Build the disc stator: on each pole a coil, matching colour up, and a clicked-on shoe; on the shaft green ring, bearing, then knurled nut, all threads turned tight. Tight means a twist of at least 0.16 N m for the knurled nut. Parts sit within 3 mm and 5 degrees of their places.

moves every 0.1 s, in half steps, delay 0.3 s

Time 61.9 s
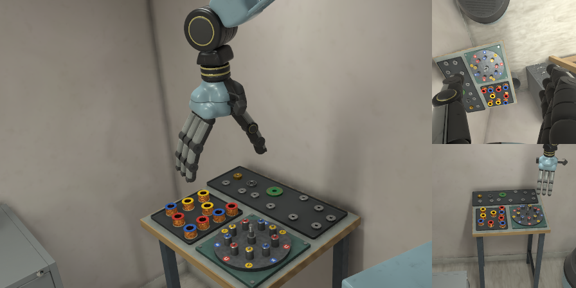C525 R495608462500600501409500458152t500408676i530590678m500590678r470590678e584482414

hold
B500500505
B502500518
R499500498 B503500534
B504500549
R497500497 B505500558
B506500562
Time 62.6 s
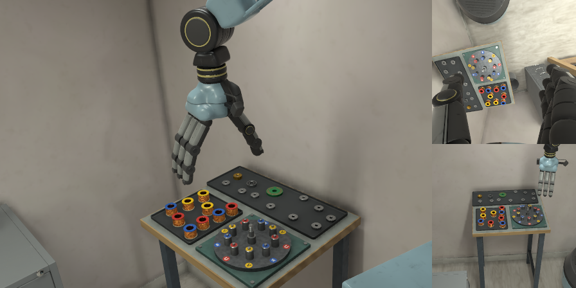C525 R492608458500600500411500455152t500408676i530590678m500590678r470590678e583482413

R500500500 B505500559
B504500551
B503500537
B502500521
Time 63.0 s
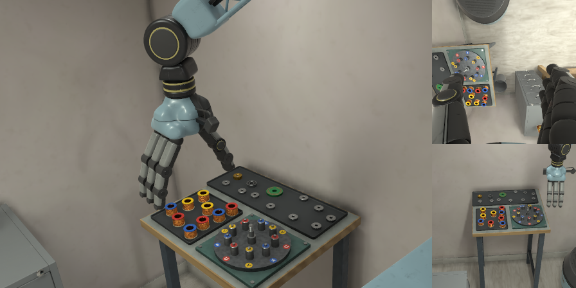C525 R477608438500600500420500440152t500408676i530590678m500590678r470590678e575482410

R503500503 B506500507
R503500503 B517500500
B531500498
B540500499
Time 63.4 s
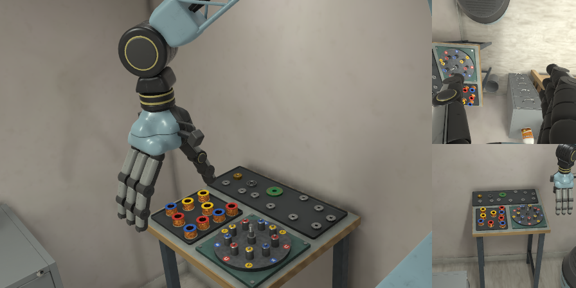C525 R470608426500600501426500433152t500408676i530590678m500590678r470590678e570482407

B537500500
B524500500
hold
R505496496
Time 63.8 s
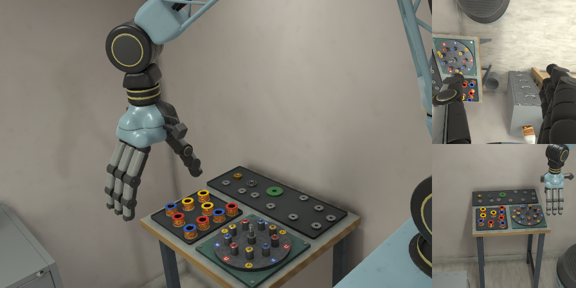C525 R461609437500600500426500433152t500408676i530590678m500590678r470590678e562482416

hold
hold
hold
hold
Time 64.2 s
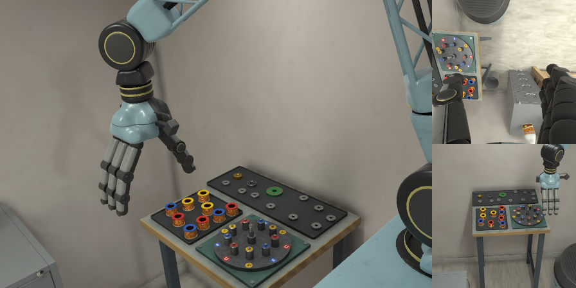C525 R459608440500600501426500433152t500408676i530590678m500590678r470590678e558482420

hold
Ri500505498r500505498
Ri500516492r500516492
Ri500522488r500522488
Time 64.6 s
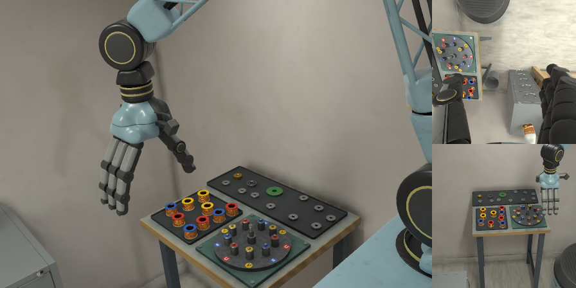C525 R459608440500600500426500433152t500408676i530590678m500590678r470590678e558482420

Ri500523486r500523486
Ri500516489r500516489
Ri500513490r500513490
Ri500509493r500509493
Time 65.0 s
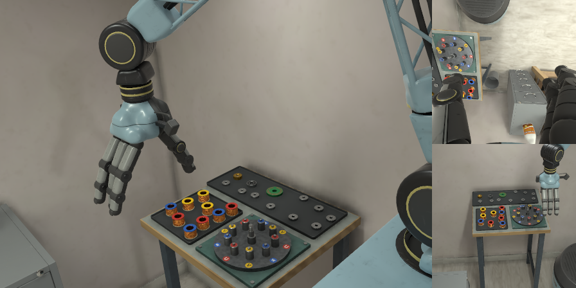C525 R459608440500600500426500433152t500408676i530607670m500590678r470607670e558482420

hold
R501500502t500502500m500499500
R501500510500498500500t500505500m500495500
R500500521500496500500t500508500m500492500
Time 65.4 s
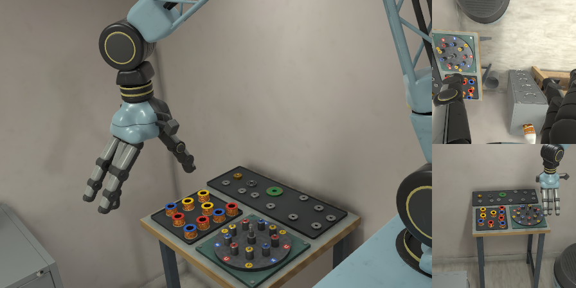C525 R459608440500600500426500433152t500407676i530624658m500590678r470624658e558482420

R498500544498494501500t500510500m500490500
R497500565498490501500t500510500m500490500
R497500584498488501500t500509499m500490499
R495500593498488501500t500507499m500490499
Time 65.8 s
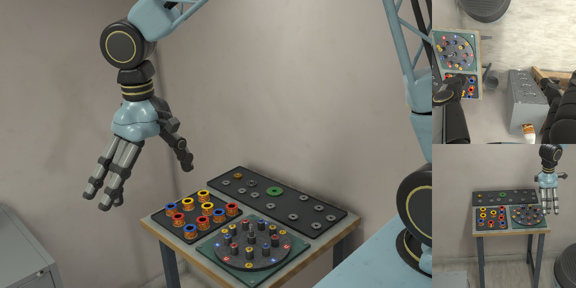C525 R459608443500600500427500432146t500414676i530625657m500583679r470625657e558482421

R493500597498488501500t500506500m500490500
R495500596498488501500t500506500m500489500
R496500595500486503500t500507500m500489500
R495500596501486502500t500508500m500488500
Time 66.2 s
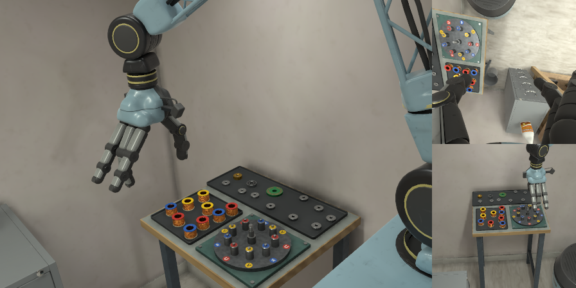C525 R458608461499600499433498425123t500424676i530625657m500570678r470625657e556485429

R495502596500488500500t500508500m500489500
R495508596498488501500t500508500m500488500
R496518598500488503500t500509500m500488500
R498530596501486502500t500509500m500488500
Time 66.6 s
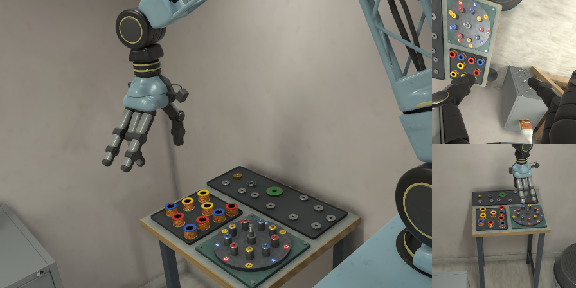C525 R457608482498600498441497419102t500431676i530625657m500557678r470625657e554489440

R495548596500486500500t500510500m500489500
R495560596498488501500t500510500m500495500
R495564596500488503500t500509500m500496500
R495564593500488503500t500509500
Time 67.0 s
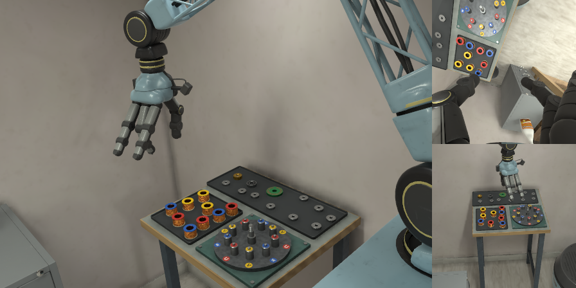C525 R456613503498600496450496413079t500441676i530625657m500543678r470625657e551496453

R496566582501488502500t500510500
R497568568501490502500t500506500
R496566542501492502500t500507499i500498501m500487498r500498501
R497564521t500501500i500500499m500499500r500500499
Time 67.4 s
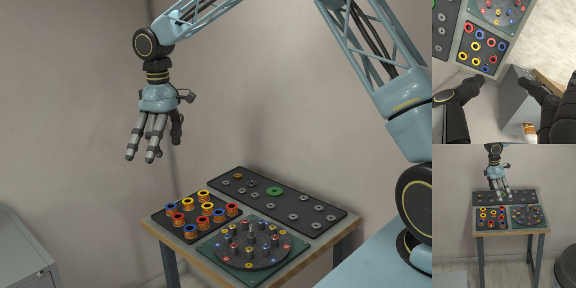C525 R455627523498600494458494409064t500451676i530625657m500538678r470625657e547509470

R498564507t500504499i500501499m500502500r500501499
R500564500t500503500
R502564499
R500566500t500502500
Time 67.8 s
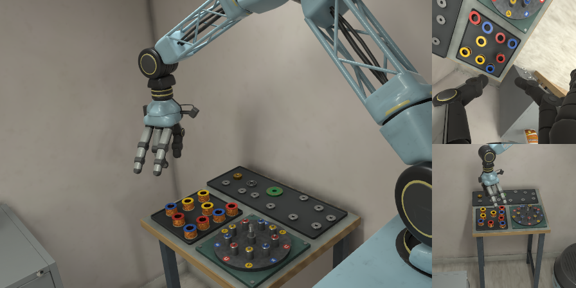C525 R454641531498600494463494407053t500457676i530623658m500533677r470623658e543520479

R500564500
R502566499
R500564500
R500566500
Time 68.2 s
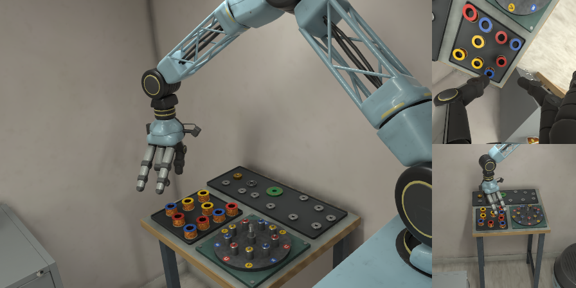C525 R454656531498600494463494407055t500459676i530625656m500537678r470625656e540525483

R500564500
R500564500
R502560499
R500552500
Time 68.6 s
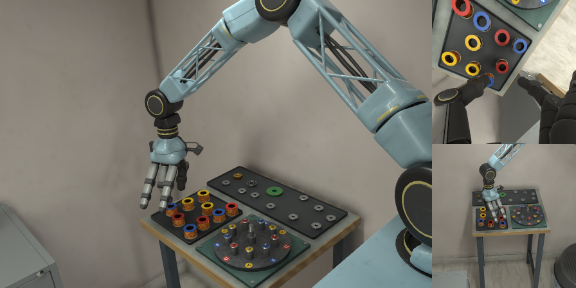C525 R455670531498600494463494407055t500459676i530625657m500537678r470625657e537532487

R500538500
R500522500
R502510499
hold
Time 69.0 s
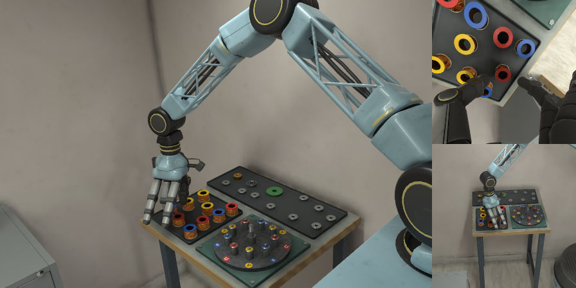C525 R454682531498600494463494407055t500459676i530625657m500537678r470625657e534539490

R500500500
hold
R500500500t500501500m500499500
R500510500t500505500m500496500
R500524503
R500530503t500505500m500496500
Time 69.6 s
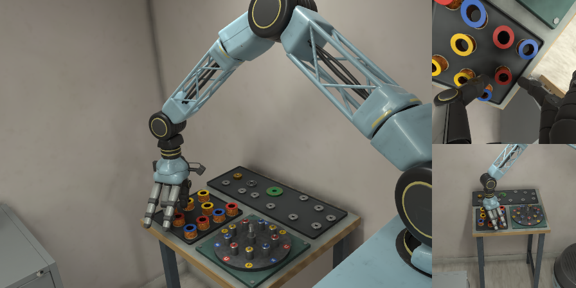C525 R455684531498600495463494407055t500459676i530625657m500537678r470625657e533541491

R500528503t500505500m500496500
R498520501t500505500m500496500
R500514500t500505500m500496500
Rt500505500m500496500
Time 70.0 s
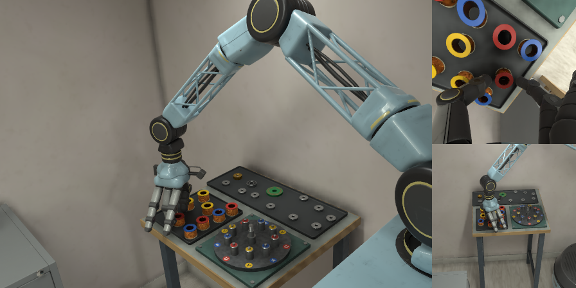C525 R454688532498600494463494407047t500464676i530625657m500534678r470625657e532544492

Rt500505500m500496500
Rt500505500m500496500
R500500500t500502499i500499501m500497499r500499501
Rt500507498i500495504m500488497r500495504
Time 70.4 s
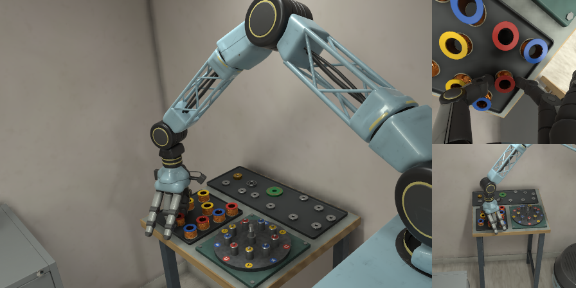C525 R454692532498600494463494407037t500469676i530625657m500530678r470625657e531546492

R500498500t500512496i500493506m500480493r500493506
R500488500t500514495i500493506m500478492r500493506
R500474500t500515495i500492506m500478492r500492506
R503452497i500492506m500479493r500492506
R508432491i500492506r500492506
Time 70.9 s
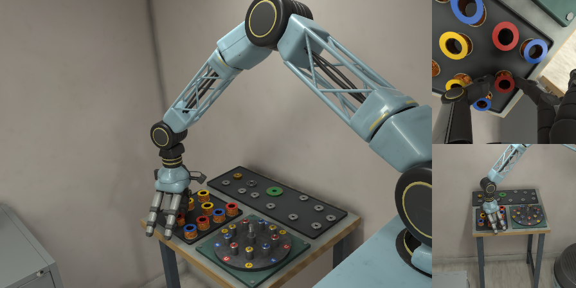C525 R454691532498600495463494407033t500471676i530621660m500527678r470621660e531546492

R523426475i500492505r500492505
R542436454i500492505r500492505
R561460433i500492505r500492505
R574480417i500492504r500492504
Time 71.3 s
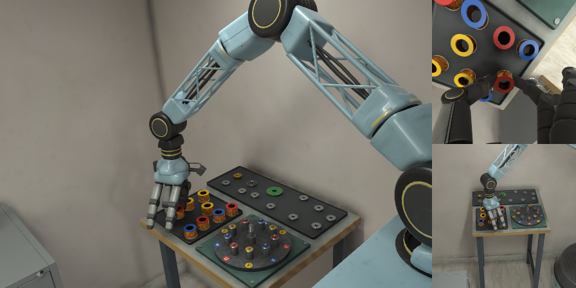C525 R455682531497600495463494407032t500471675i530612667m500527677r470612667e534539490

R581494410
R586498409
R586500409i500495502r500495502
R584500408
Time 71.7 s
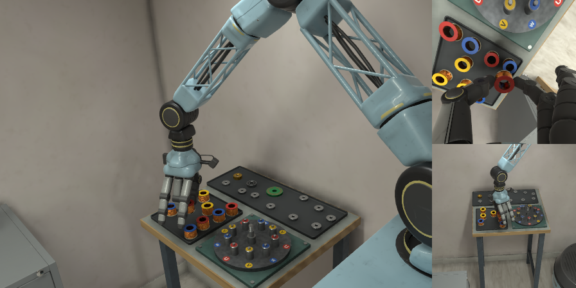C525 R467673518497600495463494407032t500471675i530603673m500527677r470603673e542523482

R577504414
R567508425
R550516447
R531520466
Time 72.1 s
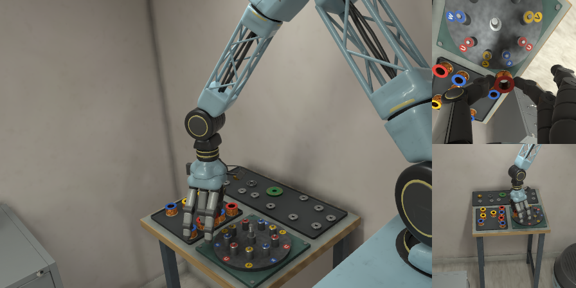C525 R485673498497600495463494407032t500471675i530596675m500527677r470596675e550511473

R513514484
R505504496
hold
hold
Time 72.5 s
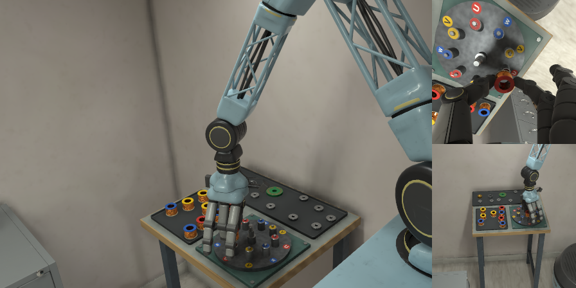C525 R496676486497600495463494407032t500471675i530595676m500527677r470595676e552506468

R499504496
R498510494
R499512496
R499512498
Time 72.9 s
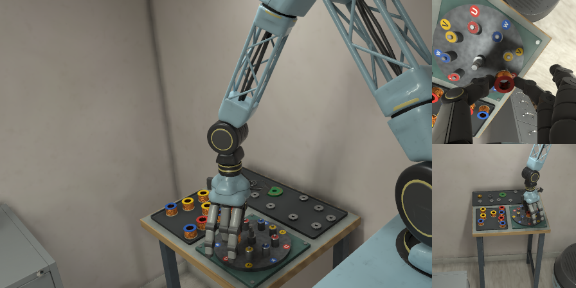C525 R497676485497600494463494407032t500471675i530595676m500527677r470595676e552506469

R500512500
R500514500
R500518500
R500520500
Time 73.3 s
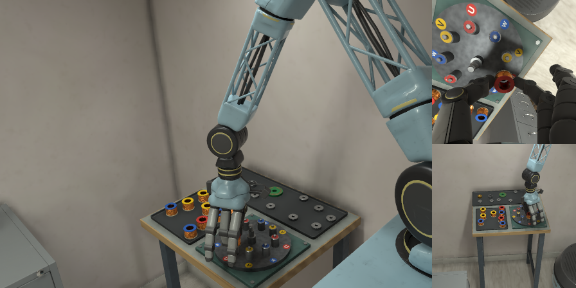C525 R497679484497600494463494407032t500471675i530595676m500527677r470595676e550508469

R500520500
R500520500
R500516500
R500510500
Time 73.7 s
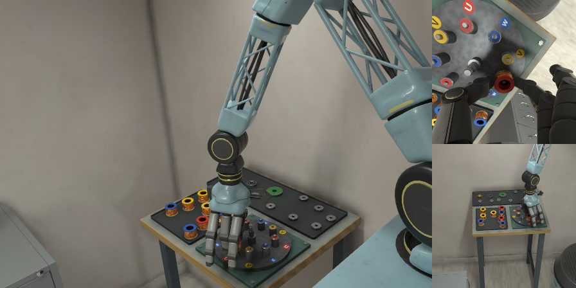C525 R497683484497600494463494407032t500471675i530595676m500527677r470595676e547510471

R500504500
hold
hold
R500500500t500508498m500489497
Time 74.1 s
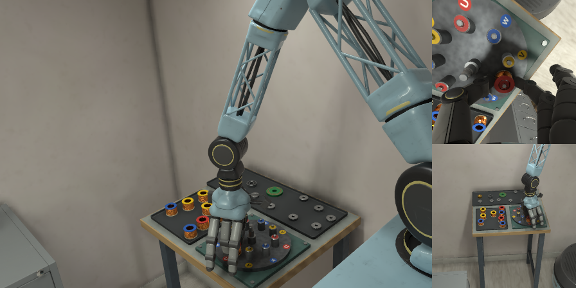C525 R496686484497600494463494407032t500471675i530595676m500527677r470595676e545512473

R500502500t500501500m500499500
Rt500499500m500501500
R500498500t500499500
Rt500499500
Rt500499500m500500499
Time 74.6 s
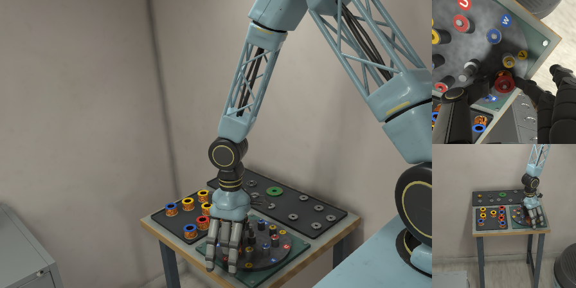C525 R496686484497600494463494407034t500471676i530595676m500528678r470595676e545513473

R500496500t500494500i500502499m500504500r500502499
R500492500t500489500i500515492m500510500r500515492
R502484499t500491500i500517491r500517491
R500476500t500495500i500516490m500505500r500516490
R495468507i500515489r500515489
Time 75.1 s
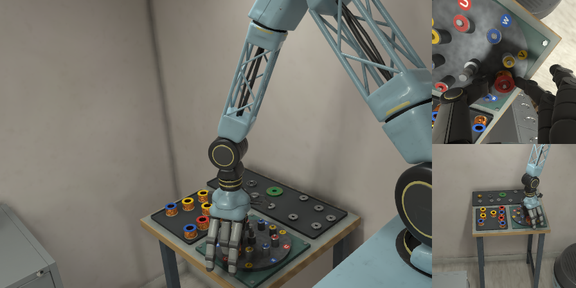C525 R496686484497600494463494407038t500468676i530595676m500530677r470595676e545512472

R487466516i500513490r500513490
R470478539
R452492561i500505496r500505496
R438500581
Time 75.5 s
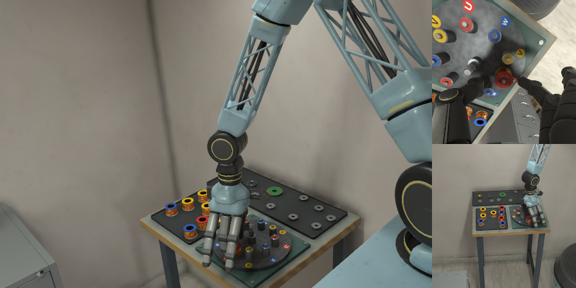C525 R496681485497600495463494407054t500460676i530614665m500538678r470614665e548510471

R428502592
R422500597i500501499r500501499
R421500598
R421500598
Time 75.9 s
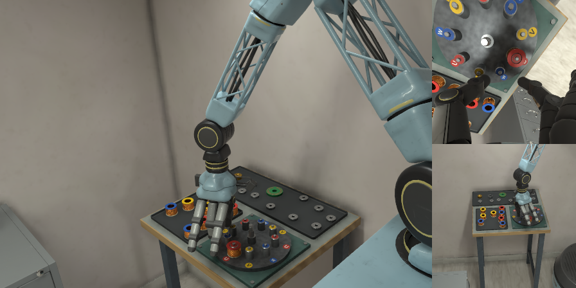C525 R487678497498600494463494407054t500460676i530624658m500538678r470624658e548514475

R424500599
R424500599
R424504596
R429514589
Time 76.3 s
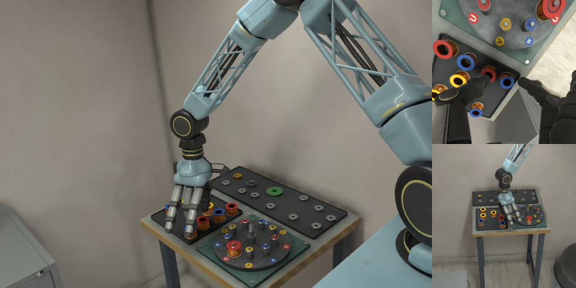C525 R470678518498600494463493407054t500460676i530624657m500538678r470624657e543526485

R438524579
R456526556
R473524533
R489514515
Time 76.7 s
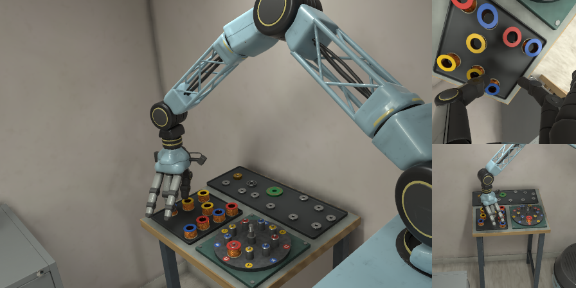C525 R454679538498600494463493407054t500460676i530624657m500538678r470624657e535543493

hold
hold
R499498498
R500502500t500502500m500499500
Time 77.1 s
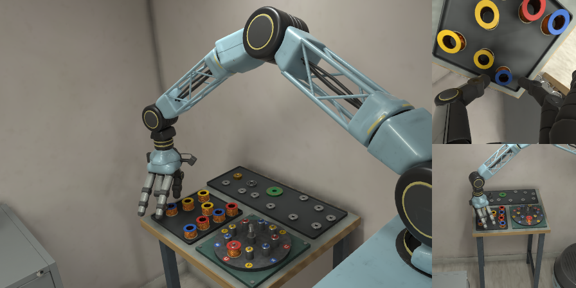C525 R448684547498600494463494407054t500460676i530624657m500538678r470624657e530554496

R500512500t500505500m500496500
R502522499
R500528500t500505500m500496500
R500528500t500505500m500496500
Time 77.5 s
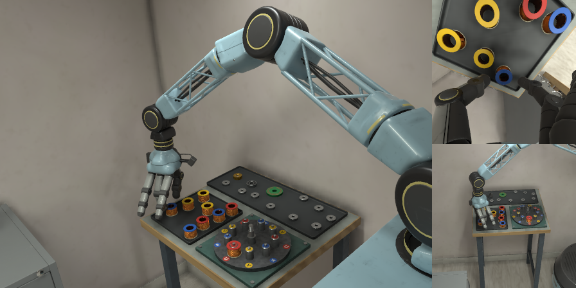C525 R447684547498600495463494407054t500461676i530624657m500538678r470624657e530554496

R500520500t500505500m500496500
R500510500t500505500m500496500
R500504500t500505500m500496500
Rt500505500m500496500
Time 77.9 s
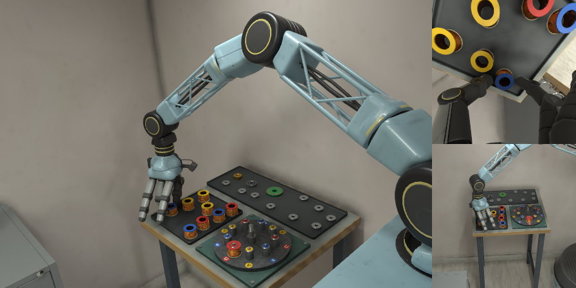C525 R447690547498600494463494407044t500466676i530624657m500533678r470624657e529557496

Rt500501500m500501500
Rt500505498i500498502m500492498r500498502
Rt500510496i500493506m500484495r500493506
R499498498t500514495m500478493
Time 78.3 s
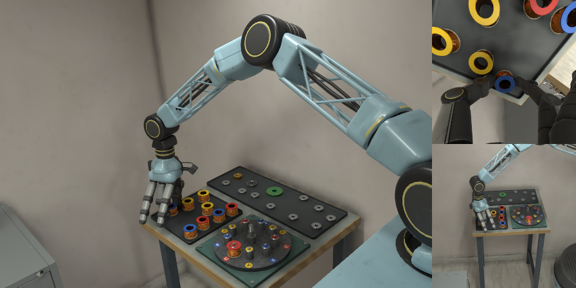C525 R447691547498600495463494407035t500471676i530624657m500530678r470624657e528558497

R499488498i500492506r500492506
R503472497t500513496i500492506m500478493r500492506
R511448488500504500500i500492506m500479493r500492506
R523430475500512500500i500492505r500492505
R542428451500520500500i500492505r500492505
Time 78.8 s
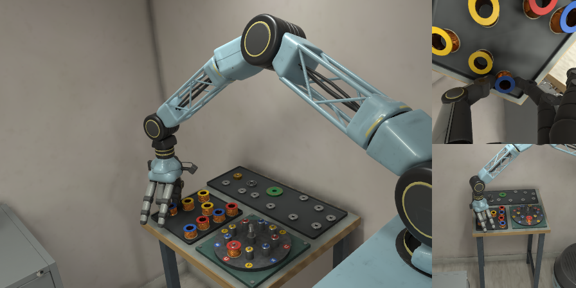C525 R447691547498600495463494407032t500473675i530618663m500528677r470618663e528557497

R561438433499526498500i500492505r500492505
R574460417499530498500i500492505r500492505
R580480409497532500500i500492505r500492505
R583494406497534500500
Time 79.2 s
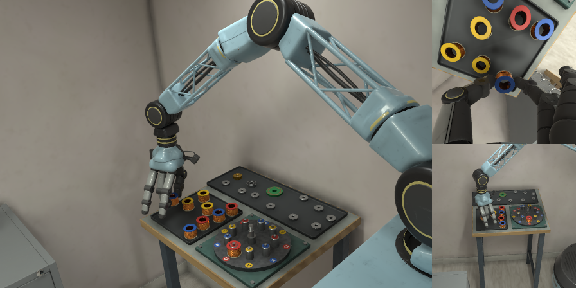C525 R452678541497600495455494411032t500473675i530608669m500528677r470608669e534543492

R581498407499534498500
R583500406499534498500
R581500407499534498500
R575504415499532498500
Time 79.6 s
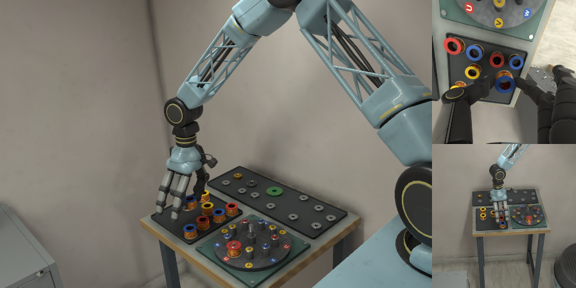C525 R469672523495600496435494424032t500473675i530599675m500528677r470599675e542523481

R564510427499528498500
R544518447499520498500
R528520468499512498500
R514512486
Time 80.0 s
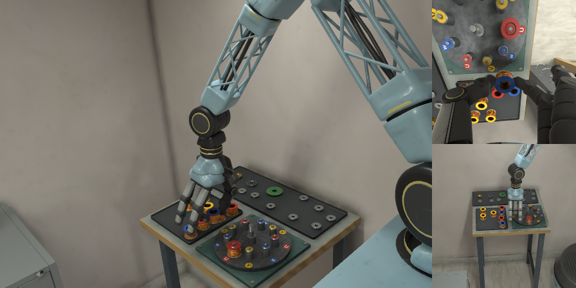C525 R486673503494600498418494443032t500473675i530598676m500528677r470598676e546509470

hold
R500498500
hold
hold
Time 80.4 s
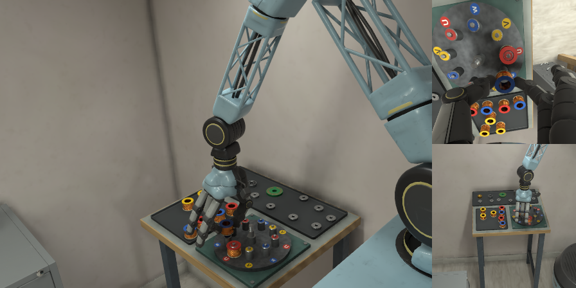C525 R493676495494600498413494452032t500473675i530598676m500528677r470598676e546507466

hold
R499504498
R499510496
R500512497
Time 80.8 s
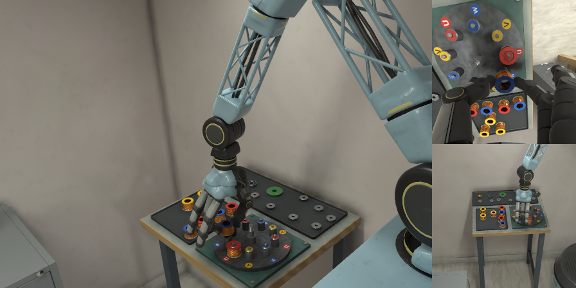C525 R493676495495600498413494452032t500473675i530598676m500528677r470598676e546507466

R502512499
R500512500
R500514500
R500516500
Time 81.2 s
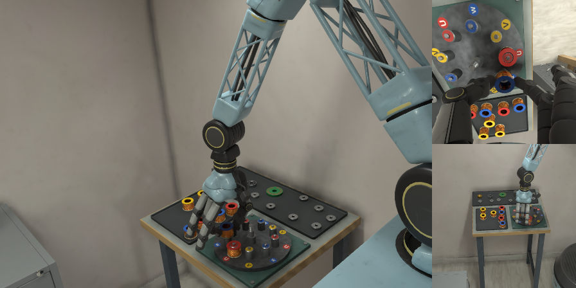C525 R493678494495600497413494451032t500473675i530598676m500528677r470598676e545508467

R500520500
R500522500
R500520500
R500514500
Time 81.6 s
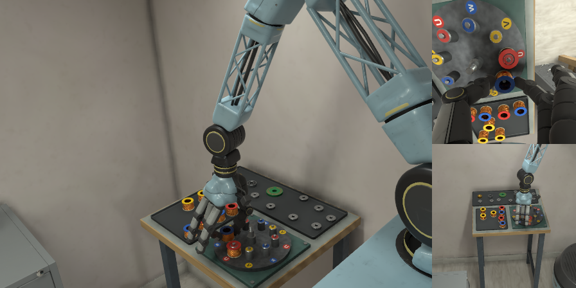C525 R493682494495600497413494451032t500473675i530598676m500528677r470598676e543510468

R500510500
hold
hold
hold
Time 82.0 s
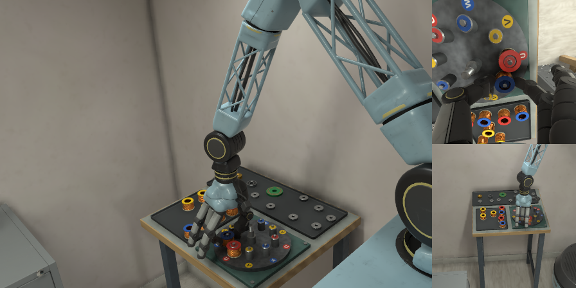C525 R493686495495600497413494451032t500473675i530598676m500528677r470598676e541513470

R500502500t500510497m500484495
Rt500503499m500494499
Rt500499500m500501500
R500500500
Rt500499500m500501500
R500498500
R500496500t500497500m500503500
R500492500t500491500i500509495m500507500r500509495
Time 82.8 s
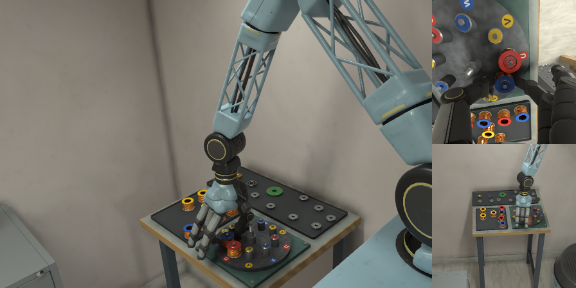C525 R493686495495600497413494451036t500471675i530598676m500530678r470598676e540513471

R500482500t500489500i500515491m500509500r500515491
R500472500t500492500i500519487m500505500r500519487
R497462505500502500500i500517487r500517487
R492456515500504500500i500512490r500512490
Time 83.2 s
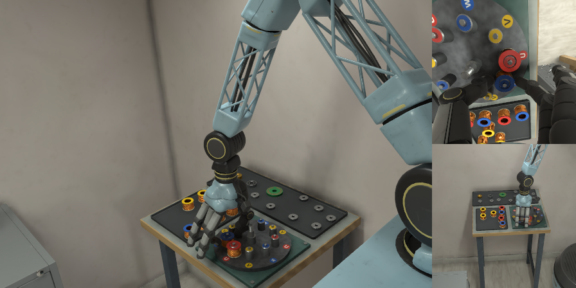C525 R493685495495600497413494451045t500466675i530602674m500534678r470602674e541513470

R480468538498510501500i500508494r500508494
R466486562497518500500i500505497r500505497
R452498588499524498500
R442500604500526500500
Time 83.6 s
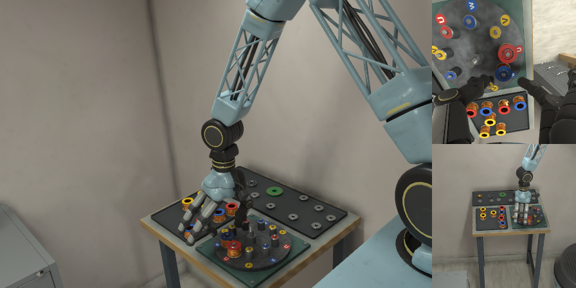C525 R491677497494600498412494453054t500460675i530621660m500538678r470621660e544508467

R438500610501528502500r500501499
R439502614501528502500i500501499
R438502613500528500500
R438506610502526499500
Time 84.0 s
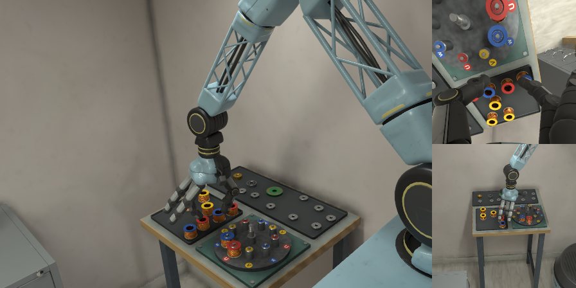C525 R481676516494600498405494470054t500460675i530624658m500538678r470624657e542515473

R443522603503526500500i500502498
R450536589504524502500
R466536565503518503500
R478528539501510502500
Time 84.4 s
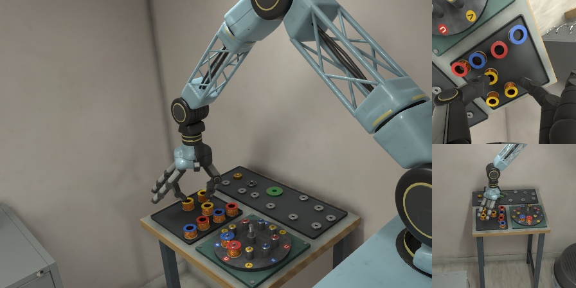C525 R467677540495600498401495490054t500460675i530623659m500538678r470624657e534528482

R489514518
Ri500503497
hold
hold
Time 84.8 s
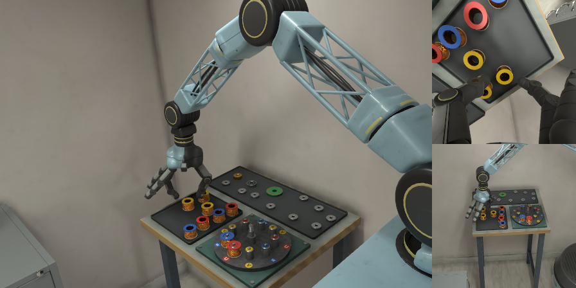C525 R461684553494600499400494502054t500460675i530623659m500538678r470624657e528542488

R502514499t500501500i500502498m500499500
R502526499t500504500m500496500
R502530499
R500524500t500504500m500496500
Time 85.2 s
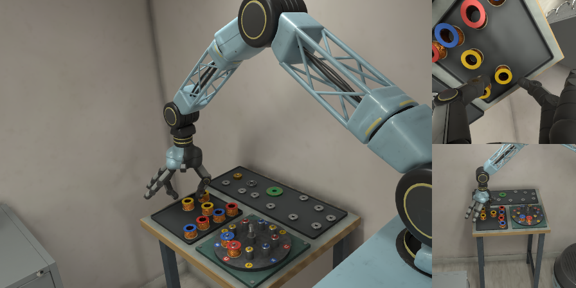C525 R460684553494600500400494501054t500460675i530622659m500538678r470624657e527543488

R502518499t500504500m500496500
R500512500t500504500m500496500
R500506500t500504500m500496500
Rt500504500m500496500
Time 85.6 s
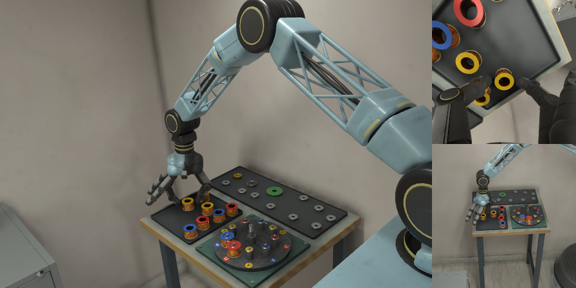C525 R461690553494600500400494501046t500464675i530622660m500534678r470624657e526546489

Rt500504500m500496500
Rt500504500m500496500
Rt500499500m500501500
R500496500t500504499i500502498m500493498r500498502
R500486500t500509497i500498502m500484495r500493506
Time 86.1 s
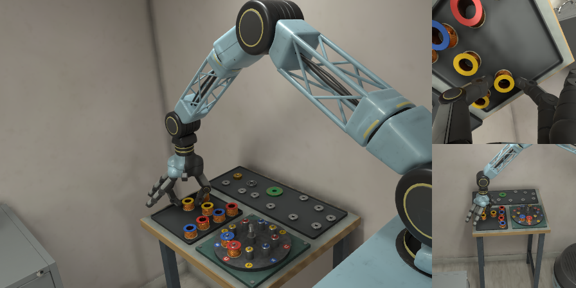C525 R461691553494600500400494501036t500469676i530622660m500528678r470624657e526547490

R503472497t500514496i500494505m500478493
R511448485500502500500i500492506m500481494r500492506
R524428469500506500500t500515496i500491506m500480494r500492506
R542426444500508500500i500493505r500492506
R559440421500510500500i500492505m500480493r500492505
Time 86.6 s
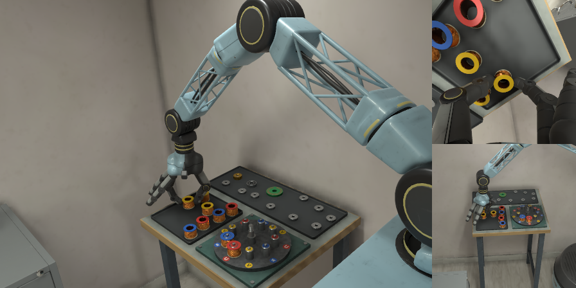C525 R461688553494600500400494501033t500470675i530619662m500526677r470620661e527545489

R570464407499512498500i500492505r500492505
R575484400499512498500r500492505
R577498396499512498500i500494503r500492505
R575500397499512498500i500495502r500492505
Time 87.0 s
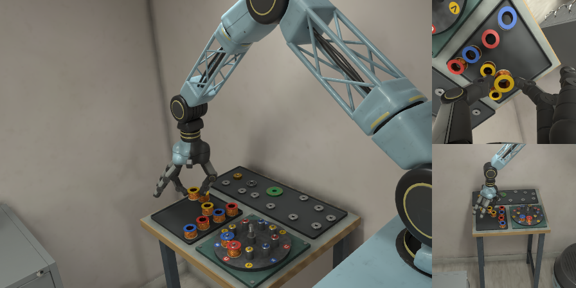C525 R469675541493600501400493507032t500471675i530609669m500526678r470611668e533527480

R570504404499512498500
R564510417499510498500i500495502
R546518440499508498500i500495502r500499500
R527520464
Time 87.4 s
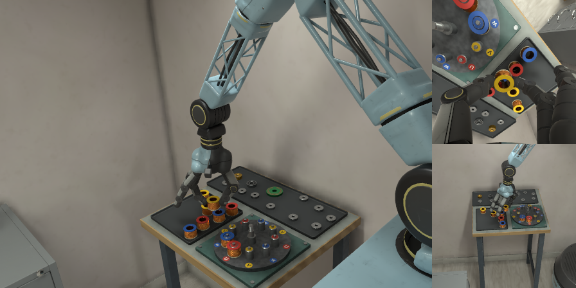C525 R485673520493600502402493516032t500471675i530601674m500526678r470601674e540512468

R510512484497502500500
R503504495r500498501
R503500500499500498500
hold
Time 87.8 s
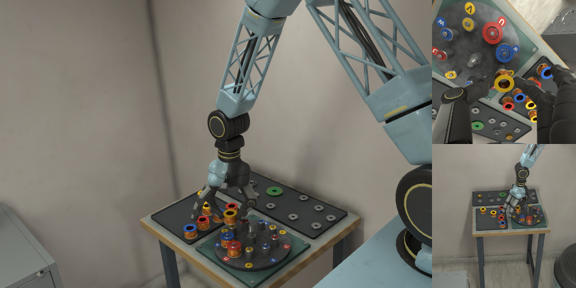C525 R496676506494600502403493522032t500471675i530595676m500526678r470598675e541507463

hold
R499500498
R499504498
R497510500
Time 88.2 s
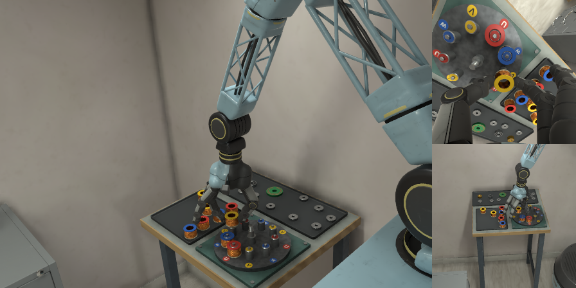C525 R496676505494600501403494522032t500471675i530595676m500526678r470596676e541507464

R500512500
R500512500
R502512499
R500516500
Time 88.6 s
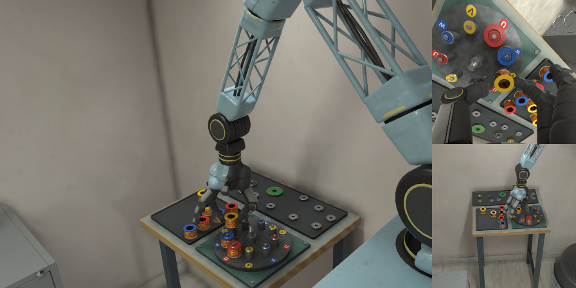C525 R496678505494600501403494522032t500471675i530595676m500526678r470596676e541508464

R500520500
R500522500
R500522500
R500516500
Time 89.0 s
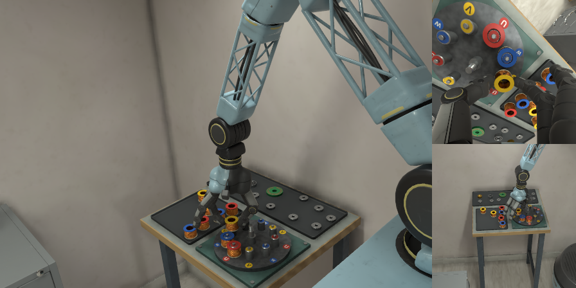C525 R496681505494600501403494522032t500471675i530595676m500526678r470596676e539510466

R500510500
hold
hold
hold
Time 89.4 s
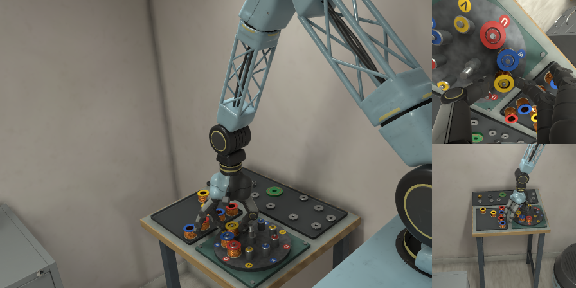C525 R496685505494600501403494522032t500471675i530595676m500526678r470596676e537513468

R500502500t500510497m500484495
Rt500503499m500494499
Rt500499500m500501500
R500500500
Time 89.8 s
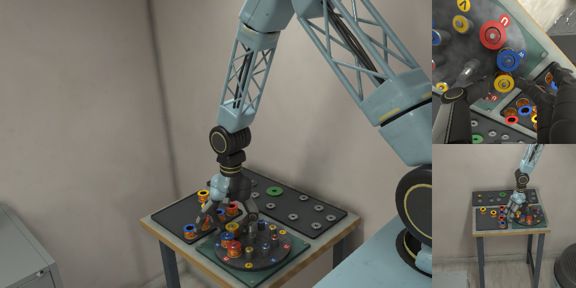C525 R496686505494600501403494522032t500471675i530595676m500526678r470596676e537513468

Rm500501500
R500498500t500499500m500501500
R500496500t500497500m500503500
R500492500t500492500i500510495m500508500r500510495
R500484500t500490500i500517491m500509500r500517490
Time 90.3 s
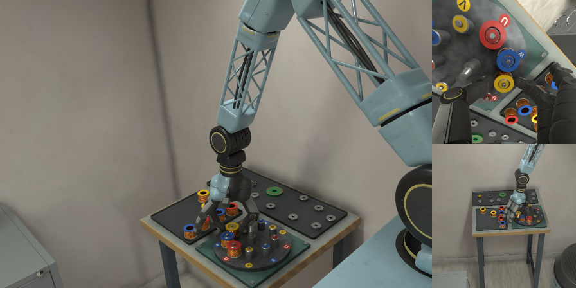C525 R496686505494600501403494522036t500469675i530595676m500528678r470596676e537513469

R498474501t500494500i500517491r500517490
R493462514500496500500i500516489m500503500r500515490
R486458530500488500500i500514490r500514490
R473470557500476500500i500511491r500510492
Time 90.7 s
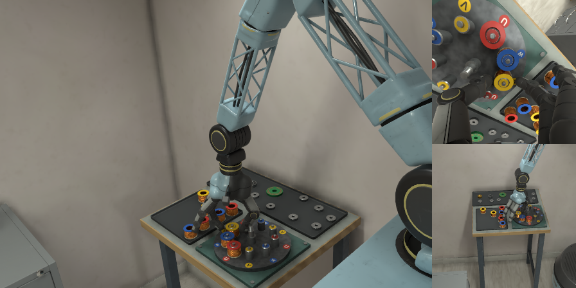C525 R496684505494600501403494522048t500463676i530603672m500534678r470604672e538512468

R460488583500468500500r500506494
R452500601500462500500i500502498r500503497
R449508606498460501500r500503497
R450522602498462501500i500503497
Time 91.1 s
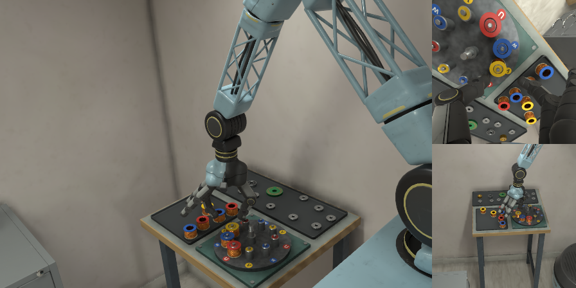C525 R492676512494600501401494513054t500460676i530623659m500537678r470621660e542510468

R456536590501466502500i500505496
R468536564501474502500r500505496
R480526538501484502500
R491512518r500502498
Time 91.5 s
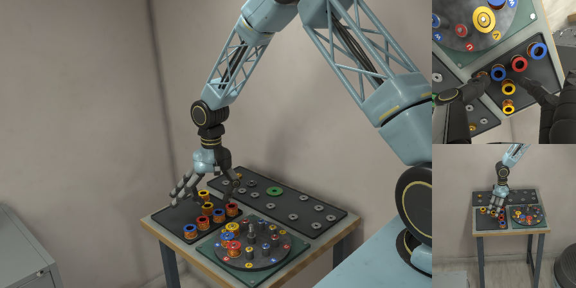C525 R482678534495600498401494484054t500460676i530621660m500537678r470621660e542523482

hold
hold
R502500499
R500502500t500501500i500501499m500498500
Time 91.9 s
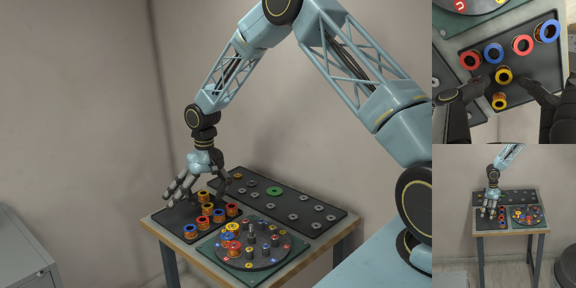C525 R477684544495600497404494471054t500460676i530623658m500537678r470625657e541533490

R500512500t500505500m500495500
R502524499
R502530499i500502498m500495500
R502528499t500505500m500495500
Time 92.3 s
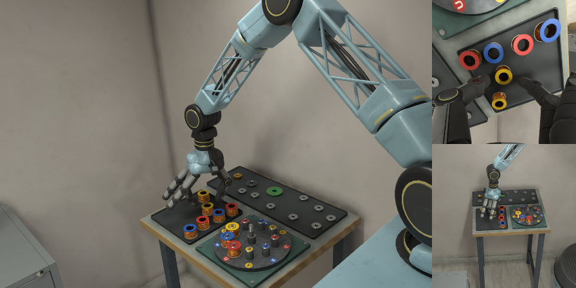C525 R477684544494600498404494471053t500461676i530623658m500537678r470625657e541533489

R500518500m500495500
R500510500t500504500m500495500
R500506500t500504500m500495500
Rt500504500m500495500
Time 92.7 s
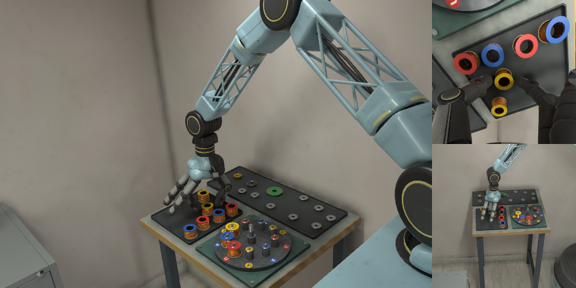C525 R477690543494600498404494471043t500465676i530622659m500531678r470625657e539537491

Rt500501500m500497499
Rt500506498i500499500m500489496r500495504
Rt500512496i500496503m500481493r500493506
R500498500t500514495i500493506m500478492r500493506
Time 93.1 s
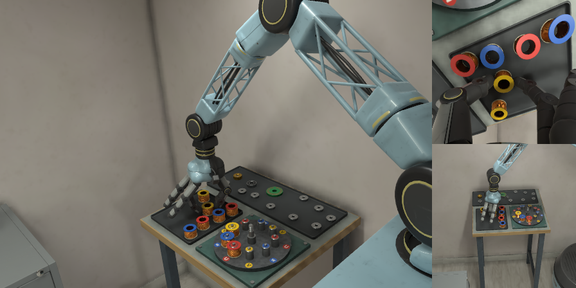C525 R477691543494600498404494471035t500469676i530622659m500527678r470625657e539538491

R500486500t500514496i500494505r500492506
R500472497500498500500i500495503r500492506
R507446486500494500500i500495503r500492506
R514424470500490500500r500492505e521436463
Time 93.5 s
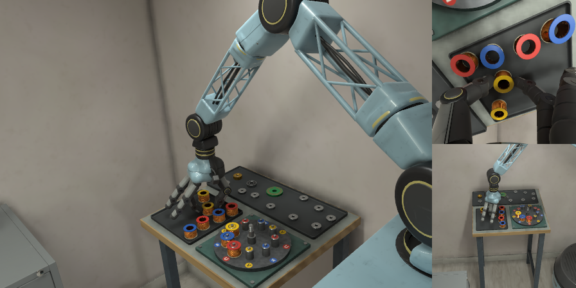C525 R477691543494600498404494471032t500470675i530615665m500526677r470619662e539538491

R527414443500482500500i500501499r500492505
R537422416500474500500r500492505
R547446397500468500500r500492505
R552468388499466498500
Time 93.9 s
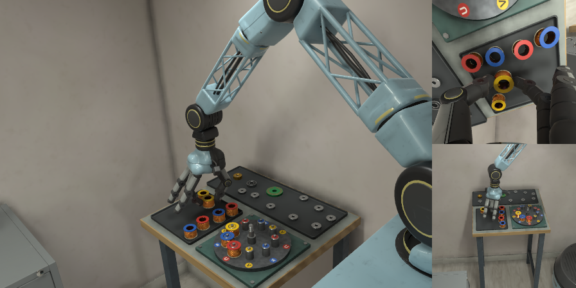C525 R479681540494600498406494468032t500470675i530604673m500526677r470610669e542529487

R552488382499466498500
R552498382499466498500
R554502384497466500500
R553508387497466500500
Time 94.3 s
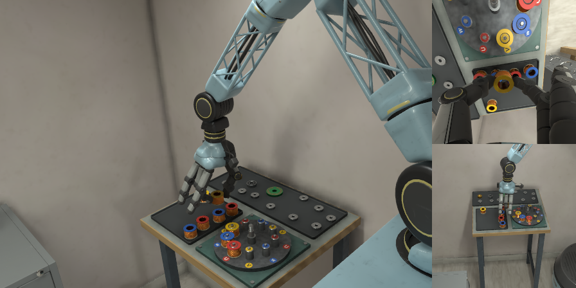C525 R488669520494600498415494448032t500470675i530603674m500526677r470600674e551512475

R549522393499468498500
R542536407499472498500
R530536433499480498500
R519526460497486500500
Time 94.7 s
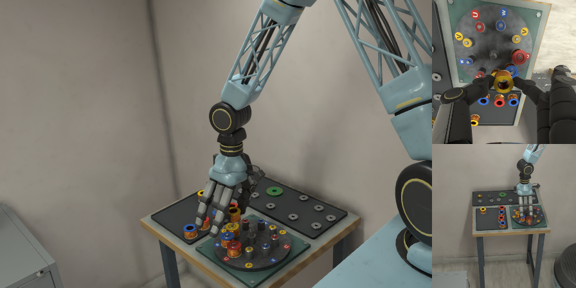C525 R499669495495600496431494428032t500470675i530603674m500526677r470599675e557503466

R509514482
hold
hold
R499498498
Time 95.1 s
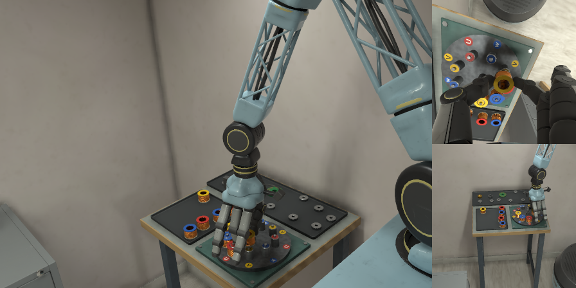C525 R506676480496600495444494418032t500470675i530603674m500526677r470599675e554502464

hold
hold
R500504500
R500510497
R499514498
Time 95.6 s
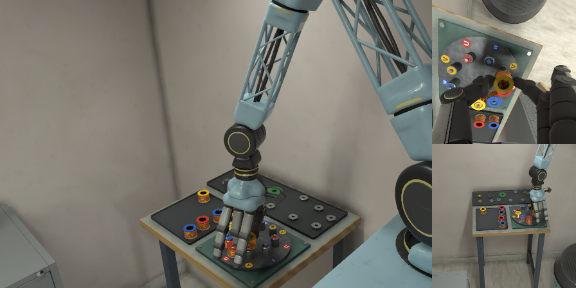C525 R506676479496600495444494417032t500470675i530603674m500526677r470599675e554503465

R499512498
R500512500
R500512500
R500516500
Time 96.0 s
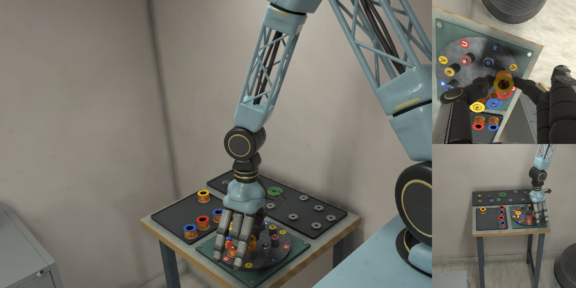C525 R506678478496600495444493417032t500470675i530603674m500526677r470599675e553504466

R500520500
R500522500
R500520500
R500516500
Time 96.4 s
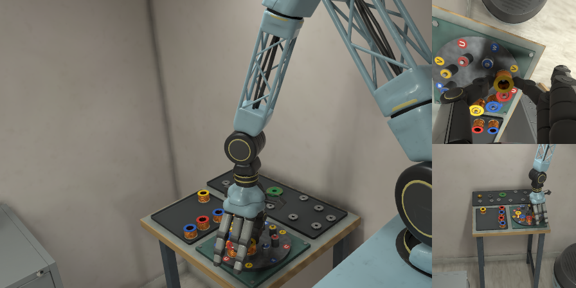C525 R506681479496600495444493417032t500470675i530603674m500526677r470599675e550506467

R500510500502500499500
R500504500
hold
hold
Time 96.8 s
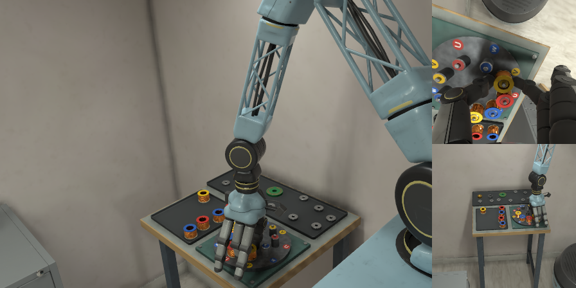C525 R506686479496600494444493417032t500470675i530602674m500526677r470599675e547509469

R500502500t500507498i500503498m500489497
Rt500499500i500501500m500499500
Rm500501500
Rt500499500
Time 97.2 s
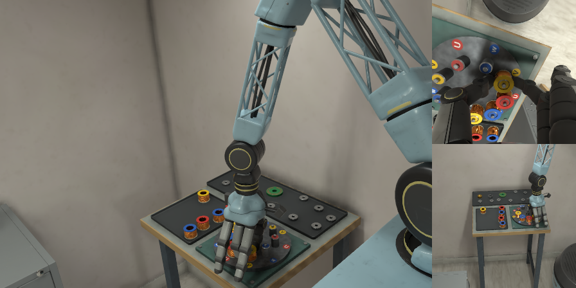C525 R506686479497600495444494417032t500471675i530602674m500526677r470599675e546509468

R500500500m500501500
Rt500499500m500501500r500502499
R500496500t500495500i500505497m500506500r500506497
R500492500t500490500i500513491m500510500r500514492
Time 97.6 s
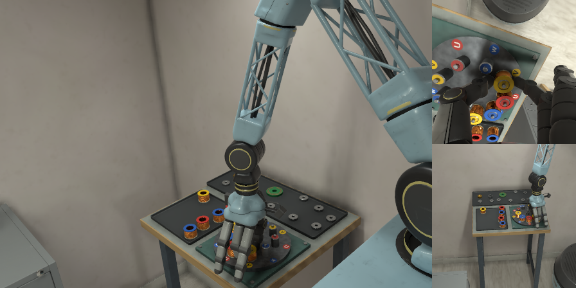C525 R506687479497600495444494417036t500469675i530603674m500528678r470599675e546509469

R502484499i500515489m500508500r500513492
R502474499t500495500i500509493r500510493
R500456500r500508494
R497440503498498501500i500505496r500505496
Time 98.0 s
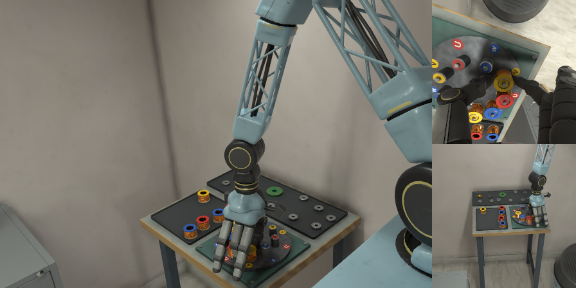C525 R506685479497600495444494417048t500463675i530610669m500535678r470608670e546508468

R488442513498494501500i500513489r500506495
R472454526500486500500r500505496
R448476544500476500500i500510492r500505496
R428492561500470500500r500505496
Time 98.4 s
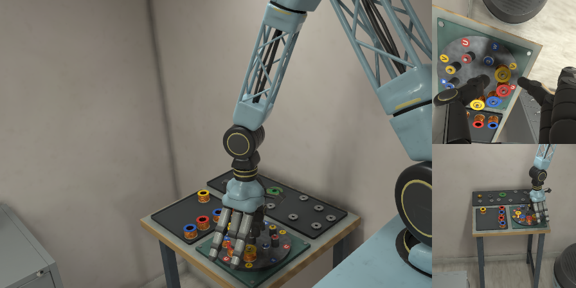C525 R506675479496600495445494417054t500460675i530614666m500537678r470616665e553503464

R417502573499466498500r500505496
R411506578500464500500r500504496
R408518578501462502500
R411534578501464502500r500504496
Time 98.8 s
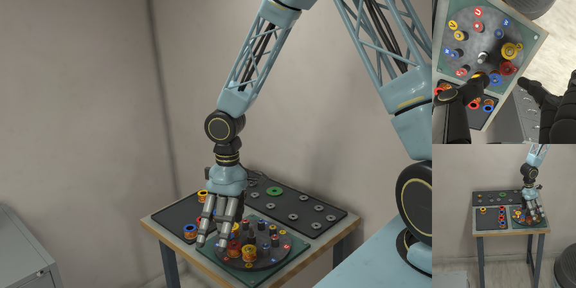C525 R494670489498600495461494408054t500460675i530624657m500537678r470621661e556504468

R417550573501466502500
R428556561501468502500
R450546543501476502500
R468530527501486502500
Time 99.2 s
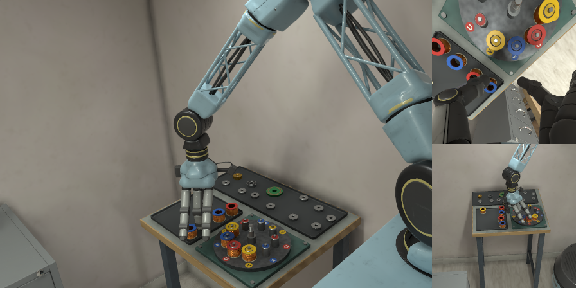C525 R474676506500600494488494401054t500460675i530625657m500537678r470621661e549519482

R486512512
Rr500505496
hold
Rr500503497
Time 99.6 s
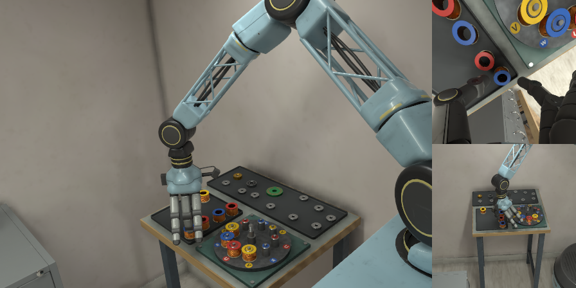C525 R465684515501600493503493400054t500460675i530625657m500537678r470621660e542534491

R500504500t500501500m500499500
R500514500t500504500m500496500
R500524500
R500528500t500504500m500495500
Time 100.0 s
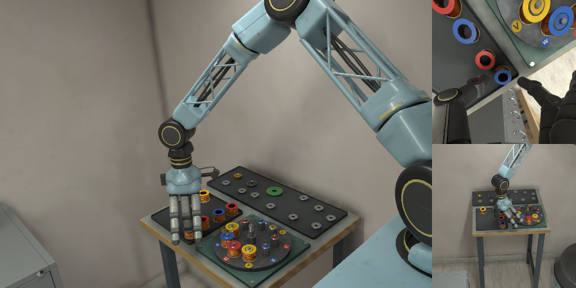C525 R465684515500600494503494400054t500460675i530625657m500537678r470625657e542534491

R500526500t500504500m500496500
R500520500t500504500m500496500
R500512500t500504500m500496500
Rt500504500m500496500
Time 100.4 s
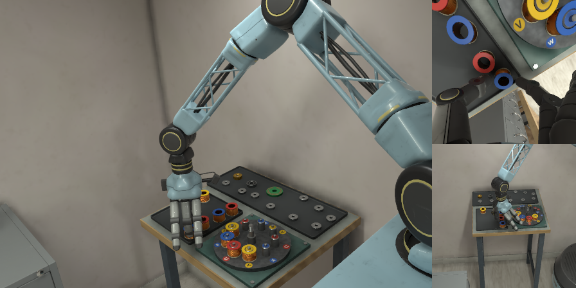C525 R465689515500600494503494400046t500464675i530625657m500533678r470625657e541537492

R501500502t500504500m500496500
Rt500504500m500496500
Rt500499500m500499500
Rt500504499i500497503m500492498r500497503
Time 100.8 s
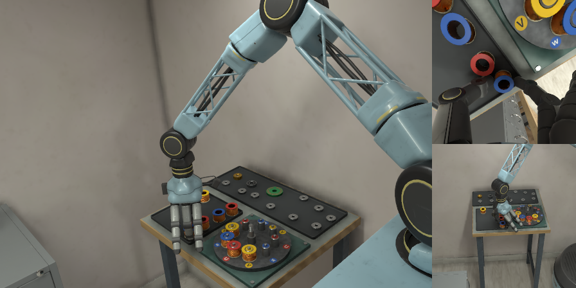C525 R464691515500600494503494400037t500468675i530625657m500528678r470625657e540539493

R500498500t500509497i500493506m500483494r500493506
R500488500t500514496i500493506m500478492r500493506
R502472499i500492506m500480493r500492506
R514444491t500515496i500492506r500492506
R529424481500498500500i500492506r500492506
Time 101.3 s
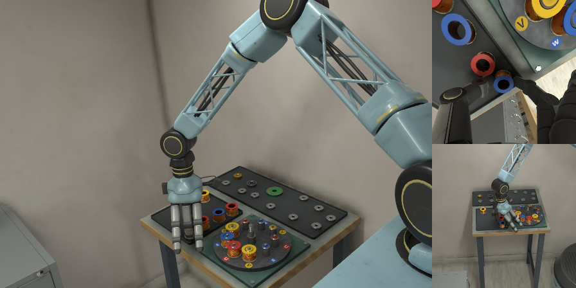C525 R465691515500600494503494400034t500469675i530623659m500526677r470623659e540539493

R554416465i500492505r500492505
R578422450500498500500t500514496i500492505m500480493r500492505
R596446437i500492505r500492505
R605470432499496498500i500492505r500492505
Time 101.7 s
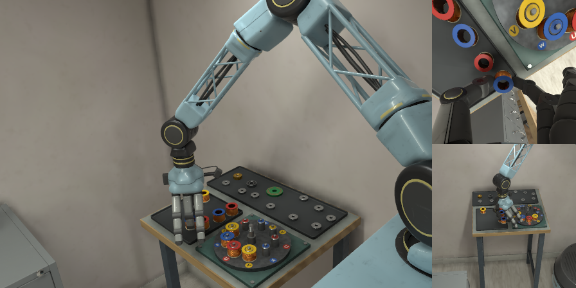C525 R467681513500600494504494400032t500470675i530613667m500525677r470613666e545530489

R608488432i500493504r500492504
R608496432499496498500
R608502432
R600508436497498500500i500498501r500496502
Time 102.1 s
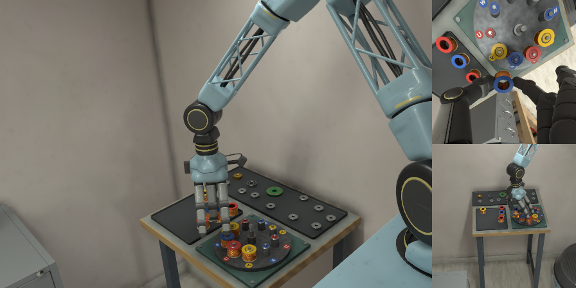C525 R487669501500600495505495400032t500470675i530603673m500526677r470604672e558513479

R581522447497498500500
R558536464499498498500
R530536480
R512528492
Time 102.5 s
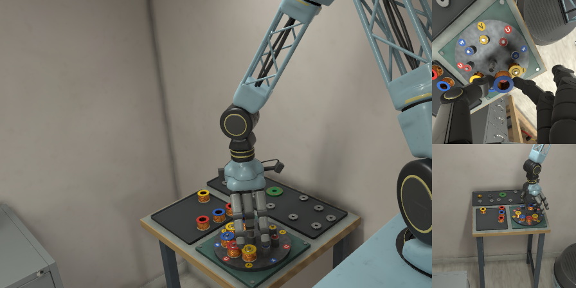C525 R509669486500600495508495400032t500470675i530599675m500525677r470597675e568503470

R504514499
R500504500
hold
hold
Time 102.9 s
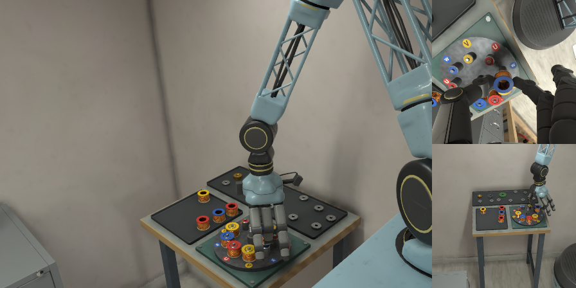C525 R517676481500600494508494401032t500470675i530598675m500525677r470595677e567503470

R500504500
R500510497
R500512497
R502512499
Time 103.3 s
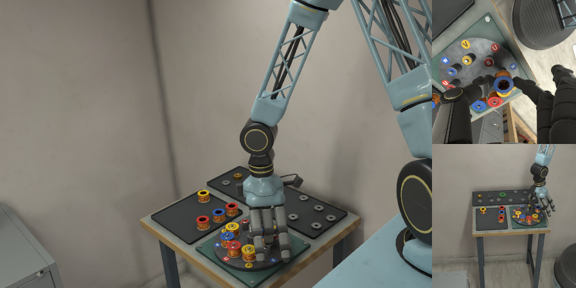C525 R517677481500600494508494401032t500470675i530598675m500525677r470595677e566504471

R500512500
R500514500
R500516500
R500520500
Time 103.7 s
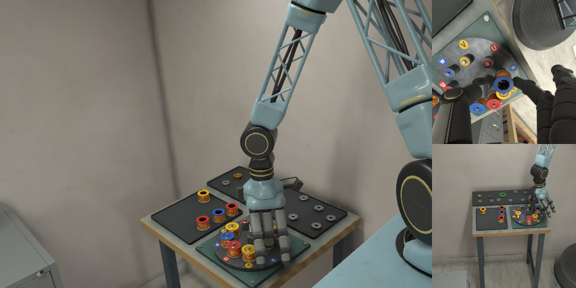C525 R517679481500600494509494401032t500470675i530598675m500525677r470595677e565505472

R500522500
R500520500
R500514500
R500510500
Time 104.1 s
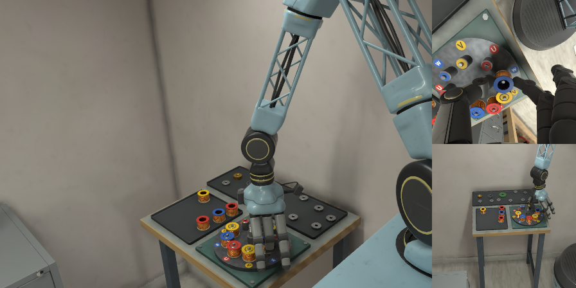C525 R517683481500600494509494401032t500470675i530598675m500525677r470595677e562507474

hold
hold
hold
R500502500t500510497i500499500m500485495
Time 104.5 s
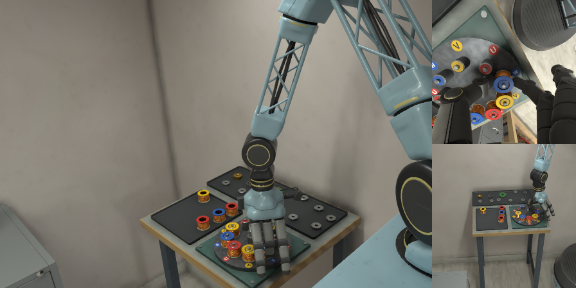C525 R517686481500600494509494401032t500470675i530598675m500526677r470595677e559510476

Rt500503499m500495499
Rt500499500i500501500m500500501
Ri500501500m500501500
Rt500499500
R500498500t500499500m500500499
R499496498t500497500m500502500
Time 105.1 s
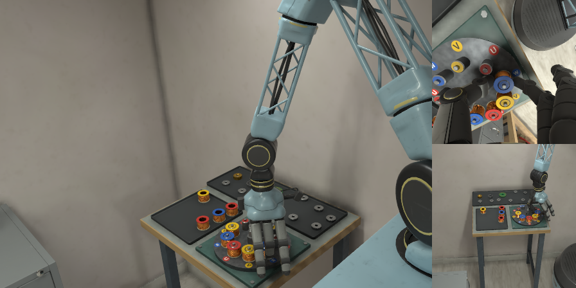C525 R517686481500600494508494401035t500469675i530599675m500528678r470595677e559510476

R499492498t500492500i500509495m500508500r500510495
R502484499t500490500i500514491m500510500r500517491
R501472502t500493500i500515491m500507500r500523486
R496452508500504500500t500497500i500514490r500519487
R489436518500514500500i500513490
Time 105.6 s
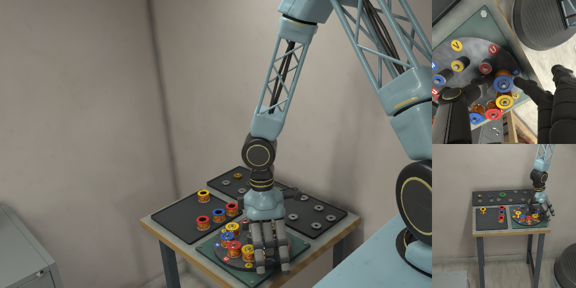C525 R517686481500600494508494401041t500466675i530600675m500530678r470596676e559509475

R478442539500534500500i500506495r500507494
R466458565498552501500r500504496
R451480591497568500500i500505496r500503497
R444494605499576498500i500505496r500504497
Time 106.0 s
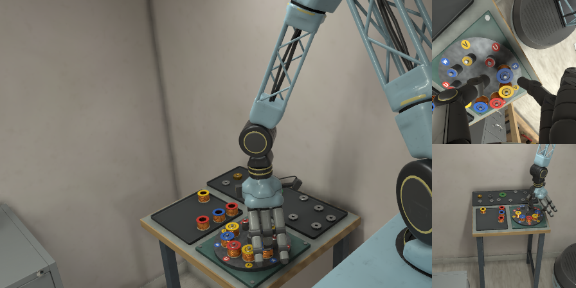C525 R516676482500600495504495400054t500460675i530616664m500537678r470620661e566504471

R438500610500580500500i500505496r500503497
R440500611503580500500i500503497r500503497
R442500612503580500500
R440500611503580500500
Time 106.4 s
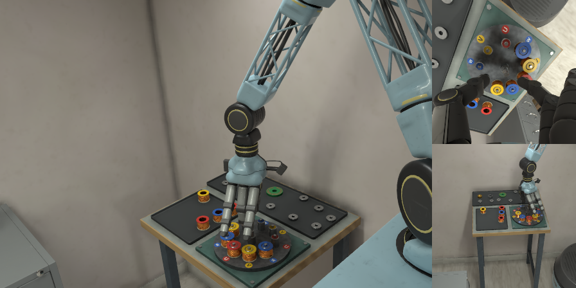C525 R507670500498600494458493410054t500460675i530622660m500537678r470622660e565506473

R440500611502580499500
R440502611503580500500
R440516611503580500500
R441532610503580500500
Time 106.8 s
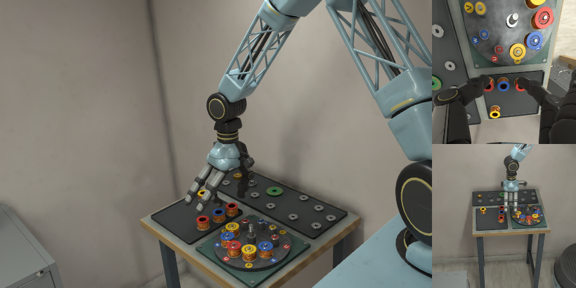C525 R494670524495600496414494450054t500460675i530624657m500537678r470624657e555513478

R445550602503576500500
R452558588503568500500
R465548564503550500500
R480532541503532500500
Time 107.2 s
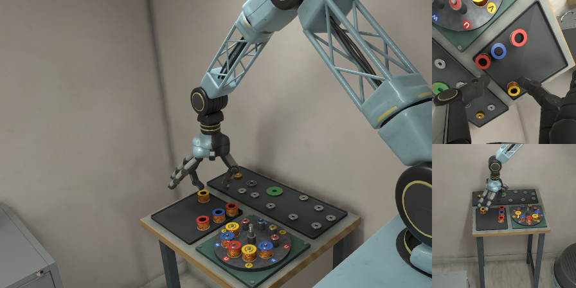C525 R481673548494600499400494508054t500460675i530625657m500537678r470624657e541526484

R491516518
hold
R502502499503500500500
hold
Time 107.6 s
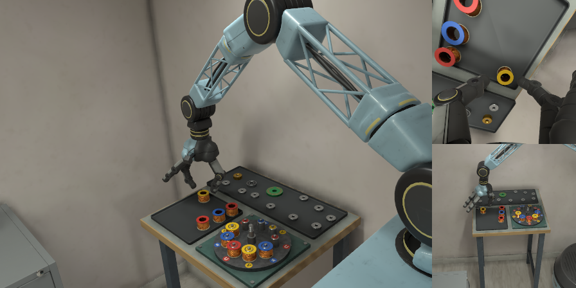C525 R473683563495600501411495546054t500460675i530625657m500537678r470624657e530541489

hold
R500512500t500501500m500499500
R500524500t500504500m500496500
R500530500
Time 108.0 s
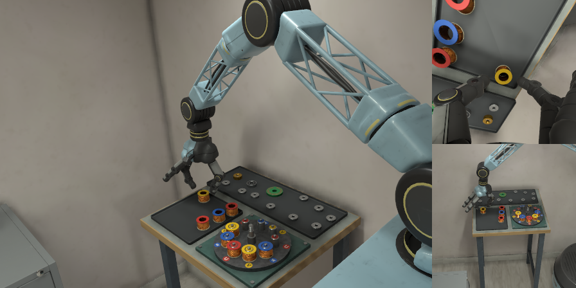C525 R473684563495600503412494547054t500460675i530625657m500537678r470624657e529542489

R500526500t500504500m500496500
R499518498t500504500m500496500
R500512497t500504500m500496500
R502506499t500504500m500496500
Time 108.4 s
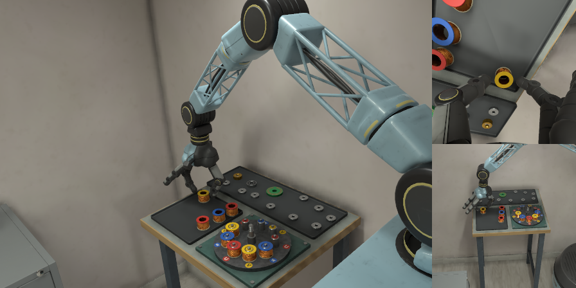C525 R473688563495600503412494547049t500462675i530625657m500534678r470624657e529544490

Rt500504500m500496500
R500500500t500504500m500496500
Rt500504500m500496500
Rt500504500m500500501
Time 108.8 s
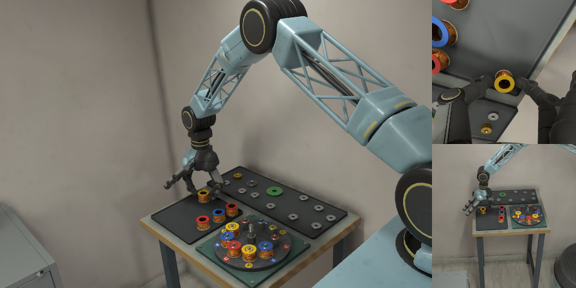C525 R473691563495600503412494547040t500466675i530625657m500530678r470624657e528546491

R502498499t500502500i500499501m500496499r500499501
R508488491500510500500t500507498i500494505m500487496r500494505
R519474476500522500500t500511496i500493506m500478492r500493506
R537448453500540500500t500513496i500492506m500479492r500492506
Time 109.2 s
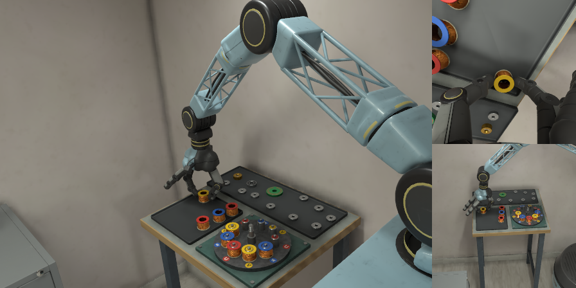C525 R473691563495600503412494547035t500470676i530625657m500528678r470624657e528546491

R554430434500558500500t500514496i500492506m500479493r500492506
R566428418500570500500i500492506r500492506
R574438408499574498500i500492505r500492505
R579460404499578498500i500492505m500479493r500492505
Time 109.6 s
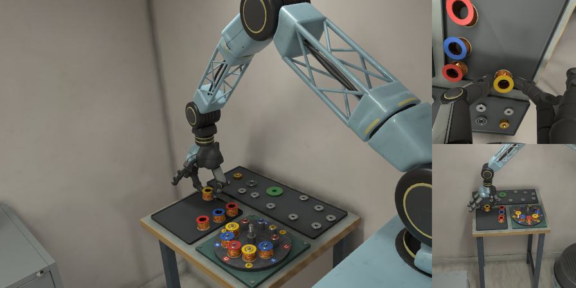C525 R479684556495600504424494565032t500470675i530617663m500525677r470617663e529537486

R579480404499578498500i500492505r500492505
R578494403497578497500i500492505r500492505
R578500403496578498500i500492505r500492505
R578500403499578498500i500492504r500493504
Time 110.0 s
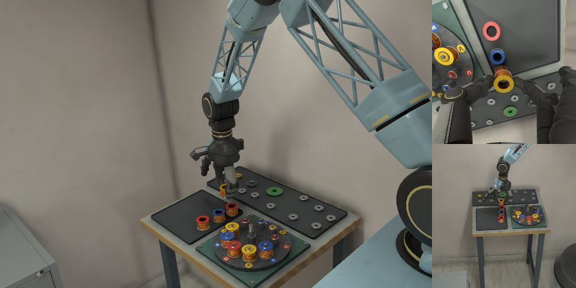C525 R495673537497600507471493595031t500471675i530608669m500525677r470607670e530517468

R577502406499578498500
R570506412497572497500
R560512426497564497500i500497501
R543516448499548498500
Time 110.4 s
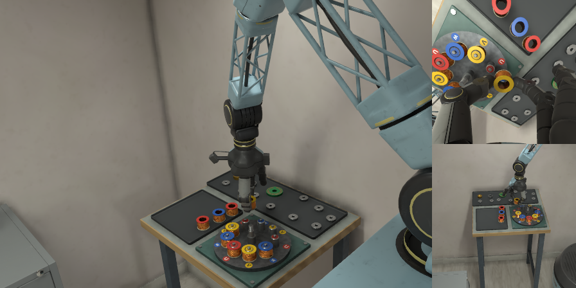C525 R512672516501600507528493596031t500471675i530598675m500525677r470599675e530507454

R527518467499530498500
R514514486499514498500
hold
hold
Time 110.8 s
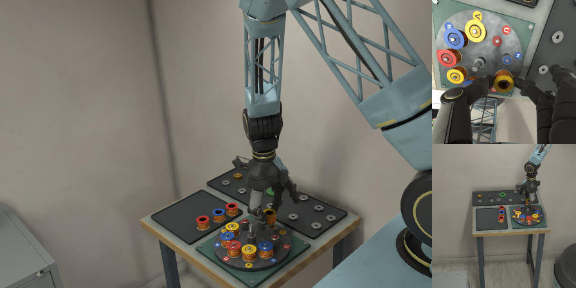C525 R523675502503600505565494575031t500471675i530595676m500525677r470597676e529503446

hold
R500504503499500498500
R501508504497500500500
R501510504
R503512503
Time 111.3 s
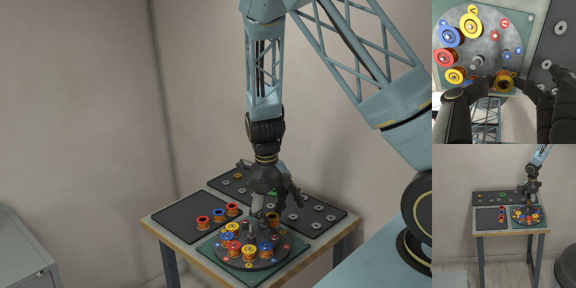C525 R524676501504600505568494573031t500471675i530594676m500525677r470597676e528504446

R500512500
R499514498
R499516498
R500520500
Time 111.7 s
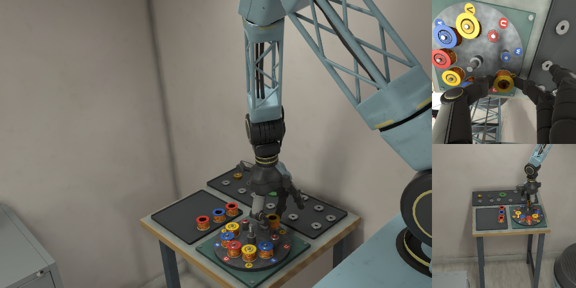C525 R524679501504600503568495573031t500471675i530594676m500525677r470597676e527505449

R501522502
R500520500
R499514498
R502510499
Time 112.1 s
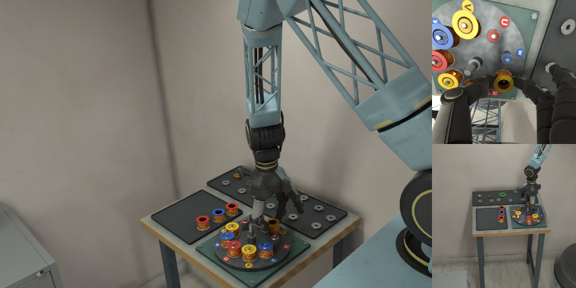C525 R524682501504600503568495573031t500471675i530594676m500525677r470597676e526508452

hold
hold
hold
R500502500t500507498m500489497
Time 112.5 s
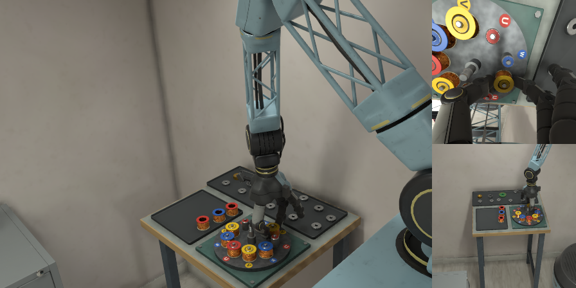C525 R524686501504600503568495573031t500471675i530594676m500526677r470597676e525510455

Rt500499500m500499500
Rm500501500
R500500500
Rt500499500m500501500
R500498500
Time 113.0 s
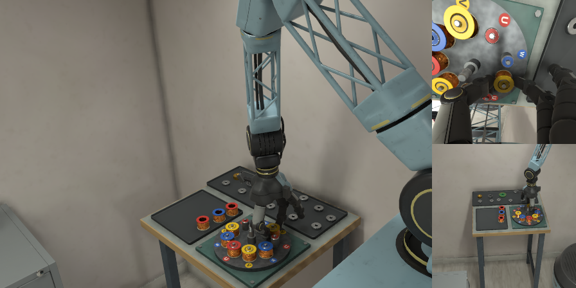C525 R524686501504600503568495573034t500469675i530594676m500527678r470597676e525510455

R500496500t500495500i500502499m500505500r500502499
R500492500t500490500i500515492m500510500r500514492
R500484500t500491500i500520489r500520487
R500472500t500495500i500520488m500506500r500520487
R498450501i500516488m500502500r500514490
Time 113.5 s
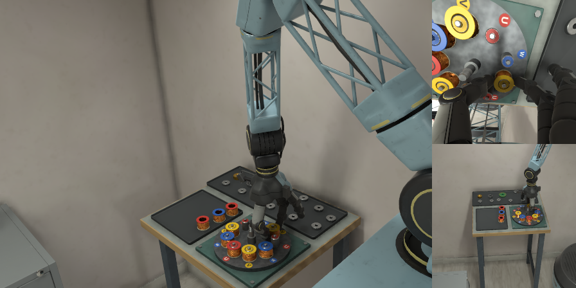C525 R524686501504600503568495573040t500467676i530595676m500530678r470598675e525510455

R495436504500504500500i500511491r500509493
R482442516500514500500i500508494r500505496e487480448
R462462529499526498500e465504462
R436482551499544498500r500502498
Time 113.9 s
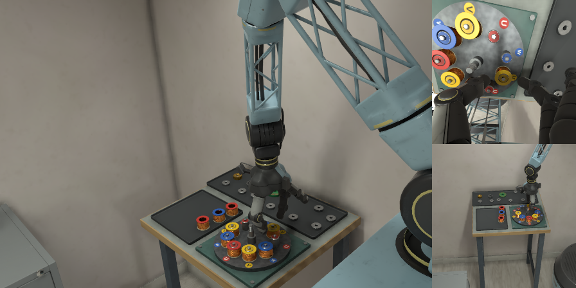C525 R524677502504600503568495573054t500460676i530618662m500537678r470621660e527506450

R419494568502558499500
R406502577502564499500r500502498
R401506578502564499500r500503497
R406516577500562500500
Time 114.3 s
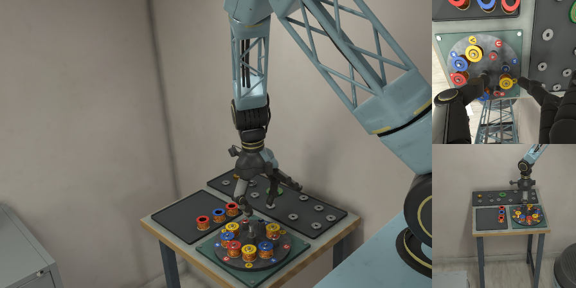C525 R514670510505600502585495553054t500460676i530625657m500537678r470623659e521505442

R416530571501558502500
R436550554501546502500
R456560535503532500500
R481548518503518500500
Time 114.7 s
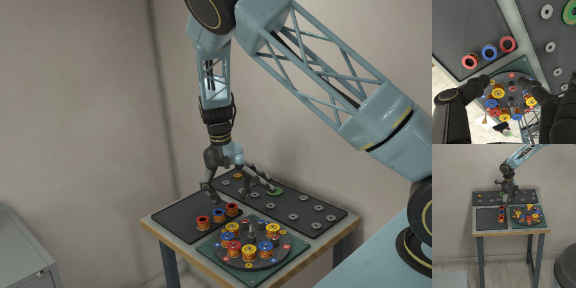C525 R494672526507600499599494508054t500460676i530624657m500537678r470622659e503521443

R495530507
R503514500
R503506500
hold
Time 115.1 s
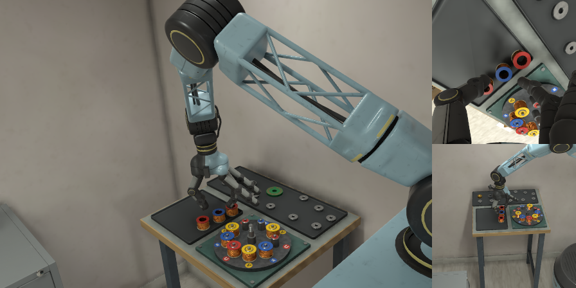C525 R486683533507600499599493487054t500460676i530624657m500537678r470622659e494536447

hold
R501512502t500501500m500498500r500503498
R501524502t500504500m500495500
R501530502
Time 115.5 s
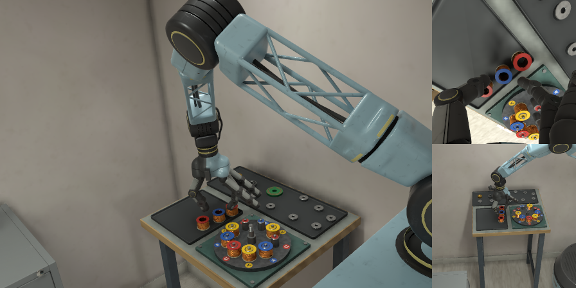C525 R486684533506600499599494488054t500460676i530624657m500537678r470622659e493537448

R501526502t500504500m500495500
R501518502t500504500m500495500
R501512502t500504500m500495500
Rt500504500m500495500
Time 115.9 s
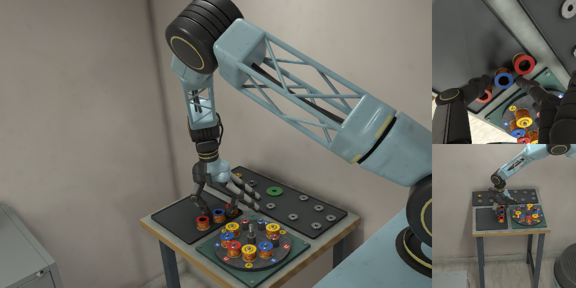C525 R486689533506600499599494488047t500463676i530624657m500533678r470624657e493540450

R500502500t500504500m500495500
Rt500504500m500495500
Rt500501500m500500501
Rt500504499i500499501m500492498r500498502
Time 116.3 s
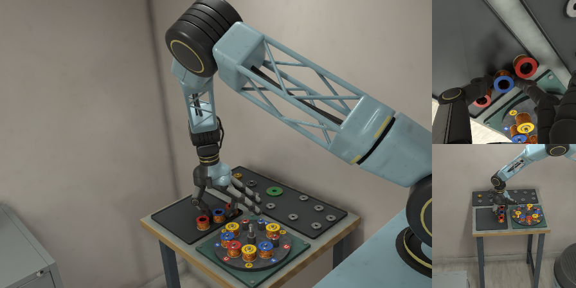C525 R486691533506600499599494488037t500467676i530624657m500528678r470625657e492541451

R502496499t500509497i500495504m500484494r500493506
R502486499t500514496i500492507m500477491
R502472499i500492506m500479492r500492506
R505448496500496500500t500515496i500492506r500492506
R514428491500490500500i500492506r500492506
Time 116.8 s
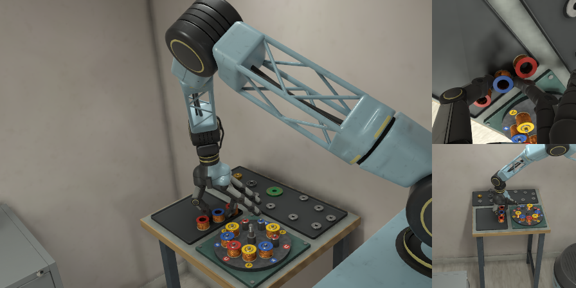C525 R486691533506600499599494488033t500469675i530622660m500525678r470621660e492541451

R533426474500476500500i500492505r500492505
R555440456498462501500i500492505m500479493r500492505
R577466440500448500500i500492505r500492505
R592486430500440500500i500492505r500492505
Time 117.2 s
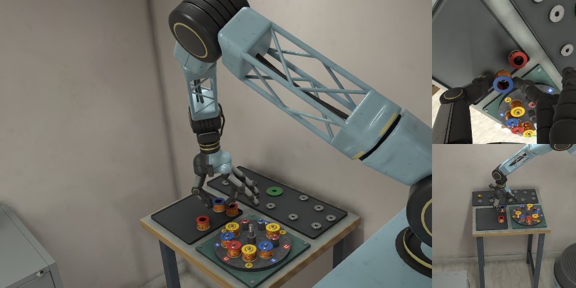C525 R488679532506600500600494493032t500470675i530612667m500525677r470612667e495534448

R594500428499440498500i500493504r500492505
R583508437499444498500
R561516454499458498500
R536518472499474498500
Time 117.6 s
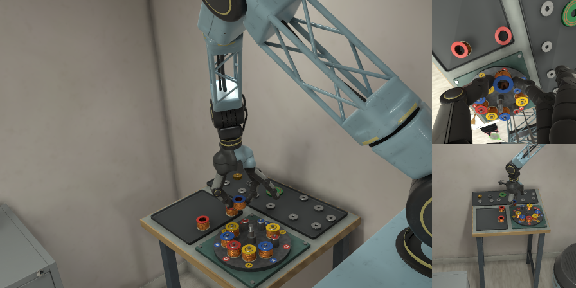C525 R505673518505600503594494532032t500470675i530602673m500525678r470602673e509516443

R517514486499488498500i500498500
hold
Ri500498501
Ri500497501
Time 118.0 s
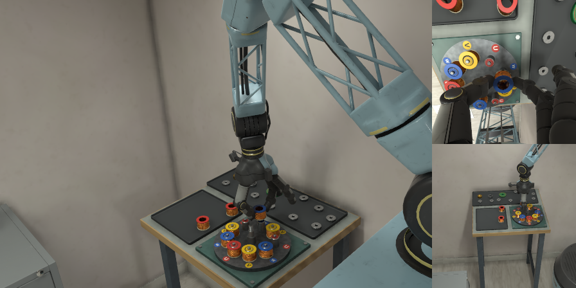C525 R517676510505600504582494557032t500470675i530599675m500525678r470598676e519509446

hold
R501504502
R503510503
R501514504
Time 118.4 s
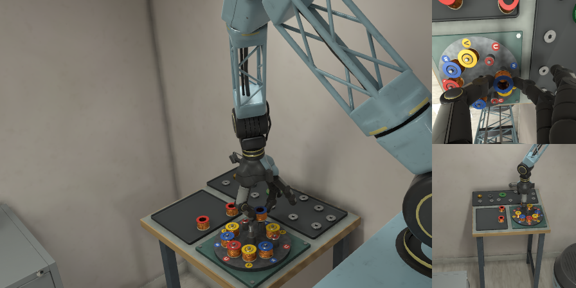C525 R517676509505600503582494557032t500470675i530595676m500525678r470598676e519509446

R501514502
R500512500
R500512500
R500516500
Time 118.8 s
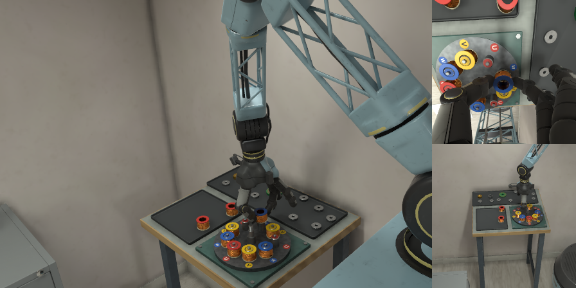C525 R517679510505600503582494557032t500470675i530594676m500525678r470598676e519510447

R500520500
R500522500
R500520500
R500516500
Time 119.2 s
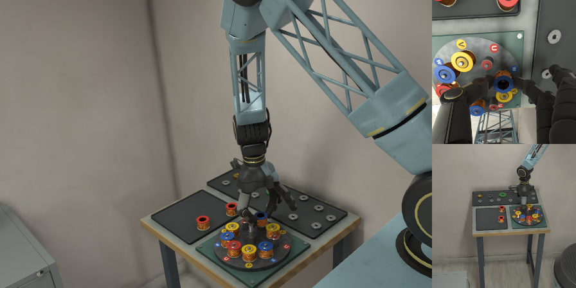C525 R517682510505600503582494557032t500470675i530594676m500525678r470598676e518512450

R500510500
hold
hold
R500502500t500510497m500484495
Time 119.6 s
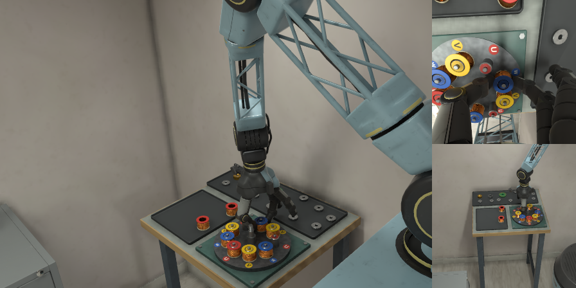C525 R517686510505600503582494557032t500470675i530594676m500525678r470598676e517515453

Rt500503499m500494498
Rt500499500m500501500
hold
R500500500t500499500
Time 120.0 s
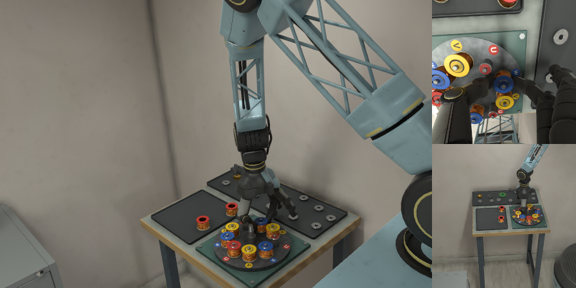C525 R517686510505600503582494557033t500470675i530594676m500526678r470598676e517515453

Rt500499500m500500499
R500496500t500497500m500502500
R500492500t500492500i500510495m500508500r500509495
R500482500t500490500i500520489m500511500r500515491
R500474500t500493500i500520489m500508500r500519487
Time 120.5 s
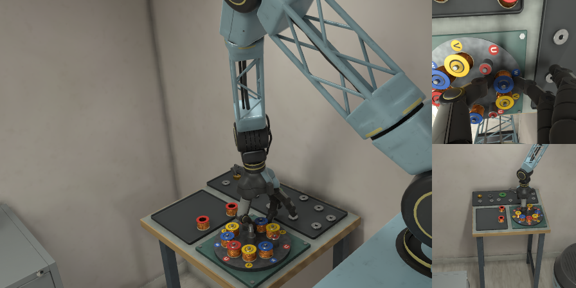C525 R517686510505600503582494557036t500468675i530594676m500528678r470598676e517515453

R498462504t500498500i500516490r500517487
R493456511i500513491r500512490
R479466531496496498500i500509492r500508494
R464484554495490497500i500506495r500504497
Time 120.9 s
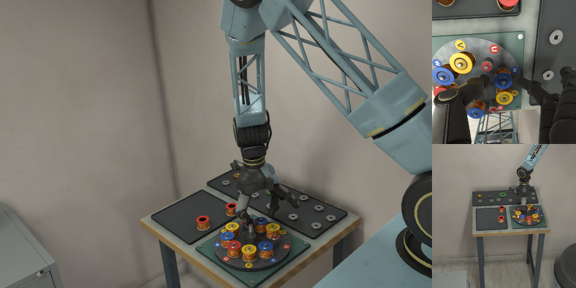C525 R517682510505600503582494557054t500460675i530613666m500537678r470613666e518513451

R447500579492488494500i500503497r500502498
R437506593492488494500
R436522591492488494500i500501499r500503497e451580547
R444536582493488495500
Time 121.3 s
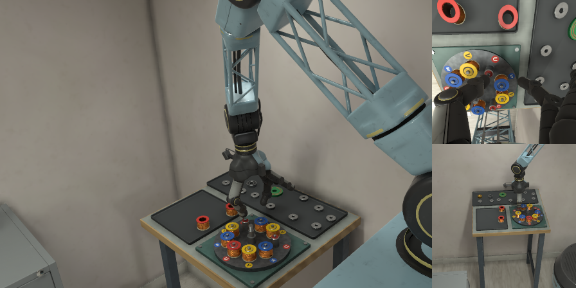C525 R511676518507600501579494561054t500460675i530623658m500537678r470624657e517513449

R458538559496490495500r500505496
R476528536499494498500r500505496
R489514515r500503497
R497504505r500501499
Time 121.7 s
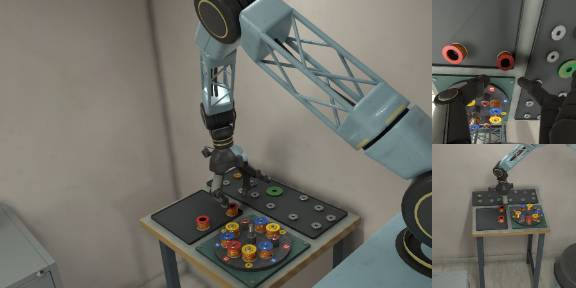C525 R499681537512599496573494568054t500460675i530625657m500537678r470622660e507529458

hold
Rr500502498
Rt500501500m500499500r500501498
R500512500t500504500m500495500
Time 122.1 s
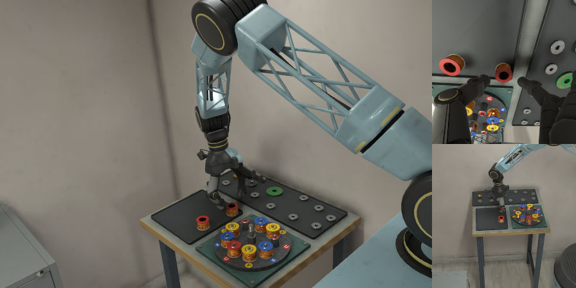C525 R496684540513599495572494569054t500460675i530625657m500537678r470623658e505535462

R501524502
R501530502t500504500m500495500
R502528499t500504500m500495500
R502520499t500504500m500496500
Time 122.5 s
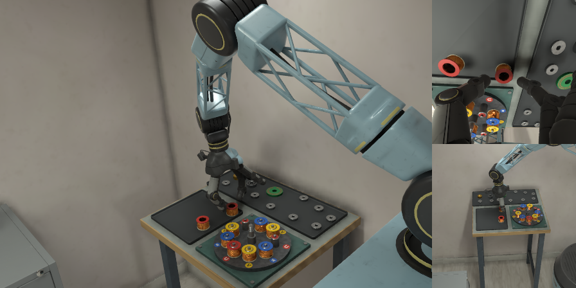C525 R496686540512599496572494569050t500462675i530625657m500535678r470620661e505535462

R500512500t500504500m500496500
R500506500t500504500m500496500
Rt500504500m500496500
Rt500504500m500496500
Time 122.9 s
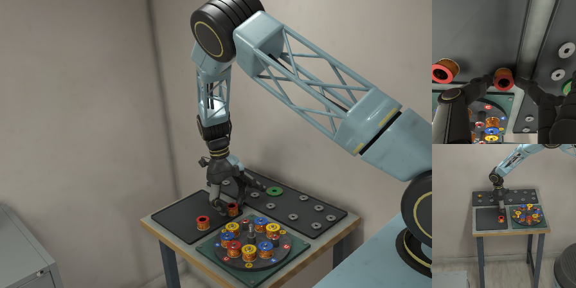C525 R497691540512599495572494569040t500466675i530625657m500530678r470619662e504539464

Rt500502500i500499501m500496499
Rt500506498i500495505m500487496r500502498
R500498500t500512496i500493506m500479493r500498501
R500488500t500513496i500493506m500478492r500495504
R500472500t500514496i500492506m500478493r500495504
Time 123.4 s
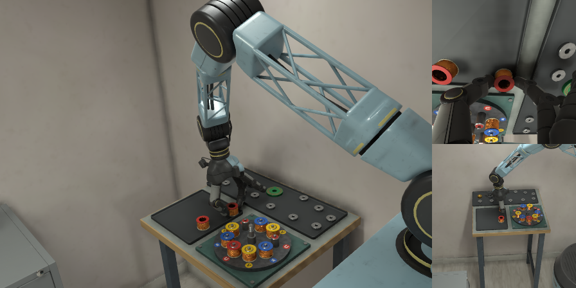C525 R497691540512599496572494569035t500469676i530624657m500528678r470619662e503539465

R500446500i500492506r500496503
R500428497500498500500i500492506r500497502
R506426485500488500500i500492505
R513440466499476498500i500492505r500498501
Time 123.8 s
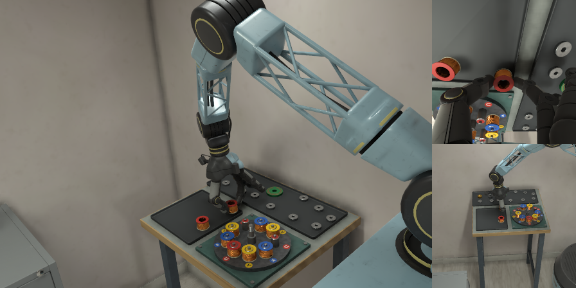C525 R497688540512599496572494569032t500470675i530616664m500526677r470611668e504537464

R521464435499458498500i500492505r500498501
R526484410500442500500i500492504r500497502
R531500400500434500500r500496502
R531508406499438498500
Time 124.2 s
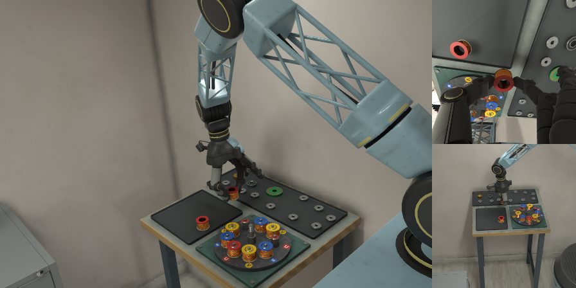C525 R498674535513599497562494578032t500470675i530606671m500526678r470608670e508526457

R524516430499454498500i500495502
R514518454500470500500r500496502
R506514479
R502504496499496498500r500495502
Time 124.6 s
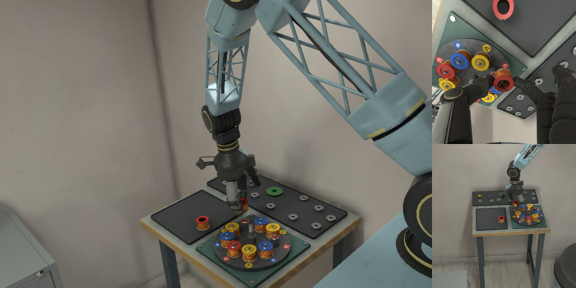C525 R504674515513599503521494598032t500470675i530599674m500526678r470604672e515513448

hold
Rr500496501
R501500502r500496502
R501506502
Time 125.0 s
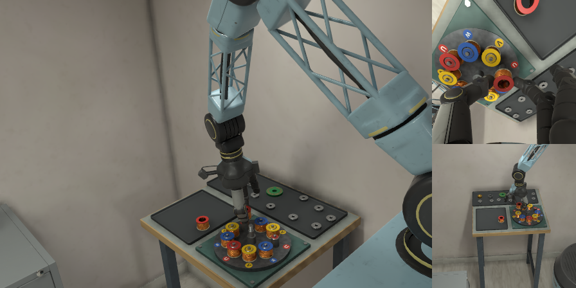C525 R506676511513599505511494599032t500470675i530595676m500526678r470599675e516512446

R501510502
R501512502
R501512502
R500514500
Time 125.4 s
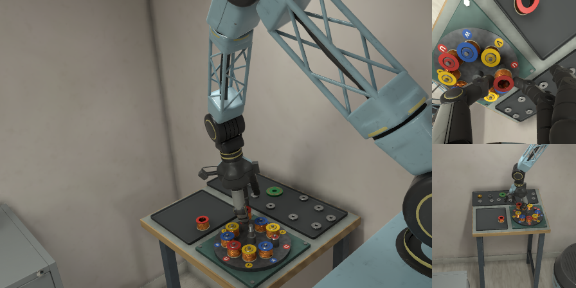C525 R506677511513599505512494599032t500470675i530595676m500526678r470595676e516512447

R500514500
R500516500
R500520500
R500522500
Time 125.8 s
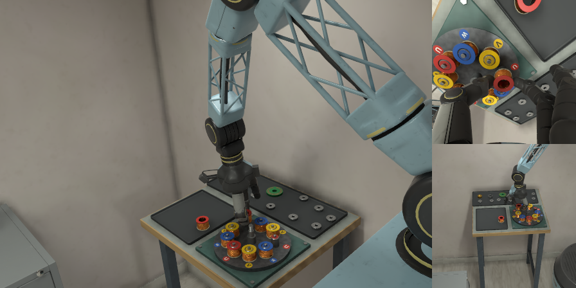C525 R506680512513599504512494599032t500470675i530595676m500526678r470594677e515514448

R502520499
R502514499
R500510500
hold
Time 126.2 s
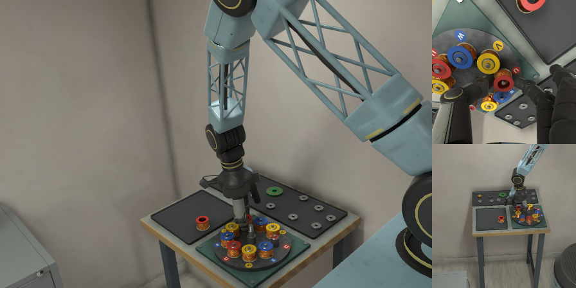C525 R506685512513599504512494599032t500470675i530595676m500526678r470594677e513517451

hold
hold
R500502500t500511497m500484495
Rt500504499m500494498
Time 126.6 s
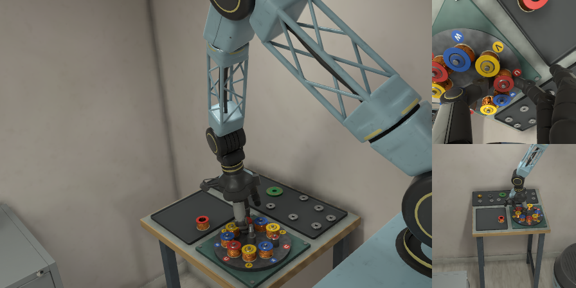C525 R506686512513599504512494599032t500470675i530595676m500526678r470594677e513518452

Rt500499500m500501500
R502500499
Rt500499500
R500498500t500499500m500500499
R500496500t500497500m500502500
R500492500t500492500i500510495m500508500r500510495
R500484500t500490500i500519489m500510500r500517491
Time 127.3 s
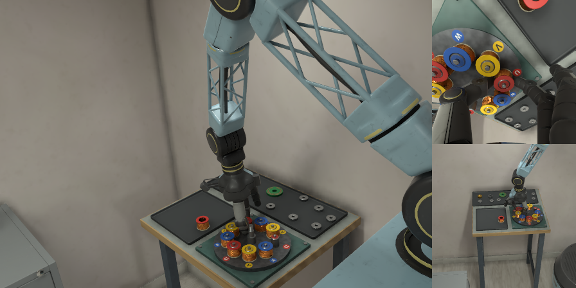C525 R506687511513599505512494599036t500469675i530595676m500528678r470594677e513518452

R498474501500502500500t500494500i500520488m500508500r500523486
R487460506500510500500i500518488r500519487
R469454513500522500500i500512491m500501500r500512491
R438466523500538500500i500508493r500508493
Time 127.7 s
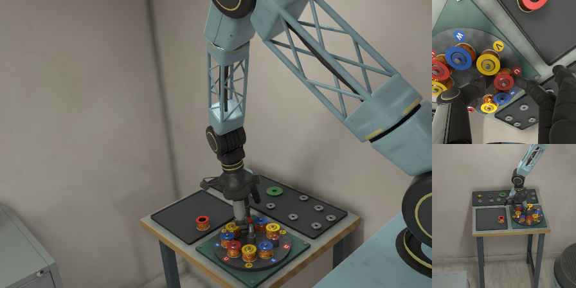C525 R506685511513599505512494599048t500463676i530603672m500534678r470603673e513517451

R413486534500554500500i500505496
R399500541499564498500
R396508541499566498500
R412522535500556500500r500501499
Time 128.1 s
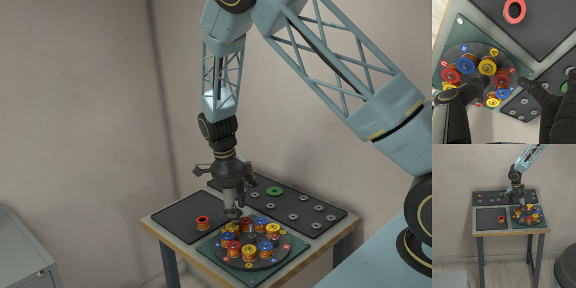C525 R499676514513599503528494596054t500460676i530622659m500538678r470622660e512515446

R435536526501540502500
R468536514501522502500
R490526506501510502500
R500514503
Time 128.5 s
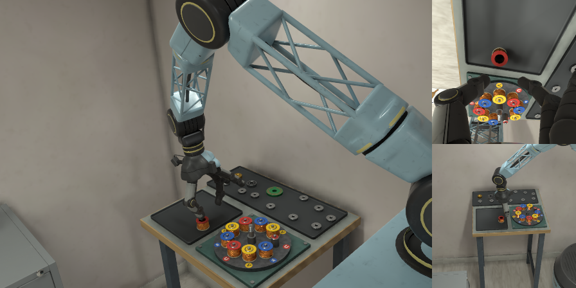C525 R478678522514599496568494573054t500460676i530625657m500538678r470624657e498530447

R501504502
hold
hold
R500512500t500501500m500499500
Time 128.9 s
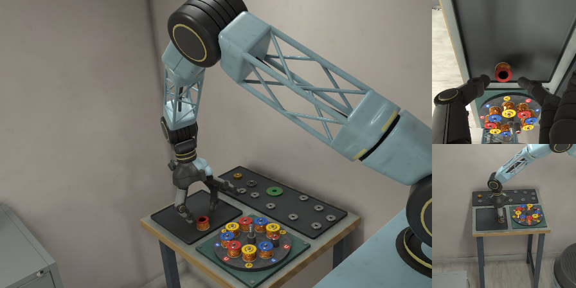C525 R474684524513599495576494565054t500460676i530625657m500538678r470624657e494536449

R498524501t500504500m500496500
R498530501
R499526498t500504500m500496500
R500518497t500504500m500496500
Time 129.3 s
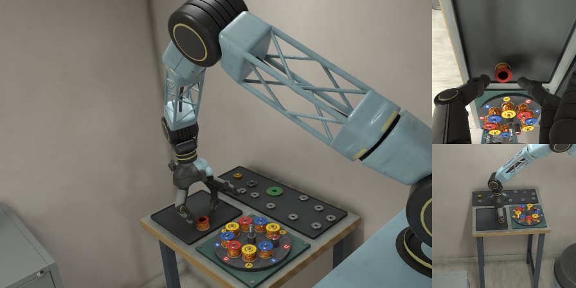C525 R474685524513599495575494565054t500460676i530625657m500538678r470625657e494537449

R500510500t500504500m500496500
R501506502t500504500m500496500
Rt500504500m500496500
Rt500504500m500496500
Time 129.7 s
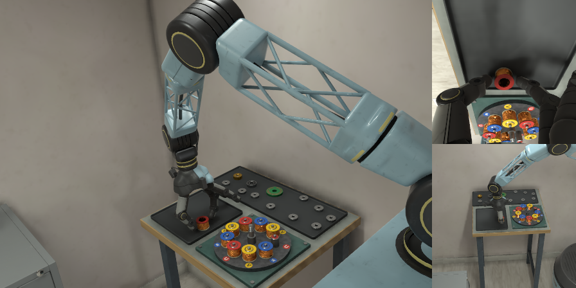C525 R473690524513599495575494565045t500464676i530625657m500533678r470625657e493540451

Rt500504500m500496500
Rt500499500m500496500
R500498500t500504499i500499501m500493498r500498502
R500488500t500509497i500495504m500485495r500493506
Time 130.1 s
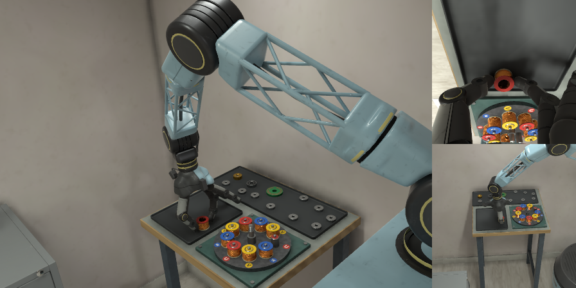C525 R473691525513599495575494565036t500469676i530625657m500528678r470625657e493541451

R503472497500502500500t500515496i500491507m500480493
R514446491500510500500i500492507r500492506
R527424482500522500500t500515496i500492506m500480494r500492506
R551416465500540500500i500492506m500480493r500492506
R576424451500558500500i500492505r500492505
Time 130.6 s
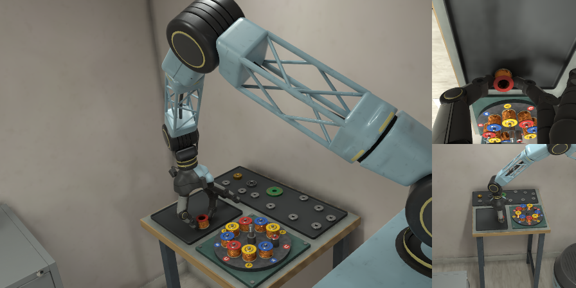C525 R474689524513599495576494565032t500470675i530620661m500526677r470620661e494539450

R592446438497570500500i500492505m500479493r500492505e534434453
R602468432497576500500i500492505r500492505
R605488429499578498500i500492505r500492505
R609496431499578498500r500492505
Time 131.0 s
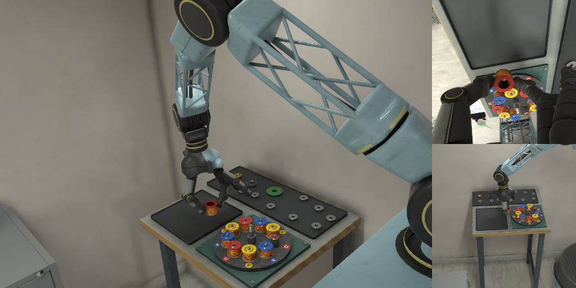C525 R484673517510599493591494541032t500471675i530610668m500526677r470611668e500524442

R605502432499576498500
R598508436497572497500
R578522447497560497500
R556536463499544498500
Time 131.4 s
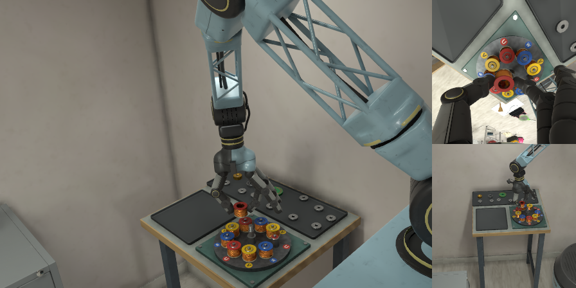C525 R506668502503599488599495485032t500471675i530601674m500526677r470601674e508512435

R531536481499524498500
R515526493499510498500
R503514497
hold
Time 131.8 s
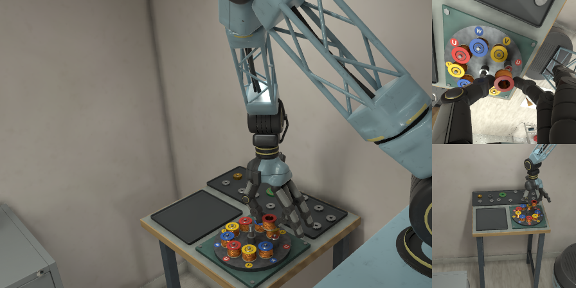C525 R523673491498599487582495443032t500471675i530600675m500526677r470598676e513509435

hold
hold
R500502500
R500508500
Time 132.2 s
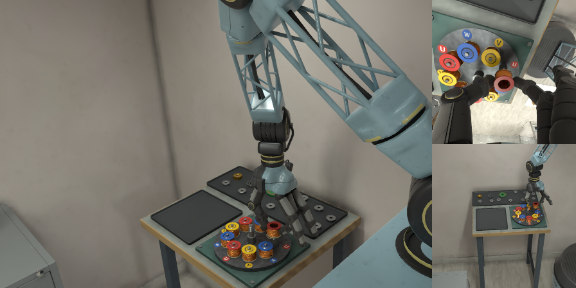C525 R525677490498599487579494440032t500471675i530600675m500526677r470598676e512511438

R500512500
R500512500
R502512499
R502514499
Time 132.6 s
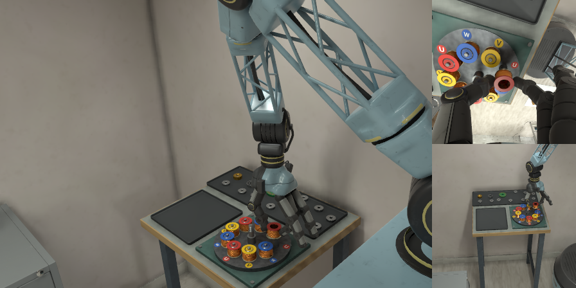C525 R525678490498599487580494440032t500471675i530600675m500526677r470598676e512511438

R500516500
R500520500
R500522500
R500520500
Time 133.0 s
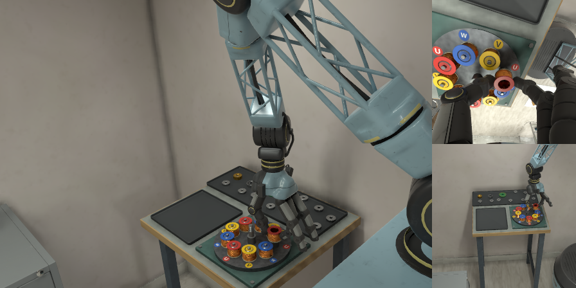C525 R525681490498599487580494440032t500471675i530600675m500526677r470598676e511513441

R500516500
R500510500
R500504500
hold
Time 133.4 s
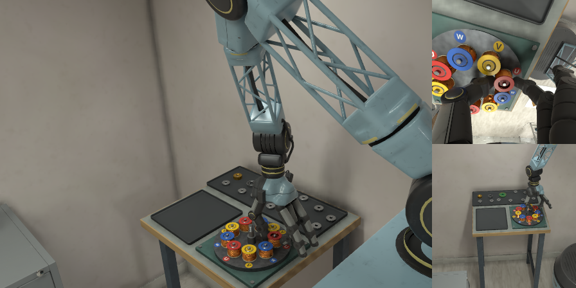C525 R525685490498599487580494440032t500471675i530600675m500526677r470598676e510516444

hold
R500502500t500510497m500484495
Rt500503499m500494499
Rt500499500m500500501
Rm500501500
R500500500t500499500
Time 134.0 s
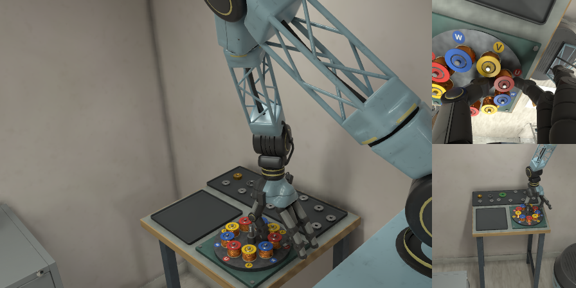C525 R525686490498599487580494440032t500471675i530600675m500527678r470598676e509517445

R500498500t500499500m500501499
R500496500t500497500m500502499
R500494500t500492500i500508495m500507500r500509495
R500490500t500492500i500514491m500508500r500515491
R500484500i500515490r500519487e500492487
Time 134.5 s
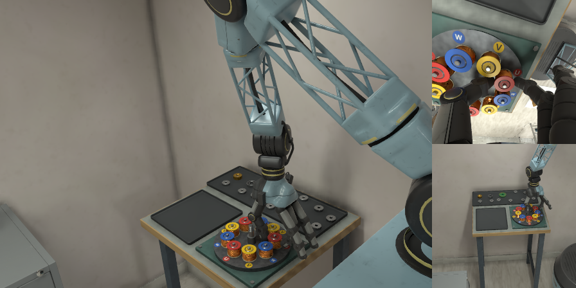C525 R525686490498599487580494440036t500469675i530600675m500529678r470598676e509517445

R502468499i500514490r500517488e505482475
R502452499i500512491r500512490e513470466
R502444499i500509493r500508494e517466462
R500444500i500505495r500504496e519468463
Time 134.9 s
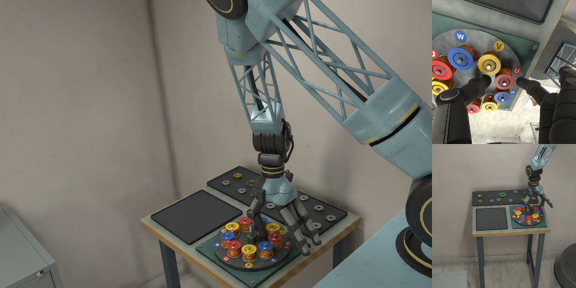C525 R525684490498599487579494440050t500462676i530611667m500536678r470611668e510515443

R498458501e515476471
R501474502i500502498r500501499e509488482
Ri500505496r500501499
R500498500i500505496
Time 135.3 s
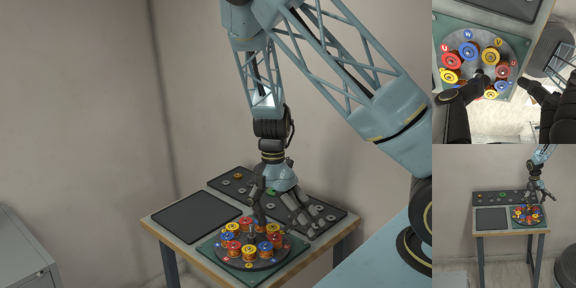C525 R525673490497599487580494440053t500461676i530624658m500537678r470623658e513508435

hold
hold
hold
Rt500492503m500508503
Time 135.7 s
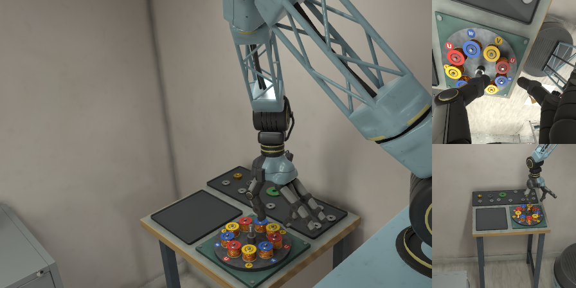C525 R525670490498599487580494440053t500461676i530624657m500537678r470624657e514507433

Rt500475506m500525505
Rt500458504m500539503
Rt500455498m500543498
Rm500531495
Rt500481494
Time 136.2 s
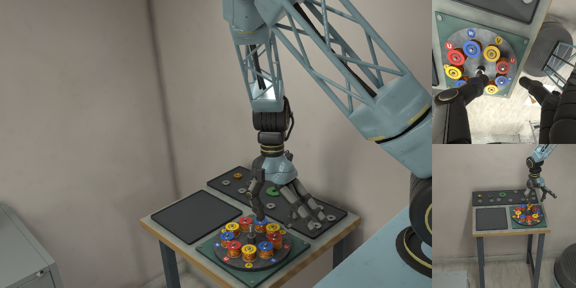C525 R525670490498599487580494440069t500454678i530623658m500546681r470624657e514507433

hold
hold
R501498504t500500499m500499500
R501498510t500504500m500495500
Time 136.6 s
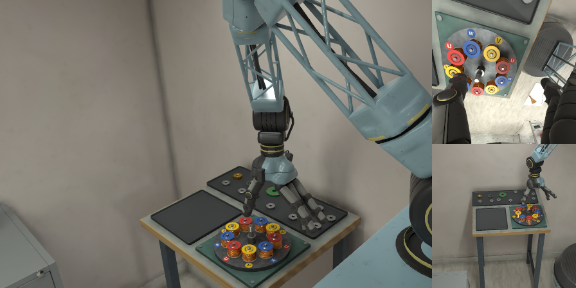C525 R525670490498599487580494440152t500411677i530623658m500588679r470624657e514507433

R501500517t500508500m500491500
R502502524502502499500t500510500m500490500
R500500531t500511500m500490500
R500498534503502500500t500509500m500490500
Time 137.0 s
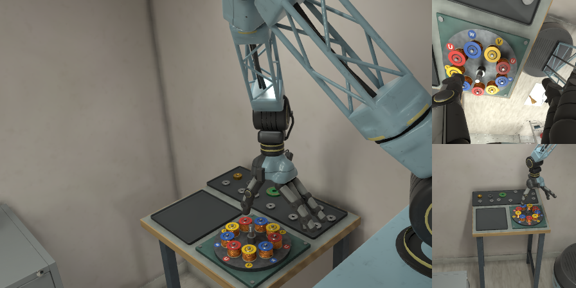C525 R525669491498599487580494440152t500410676i530623658m500588678r470624657e514507433

R503500534503502500500t500507500m500489500
R504500536t500506500m500489500
R501500536502502499500t500506500m500489500
R501500536503502497500t500507500m500489500
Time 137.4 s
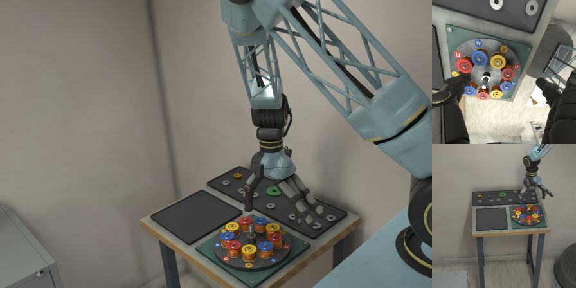C525 R525669497498599488579494439130t500422676i530623658m500575678r470624657e513509436

R501500536t500508500m500489500
R503500534503502500500t500508499m500489500
R503502537503502500500t500509499m500489500
R501504536504502499500t500509499m500488495
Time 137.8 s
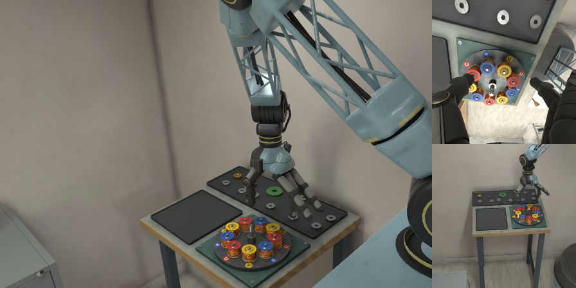C525 R526669505499599489578494437109t500429677i530623658m500562678r470624657e512512439

R501508536t500509500m500488490
R503510534502502499500t500509500m500489486
R503514537502502499500t500509500m500490486
R501516536503502497500t500509499m500491491
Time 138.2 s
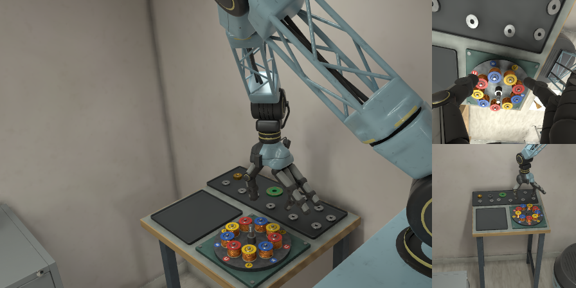C525 R526670513499600491577495436086t500438676i530623658m500548677r470624657e511514443

R503516534t500510494m500496496
R503516534503502500500t500511489m500497499
R501516536503502500500t500512485
R501516536504502499500t500511487
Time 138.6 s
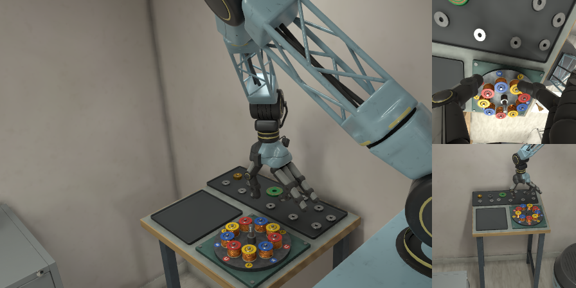C525 R526673520501600492576495435062t500448676i530623658m500533661r470624657e509519448

R501516536t500508495i500501499m500496499
R503516534502502499500t500506502i500498501m500485494r500496504
R503514537502502499500t500496502i500501499m500501500r500501500
R503516534503502500500t500499498
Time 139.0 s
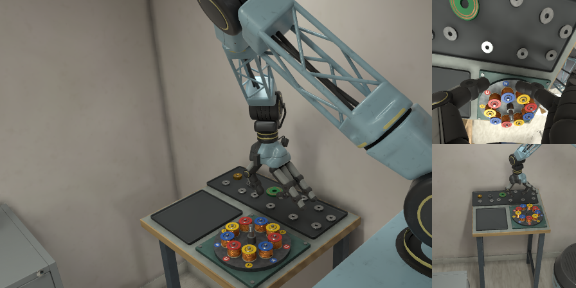C525 R527676528501600494575495434044t500463662i530623658m500531660r470624657e507524453

R503516534503502500500t500500497
R503516534504502499500t500500499m500499500r500500499
R500516531503502497500t500507497i500499500m500486494r500496503
R501516526502502499500t500498499i500503497m500501500r500500499
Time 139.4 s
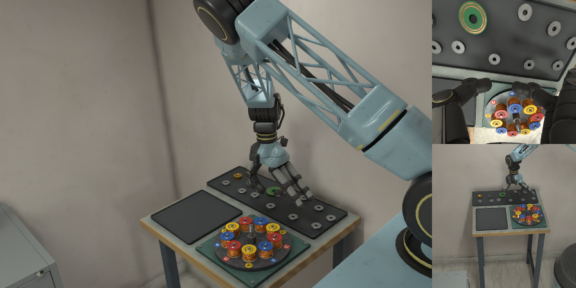C525 R527680536502600495574495433039t500465661i530621661m500527659r470624657e506529459

R501516517t500501499r500502499
R501516510i500503497
R500516503i500503497
R500516500i500503497r500499501
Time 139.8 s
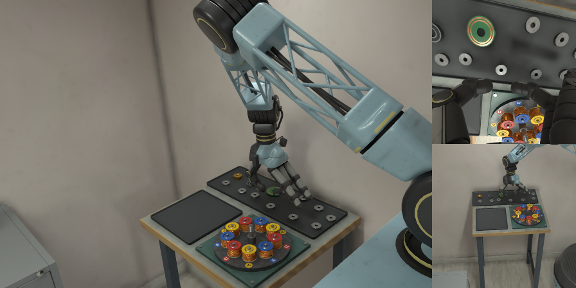C525 R528683542503600496573495432030t500468658i530619662m500522657r470622658e505535463

R502516499i500503497e491512502
R502516499i500503497e491512502
R499514498i500503497e497508503
R500512500i500504497
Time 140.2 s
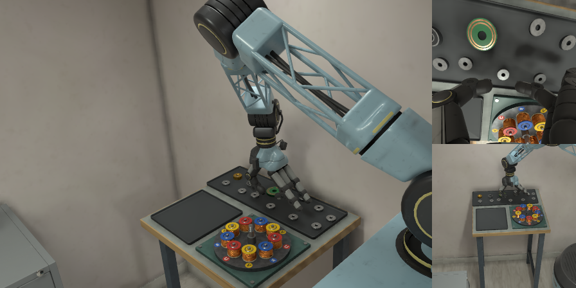C525 R528687544503600497573496432040t500467658i530618662m500530660r470625657e505537465

R501510502
hold
R500502500i500505496
Ri500505496
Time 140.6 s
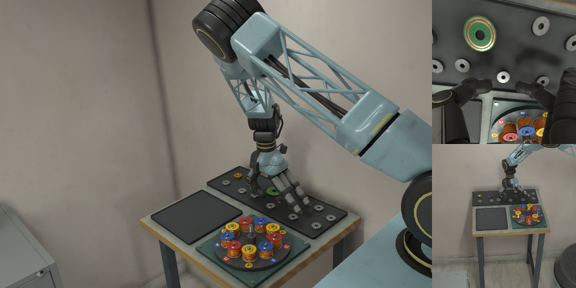C525 R528690543503600497573496432040t500467658i530617664m500530660r470625657e504540466

Ri500504496
hold
R500502500t500502500m500499500
R500510500t500506500m500495500
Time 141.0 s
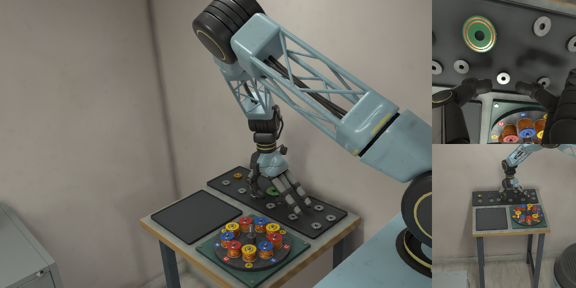C525 R528691544503600497573496432040t500467658i530622659m500530660r470625657e504540466

R500520500
R500524500m500495500
R499522498t500503500m500495500
R499514498m500496500
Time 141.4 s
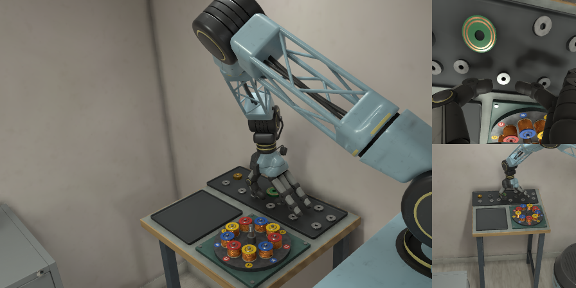C525 R528692543503600497573496432037t500469658i530621661m500529660r470625657e504541467

R500506500t500502500m500495500
Rt500503500m500496500
Rt500504500m500496500
Rt500501499m500497499
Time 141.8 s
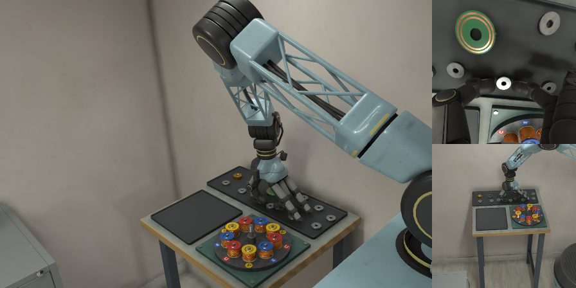C525 R528696543503600497573496432026t500473658i530620661m500523660r470625657e504543468

Rt500502498i500502498m500496498r500498502
Rt500503498i500501499m500494497r500497503
Ri500501499m500495498r500496503
R500490500
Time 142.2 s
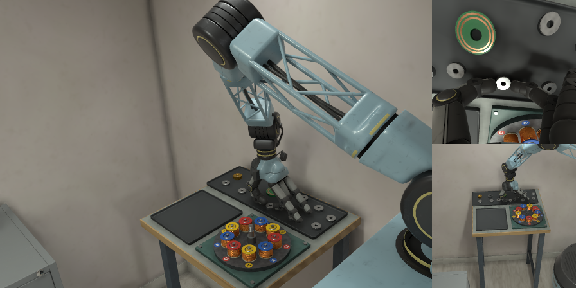C525 R528696543503600497573496432023t500475658i530620661m500521660r470625657e504543468

R500476497i500502498r500498501
R500450484i500502498m500495499r500496503
R497432466t500504499i500502498m500494498r500496504
R497426437t500505498i500502498m500493497r500495504
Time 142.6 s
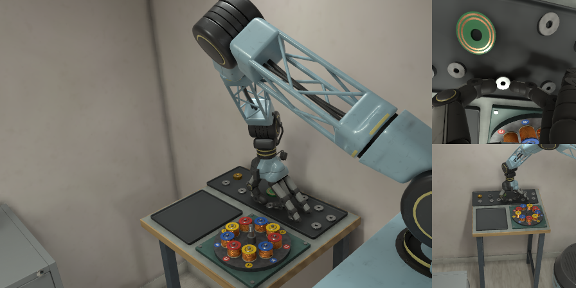C525 R528695543503600497573496432021t500475658i530618663m500520659r470620661e504543468

R497436413t500506498m500492497r500496503
R495458392i500503498m500491496r500499501
R494480382t500507497m500490496r500498502
R494494379i500503498m500489495
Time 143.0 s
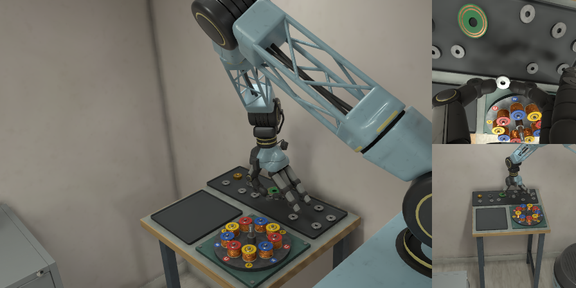C525 R527681534502600497573496432021t500475658i530615665m500519660r470616665e505531459

R494500382t500508496m500488494r500501499e500460432
R496504390
R495510405t500509495i500499500m500487493r500502498
R497518432
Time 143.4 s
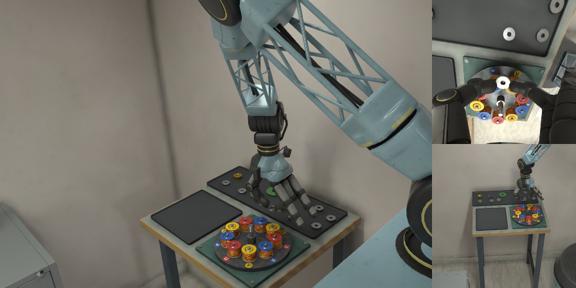C525 R526677509502600498573497432021t500475658i530617664m500519660r470614666e507518443

R498520457t500510495i500497502m500485492r500502498
R500512482i500493505m500484492r500503498
R499504496500500500500
Rt500511494i500494504m500483491r500503498
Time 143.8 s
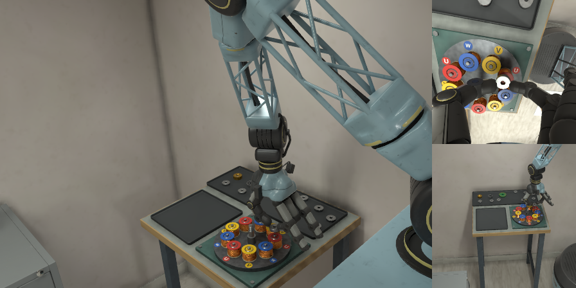C525 R525680491503600498573496432021t500475658i530615665m500519660r470611668e508512433

hold
Rt500512494i500497502m500482490r500499500
R503502500501500504500t500513493i500496502m500481489r500499501
R503502500502500509500
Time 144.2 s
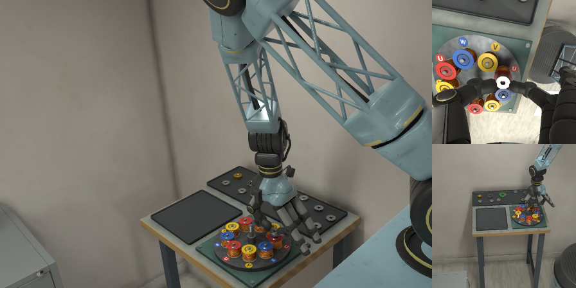C525 R525681489503600498573496432020t500475659i530608669m500519660r470614666e508512433

R503500500502500509500t500514493i500497502m500480489r500496503
R502500499t500514492i500496502m500479488r500497502
R499502498
R500506500t500515492m500478487
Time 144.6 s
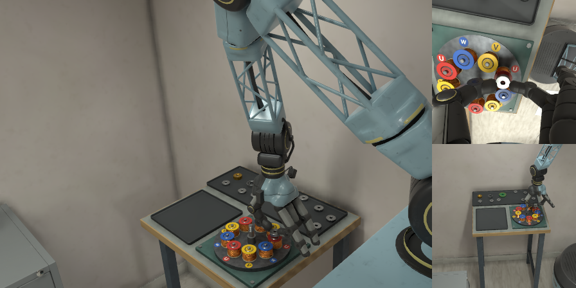C525 R525681489499600498573500432020t500475659i530604672m500519660r470613667e510511436

R501508502t500516491i500497501m500477486r500498501
R500508500i500497501m500476486r500497502
R500506500i500497502r500496503
Rt500517490i500497501m500475485r500495503
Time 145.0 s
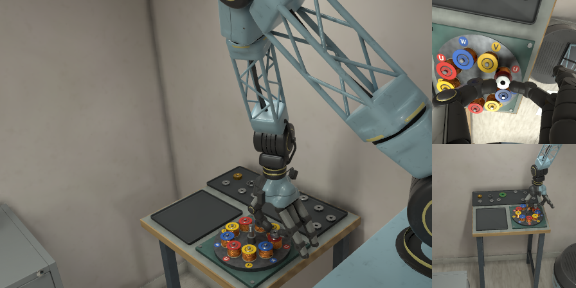C525 R525682489498600499573501432020t500475659i530600674m500519660r470610669e512510438

Ri500497501r500498501
Rr500501499
R501504502r500499500
R501512502
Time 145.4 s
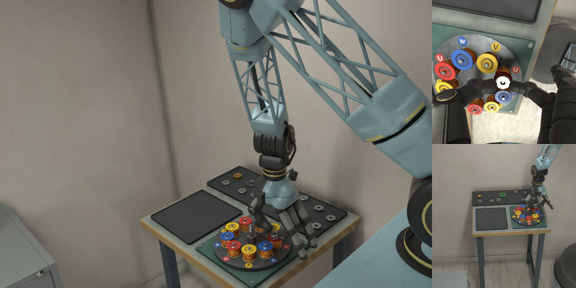C525 R525683489498600499573501432020t500475659i530596675m500519660r470604672e512511438

R501520502i500500501r500496502
R503528500t500516491r500495502
R503536500
R501532502t500517492i500499500m500475487r500495502
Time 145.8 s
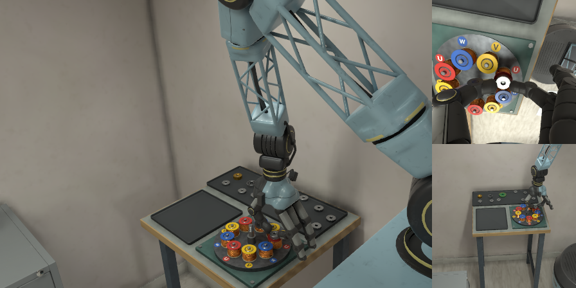C525 R525683489498600499573501432021t500476658i530595676m500520660r470603673e512511439

Rm500475489r500495502
R501514502
R501502502
R501496502
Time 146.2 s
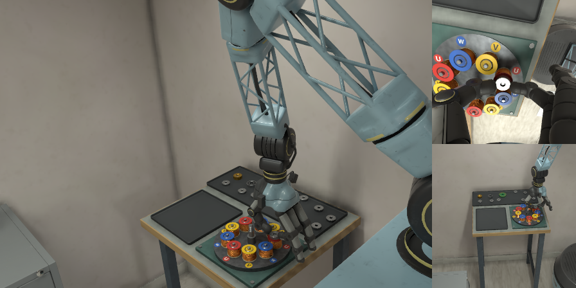C525 R525685489497600500573502432022t500475656i530594677m500520657r470598675e512512440

R503492500
R501492502
Rt500517490m500475485
hold
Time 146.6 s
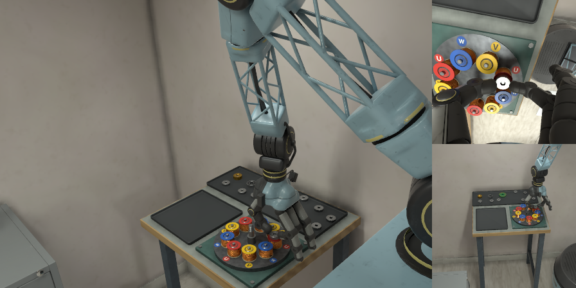C525 R525684489498600499573501432020t500475658i530594676m500519660r470595676e512511439

hold
R501496502t500509495m500487493
R501498502t500500499m500499500
Rt500499500m500501500
Rt500499500
Rt500498500m500502500
Ri500509496m500504500r500509496
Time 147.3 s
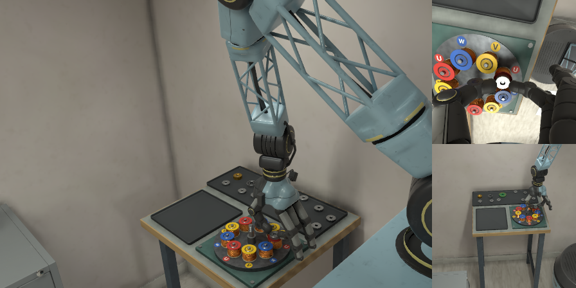C525 R525683489498600499573500432020t500475659i530594676m500519661r470595676e512511439

R500498500t500495499i500517491m500507499r500517491
R501496502t500493499i500517491m500509499r500517491
R505496512i500516489m500508499r500516489
R513498528499502498500i500514489m500505500r500514489
R527500553i500511491r500511491
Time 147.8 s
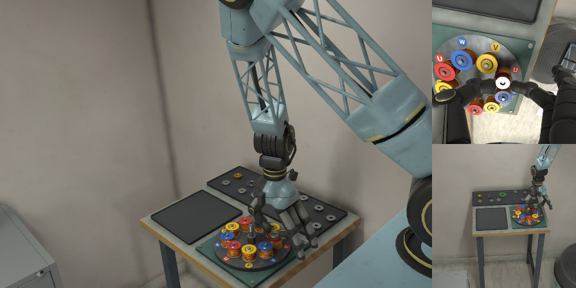C525 R525683489498600499573501432026t500473659i530602673m500523661r470602673e512511439

R536502577500504497500i500508494r500508494
R546504597499504496500i500504497r500504497
R549510605499504496500
R548524601499504496500
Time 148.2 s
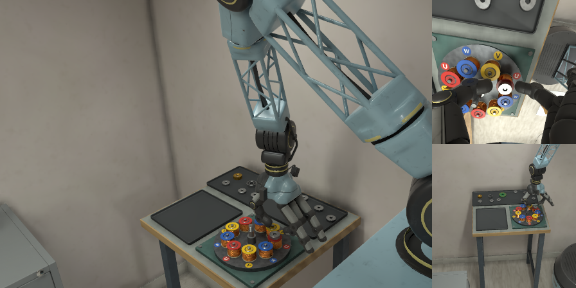C525 R528682495499600498573500431039t500467658i530620660m500530660r470620660e512513442

R544536589500504497500i500501499r500502498e494560570
R530536564
R517528538502502499500i500503497
R509512516
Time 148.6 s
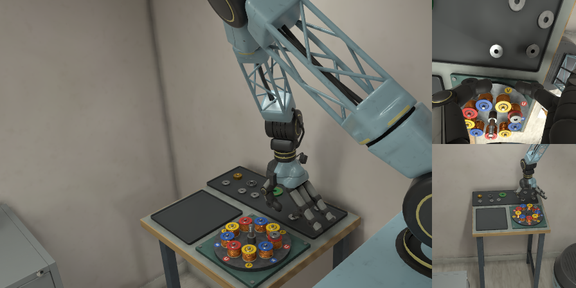C525 R538685516502600497571497429040t500467658i530623659m500530660r470622659e511522455

R501504504
hold
hold
R500510497t500503500i500502498m500498500r500502498
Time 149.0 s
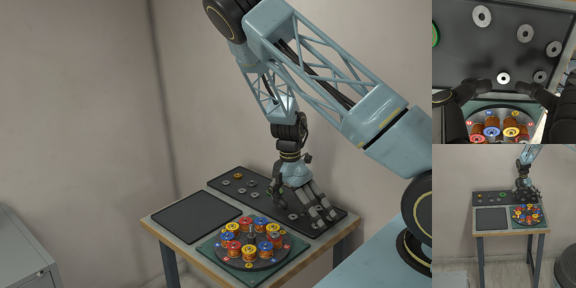C525 R543691526503600497569496428040t500467658i530623659m500530660r470623659e510530464

R500520497t500506500m500495500
R502524499
R500522500i500503497m500495500
R500514500t500503500m500495500
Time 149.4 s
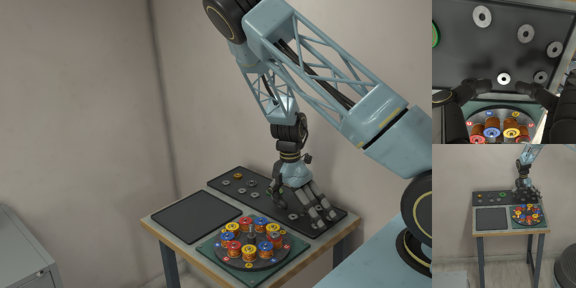C525 R543692526503600497569496428039t500467658i530622659m500530660r470623659e510531464

R500506500t500503500m500495500
R500502500t500503500m500495500
Rt500504499m500495500
Rm500500501
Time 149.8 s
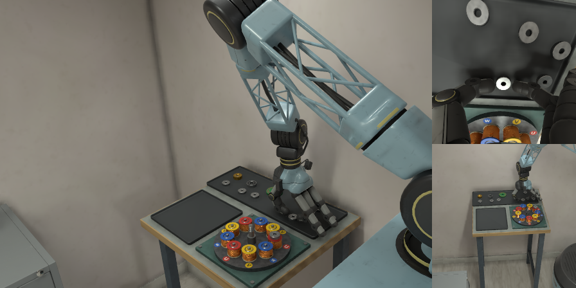C525 R543696526503600497569496428028t500472658i530621660m500524660r470622659e510533467

Rt500502498i500503497m500496498r500502498
Ri500502498m500495497r500500499
R500498500t500502498i500501499m500494497r500499500
R500490500t500503499i500501499
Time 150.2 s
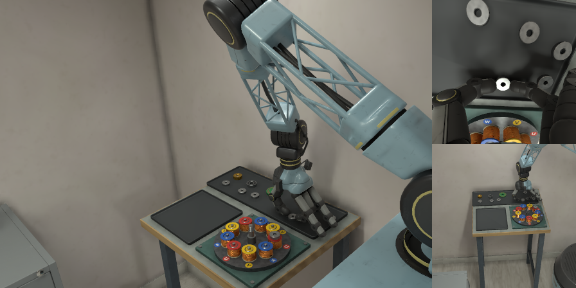C525 R543696526503600497569496428022t500475658i530621660m500520660r470622659e510533467

R500476497i500501499r500502498
R498452494500496500500r500503497
R491434489500490500500t500504498i500501499m500494498r500503497
R480432473500476500500
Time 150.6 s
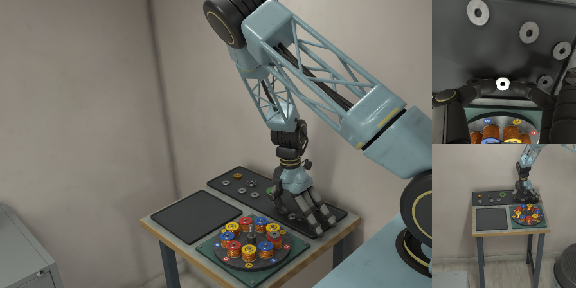C525 R543695526503600497569496428021t500475657i530619662m500519659r470617664e510533466

R466446450500458500500t500505498i500501499m500492497r500504497
R451466429500440500500t500506498m500491497r500504497
R439484415499432498500t500507497i500502499m500490496r500503497
R443496420499436498500t500508497m500489495r500501499
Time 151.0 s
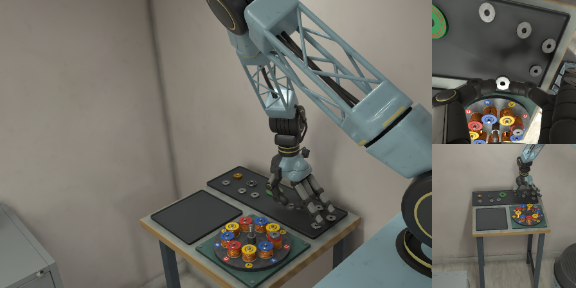C525 R541683523503600498576496435020t500475658i530616664m500519659r470614666e512523458

R454502434500446500500
R471506459498464501500t500509496i500499500m500487494r500495503
R486510480498482501500i500497502m500487493
R495508494t500510495i500495503m500486493r500494504
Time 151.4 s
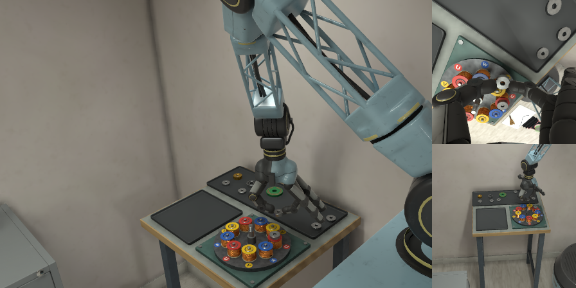C525 R529679507504600499597496476020t500475658i530616664m500518660r470616664e514513445

R500504497i500493504m500485492r500494504
hold
Rt500511494i500494504m500484491r500495503
hold
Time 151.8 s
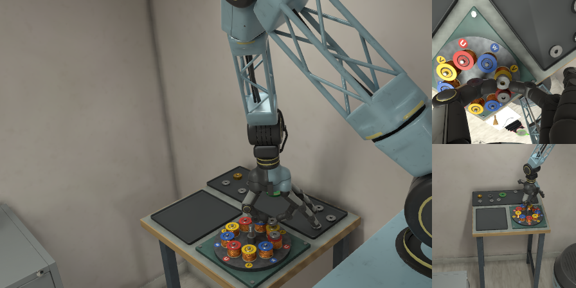C525 R525681501504600500600496493020t500475659i530614665m500518660r470612667e515511443

R500500500503500503500t500512494i500496503m500482491r500497502
R500500500504500507500
R503500500505500509500t500513493i500497502m500481489r500497502
R503502500504500507500
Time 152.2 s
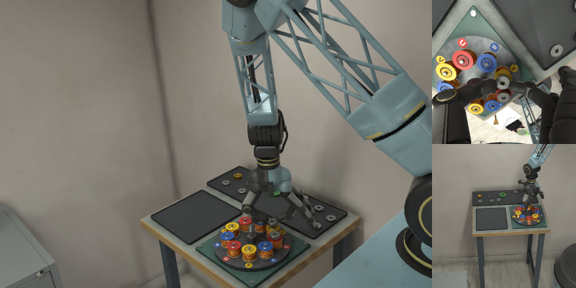C525 R525681501504600500600496493020t500475659i530607670m500518660r470606670e515511444

Rt500514492i500497501m500480488r500497501
R500502500501500502500
R500504500t500515492i500497501m500478487r500497501
R500506500
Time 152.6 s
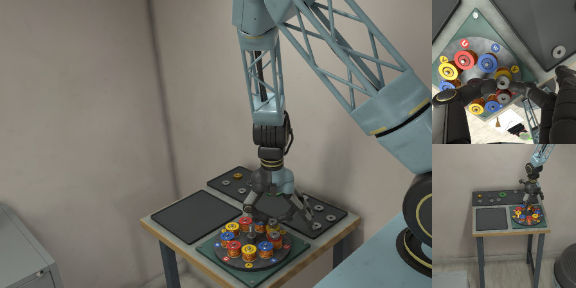C525 R525681501499600503600502493020t500475659i530603672m500518660r470603672e521509447

R500508500t500516491i500497502m500477486r500497502
R500508500
Rt500517490i500497502m500476485r500497502
hold
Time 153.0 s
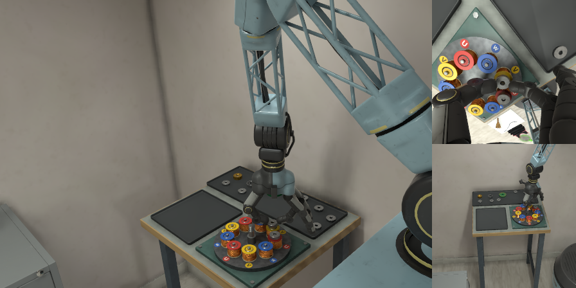C525 R525682501498600503600502493020t500475659i530600673m500518660r470600673e522509448

Ri500497501m500475485r500497501
hold
R500502500
R500510500
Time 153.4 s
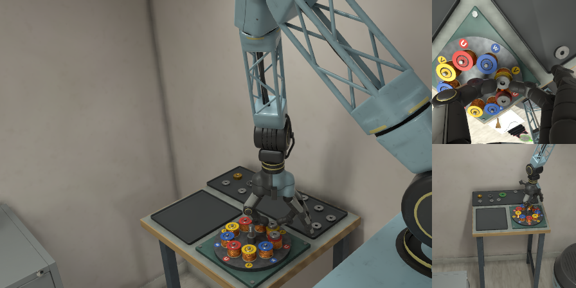C525 R525683501498600503600502493020t500475659i530597675m500518660r470597675e522509449

R500520500
R500528500
R500534500
R501532502
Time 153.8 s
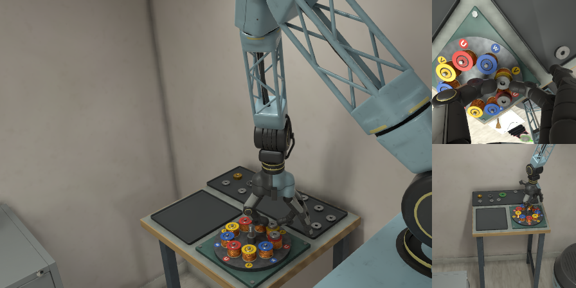C525 R525683501498600503600503493020t500476658i530595676m500519660r470595676e522509450

hold
R500516500t500517494m500475489
R500502500
R500496500
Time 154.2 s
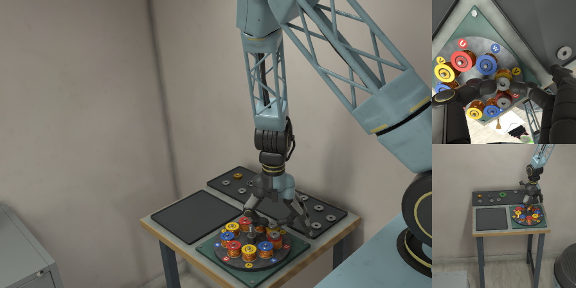C525 R525684501497600504600503493021t500475656i530595676m500519657r470595676e522510451

R500492500
Rt500517491m500475485
hold
R501496502
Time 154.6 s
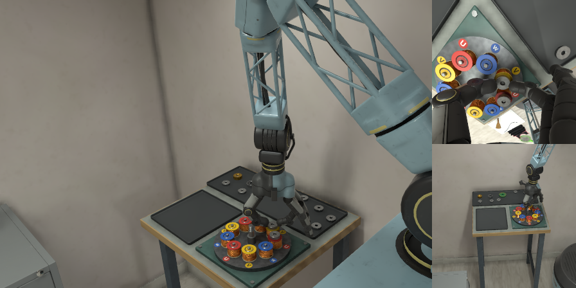C525 R525683501498600503600503493020t500475659i530595676m500518660r470595676e522510450

hold
Rt500513493m500480489
Rt500505498m500493497
R500498500t500499500m500501500
hold
Rt500499500
Rt500498500i500502499m500502500r500502499
R500500500t500496499i500515492m500506499r500515492
R500498500t500494499i500517491m500508499r500517491
R503494500t500492499i500516490m500510499r500516490
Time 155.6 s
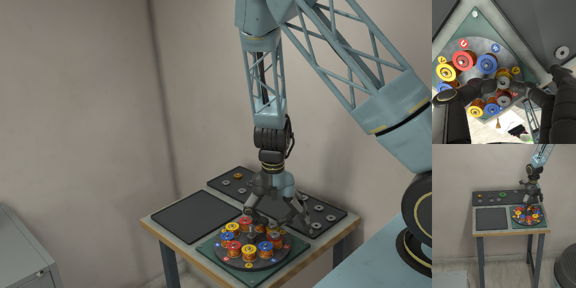C525 R525683501498600503600502493020t500475659i530595676m500519661r470595676e522509449

R515490506500496500500t500495499i500515489m500507500r500515489
R532488513499492498500i500513490r500513490
R561492522497486497500i500509493r500509493
R585498533498480494500i500506496r500505496
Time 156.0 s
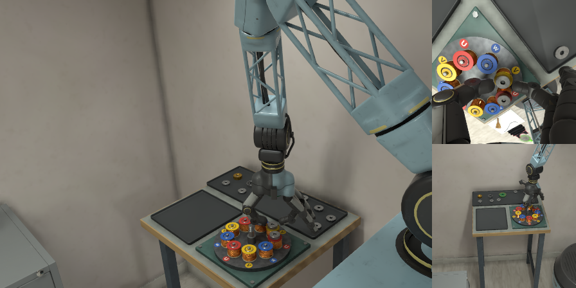C525 R525682501498600503600502493033t500470658i530610668m500526660r470610668e522509449

R603506538498478494500r500503498
R606514539498476494500
R588530533499480496500
R562542524499486496500
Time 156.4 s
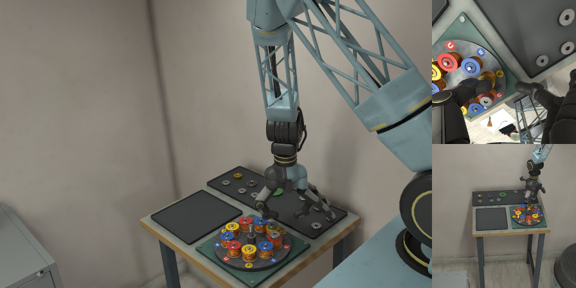C525 R537681505500600502600500503040t500467657i530623658m500530660r470623658e528508453

R533542511
R511530504
R503514500502500499500
hold
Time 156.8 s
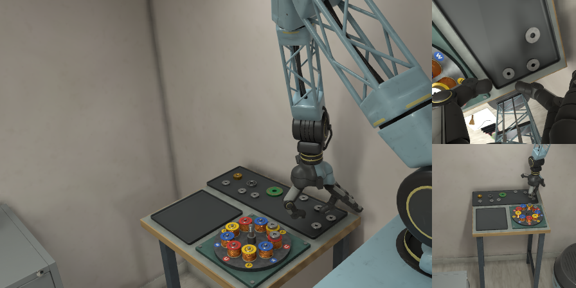C525 R556687512503600500598497518040t500467658i530625657m500530660r470625657e537512467

hold
hold
R500508500t500502500m500498500
R500518500t500506500m500495500
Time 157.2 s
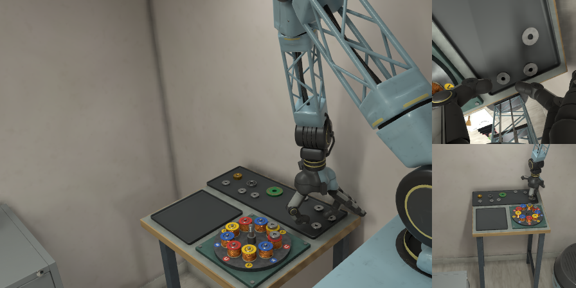C525 R558691513504600501598496519040t500467658i530625657m500530660r470625657e538515471

R500522500
R502520499m500495500
R502512499t500503500m500495500
R500506500m500495500
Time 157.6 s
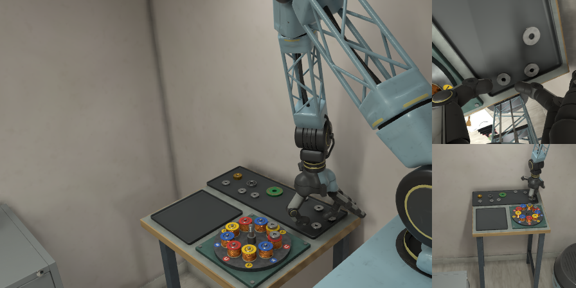C525 R558692513504600501598496518036t500469658i530625657m500529660r470625657e538516472

Rt500503500m500495500
Rt500503500m500495500
Rt500504500m500495500
Rt500504500m500495500
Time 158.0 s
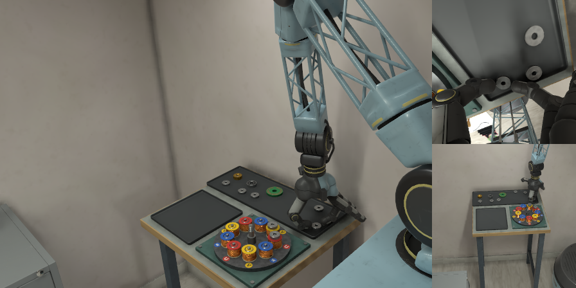C525 R558695513504600501598496519026t500473658i530625657m500522660r470625657e539518475

Rt500502498i500499501m500495497
R497498500500498500500t500508495i500495505m500486492r500496503
R486488499500494500500t500513492i500493506m500478486r500493506
R468472496500490500500t500515491i500493506m500476485r500493506
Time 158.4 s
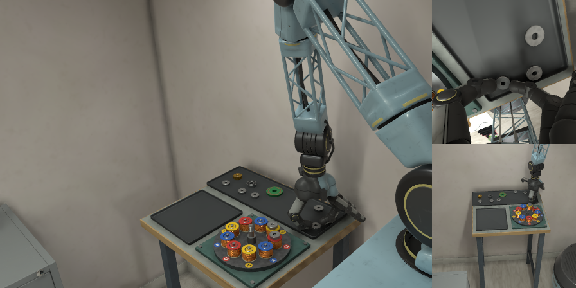C525 R558695513504600501598496519021t500475659i530625657m500519661r470625657e539518475

R437448493500480500500t500517491i500491507m500475485r500492506e472466442
R407432492500472500500i500493505r500492506e478452427
R387434491500468500500i500494504r500492506e467460423
R379450490500466500500r500492505e453478429
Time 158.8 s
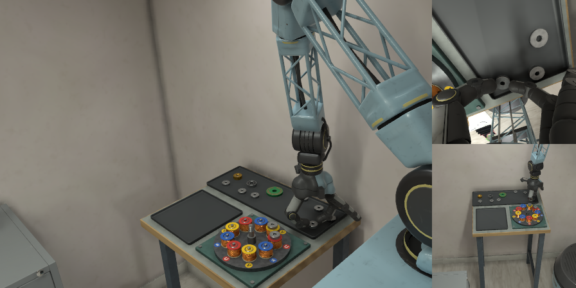C525 R554693512504600501597496522020t500475659i530617664m500519660r470619662e537516471

R389474492499466498500r500492505e453496448
R411492494499472498500e463506471
R442506497500482500500i500504498r500493504e477510491
R470512499500490503500e487510503
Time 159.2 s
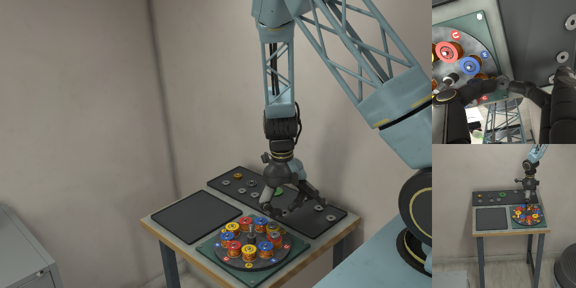C525 R532680511503600502590496544020t500475659i530605672m500518660r470610669e530508456

R489510499e497506505
Ri500501499r500497502e501502504
Ri500498501r500497501
hold
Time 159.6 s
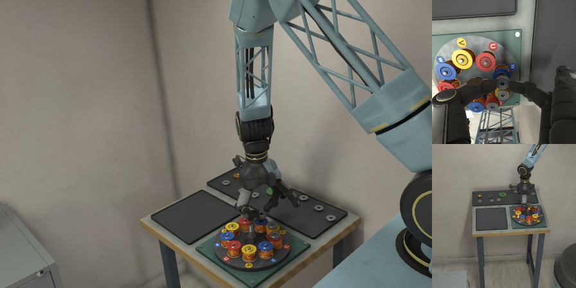C525 R518680510504600502582496557020t500475659i530606671m500518660r470602673e523510452

Ri500496502r500499500
R503504500500500503500i500496502r500498501
R503508500498500504500
R503510503t500518490i500496502r500497501
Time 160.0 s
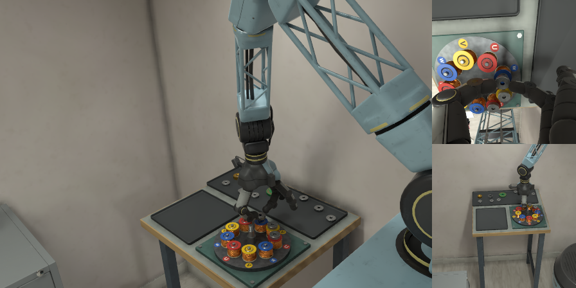C525 R517680510503600502582496557020t500475659i530606671m500518660r470597675e523510452

R501510502
R499508498
R502510499i500497501
hold
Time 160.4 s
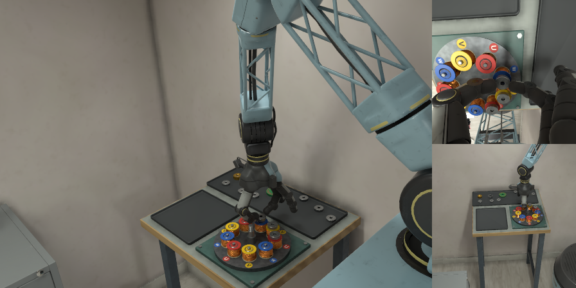C525 R518682510501600501582498557020t500475659i530601674m500518660r470595676e525511455

Ri500497501m500475486
Ri500497501
hold
R500504500
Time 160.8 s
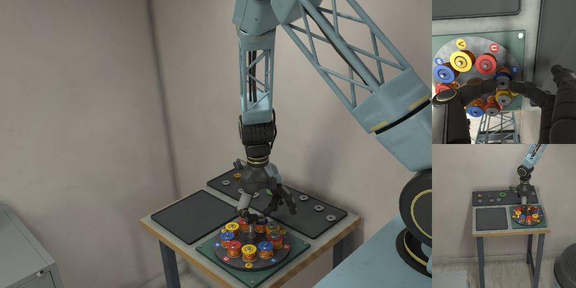C525 R518683510501600501582498557020t500475659i530597675m500518660r470594676e525511456

R500512500
R500522500
R500532500
R503538500
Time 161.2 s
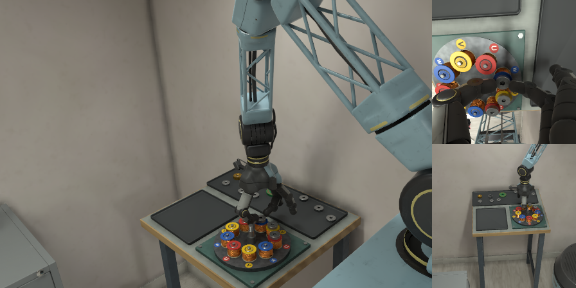C525 R518683510501600501582499557020t500475659i530595676m500519661r470594676e525511456

R503536500
R503532500t500517493
R503518500
R503506500
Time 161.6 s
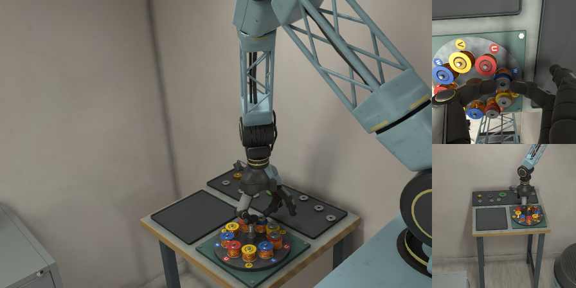C525 R517684510500600502582499557022t500475656i530595676m500520658r470594676e525512457

R503498500
R502494499
hold
Rm500475484
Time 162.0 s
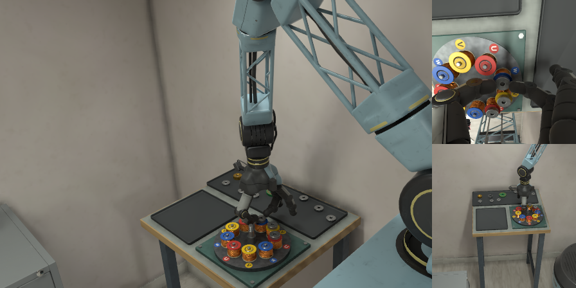C525 R518684510501600501582499557021t500474658i530595676m500518660r470594676e525512457

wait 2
Rt500509496m500486493
R502500499t500500499m500499500
Rt500499500m500501500
Rt500499500
R500500500t500499500m500502500
Rt500498500m500502500
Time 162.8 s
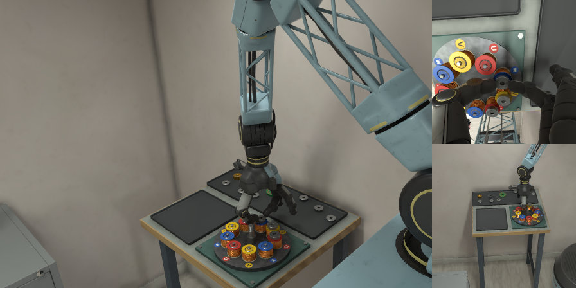C525 R518683510501600501582498557020t500474659i530595676m500518661r470594676e524512456

R500498500t500495500i500507497m500506500r500507497
R501494502t500493499i500518490m500509499r500518490
R499488508500494500500t500492499i500520488m500510499r500520489
R498486520500486500500t500496499i500518488r500518488
R499492545500468500500t500499500i500513490r500514490
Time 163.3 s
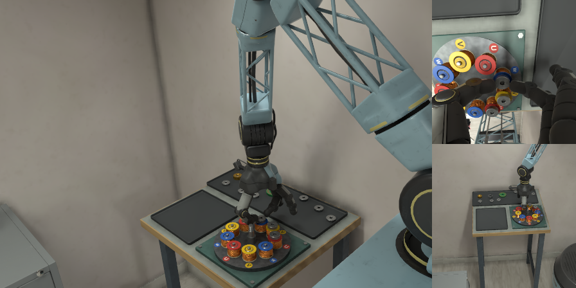C525 R518683510501600501582498557025t500472659i530596676m500521661r470595676e524511456

R500498574500450500500i500510493r500509492
R499500601500434500500i500506495r500506495
R499500616502426499500r500503497
R500506623503422500500i500501499r500502498
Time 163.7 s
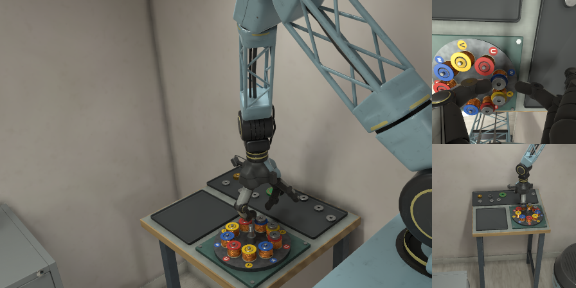C525 R517681515501600502574498567040t500466657i530618662m500530660r470618663e526511457

R497514623503422500500i500501499
R499530616503426500500
R499542601503434503500
R498540572503452503500
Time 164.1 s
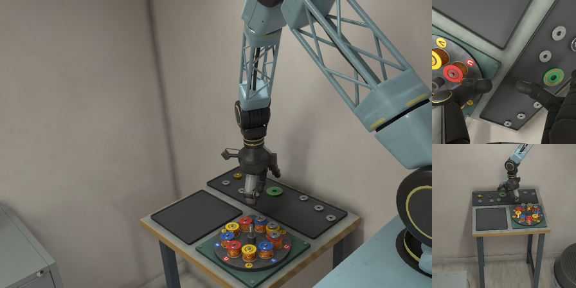C525 R517681538501600502530497595040t500467658i530624658m500531660r470624658e533518471

R501528544504470502500
R499514517503486500500
hold
hold
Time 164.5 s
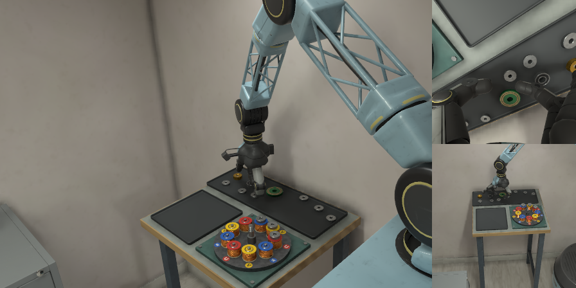C525 R517689560500600503482497598040t500467658i530624657m500531660r470624657e540531487

hold
hold
hold
R497510500t500504500m500497500
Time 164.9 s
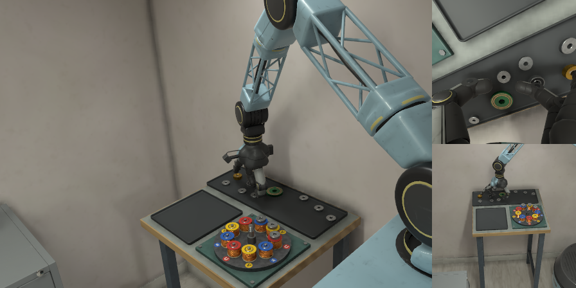C525 R517691562499600504476496597040t500467658i530624657m500531660r470624657e541533489

R497520500t500506500m500495500
R497524500m500495500
R498520501t500504500m500495500
R500512500t500503500m500495500
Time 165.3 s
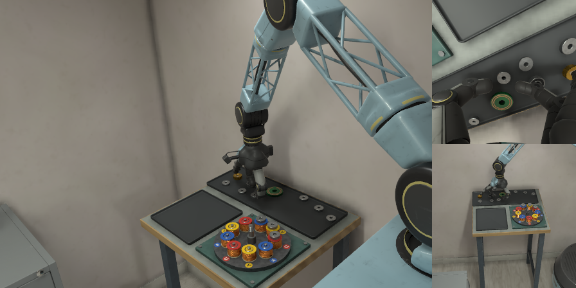C525 R516692562499600504476496597038t500468658i530624657m500529660r470624657e541533489

R500506500m500495500
Rt500503500m500495500
R500500500t500503500m500495500
Rt500504500m500495500
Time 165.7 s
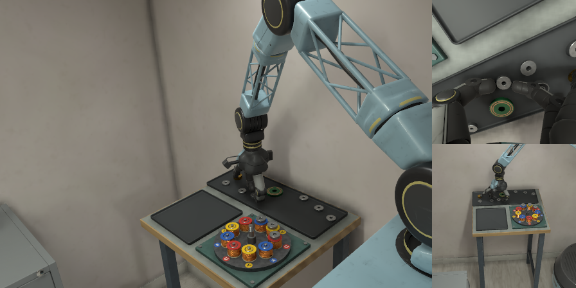C525 R516696562499600504476496597027t500473658i530624657m500523660r470624657e540536491

Rt500504499m500495500
Rt500504497i500498502m500492496r500498502
R500498497t500510494i500494505m500483490r500495505
R496488485500498500500t500515491i500493506m500476484r500493506
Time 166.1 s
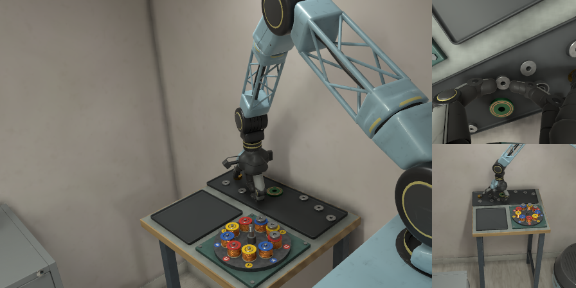C525 R516696562499600504476496597021t500475659i530624657m500519661r470624657e540536491

R490472469500496500500i500492506r500492506
R478448440500494500500t500517491i500492506m500474485r500492506
R467430415500490500500i500492506r500492506
R461432392500488500500t500517490i500492505r500492505
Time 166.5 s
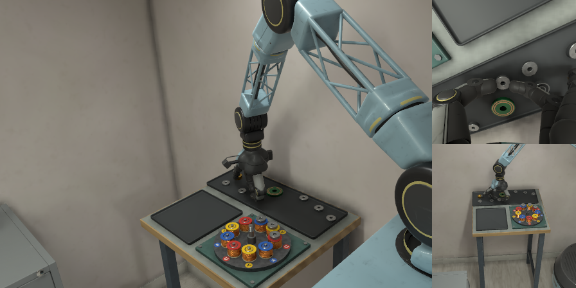C525 R515694560499600504475496597020t500475659i530619662m500519660r470619662e540535490

R459450383499488498500i500492505r500492505
R457474382497488500500i500492505r500492505
R456490380497488500500i500492505m500475484r500492505
R460498385499488498500i500492505r500492505
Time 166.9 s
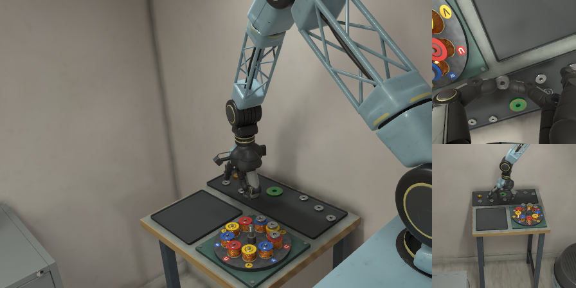C525 R509681541498600505468495595020t500475659i530609668m500519661r470609669e539520477

R463500395499488498500i500492504
R471500420497492500500
R482502447497494500500
R491506474
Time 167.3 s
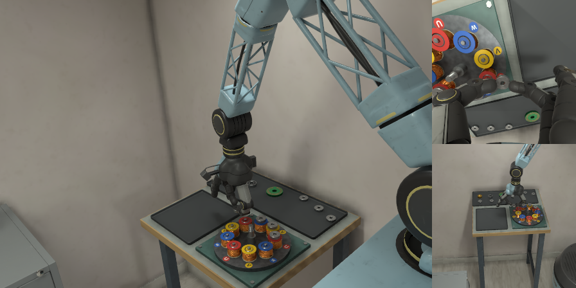C525 R499679516498600504460495591020t500475659i530600674m500519661r470600674e533511464

R495512491
hold
hold
hold
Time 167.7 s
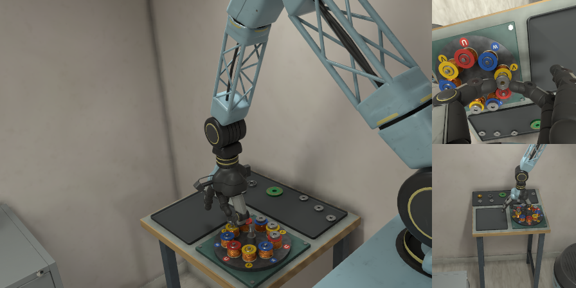C525 R496680506498600504456496590020t500475659i530596676m500519661r470598675e530509458

hold
R500504500
R500508500
R500510500
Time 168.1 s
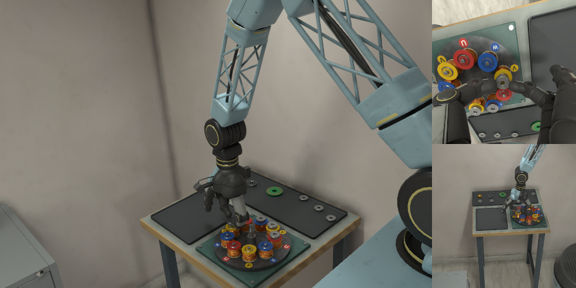C525 R496680506498600503456496590020t500475659i530596676m500519661r470598675e530510459

R500508500
R500508500
R500508500
hold
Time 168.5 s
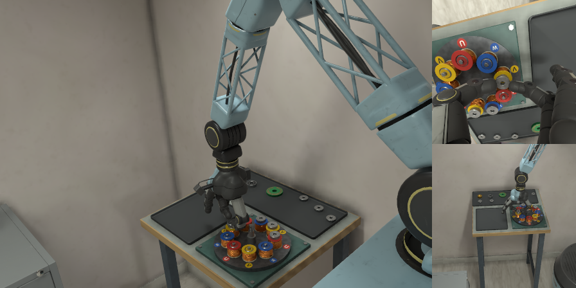C525 R496682506498600503456496590020t500475659i530596676m500519661r470598675e529511459

hold
R500502500
hold
R500504500
R500512500
R500522500
R500530500
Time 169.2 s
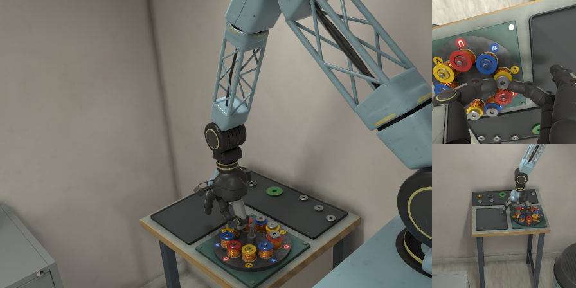C525 R496683506498600503456497590020t500475659i530596676m500519661r470598675e529512460

R500536500
R500534500
R500530500
R500518500t500517494i500499500m500474488
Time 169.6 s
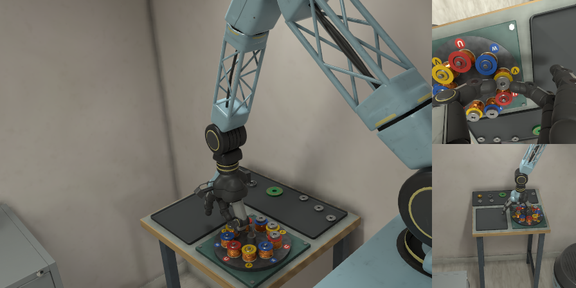C525 R496684506498600503456496590022t500475657i530596676m500520658r470598675e528512461

R500506500
R500498500
R500494500
R500494500
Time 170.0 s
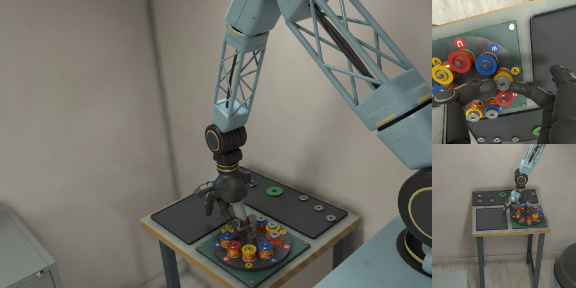C525 R496684506498600503456497590022t500475656i530595676m500520658r470598675e528513461

hold
Rt500517490m500474484
hold
Rt500513493m500480488
R500498500t500505498m500493497
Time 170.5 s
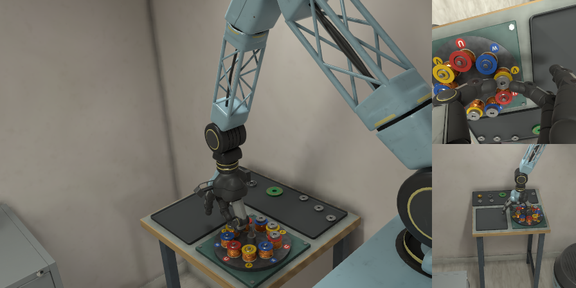C525 R496683506498600503456497590020t500475659i530595676m500519661r470598675e529512460

R500500500t500499500m500501500
hold
Rt500499500
Rt500498500m500502500
Rt500497500i500505498m500505500r500505497
R500498500t500494499i500517491m500507499r500514491
R500494500t500492499i500520489m500509499r500516490
R501490507t500494499i500519488m500507499r500516489
R501486520t500497500i500514489r500514490
R499490548i500510492r500510492
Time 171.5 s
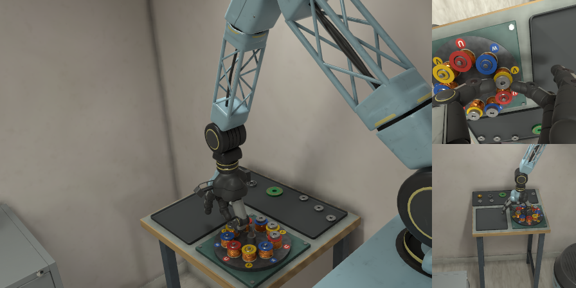C525 R496683506498600503456496590028t500472659i530600674m500523661r470603673e529512460

R496498576
R496502603i500504497r500503497
R496500619
R497498626501500502500
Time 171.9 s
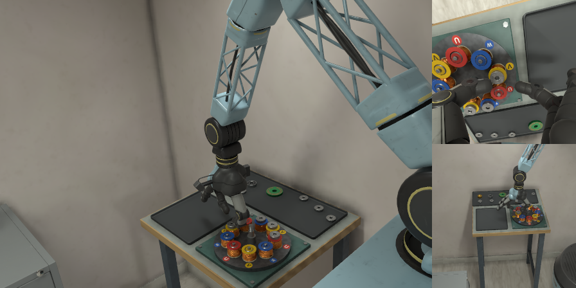C525 R496681511498600503456496590040t500467658i530621660m500530660r470621660e530511461

R495500627r500501499
R495500627
R495502627
R495506627
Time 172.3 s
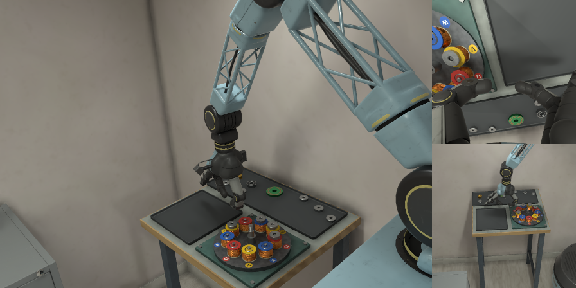C525 R495681535498600503456497590040t500467658i530625657m500530660r470624657e532520473

R495514624
R496530616
R497544602
R497542574
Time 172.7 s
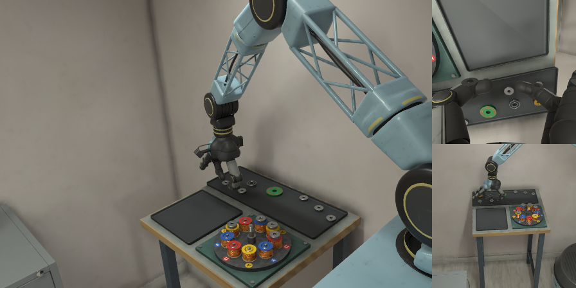C525 R494681563499600503456497590040t500467658i530625657m500530660r470624657e533533486

R499530545
R498512520
R498504504
hold
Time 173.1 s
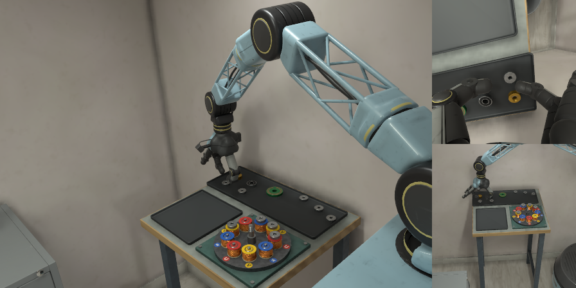C525 R493689584499600502456497590040t500467658i530625657m500530660r470624657e534552497

hold
R499510498t500503500m500498500
R499520498t500506500m500495500
R497524500
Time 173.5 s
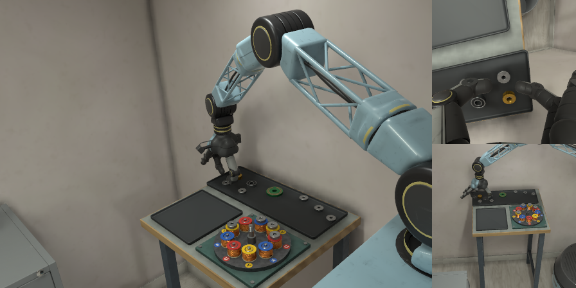C525 R493691587498600503456496590040t500467658i530625657m500530660r470624657e534555498

R497522500m500495500
R499514498t500503500m500495500
R500506500t500503500m500495500
Rm500495500
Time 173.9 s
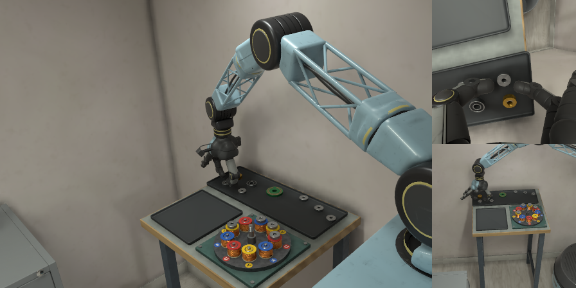C525 R492694587498600503456496590032t500471658i530625657m500527660r470624657e533557499

Rt500504499m500495500
Rt500504499m500495500
Rt500504499m500500501
Rt500502498i500499501m500495497r500498502
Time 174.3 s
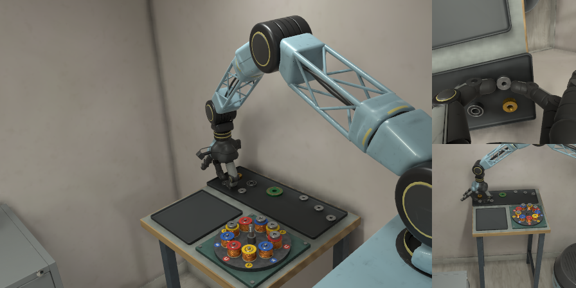C525 R492696587498600503456496590024t500474658i530625657m500521660r470624657e533559499

R500498497i500497502r500496504
R500488484500496500500t500503498i500496503m500493497r500494505
R500472469500492500500
R499448440500486500500t500504498i500495504m500493497
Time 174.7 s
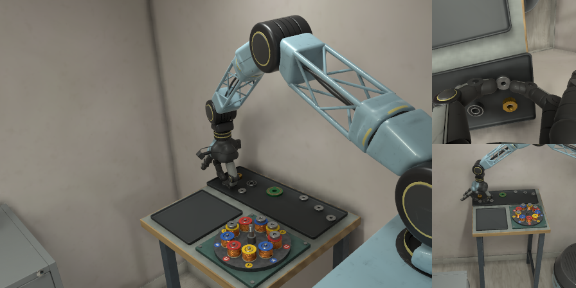C525 R492696587498600504456496590021t500476658i530624657m500520660r470624658e533558499

R500430413500482500500t500505498i500494505m500492496r500496503
R499426391500478500500
R500436379499474498500t500506498i500495504m500490496r500495504
R501460374499474498500
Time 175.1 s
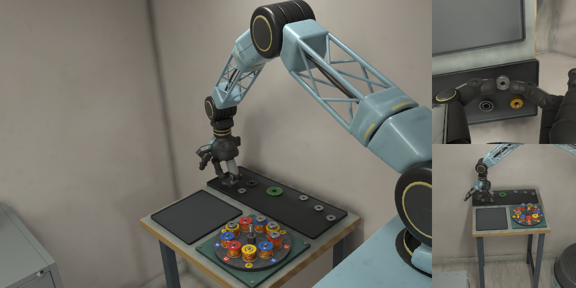C525 R492688577498600504449496586021t500475658i530619661m500519660r470618662e534549496

R499482372497474500500t500507497i500496502m500489495r500496503
R501494371497474500500t500508496i500497502m500488494r500497502
R501498374499474498500t500509496i500497502m500487493r500497502
R499500372499474498500
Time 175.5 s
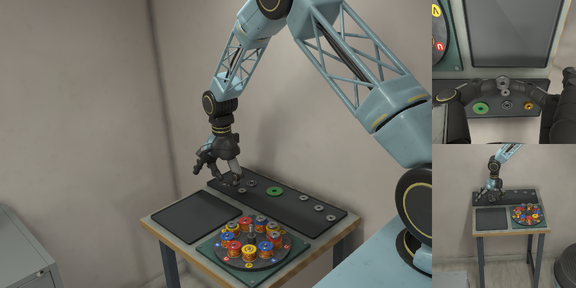C525 R492677552497600504435495575020t500475658i530613666m500519661r470613666e536527482

R499500372499474498500t500510495i500497502m500485492r500497502
R501500374497474500500
R502500378497474500500i500497502m500484491r500497502
R500506395499476498500
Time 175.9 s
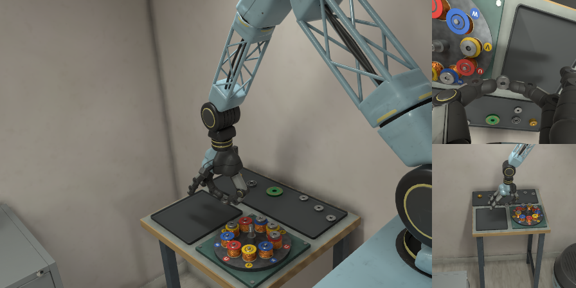C525 R492677524496600504421495561020t500475659i530610668m500519661r470611668e537515470

R500510419499482498500t500511494i500497502m500482490r500497501
R500516450497490500500
R500518479497496500500t500512494i500497502m500481490r500497502
R500514494499498498500t500513494i500497501m500480489r500497502
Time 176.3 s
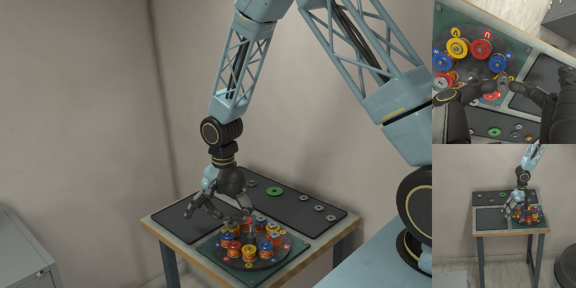C525 R492677500496600503411495545020t500475659i530607670m500519660r470608670e536507460

R499506498
Rt500514493i500497501m500479488r500497502
hold
Rt500515492i500497502m500478487r500497501
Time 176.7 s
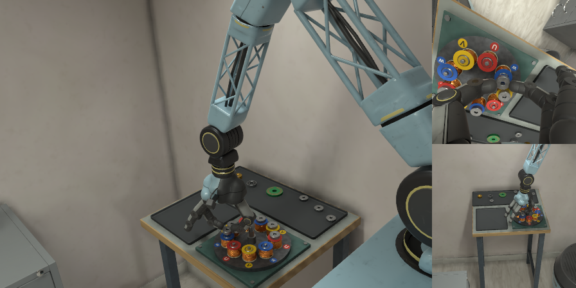C525 R492681495497600502409496542020t500475659i530603672m500519661r470604672e534508459

R499502498i500497502m500477486
R499506498t500516491i500497502m500476485r500497501
R500508500i500497501r500497501
R500508500
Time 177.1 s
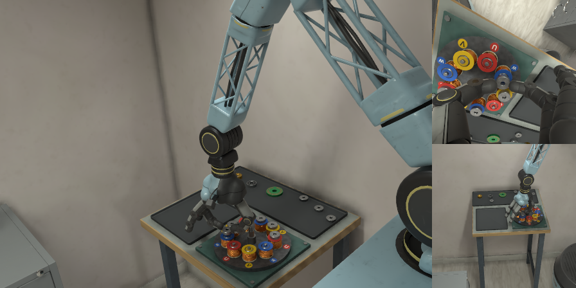C525 R492681495497600502409496542020t500475659i530601673m500519661r470601674e534508460

R500508500t500517490i500497501m500475484r500497502
R500508500
R500506500
hold
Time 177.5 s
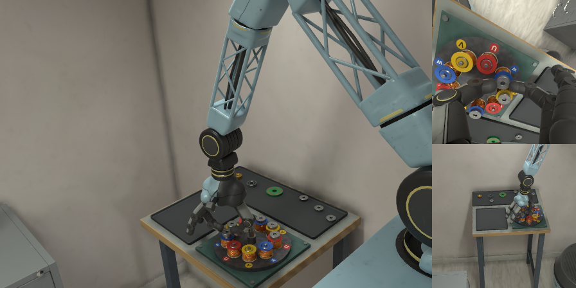C525 R492682495497600502409496542020t500475659i530597675m500519661r470597675e533509460

hold
R500512500i500498501r500498500
R500520500
R500528500
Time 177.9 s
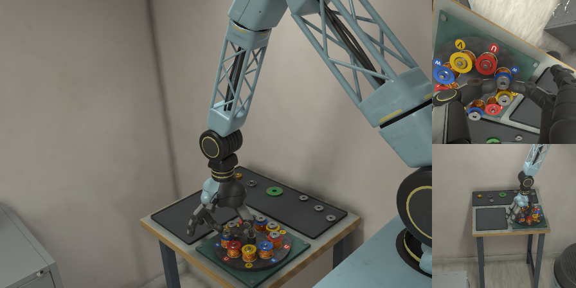C525 R492683495497600502409496542020t500476659i530596675m500519661r470596676e532510461

R500536500
R500534500
R500530500t500517494m500474488
R500518500
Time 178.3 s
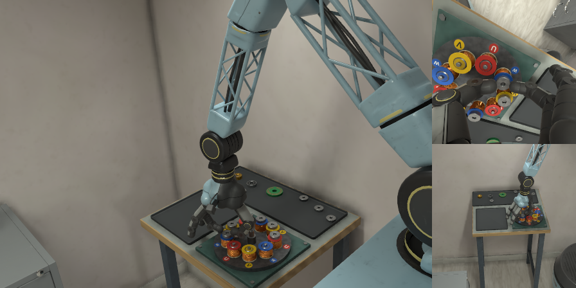C525 R492684495497600502410496542021t500475657i530595676m500520659r470594676e532511461

R500504500
R500498500
R500494500
R500494500
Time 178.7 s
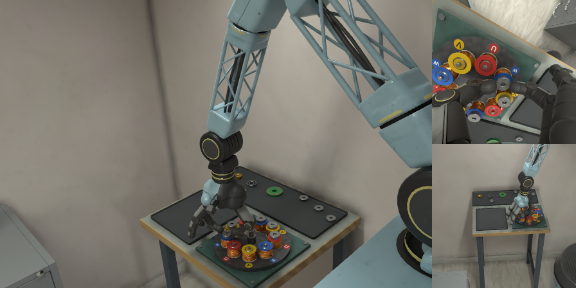C525 R492684495497600502410496542021t500475656i530594676m500520659r470594676e531511461

Rt500517491m500474484
hold
hold
R500498500t500509495m500486492
R500500500t500500499m500499500
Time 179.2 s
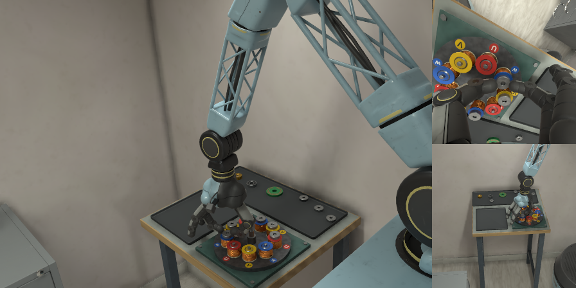C525 R492683495497600502410496542020t500476659i530594676m500519661r470594676e532510461

Rt500499500m500501500
Rt500499500
Rt500498500m500502500
Ri500504498m500503500r500504498
R500498500t500496499i500515492m500506499r500515493
R503494500500502500500t500493499i500517491m500508499r500522488
R513484502500510500500t500492499i500516490m500509499r500520488
R528472508500522500500t500495500i500515490r500516489
R554450517500542500500t500498500i500513491r500510492
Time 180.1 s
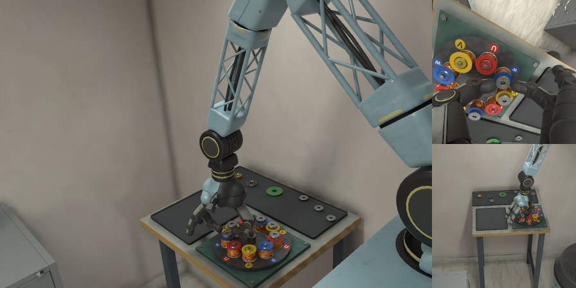C525 R492683495497600502410496542027t500473658i530603672m500523661r470603672e532510461

R580434527500560500500i500510492m500501500
R602434534500568500500r500503497
R616448538498566501500i500503497r500502498
R619474541497548500500i500504496
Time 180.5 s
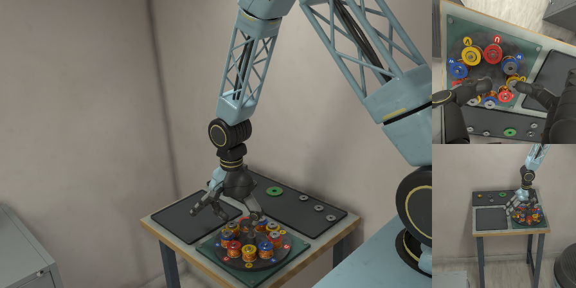C525 R500675498497600503422496562040t500467658i530622660m500531660r470622659e537505457

R620498540499528498500
R619524541
R620546540
R621566541
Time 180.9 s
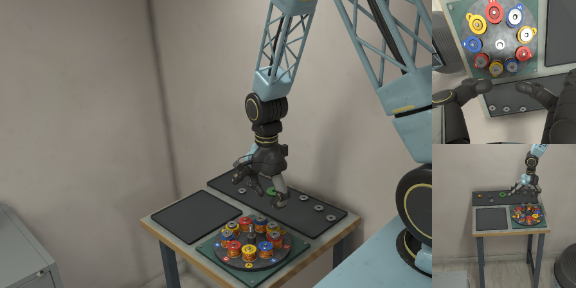C525 R525666506497600503454496589040t500467658i530622660m500531660r470624657e551496452

R619578541i500505496
R609578536
R595570532i500503497
R569550523
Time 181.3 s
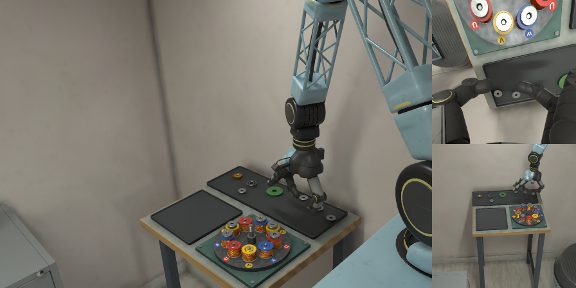C525 R551677515498600503456496590040t500467658i530622660m500531660r470624657e563500465

R543530514
R518512506
R504502502502502499500
hold
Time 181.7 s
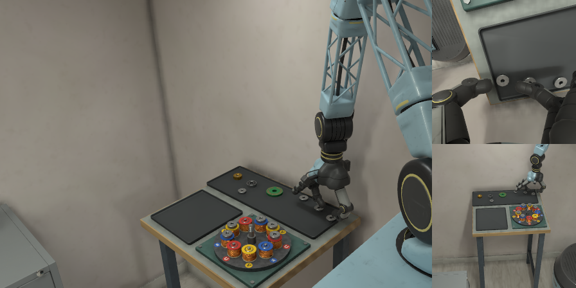C525 R569690521498600503456496590040t500467658i530625656m500531660r470624657e576511481

hold
R500500500
hold
R495502507501500502500
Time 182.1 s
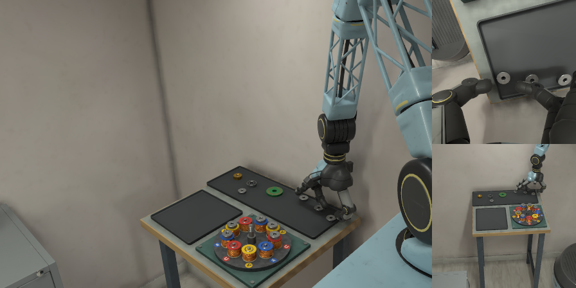C525 R570691521498600504456496590040t500467658i530625656m500531660r470624657e577512482

R490508522504500502500
R485512531507500502500
R483512533508500504500
R488510523
R496508511
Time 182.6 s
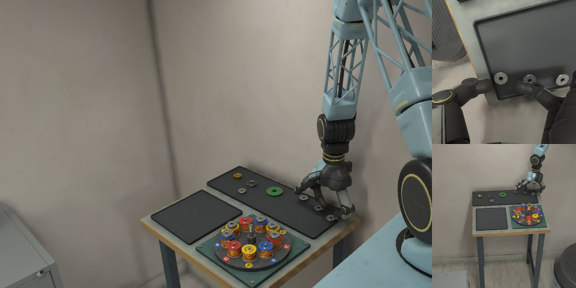C525 R569692523498600505456494590040t500467658i530625656m500531660r470624657e576513483

R498508501501500502500
R499506498
R497504500
R487504503
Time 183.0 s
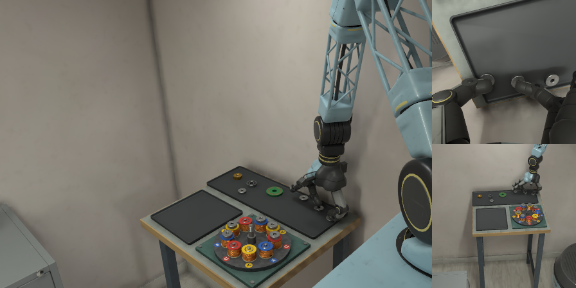C525 R567694528496600508457491590040t500467658i530625656m500531660r470624657e576516485

R478502505
R475502508
R474502509
R469502510
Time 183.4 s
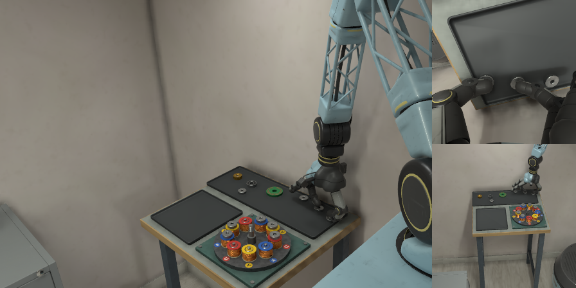C525 R566694529496600509457490590040t500468657i530625656m500531660r470624657e576516486

R471502509
R478502508
R487500506t500499502
R494494502
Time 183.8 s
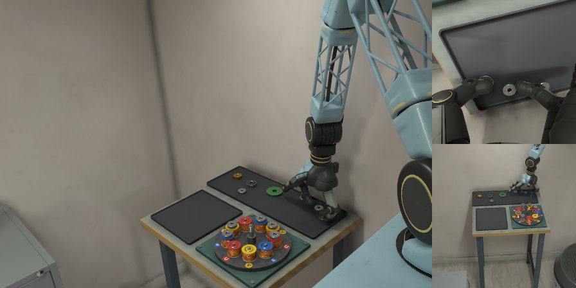C525 R560694531496600509457490590040t500468657i530625656m500531660r470624657e572517486

R504488492500500500500
R513486478496500498500t500501500
R518486469495500497500t500501499
R520488465492500496500
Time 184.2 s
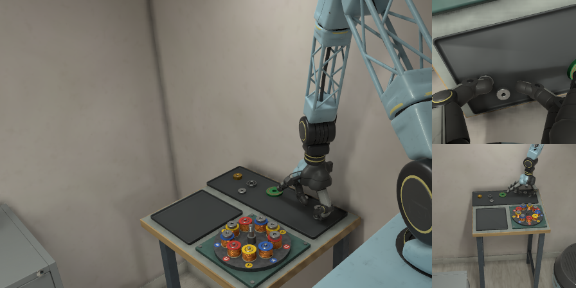C525 R557694532496600509457490590041t500467658i530625656m500531660r470624657e569517486

R515490471
hold
R500500497499500498500
hold
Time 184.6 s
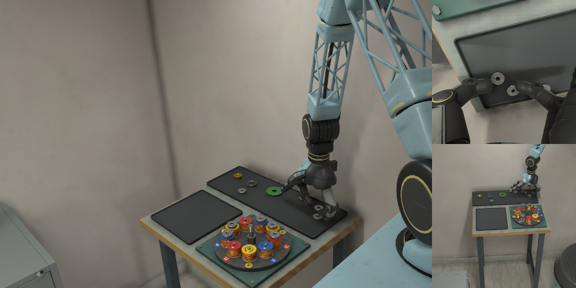C525 R560691526497600505457494590040t500467658i530625656m500531660r470624657e570514483

R500500500
R502504499t500504500m500496500
R500514500t500505500m500495500
R497522500m500495500
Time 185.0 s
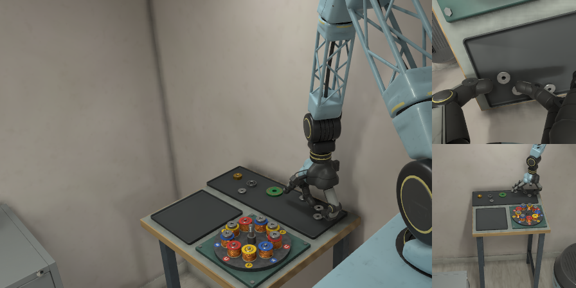C525 R561691524498600504457496590040t500468658i530625656m500531660r470624657e570513482

R497522500t500504500m500495500
R500516500m500495500
R500510500t500503500m500495500
Rt500503500m500495500
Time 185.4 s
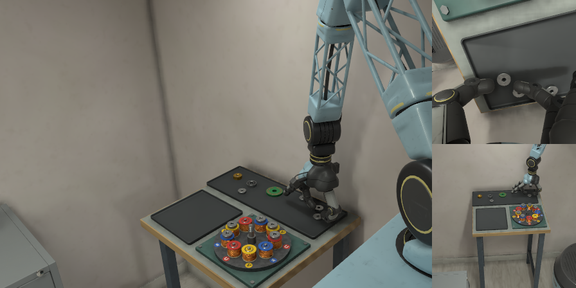C525 R561693524498600504457496590032t500471658i530625656m500527660r470624657e569515484

Rt500504500m500495500
Rt500504499m500500499
Rt500500499i500499501m500499499
Rt500502498i500497503m500494497r500498502
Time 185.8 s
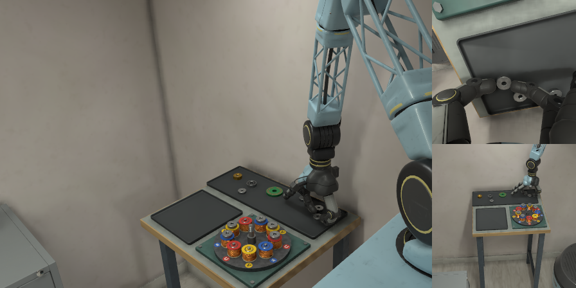C525 R561696524498600504457496590024t500474659i530625656m500521660r470624657e569517485

Ri500495505r500495504
R493492498500498500500t500503498i500494505m500493497r500494505
R481482496t500504498i500496503m500493497r500493505
R454460489500496500500t500505498i500498501m500492497r500494505
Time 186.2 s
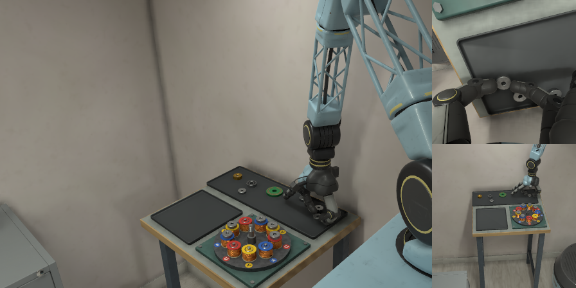C525 R561696524498600504457496590021t500476658i530625657m500520660r470624657e569517485

R425436482500494500500i500501499m500491497r500495504
R400422477500492500500t500506497m500490496r500496503
R385424472500490500500
R377444473499490498500t500508496i500503498m500488494r500497502
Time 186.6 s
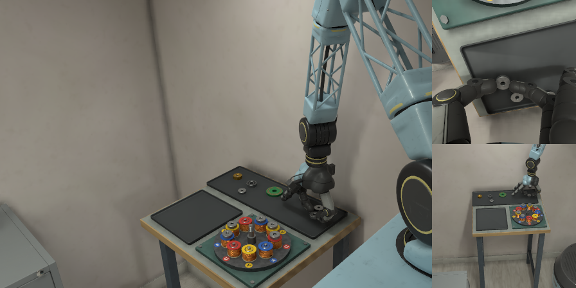C525 R556692523498600504455496589021t500475658i530615665m500519660r470617663e566514482

R376468471499490498500r500497502
R380492473498490501500
R391512477498492501500t500509496i500500499m500486493r500497502
R416526482500494500500t500510495i500499501r500497502
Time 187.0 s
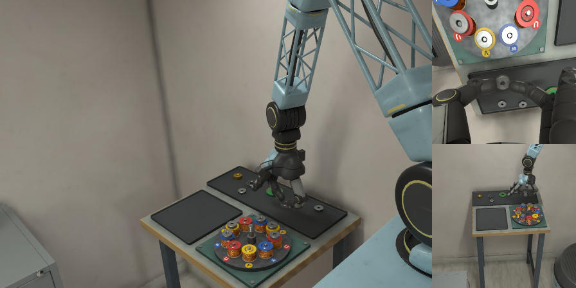C525 R533677518498600504449496586020t500475658i530614666m500519660r470613666e553504466

R442528487501494502500i500498501m500485492r500497502
R469518492t500511495i500495503m500484492r500497502
Ri500498502m500483491r500497502
R498502501
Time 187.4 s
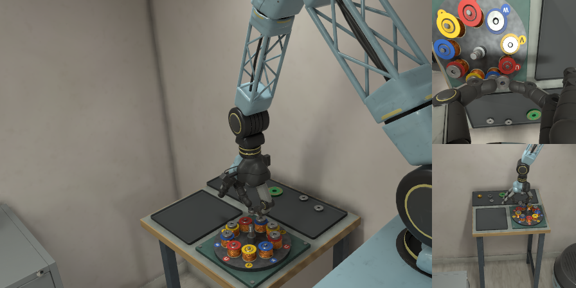C525 R510678513499600503444497583020t500475658i530615665m500519660r470610668e539507463

Rt500512494i500505496m500481490r500497502
hold
R500500500t500513493i500502499m500480489r500497502
R500506500
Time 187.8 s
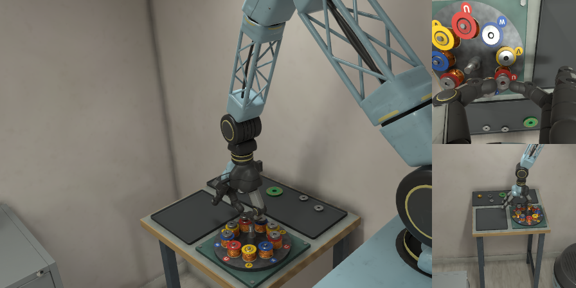C525 R506681512498600503443496582020t500476659i530610669m500519661r470606670e537509463

R500510500t500514492i500503498m500479487r500497501
R500510500
R500508500t500515492i500499501m500477486r500498501
R500508500r500497501
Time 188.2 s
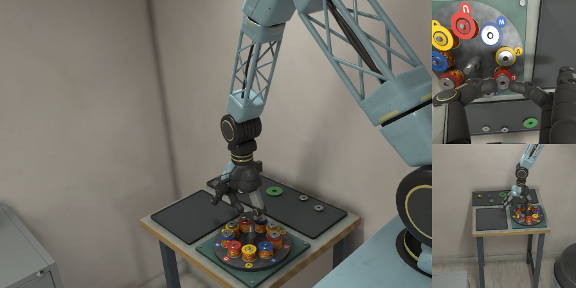C525 R506681512497600504443496582020t500476659i530610669m500519661r470603672e537510464

R500506500t500516491i500498501m500476485r500496502
hold
Ri500498501m500475484r500497501
Ri500495503r500497501
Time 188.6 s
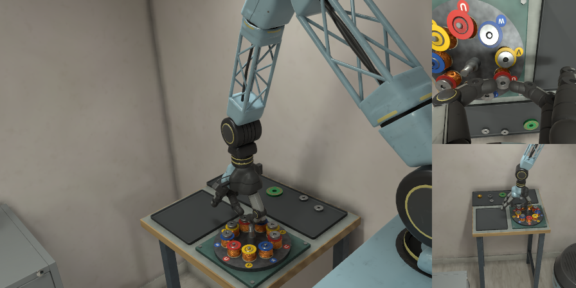C525 R505683512497600504443496582020t500476659i530611669m500519661r470601673e536511465

Ri500494504
R500508500
R500518500
R500526500
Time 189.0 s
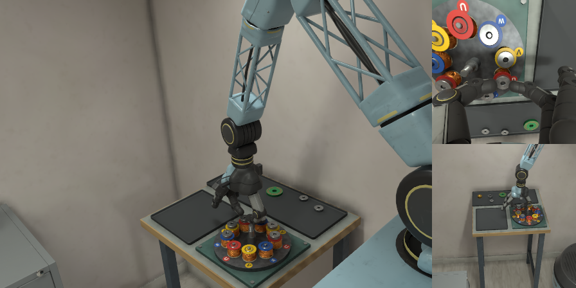C525 R505683512497600503443496582020t500476659i530607671m500519661r470595675e536511465

R500536500i500501499
R500538500
R500534500
R500524500i500498501m500474489r500499501
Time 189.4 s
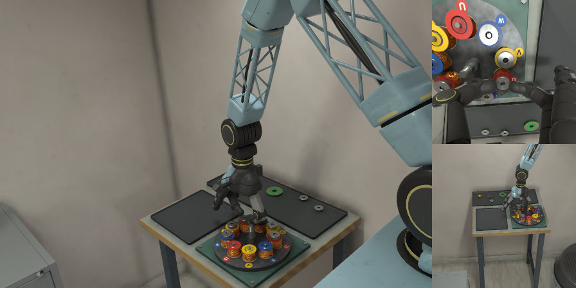C525 R505684512497600504443495582021t500475657i530603673m500519659r470595676e535512466

R500510500
R500502500
R500496500i500497501m500475487
R502494499
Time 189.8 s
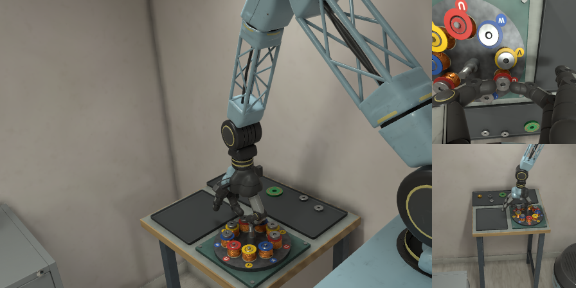C525 R505684512497600504443496582021t500475656i530603673m500519658r470595676e535512466

hold
Rt500517491i500496502m500475484
hold
hold
R500500500t500509496i500499500m500486493
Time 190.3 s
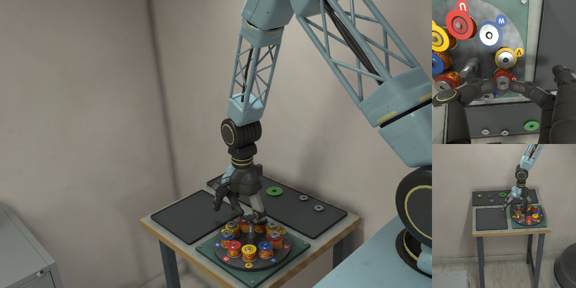C525 R505683512497600503443496582020t500476658i530599674m500519661r470594677e536511465

Rt500499500i500502499m500499500
Rm500501500
Rt500499500
Rt500498500m500502500
Rm500502500
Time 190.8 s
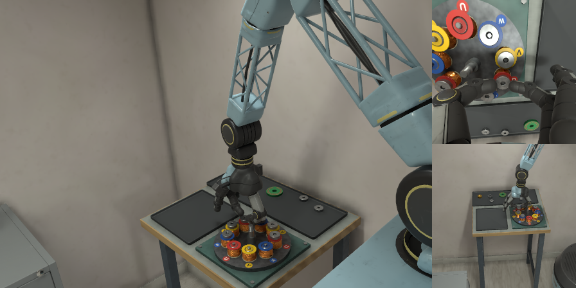C525 R505683512497600504443496582020t500475659i530598675m500519661r470594677e536511465

R500498500t500495500i500504498m500506500r500504498
R500494500t500493499i500515491m500509499r500516491
R503490500t500493499i500516490m500509499r500517491
R508488504t500496500i500516489r500516490
R529490512500502497500t500498500i500514490r500515490
R552496521i500510492r500513490
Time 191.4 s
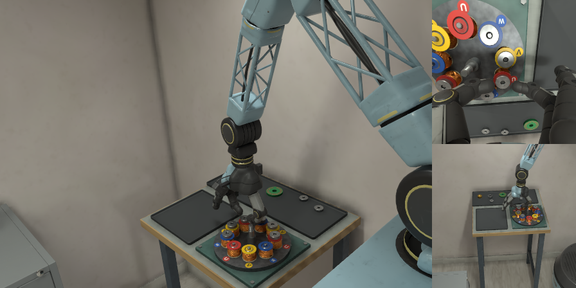C525 R505683512497600504443496582033t500470658i530606671m500526660r470603672e536511465

R581500534503504497500i500506495r500510492
R603500544505506496500i500503497
R615500546503506495500r500505496
R618502547502506496500
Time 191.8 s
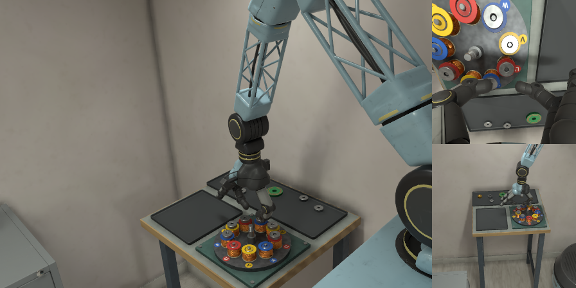C525 R513681515499600504444496582040t500467658i530622659m500530660r470622660e539509465

R619506548503508495500r500503497
R618512547503508495500
R607528543503506495500
R596542539503504495500
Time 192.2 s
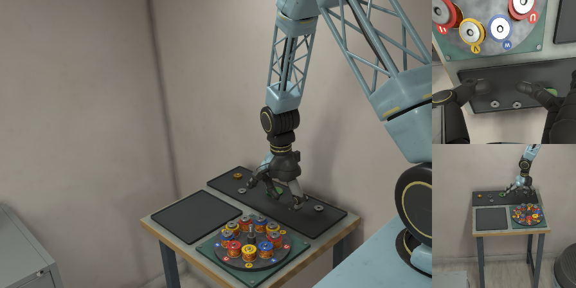C525 R538681525502600506447496585040t500467658i530624657m500530660r470625657e550509471

R569542528502504496500
R543530516
R519514507
R504504502502500499500
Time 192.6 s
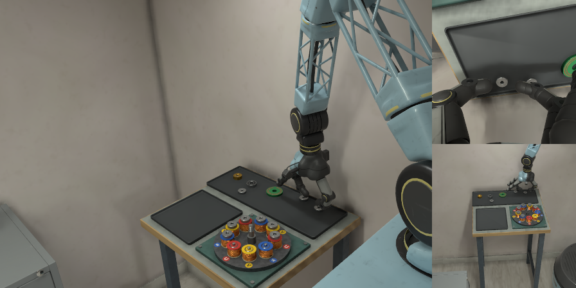C525 R560688534506600508451496587040t500467658i530624657m500530660r470625657e560513479

hold
hold
R500508500t500503500m500498500
R500518500t500506500m500495500
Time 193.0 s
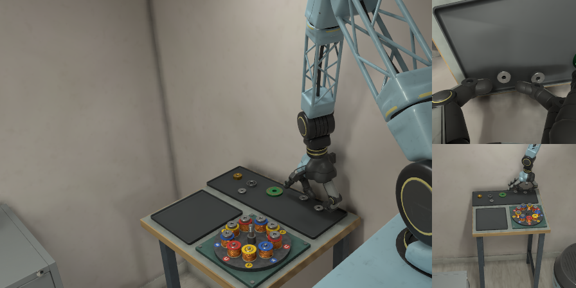C525 R564691535506599508451496587040t500467658i530624657m500530660r470625657e562516483

R498522501
R500518500m500495500
R499510498t500503500m500495500
R499506498m500495500
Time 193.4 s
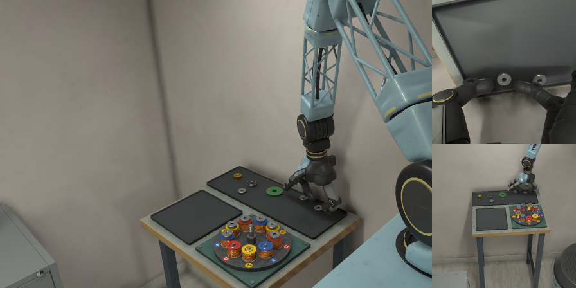C525 R564693535506599508452496587034t500470658i530624657m500528660r470625657e561518484

Rt500503500m500495500
Rt500503500m500495500
Rt500504500m500495500
Rt500504500m500495500
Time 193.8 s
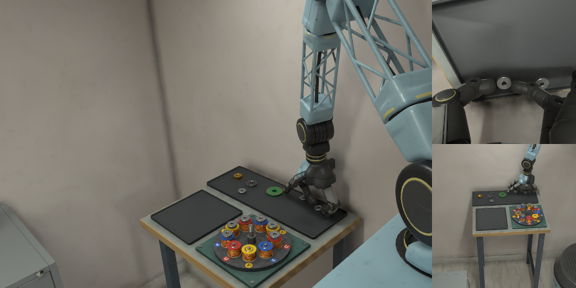C525 R564696535506599508452496587025t500473658i530624657m500522660r470625657e560520486

Rt500500499m500499499
R499498498t500505497i500497503m500490495r500496503
R491490492500494500500t500511493i500494505m500482489r500493506
R477474483500484500500t500515491i500493506m500476485r500493506
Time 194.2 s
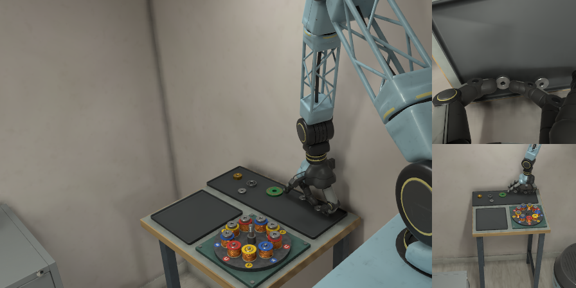C525 R564695535506599508452496587020t500475659i530624657m500519661r470625657e561520486

R453450463500470500500i500492506r500492506
R433428449500458500500t500517491i500492506m500475485r500492506
R416420435500450500500i500492506r500492506
R407422427500444500500i500492505r500492505
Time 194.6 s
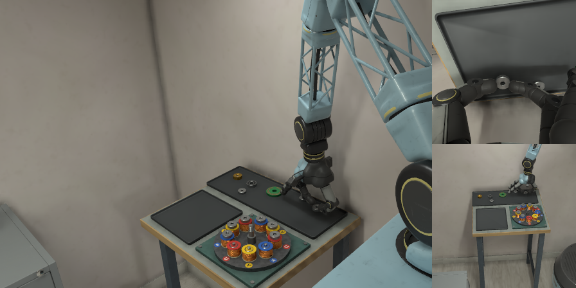C525 R560692533506599509445496583020t500475658i530619662m500519660r470618662e560517484

R403442425499442498500i500492505r500492505
R403464425499444498500i500492505r500492505
R401486426498444501500i500492505r500492505
R401496426498444501500i500492504r500492504
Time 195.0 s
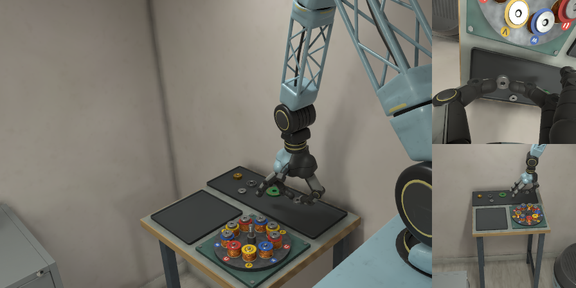C525 R542676519502599511417495556020t500475659i530609669m500518660r470608669e557503467

R404500427500444500500
R403500425500444500500i500495502r500496502
R405504428498444501500i500496502r500497501
R413508435498448501500
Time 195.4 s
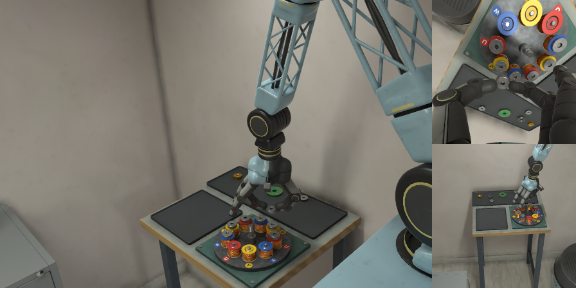C525 R521672503498599511402496517020t500475659i530599674m500518660r470599675e552499457

R432524448498458501500
R451536463498468501500
R475534482498482501500
R492524494
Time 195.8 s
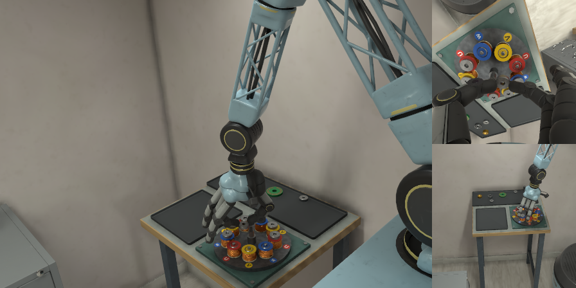C525 R501674488494599509403496477020t500475659i530595676m500518660r470595676e544499453

R499512498
hold
hold
hold
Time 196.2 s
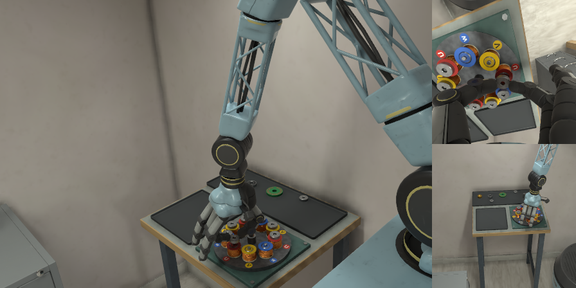C525 R496680484493599508406496466020t500475659i530594676m500518660r470595676e537504455

R499504498500500497500
R496508498502500496500
R497510500502500496500
R500508500
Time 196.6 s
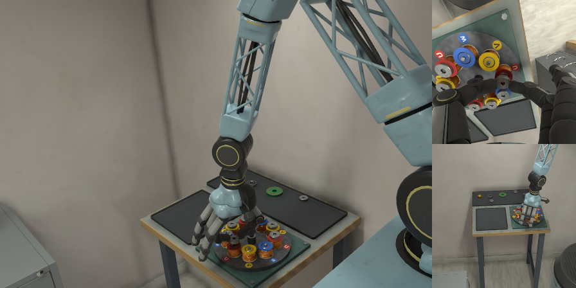C525 R496680484493599508406496466020t500475659i530594676m500518660r470595676e536504455

R501508502
R500508500
hold
hold
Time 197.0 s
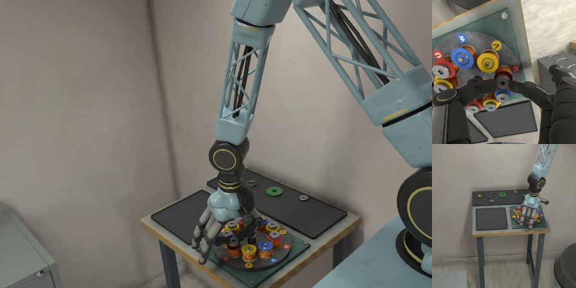C525 R496682484495600509406498466020t500476659i530594676m500518660r470595676e533505454

hold
R502512499
R502522499
R500530500
R500538500
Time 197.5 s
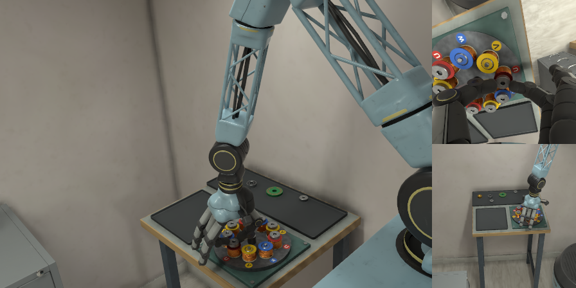C525 R496683484495600509406499466020t500476659i530594676m500519660r470595676e532506454

R500536500
R500530500
R500518500
R500506500
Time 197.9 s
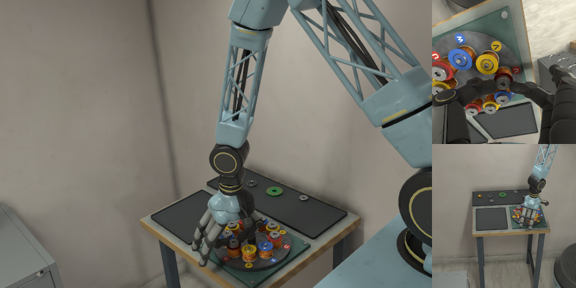C525 R496684484495599509406499466021t500475656i530594676m500520658r470595676e530507455

R502498499
R502494499
R500496500
hold
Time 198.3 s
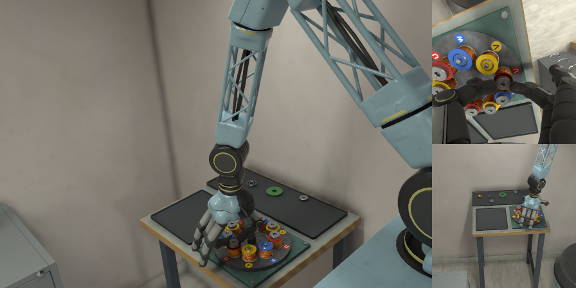C525 R496684484495600509406499466021t500475657i530594676m500519658r470595676e531507455

hold
R500498500
Rt500513493m500480489
Rt500504498m500493497
R500500500t500499500m500501500
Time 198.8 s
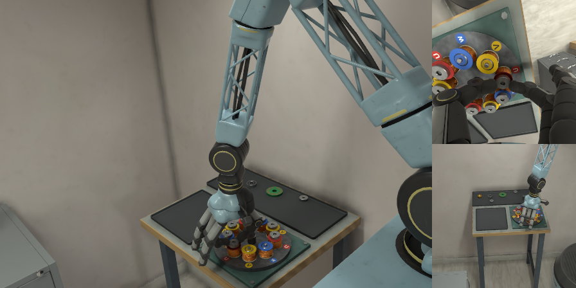C525 R496683484495600509406498466020t500476659i530594676m500519661r470595676e532506455

hold
Rt500499500
Rt500498500m500502500
Rt500496500i500513494m500505500r500512494
R500498500t500494500i500519489m500508500r500520489
R500494500t500492500i500522486m500510500r500520488
R503484500t500495499i500517487r500517488
R507474505500502500500i500512491r500512491
R521466522500512500500i500507494
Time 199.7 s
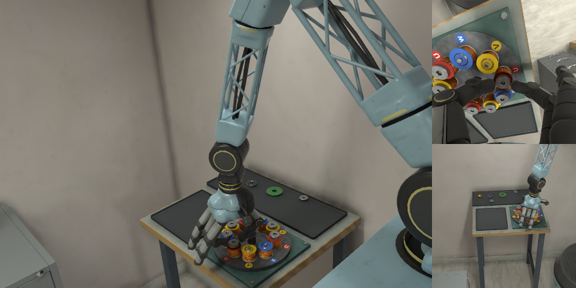C525 R496683484495600509406498466030t500471659i530608670m500525661r470609669e532506455

R538462541498524501500i500504497r500504496
R558474566498536501500i500502498m500500499
R574490584500544503500r500501499
R579500593500550503500r500503497
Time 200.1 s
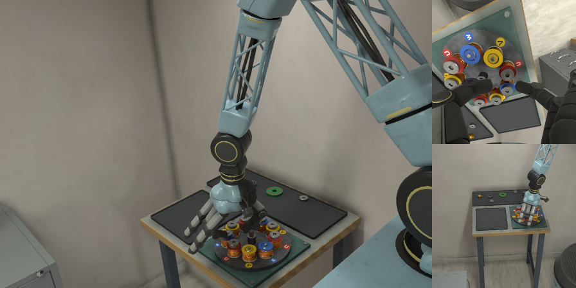C525 R498677487496599509404498472040t500467657i530623659m500531661r470624658e537503453

R583500595500550503500i500503497r500503497
R586500595501550502500r500505496
R584500596501550502500r500503497
R583502595501548502500
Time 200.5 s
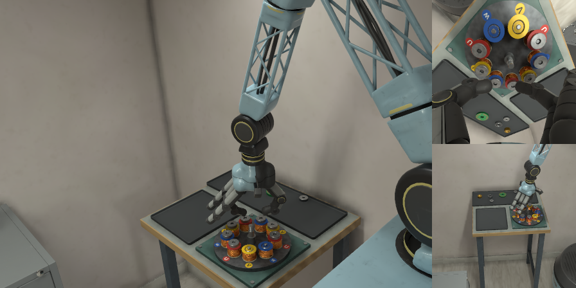C525 R514675505497599510400496505040t500467657i530621660m500530660r470621660e548501459

R584508596501548502500r500505496
R583524595503548500500r500503497
R582542593503548500500
R575558589503546500500r500504496
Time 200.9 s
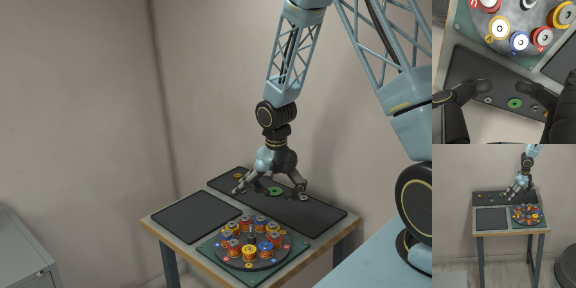C525 R532675526499599510409495541040t500467657i530622659m500530660r470620661e557504468

R569562578504542502500r500503497
R549550555504532502500r500503497
R530532532503520500500r500503497
R510514515r500503497
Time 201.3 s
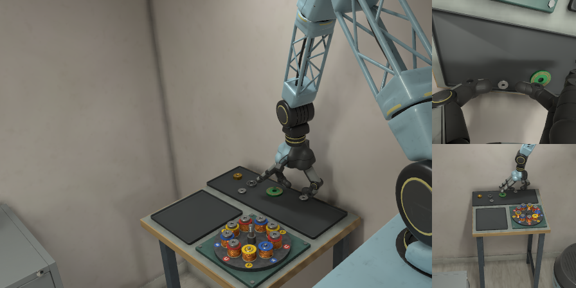C525 R550685545502599511429494570040t500467657i530622659m500530660r470620661e562514480

Rr500503497
Rr500503497
Rr500503497
R500500500
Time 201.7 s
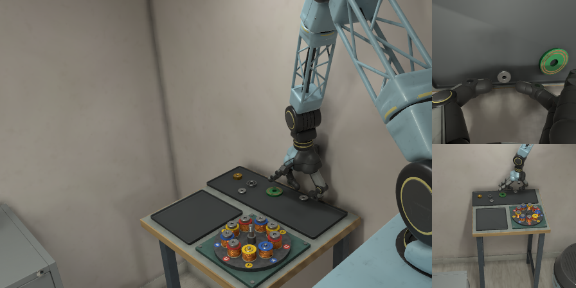C525 R555691552503599512439493579040t500467658i530622659m500530660r470618663e563521488

Rr500505496
R500504500t500504500i500502498m500497500r500509492
R499514498t500505500m500495500
R497520500t500505500
R498522501t500504500i500503497m500495500
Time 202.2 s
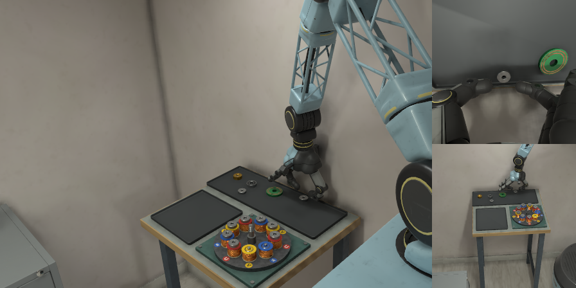C525 R555691552503599512438492578040t500467658i530622659m500530660r470616664e562521488

R500516500m500495500
R500510500t500502500m500495500
Rt500503500m500495500
Rt500503500m500495500
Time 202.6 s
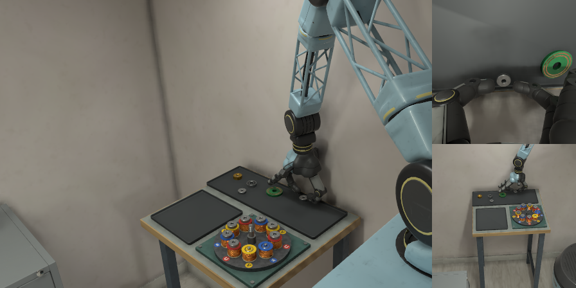C525 R555694552503599512438493578030t500472658i530621660m500526660r470620661e561524490

Rt500504500m500495500
Rt500504500m500499500
Rt500504497i500502498m500492496r500503497
Rt500510494i500499501m500483490r500499500
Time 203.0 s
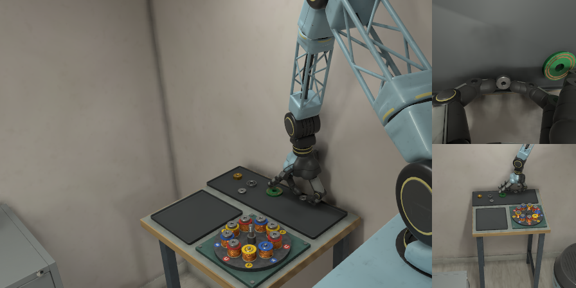C525 R555696552503599512438492578022t500474658i530621660m500520660r470620661e561525490

R496494493500496500500t500514492i500495504m500475485r500496503
R489482481500486500500i500493505r500494504
R475460461500470500500t500516492i500492506m500474485r500495503
R460436437500450500500t500516491i500492506r500497502
R445420416500434500500i500492505m500475485
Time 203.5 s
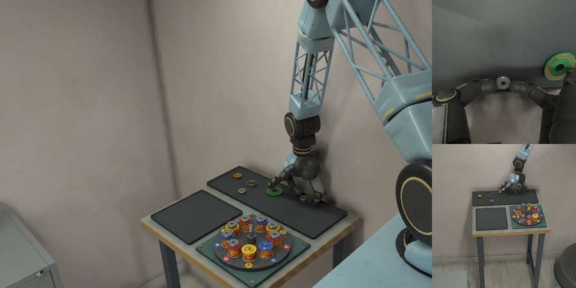C525 R555695551503599512437492578021t500475658i530619662m500520660r470615665e561524490

R437416401500428500500i500495503r500502498
R433432397500424500500
R432456395497422500500i500496502r500503498
R431478396497422500500
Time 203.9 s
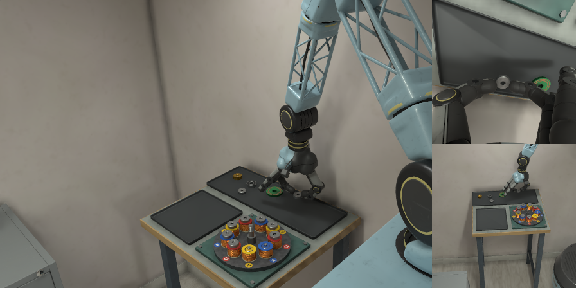C525 R546683539499599513415492552021t500475659i530609670m500519661r470605672e565512480

R431492396497422500500i500495503
R429498395498422501500i500495503
R429502395498424501500
R432502398498424501500
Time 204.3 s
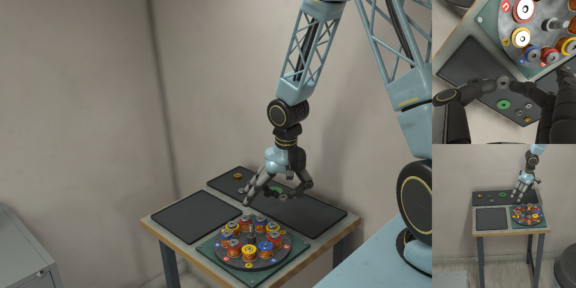C525 R532673516493599511400493498021t500475659i530604672m500519661r470603673e568501467

R432504401497424500500
R442514413497432500500
R454532434498446501500
R469538458498466501500
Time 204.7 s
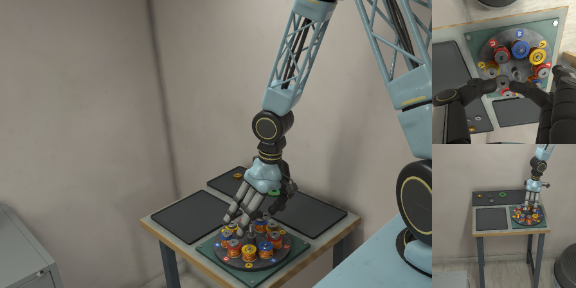C525 R517672494488599505418493444021t500475659i530599675m500519661r470604673e566499464

R486532480498484501500
R498520494
hold
R500502500
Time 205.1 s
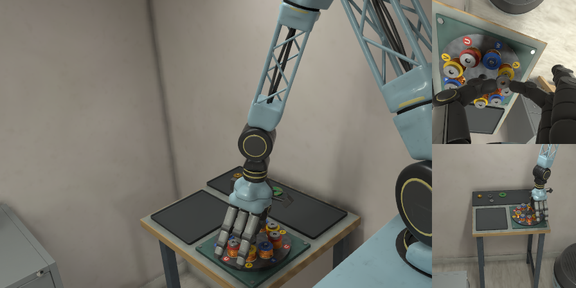C525 R507678479488599500447493416021t500475659i530599675m500519661r470605672e558503466

hold
hold
R497504500
R494508500
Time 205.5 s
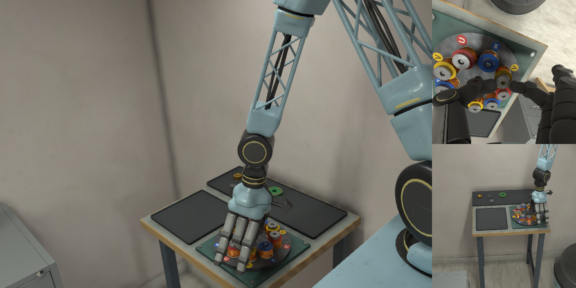C525 R506681478487599499448493415021t500475659i530599675m500519661r470605672e556504468

R496510498
R499508498
R500508500
R500508500
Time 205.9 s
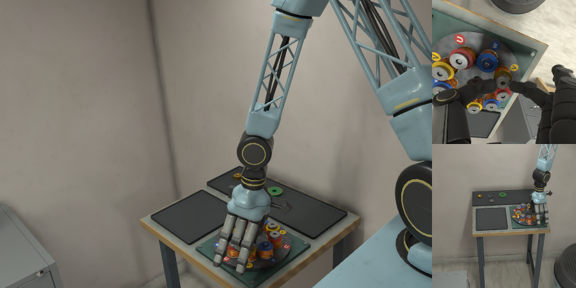C525 R505682478487599499448492415021t500475659i530599675m500519661r470605672e555505468

hold
hold
R500512500
R500522500
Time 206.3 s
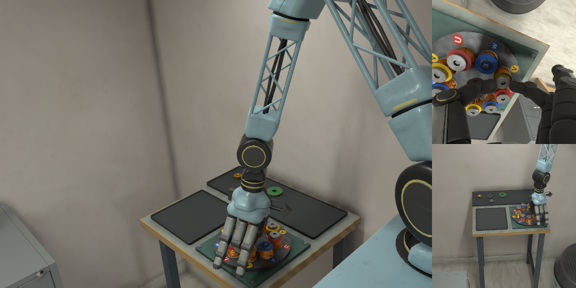C525 R506683478487599499448493415021t500475658i530599675m500519661r470605672e553506468

R500530500
R500536500
R502534499
R500530497
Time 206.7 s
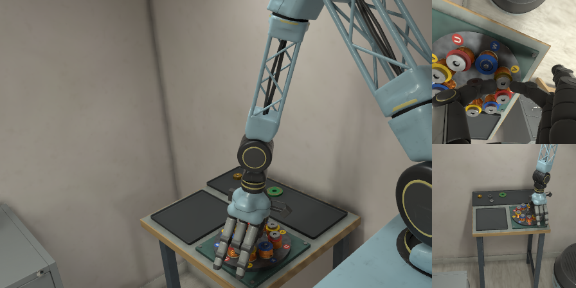C525 R506684478487599499448493415022t500475657i530599675m500520659r470605672e552506468

R500518497
R500504497
R500498497
R502494499
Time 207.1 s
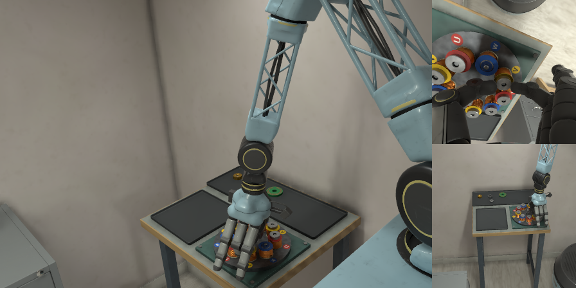C525 R506685479487599500448493415023t500475655i530599675m500521657r470605672e550507469

R500494500
hold
hold
R500500500t500512494m500480489r500502498
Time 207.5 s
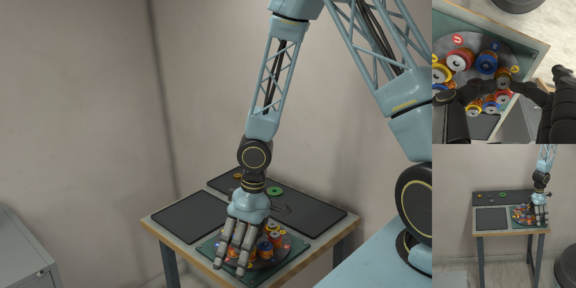C525 R506684478488599499448493415021t500475658i530599675m500520661r470605672e552506468

Rt500504498m500493497r500501499
Rt500499500m500501500r500501500
hold
Rt500499500r500503498
Rt500498500m500502500
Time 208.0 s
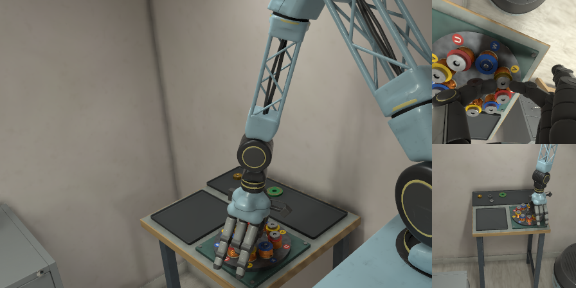C525 R506683478487599499448493415021t500475658i530599675m500519661r470602674e553506469

R500498500t500496500i500505497m500505500r500504498
R500494500t500494500i500514491m500507500r500512492
R502484499t500492500i500515491m500509499
R500476500t500495500i500515490r500507495
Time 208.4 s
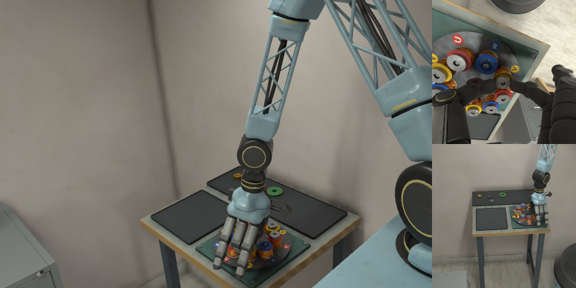C525 R506683478487599499448492415023t500474658i530599675m500521661r470605672e553506469

R501466507500502500500i500513490r500506495
R500462518499506498500i500507494r500506495
R501474544499514498500i500505496r500508493
R501490572499524498500i500505496r500509492
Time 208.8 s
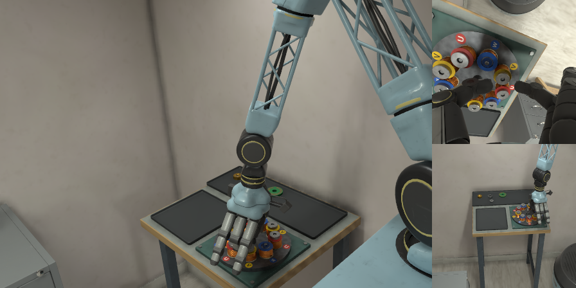C525 R506679478487599499448493415039t500468658i530616664m500530660r470616665e556504467

R500500599497532497500r500505496
R500500618499536496500i500504496r500505496
R500500623499536496500
R500500623499536496500r500502498
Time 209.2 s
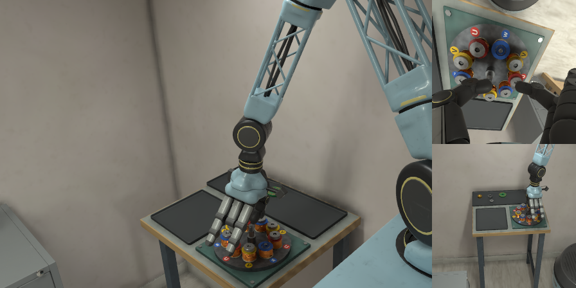C525 R506675490489599500437493422040t500467658i530621660m500530660r470621660e563503469

R500500623499538498500
R501500625499538498500
R501502625499538496500
R500508623499536496500
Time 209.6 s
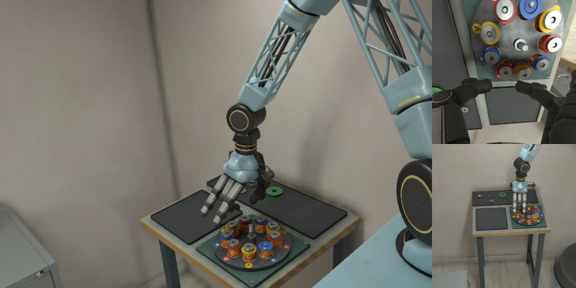C525 R506675517492600501418494443040t500467658i530624657m500531660r470623658e566510478

R500526623499536498500r500503497
R501544622499536498500
R500558615499536498500
R497562599500532497500
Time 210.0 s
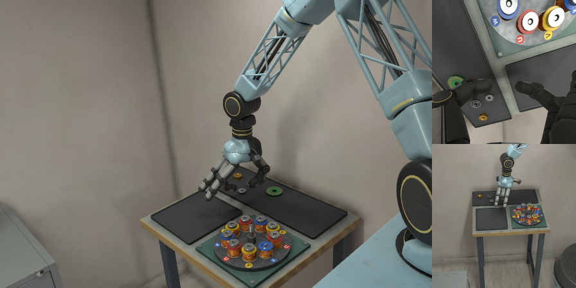C525 R506676543495600500405495468040t500467658i530624657m500530660r470623659e566520487

R500550571502522499500
R499532543503514500500
R500512518503506500500
hold
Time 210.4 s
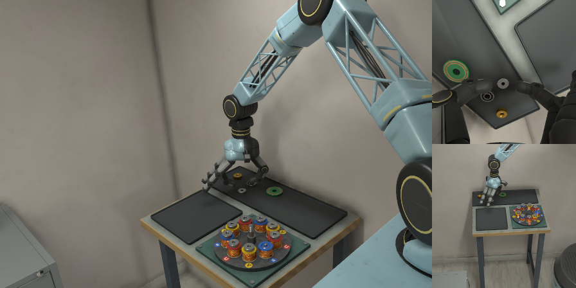C525 R506688567496600499400496492040t500467658i530624657m500531660r470622659e561538500

hold
hold
R500500500
hold
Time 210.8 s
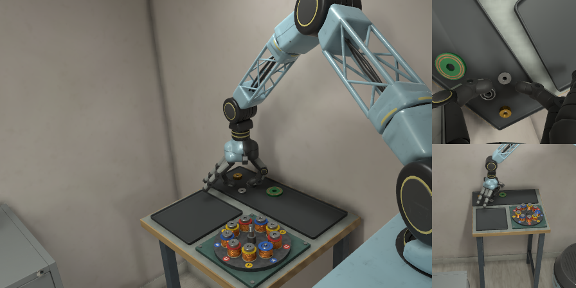C525 R506691570496600500400496497040t500467658i530624657m500531660r470622659e560543502

R500506500t500504500m500497500r500502498
R497514500t500506500m500495500
R497522500
R499522498t500504500m500495500
R500518500t500503500m500495500
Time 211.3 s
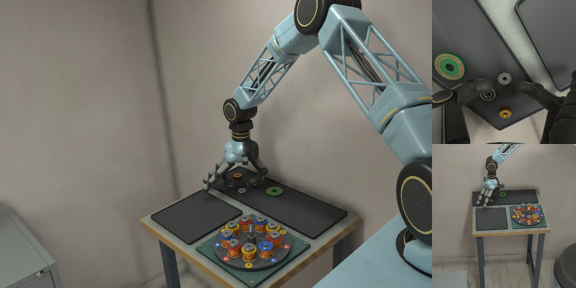C525 R506691570496600500400496496038t500468658i530624657m500529660r470622659e560543502

R500510500m500495500
R500504500t500503500m500495500
Rt500503500m500495500
Rt500504500m500501500
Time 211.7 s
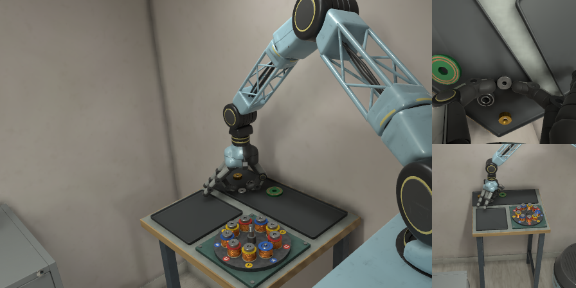C525 R506696571496600500400496496027t500473658i530624657m500523660r470621660e559546504

Rt500501500m500502500
Rt500502498i500498502m500495497r500502498
Ri500496504m500494498r500501499
R502494493500496500500i500494505m500493498r500499500
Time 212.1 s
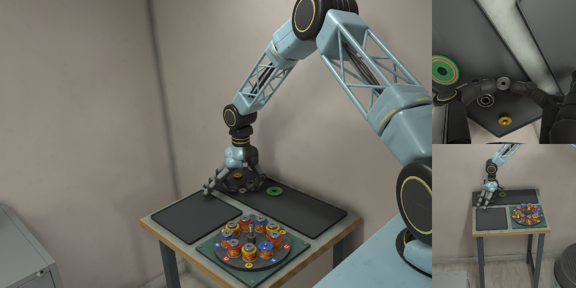C525 R506696570496600500400496496022t500476658i530624657m500521660r470621660e558546504

R503484482500490500500t500503499i500494505m500493498
R505464459500478500500t500505498i500497503m500493497r500499500
R508442433500462500500i500496503m500492497e535434470
R513422407500452500500t500506497m500491496r500503498
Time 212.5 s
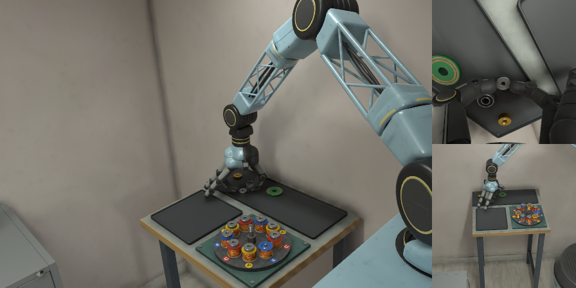C525 R506695569496600500400496494021t500475658i530620661m500519660r470618663e559546504

R515412391498444501500t500507497m500490495r500504497
R515418382497440500500i500497502m500489495r500504497
R517436381499440498500t500508496i500496503m500488494r500502499
R516460379499440498500
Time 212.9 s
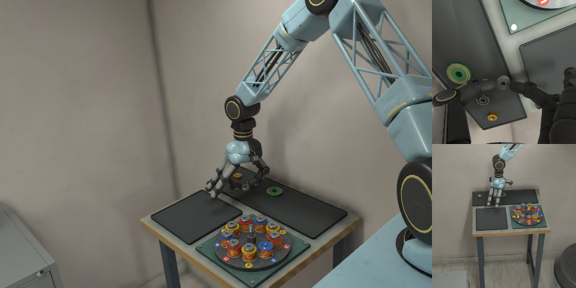C525 R508682554496600500406496466021t500475658i530615665m500519660r470614666e565533497

R516482379497440500500t500509496i500496503m500486493r500499500
R514494381497440500500r500497502
R515500382497440500500t500510495m500485492r500495503
R516506379499440498500m500484492r500493505
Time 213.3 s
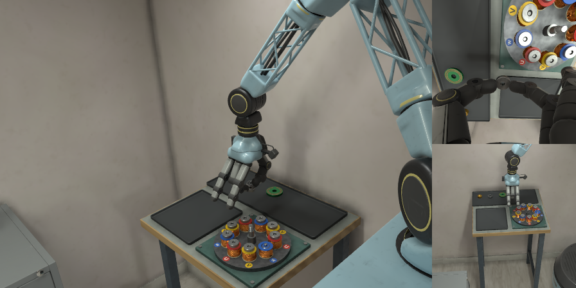C525 R511670528497600499431497428021t500475658i530611667m500519660r470616664e573515484

R516514379499440498500
R515526388497442500500t500511495i500499501m500482491r500494504
R514542399497448500500
R509544421499458498500t500512494m500481489
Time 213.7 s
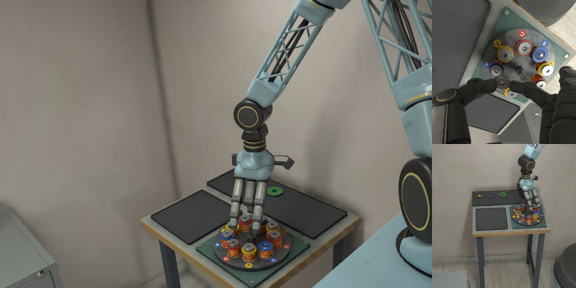C525 R515671502498600498469497405021t500475658i530609669m500519660r470610668e576507477

R506534448499472498500i500500499r500497501
R504520471499484498500t500513493i500501499m500480488r500497501
Rt500514493i500499500m500479488r500496502
Ri500495503m500478487r500497502
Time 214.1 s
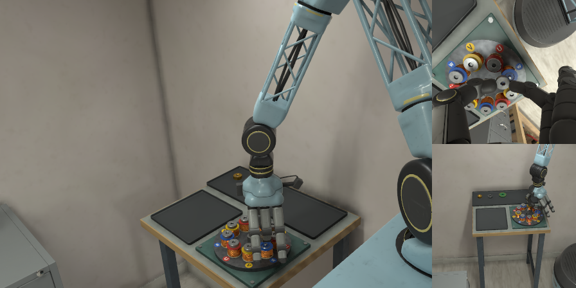C525 R517679483500600497504497400020t500475659i530609670m500519661r470606671e570507475

Rt500515492r500496502
Ri500494503m500477486
R500502500498500501500i500495502r500497501
R496504498498500504500t500516491i500495502m500476485r500498501
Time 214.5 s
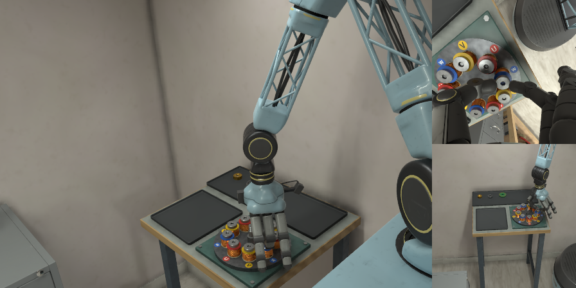C525 R518681480501600496509496400020t500475659i530606671m500519661r470602673e567507475

R496506498500500506500i500495502m500475484r500497501
R497508500
R500508500i500496502r500497501
R501508502
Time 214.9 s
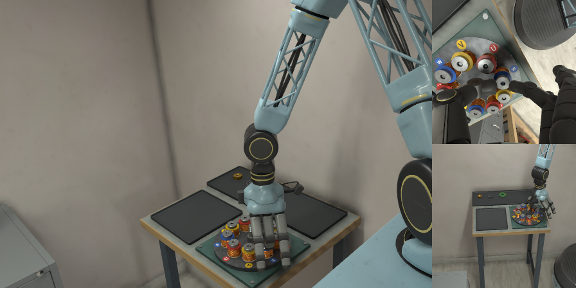C525 R517681480499600495509496400020t500475659i530600674m500519661r470598674e568508476

R500508500
hold
hold
R500512500
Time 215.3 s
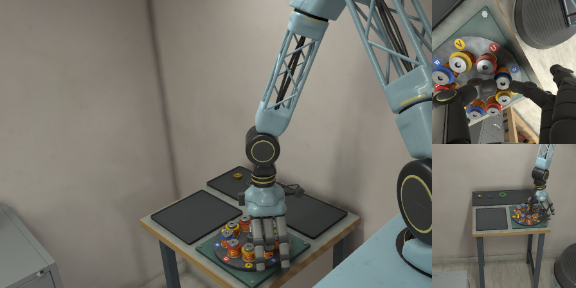C525 R517683480498600495509496400020t500475659i530595676m500519661r470595675e567509477

R500522500
R500530500
R500534500
R500534497
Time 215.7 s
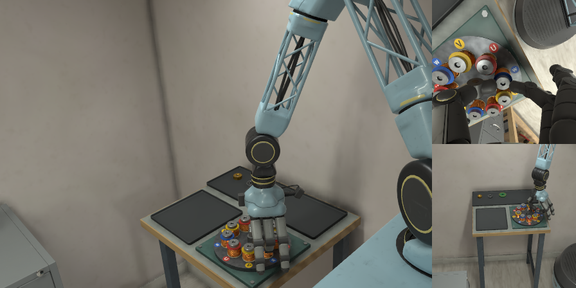C525 R517684480498600496509496400021t500475658i530595676m500520660r470595675e566509477

R500528497m500473489r500499501
R500516497
R502502499
R502496499
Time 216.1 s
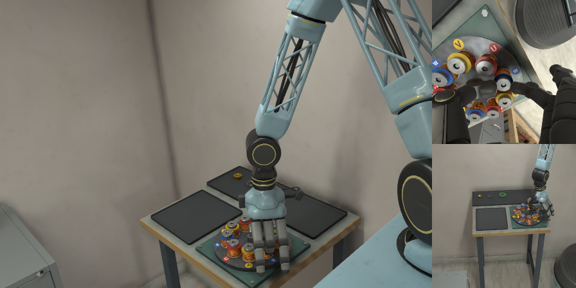C525 R517685480497600496509497400023t500475655i530595676m500521657r470595675e564510477

R500494500
R500494500
Rt500517491m500475484
hold
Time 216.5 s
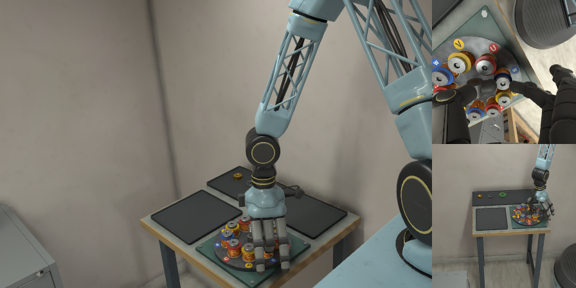C525 R517684480498600496509496400021t500475658i530595676m500519660r470594676e566509477

hold
R500498500t500509496m500486493
R500500500t500499500m500499500
Rm500501500
Rt500499500
Rt500498500m500502500
R500500500i500504498m500503500r500504498
R500498500t500495499i500514493m500506499r500514493
R500494500t500493499i500520489m500508499r500520489
R500486500t500491500i500519488m500510499r500520488
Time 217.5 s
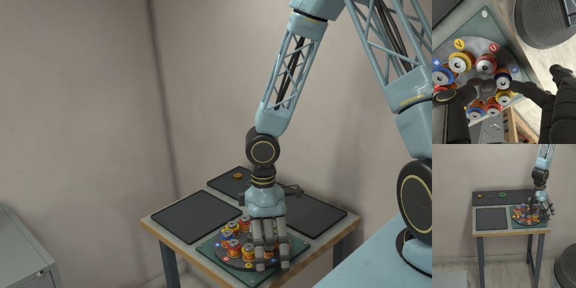C525 R517683480498600496509496400022t500474659i530595676m500520661r470594676e567509477

R503478503500502500500t500490503i500515489m500511501r500516489
R506480519500514500500t500493503i500510492m500508502r500511491
R508488540500528500500t500496501i500507494
R513496571499548498500t500499500r500503497
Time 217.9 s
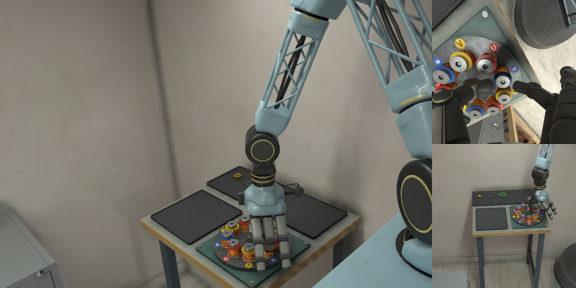C525 R517682480498600496509496400036t500468658i530613666m500528660r470613667e568508476

R519500597499564498500i500502498m500501500r500505496e529516522
R522500615502572499500e526518525
R525500623502576499500e519518523
R524500624502576499500r500501499
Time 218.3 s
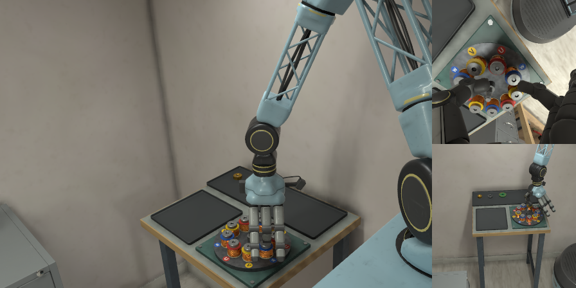C525 R519679489498600496488496401050t500462660i530623658m500535662r470620661e572508476

R525500626502576499500
R524500627502576499500
R524502624502576499500
R524512624502576499500
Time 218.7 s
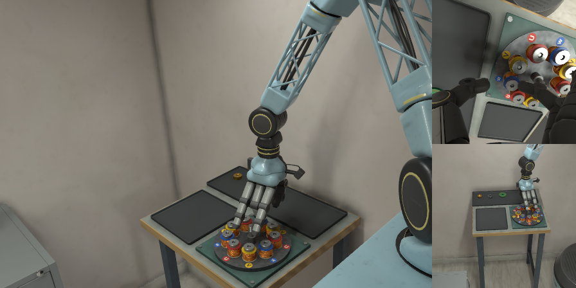C525 R524679514497600497437496422050t500462660i530624657m500536662r470625657e577512482

R522524622502576499500
R522542615502572499500
R518552602502564499500
R514548572502548499500
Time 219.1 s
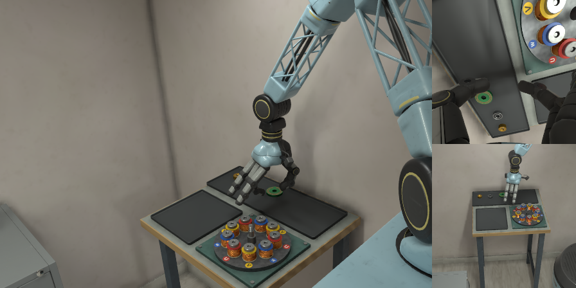C525 R529680542496600499405496470050t500462660i530624657m500536662r470625657e577519489

R508532543503530500500
R503514519503514500500
hold
hold
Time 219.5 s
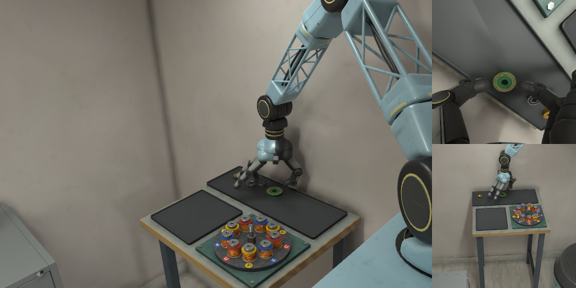C525 R533689563497600499401497517050t500462660i530624657m500536662r470625657e573532498

hold
R499506498
R499514498
R499518498
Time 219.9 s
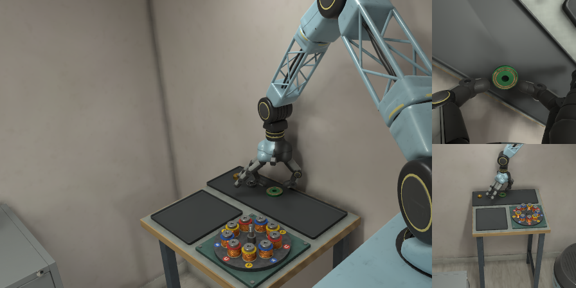C525 R534691566497600501403497523050t500462660i530624657m500536662r470625657e572534499

R500518500
R500516500
R500512500
hold
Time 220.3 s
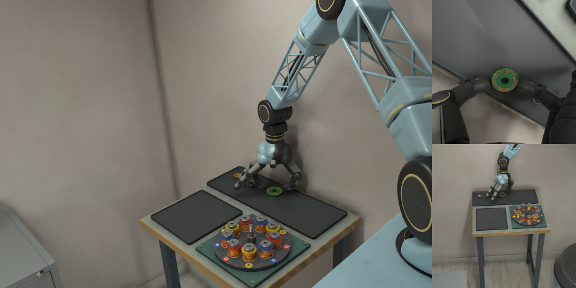C525 R533693566497600501403497523050t500462660i530624657m500536662r470625657e571535500

hold
Rt500502498
Rt500505498
R500502500
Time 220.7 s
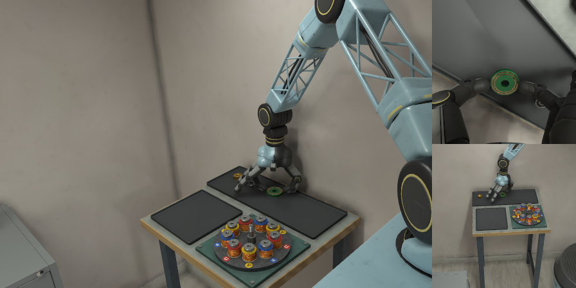C525 R533696566497600501403497523050t500462660i530624657m500536662r470625657e571537501

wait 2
Rt500500501i500498502m500494498r500498502
Ri500495504r500496503
R499500498t500499500i500494505r500496504
R500498497t500501499i500494505
R497488487500498500500i500496504r500495504
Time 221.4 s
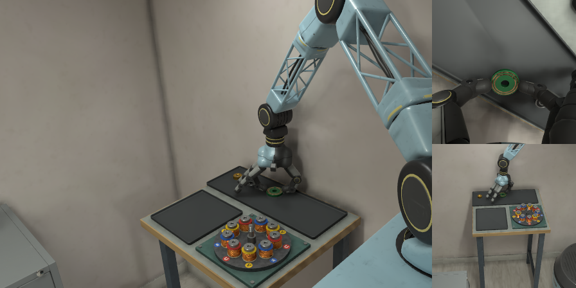C525 R533696566497600501403497523046t500466659i530623658m500535661r470624658e571537501

R491474471500496500500i500497503r500497502
R479450444500494500500t500503499i500497502r500497502
R471430420499492498500t500505498i500500499m500494498r500496503
R464416399499488498500t500506498i500500499m500492497r500495504
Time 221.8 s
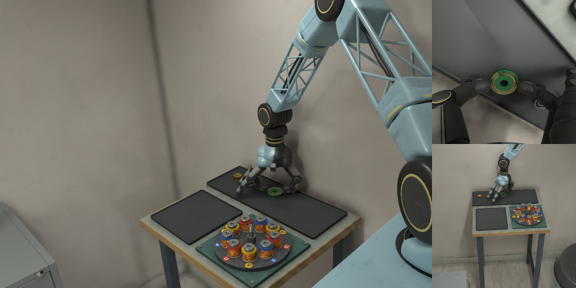C525 R533694564497600501402497522046t500464659i530618663m500533661r470618662e571536500

R463416388499488498500t500506498i500496503m500492497r500494504
R466440401499490498500t500502500i500509493m500499501r500510492
R480474446t500503501m500499502
Rm500498502
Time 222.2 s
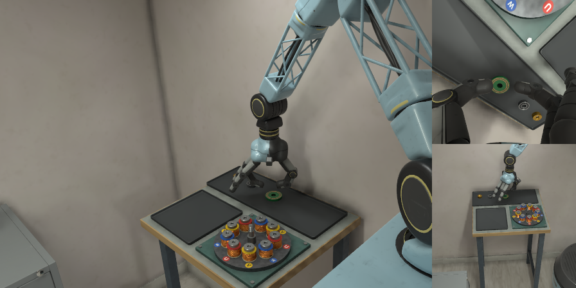C525 R527679546497600501401497515034t500469657i530616664m500526658r470614666e568521489

Rt500504501m500496501
R501500502498500501500t500504500m500496500
Rt500504500m500495500
Rt500504500m500495500
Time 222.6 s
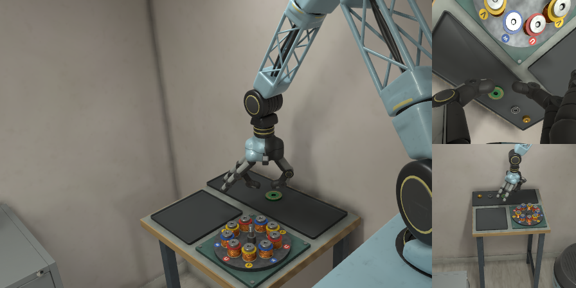C525 R523674536498600501401498512028t500472658i530624658m500524660r470624658e566512480

Rt500504500
Rt500504500m500495501
Rt500504499m500495500
Rt500504500m500495500
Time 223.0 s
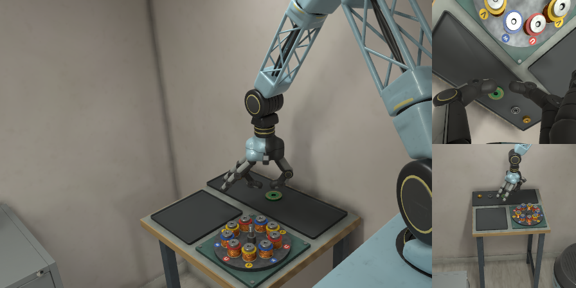C525 R523674536497600500401497512019t500476658i530624657m500518660r470624657e567512480

Rt500504500m500495500
Rt500504500m500495500
Rt500505500m500495500
Rt500505500m500496500
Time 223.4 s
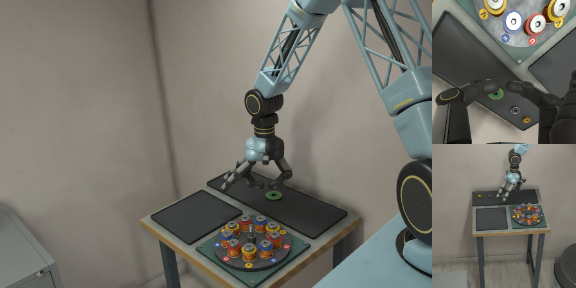C525 R523674536497600500401497512009t500481658i530624657m500513660r470624657e567512480

R501502502t500500499m500505500
R505508512t500495499m500510500
R510518528500498500500t500491500m500513500
R520538551500496500500t500488500m500513500
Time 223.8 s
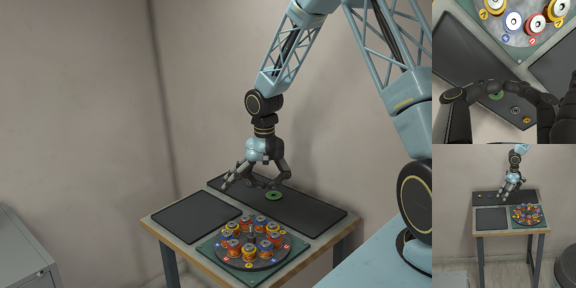C525 R523674536497600500401497512000t500485658i530624657m500508660r470624657e567512480

R527554572500496500500t500488500m500512500
R530562582500496500500t500487502m500512500
R529558575501496502500t500488502m500512502
R522542554t500491502
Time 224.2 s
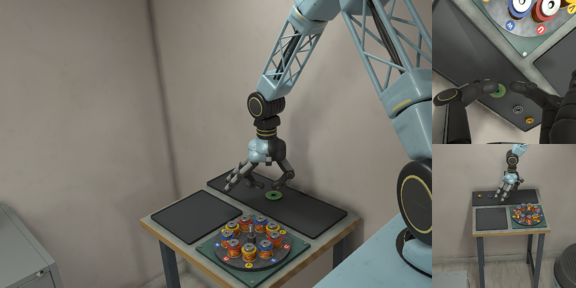C525 R526680544498600500400498510022t500476658i530624657m500522660r470624657e568517485

R513524534501498502500
R504510515
hold
hold
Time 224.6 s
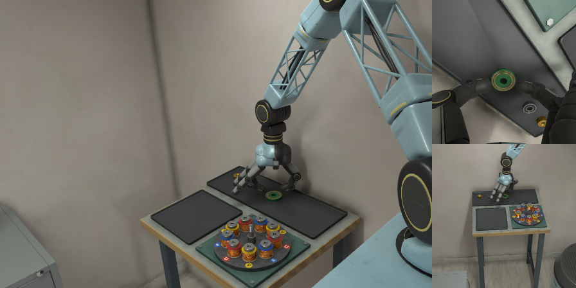C525 R531690558497600500400497507047t500464659i530624657m500534662r470624657e572530497

hold
R500506500502500499500
R500512500
R500516500
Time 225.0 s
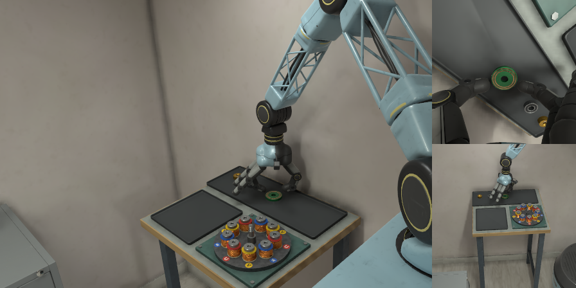C525 R532691559497600500400497507050t500462660i530624657m500535662r470624657e572532498

R500516500
R500514500
R499510498
hold
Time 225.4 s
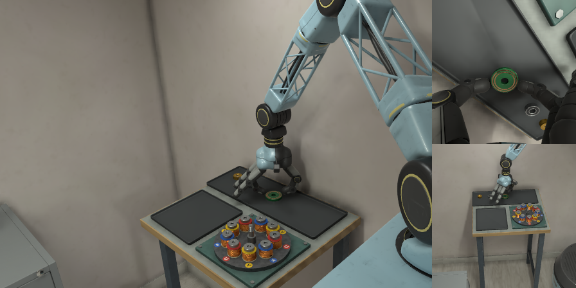C525 R532694559497600500400497507050t500462660i530624657m500535662r470624657e571533499

hold
R500500500
hold
Rt500502498m500499498
Rt500505498m500495498
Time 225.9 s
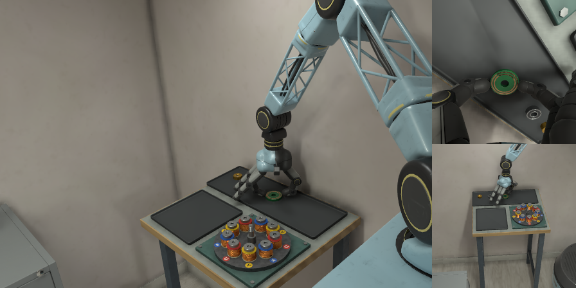C525 R532696559497600500400497507050t500462660i530624657m500535662r470624657e571534499

R500502500
hold
Rt500500501m500496498
Rt500504499i500495504m500489496r500497502
Rt500508497i500493506m500483493r500493506
Rt500510496i500493506m500481492r500492506
Rt500511496i500492506r500492506
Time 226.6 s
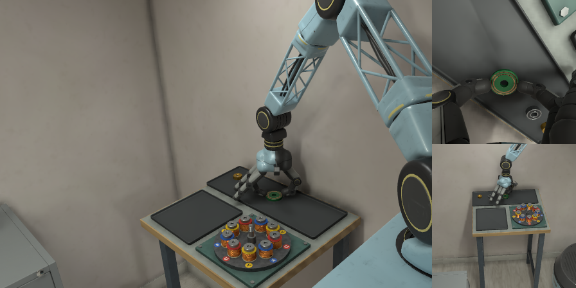C525 R532696559497600501400497507045t500465659i530624657m500533661r470624657e571534499

R500500500i500492506r500492506
R500496497i500492506r500492505
R497488487i500492505r500492505
R491474471i500492505r500492505
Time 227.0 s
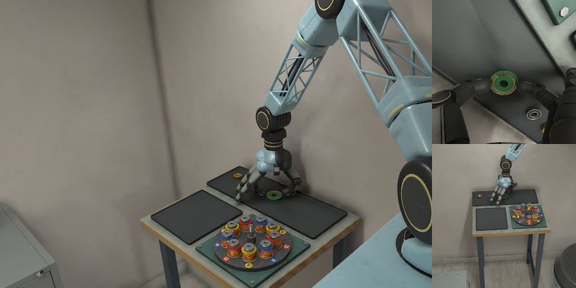C525 R532696559497600501400497507045t500464659i530617664m500533660r470616664e570534499

R479450444502498499500i500492505r500492505
R468428419500496500500i500492505r500492505
R463416398499494498500i500492504m500482493r500493504
R461418386499494498500
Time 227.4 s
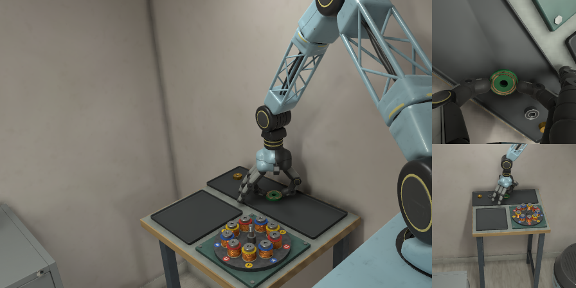C525 R531693556497600501400497507045t500464659i530607670m500532660r470607670e570531497

R459436383499494498500
R457458382499494498500i500496501r500498500
R459482383
R458496386499496498500r500498500
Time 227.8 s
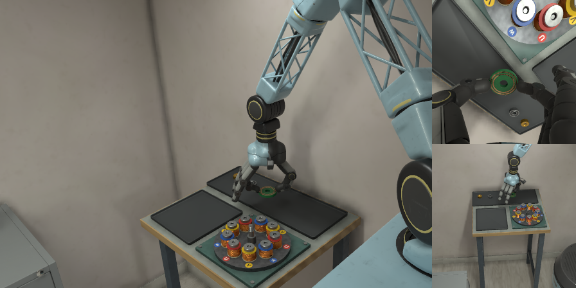C525 R523677536497600501400497503045t500464659i530598675m500532660r470598675e566514482

R462506393499494498500
R467512408497494500500
R476518434497496500500
R486518459
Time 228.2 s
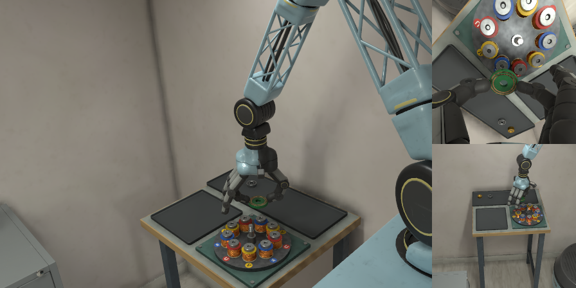C525 R514672511498600502400498500045t500464659i530594676m500532660r470596675e559504468

R494512481
hold
hold
hold
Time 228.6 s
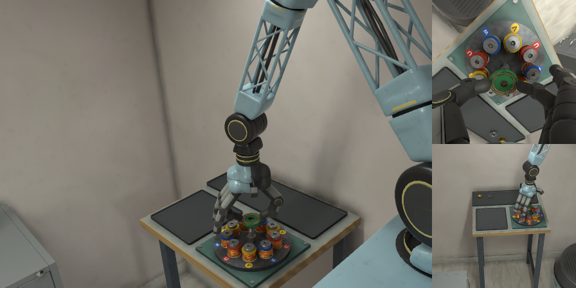C525 R509675496498600501400499497045t500464659i530594676m500532660r470595676e551502463

hold
R497502500
R496506498
R496510498
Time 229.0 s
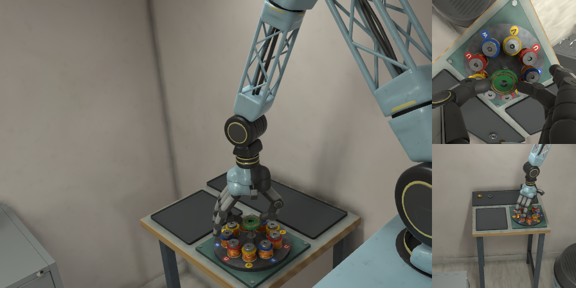C525 R509675495498600500400498497045t500464659i530594676m500532660r470595676e551503463

R499514498
R500516500
R501518502
R500516500
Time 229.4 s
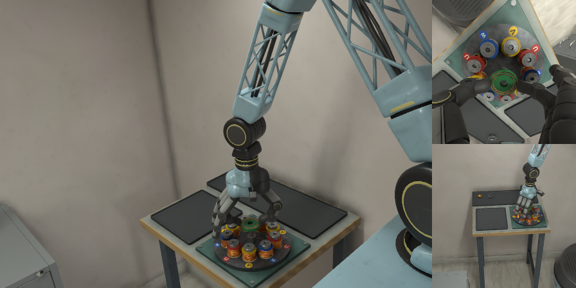C525 R508677495498600500400499497045t500464659i530594676m500532660r470595676e550504464

R500516500
R500514500
R500514500
R500514500
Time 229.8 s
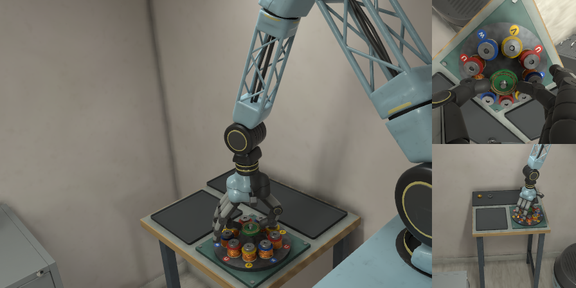C525 R508681495498600500400498497045t500464659i530594676m500532660r470595676e548506466

R500514500t500512494r500499501
R500510500
R500506500
hold
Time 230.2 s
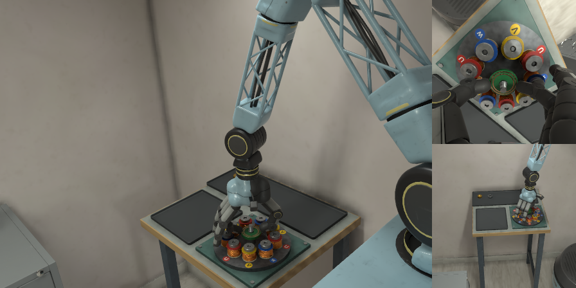C525 R508684495498600500400498497045t500464659i530594676m500532660r470595676e546508468

hold
Rt500509496m500487495
Rt500503499m500495499
R500502500t500500501m500501500
hold
Rt500499501m500502500
R500500500t500498502m500502500
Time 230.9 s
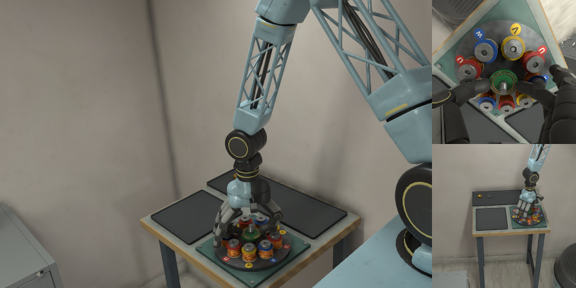C525 R508685495498600500400498497045t500464659i530594676m500532660r470594677e545509468

R500498500i500502499m500503500r500502499
R500496500
R500488500
R501480502i500506497m500502501r500506497
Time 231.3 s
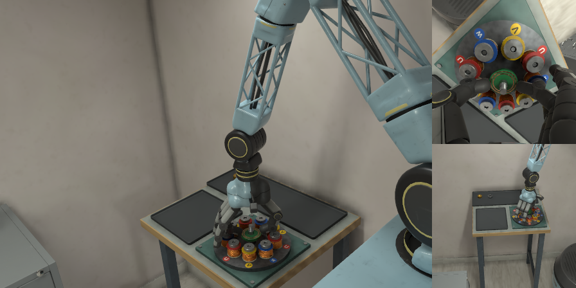C525 R508685495499600500400499497046t500463660i530594676m500533660r470594677e545509468

R503480519i500517491m500501502r500516491
R504486541t500500499i500518490r500520488
R505494574i500520487r500519488
R507498599r500513490
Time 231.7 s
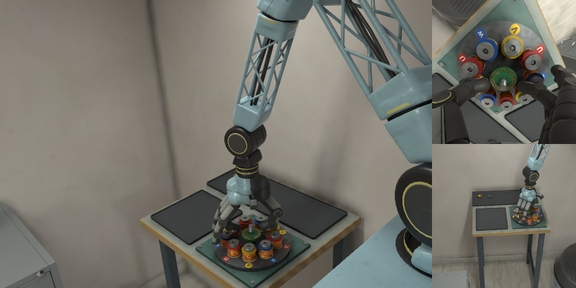C525 R508682495498600500400498497050t500462661i530599674m500535660r470598675e547507467

R509500616t500500499i500509493r500509493
R511500624500500503500i500505496
R509500626r500504497
R511500627i500502498
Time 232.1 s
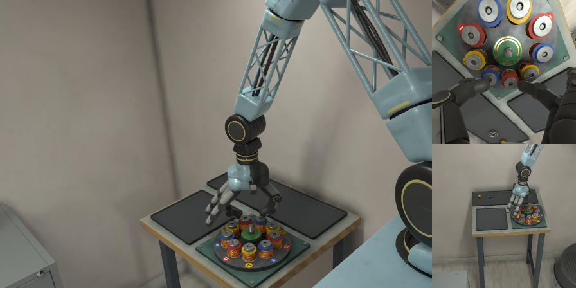C525 R510680513499600500400499497050t500462661i530620661m500536662r470620661e552510473

R508498627
R509500626
R509504626501500502500
R508514624
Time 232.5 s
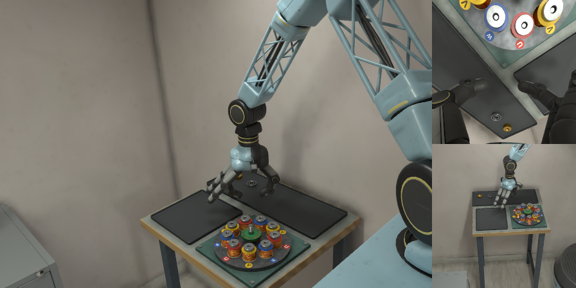C525 R512680540498600500400498497050t500462660i530624658m500536662r470624658e560519485

R509530616
R507544601
R507542573503500503500
R503530544
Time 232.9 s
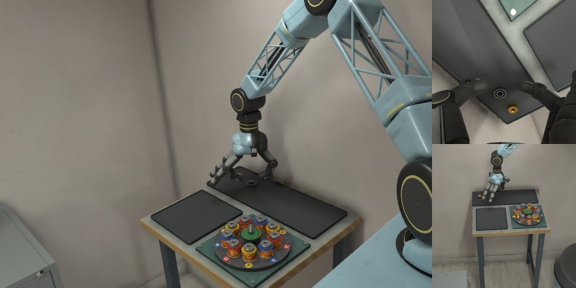C525 R514682567497600499400497496050t500462660i530625657m500536662r470624658e564532497

R500514518
hold
hold
hold
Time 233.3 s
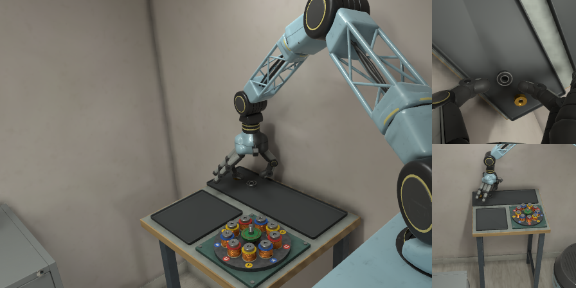C525 R515690581496600499400496497050t500462660i530625657m500536662r470624658e565547505

R500510500t500501498m500498498
R498520501t500505498m500495498
R498524501
R500520500m500496499
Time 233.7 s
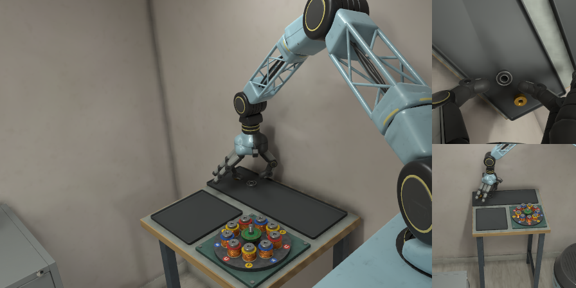C525 R515690581496600500400496496050t500462660i530625657m500536662r470624658e565547506

R502514499m500495500
R500506500t500502500m500495500
R500502500t500505500m500495500
Rt500505500m500495500
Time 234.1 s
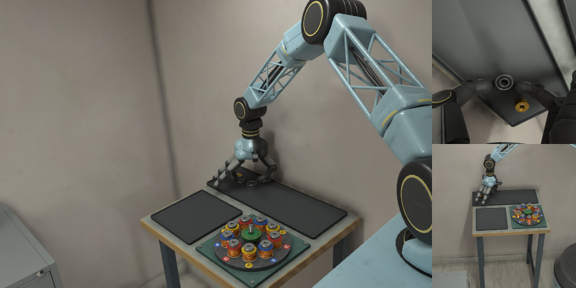C525 R515695581496600500400496496041t500467658i530625657m500531660r470624658e564550507

Rm500495500
Rt500503500m500495500
Rt500503500m500495500
R500498497t500499500m500499500
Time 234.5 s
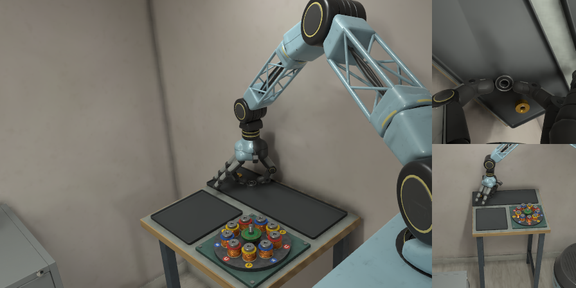C525 R515696581496600500400496496031t500471658i530625657m500525660r470624658e564551507

R498488486t500502499i500498502m500495498r500499500
R497474469t500503498i500496504m500494497r500498501
R495448439502500499500t500504498i500494505m500494497r500498501
R493426411t500504499m500495499r500501500
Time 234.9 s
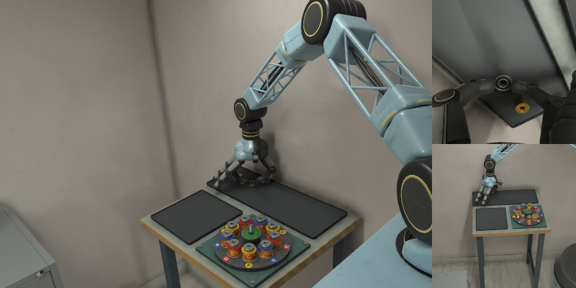C525 R515695581496600500400496496027t500472658i530625657m500522660r470624658e564550507

R492414391499500498500t500504499m500496499r500502498
R491418381t500501501i500506495m500500502r500508493e506398427
R492438376t500504501m500498502e502410428
R492462397499500498500t500504501m500498502e496436446
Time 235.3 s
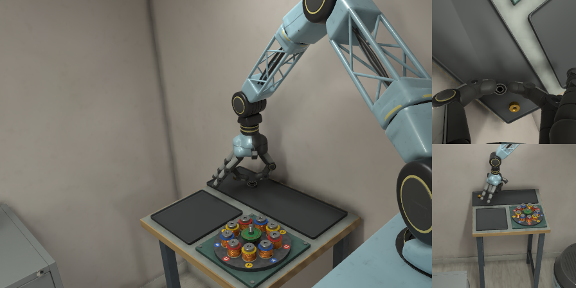C525 R513683566496600501400496496017t500475657i530618662m500516658r470618663e564536499

R494486447t500505501m500496501
Rt500505500m500496500
Rt500505500m500495500
Rt500505500m500495500
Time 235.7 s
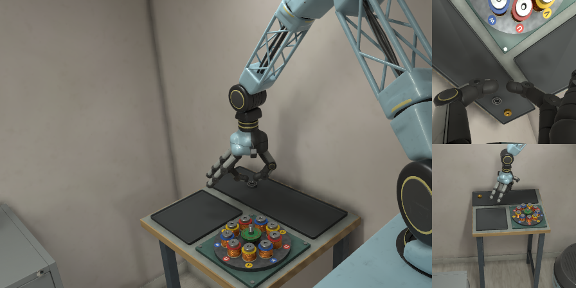C525 R512671543497600502400497496011t500479658i530624657m500513660r470625657e564517484

R500498500500500500500t500501500m500503500
R502500509500504500500t500496500m500509500
R501500520500510500500t500492500m500513500
R502500543500522500500t500490500m500513500
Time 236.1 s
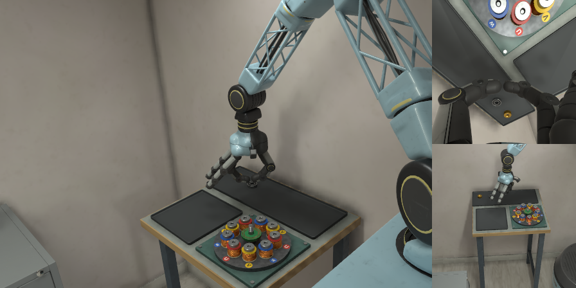C525 R512672543497600501400497496001t500484658i530625657m500508660r470625657e564516484

R506500569500534500500t500488500m500512500
R508508590498544501500t500488501m500512500
R510522602498548501500t500489500m500511500
R509538600501548502500t500492500
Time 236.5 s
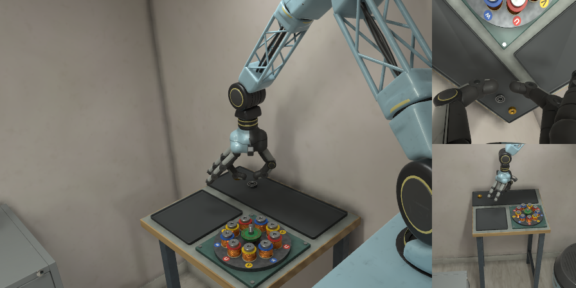C525 R512672550497600501400497508022t500477658i530625657m500522660r470625657e563518485

R507554591501546502500
R505562571503536500500
R503562547503524500500
R501546523503512500500
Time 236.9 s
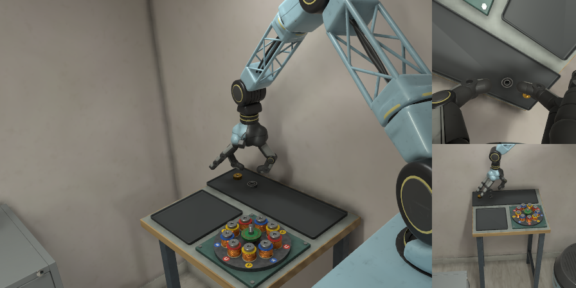C525 R514677570497600501409497542045t500465658i530625657m500533660r470625657e560529494

R501530507
R500516500
hold
hold
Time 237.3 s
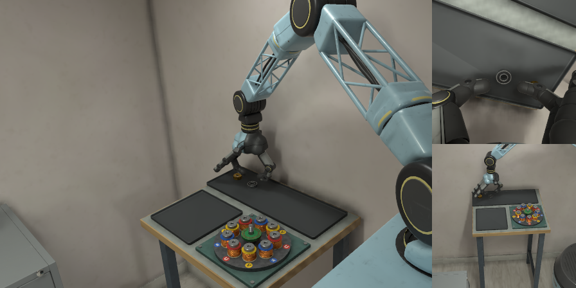C525 R515689580497600502417497556047t500464658i530625657m500534660r470625657e557542501

hold
hold
R501510502t500501500m500498500
R501522502t500504500m500495500
R501528502
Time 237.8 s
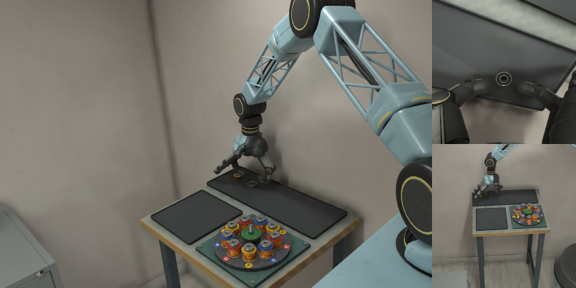C525 R515690579497600502417496556047t500464658i530625657m500534660r470625657e556543502

R501524502m500495500
R500516500t500504500m500495500
Rt500505500m500495500
R500502500t500505500m500495500
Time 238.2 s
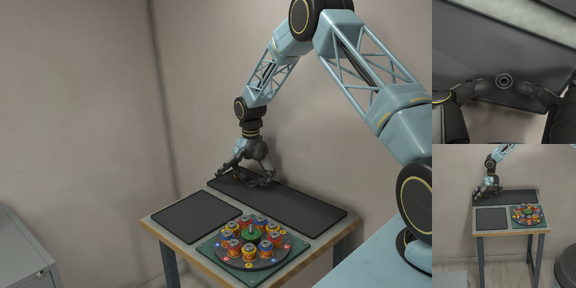C525 R515694580497600502417496556041t500466658i530625657m500531660r470625657e556546503

Rt500504500m500495500
Rt500503500m500495500
Rt500501498i500499500m500496498r500499500
Rt500501498i500497502m500496498r500498502
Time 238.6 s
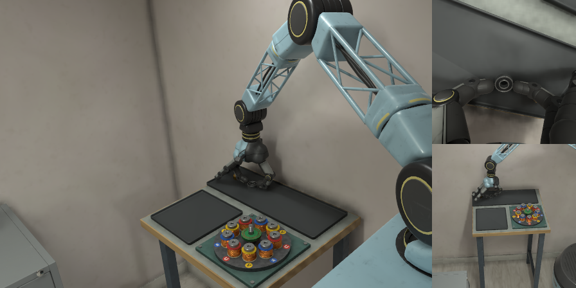C525 R515696580497600502417496556031t500471658i530625657m500525660r470625657e556547504

R500498497t500503499i500495504m500495498r500496503
R498488486t500503499r500495504
R497472469i500497503
R494446437t500504499i500497502m500495499r500497503
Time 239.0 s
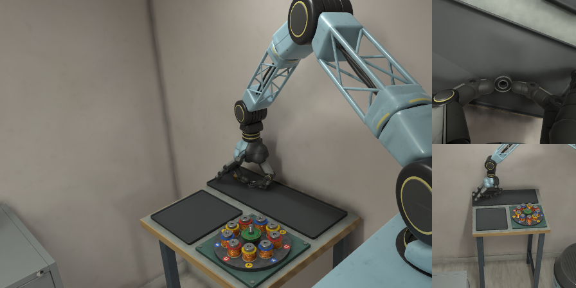C525 R515696580497600502417496556028t500472657i530622658m500523659r470624658e556547504

R493424409i500497503m500494498r500497502
R492412389t500505498i500497503r500496503e514396433
R491416381497500500500t500506498i500497502m500492497r500498501
R492434376496500498500i500499500m500491496r500498502
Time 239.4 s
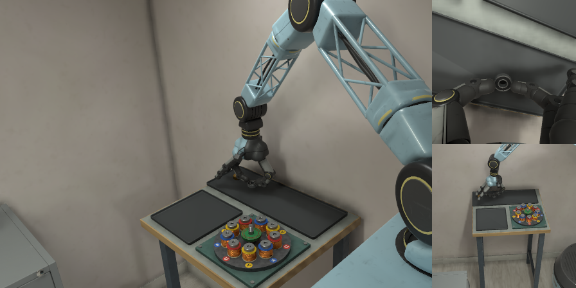C525 R514688570497600503417496556026t500473658i530618662m500522660r470619662e556539499

R489456373m500490496r500498502
R488478371t500507497i500498501m500489495r500497502
R492492373497500497500
R491500372t500509496i500496503m500487494
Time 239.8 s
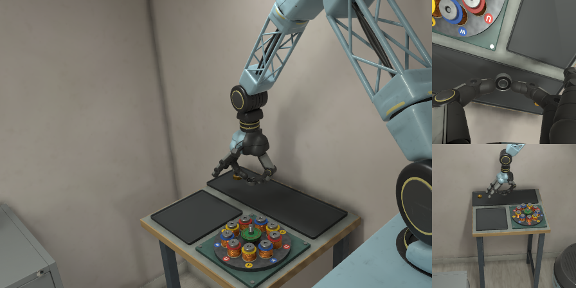C525 R513672544497600503417496556026t500473658i530615664m500522660r470616664e558517483

R489500373i500497503r500498501
R491504381i500497502m500486494
R493510396496500498500t500510496i500497502m500485493r500497502
R492516423
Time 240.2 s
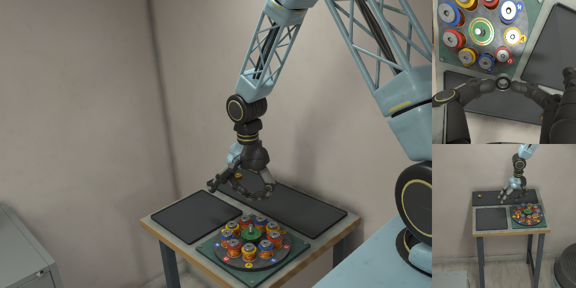C525 R510671517498600502417497556025t500473658i530613666m500522660r470613666e553506469

R496520451t500511495i500498501m500483492r500498502
R499514477
Rt500512494i500498502m500482491r500497502
Ri500498501m500481490r500498501
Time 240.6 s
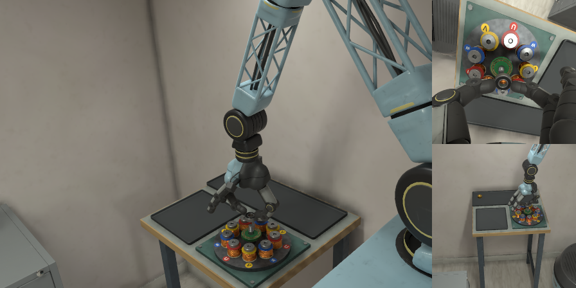C525 R509673497498600501417498556025t500473659i530610668m500522661r470610668e548501459

hold
Rt500513493i500497501m500480489r500498501
R498502501
R497506500502500499500t500514493i500498501m500478488r500497502
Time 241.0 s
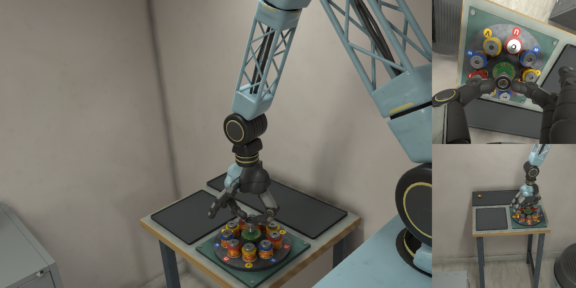C525 R509674495499600501417499556025t500473659i530607670m500522661r470607670e547501459

R497510500
R499514498t500515492i500498502m500477487r500497501
R500516500
R501518502t500516491i500497502m500476486r500498501
R500516500
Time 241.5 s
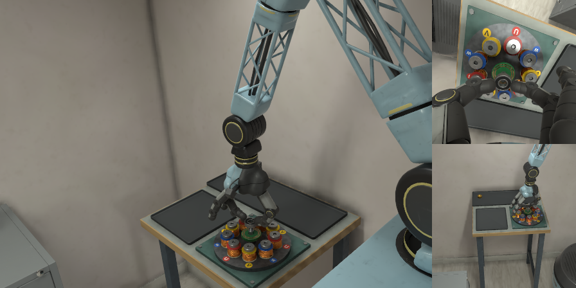C525 R508676495499600501417499556025t500473659i530605671m500521661r470605671e545502460

R500512500501500502500t500517491i500497501m500475485r500498501
R500508500t500517490i500498501m500474484r500497502
R502508499
Rt500518490i500498501m500473483r500497501
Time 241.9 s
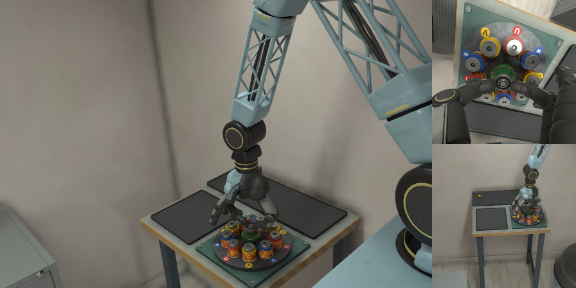C525 R508679495499600501417499556025t500473659i530602673m500522661r470603672e543505462

hold
R500502500t500519489i500497501m500471482r500498501
hold
R500504500t500520489i500497501m500470481r500498501
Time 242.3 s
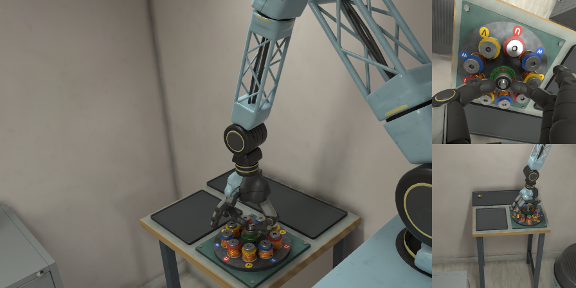C525 R508681495498600502417498556025t500473659i530599674m500522661r470598674e543505462

R500516500
R500528500
R500534500t500520488i500499501r500498501
R500534500
R500534500
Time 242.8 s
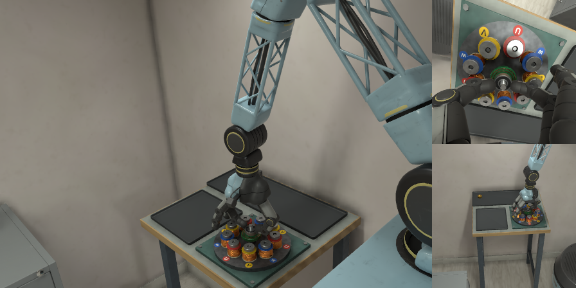C525 R508682495499600502417498556025t500473659i530596675m500522660r470596675e542506463

hold
R500518500t500520492i500499500m500470484
R500504500
R500498500
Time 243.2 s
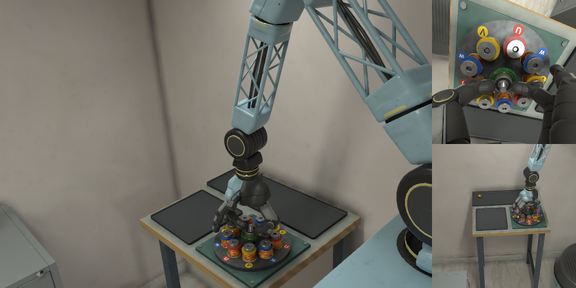C525 R508684495498600502417498556027t500472656i530595676m500523658r470595676e541507464

R500492500
R500492500
Rm500469481
hold
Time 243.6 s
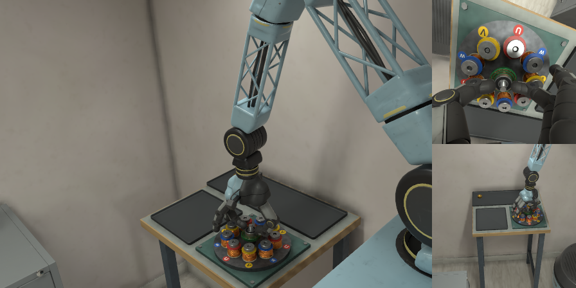C525 R508683495499600501417498556026t500473658i530594676m500522660r470594676e541507464

hold
Rt500516491m500475485
R500498500t500506497m500490495
Rt500499500m500501500
hold
Rt500499500m500502500
Rt500498500m500502500
R500498500t500497500i500509496m500504500r500509496
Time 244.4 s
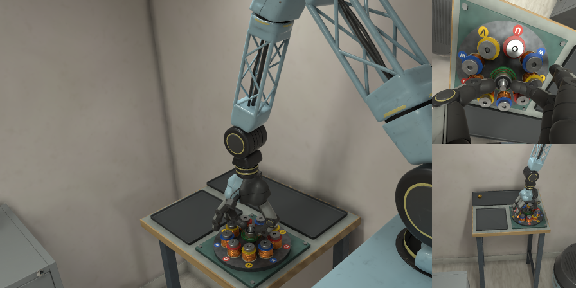C525 R508682495499600502417498556025t500473659i530594676m500522661r470594676e542507463

R500494500t500495499i500516491m500506499r500517491
R501486502t500493499i500517491m500508499r500520488
R501480507500498500500t500495499i500516490r500516489
R501482526500492500500i500513491r500514489
R499488551500484500500i500511491r500510492
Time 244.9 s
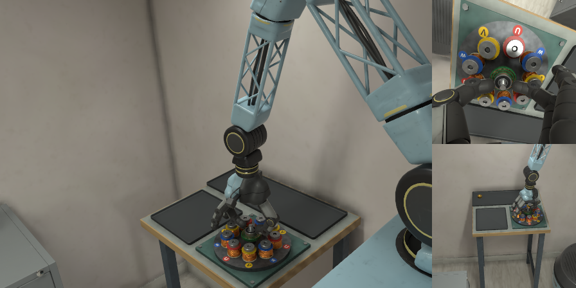C525 R508682495498600502417498556032t500470659i530602673m500526661r470602673e542506463

R495496580500478500500i500508493r500507495
R495500606500472500500r500504497
R496500619498468501500i500503498
R495500624498468501500
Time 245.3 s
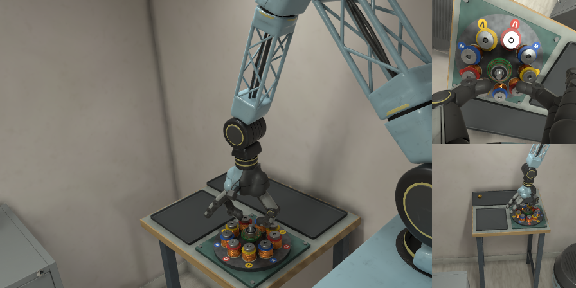C525 R508678501498600502414498551042t500466657i530619661m500532660r470621660e546505464

R494500626501468502500
R494500626501468502500
R494500626501468502500
R495500624503468503500
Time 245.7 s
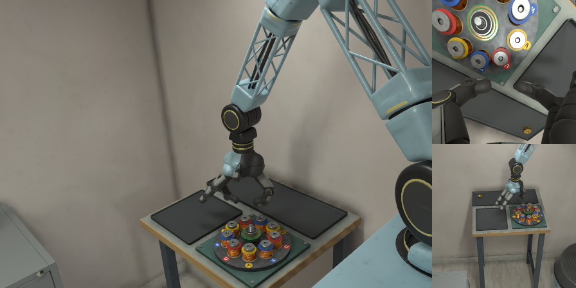C525 R507678525498600500405498530043t500465658i530625656m500532660r470624657e554513478

R494500623503468503500
R492502624501468502500
R494514626500468503500
R494528623501468502500
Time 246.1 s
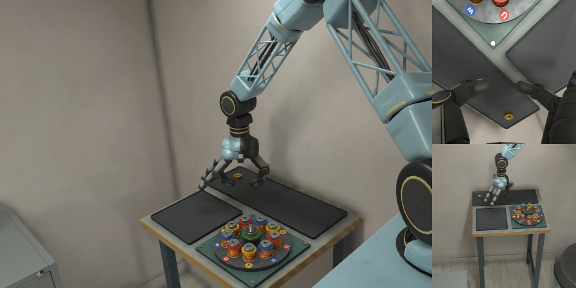C525 R506678552497600500400497506043t500465658i530625657m500532660r470625657e560526491

R495542612501470502500
R493552597503474503500
R495548572503480503500
R496532545503488500500
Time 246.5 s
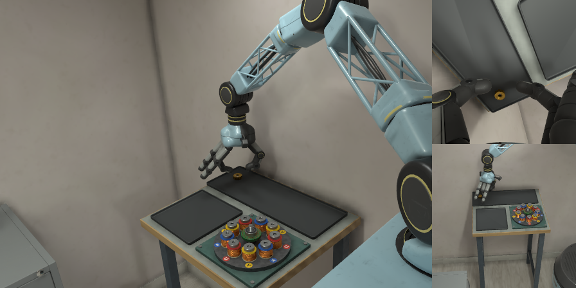C525 R505681579497600498402497481043t500465658i530625657m500532660r470625657e563545504

R496514519503494500500
hold
hold
hold
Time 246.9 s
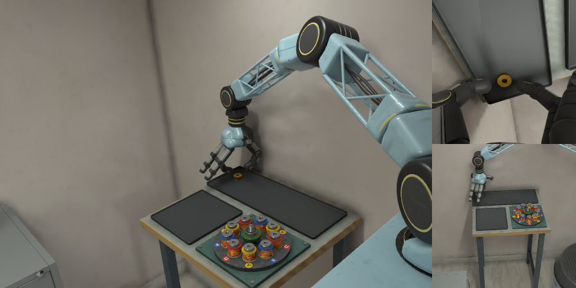C525 R504690596496600497406496467043t500465658i530625657m500532660r470625657e562565512

hold
hold
R499510498t500505500m500497500
R496520498t500506500m500495500
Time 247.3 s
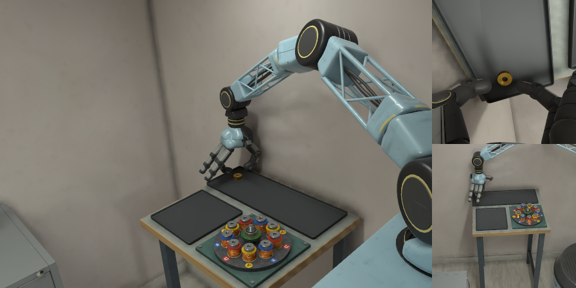C525 R504690596496600498406496466043t500465658i530625657m500532660r470625657e561566512

R497524500t500506500m500495500
R498520501t500504500m500495500
R500512500t500503500m500495500
R500506500m500495500
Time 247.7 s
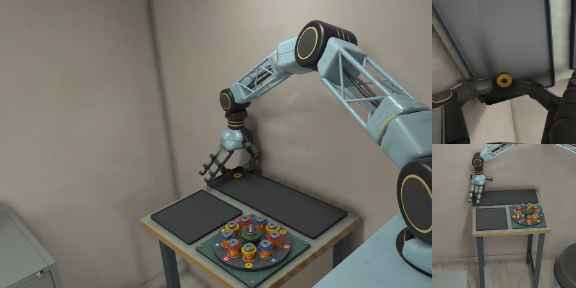C525 R503692596496600498406496466038t500468658i530625657m500530660r470625657e561567513

Rt500503500m500495500
Rt500503500m500495500
Rt500504500m500501500
Rt500502499m500495498r500499501
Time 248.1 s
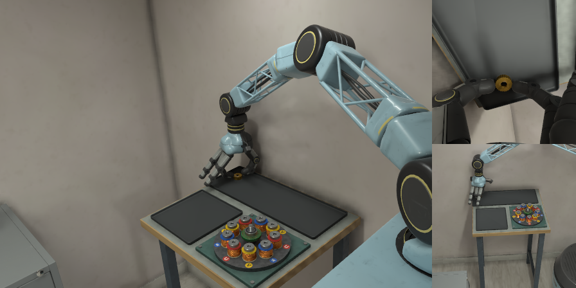C525 R503696596496600498406496466028t500472658i530625657m500524660r470625657e560569513

Ri500498502r500496503
R500498497t500502498i500497503m500493497r500495504
R501488486500496500500i500496503m500494498r500495504
R503474469500490500500r500497503e519460492
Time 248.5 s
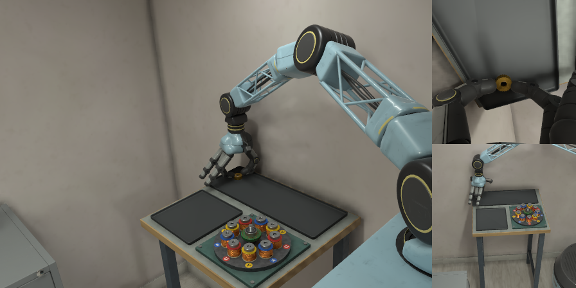C525 R503695596496600498406496466024t500474658i530625657m500522660r470624657e560569513

R503448442502480499500t500504499i500498502m500494498r500497503
R504428415502472499500t500505498i500495504m500493497r500496503
R505414394500466500500i500494504m500492497r500498501e547386460
R507416384499464498500t500506497i500497502m500491496r500499501e551390455
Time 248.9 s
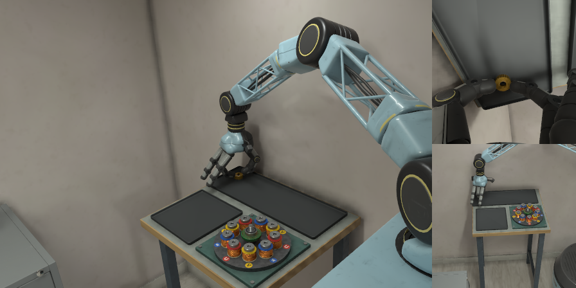C525 R504692592496600498408496461023t500474658i530620661m500520660r470619662e562565512

R510432382499464498500i500497502m500490496r500497502e540400451
R506452377497464500500t500507497i500497502m500489495
R506476374497462500500i500496503m500488495r500498501
R508490376499462498500t500508496i500497502m500488494r500497502
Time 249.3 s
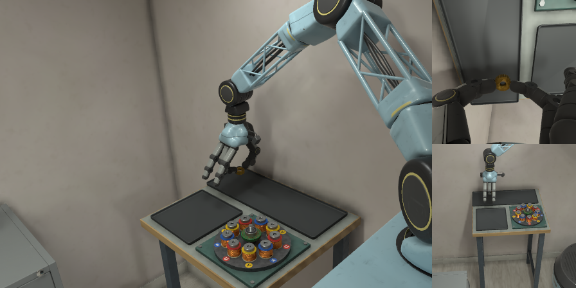C525 R505675569497600499421497439023t500474658i530615664m500520660r470617663e571541504

R508498376499462498500t500509496i500497502m500487493r500497502
R506500374499462498500
R508500376499462498500t500510496i500497502m500485493r500497502
R508500376497464500500
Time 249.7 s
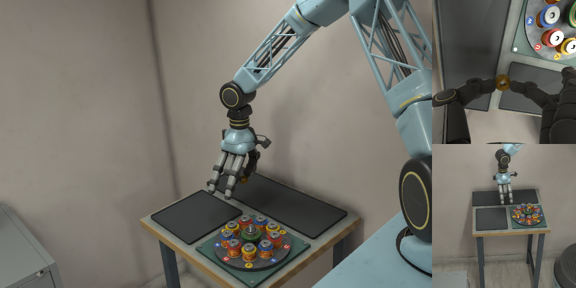C525 R506670543498600499440498420023t500474658i530612667m500520661r470613666e576524493

R506500377497464500500t500511495i500497502m500484492r500497502
R508500383499464498500i500497502m500483491r500497502
R505504401499468498500t500511494i500497502m500482490r500497502
R504510424499474498500
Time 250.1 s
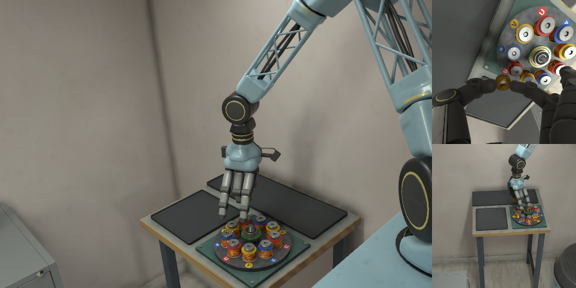C525 R508670516499600499465498406023t500474659i530609669m500520661r470610669e576514484

R502516453497484500500t500512494i500497501m500481489r500497501
R502518477498492501500
R501514492t500513493i500497501m500479488r500497501
hold
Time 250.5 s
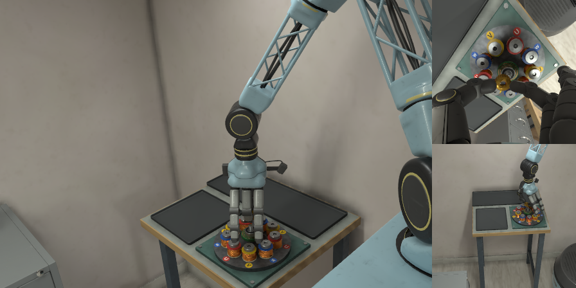C525 R509672496500600499486499401023t500474658i530606670m500520661r470607670e573508478

Rt500514493i500498502m500478487r500498502
hold
Rt500515492i500497502m500476486r500497502
R498502501497500500500
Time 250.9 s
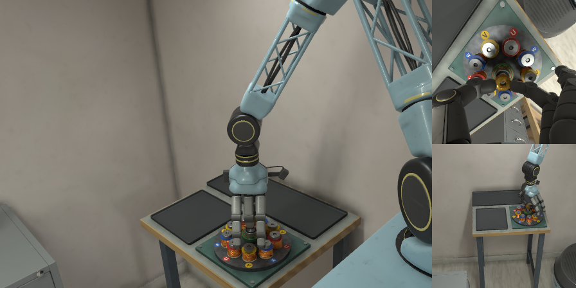C525 R509674494499600499488499401023t500474659i530603672m500520661r470603672e571509478

R497506500496500498500t500516491i500497501m500475485r500497501
R500508500i500497501m500475484r500497501
R499510498
R499510498t500517490i500498501m500473483r500497501
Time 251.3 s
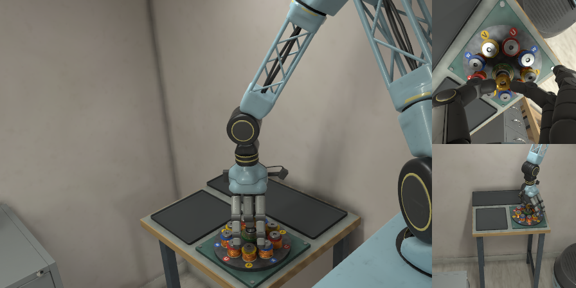C525 R509675495500600497488497401022t500474659i530600674m500520661r470600674e572510479

R500512500
R501508502i500498501r500498501
R500506500
hold
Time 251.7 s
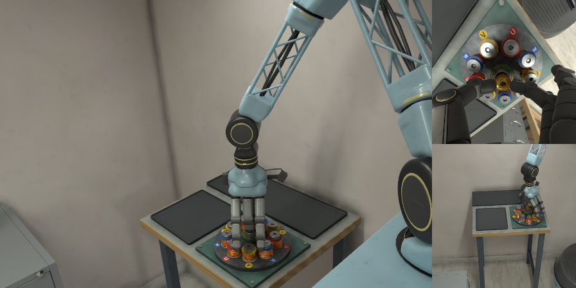C525 R509677494500600497488497401022t500474659i530597675m500520661r470597675e571511481

hold
R500502500498518501500i500498501m500474484r500499501e503502500
R500500500498538501500t500516491m500475485
R500500500500562500500t500515492m500476486
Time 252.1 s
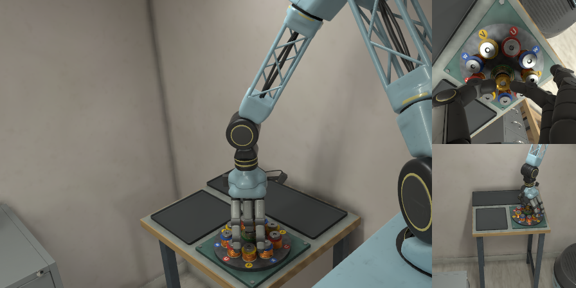C525 R509678494500600497488497401022t500474659i530596675m500520661r470596676e570512481

R500500500502584499500t500514492m500477486
R498500501500598500500m500478487
R498500501500606500500t500513493
R500500503500612500500m500479488
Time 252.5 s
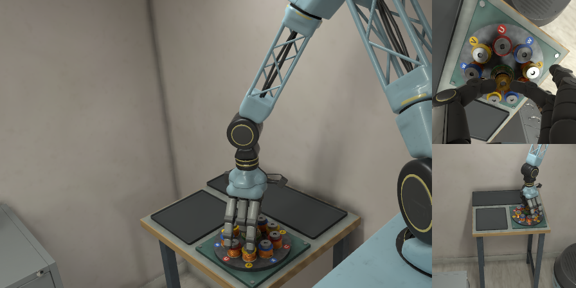C525 R508678494498600497455496411022t500474659i530595676m500520661r470595676e568511479

R500502503500614500500
R500502503500614500500
R500502503500614497500
R500502503500614497500
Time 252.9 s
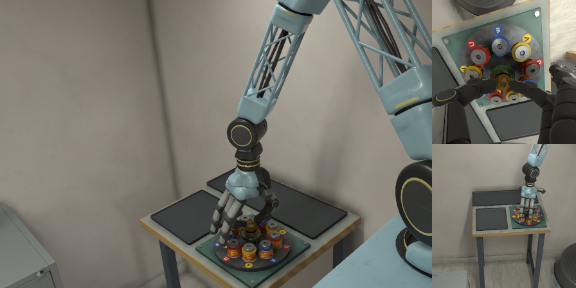C525 R508678495496600498405496470022t500475659i530595676m500520661r470595677e559506471

R503502503500614500500
R503502503500614500500
R503502503499614498500
R504502502500614497500
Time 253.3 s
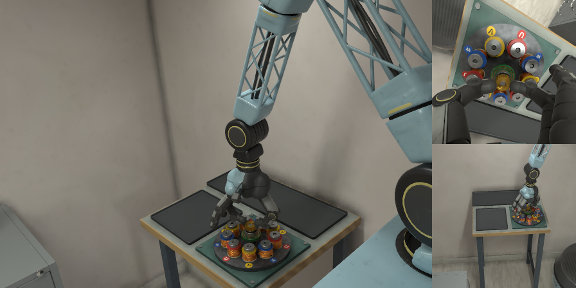C525 R508678495497600502415496553022t500474659i530595676m500520661r470595677e547504463

R503502500502614499500
R503502500502614499500
R504502499500614500500
R503502497499614498500
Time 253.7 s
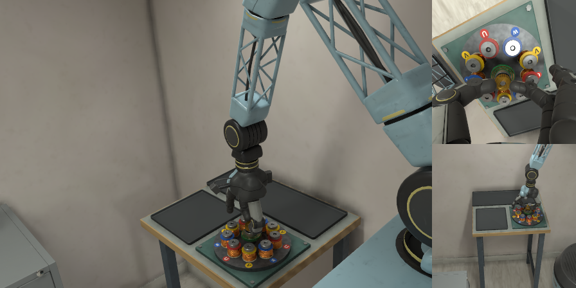C525 R508678496499600503485497599022t500474659i530595676m500520661r470595677e536503454

R503502497499614498500
R503502497499614498500
R502502496499614498500
R502502496500612497500
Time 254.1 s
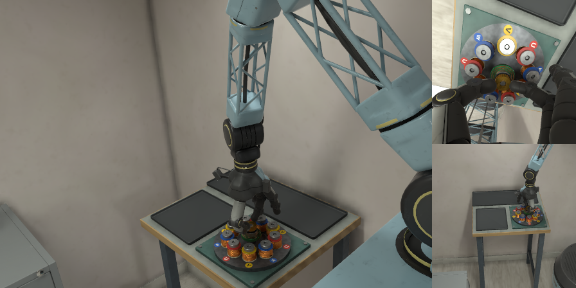C525 R509678496502600503565497576022t500474659i530595676m500520661r470595677e525505446

R499502496500610497500
R499502496500606500500
R499502496500604500500
R498502494499604498500
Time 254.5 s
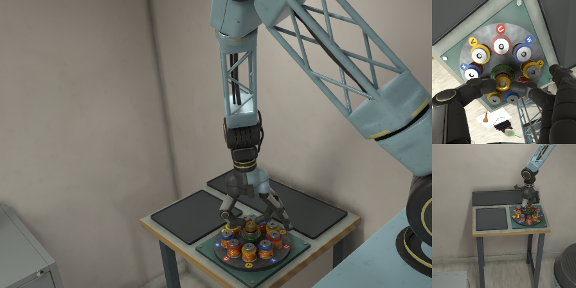C525 R510678495504600500600496501022t500474659i530595676m500520661r470595677e514508438

R496502495499604498500
R496502495499598498500
R495502497499588498500
R495502497500566500500
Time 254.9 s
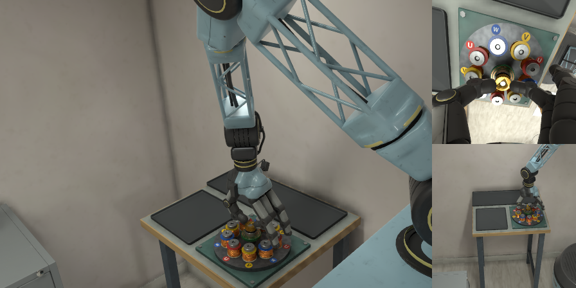C525 R510678495502600498571497429022t500474659i530595676m500520661r470595677e505513431

R496502498500532500500
hold
hold
R496500498500488500500t500510494m500483491
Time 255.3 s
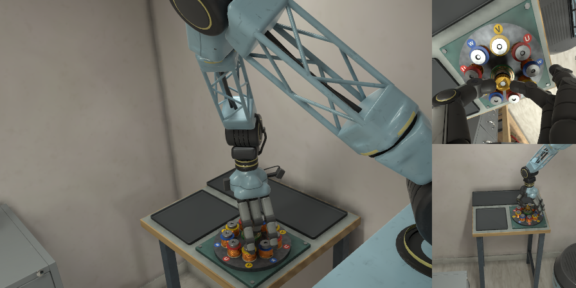C525 R510678495501600497520497402022t500474659i530595676m500520661r470595677e499518426

R496498498500474500500t500504498m500493497
R496498498500450500500t500499500m500500501
R497500500500428500500m500501500
R497500500500410500500t500499500m500501500
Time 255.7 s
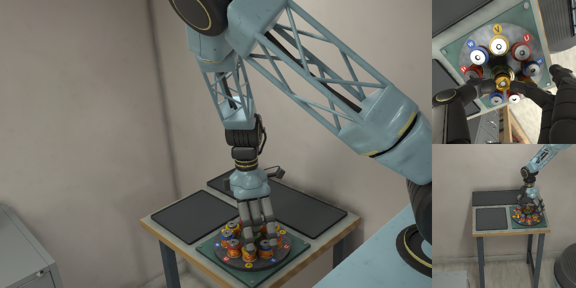C525 R510678495501600497524497403022t500474659i530595676m500520661r470595677e498518426

R501500502500400500500t500498500m500502500
R501500502500396500500t500496500m500503500
R501502502500396500500t500494500i500509496m500508499r500509496
R501502502500394500500t500497500i500517491m500507499r500517491
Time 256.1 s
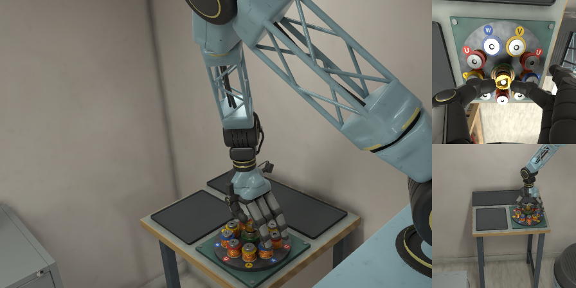C525 R509678495503600498572497430024t500474659i530595676m500521661r470595677e503515429

R501500502500390500500i500517491m500504499r500518489
R500498500500388500500i500516489r500514491
R500500500498390501500i500514489r500512491
R500500500498390501500t500501500i500511491m500499500r500511491
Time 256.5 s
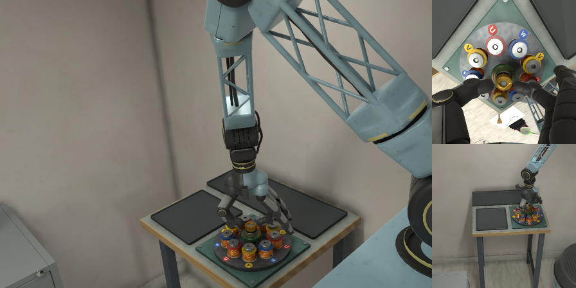C525 R509678495504600501600496502035t500469658i530606671m500528661r470606671e511510436

R503500500500390503500i500508494
R501500502501390502500i500504497
R501500502500390500500r500505496
R498502501500390500500
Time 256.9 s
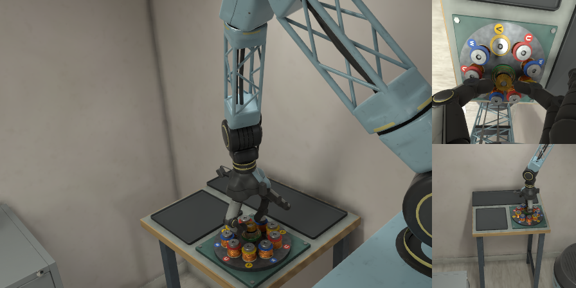C525 R509678495503600503565496576035t500470658i530622659m500528660r470619662e521506443

R500500500498390501500r500505496
R502500499498390501500r500502498
R500500500498390501500
R500502500498390501500r500501499
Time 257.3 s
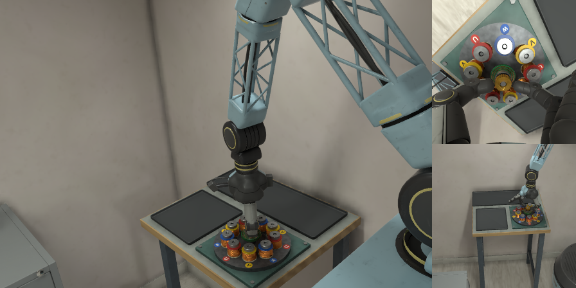C525 R509679495500600504487496599034t500470658i530624657m500527660r470623658e532504451

R500500500500390500500
R500500500500390500500e557506546
R502500499498390501500
R503502500498392501500
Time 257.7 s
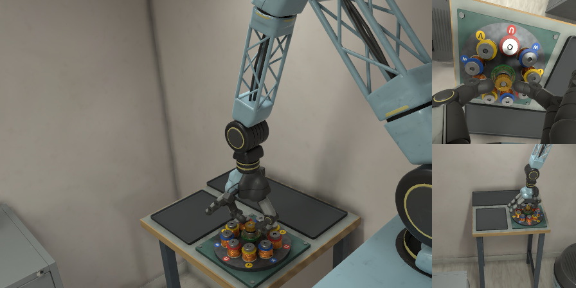C525 R509679495497600502418497557034t500470658i530624657m500527660r470623659e542504460

R501502502498392501500
R499502498498390501500
R503500500498390501500
R503502500500392500500
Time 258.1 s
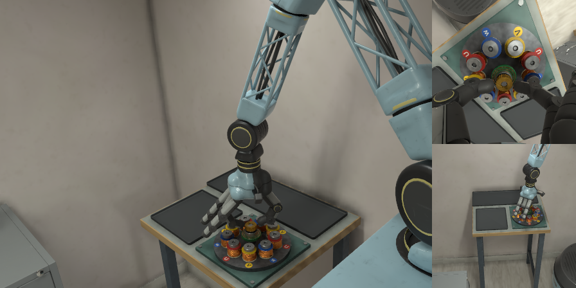C525 R509679495497600499403497478034t500470658i530624657m500527660r470623658e554506469

R500500500500394500500
R499502498500396500500
R503502500498398501500
R502502499498404501500
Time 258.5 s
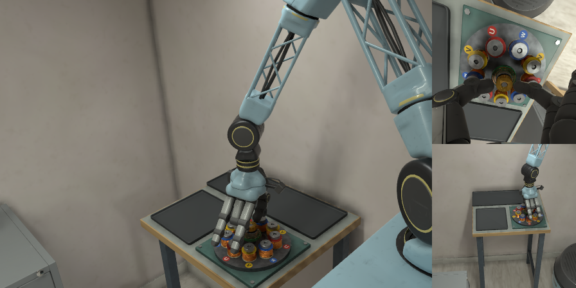C525 R509679495498600497450497413034t500470658i530624657m500527660r470623658e565510478

R500500500500412500500
R500500500500434500500
R500500500500468500500
hold
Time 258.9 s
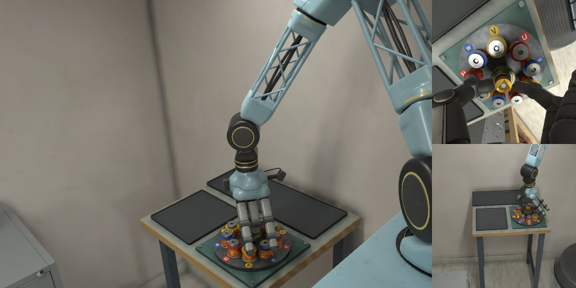C525 R509679495501600496522496403034t500470658i530624657m500527660r470623658e574516485

R500498500500500500500
hold
R500500500
R500500500500504500500t500503500m500497500r500501499
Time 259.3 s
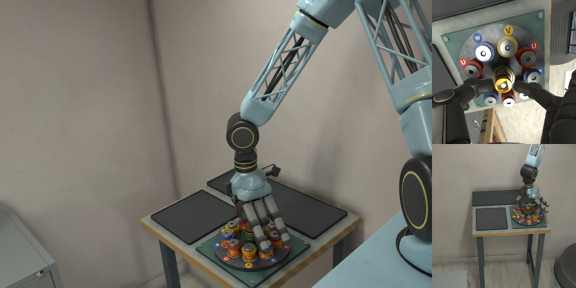C525 R509679495502600497544496410034t500470658i530624657m500527660r470623658e577518488

R500500500500510500500t500505500m500495500
R500500500500518500500m500495500
R499502498500526500500t500504500m500495500r500502498
R499502498500542500500t500499499m500499499
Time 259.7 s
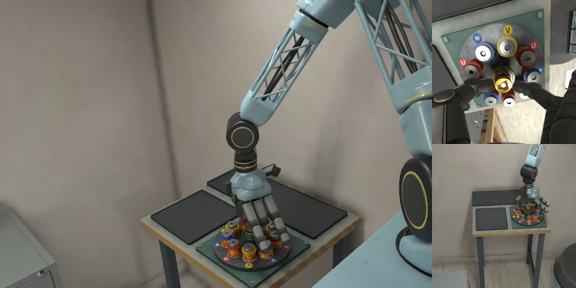C525 R509679495502600497542496409032t500471659i530624657m500526660r470623659e577518488

R499500498500564500500t500502498i500498502m500493497r500501499
R500500500500584500500t500507495i500495505m500487493r500497502
R500500500500594500500t500511494i500493506m500482491r500494505
R498500501500600500500t500508496i500492507m500487494r500493506
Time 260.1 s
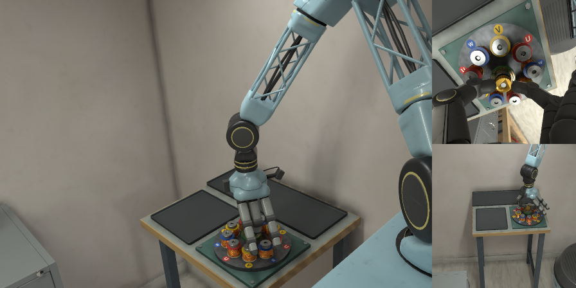C525 R509679495501600496517496402026t500473658i530624657m500523660r470622659e574516486

R498500501500604500500t500508497i500492506m500486494r500496503
R498500501502606499500t500509497i500493505m500485494r500497502
R498500501502608499500t500509496m500484493
R498500501500610500500r500497502
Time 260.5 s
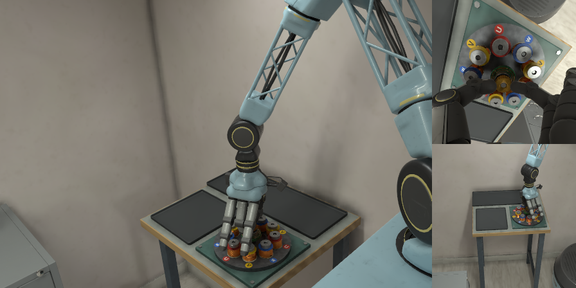C525 R509679495498600496448496415023t500475657i530617663m500521659r470614666e567511480

R500502503500612500500i500503498r500496502
R500502503499616498500
R500502503499618498500t500510496m500483492r500496503
R501502502500616500500t500511495i500502498m500482491r500493504
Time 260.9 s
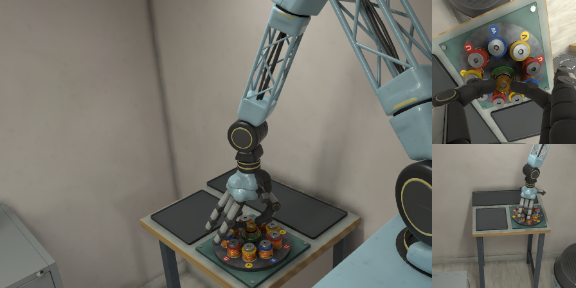C525 R508679495496600499402496480023t500475657i530607671m500521660r470611668e556507471

R503502503502616499500
R501502502500618497500i500501500m500481491r500499501
R501502502499618498500r500498501
R503502500500616500500
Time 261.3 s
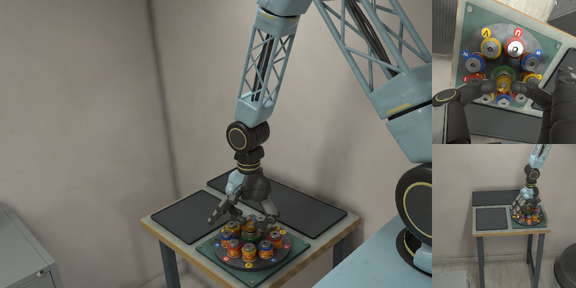C525 R508679495496600502422496562023t500475658i530607671m500521660r470604672e545504463

R503502500500616500500i500499500r500501499
R503502500499616498500i500496502r500499500
R503502497499616498500i500495503m500481490r500498501
R503502497500616497500t500512494i500494503
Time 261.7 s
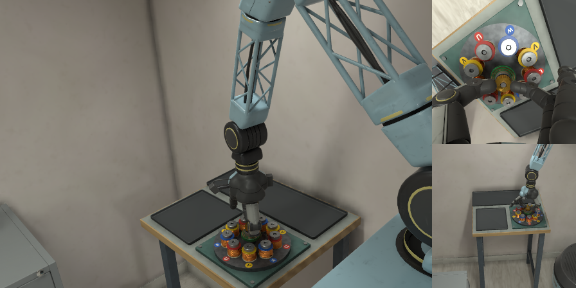C525 R509679495499600504498496600023t500475658i530608670m500521660r470601674e534504454

R502502496500614497500i500495503r500497501
R502504496500612500500
R500504497500612500500i500496502r500498501
R499502496499612498500i500498501r500497501
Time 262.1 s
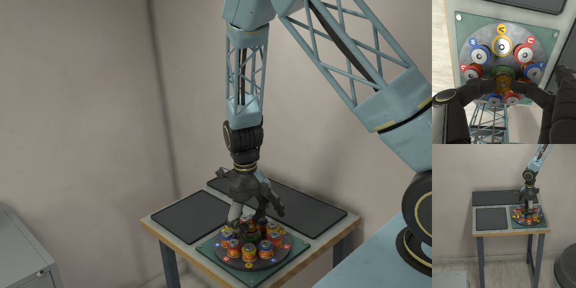C525 R509679496502600502576497565023t500475658i530602673m500521660r470600675e523506445

R499502496499610498500
R499504496499606498500
R497504497499604498500
R496504495499602498500
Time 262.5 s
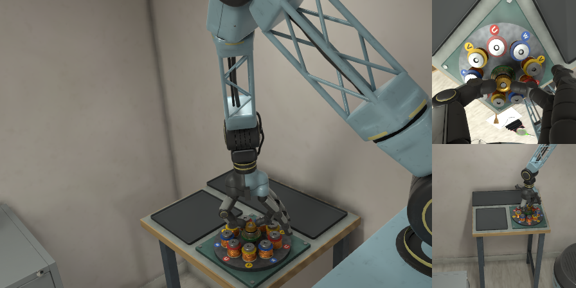C525 R509679495503600500599497487023t500475658i530598675m500521660r470596676e512510437

R496504495499600498500
R496504495499592498500
R495504497499576498500
R495504497500542500500
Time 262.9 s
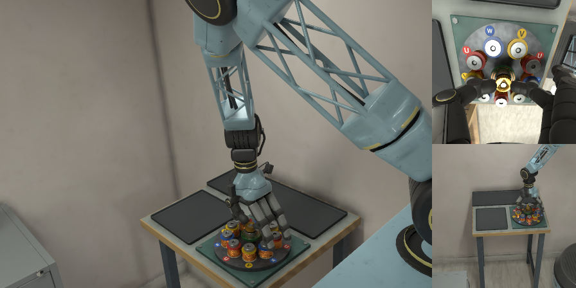C525 R510679495502600497561497421023t500475658i530599675m500521660r470595676e503515431

R496502498500512500500
hold
hold
R496502498500488500500t500508496i500499500m500486493
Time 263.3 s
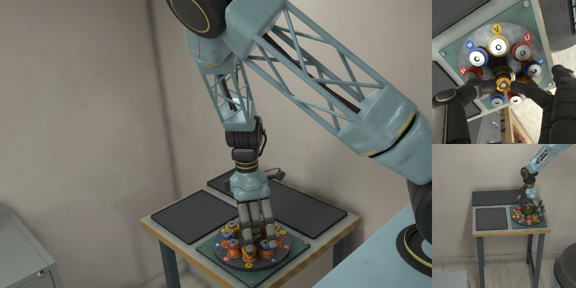C525 R510679495500600497519497402023t500475658i530599675m500521660r470595676e498519427

R496502498500474500500t500502499i500499500m500496498
R496502498499450498500t500499500i500501500m500501500
R497502497499426498500i500501500
R499504498500410500500t500498500m500501500
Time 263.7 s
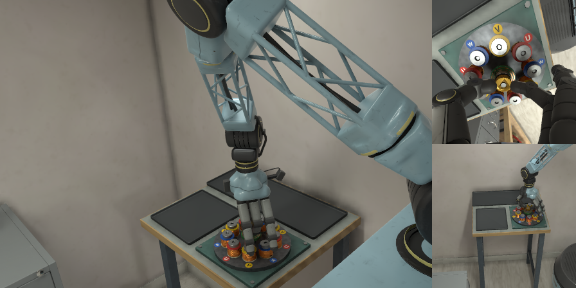C525 R509679495501600497524497403023t500475658i530598675m500521660r470595676e498519427

R502502499500400500500t500498500m500501500
R503502500500396500500t500496500m500503500
R501502502500394500500t500495500i500509494m500505500r500511494
R501500502498394501500t500497501i500517489m500506500r500517491
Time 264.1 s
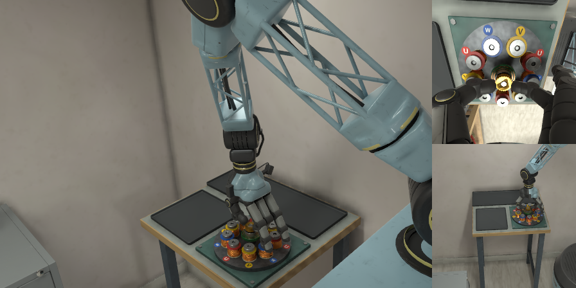C525 R509680495503600498571497430026t500474658i530599675m500523660r470595676e502516430

R500498500498392501500i500519487m500503500r500517490
R500498500501390502500i500516489m500500499r500516490
R500500500501388502500t500501500i500511492m500499500r500514490
R501500502500390500500m500499500r500511492
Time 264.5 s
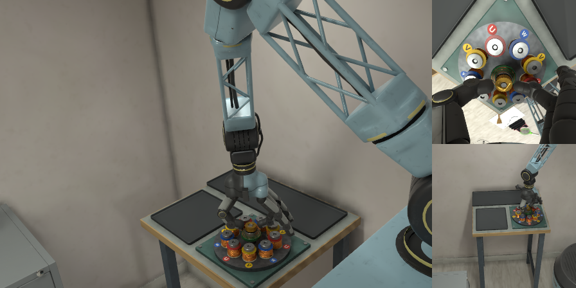C525 R509680495504600500600496502035t500470658i530610668m500528660r470607670e511511437

R501500502500390500500i500503497
R500500500500390500500
R500498500498390501500i500503497r500502498
R501498502498390501500i500504496r500501499
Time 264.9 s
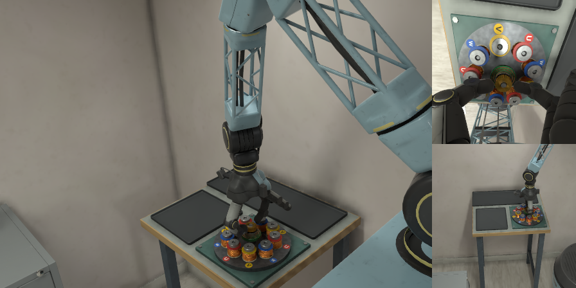C525 R509680495503600503565496576034t500470658i530622659m500528660r470622659e521507444

R501500502498390501500
R500500500498390501500
R500500500500390500500i500503497
R500500500501390502500
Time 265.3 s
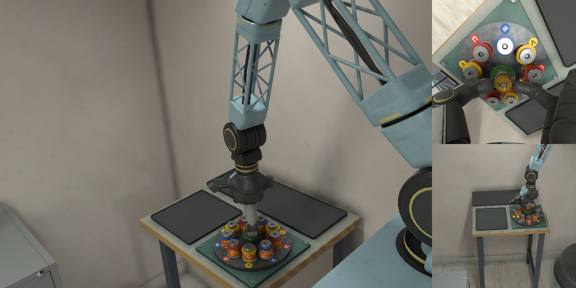C525 R509680495500600504487496599034t500470658i530621660m500528660r470624657e531504452

R500500497498390501500
R502500499498390501500e563508546
R501500502498390501500i500503497
R501500502498392501500
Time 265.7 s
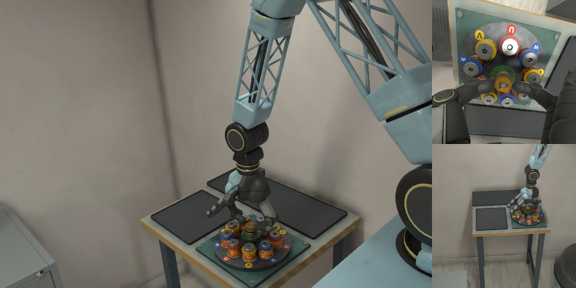C525 R508680495497600503418496557034t500470658i530621660m500528660r470624657e541504460

R500500500500392500500
R502500499500390500500i500503497
R502500499498390501500
R503500500498392501500i500503497
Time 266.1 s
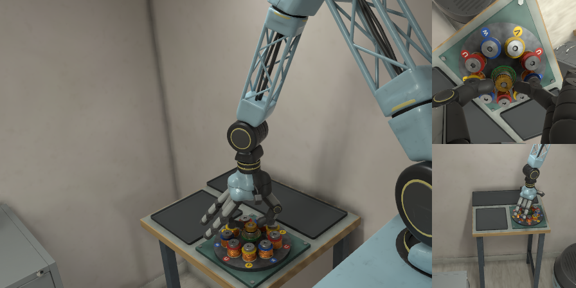C525 R508680495496600499403496478034t500470658i530620661m500528660r470624657e554506469

R501500502500394500500i500503497
R500500497500396500500i500503497
R502500499500398500500i500503497
R503502500498404501500
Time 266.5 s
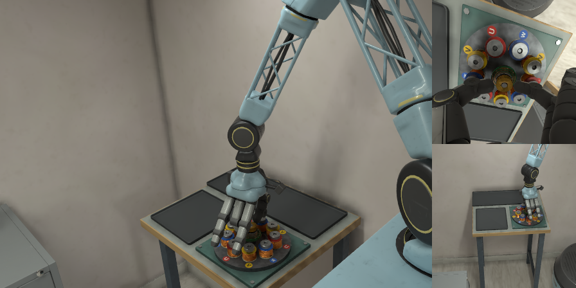C525 R509679495498600497450496413034t500470658i530618663m500528660r470624657e565510478

R500500500500412500500i500505496
R500500500500434500500i500506495
R500500500500468500500e516512516
R500500500500492500500i500505496
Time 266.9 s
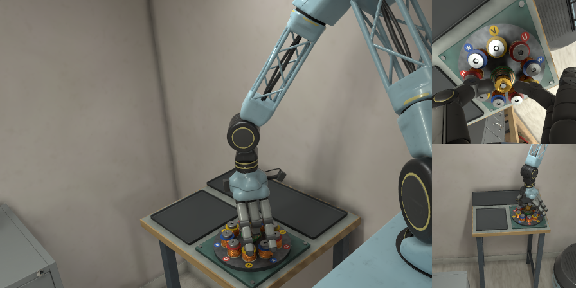C525 R509680495501600496522496403034t500470658i530615665m500528660r470624657e573515485

Ri500505496
Ri500505496
R500500500500504500500t500503500i500503497m500497500
R501502502500510500500t500505500m500495500
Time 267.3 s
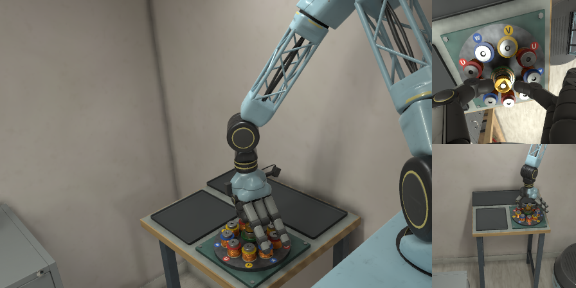C525 R509680495502600497544496410034t500470658i530620661m500528660r470624657e577518488

R500500500500518500500m500495500
R499500498500526500500t500504500m500495500
R499500498500542500500t500498500m500495500
R500500500500564500500t500500499m500497499
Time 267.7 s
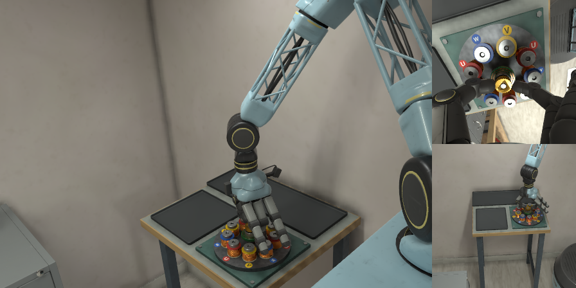C525 R509680495502600497539497408028t500473658i530624658m500525660r470624657e576518488

R500500500500584500500t500505496i500495504m500491495r500495504
R497500500500594500500t500510495i500493506m500484492r500493506
R497502500500600500500t500508496i500492506m500486493r500493506
R498500501500604500500t500507498i500492506m500488495r500492506
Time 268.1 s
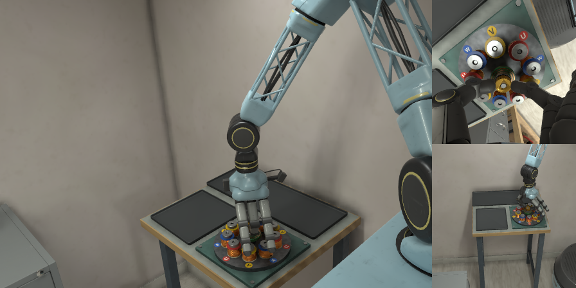C525 R509680495500600496502496400026t500473658i530624657m500522660r470624657e573515485

R498500501500606500500i500492506r500492506
R497502503500608500500t500508497i500492505m500487494r500492506
R497502503500610500500i500492505r500492505
R498502504500614500500i500492505
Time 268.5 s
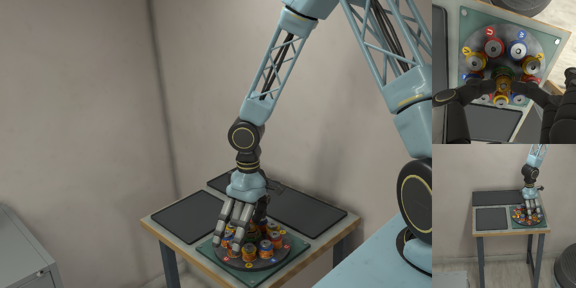C525 R509680494497600497432496426024t500475657i530615665m500522660r470615664e564510478

R498502504499616498500
R501502504499616498500t500507497r500496502
R501502504502618499500
R501502504502618499500
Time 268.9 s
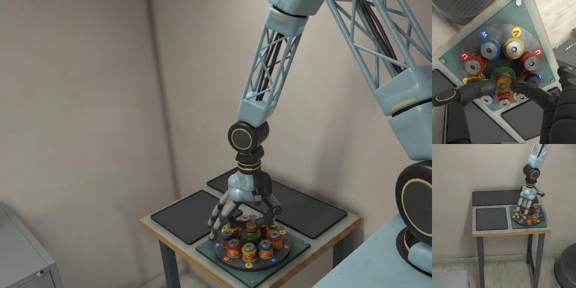C525 R508680495496600500400496501024t500475657i530606671m500522660r470606670e554506470

R503502503499618498500
R503502503499618498500
R504502502500616500500
R504502502502616499500
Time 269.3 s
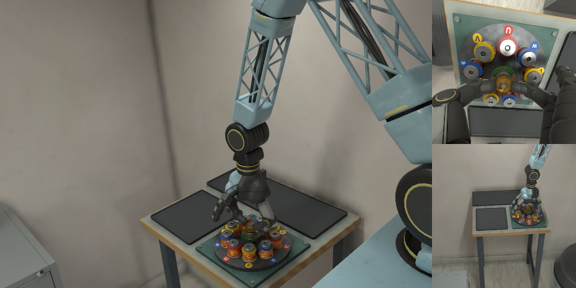C525 R508680495497600503437496578024t500475657i530603672m500522660r470603672e542504460

R506502500499618498500
R504502499499618498500
R503502497499616498500
R503502497500614497500
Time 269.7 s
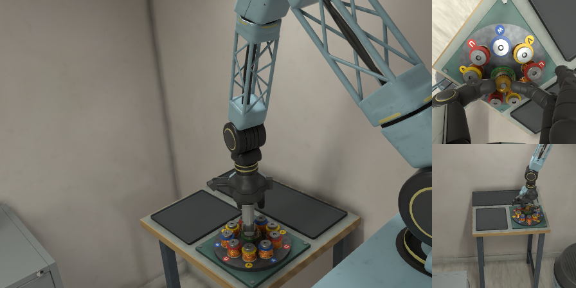C525 R508680496500600504520496598024t500474658i530603672m500521660r470603672e531505452

R502502496500614497500
R502504496500612500500
R500502494500610500500
R500502494499610498500
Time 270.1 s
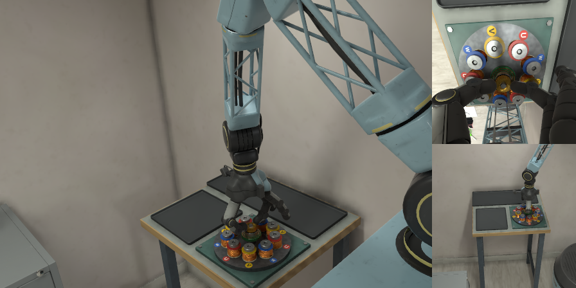C525 R509680496503600502588497548024t500474658i530603672m500521660r470603672e519507444

R498504494499608498500
R498504494499606498500
R498504494499602498500
R496504495499600498500
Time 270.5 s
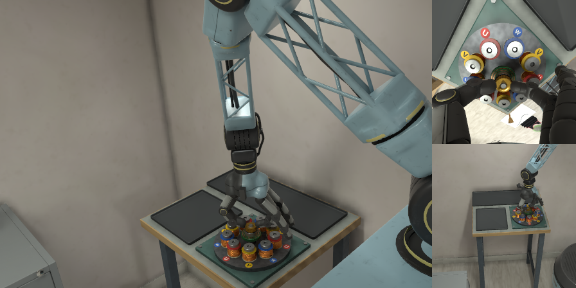C525 R509680496503600499594497467024t500475657i530603672m500522660r470603672e509511436

R495504494500592500500
R493504495500576500500
R495502497499542498500
hold
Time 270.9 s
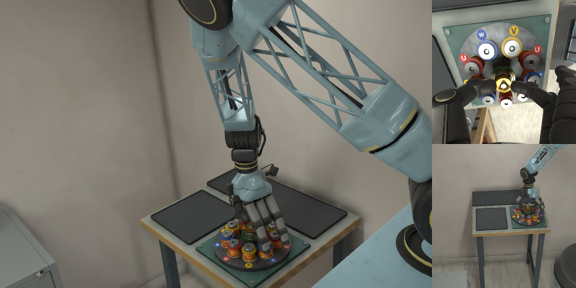C525 R510680495501600497545496411024t500475657i530603672m500522660r470603672e501517430

R495504497500500500500
hold
hold
R495502497499488498500t500505498m500490495
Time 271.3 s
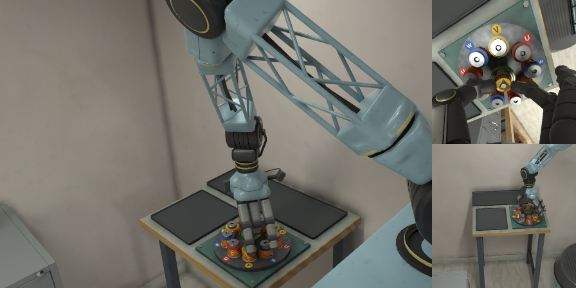C525 R510680495501600497519497402024t500475657i530603672m500522660r470603672e497519427

R495502497499474498500t500501500m500497499
R495502497500450500500t500499500m500501500
R495502497500428500500
R499502498500410500500t500498500m500501500
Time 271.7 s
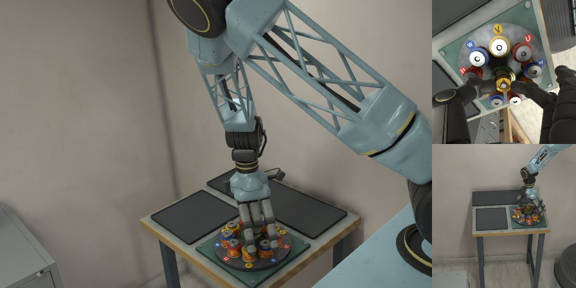C525 R510680495501600497524497403024t500475657i530603672m500521660r470603672e498519427

R503502500500400500500m500502500
R503502500500396500500t500496500m500504500
R501500502500396500500m500504500
R500500500500394500500m500503500
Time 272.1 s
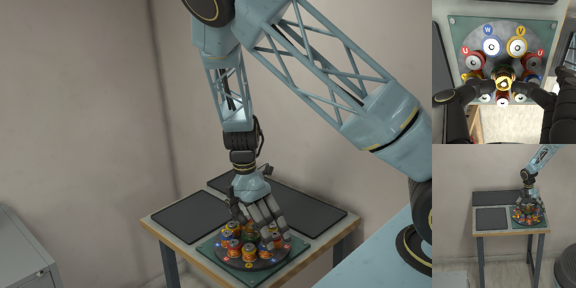C525 R509680495503600498572496430027t500473657i530603672m500523660r470603672e502516430

R500498500500390500500t500499500i500508495m500502500r500508495
R501500502498390501500i500514491r500514491
R501500502498390501500i500516489r500517489
R501500502501390502500t500500501i500513490r500512491
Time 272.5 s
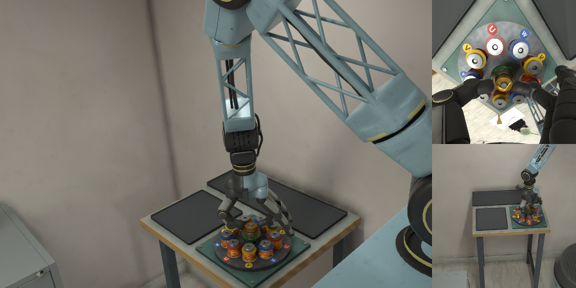C525 R509680495504600501600496503033t500470657i530604672m500527660r470603672e510511437

R500498500501390502500i500508493r500508494
R500500500500390500500i500505496r500503497
R500500500498390501500r500505496
R500500500498390501500i500501499r500505496
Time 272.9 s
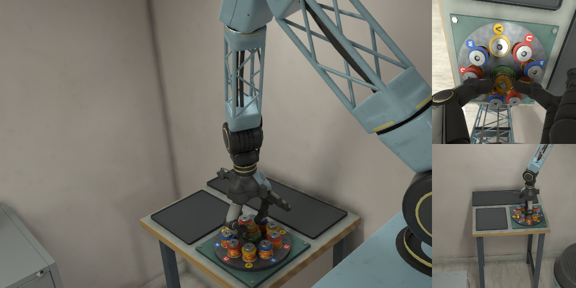C525 R509680495502600503565496576034t500470658i530620661m500528660r470620661e521507445

R501498502500390500500
R500500500500390500500
R500500500498390501500i500501499
R503500500498390501500
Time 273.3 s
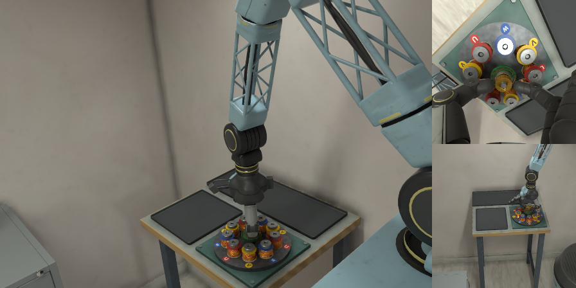C525 R509680495499600504487496599034t500470658i530624658m500528660r470624658e531505453

R502500499498390501500
R499500498500390500500
R500500500500390500500
R500500500498390501500
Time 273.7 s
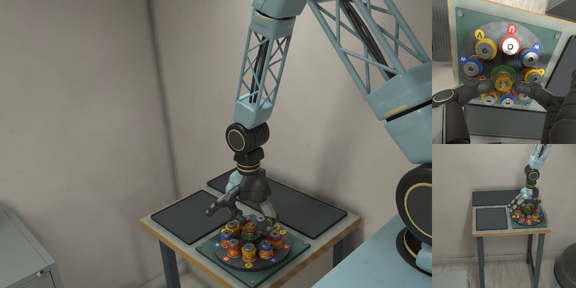C525 R509680495497600502418496557034t500470658i530624657m500528660r470623658e542504461

R503500500498390501500e563516546
R501500502498392501500
R500500500500392500500
R502500499500392500500
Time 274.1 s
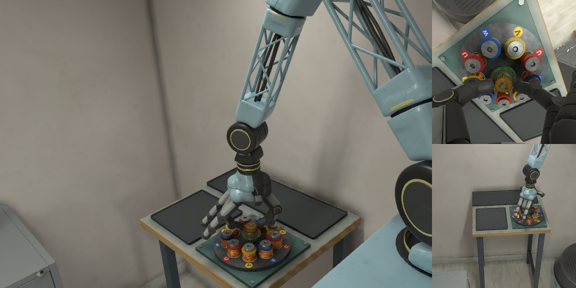C525 R508680495496600499403496477034t500470658i530624657m500528660r470623658e552506469

R502500499500392500500
R503500500498396501500
R500500500498400501500
R502500499500404500500
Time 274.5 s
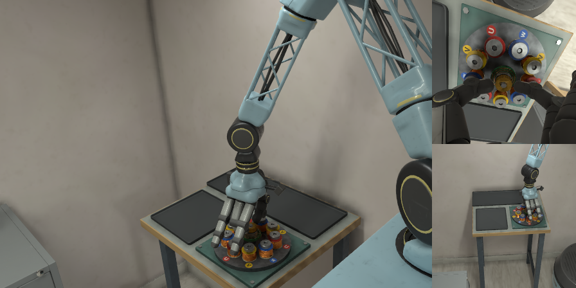C525 R509680495499600497450497413034t500470658i530624657m500528660r470623658e564510478

R500500500500412500500e536526530
R500502500500434500500
R501502502500468500500
R500500500500492500500
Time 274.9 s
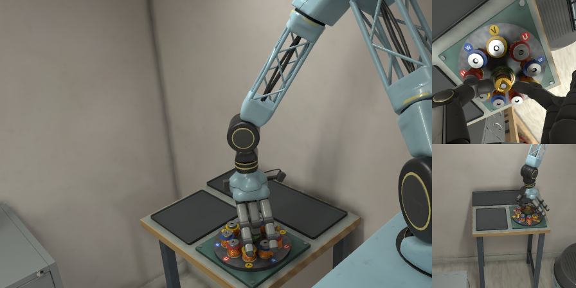C525 R509680495501600497523497403034t500470658i530624657m500528660r470623658e573515485

hold
hold
R500500500500508500500t500503500m500497500
R499500498500516500500t500505500m500495500
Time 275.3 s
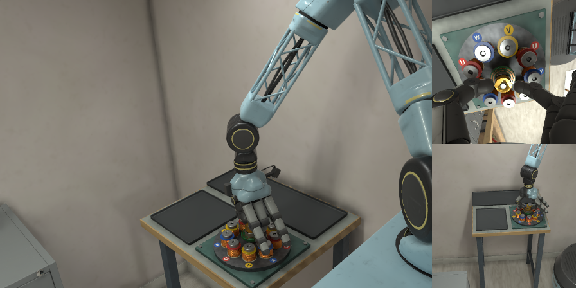C525 R509680495502600497544496410034t500470658i530624657m500528660r470623659e576518488

R499500498500524500500m500495500
R500500500500534500500t500504500m500495500
R502500499500554500500t500498500m500495500
R502500499500576500500t500500499i500499501m500496498r500501499
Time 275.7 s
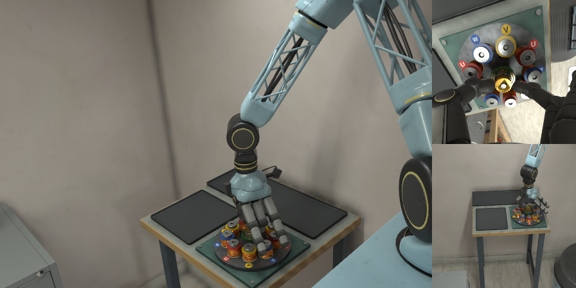C525 R509680495501600497537496407029t500473658i530624657m500525660r470623659e576518488

R499500498500590500500t500505497i500494505m500490495r500498502
R497502500500598500500t500510495i500493506m500485492r500494505
R497500503500604500500t500507497i500492506m500489495r500493506
R497500503500606500500t500504498i500492506m500492497
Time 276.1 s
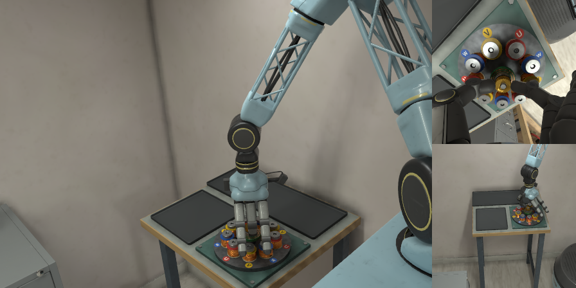C525 R509680495500600496491496400026t500473658i530624657m500522660r470623659e572515484

R497500503500608500500i500492506
R498502504500610500500t500503498i500493505m500493497
R498502504499612498500t500501500i500496503m500497499r500500499
R501502504499614498500i500501500r500502498
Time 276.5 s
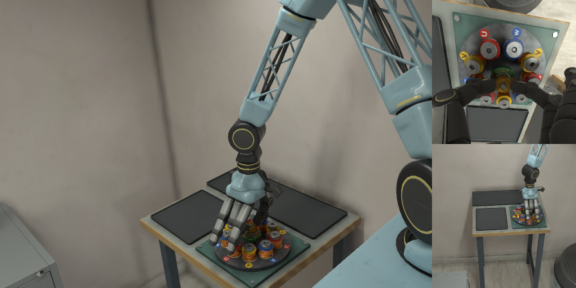C525 R509680494497600497424496435024t500474657i530615665m500521659r470615665e562510477

R501502504500616497500i500503498r500503497
R501502504502618499500i500503497
R501502502500618500500t500501499i500504497r500506495
R503502500500616500500t500503499i500503498m500495499
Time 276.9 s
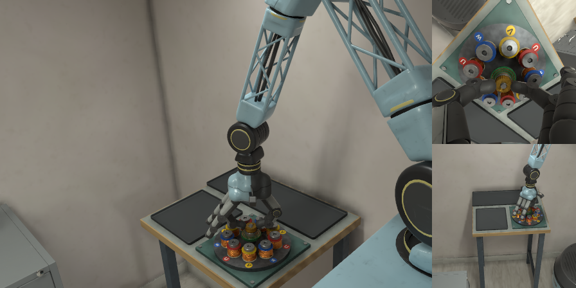C525 R508680495496600500401496514025t500474657i530612668m500522659r470613667e552506468

R502502499499616498500r500507495
R500502497499616498500
R502502499499616498500
R502502499500616497500
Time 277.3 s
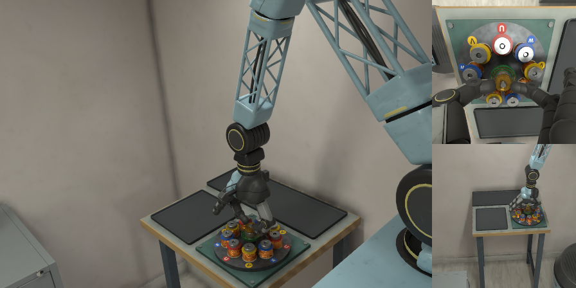C525 R509680496497600503448496585024t500474657i530616665m500521659r470613666e540504460

R500504497500618497500
R500504497502618499500
R499504498500616500500
R499504498499612498500
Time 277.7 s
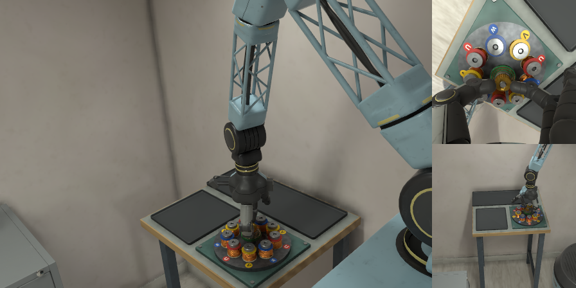C525 R509680496501600503532497595024t500474658i530615665m500521659r470617663e529505451

R499504498499610498500
R499504498499610498500
R499504498499610498500e454522468
R497504497499610498500
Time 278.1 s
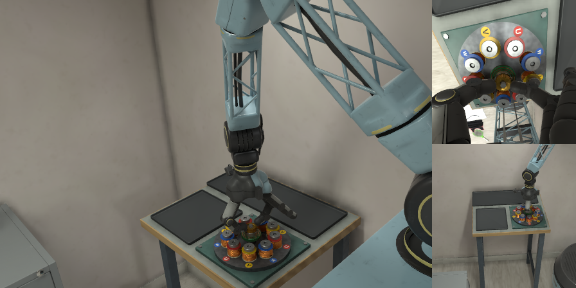C525 R509680495503600501593497537024t500474657i530615665m500521659r470617663e518508442

R497504497499608498500
R499504498499604498500
R497504497499602498500
R497504497499594498500
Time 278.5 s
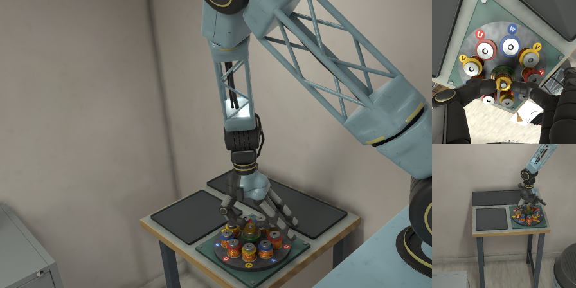C525 R509680495503600498590497456024t500474657i530615665m500522660r470617663e508512435

R497504497499584498500
R499504498500556500500
R499504498500522500500
hold
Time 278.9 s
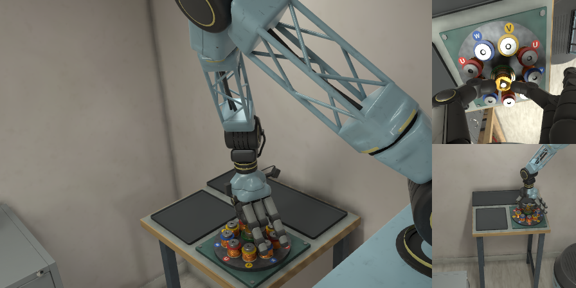C525 R509680495501600497537496407024t500474657i530615665m500521660r470617663e500517429

hold
R499504498500488500500t500501499m500497499r500501499
R499504498500474500500t500501500m500499500
R499504498500452500500t500499500m500501500r500501500
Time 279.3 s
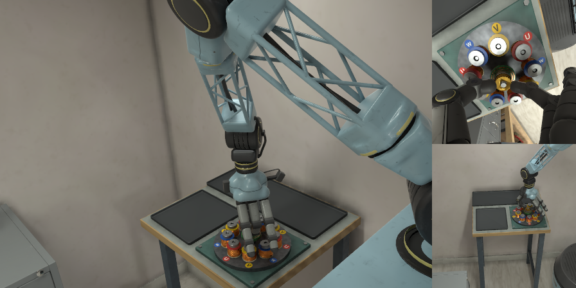C525 R509680495501600497519497402024t500474657i530615665m500521660r470617663e498519427

R500504500500428500500
R502504499499408498500t500498500m500501500
R503502500500398500500t500498500m500501500r500501499
R501500502500396500500t500496500m500504500
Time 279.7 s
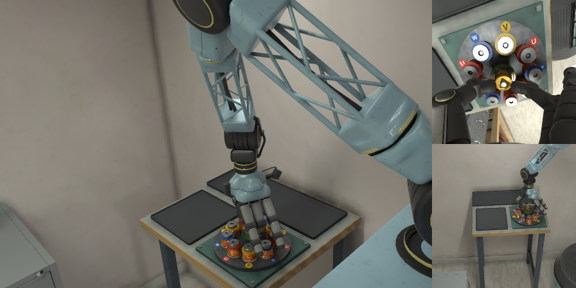C525 R509680495501600497543497410025t500474657i530615665m500522659r470616664e500518428

R503500500500396500500
R500500500500396500500t500498500
R500500500501396502500i500504497m500502500r500503498
R501500502501394502500t500500501i500507495r500505496
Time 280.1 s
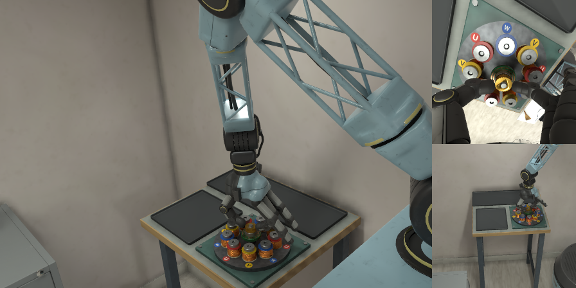C525 R509680495504600499593496464030t500472657i530615665m500525660r470617663e507513434

R503500500500390500500i500507494r500505495
R502500499500386500500i500505495r500503497
R500498500498384501500i500504496r500504496
R501498502498384501500r500503497
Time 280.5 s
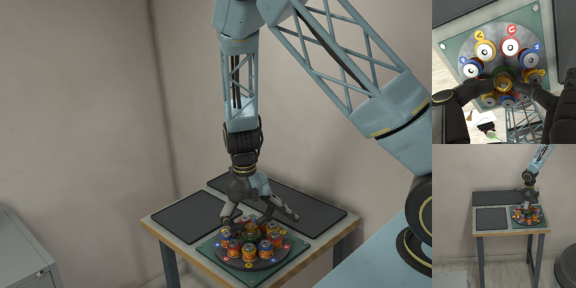C525 R509681495503600502591496542034t500470657i530620661m500527660r470621660e516509441

R500500503500384500500i500505496
R500500500500382500500i500505496
R499500498498382501500i500505496r500503497
R500500500498382501500i500502498r500507494
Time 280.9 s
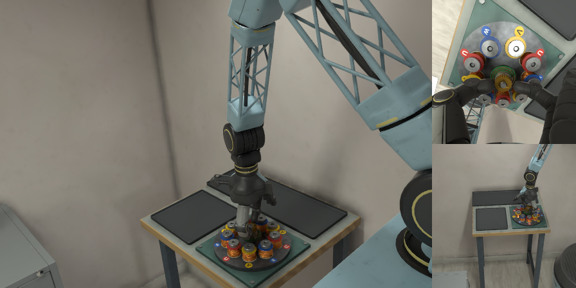C525 R509680496501600504526496596034t500470658i530620661m500528660r470619662e527506449

R501500502498382501500r500507494
R500500500498382501500
R502500499498382501500
R502500499500382500500
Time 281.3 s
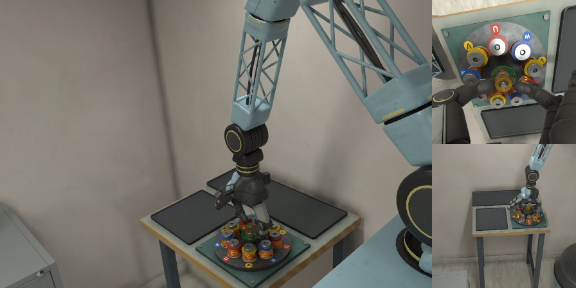C525 R509681495498600503441496581034t500470658i530624657m500528660r470620661e537505457

R500500500500386500500
R500500500498388501500
R501500502498388501500
R503500500498388501500
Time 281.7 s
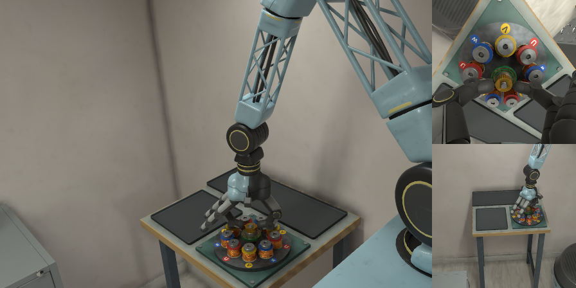C525 R508680495497600500400497505034t500470658i530625657m500528660r470625657e549506466

R502500499498390501500
R502500499500392500500e555524543
R502500499500394500500
R500500500498396501500
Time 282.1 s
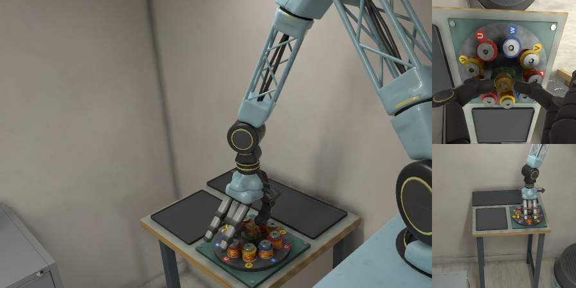C525 R509680495498600497430496428034t500470658i530625657m500528660r470625657e560509475

R501502502498402501500
R503502500500412500500
R500500500500434500500
R499500498500468500500
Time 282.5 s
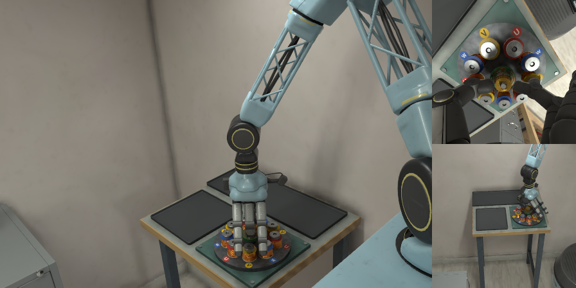C525 R509680495500600496503496400034t500470658i530625657m500528660r470625657e571515484

R500500500500492500500
hold
hold
R500500500500508500500t500503500m500497501
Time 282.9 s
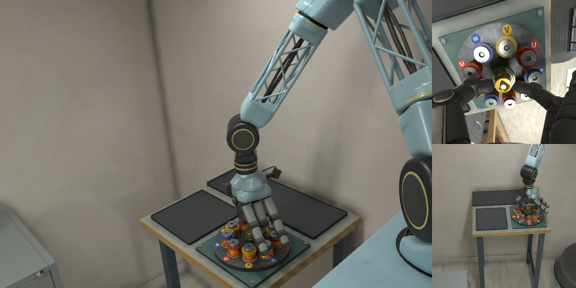C525 R509681495502600497541496409034t500470658i530625657m500528660r470625657e576519488

R500500500500516500500t500505500m500496501
R500500500500524500500m500495500
R500500500500534500500t500504500m500495500
R499500498500556500500t500498500m500495500
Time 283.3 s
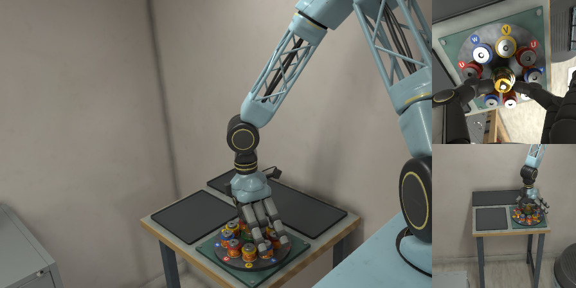C525 R509681495502600497538496407032t500471658i530625657m500526660r470625657e576518488

R500500497500576500500t500501499i500499501m500495498
R499500498500590500500t500508495i500495504m500485492r500497503
R498500501500600500500t500515492i500493506m500477486r500493506
R498500501500604500500i500493506r500491508
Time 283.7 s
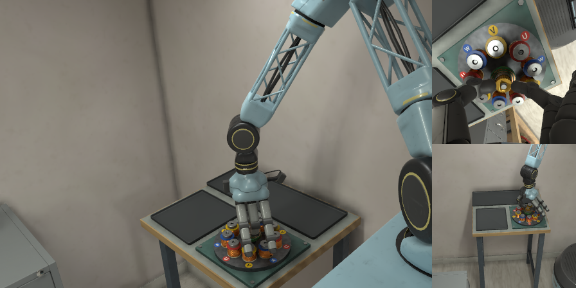C525 R509681495500600496505496400026t500473658i530625657m500522661r470625657e573516486

R498500501500606500500t500515493i500492506m500476487r500492506
R500500503500608500500t500516493i500492506r500492506
R500500503502612499500t500516492i500492506m500475486r500494504
R500502503500614497500i500492505m500474485r500498501
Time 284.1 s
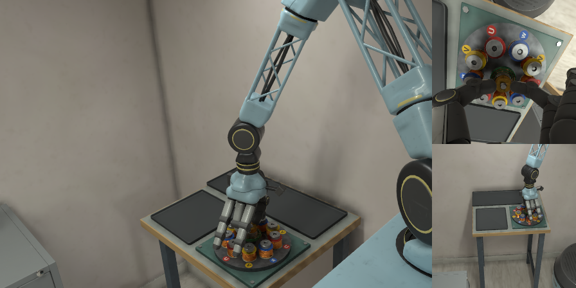C525 R509681494497600497436496424023t500474657i530618663m500521659r470618663e564511479

R500504503499618498500t500516491i500492505m500473484
R500506500500620500500
R500508497500620500500t500517491i500493504r500504498
R500506497499620498500
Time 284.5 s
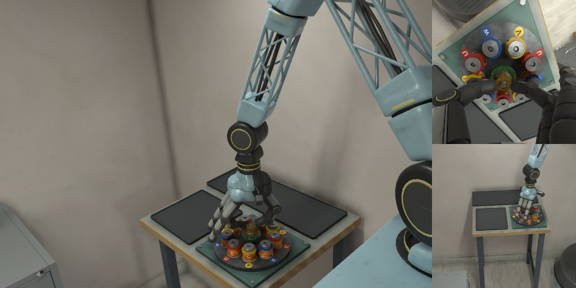C525 R508680495496600500400496496023t500475658i530608670m500522660r470605672e554506470

R501508502499622498500
R502508499500622500500i500496502
R499508498500622500500r500499500
R497508497499622498500
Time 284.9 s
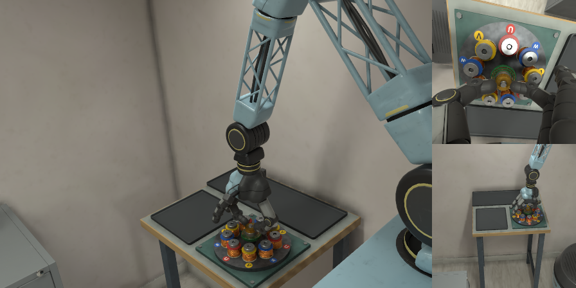C525 R509680496497600502434496575023t500475658i530601674m500521660r470607671e543505461

R499508498500622497500i500498501r500497502
R499508498500620497500r500495503
R500508497499620498500
R503508497499620498500i500499500r500498501
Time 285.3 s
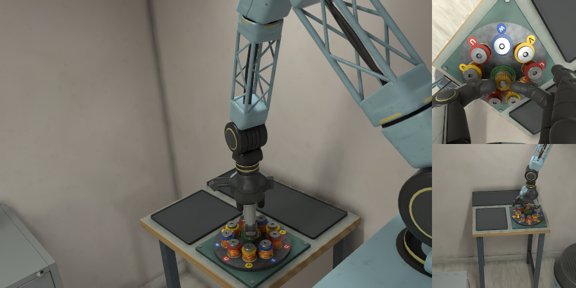C525 R509680495500600503517497599023t500475658i530598675m500521660r470606671e532505453

R503508495499618498500r500499501
R500508497500616497500
R500510494500614497500i500498500r500499500
R499508496499610498500r500502498
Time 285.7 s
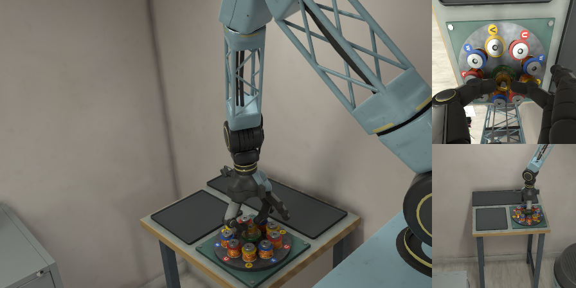C525 R509680496502600502587497550023t500475658i530596676m500521660r470602673e520507444

R499510496499608498500
R497510497499606498500r500498501
R499508496499600498500r500495503
R497510497499594498500
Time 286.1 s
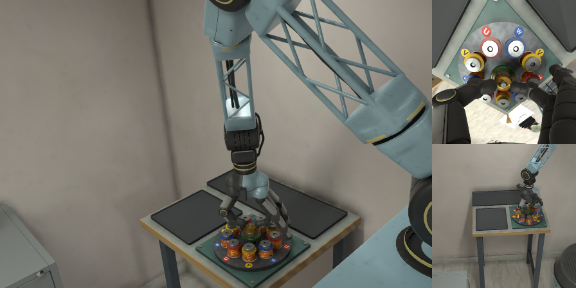C525 R509680495503600499595497470023t500475658i530594676m500521660r470602673e510511436

R499508498499580498500
R497508497499564498500
R497510497499540498500
hold
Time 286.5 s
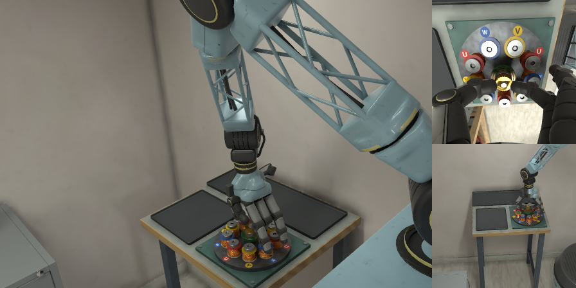C525 R509680495502600497553497415023t500475658i530594676m500522660r470599675e501516430

R502508499
hold
hold
R502508499500506500500
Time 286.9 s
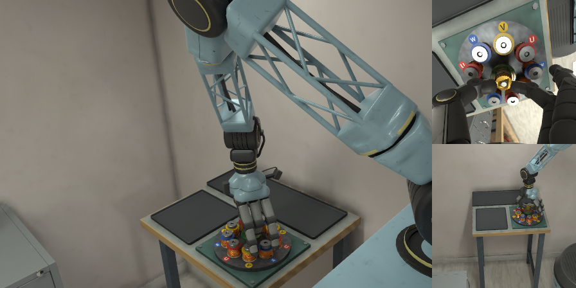C525 R509680495501600497532497405023t500476657i530594676m500522660r470598675e498519427

R502508499500514500500
R500508497497518500500
R500508497497518500500
hold
hold
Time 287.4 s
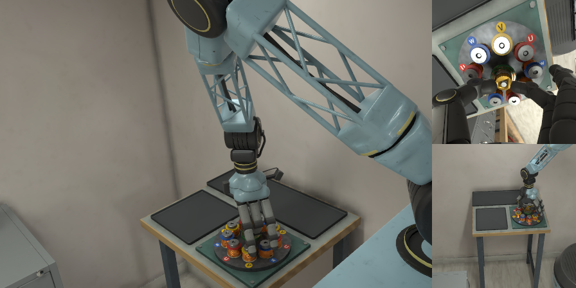C525 R509680495501600497526497403023t500476657i530594676m500522660r470598675e498519427

R500510497t500514493m500476487
R500510497499504498500t500506497m500489495
Rt500499500m500499500
Rm500501500
Rt500499500
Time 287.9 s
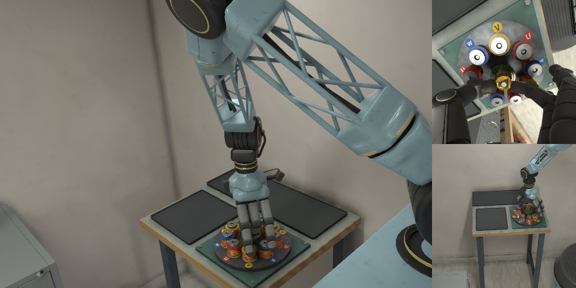C525 R509680495500600497520497402023t500475658i530594676m500522660r470598675e497519427

Rt500498500m500502501
R502504499t500497500i500504498m500503501r500503498
R502500499t500493501i500510495m500508502r500509495
R502494499t500490501i500516492m500512501r500515491
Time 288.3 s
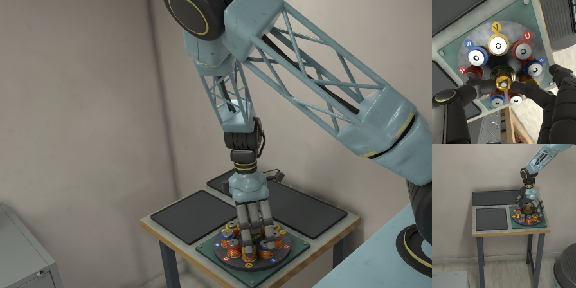C525 R509680495501600497519497402024t500475657i530594676m500522659r470598675e497520427

R500484497t500492501i500521488m500509501r500515490
R502466499i500515490m500504500r500512491
R502448499t500498500i500513490r500511492
R500434500i500509493r500509492
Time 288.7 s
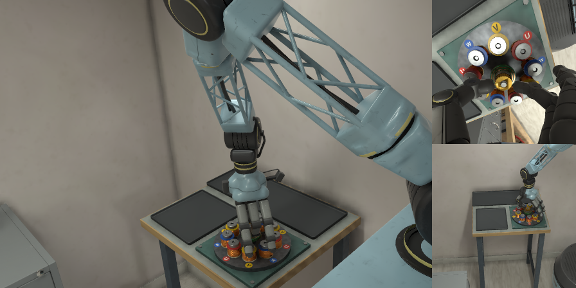C525 R509680495501600497518496402036t500469658i530603672m500529660r470606671e497520426

R500430500r500507494
R500432500
R500442500t500501500
R500458500
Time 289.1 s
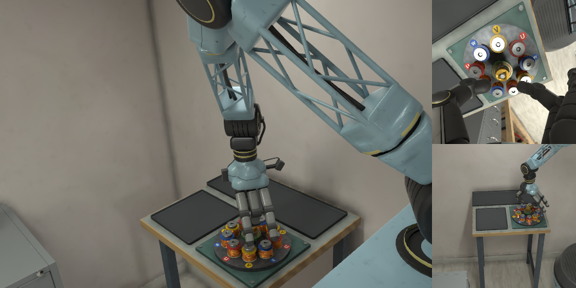C525 R509669495501600497519496402046t500464658i530621659m500533660r470620660e501513421

R500476500
R500490500
Ri500500499
hold
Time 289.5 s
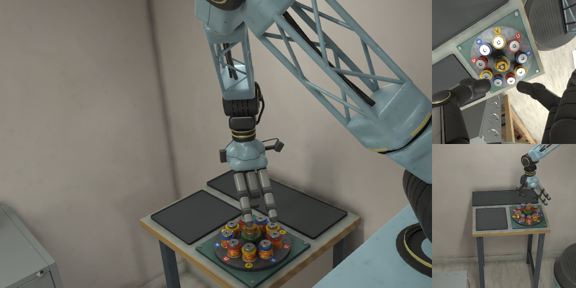C525 R509657495501600497519497402045t500465658i530624657m500533660r470624657e506507414

Ri500501499
Ri500505496
Ri500505496
Ri500503497
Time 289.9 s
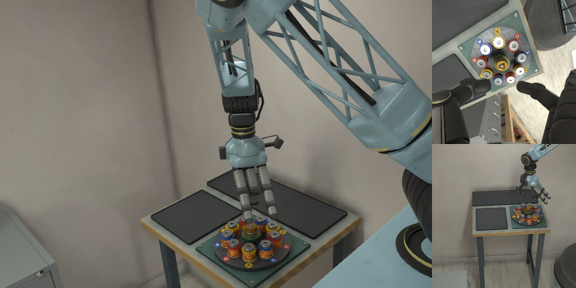C525 R509656495501600496519496402045t500465658i530622660m500533660r470624657e507506413

hold
hold
Ri500503497
hold
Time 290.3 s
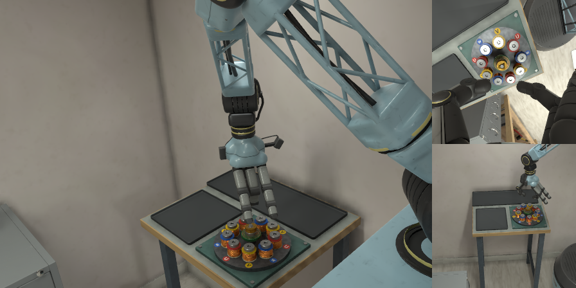C525 R509656495501600496519496402045t500465658i530625657m500533660r470624657e507506413

hold
hold
hold
hold
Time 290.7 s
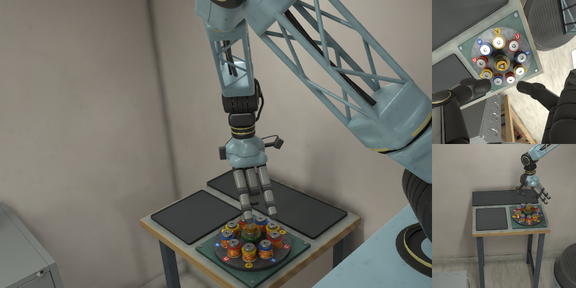C525 R509656495501600496519496402045t500465658i530622659m500533660r470624657e507507413

Ri500503497
hold
hold
hold
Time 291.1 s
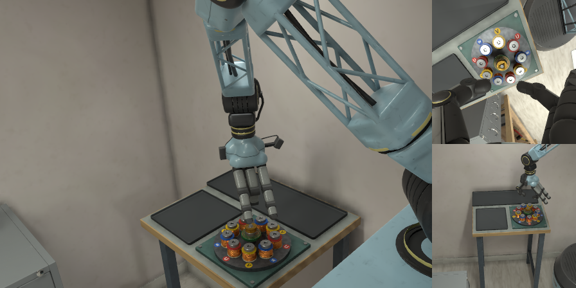C525 R509656495501600496519496402045t500465658i530623659m500533660r470624657e507506413

done
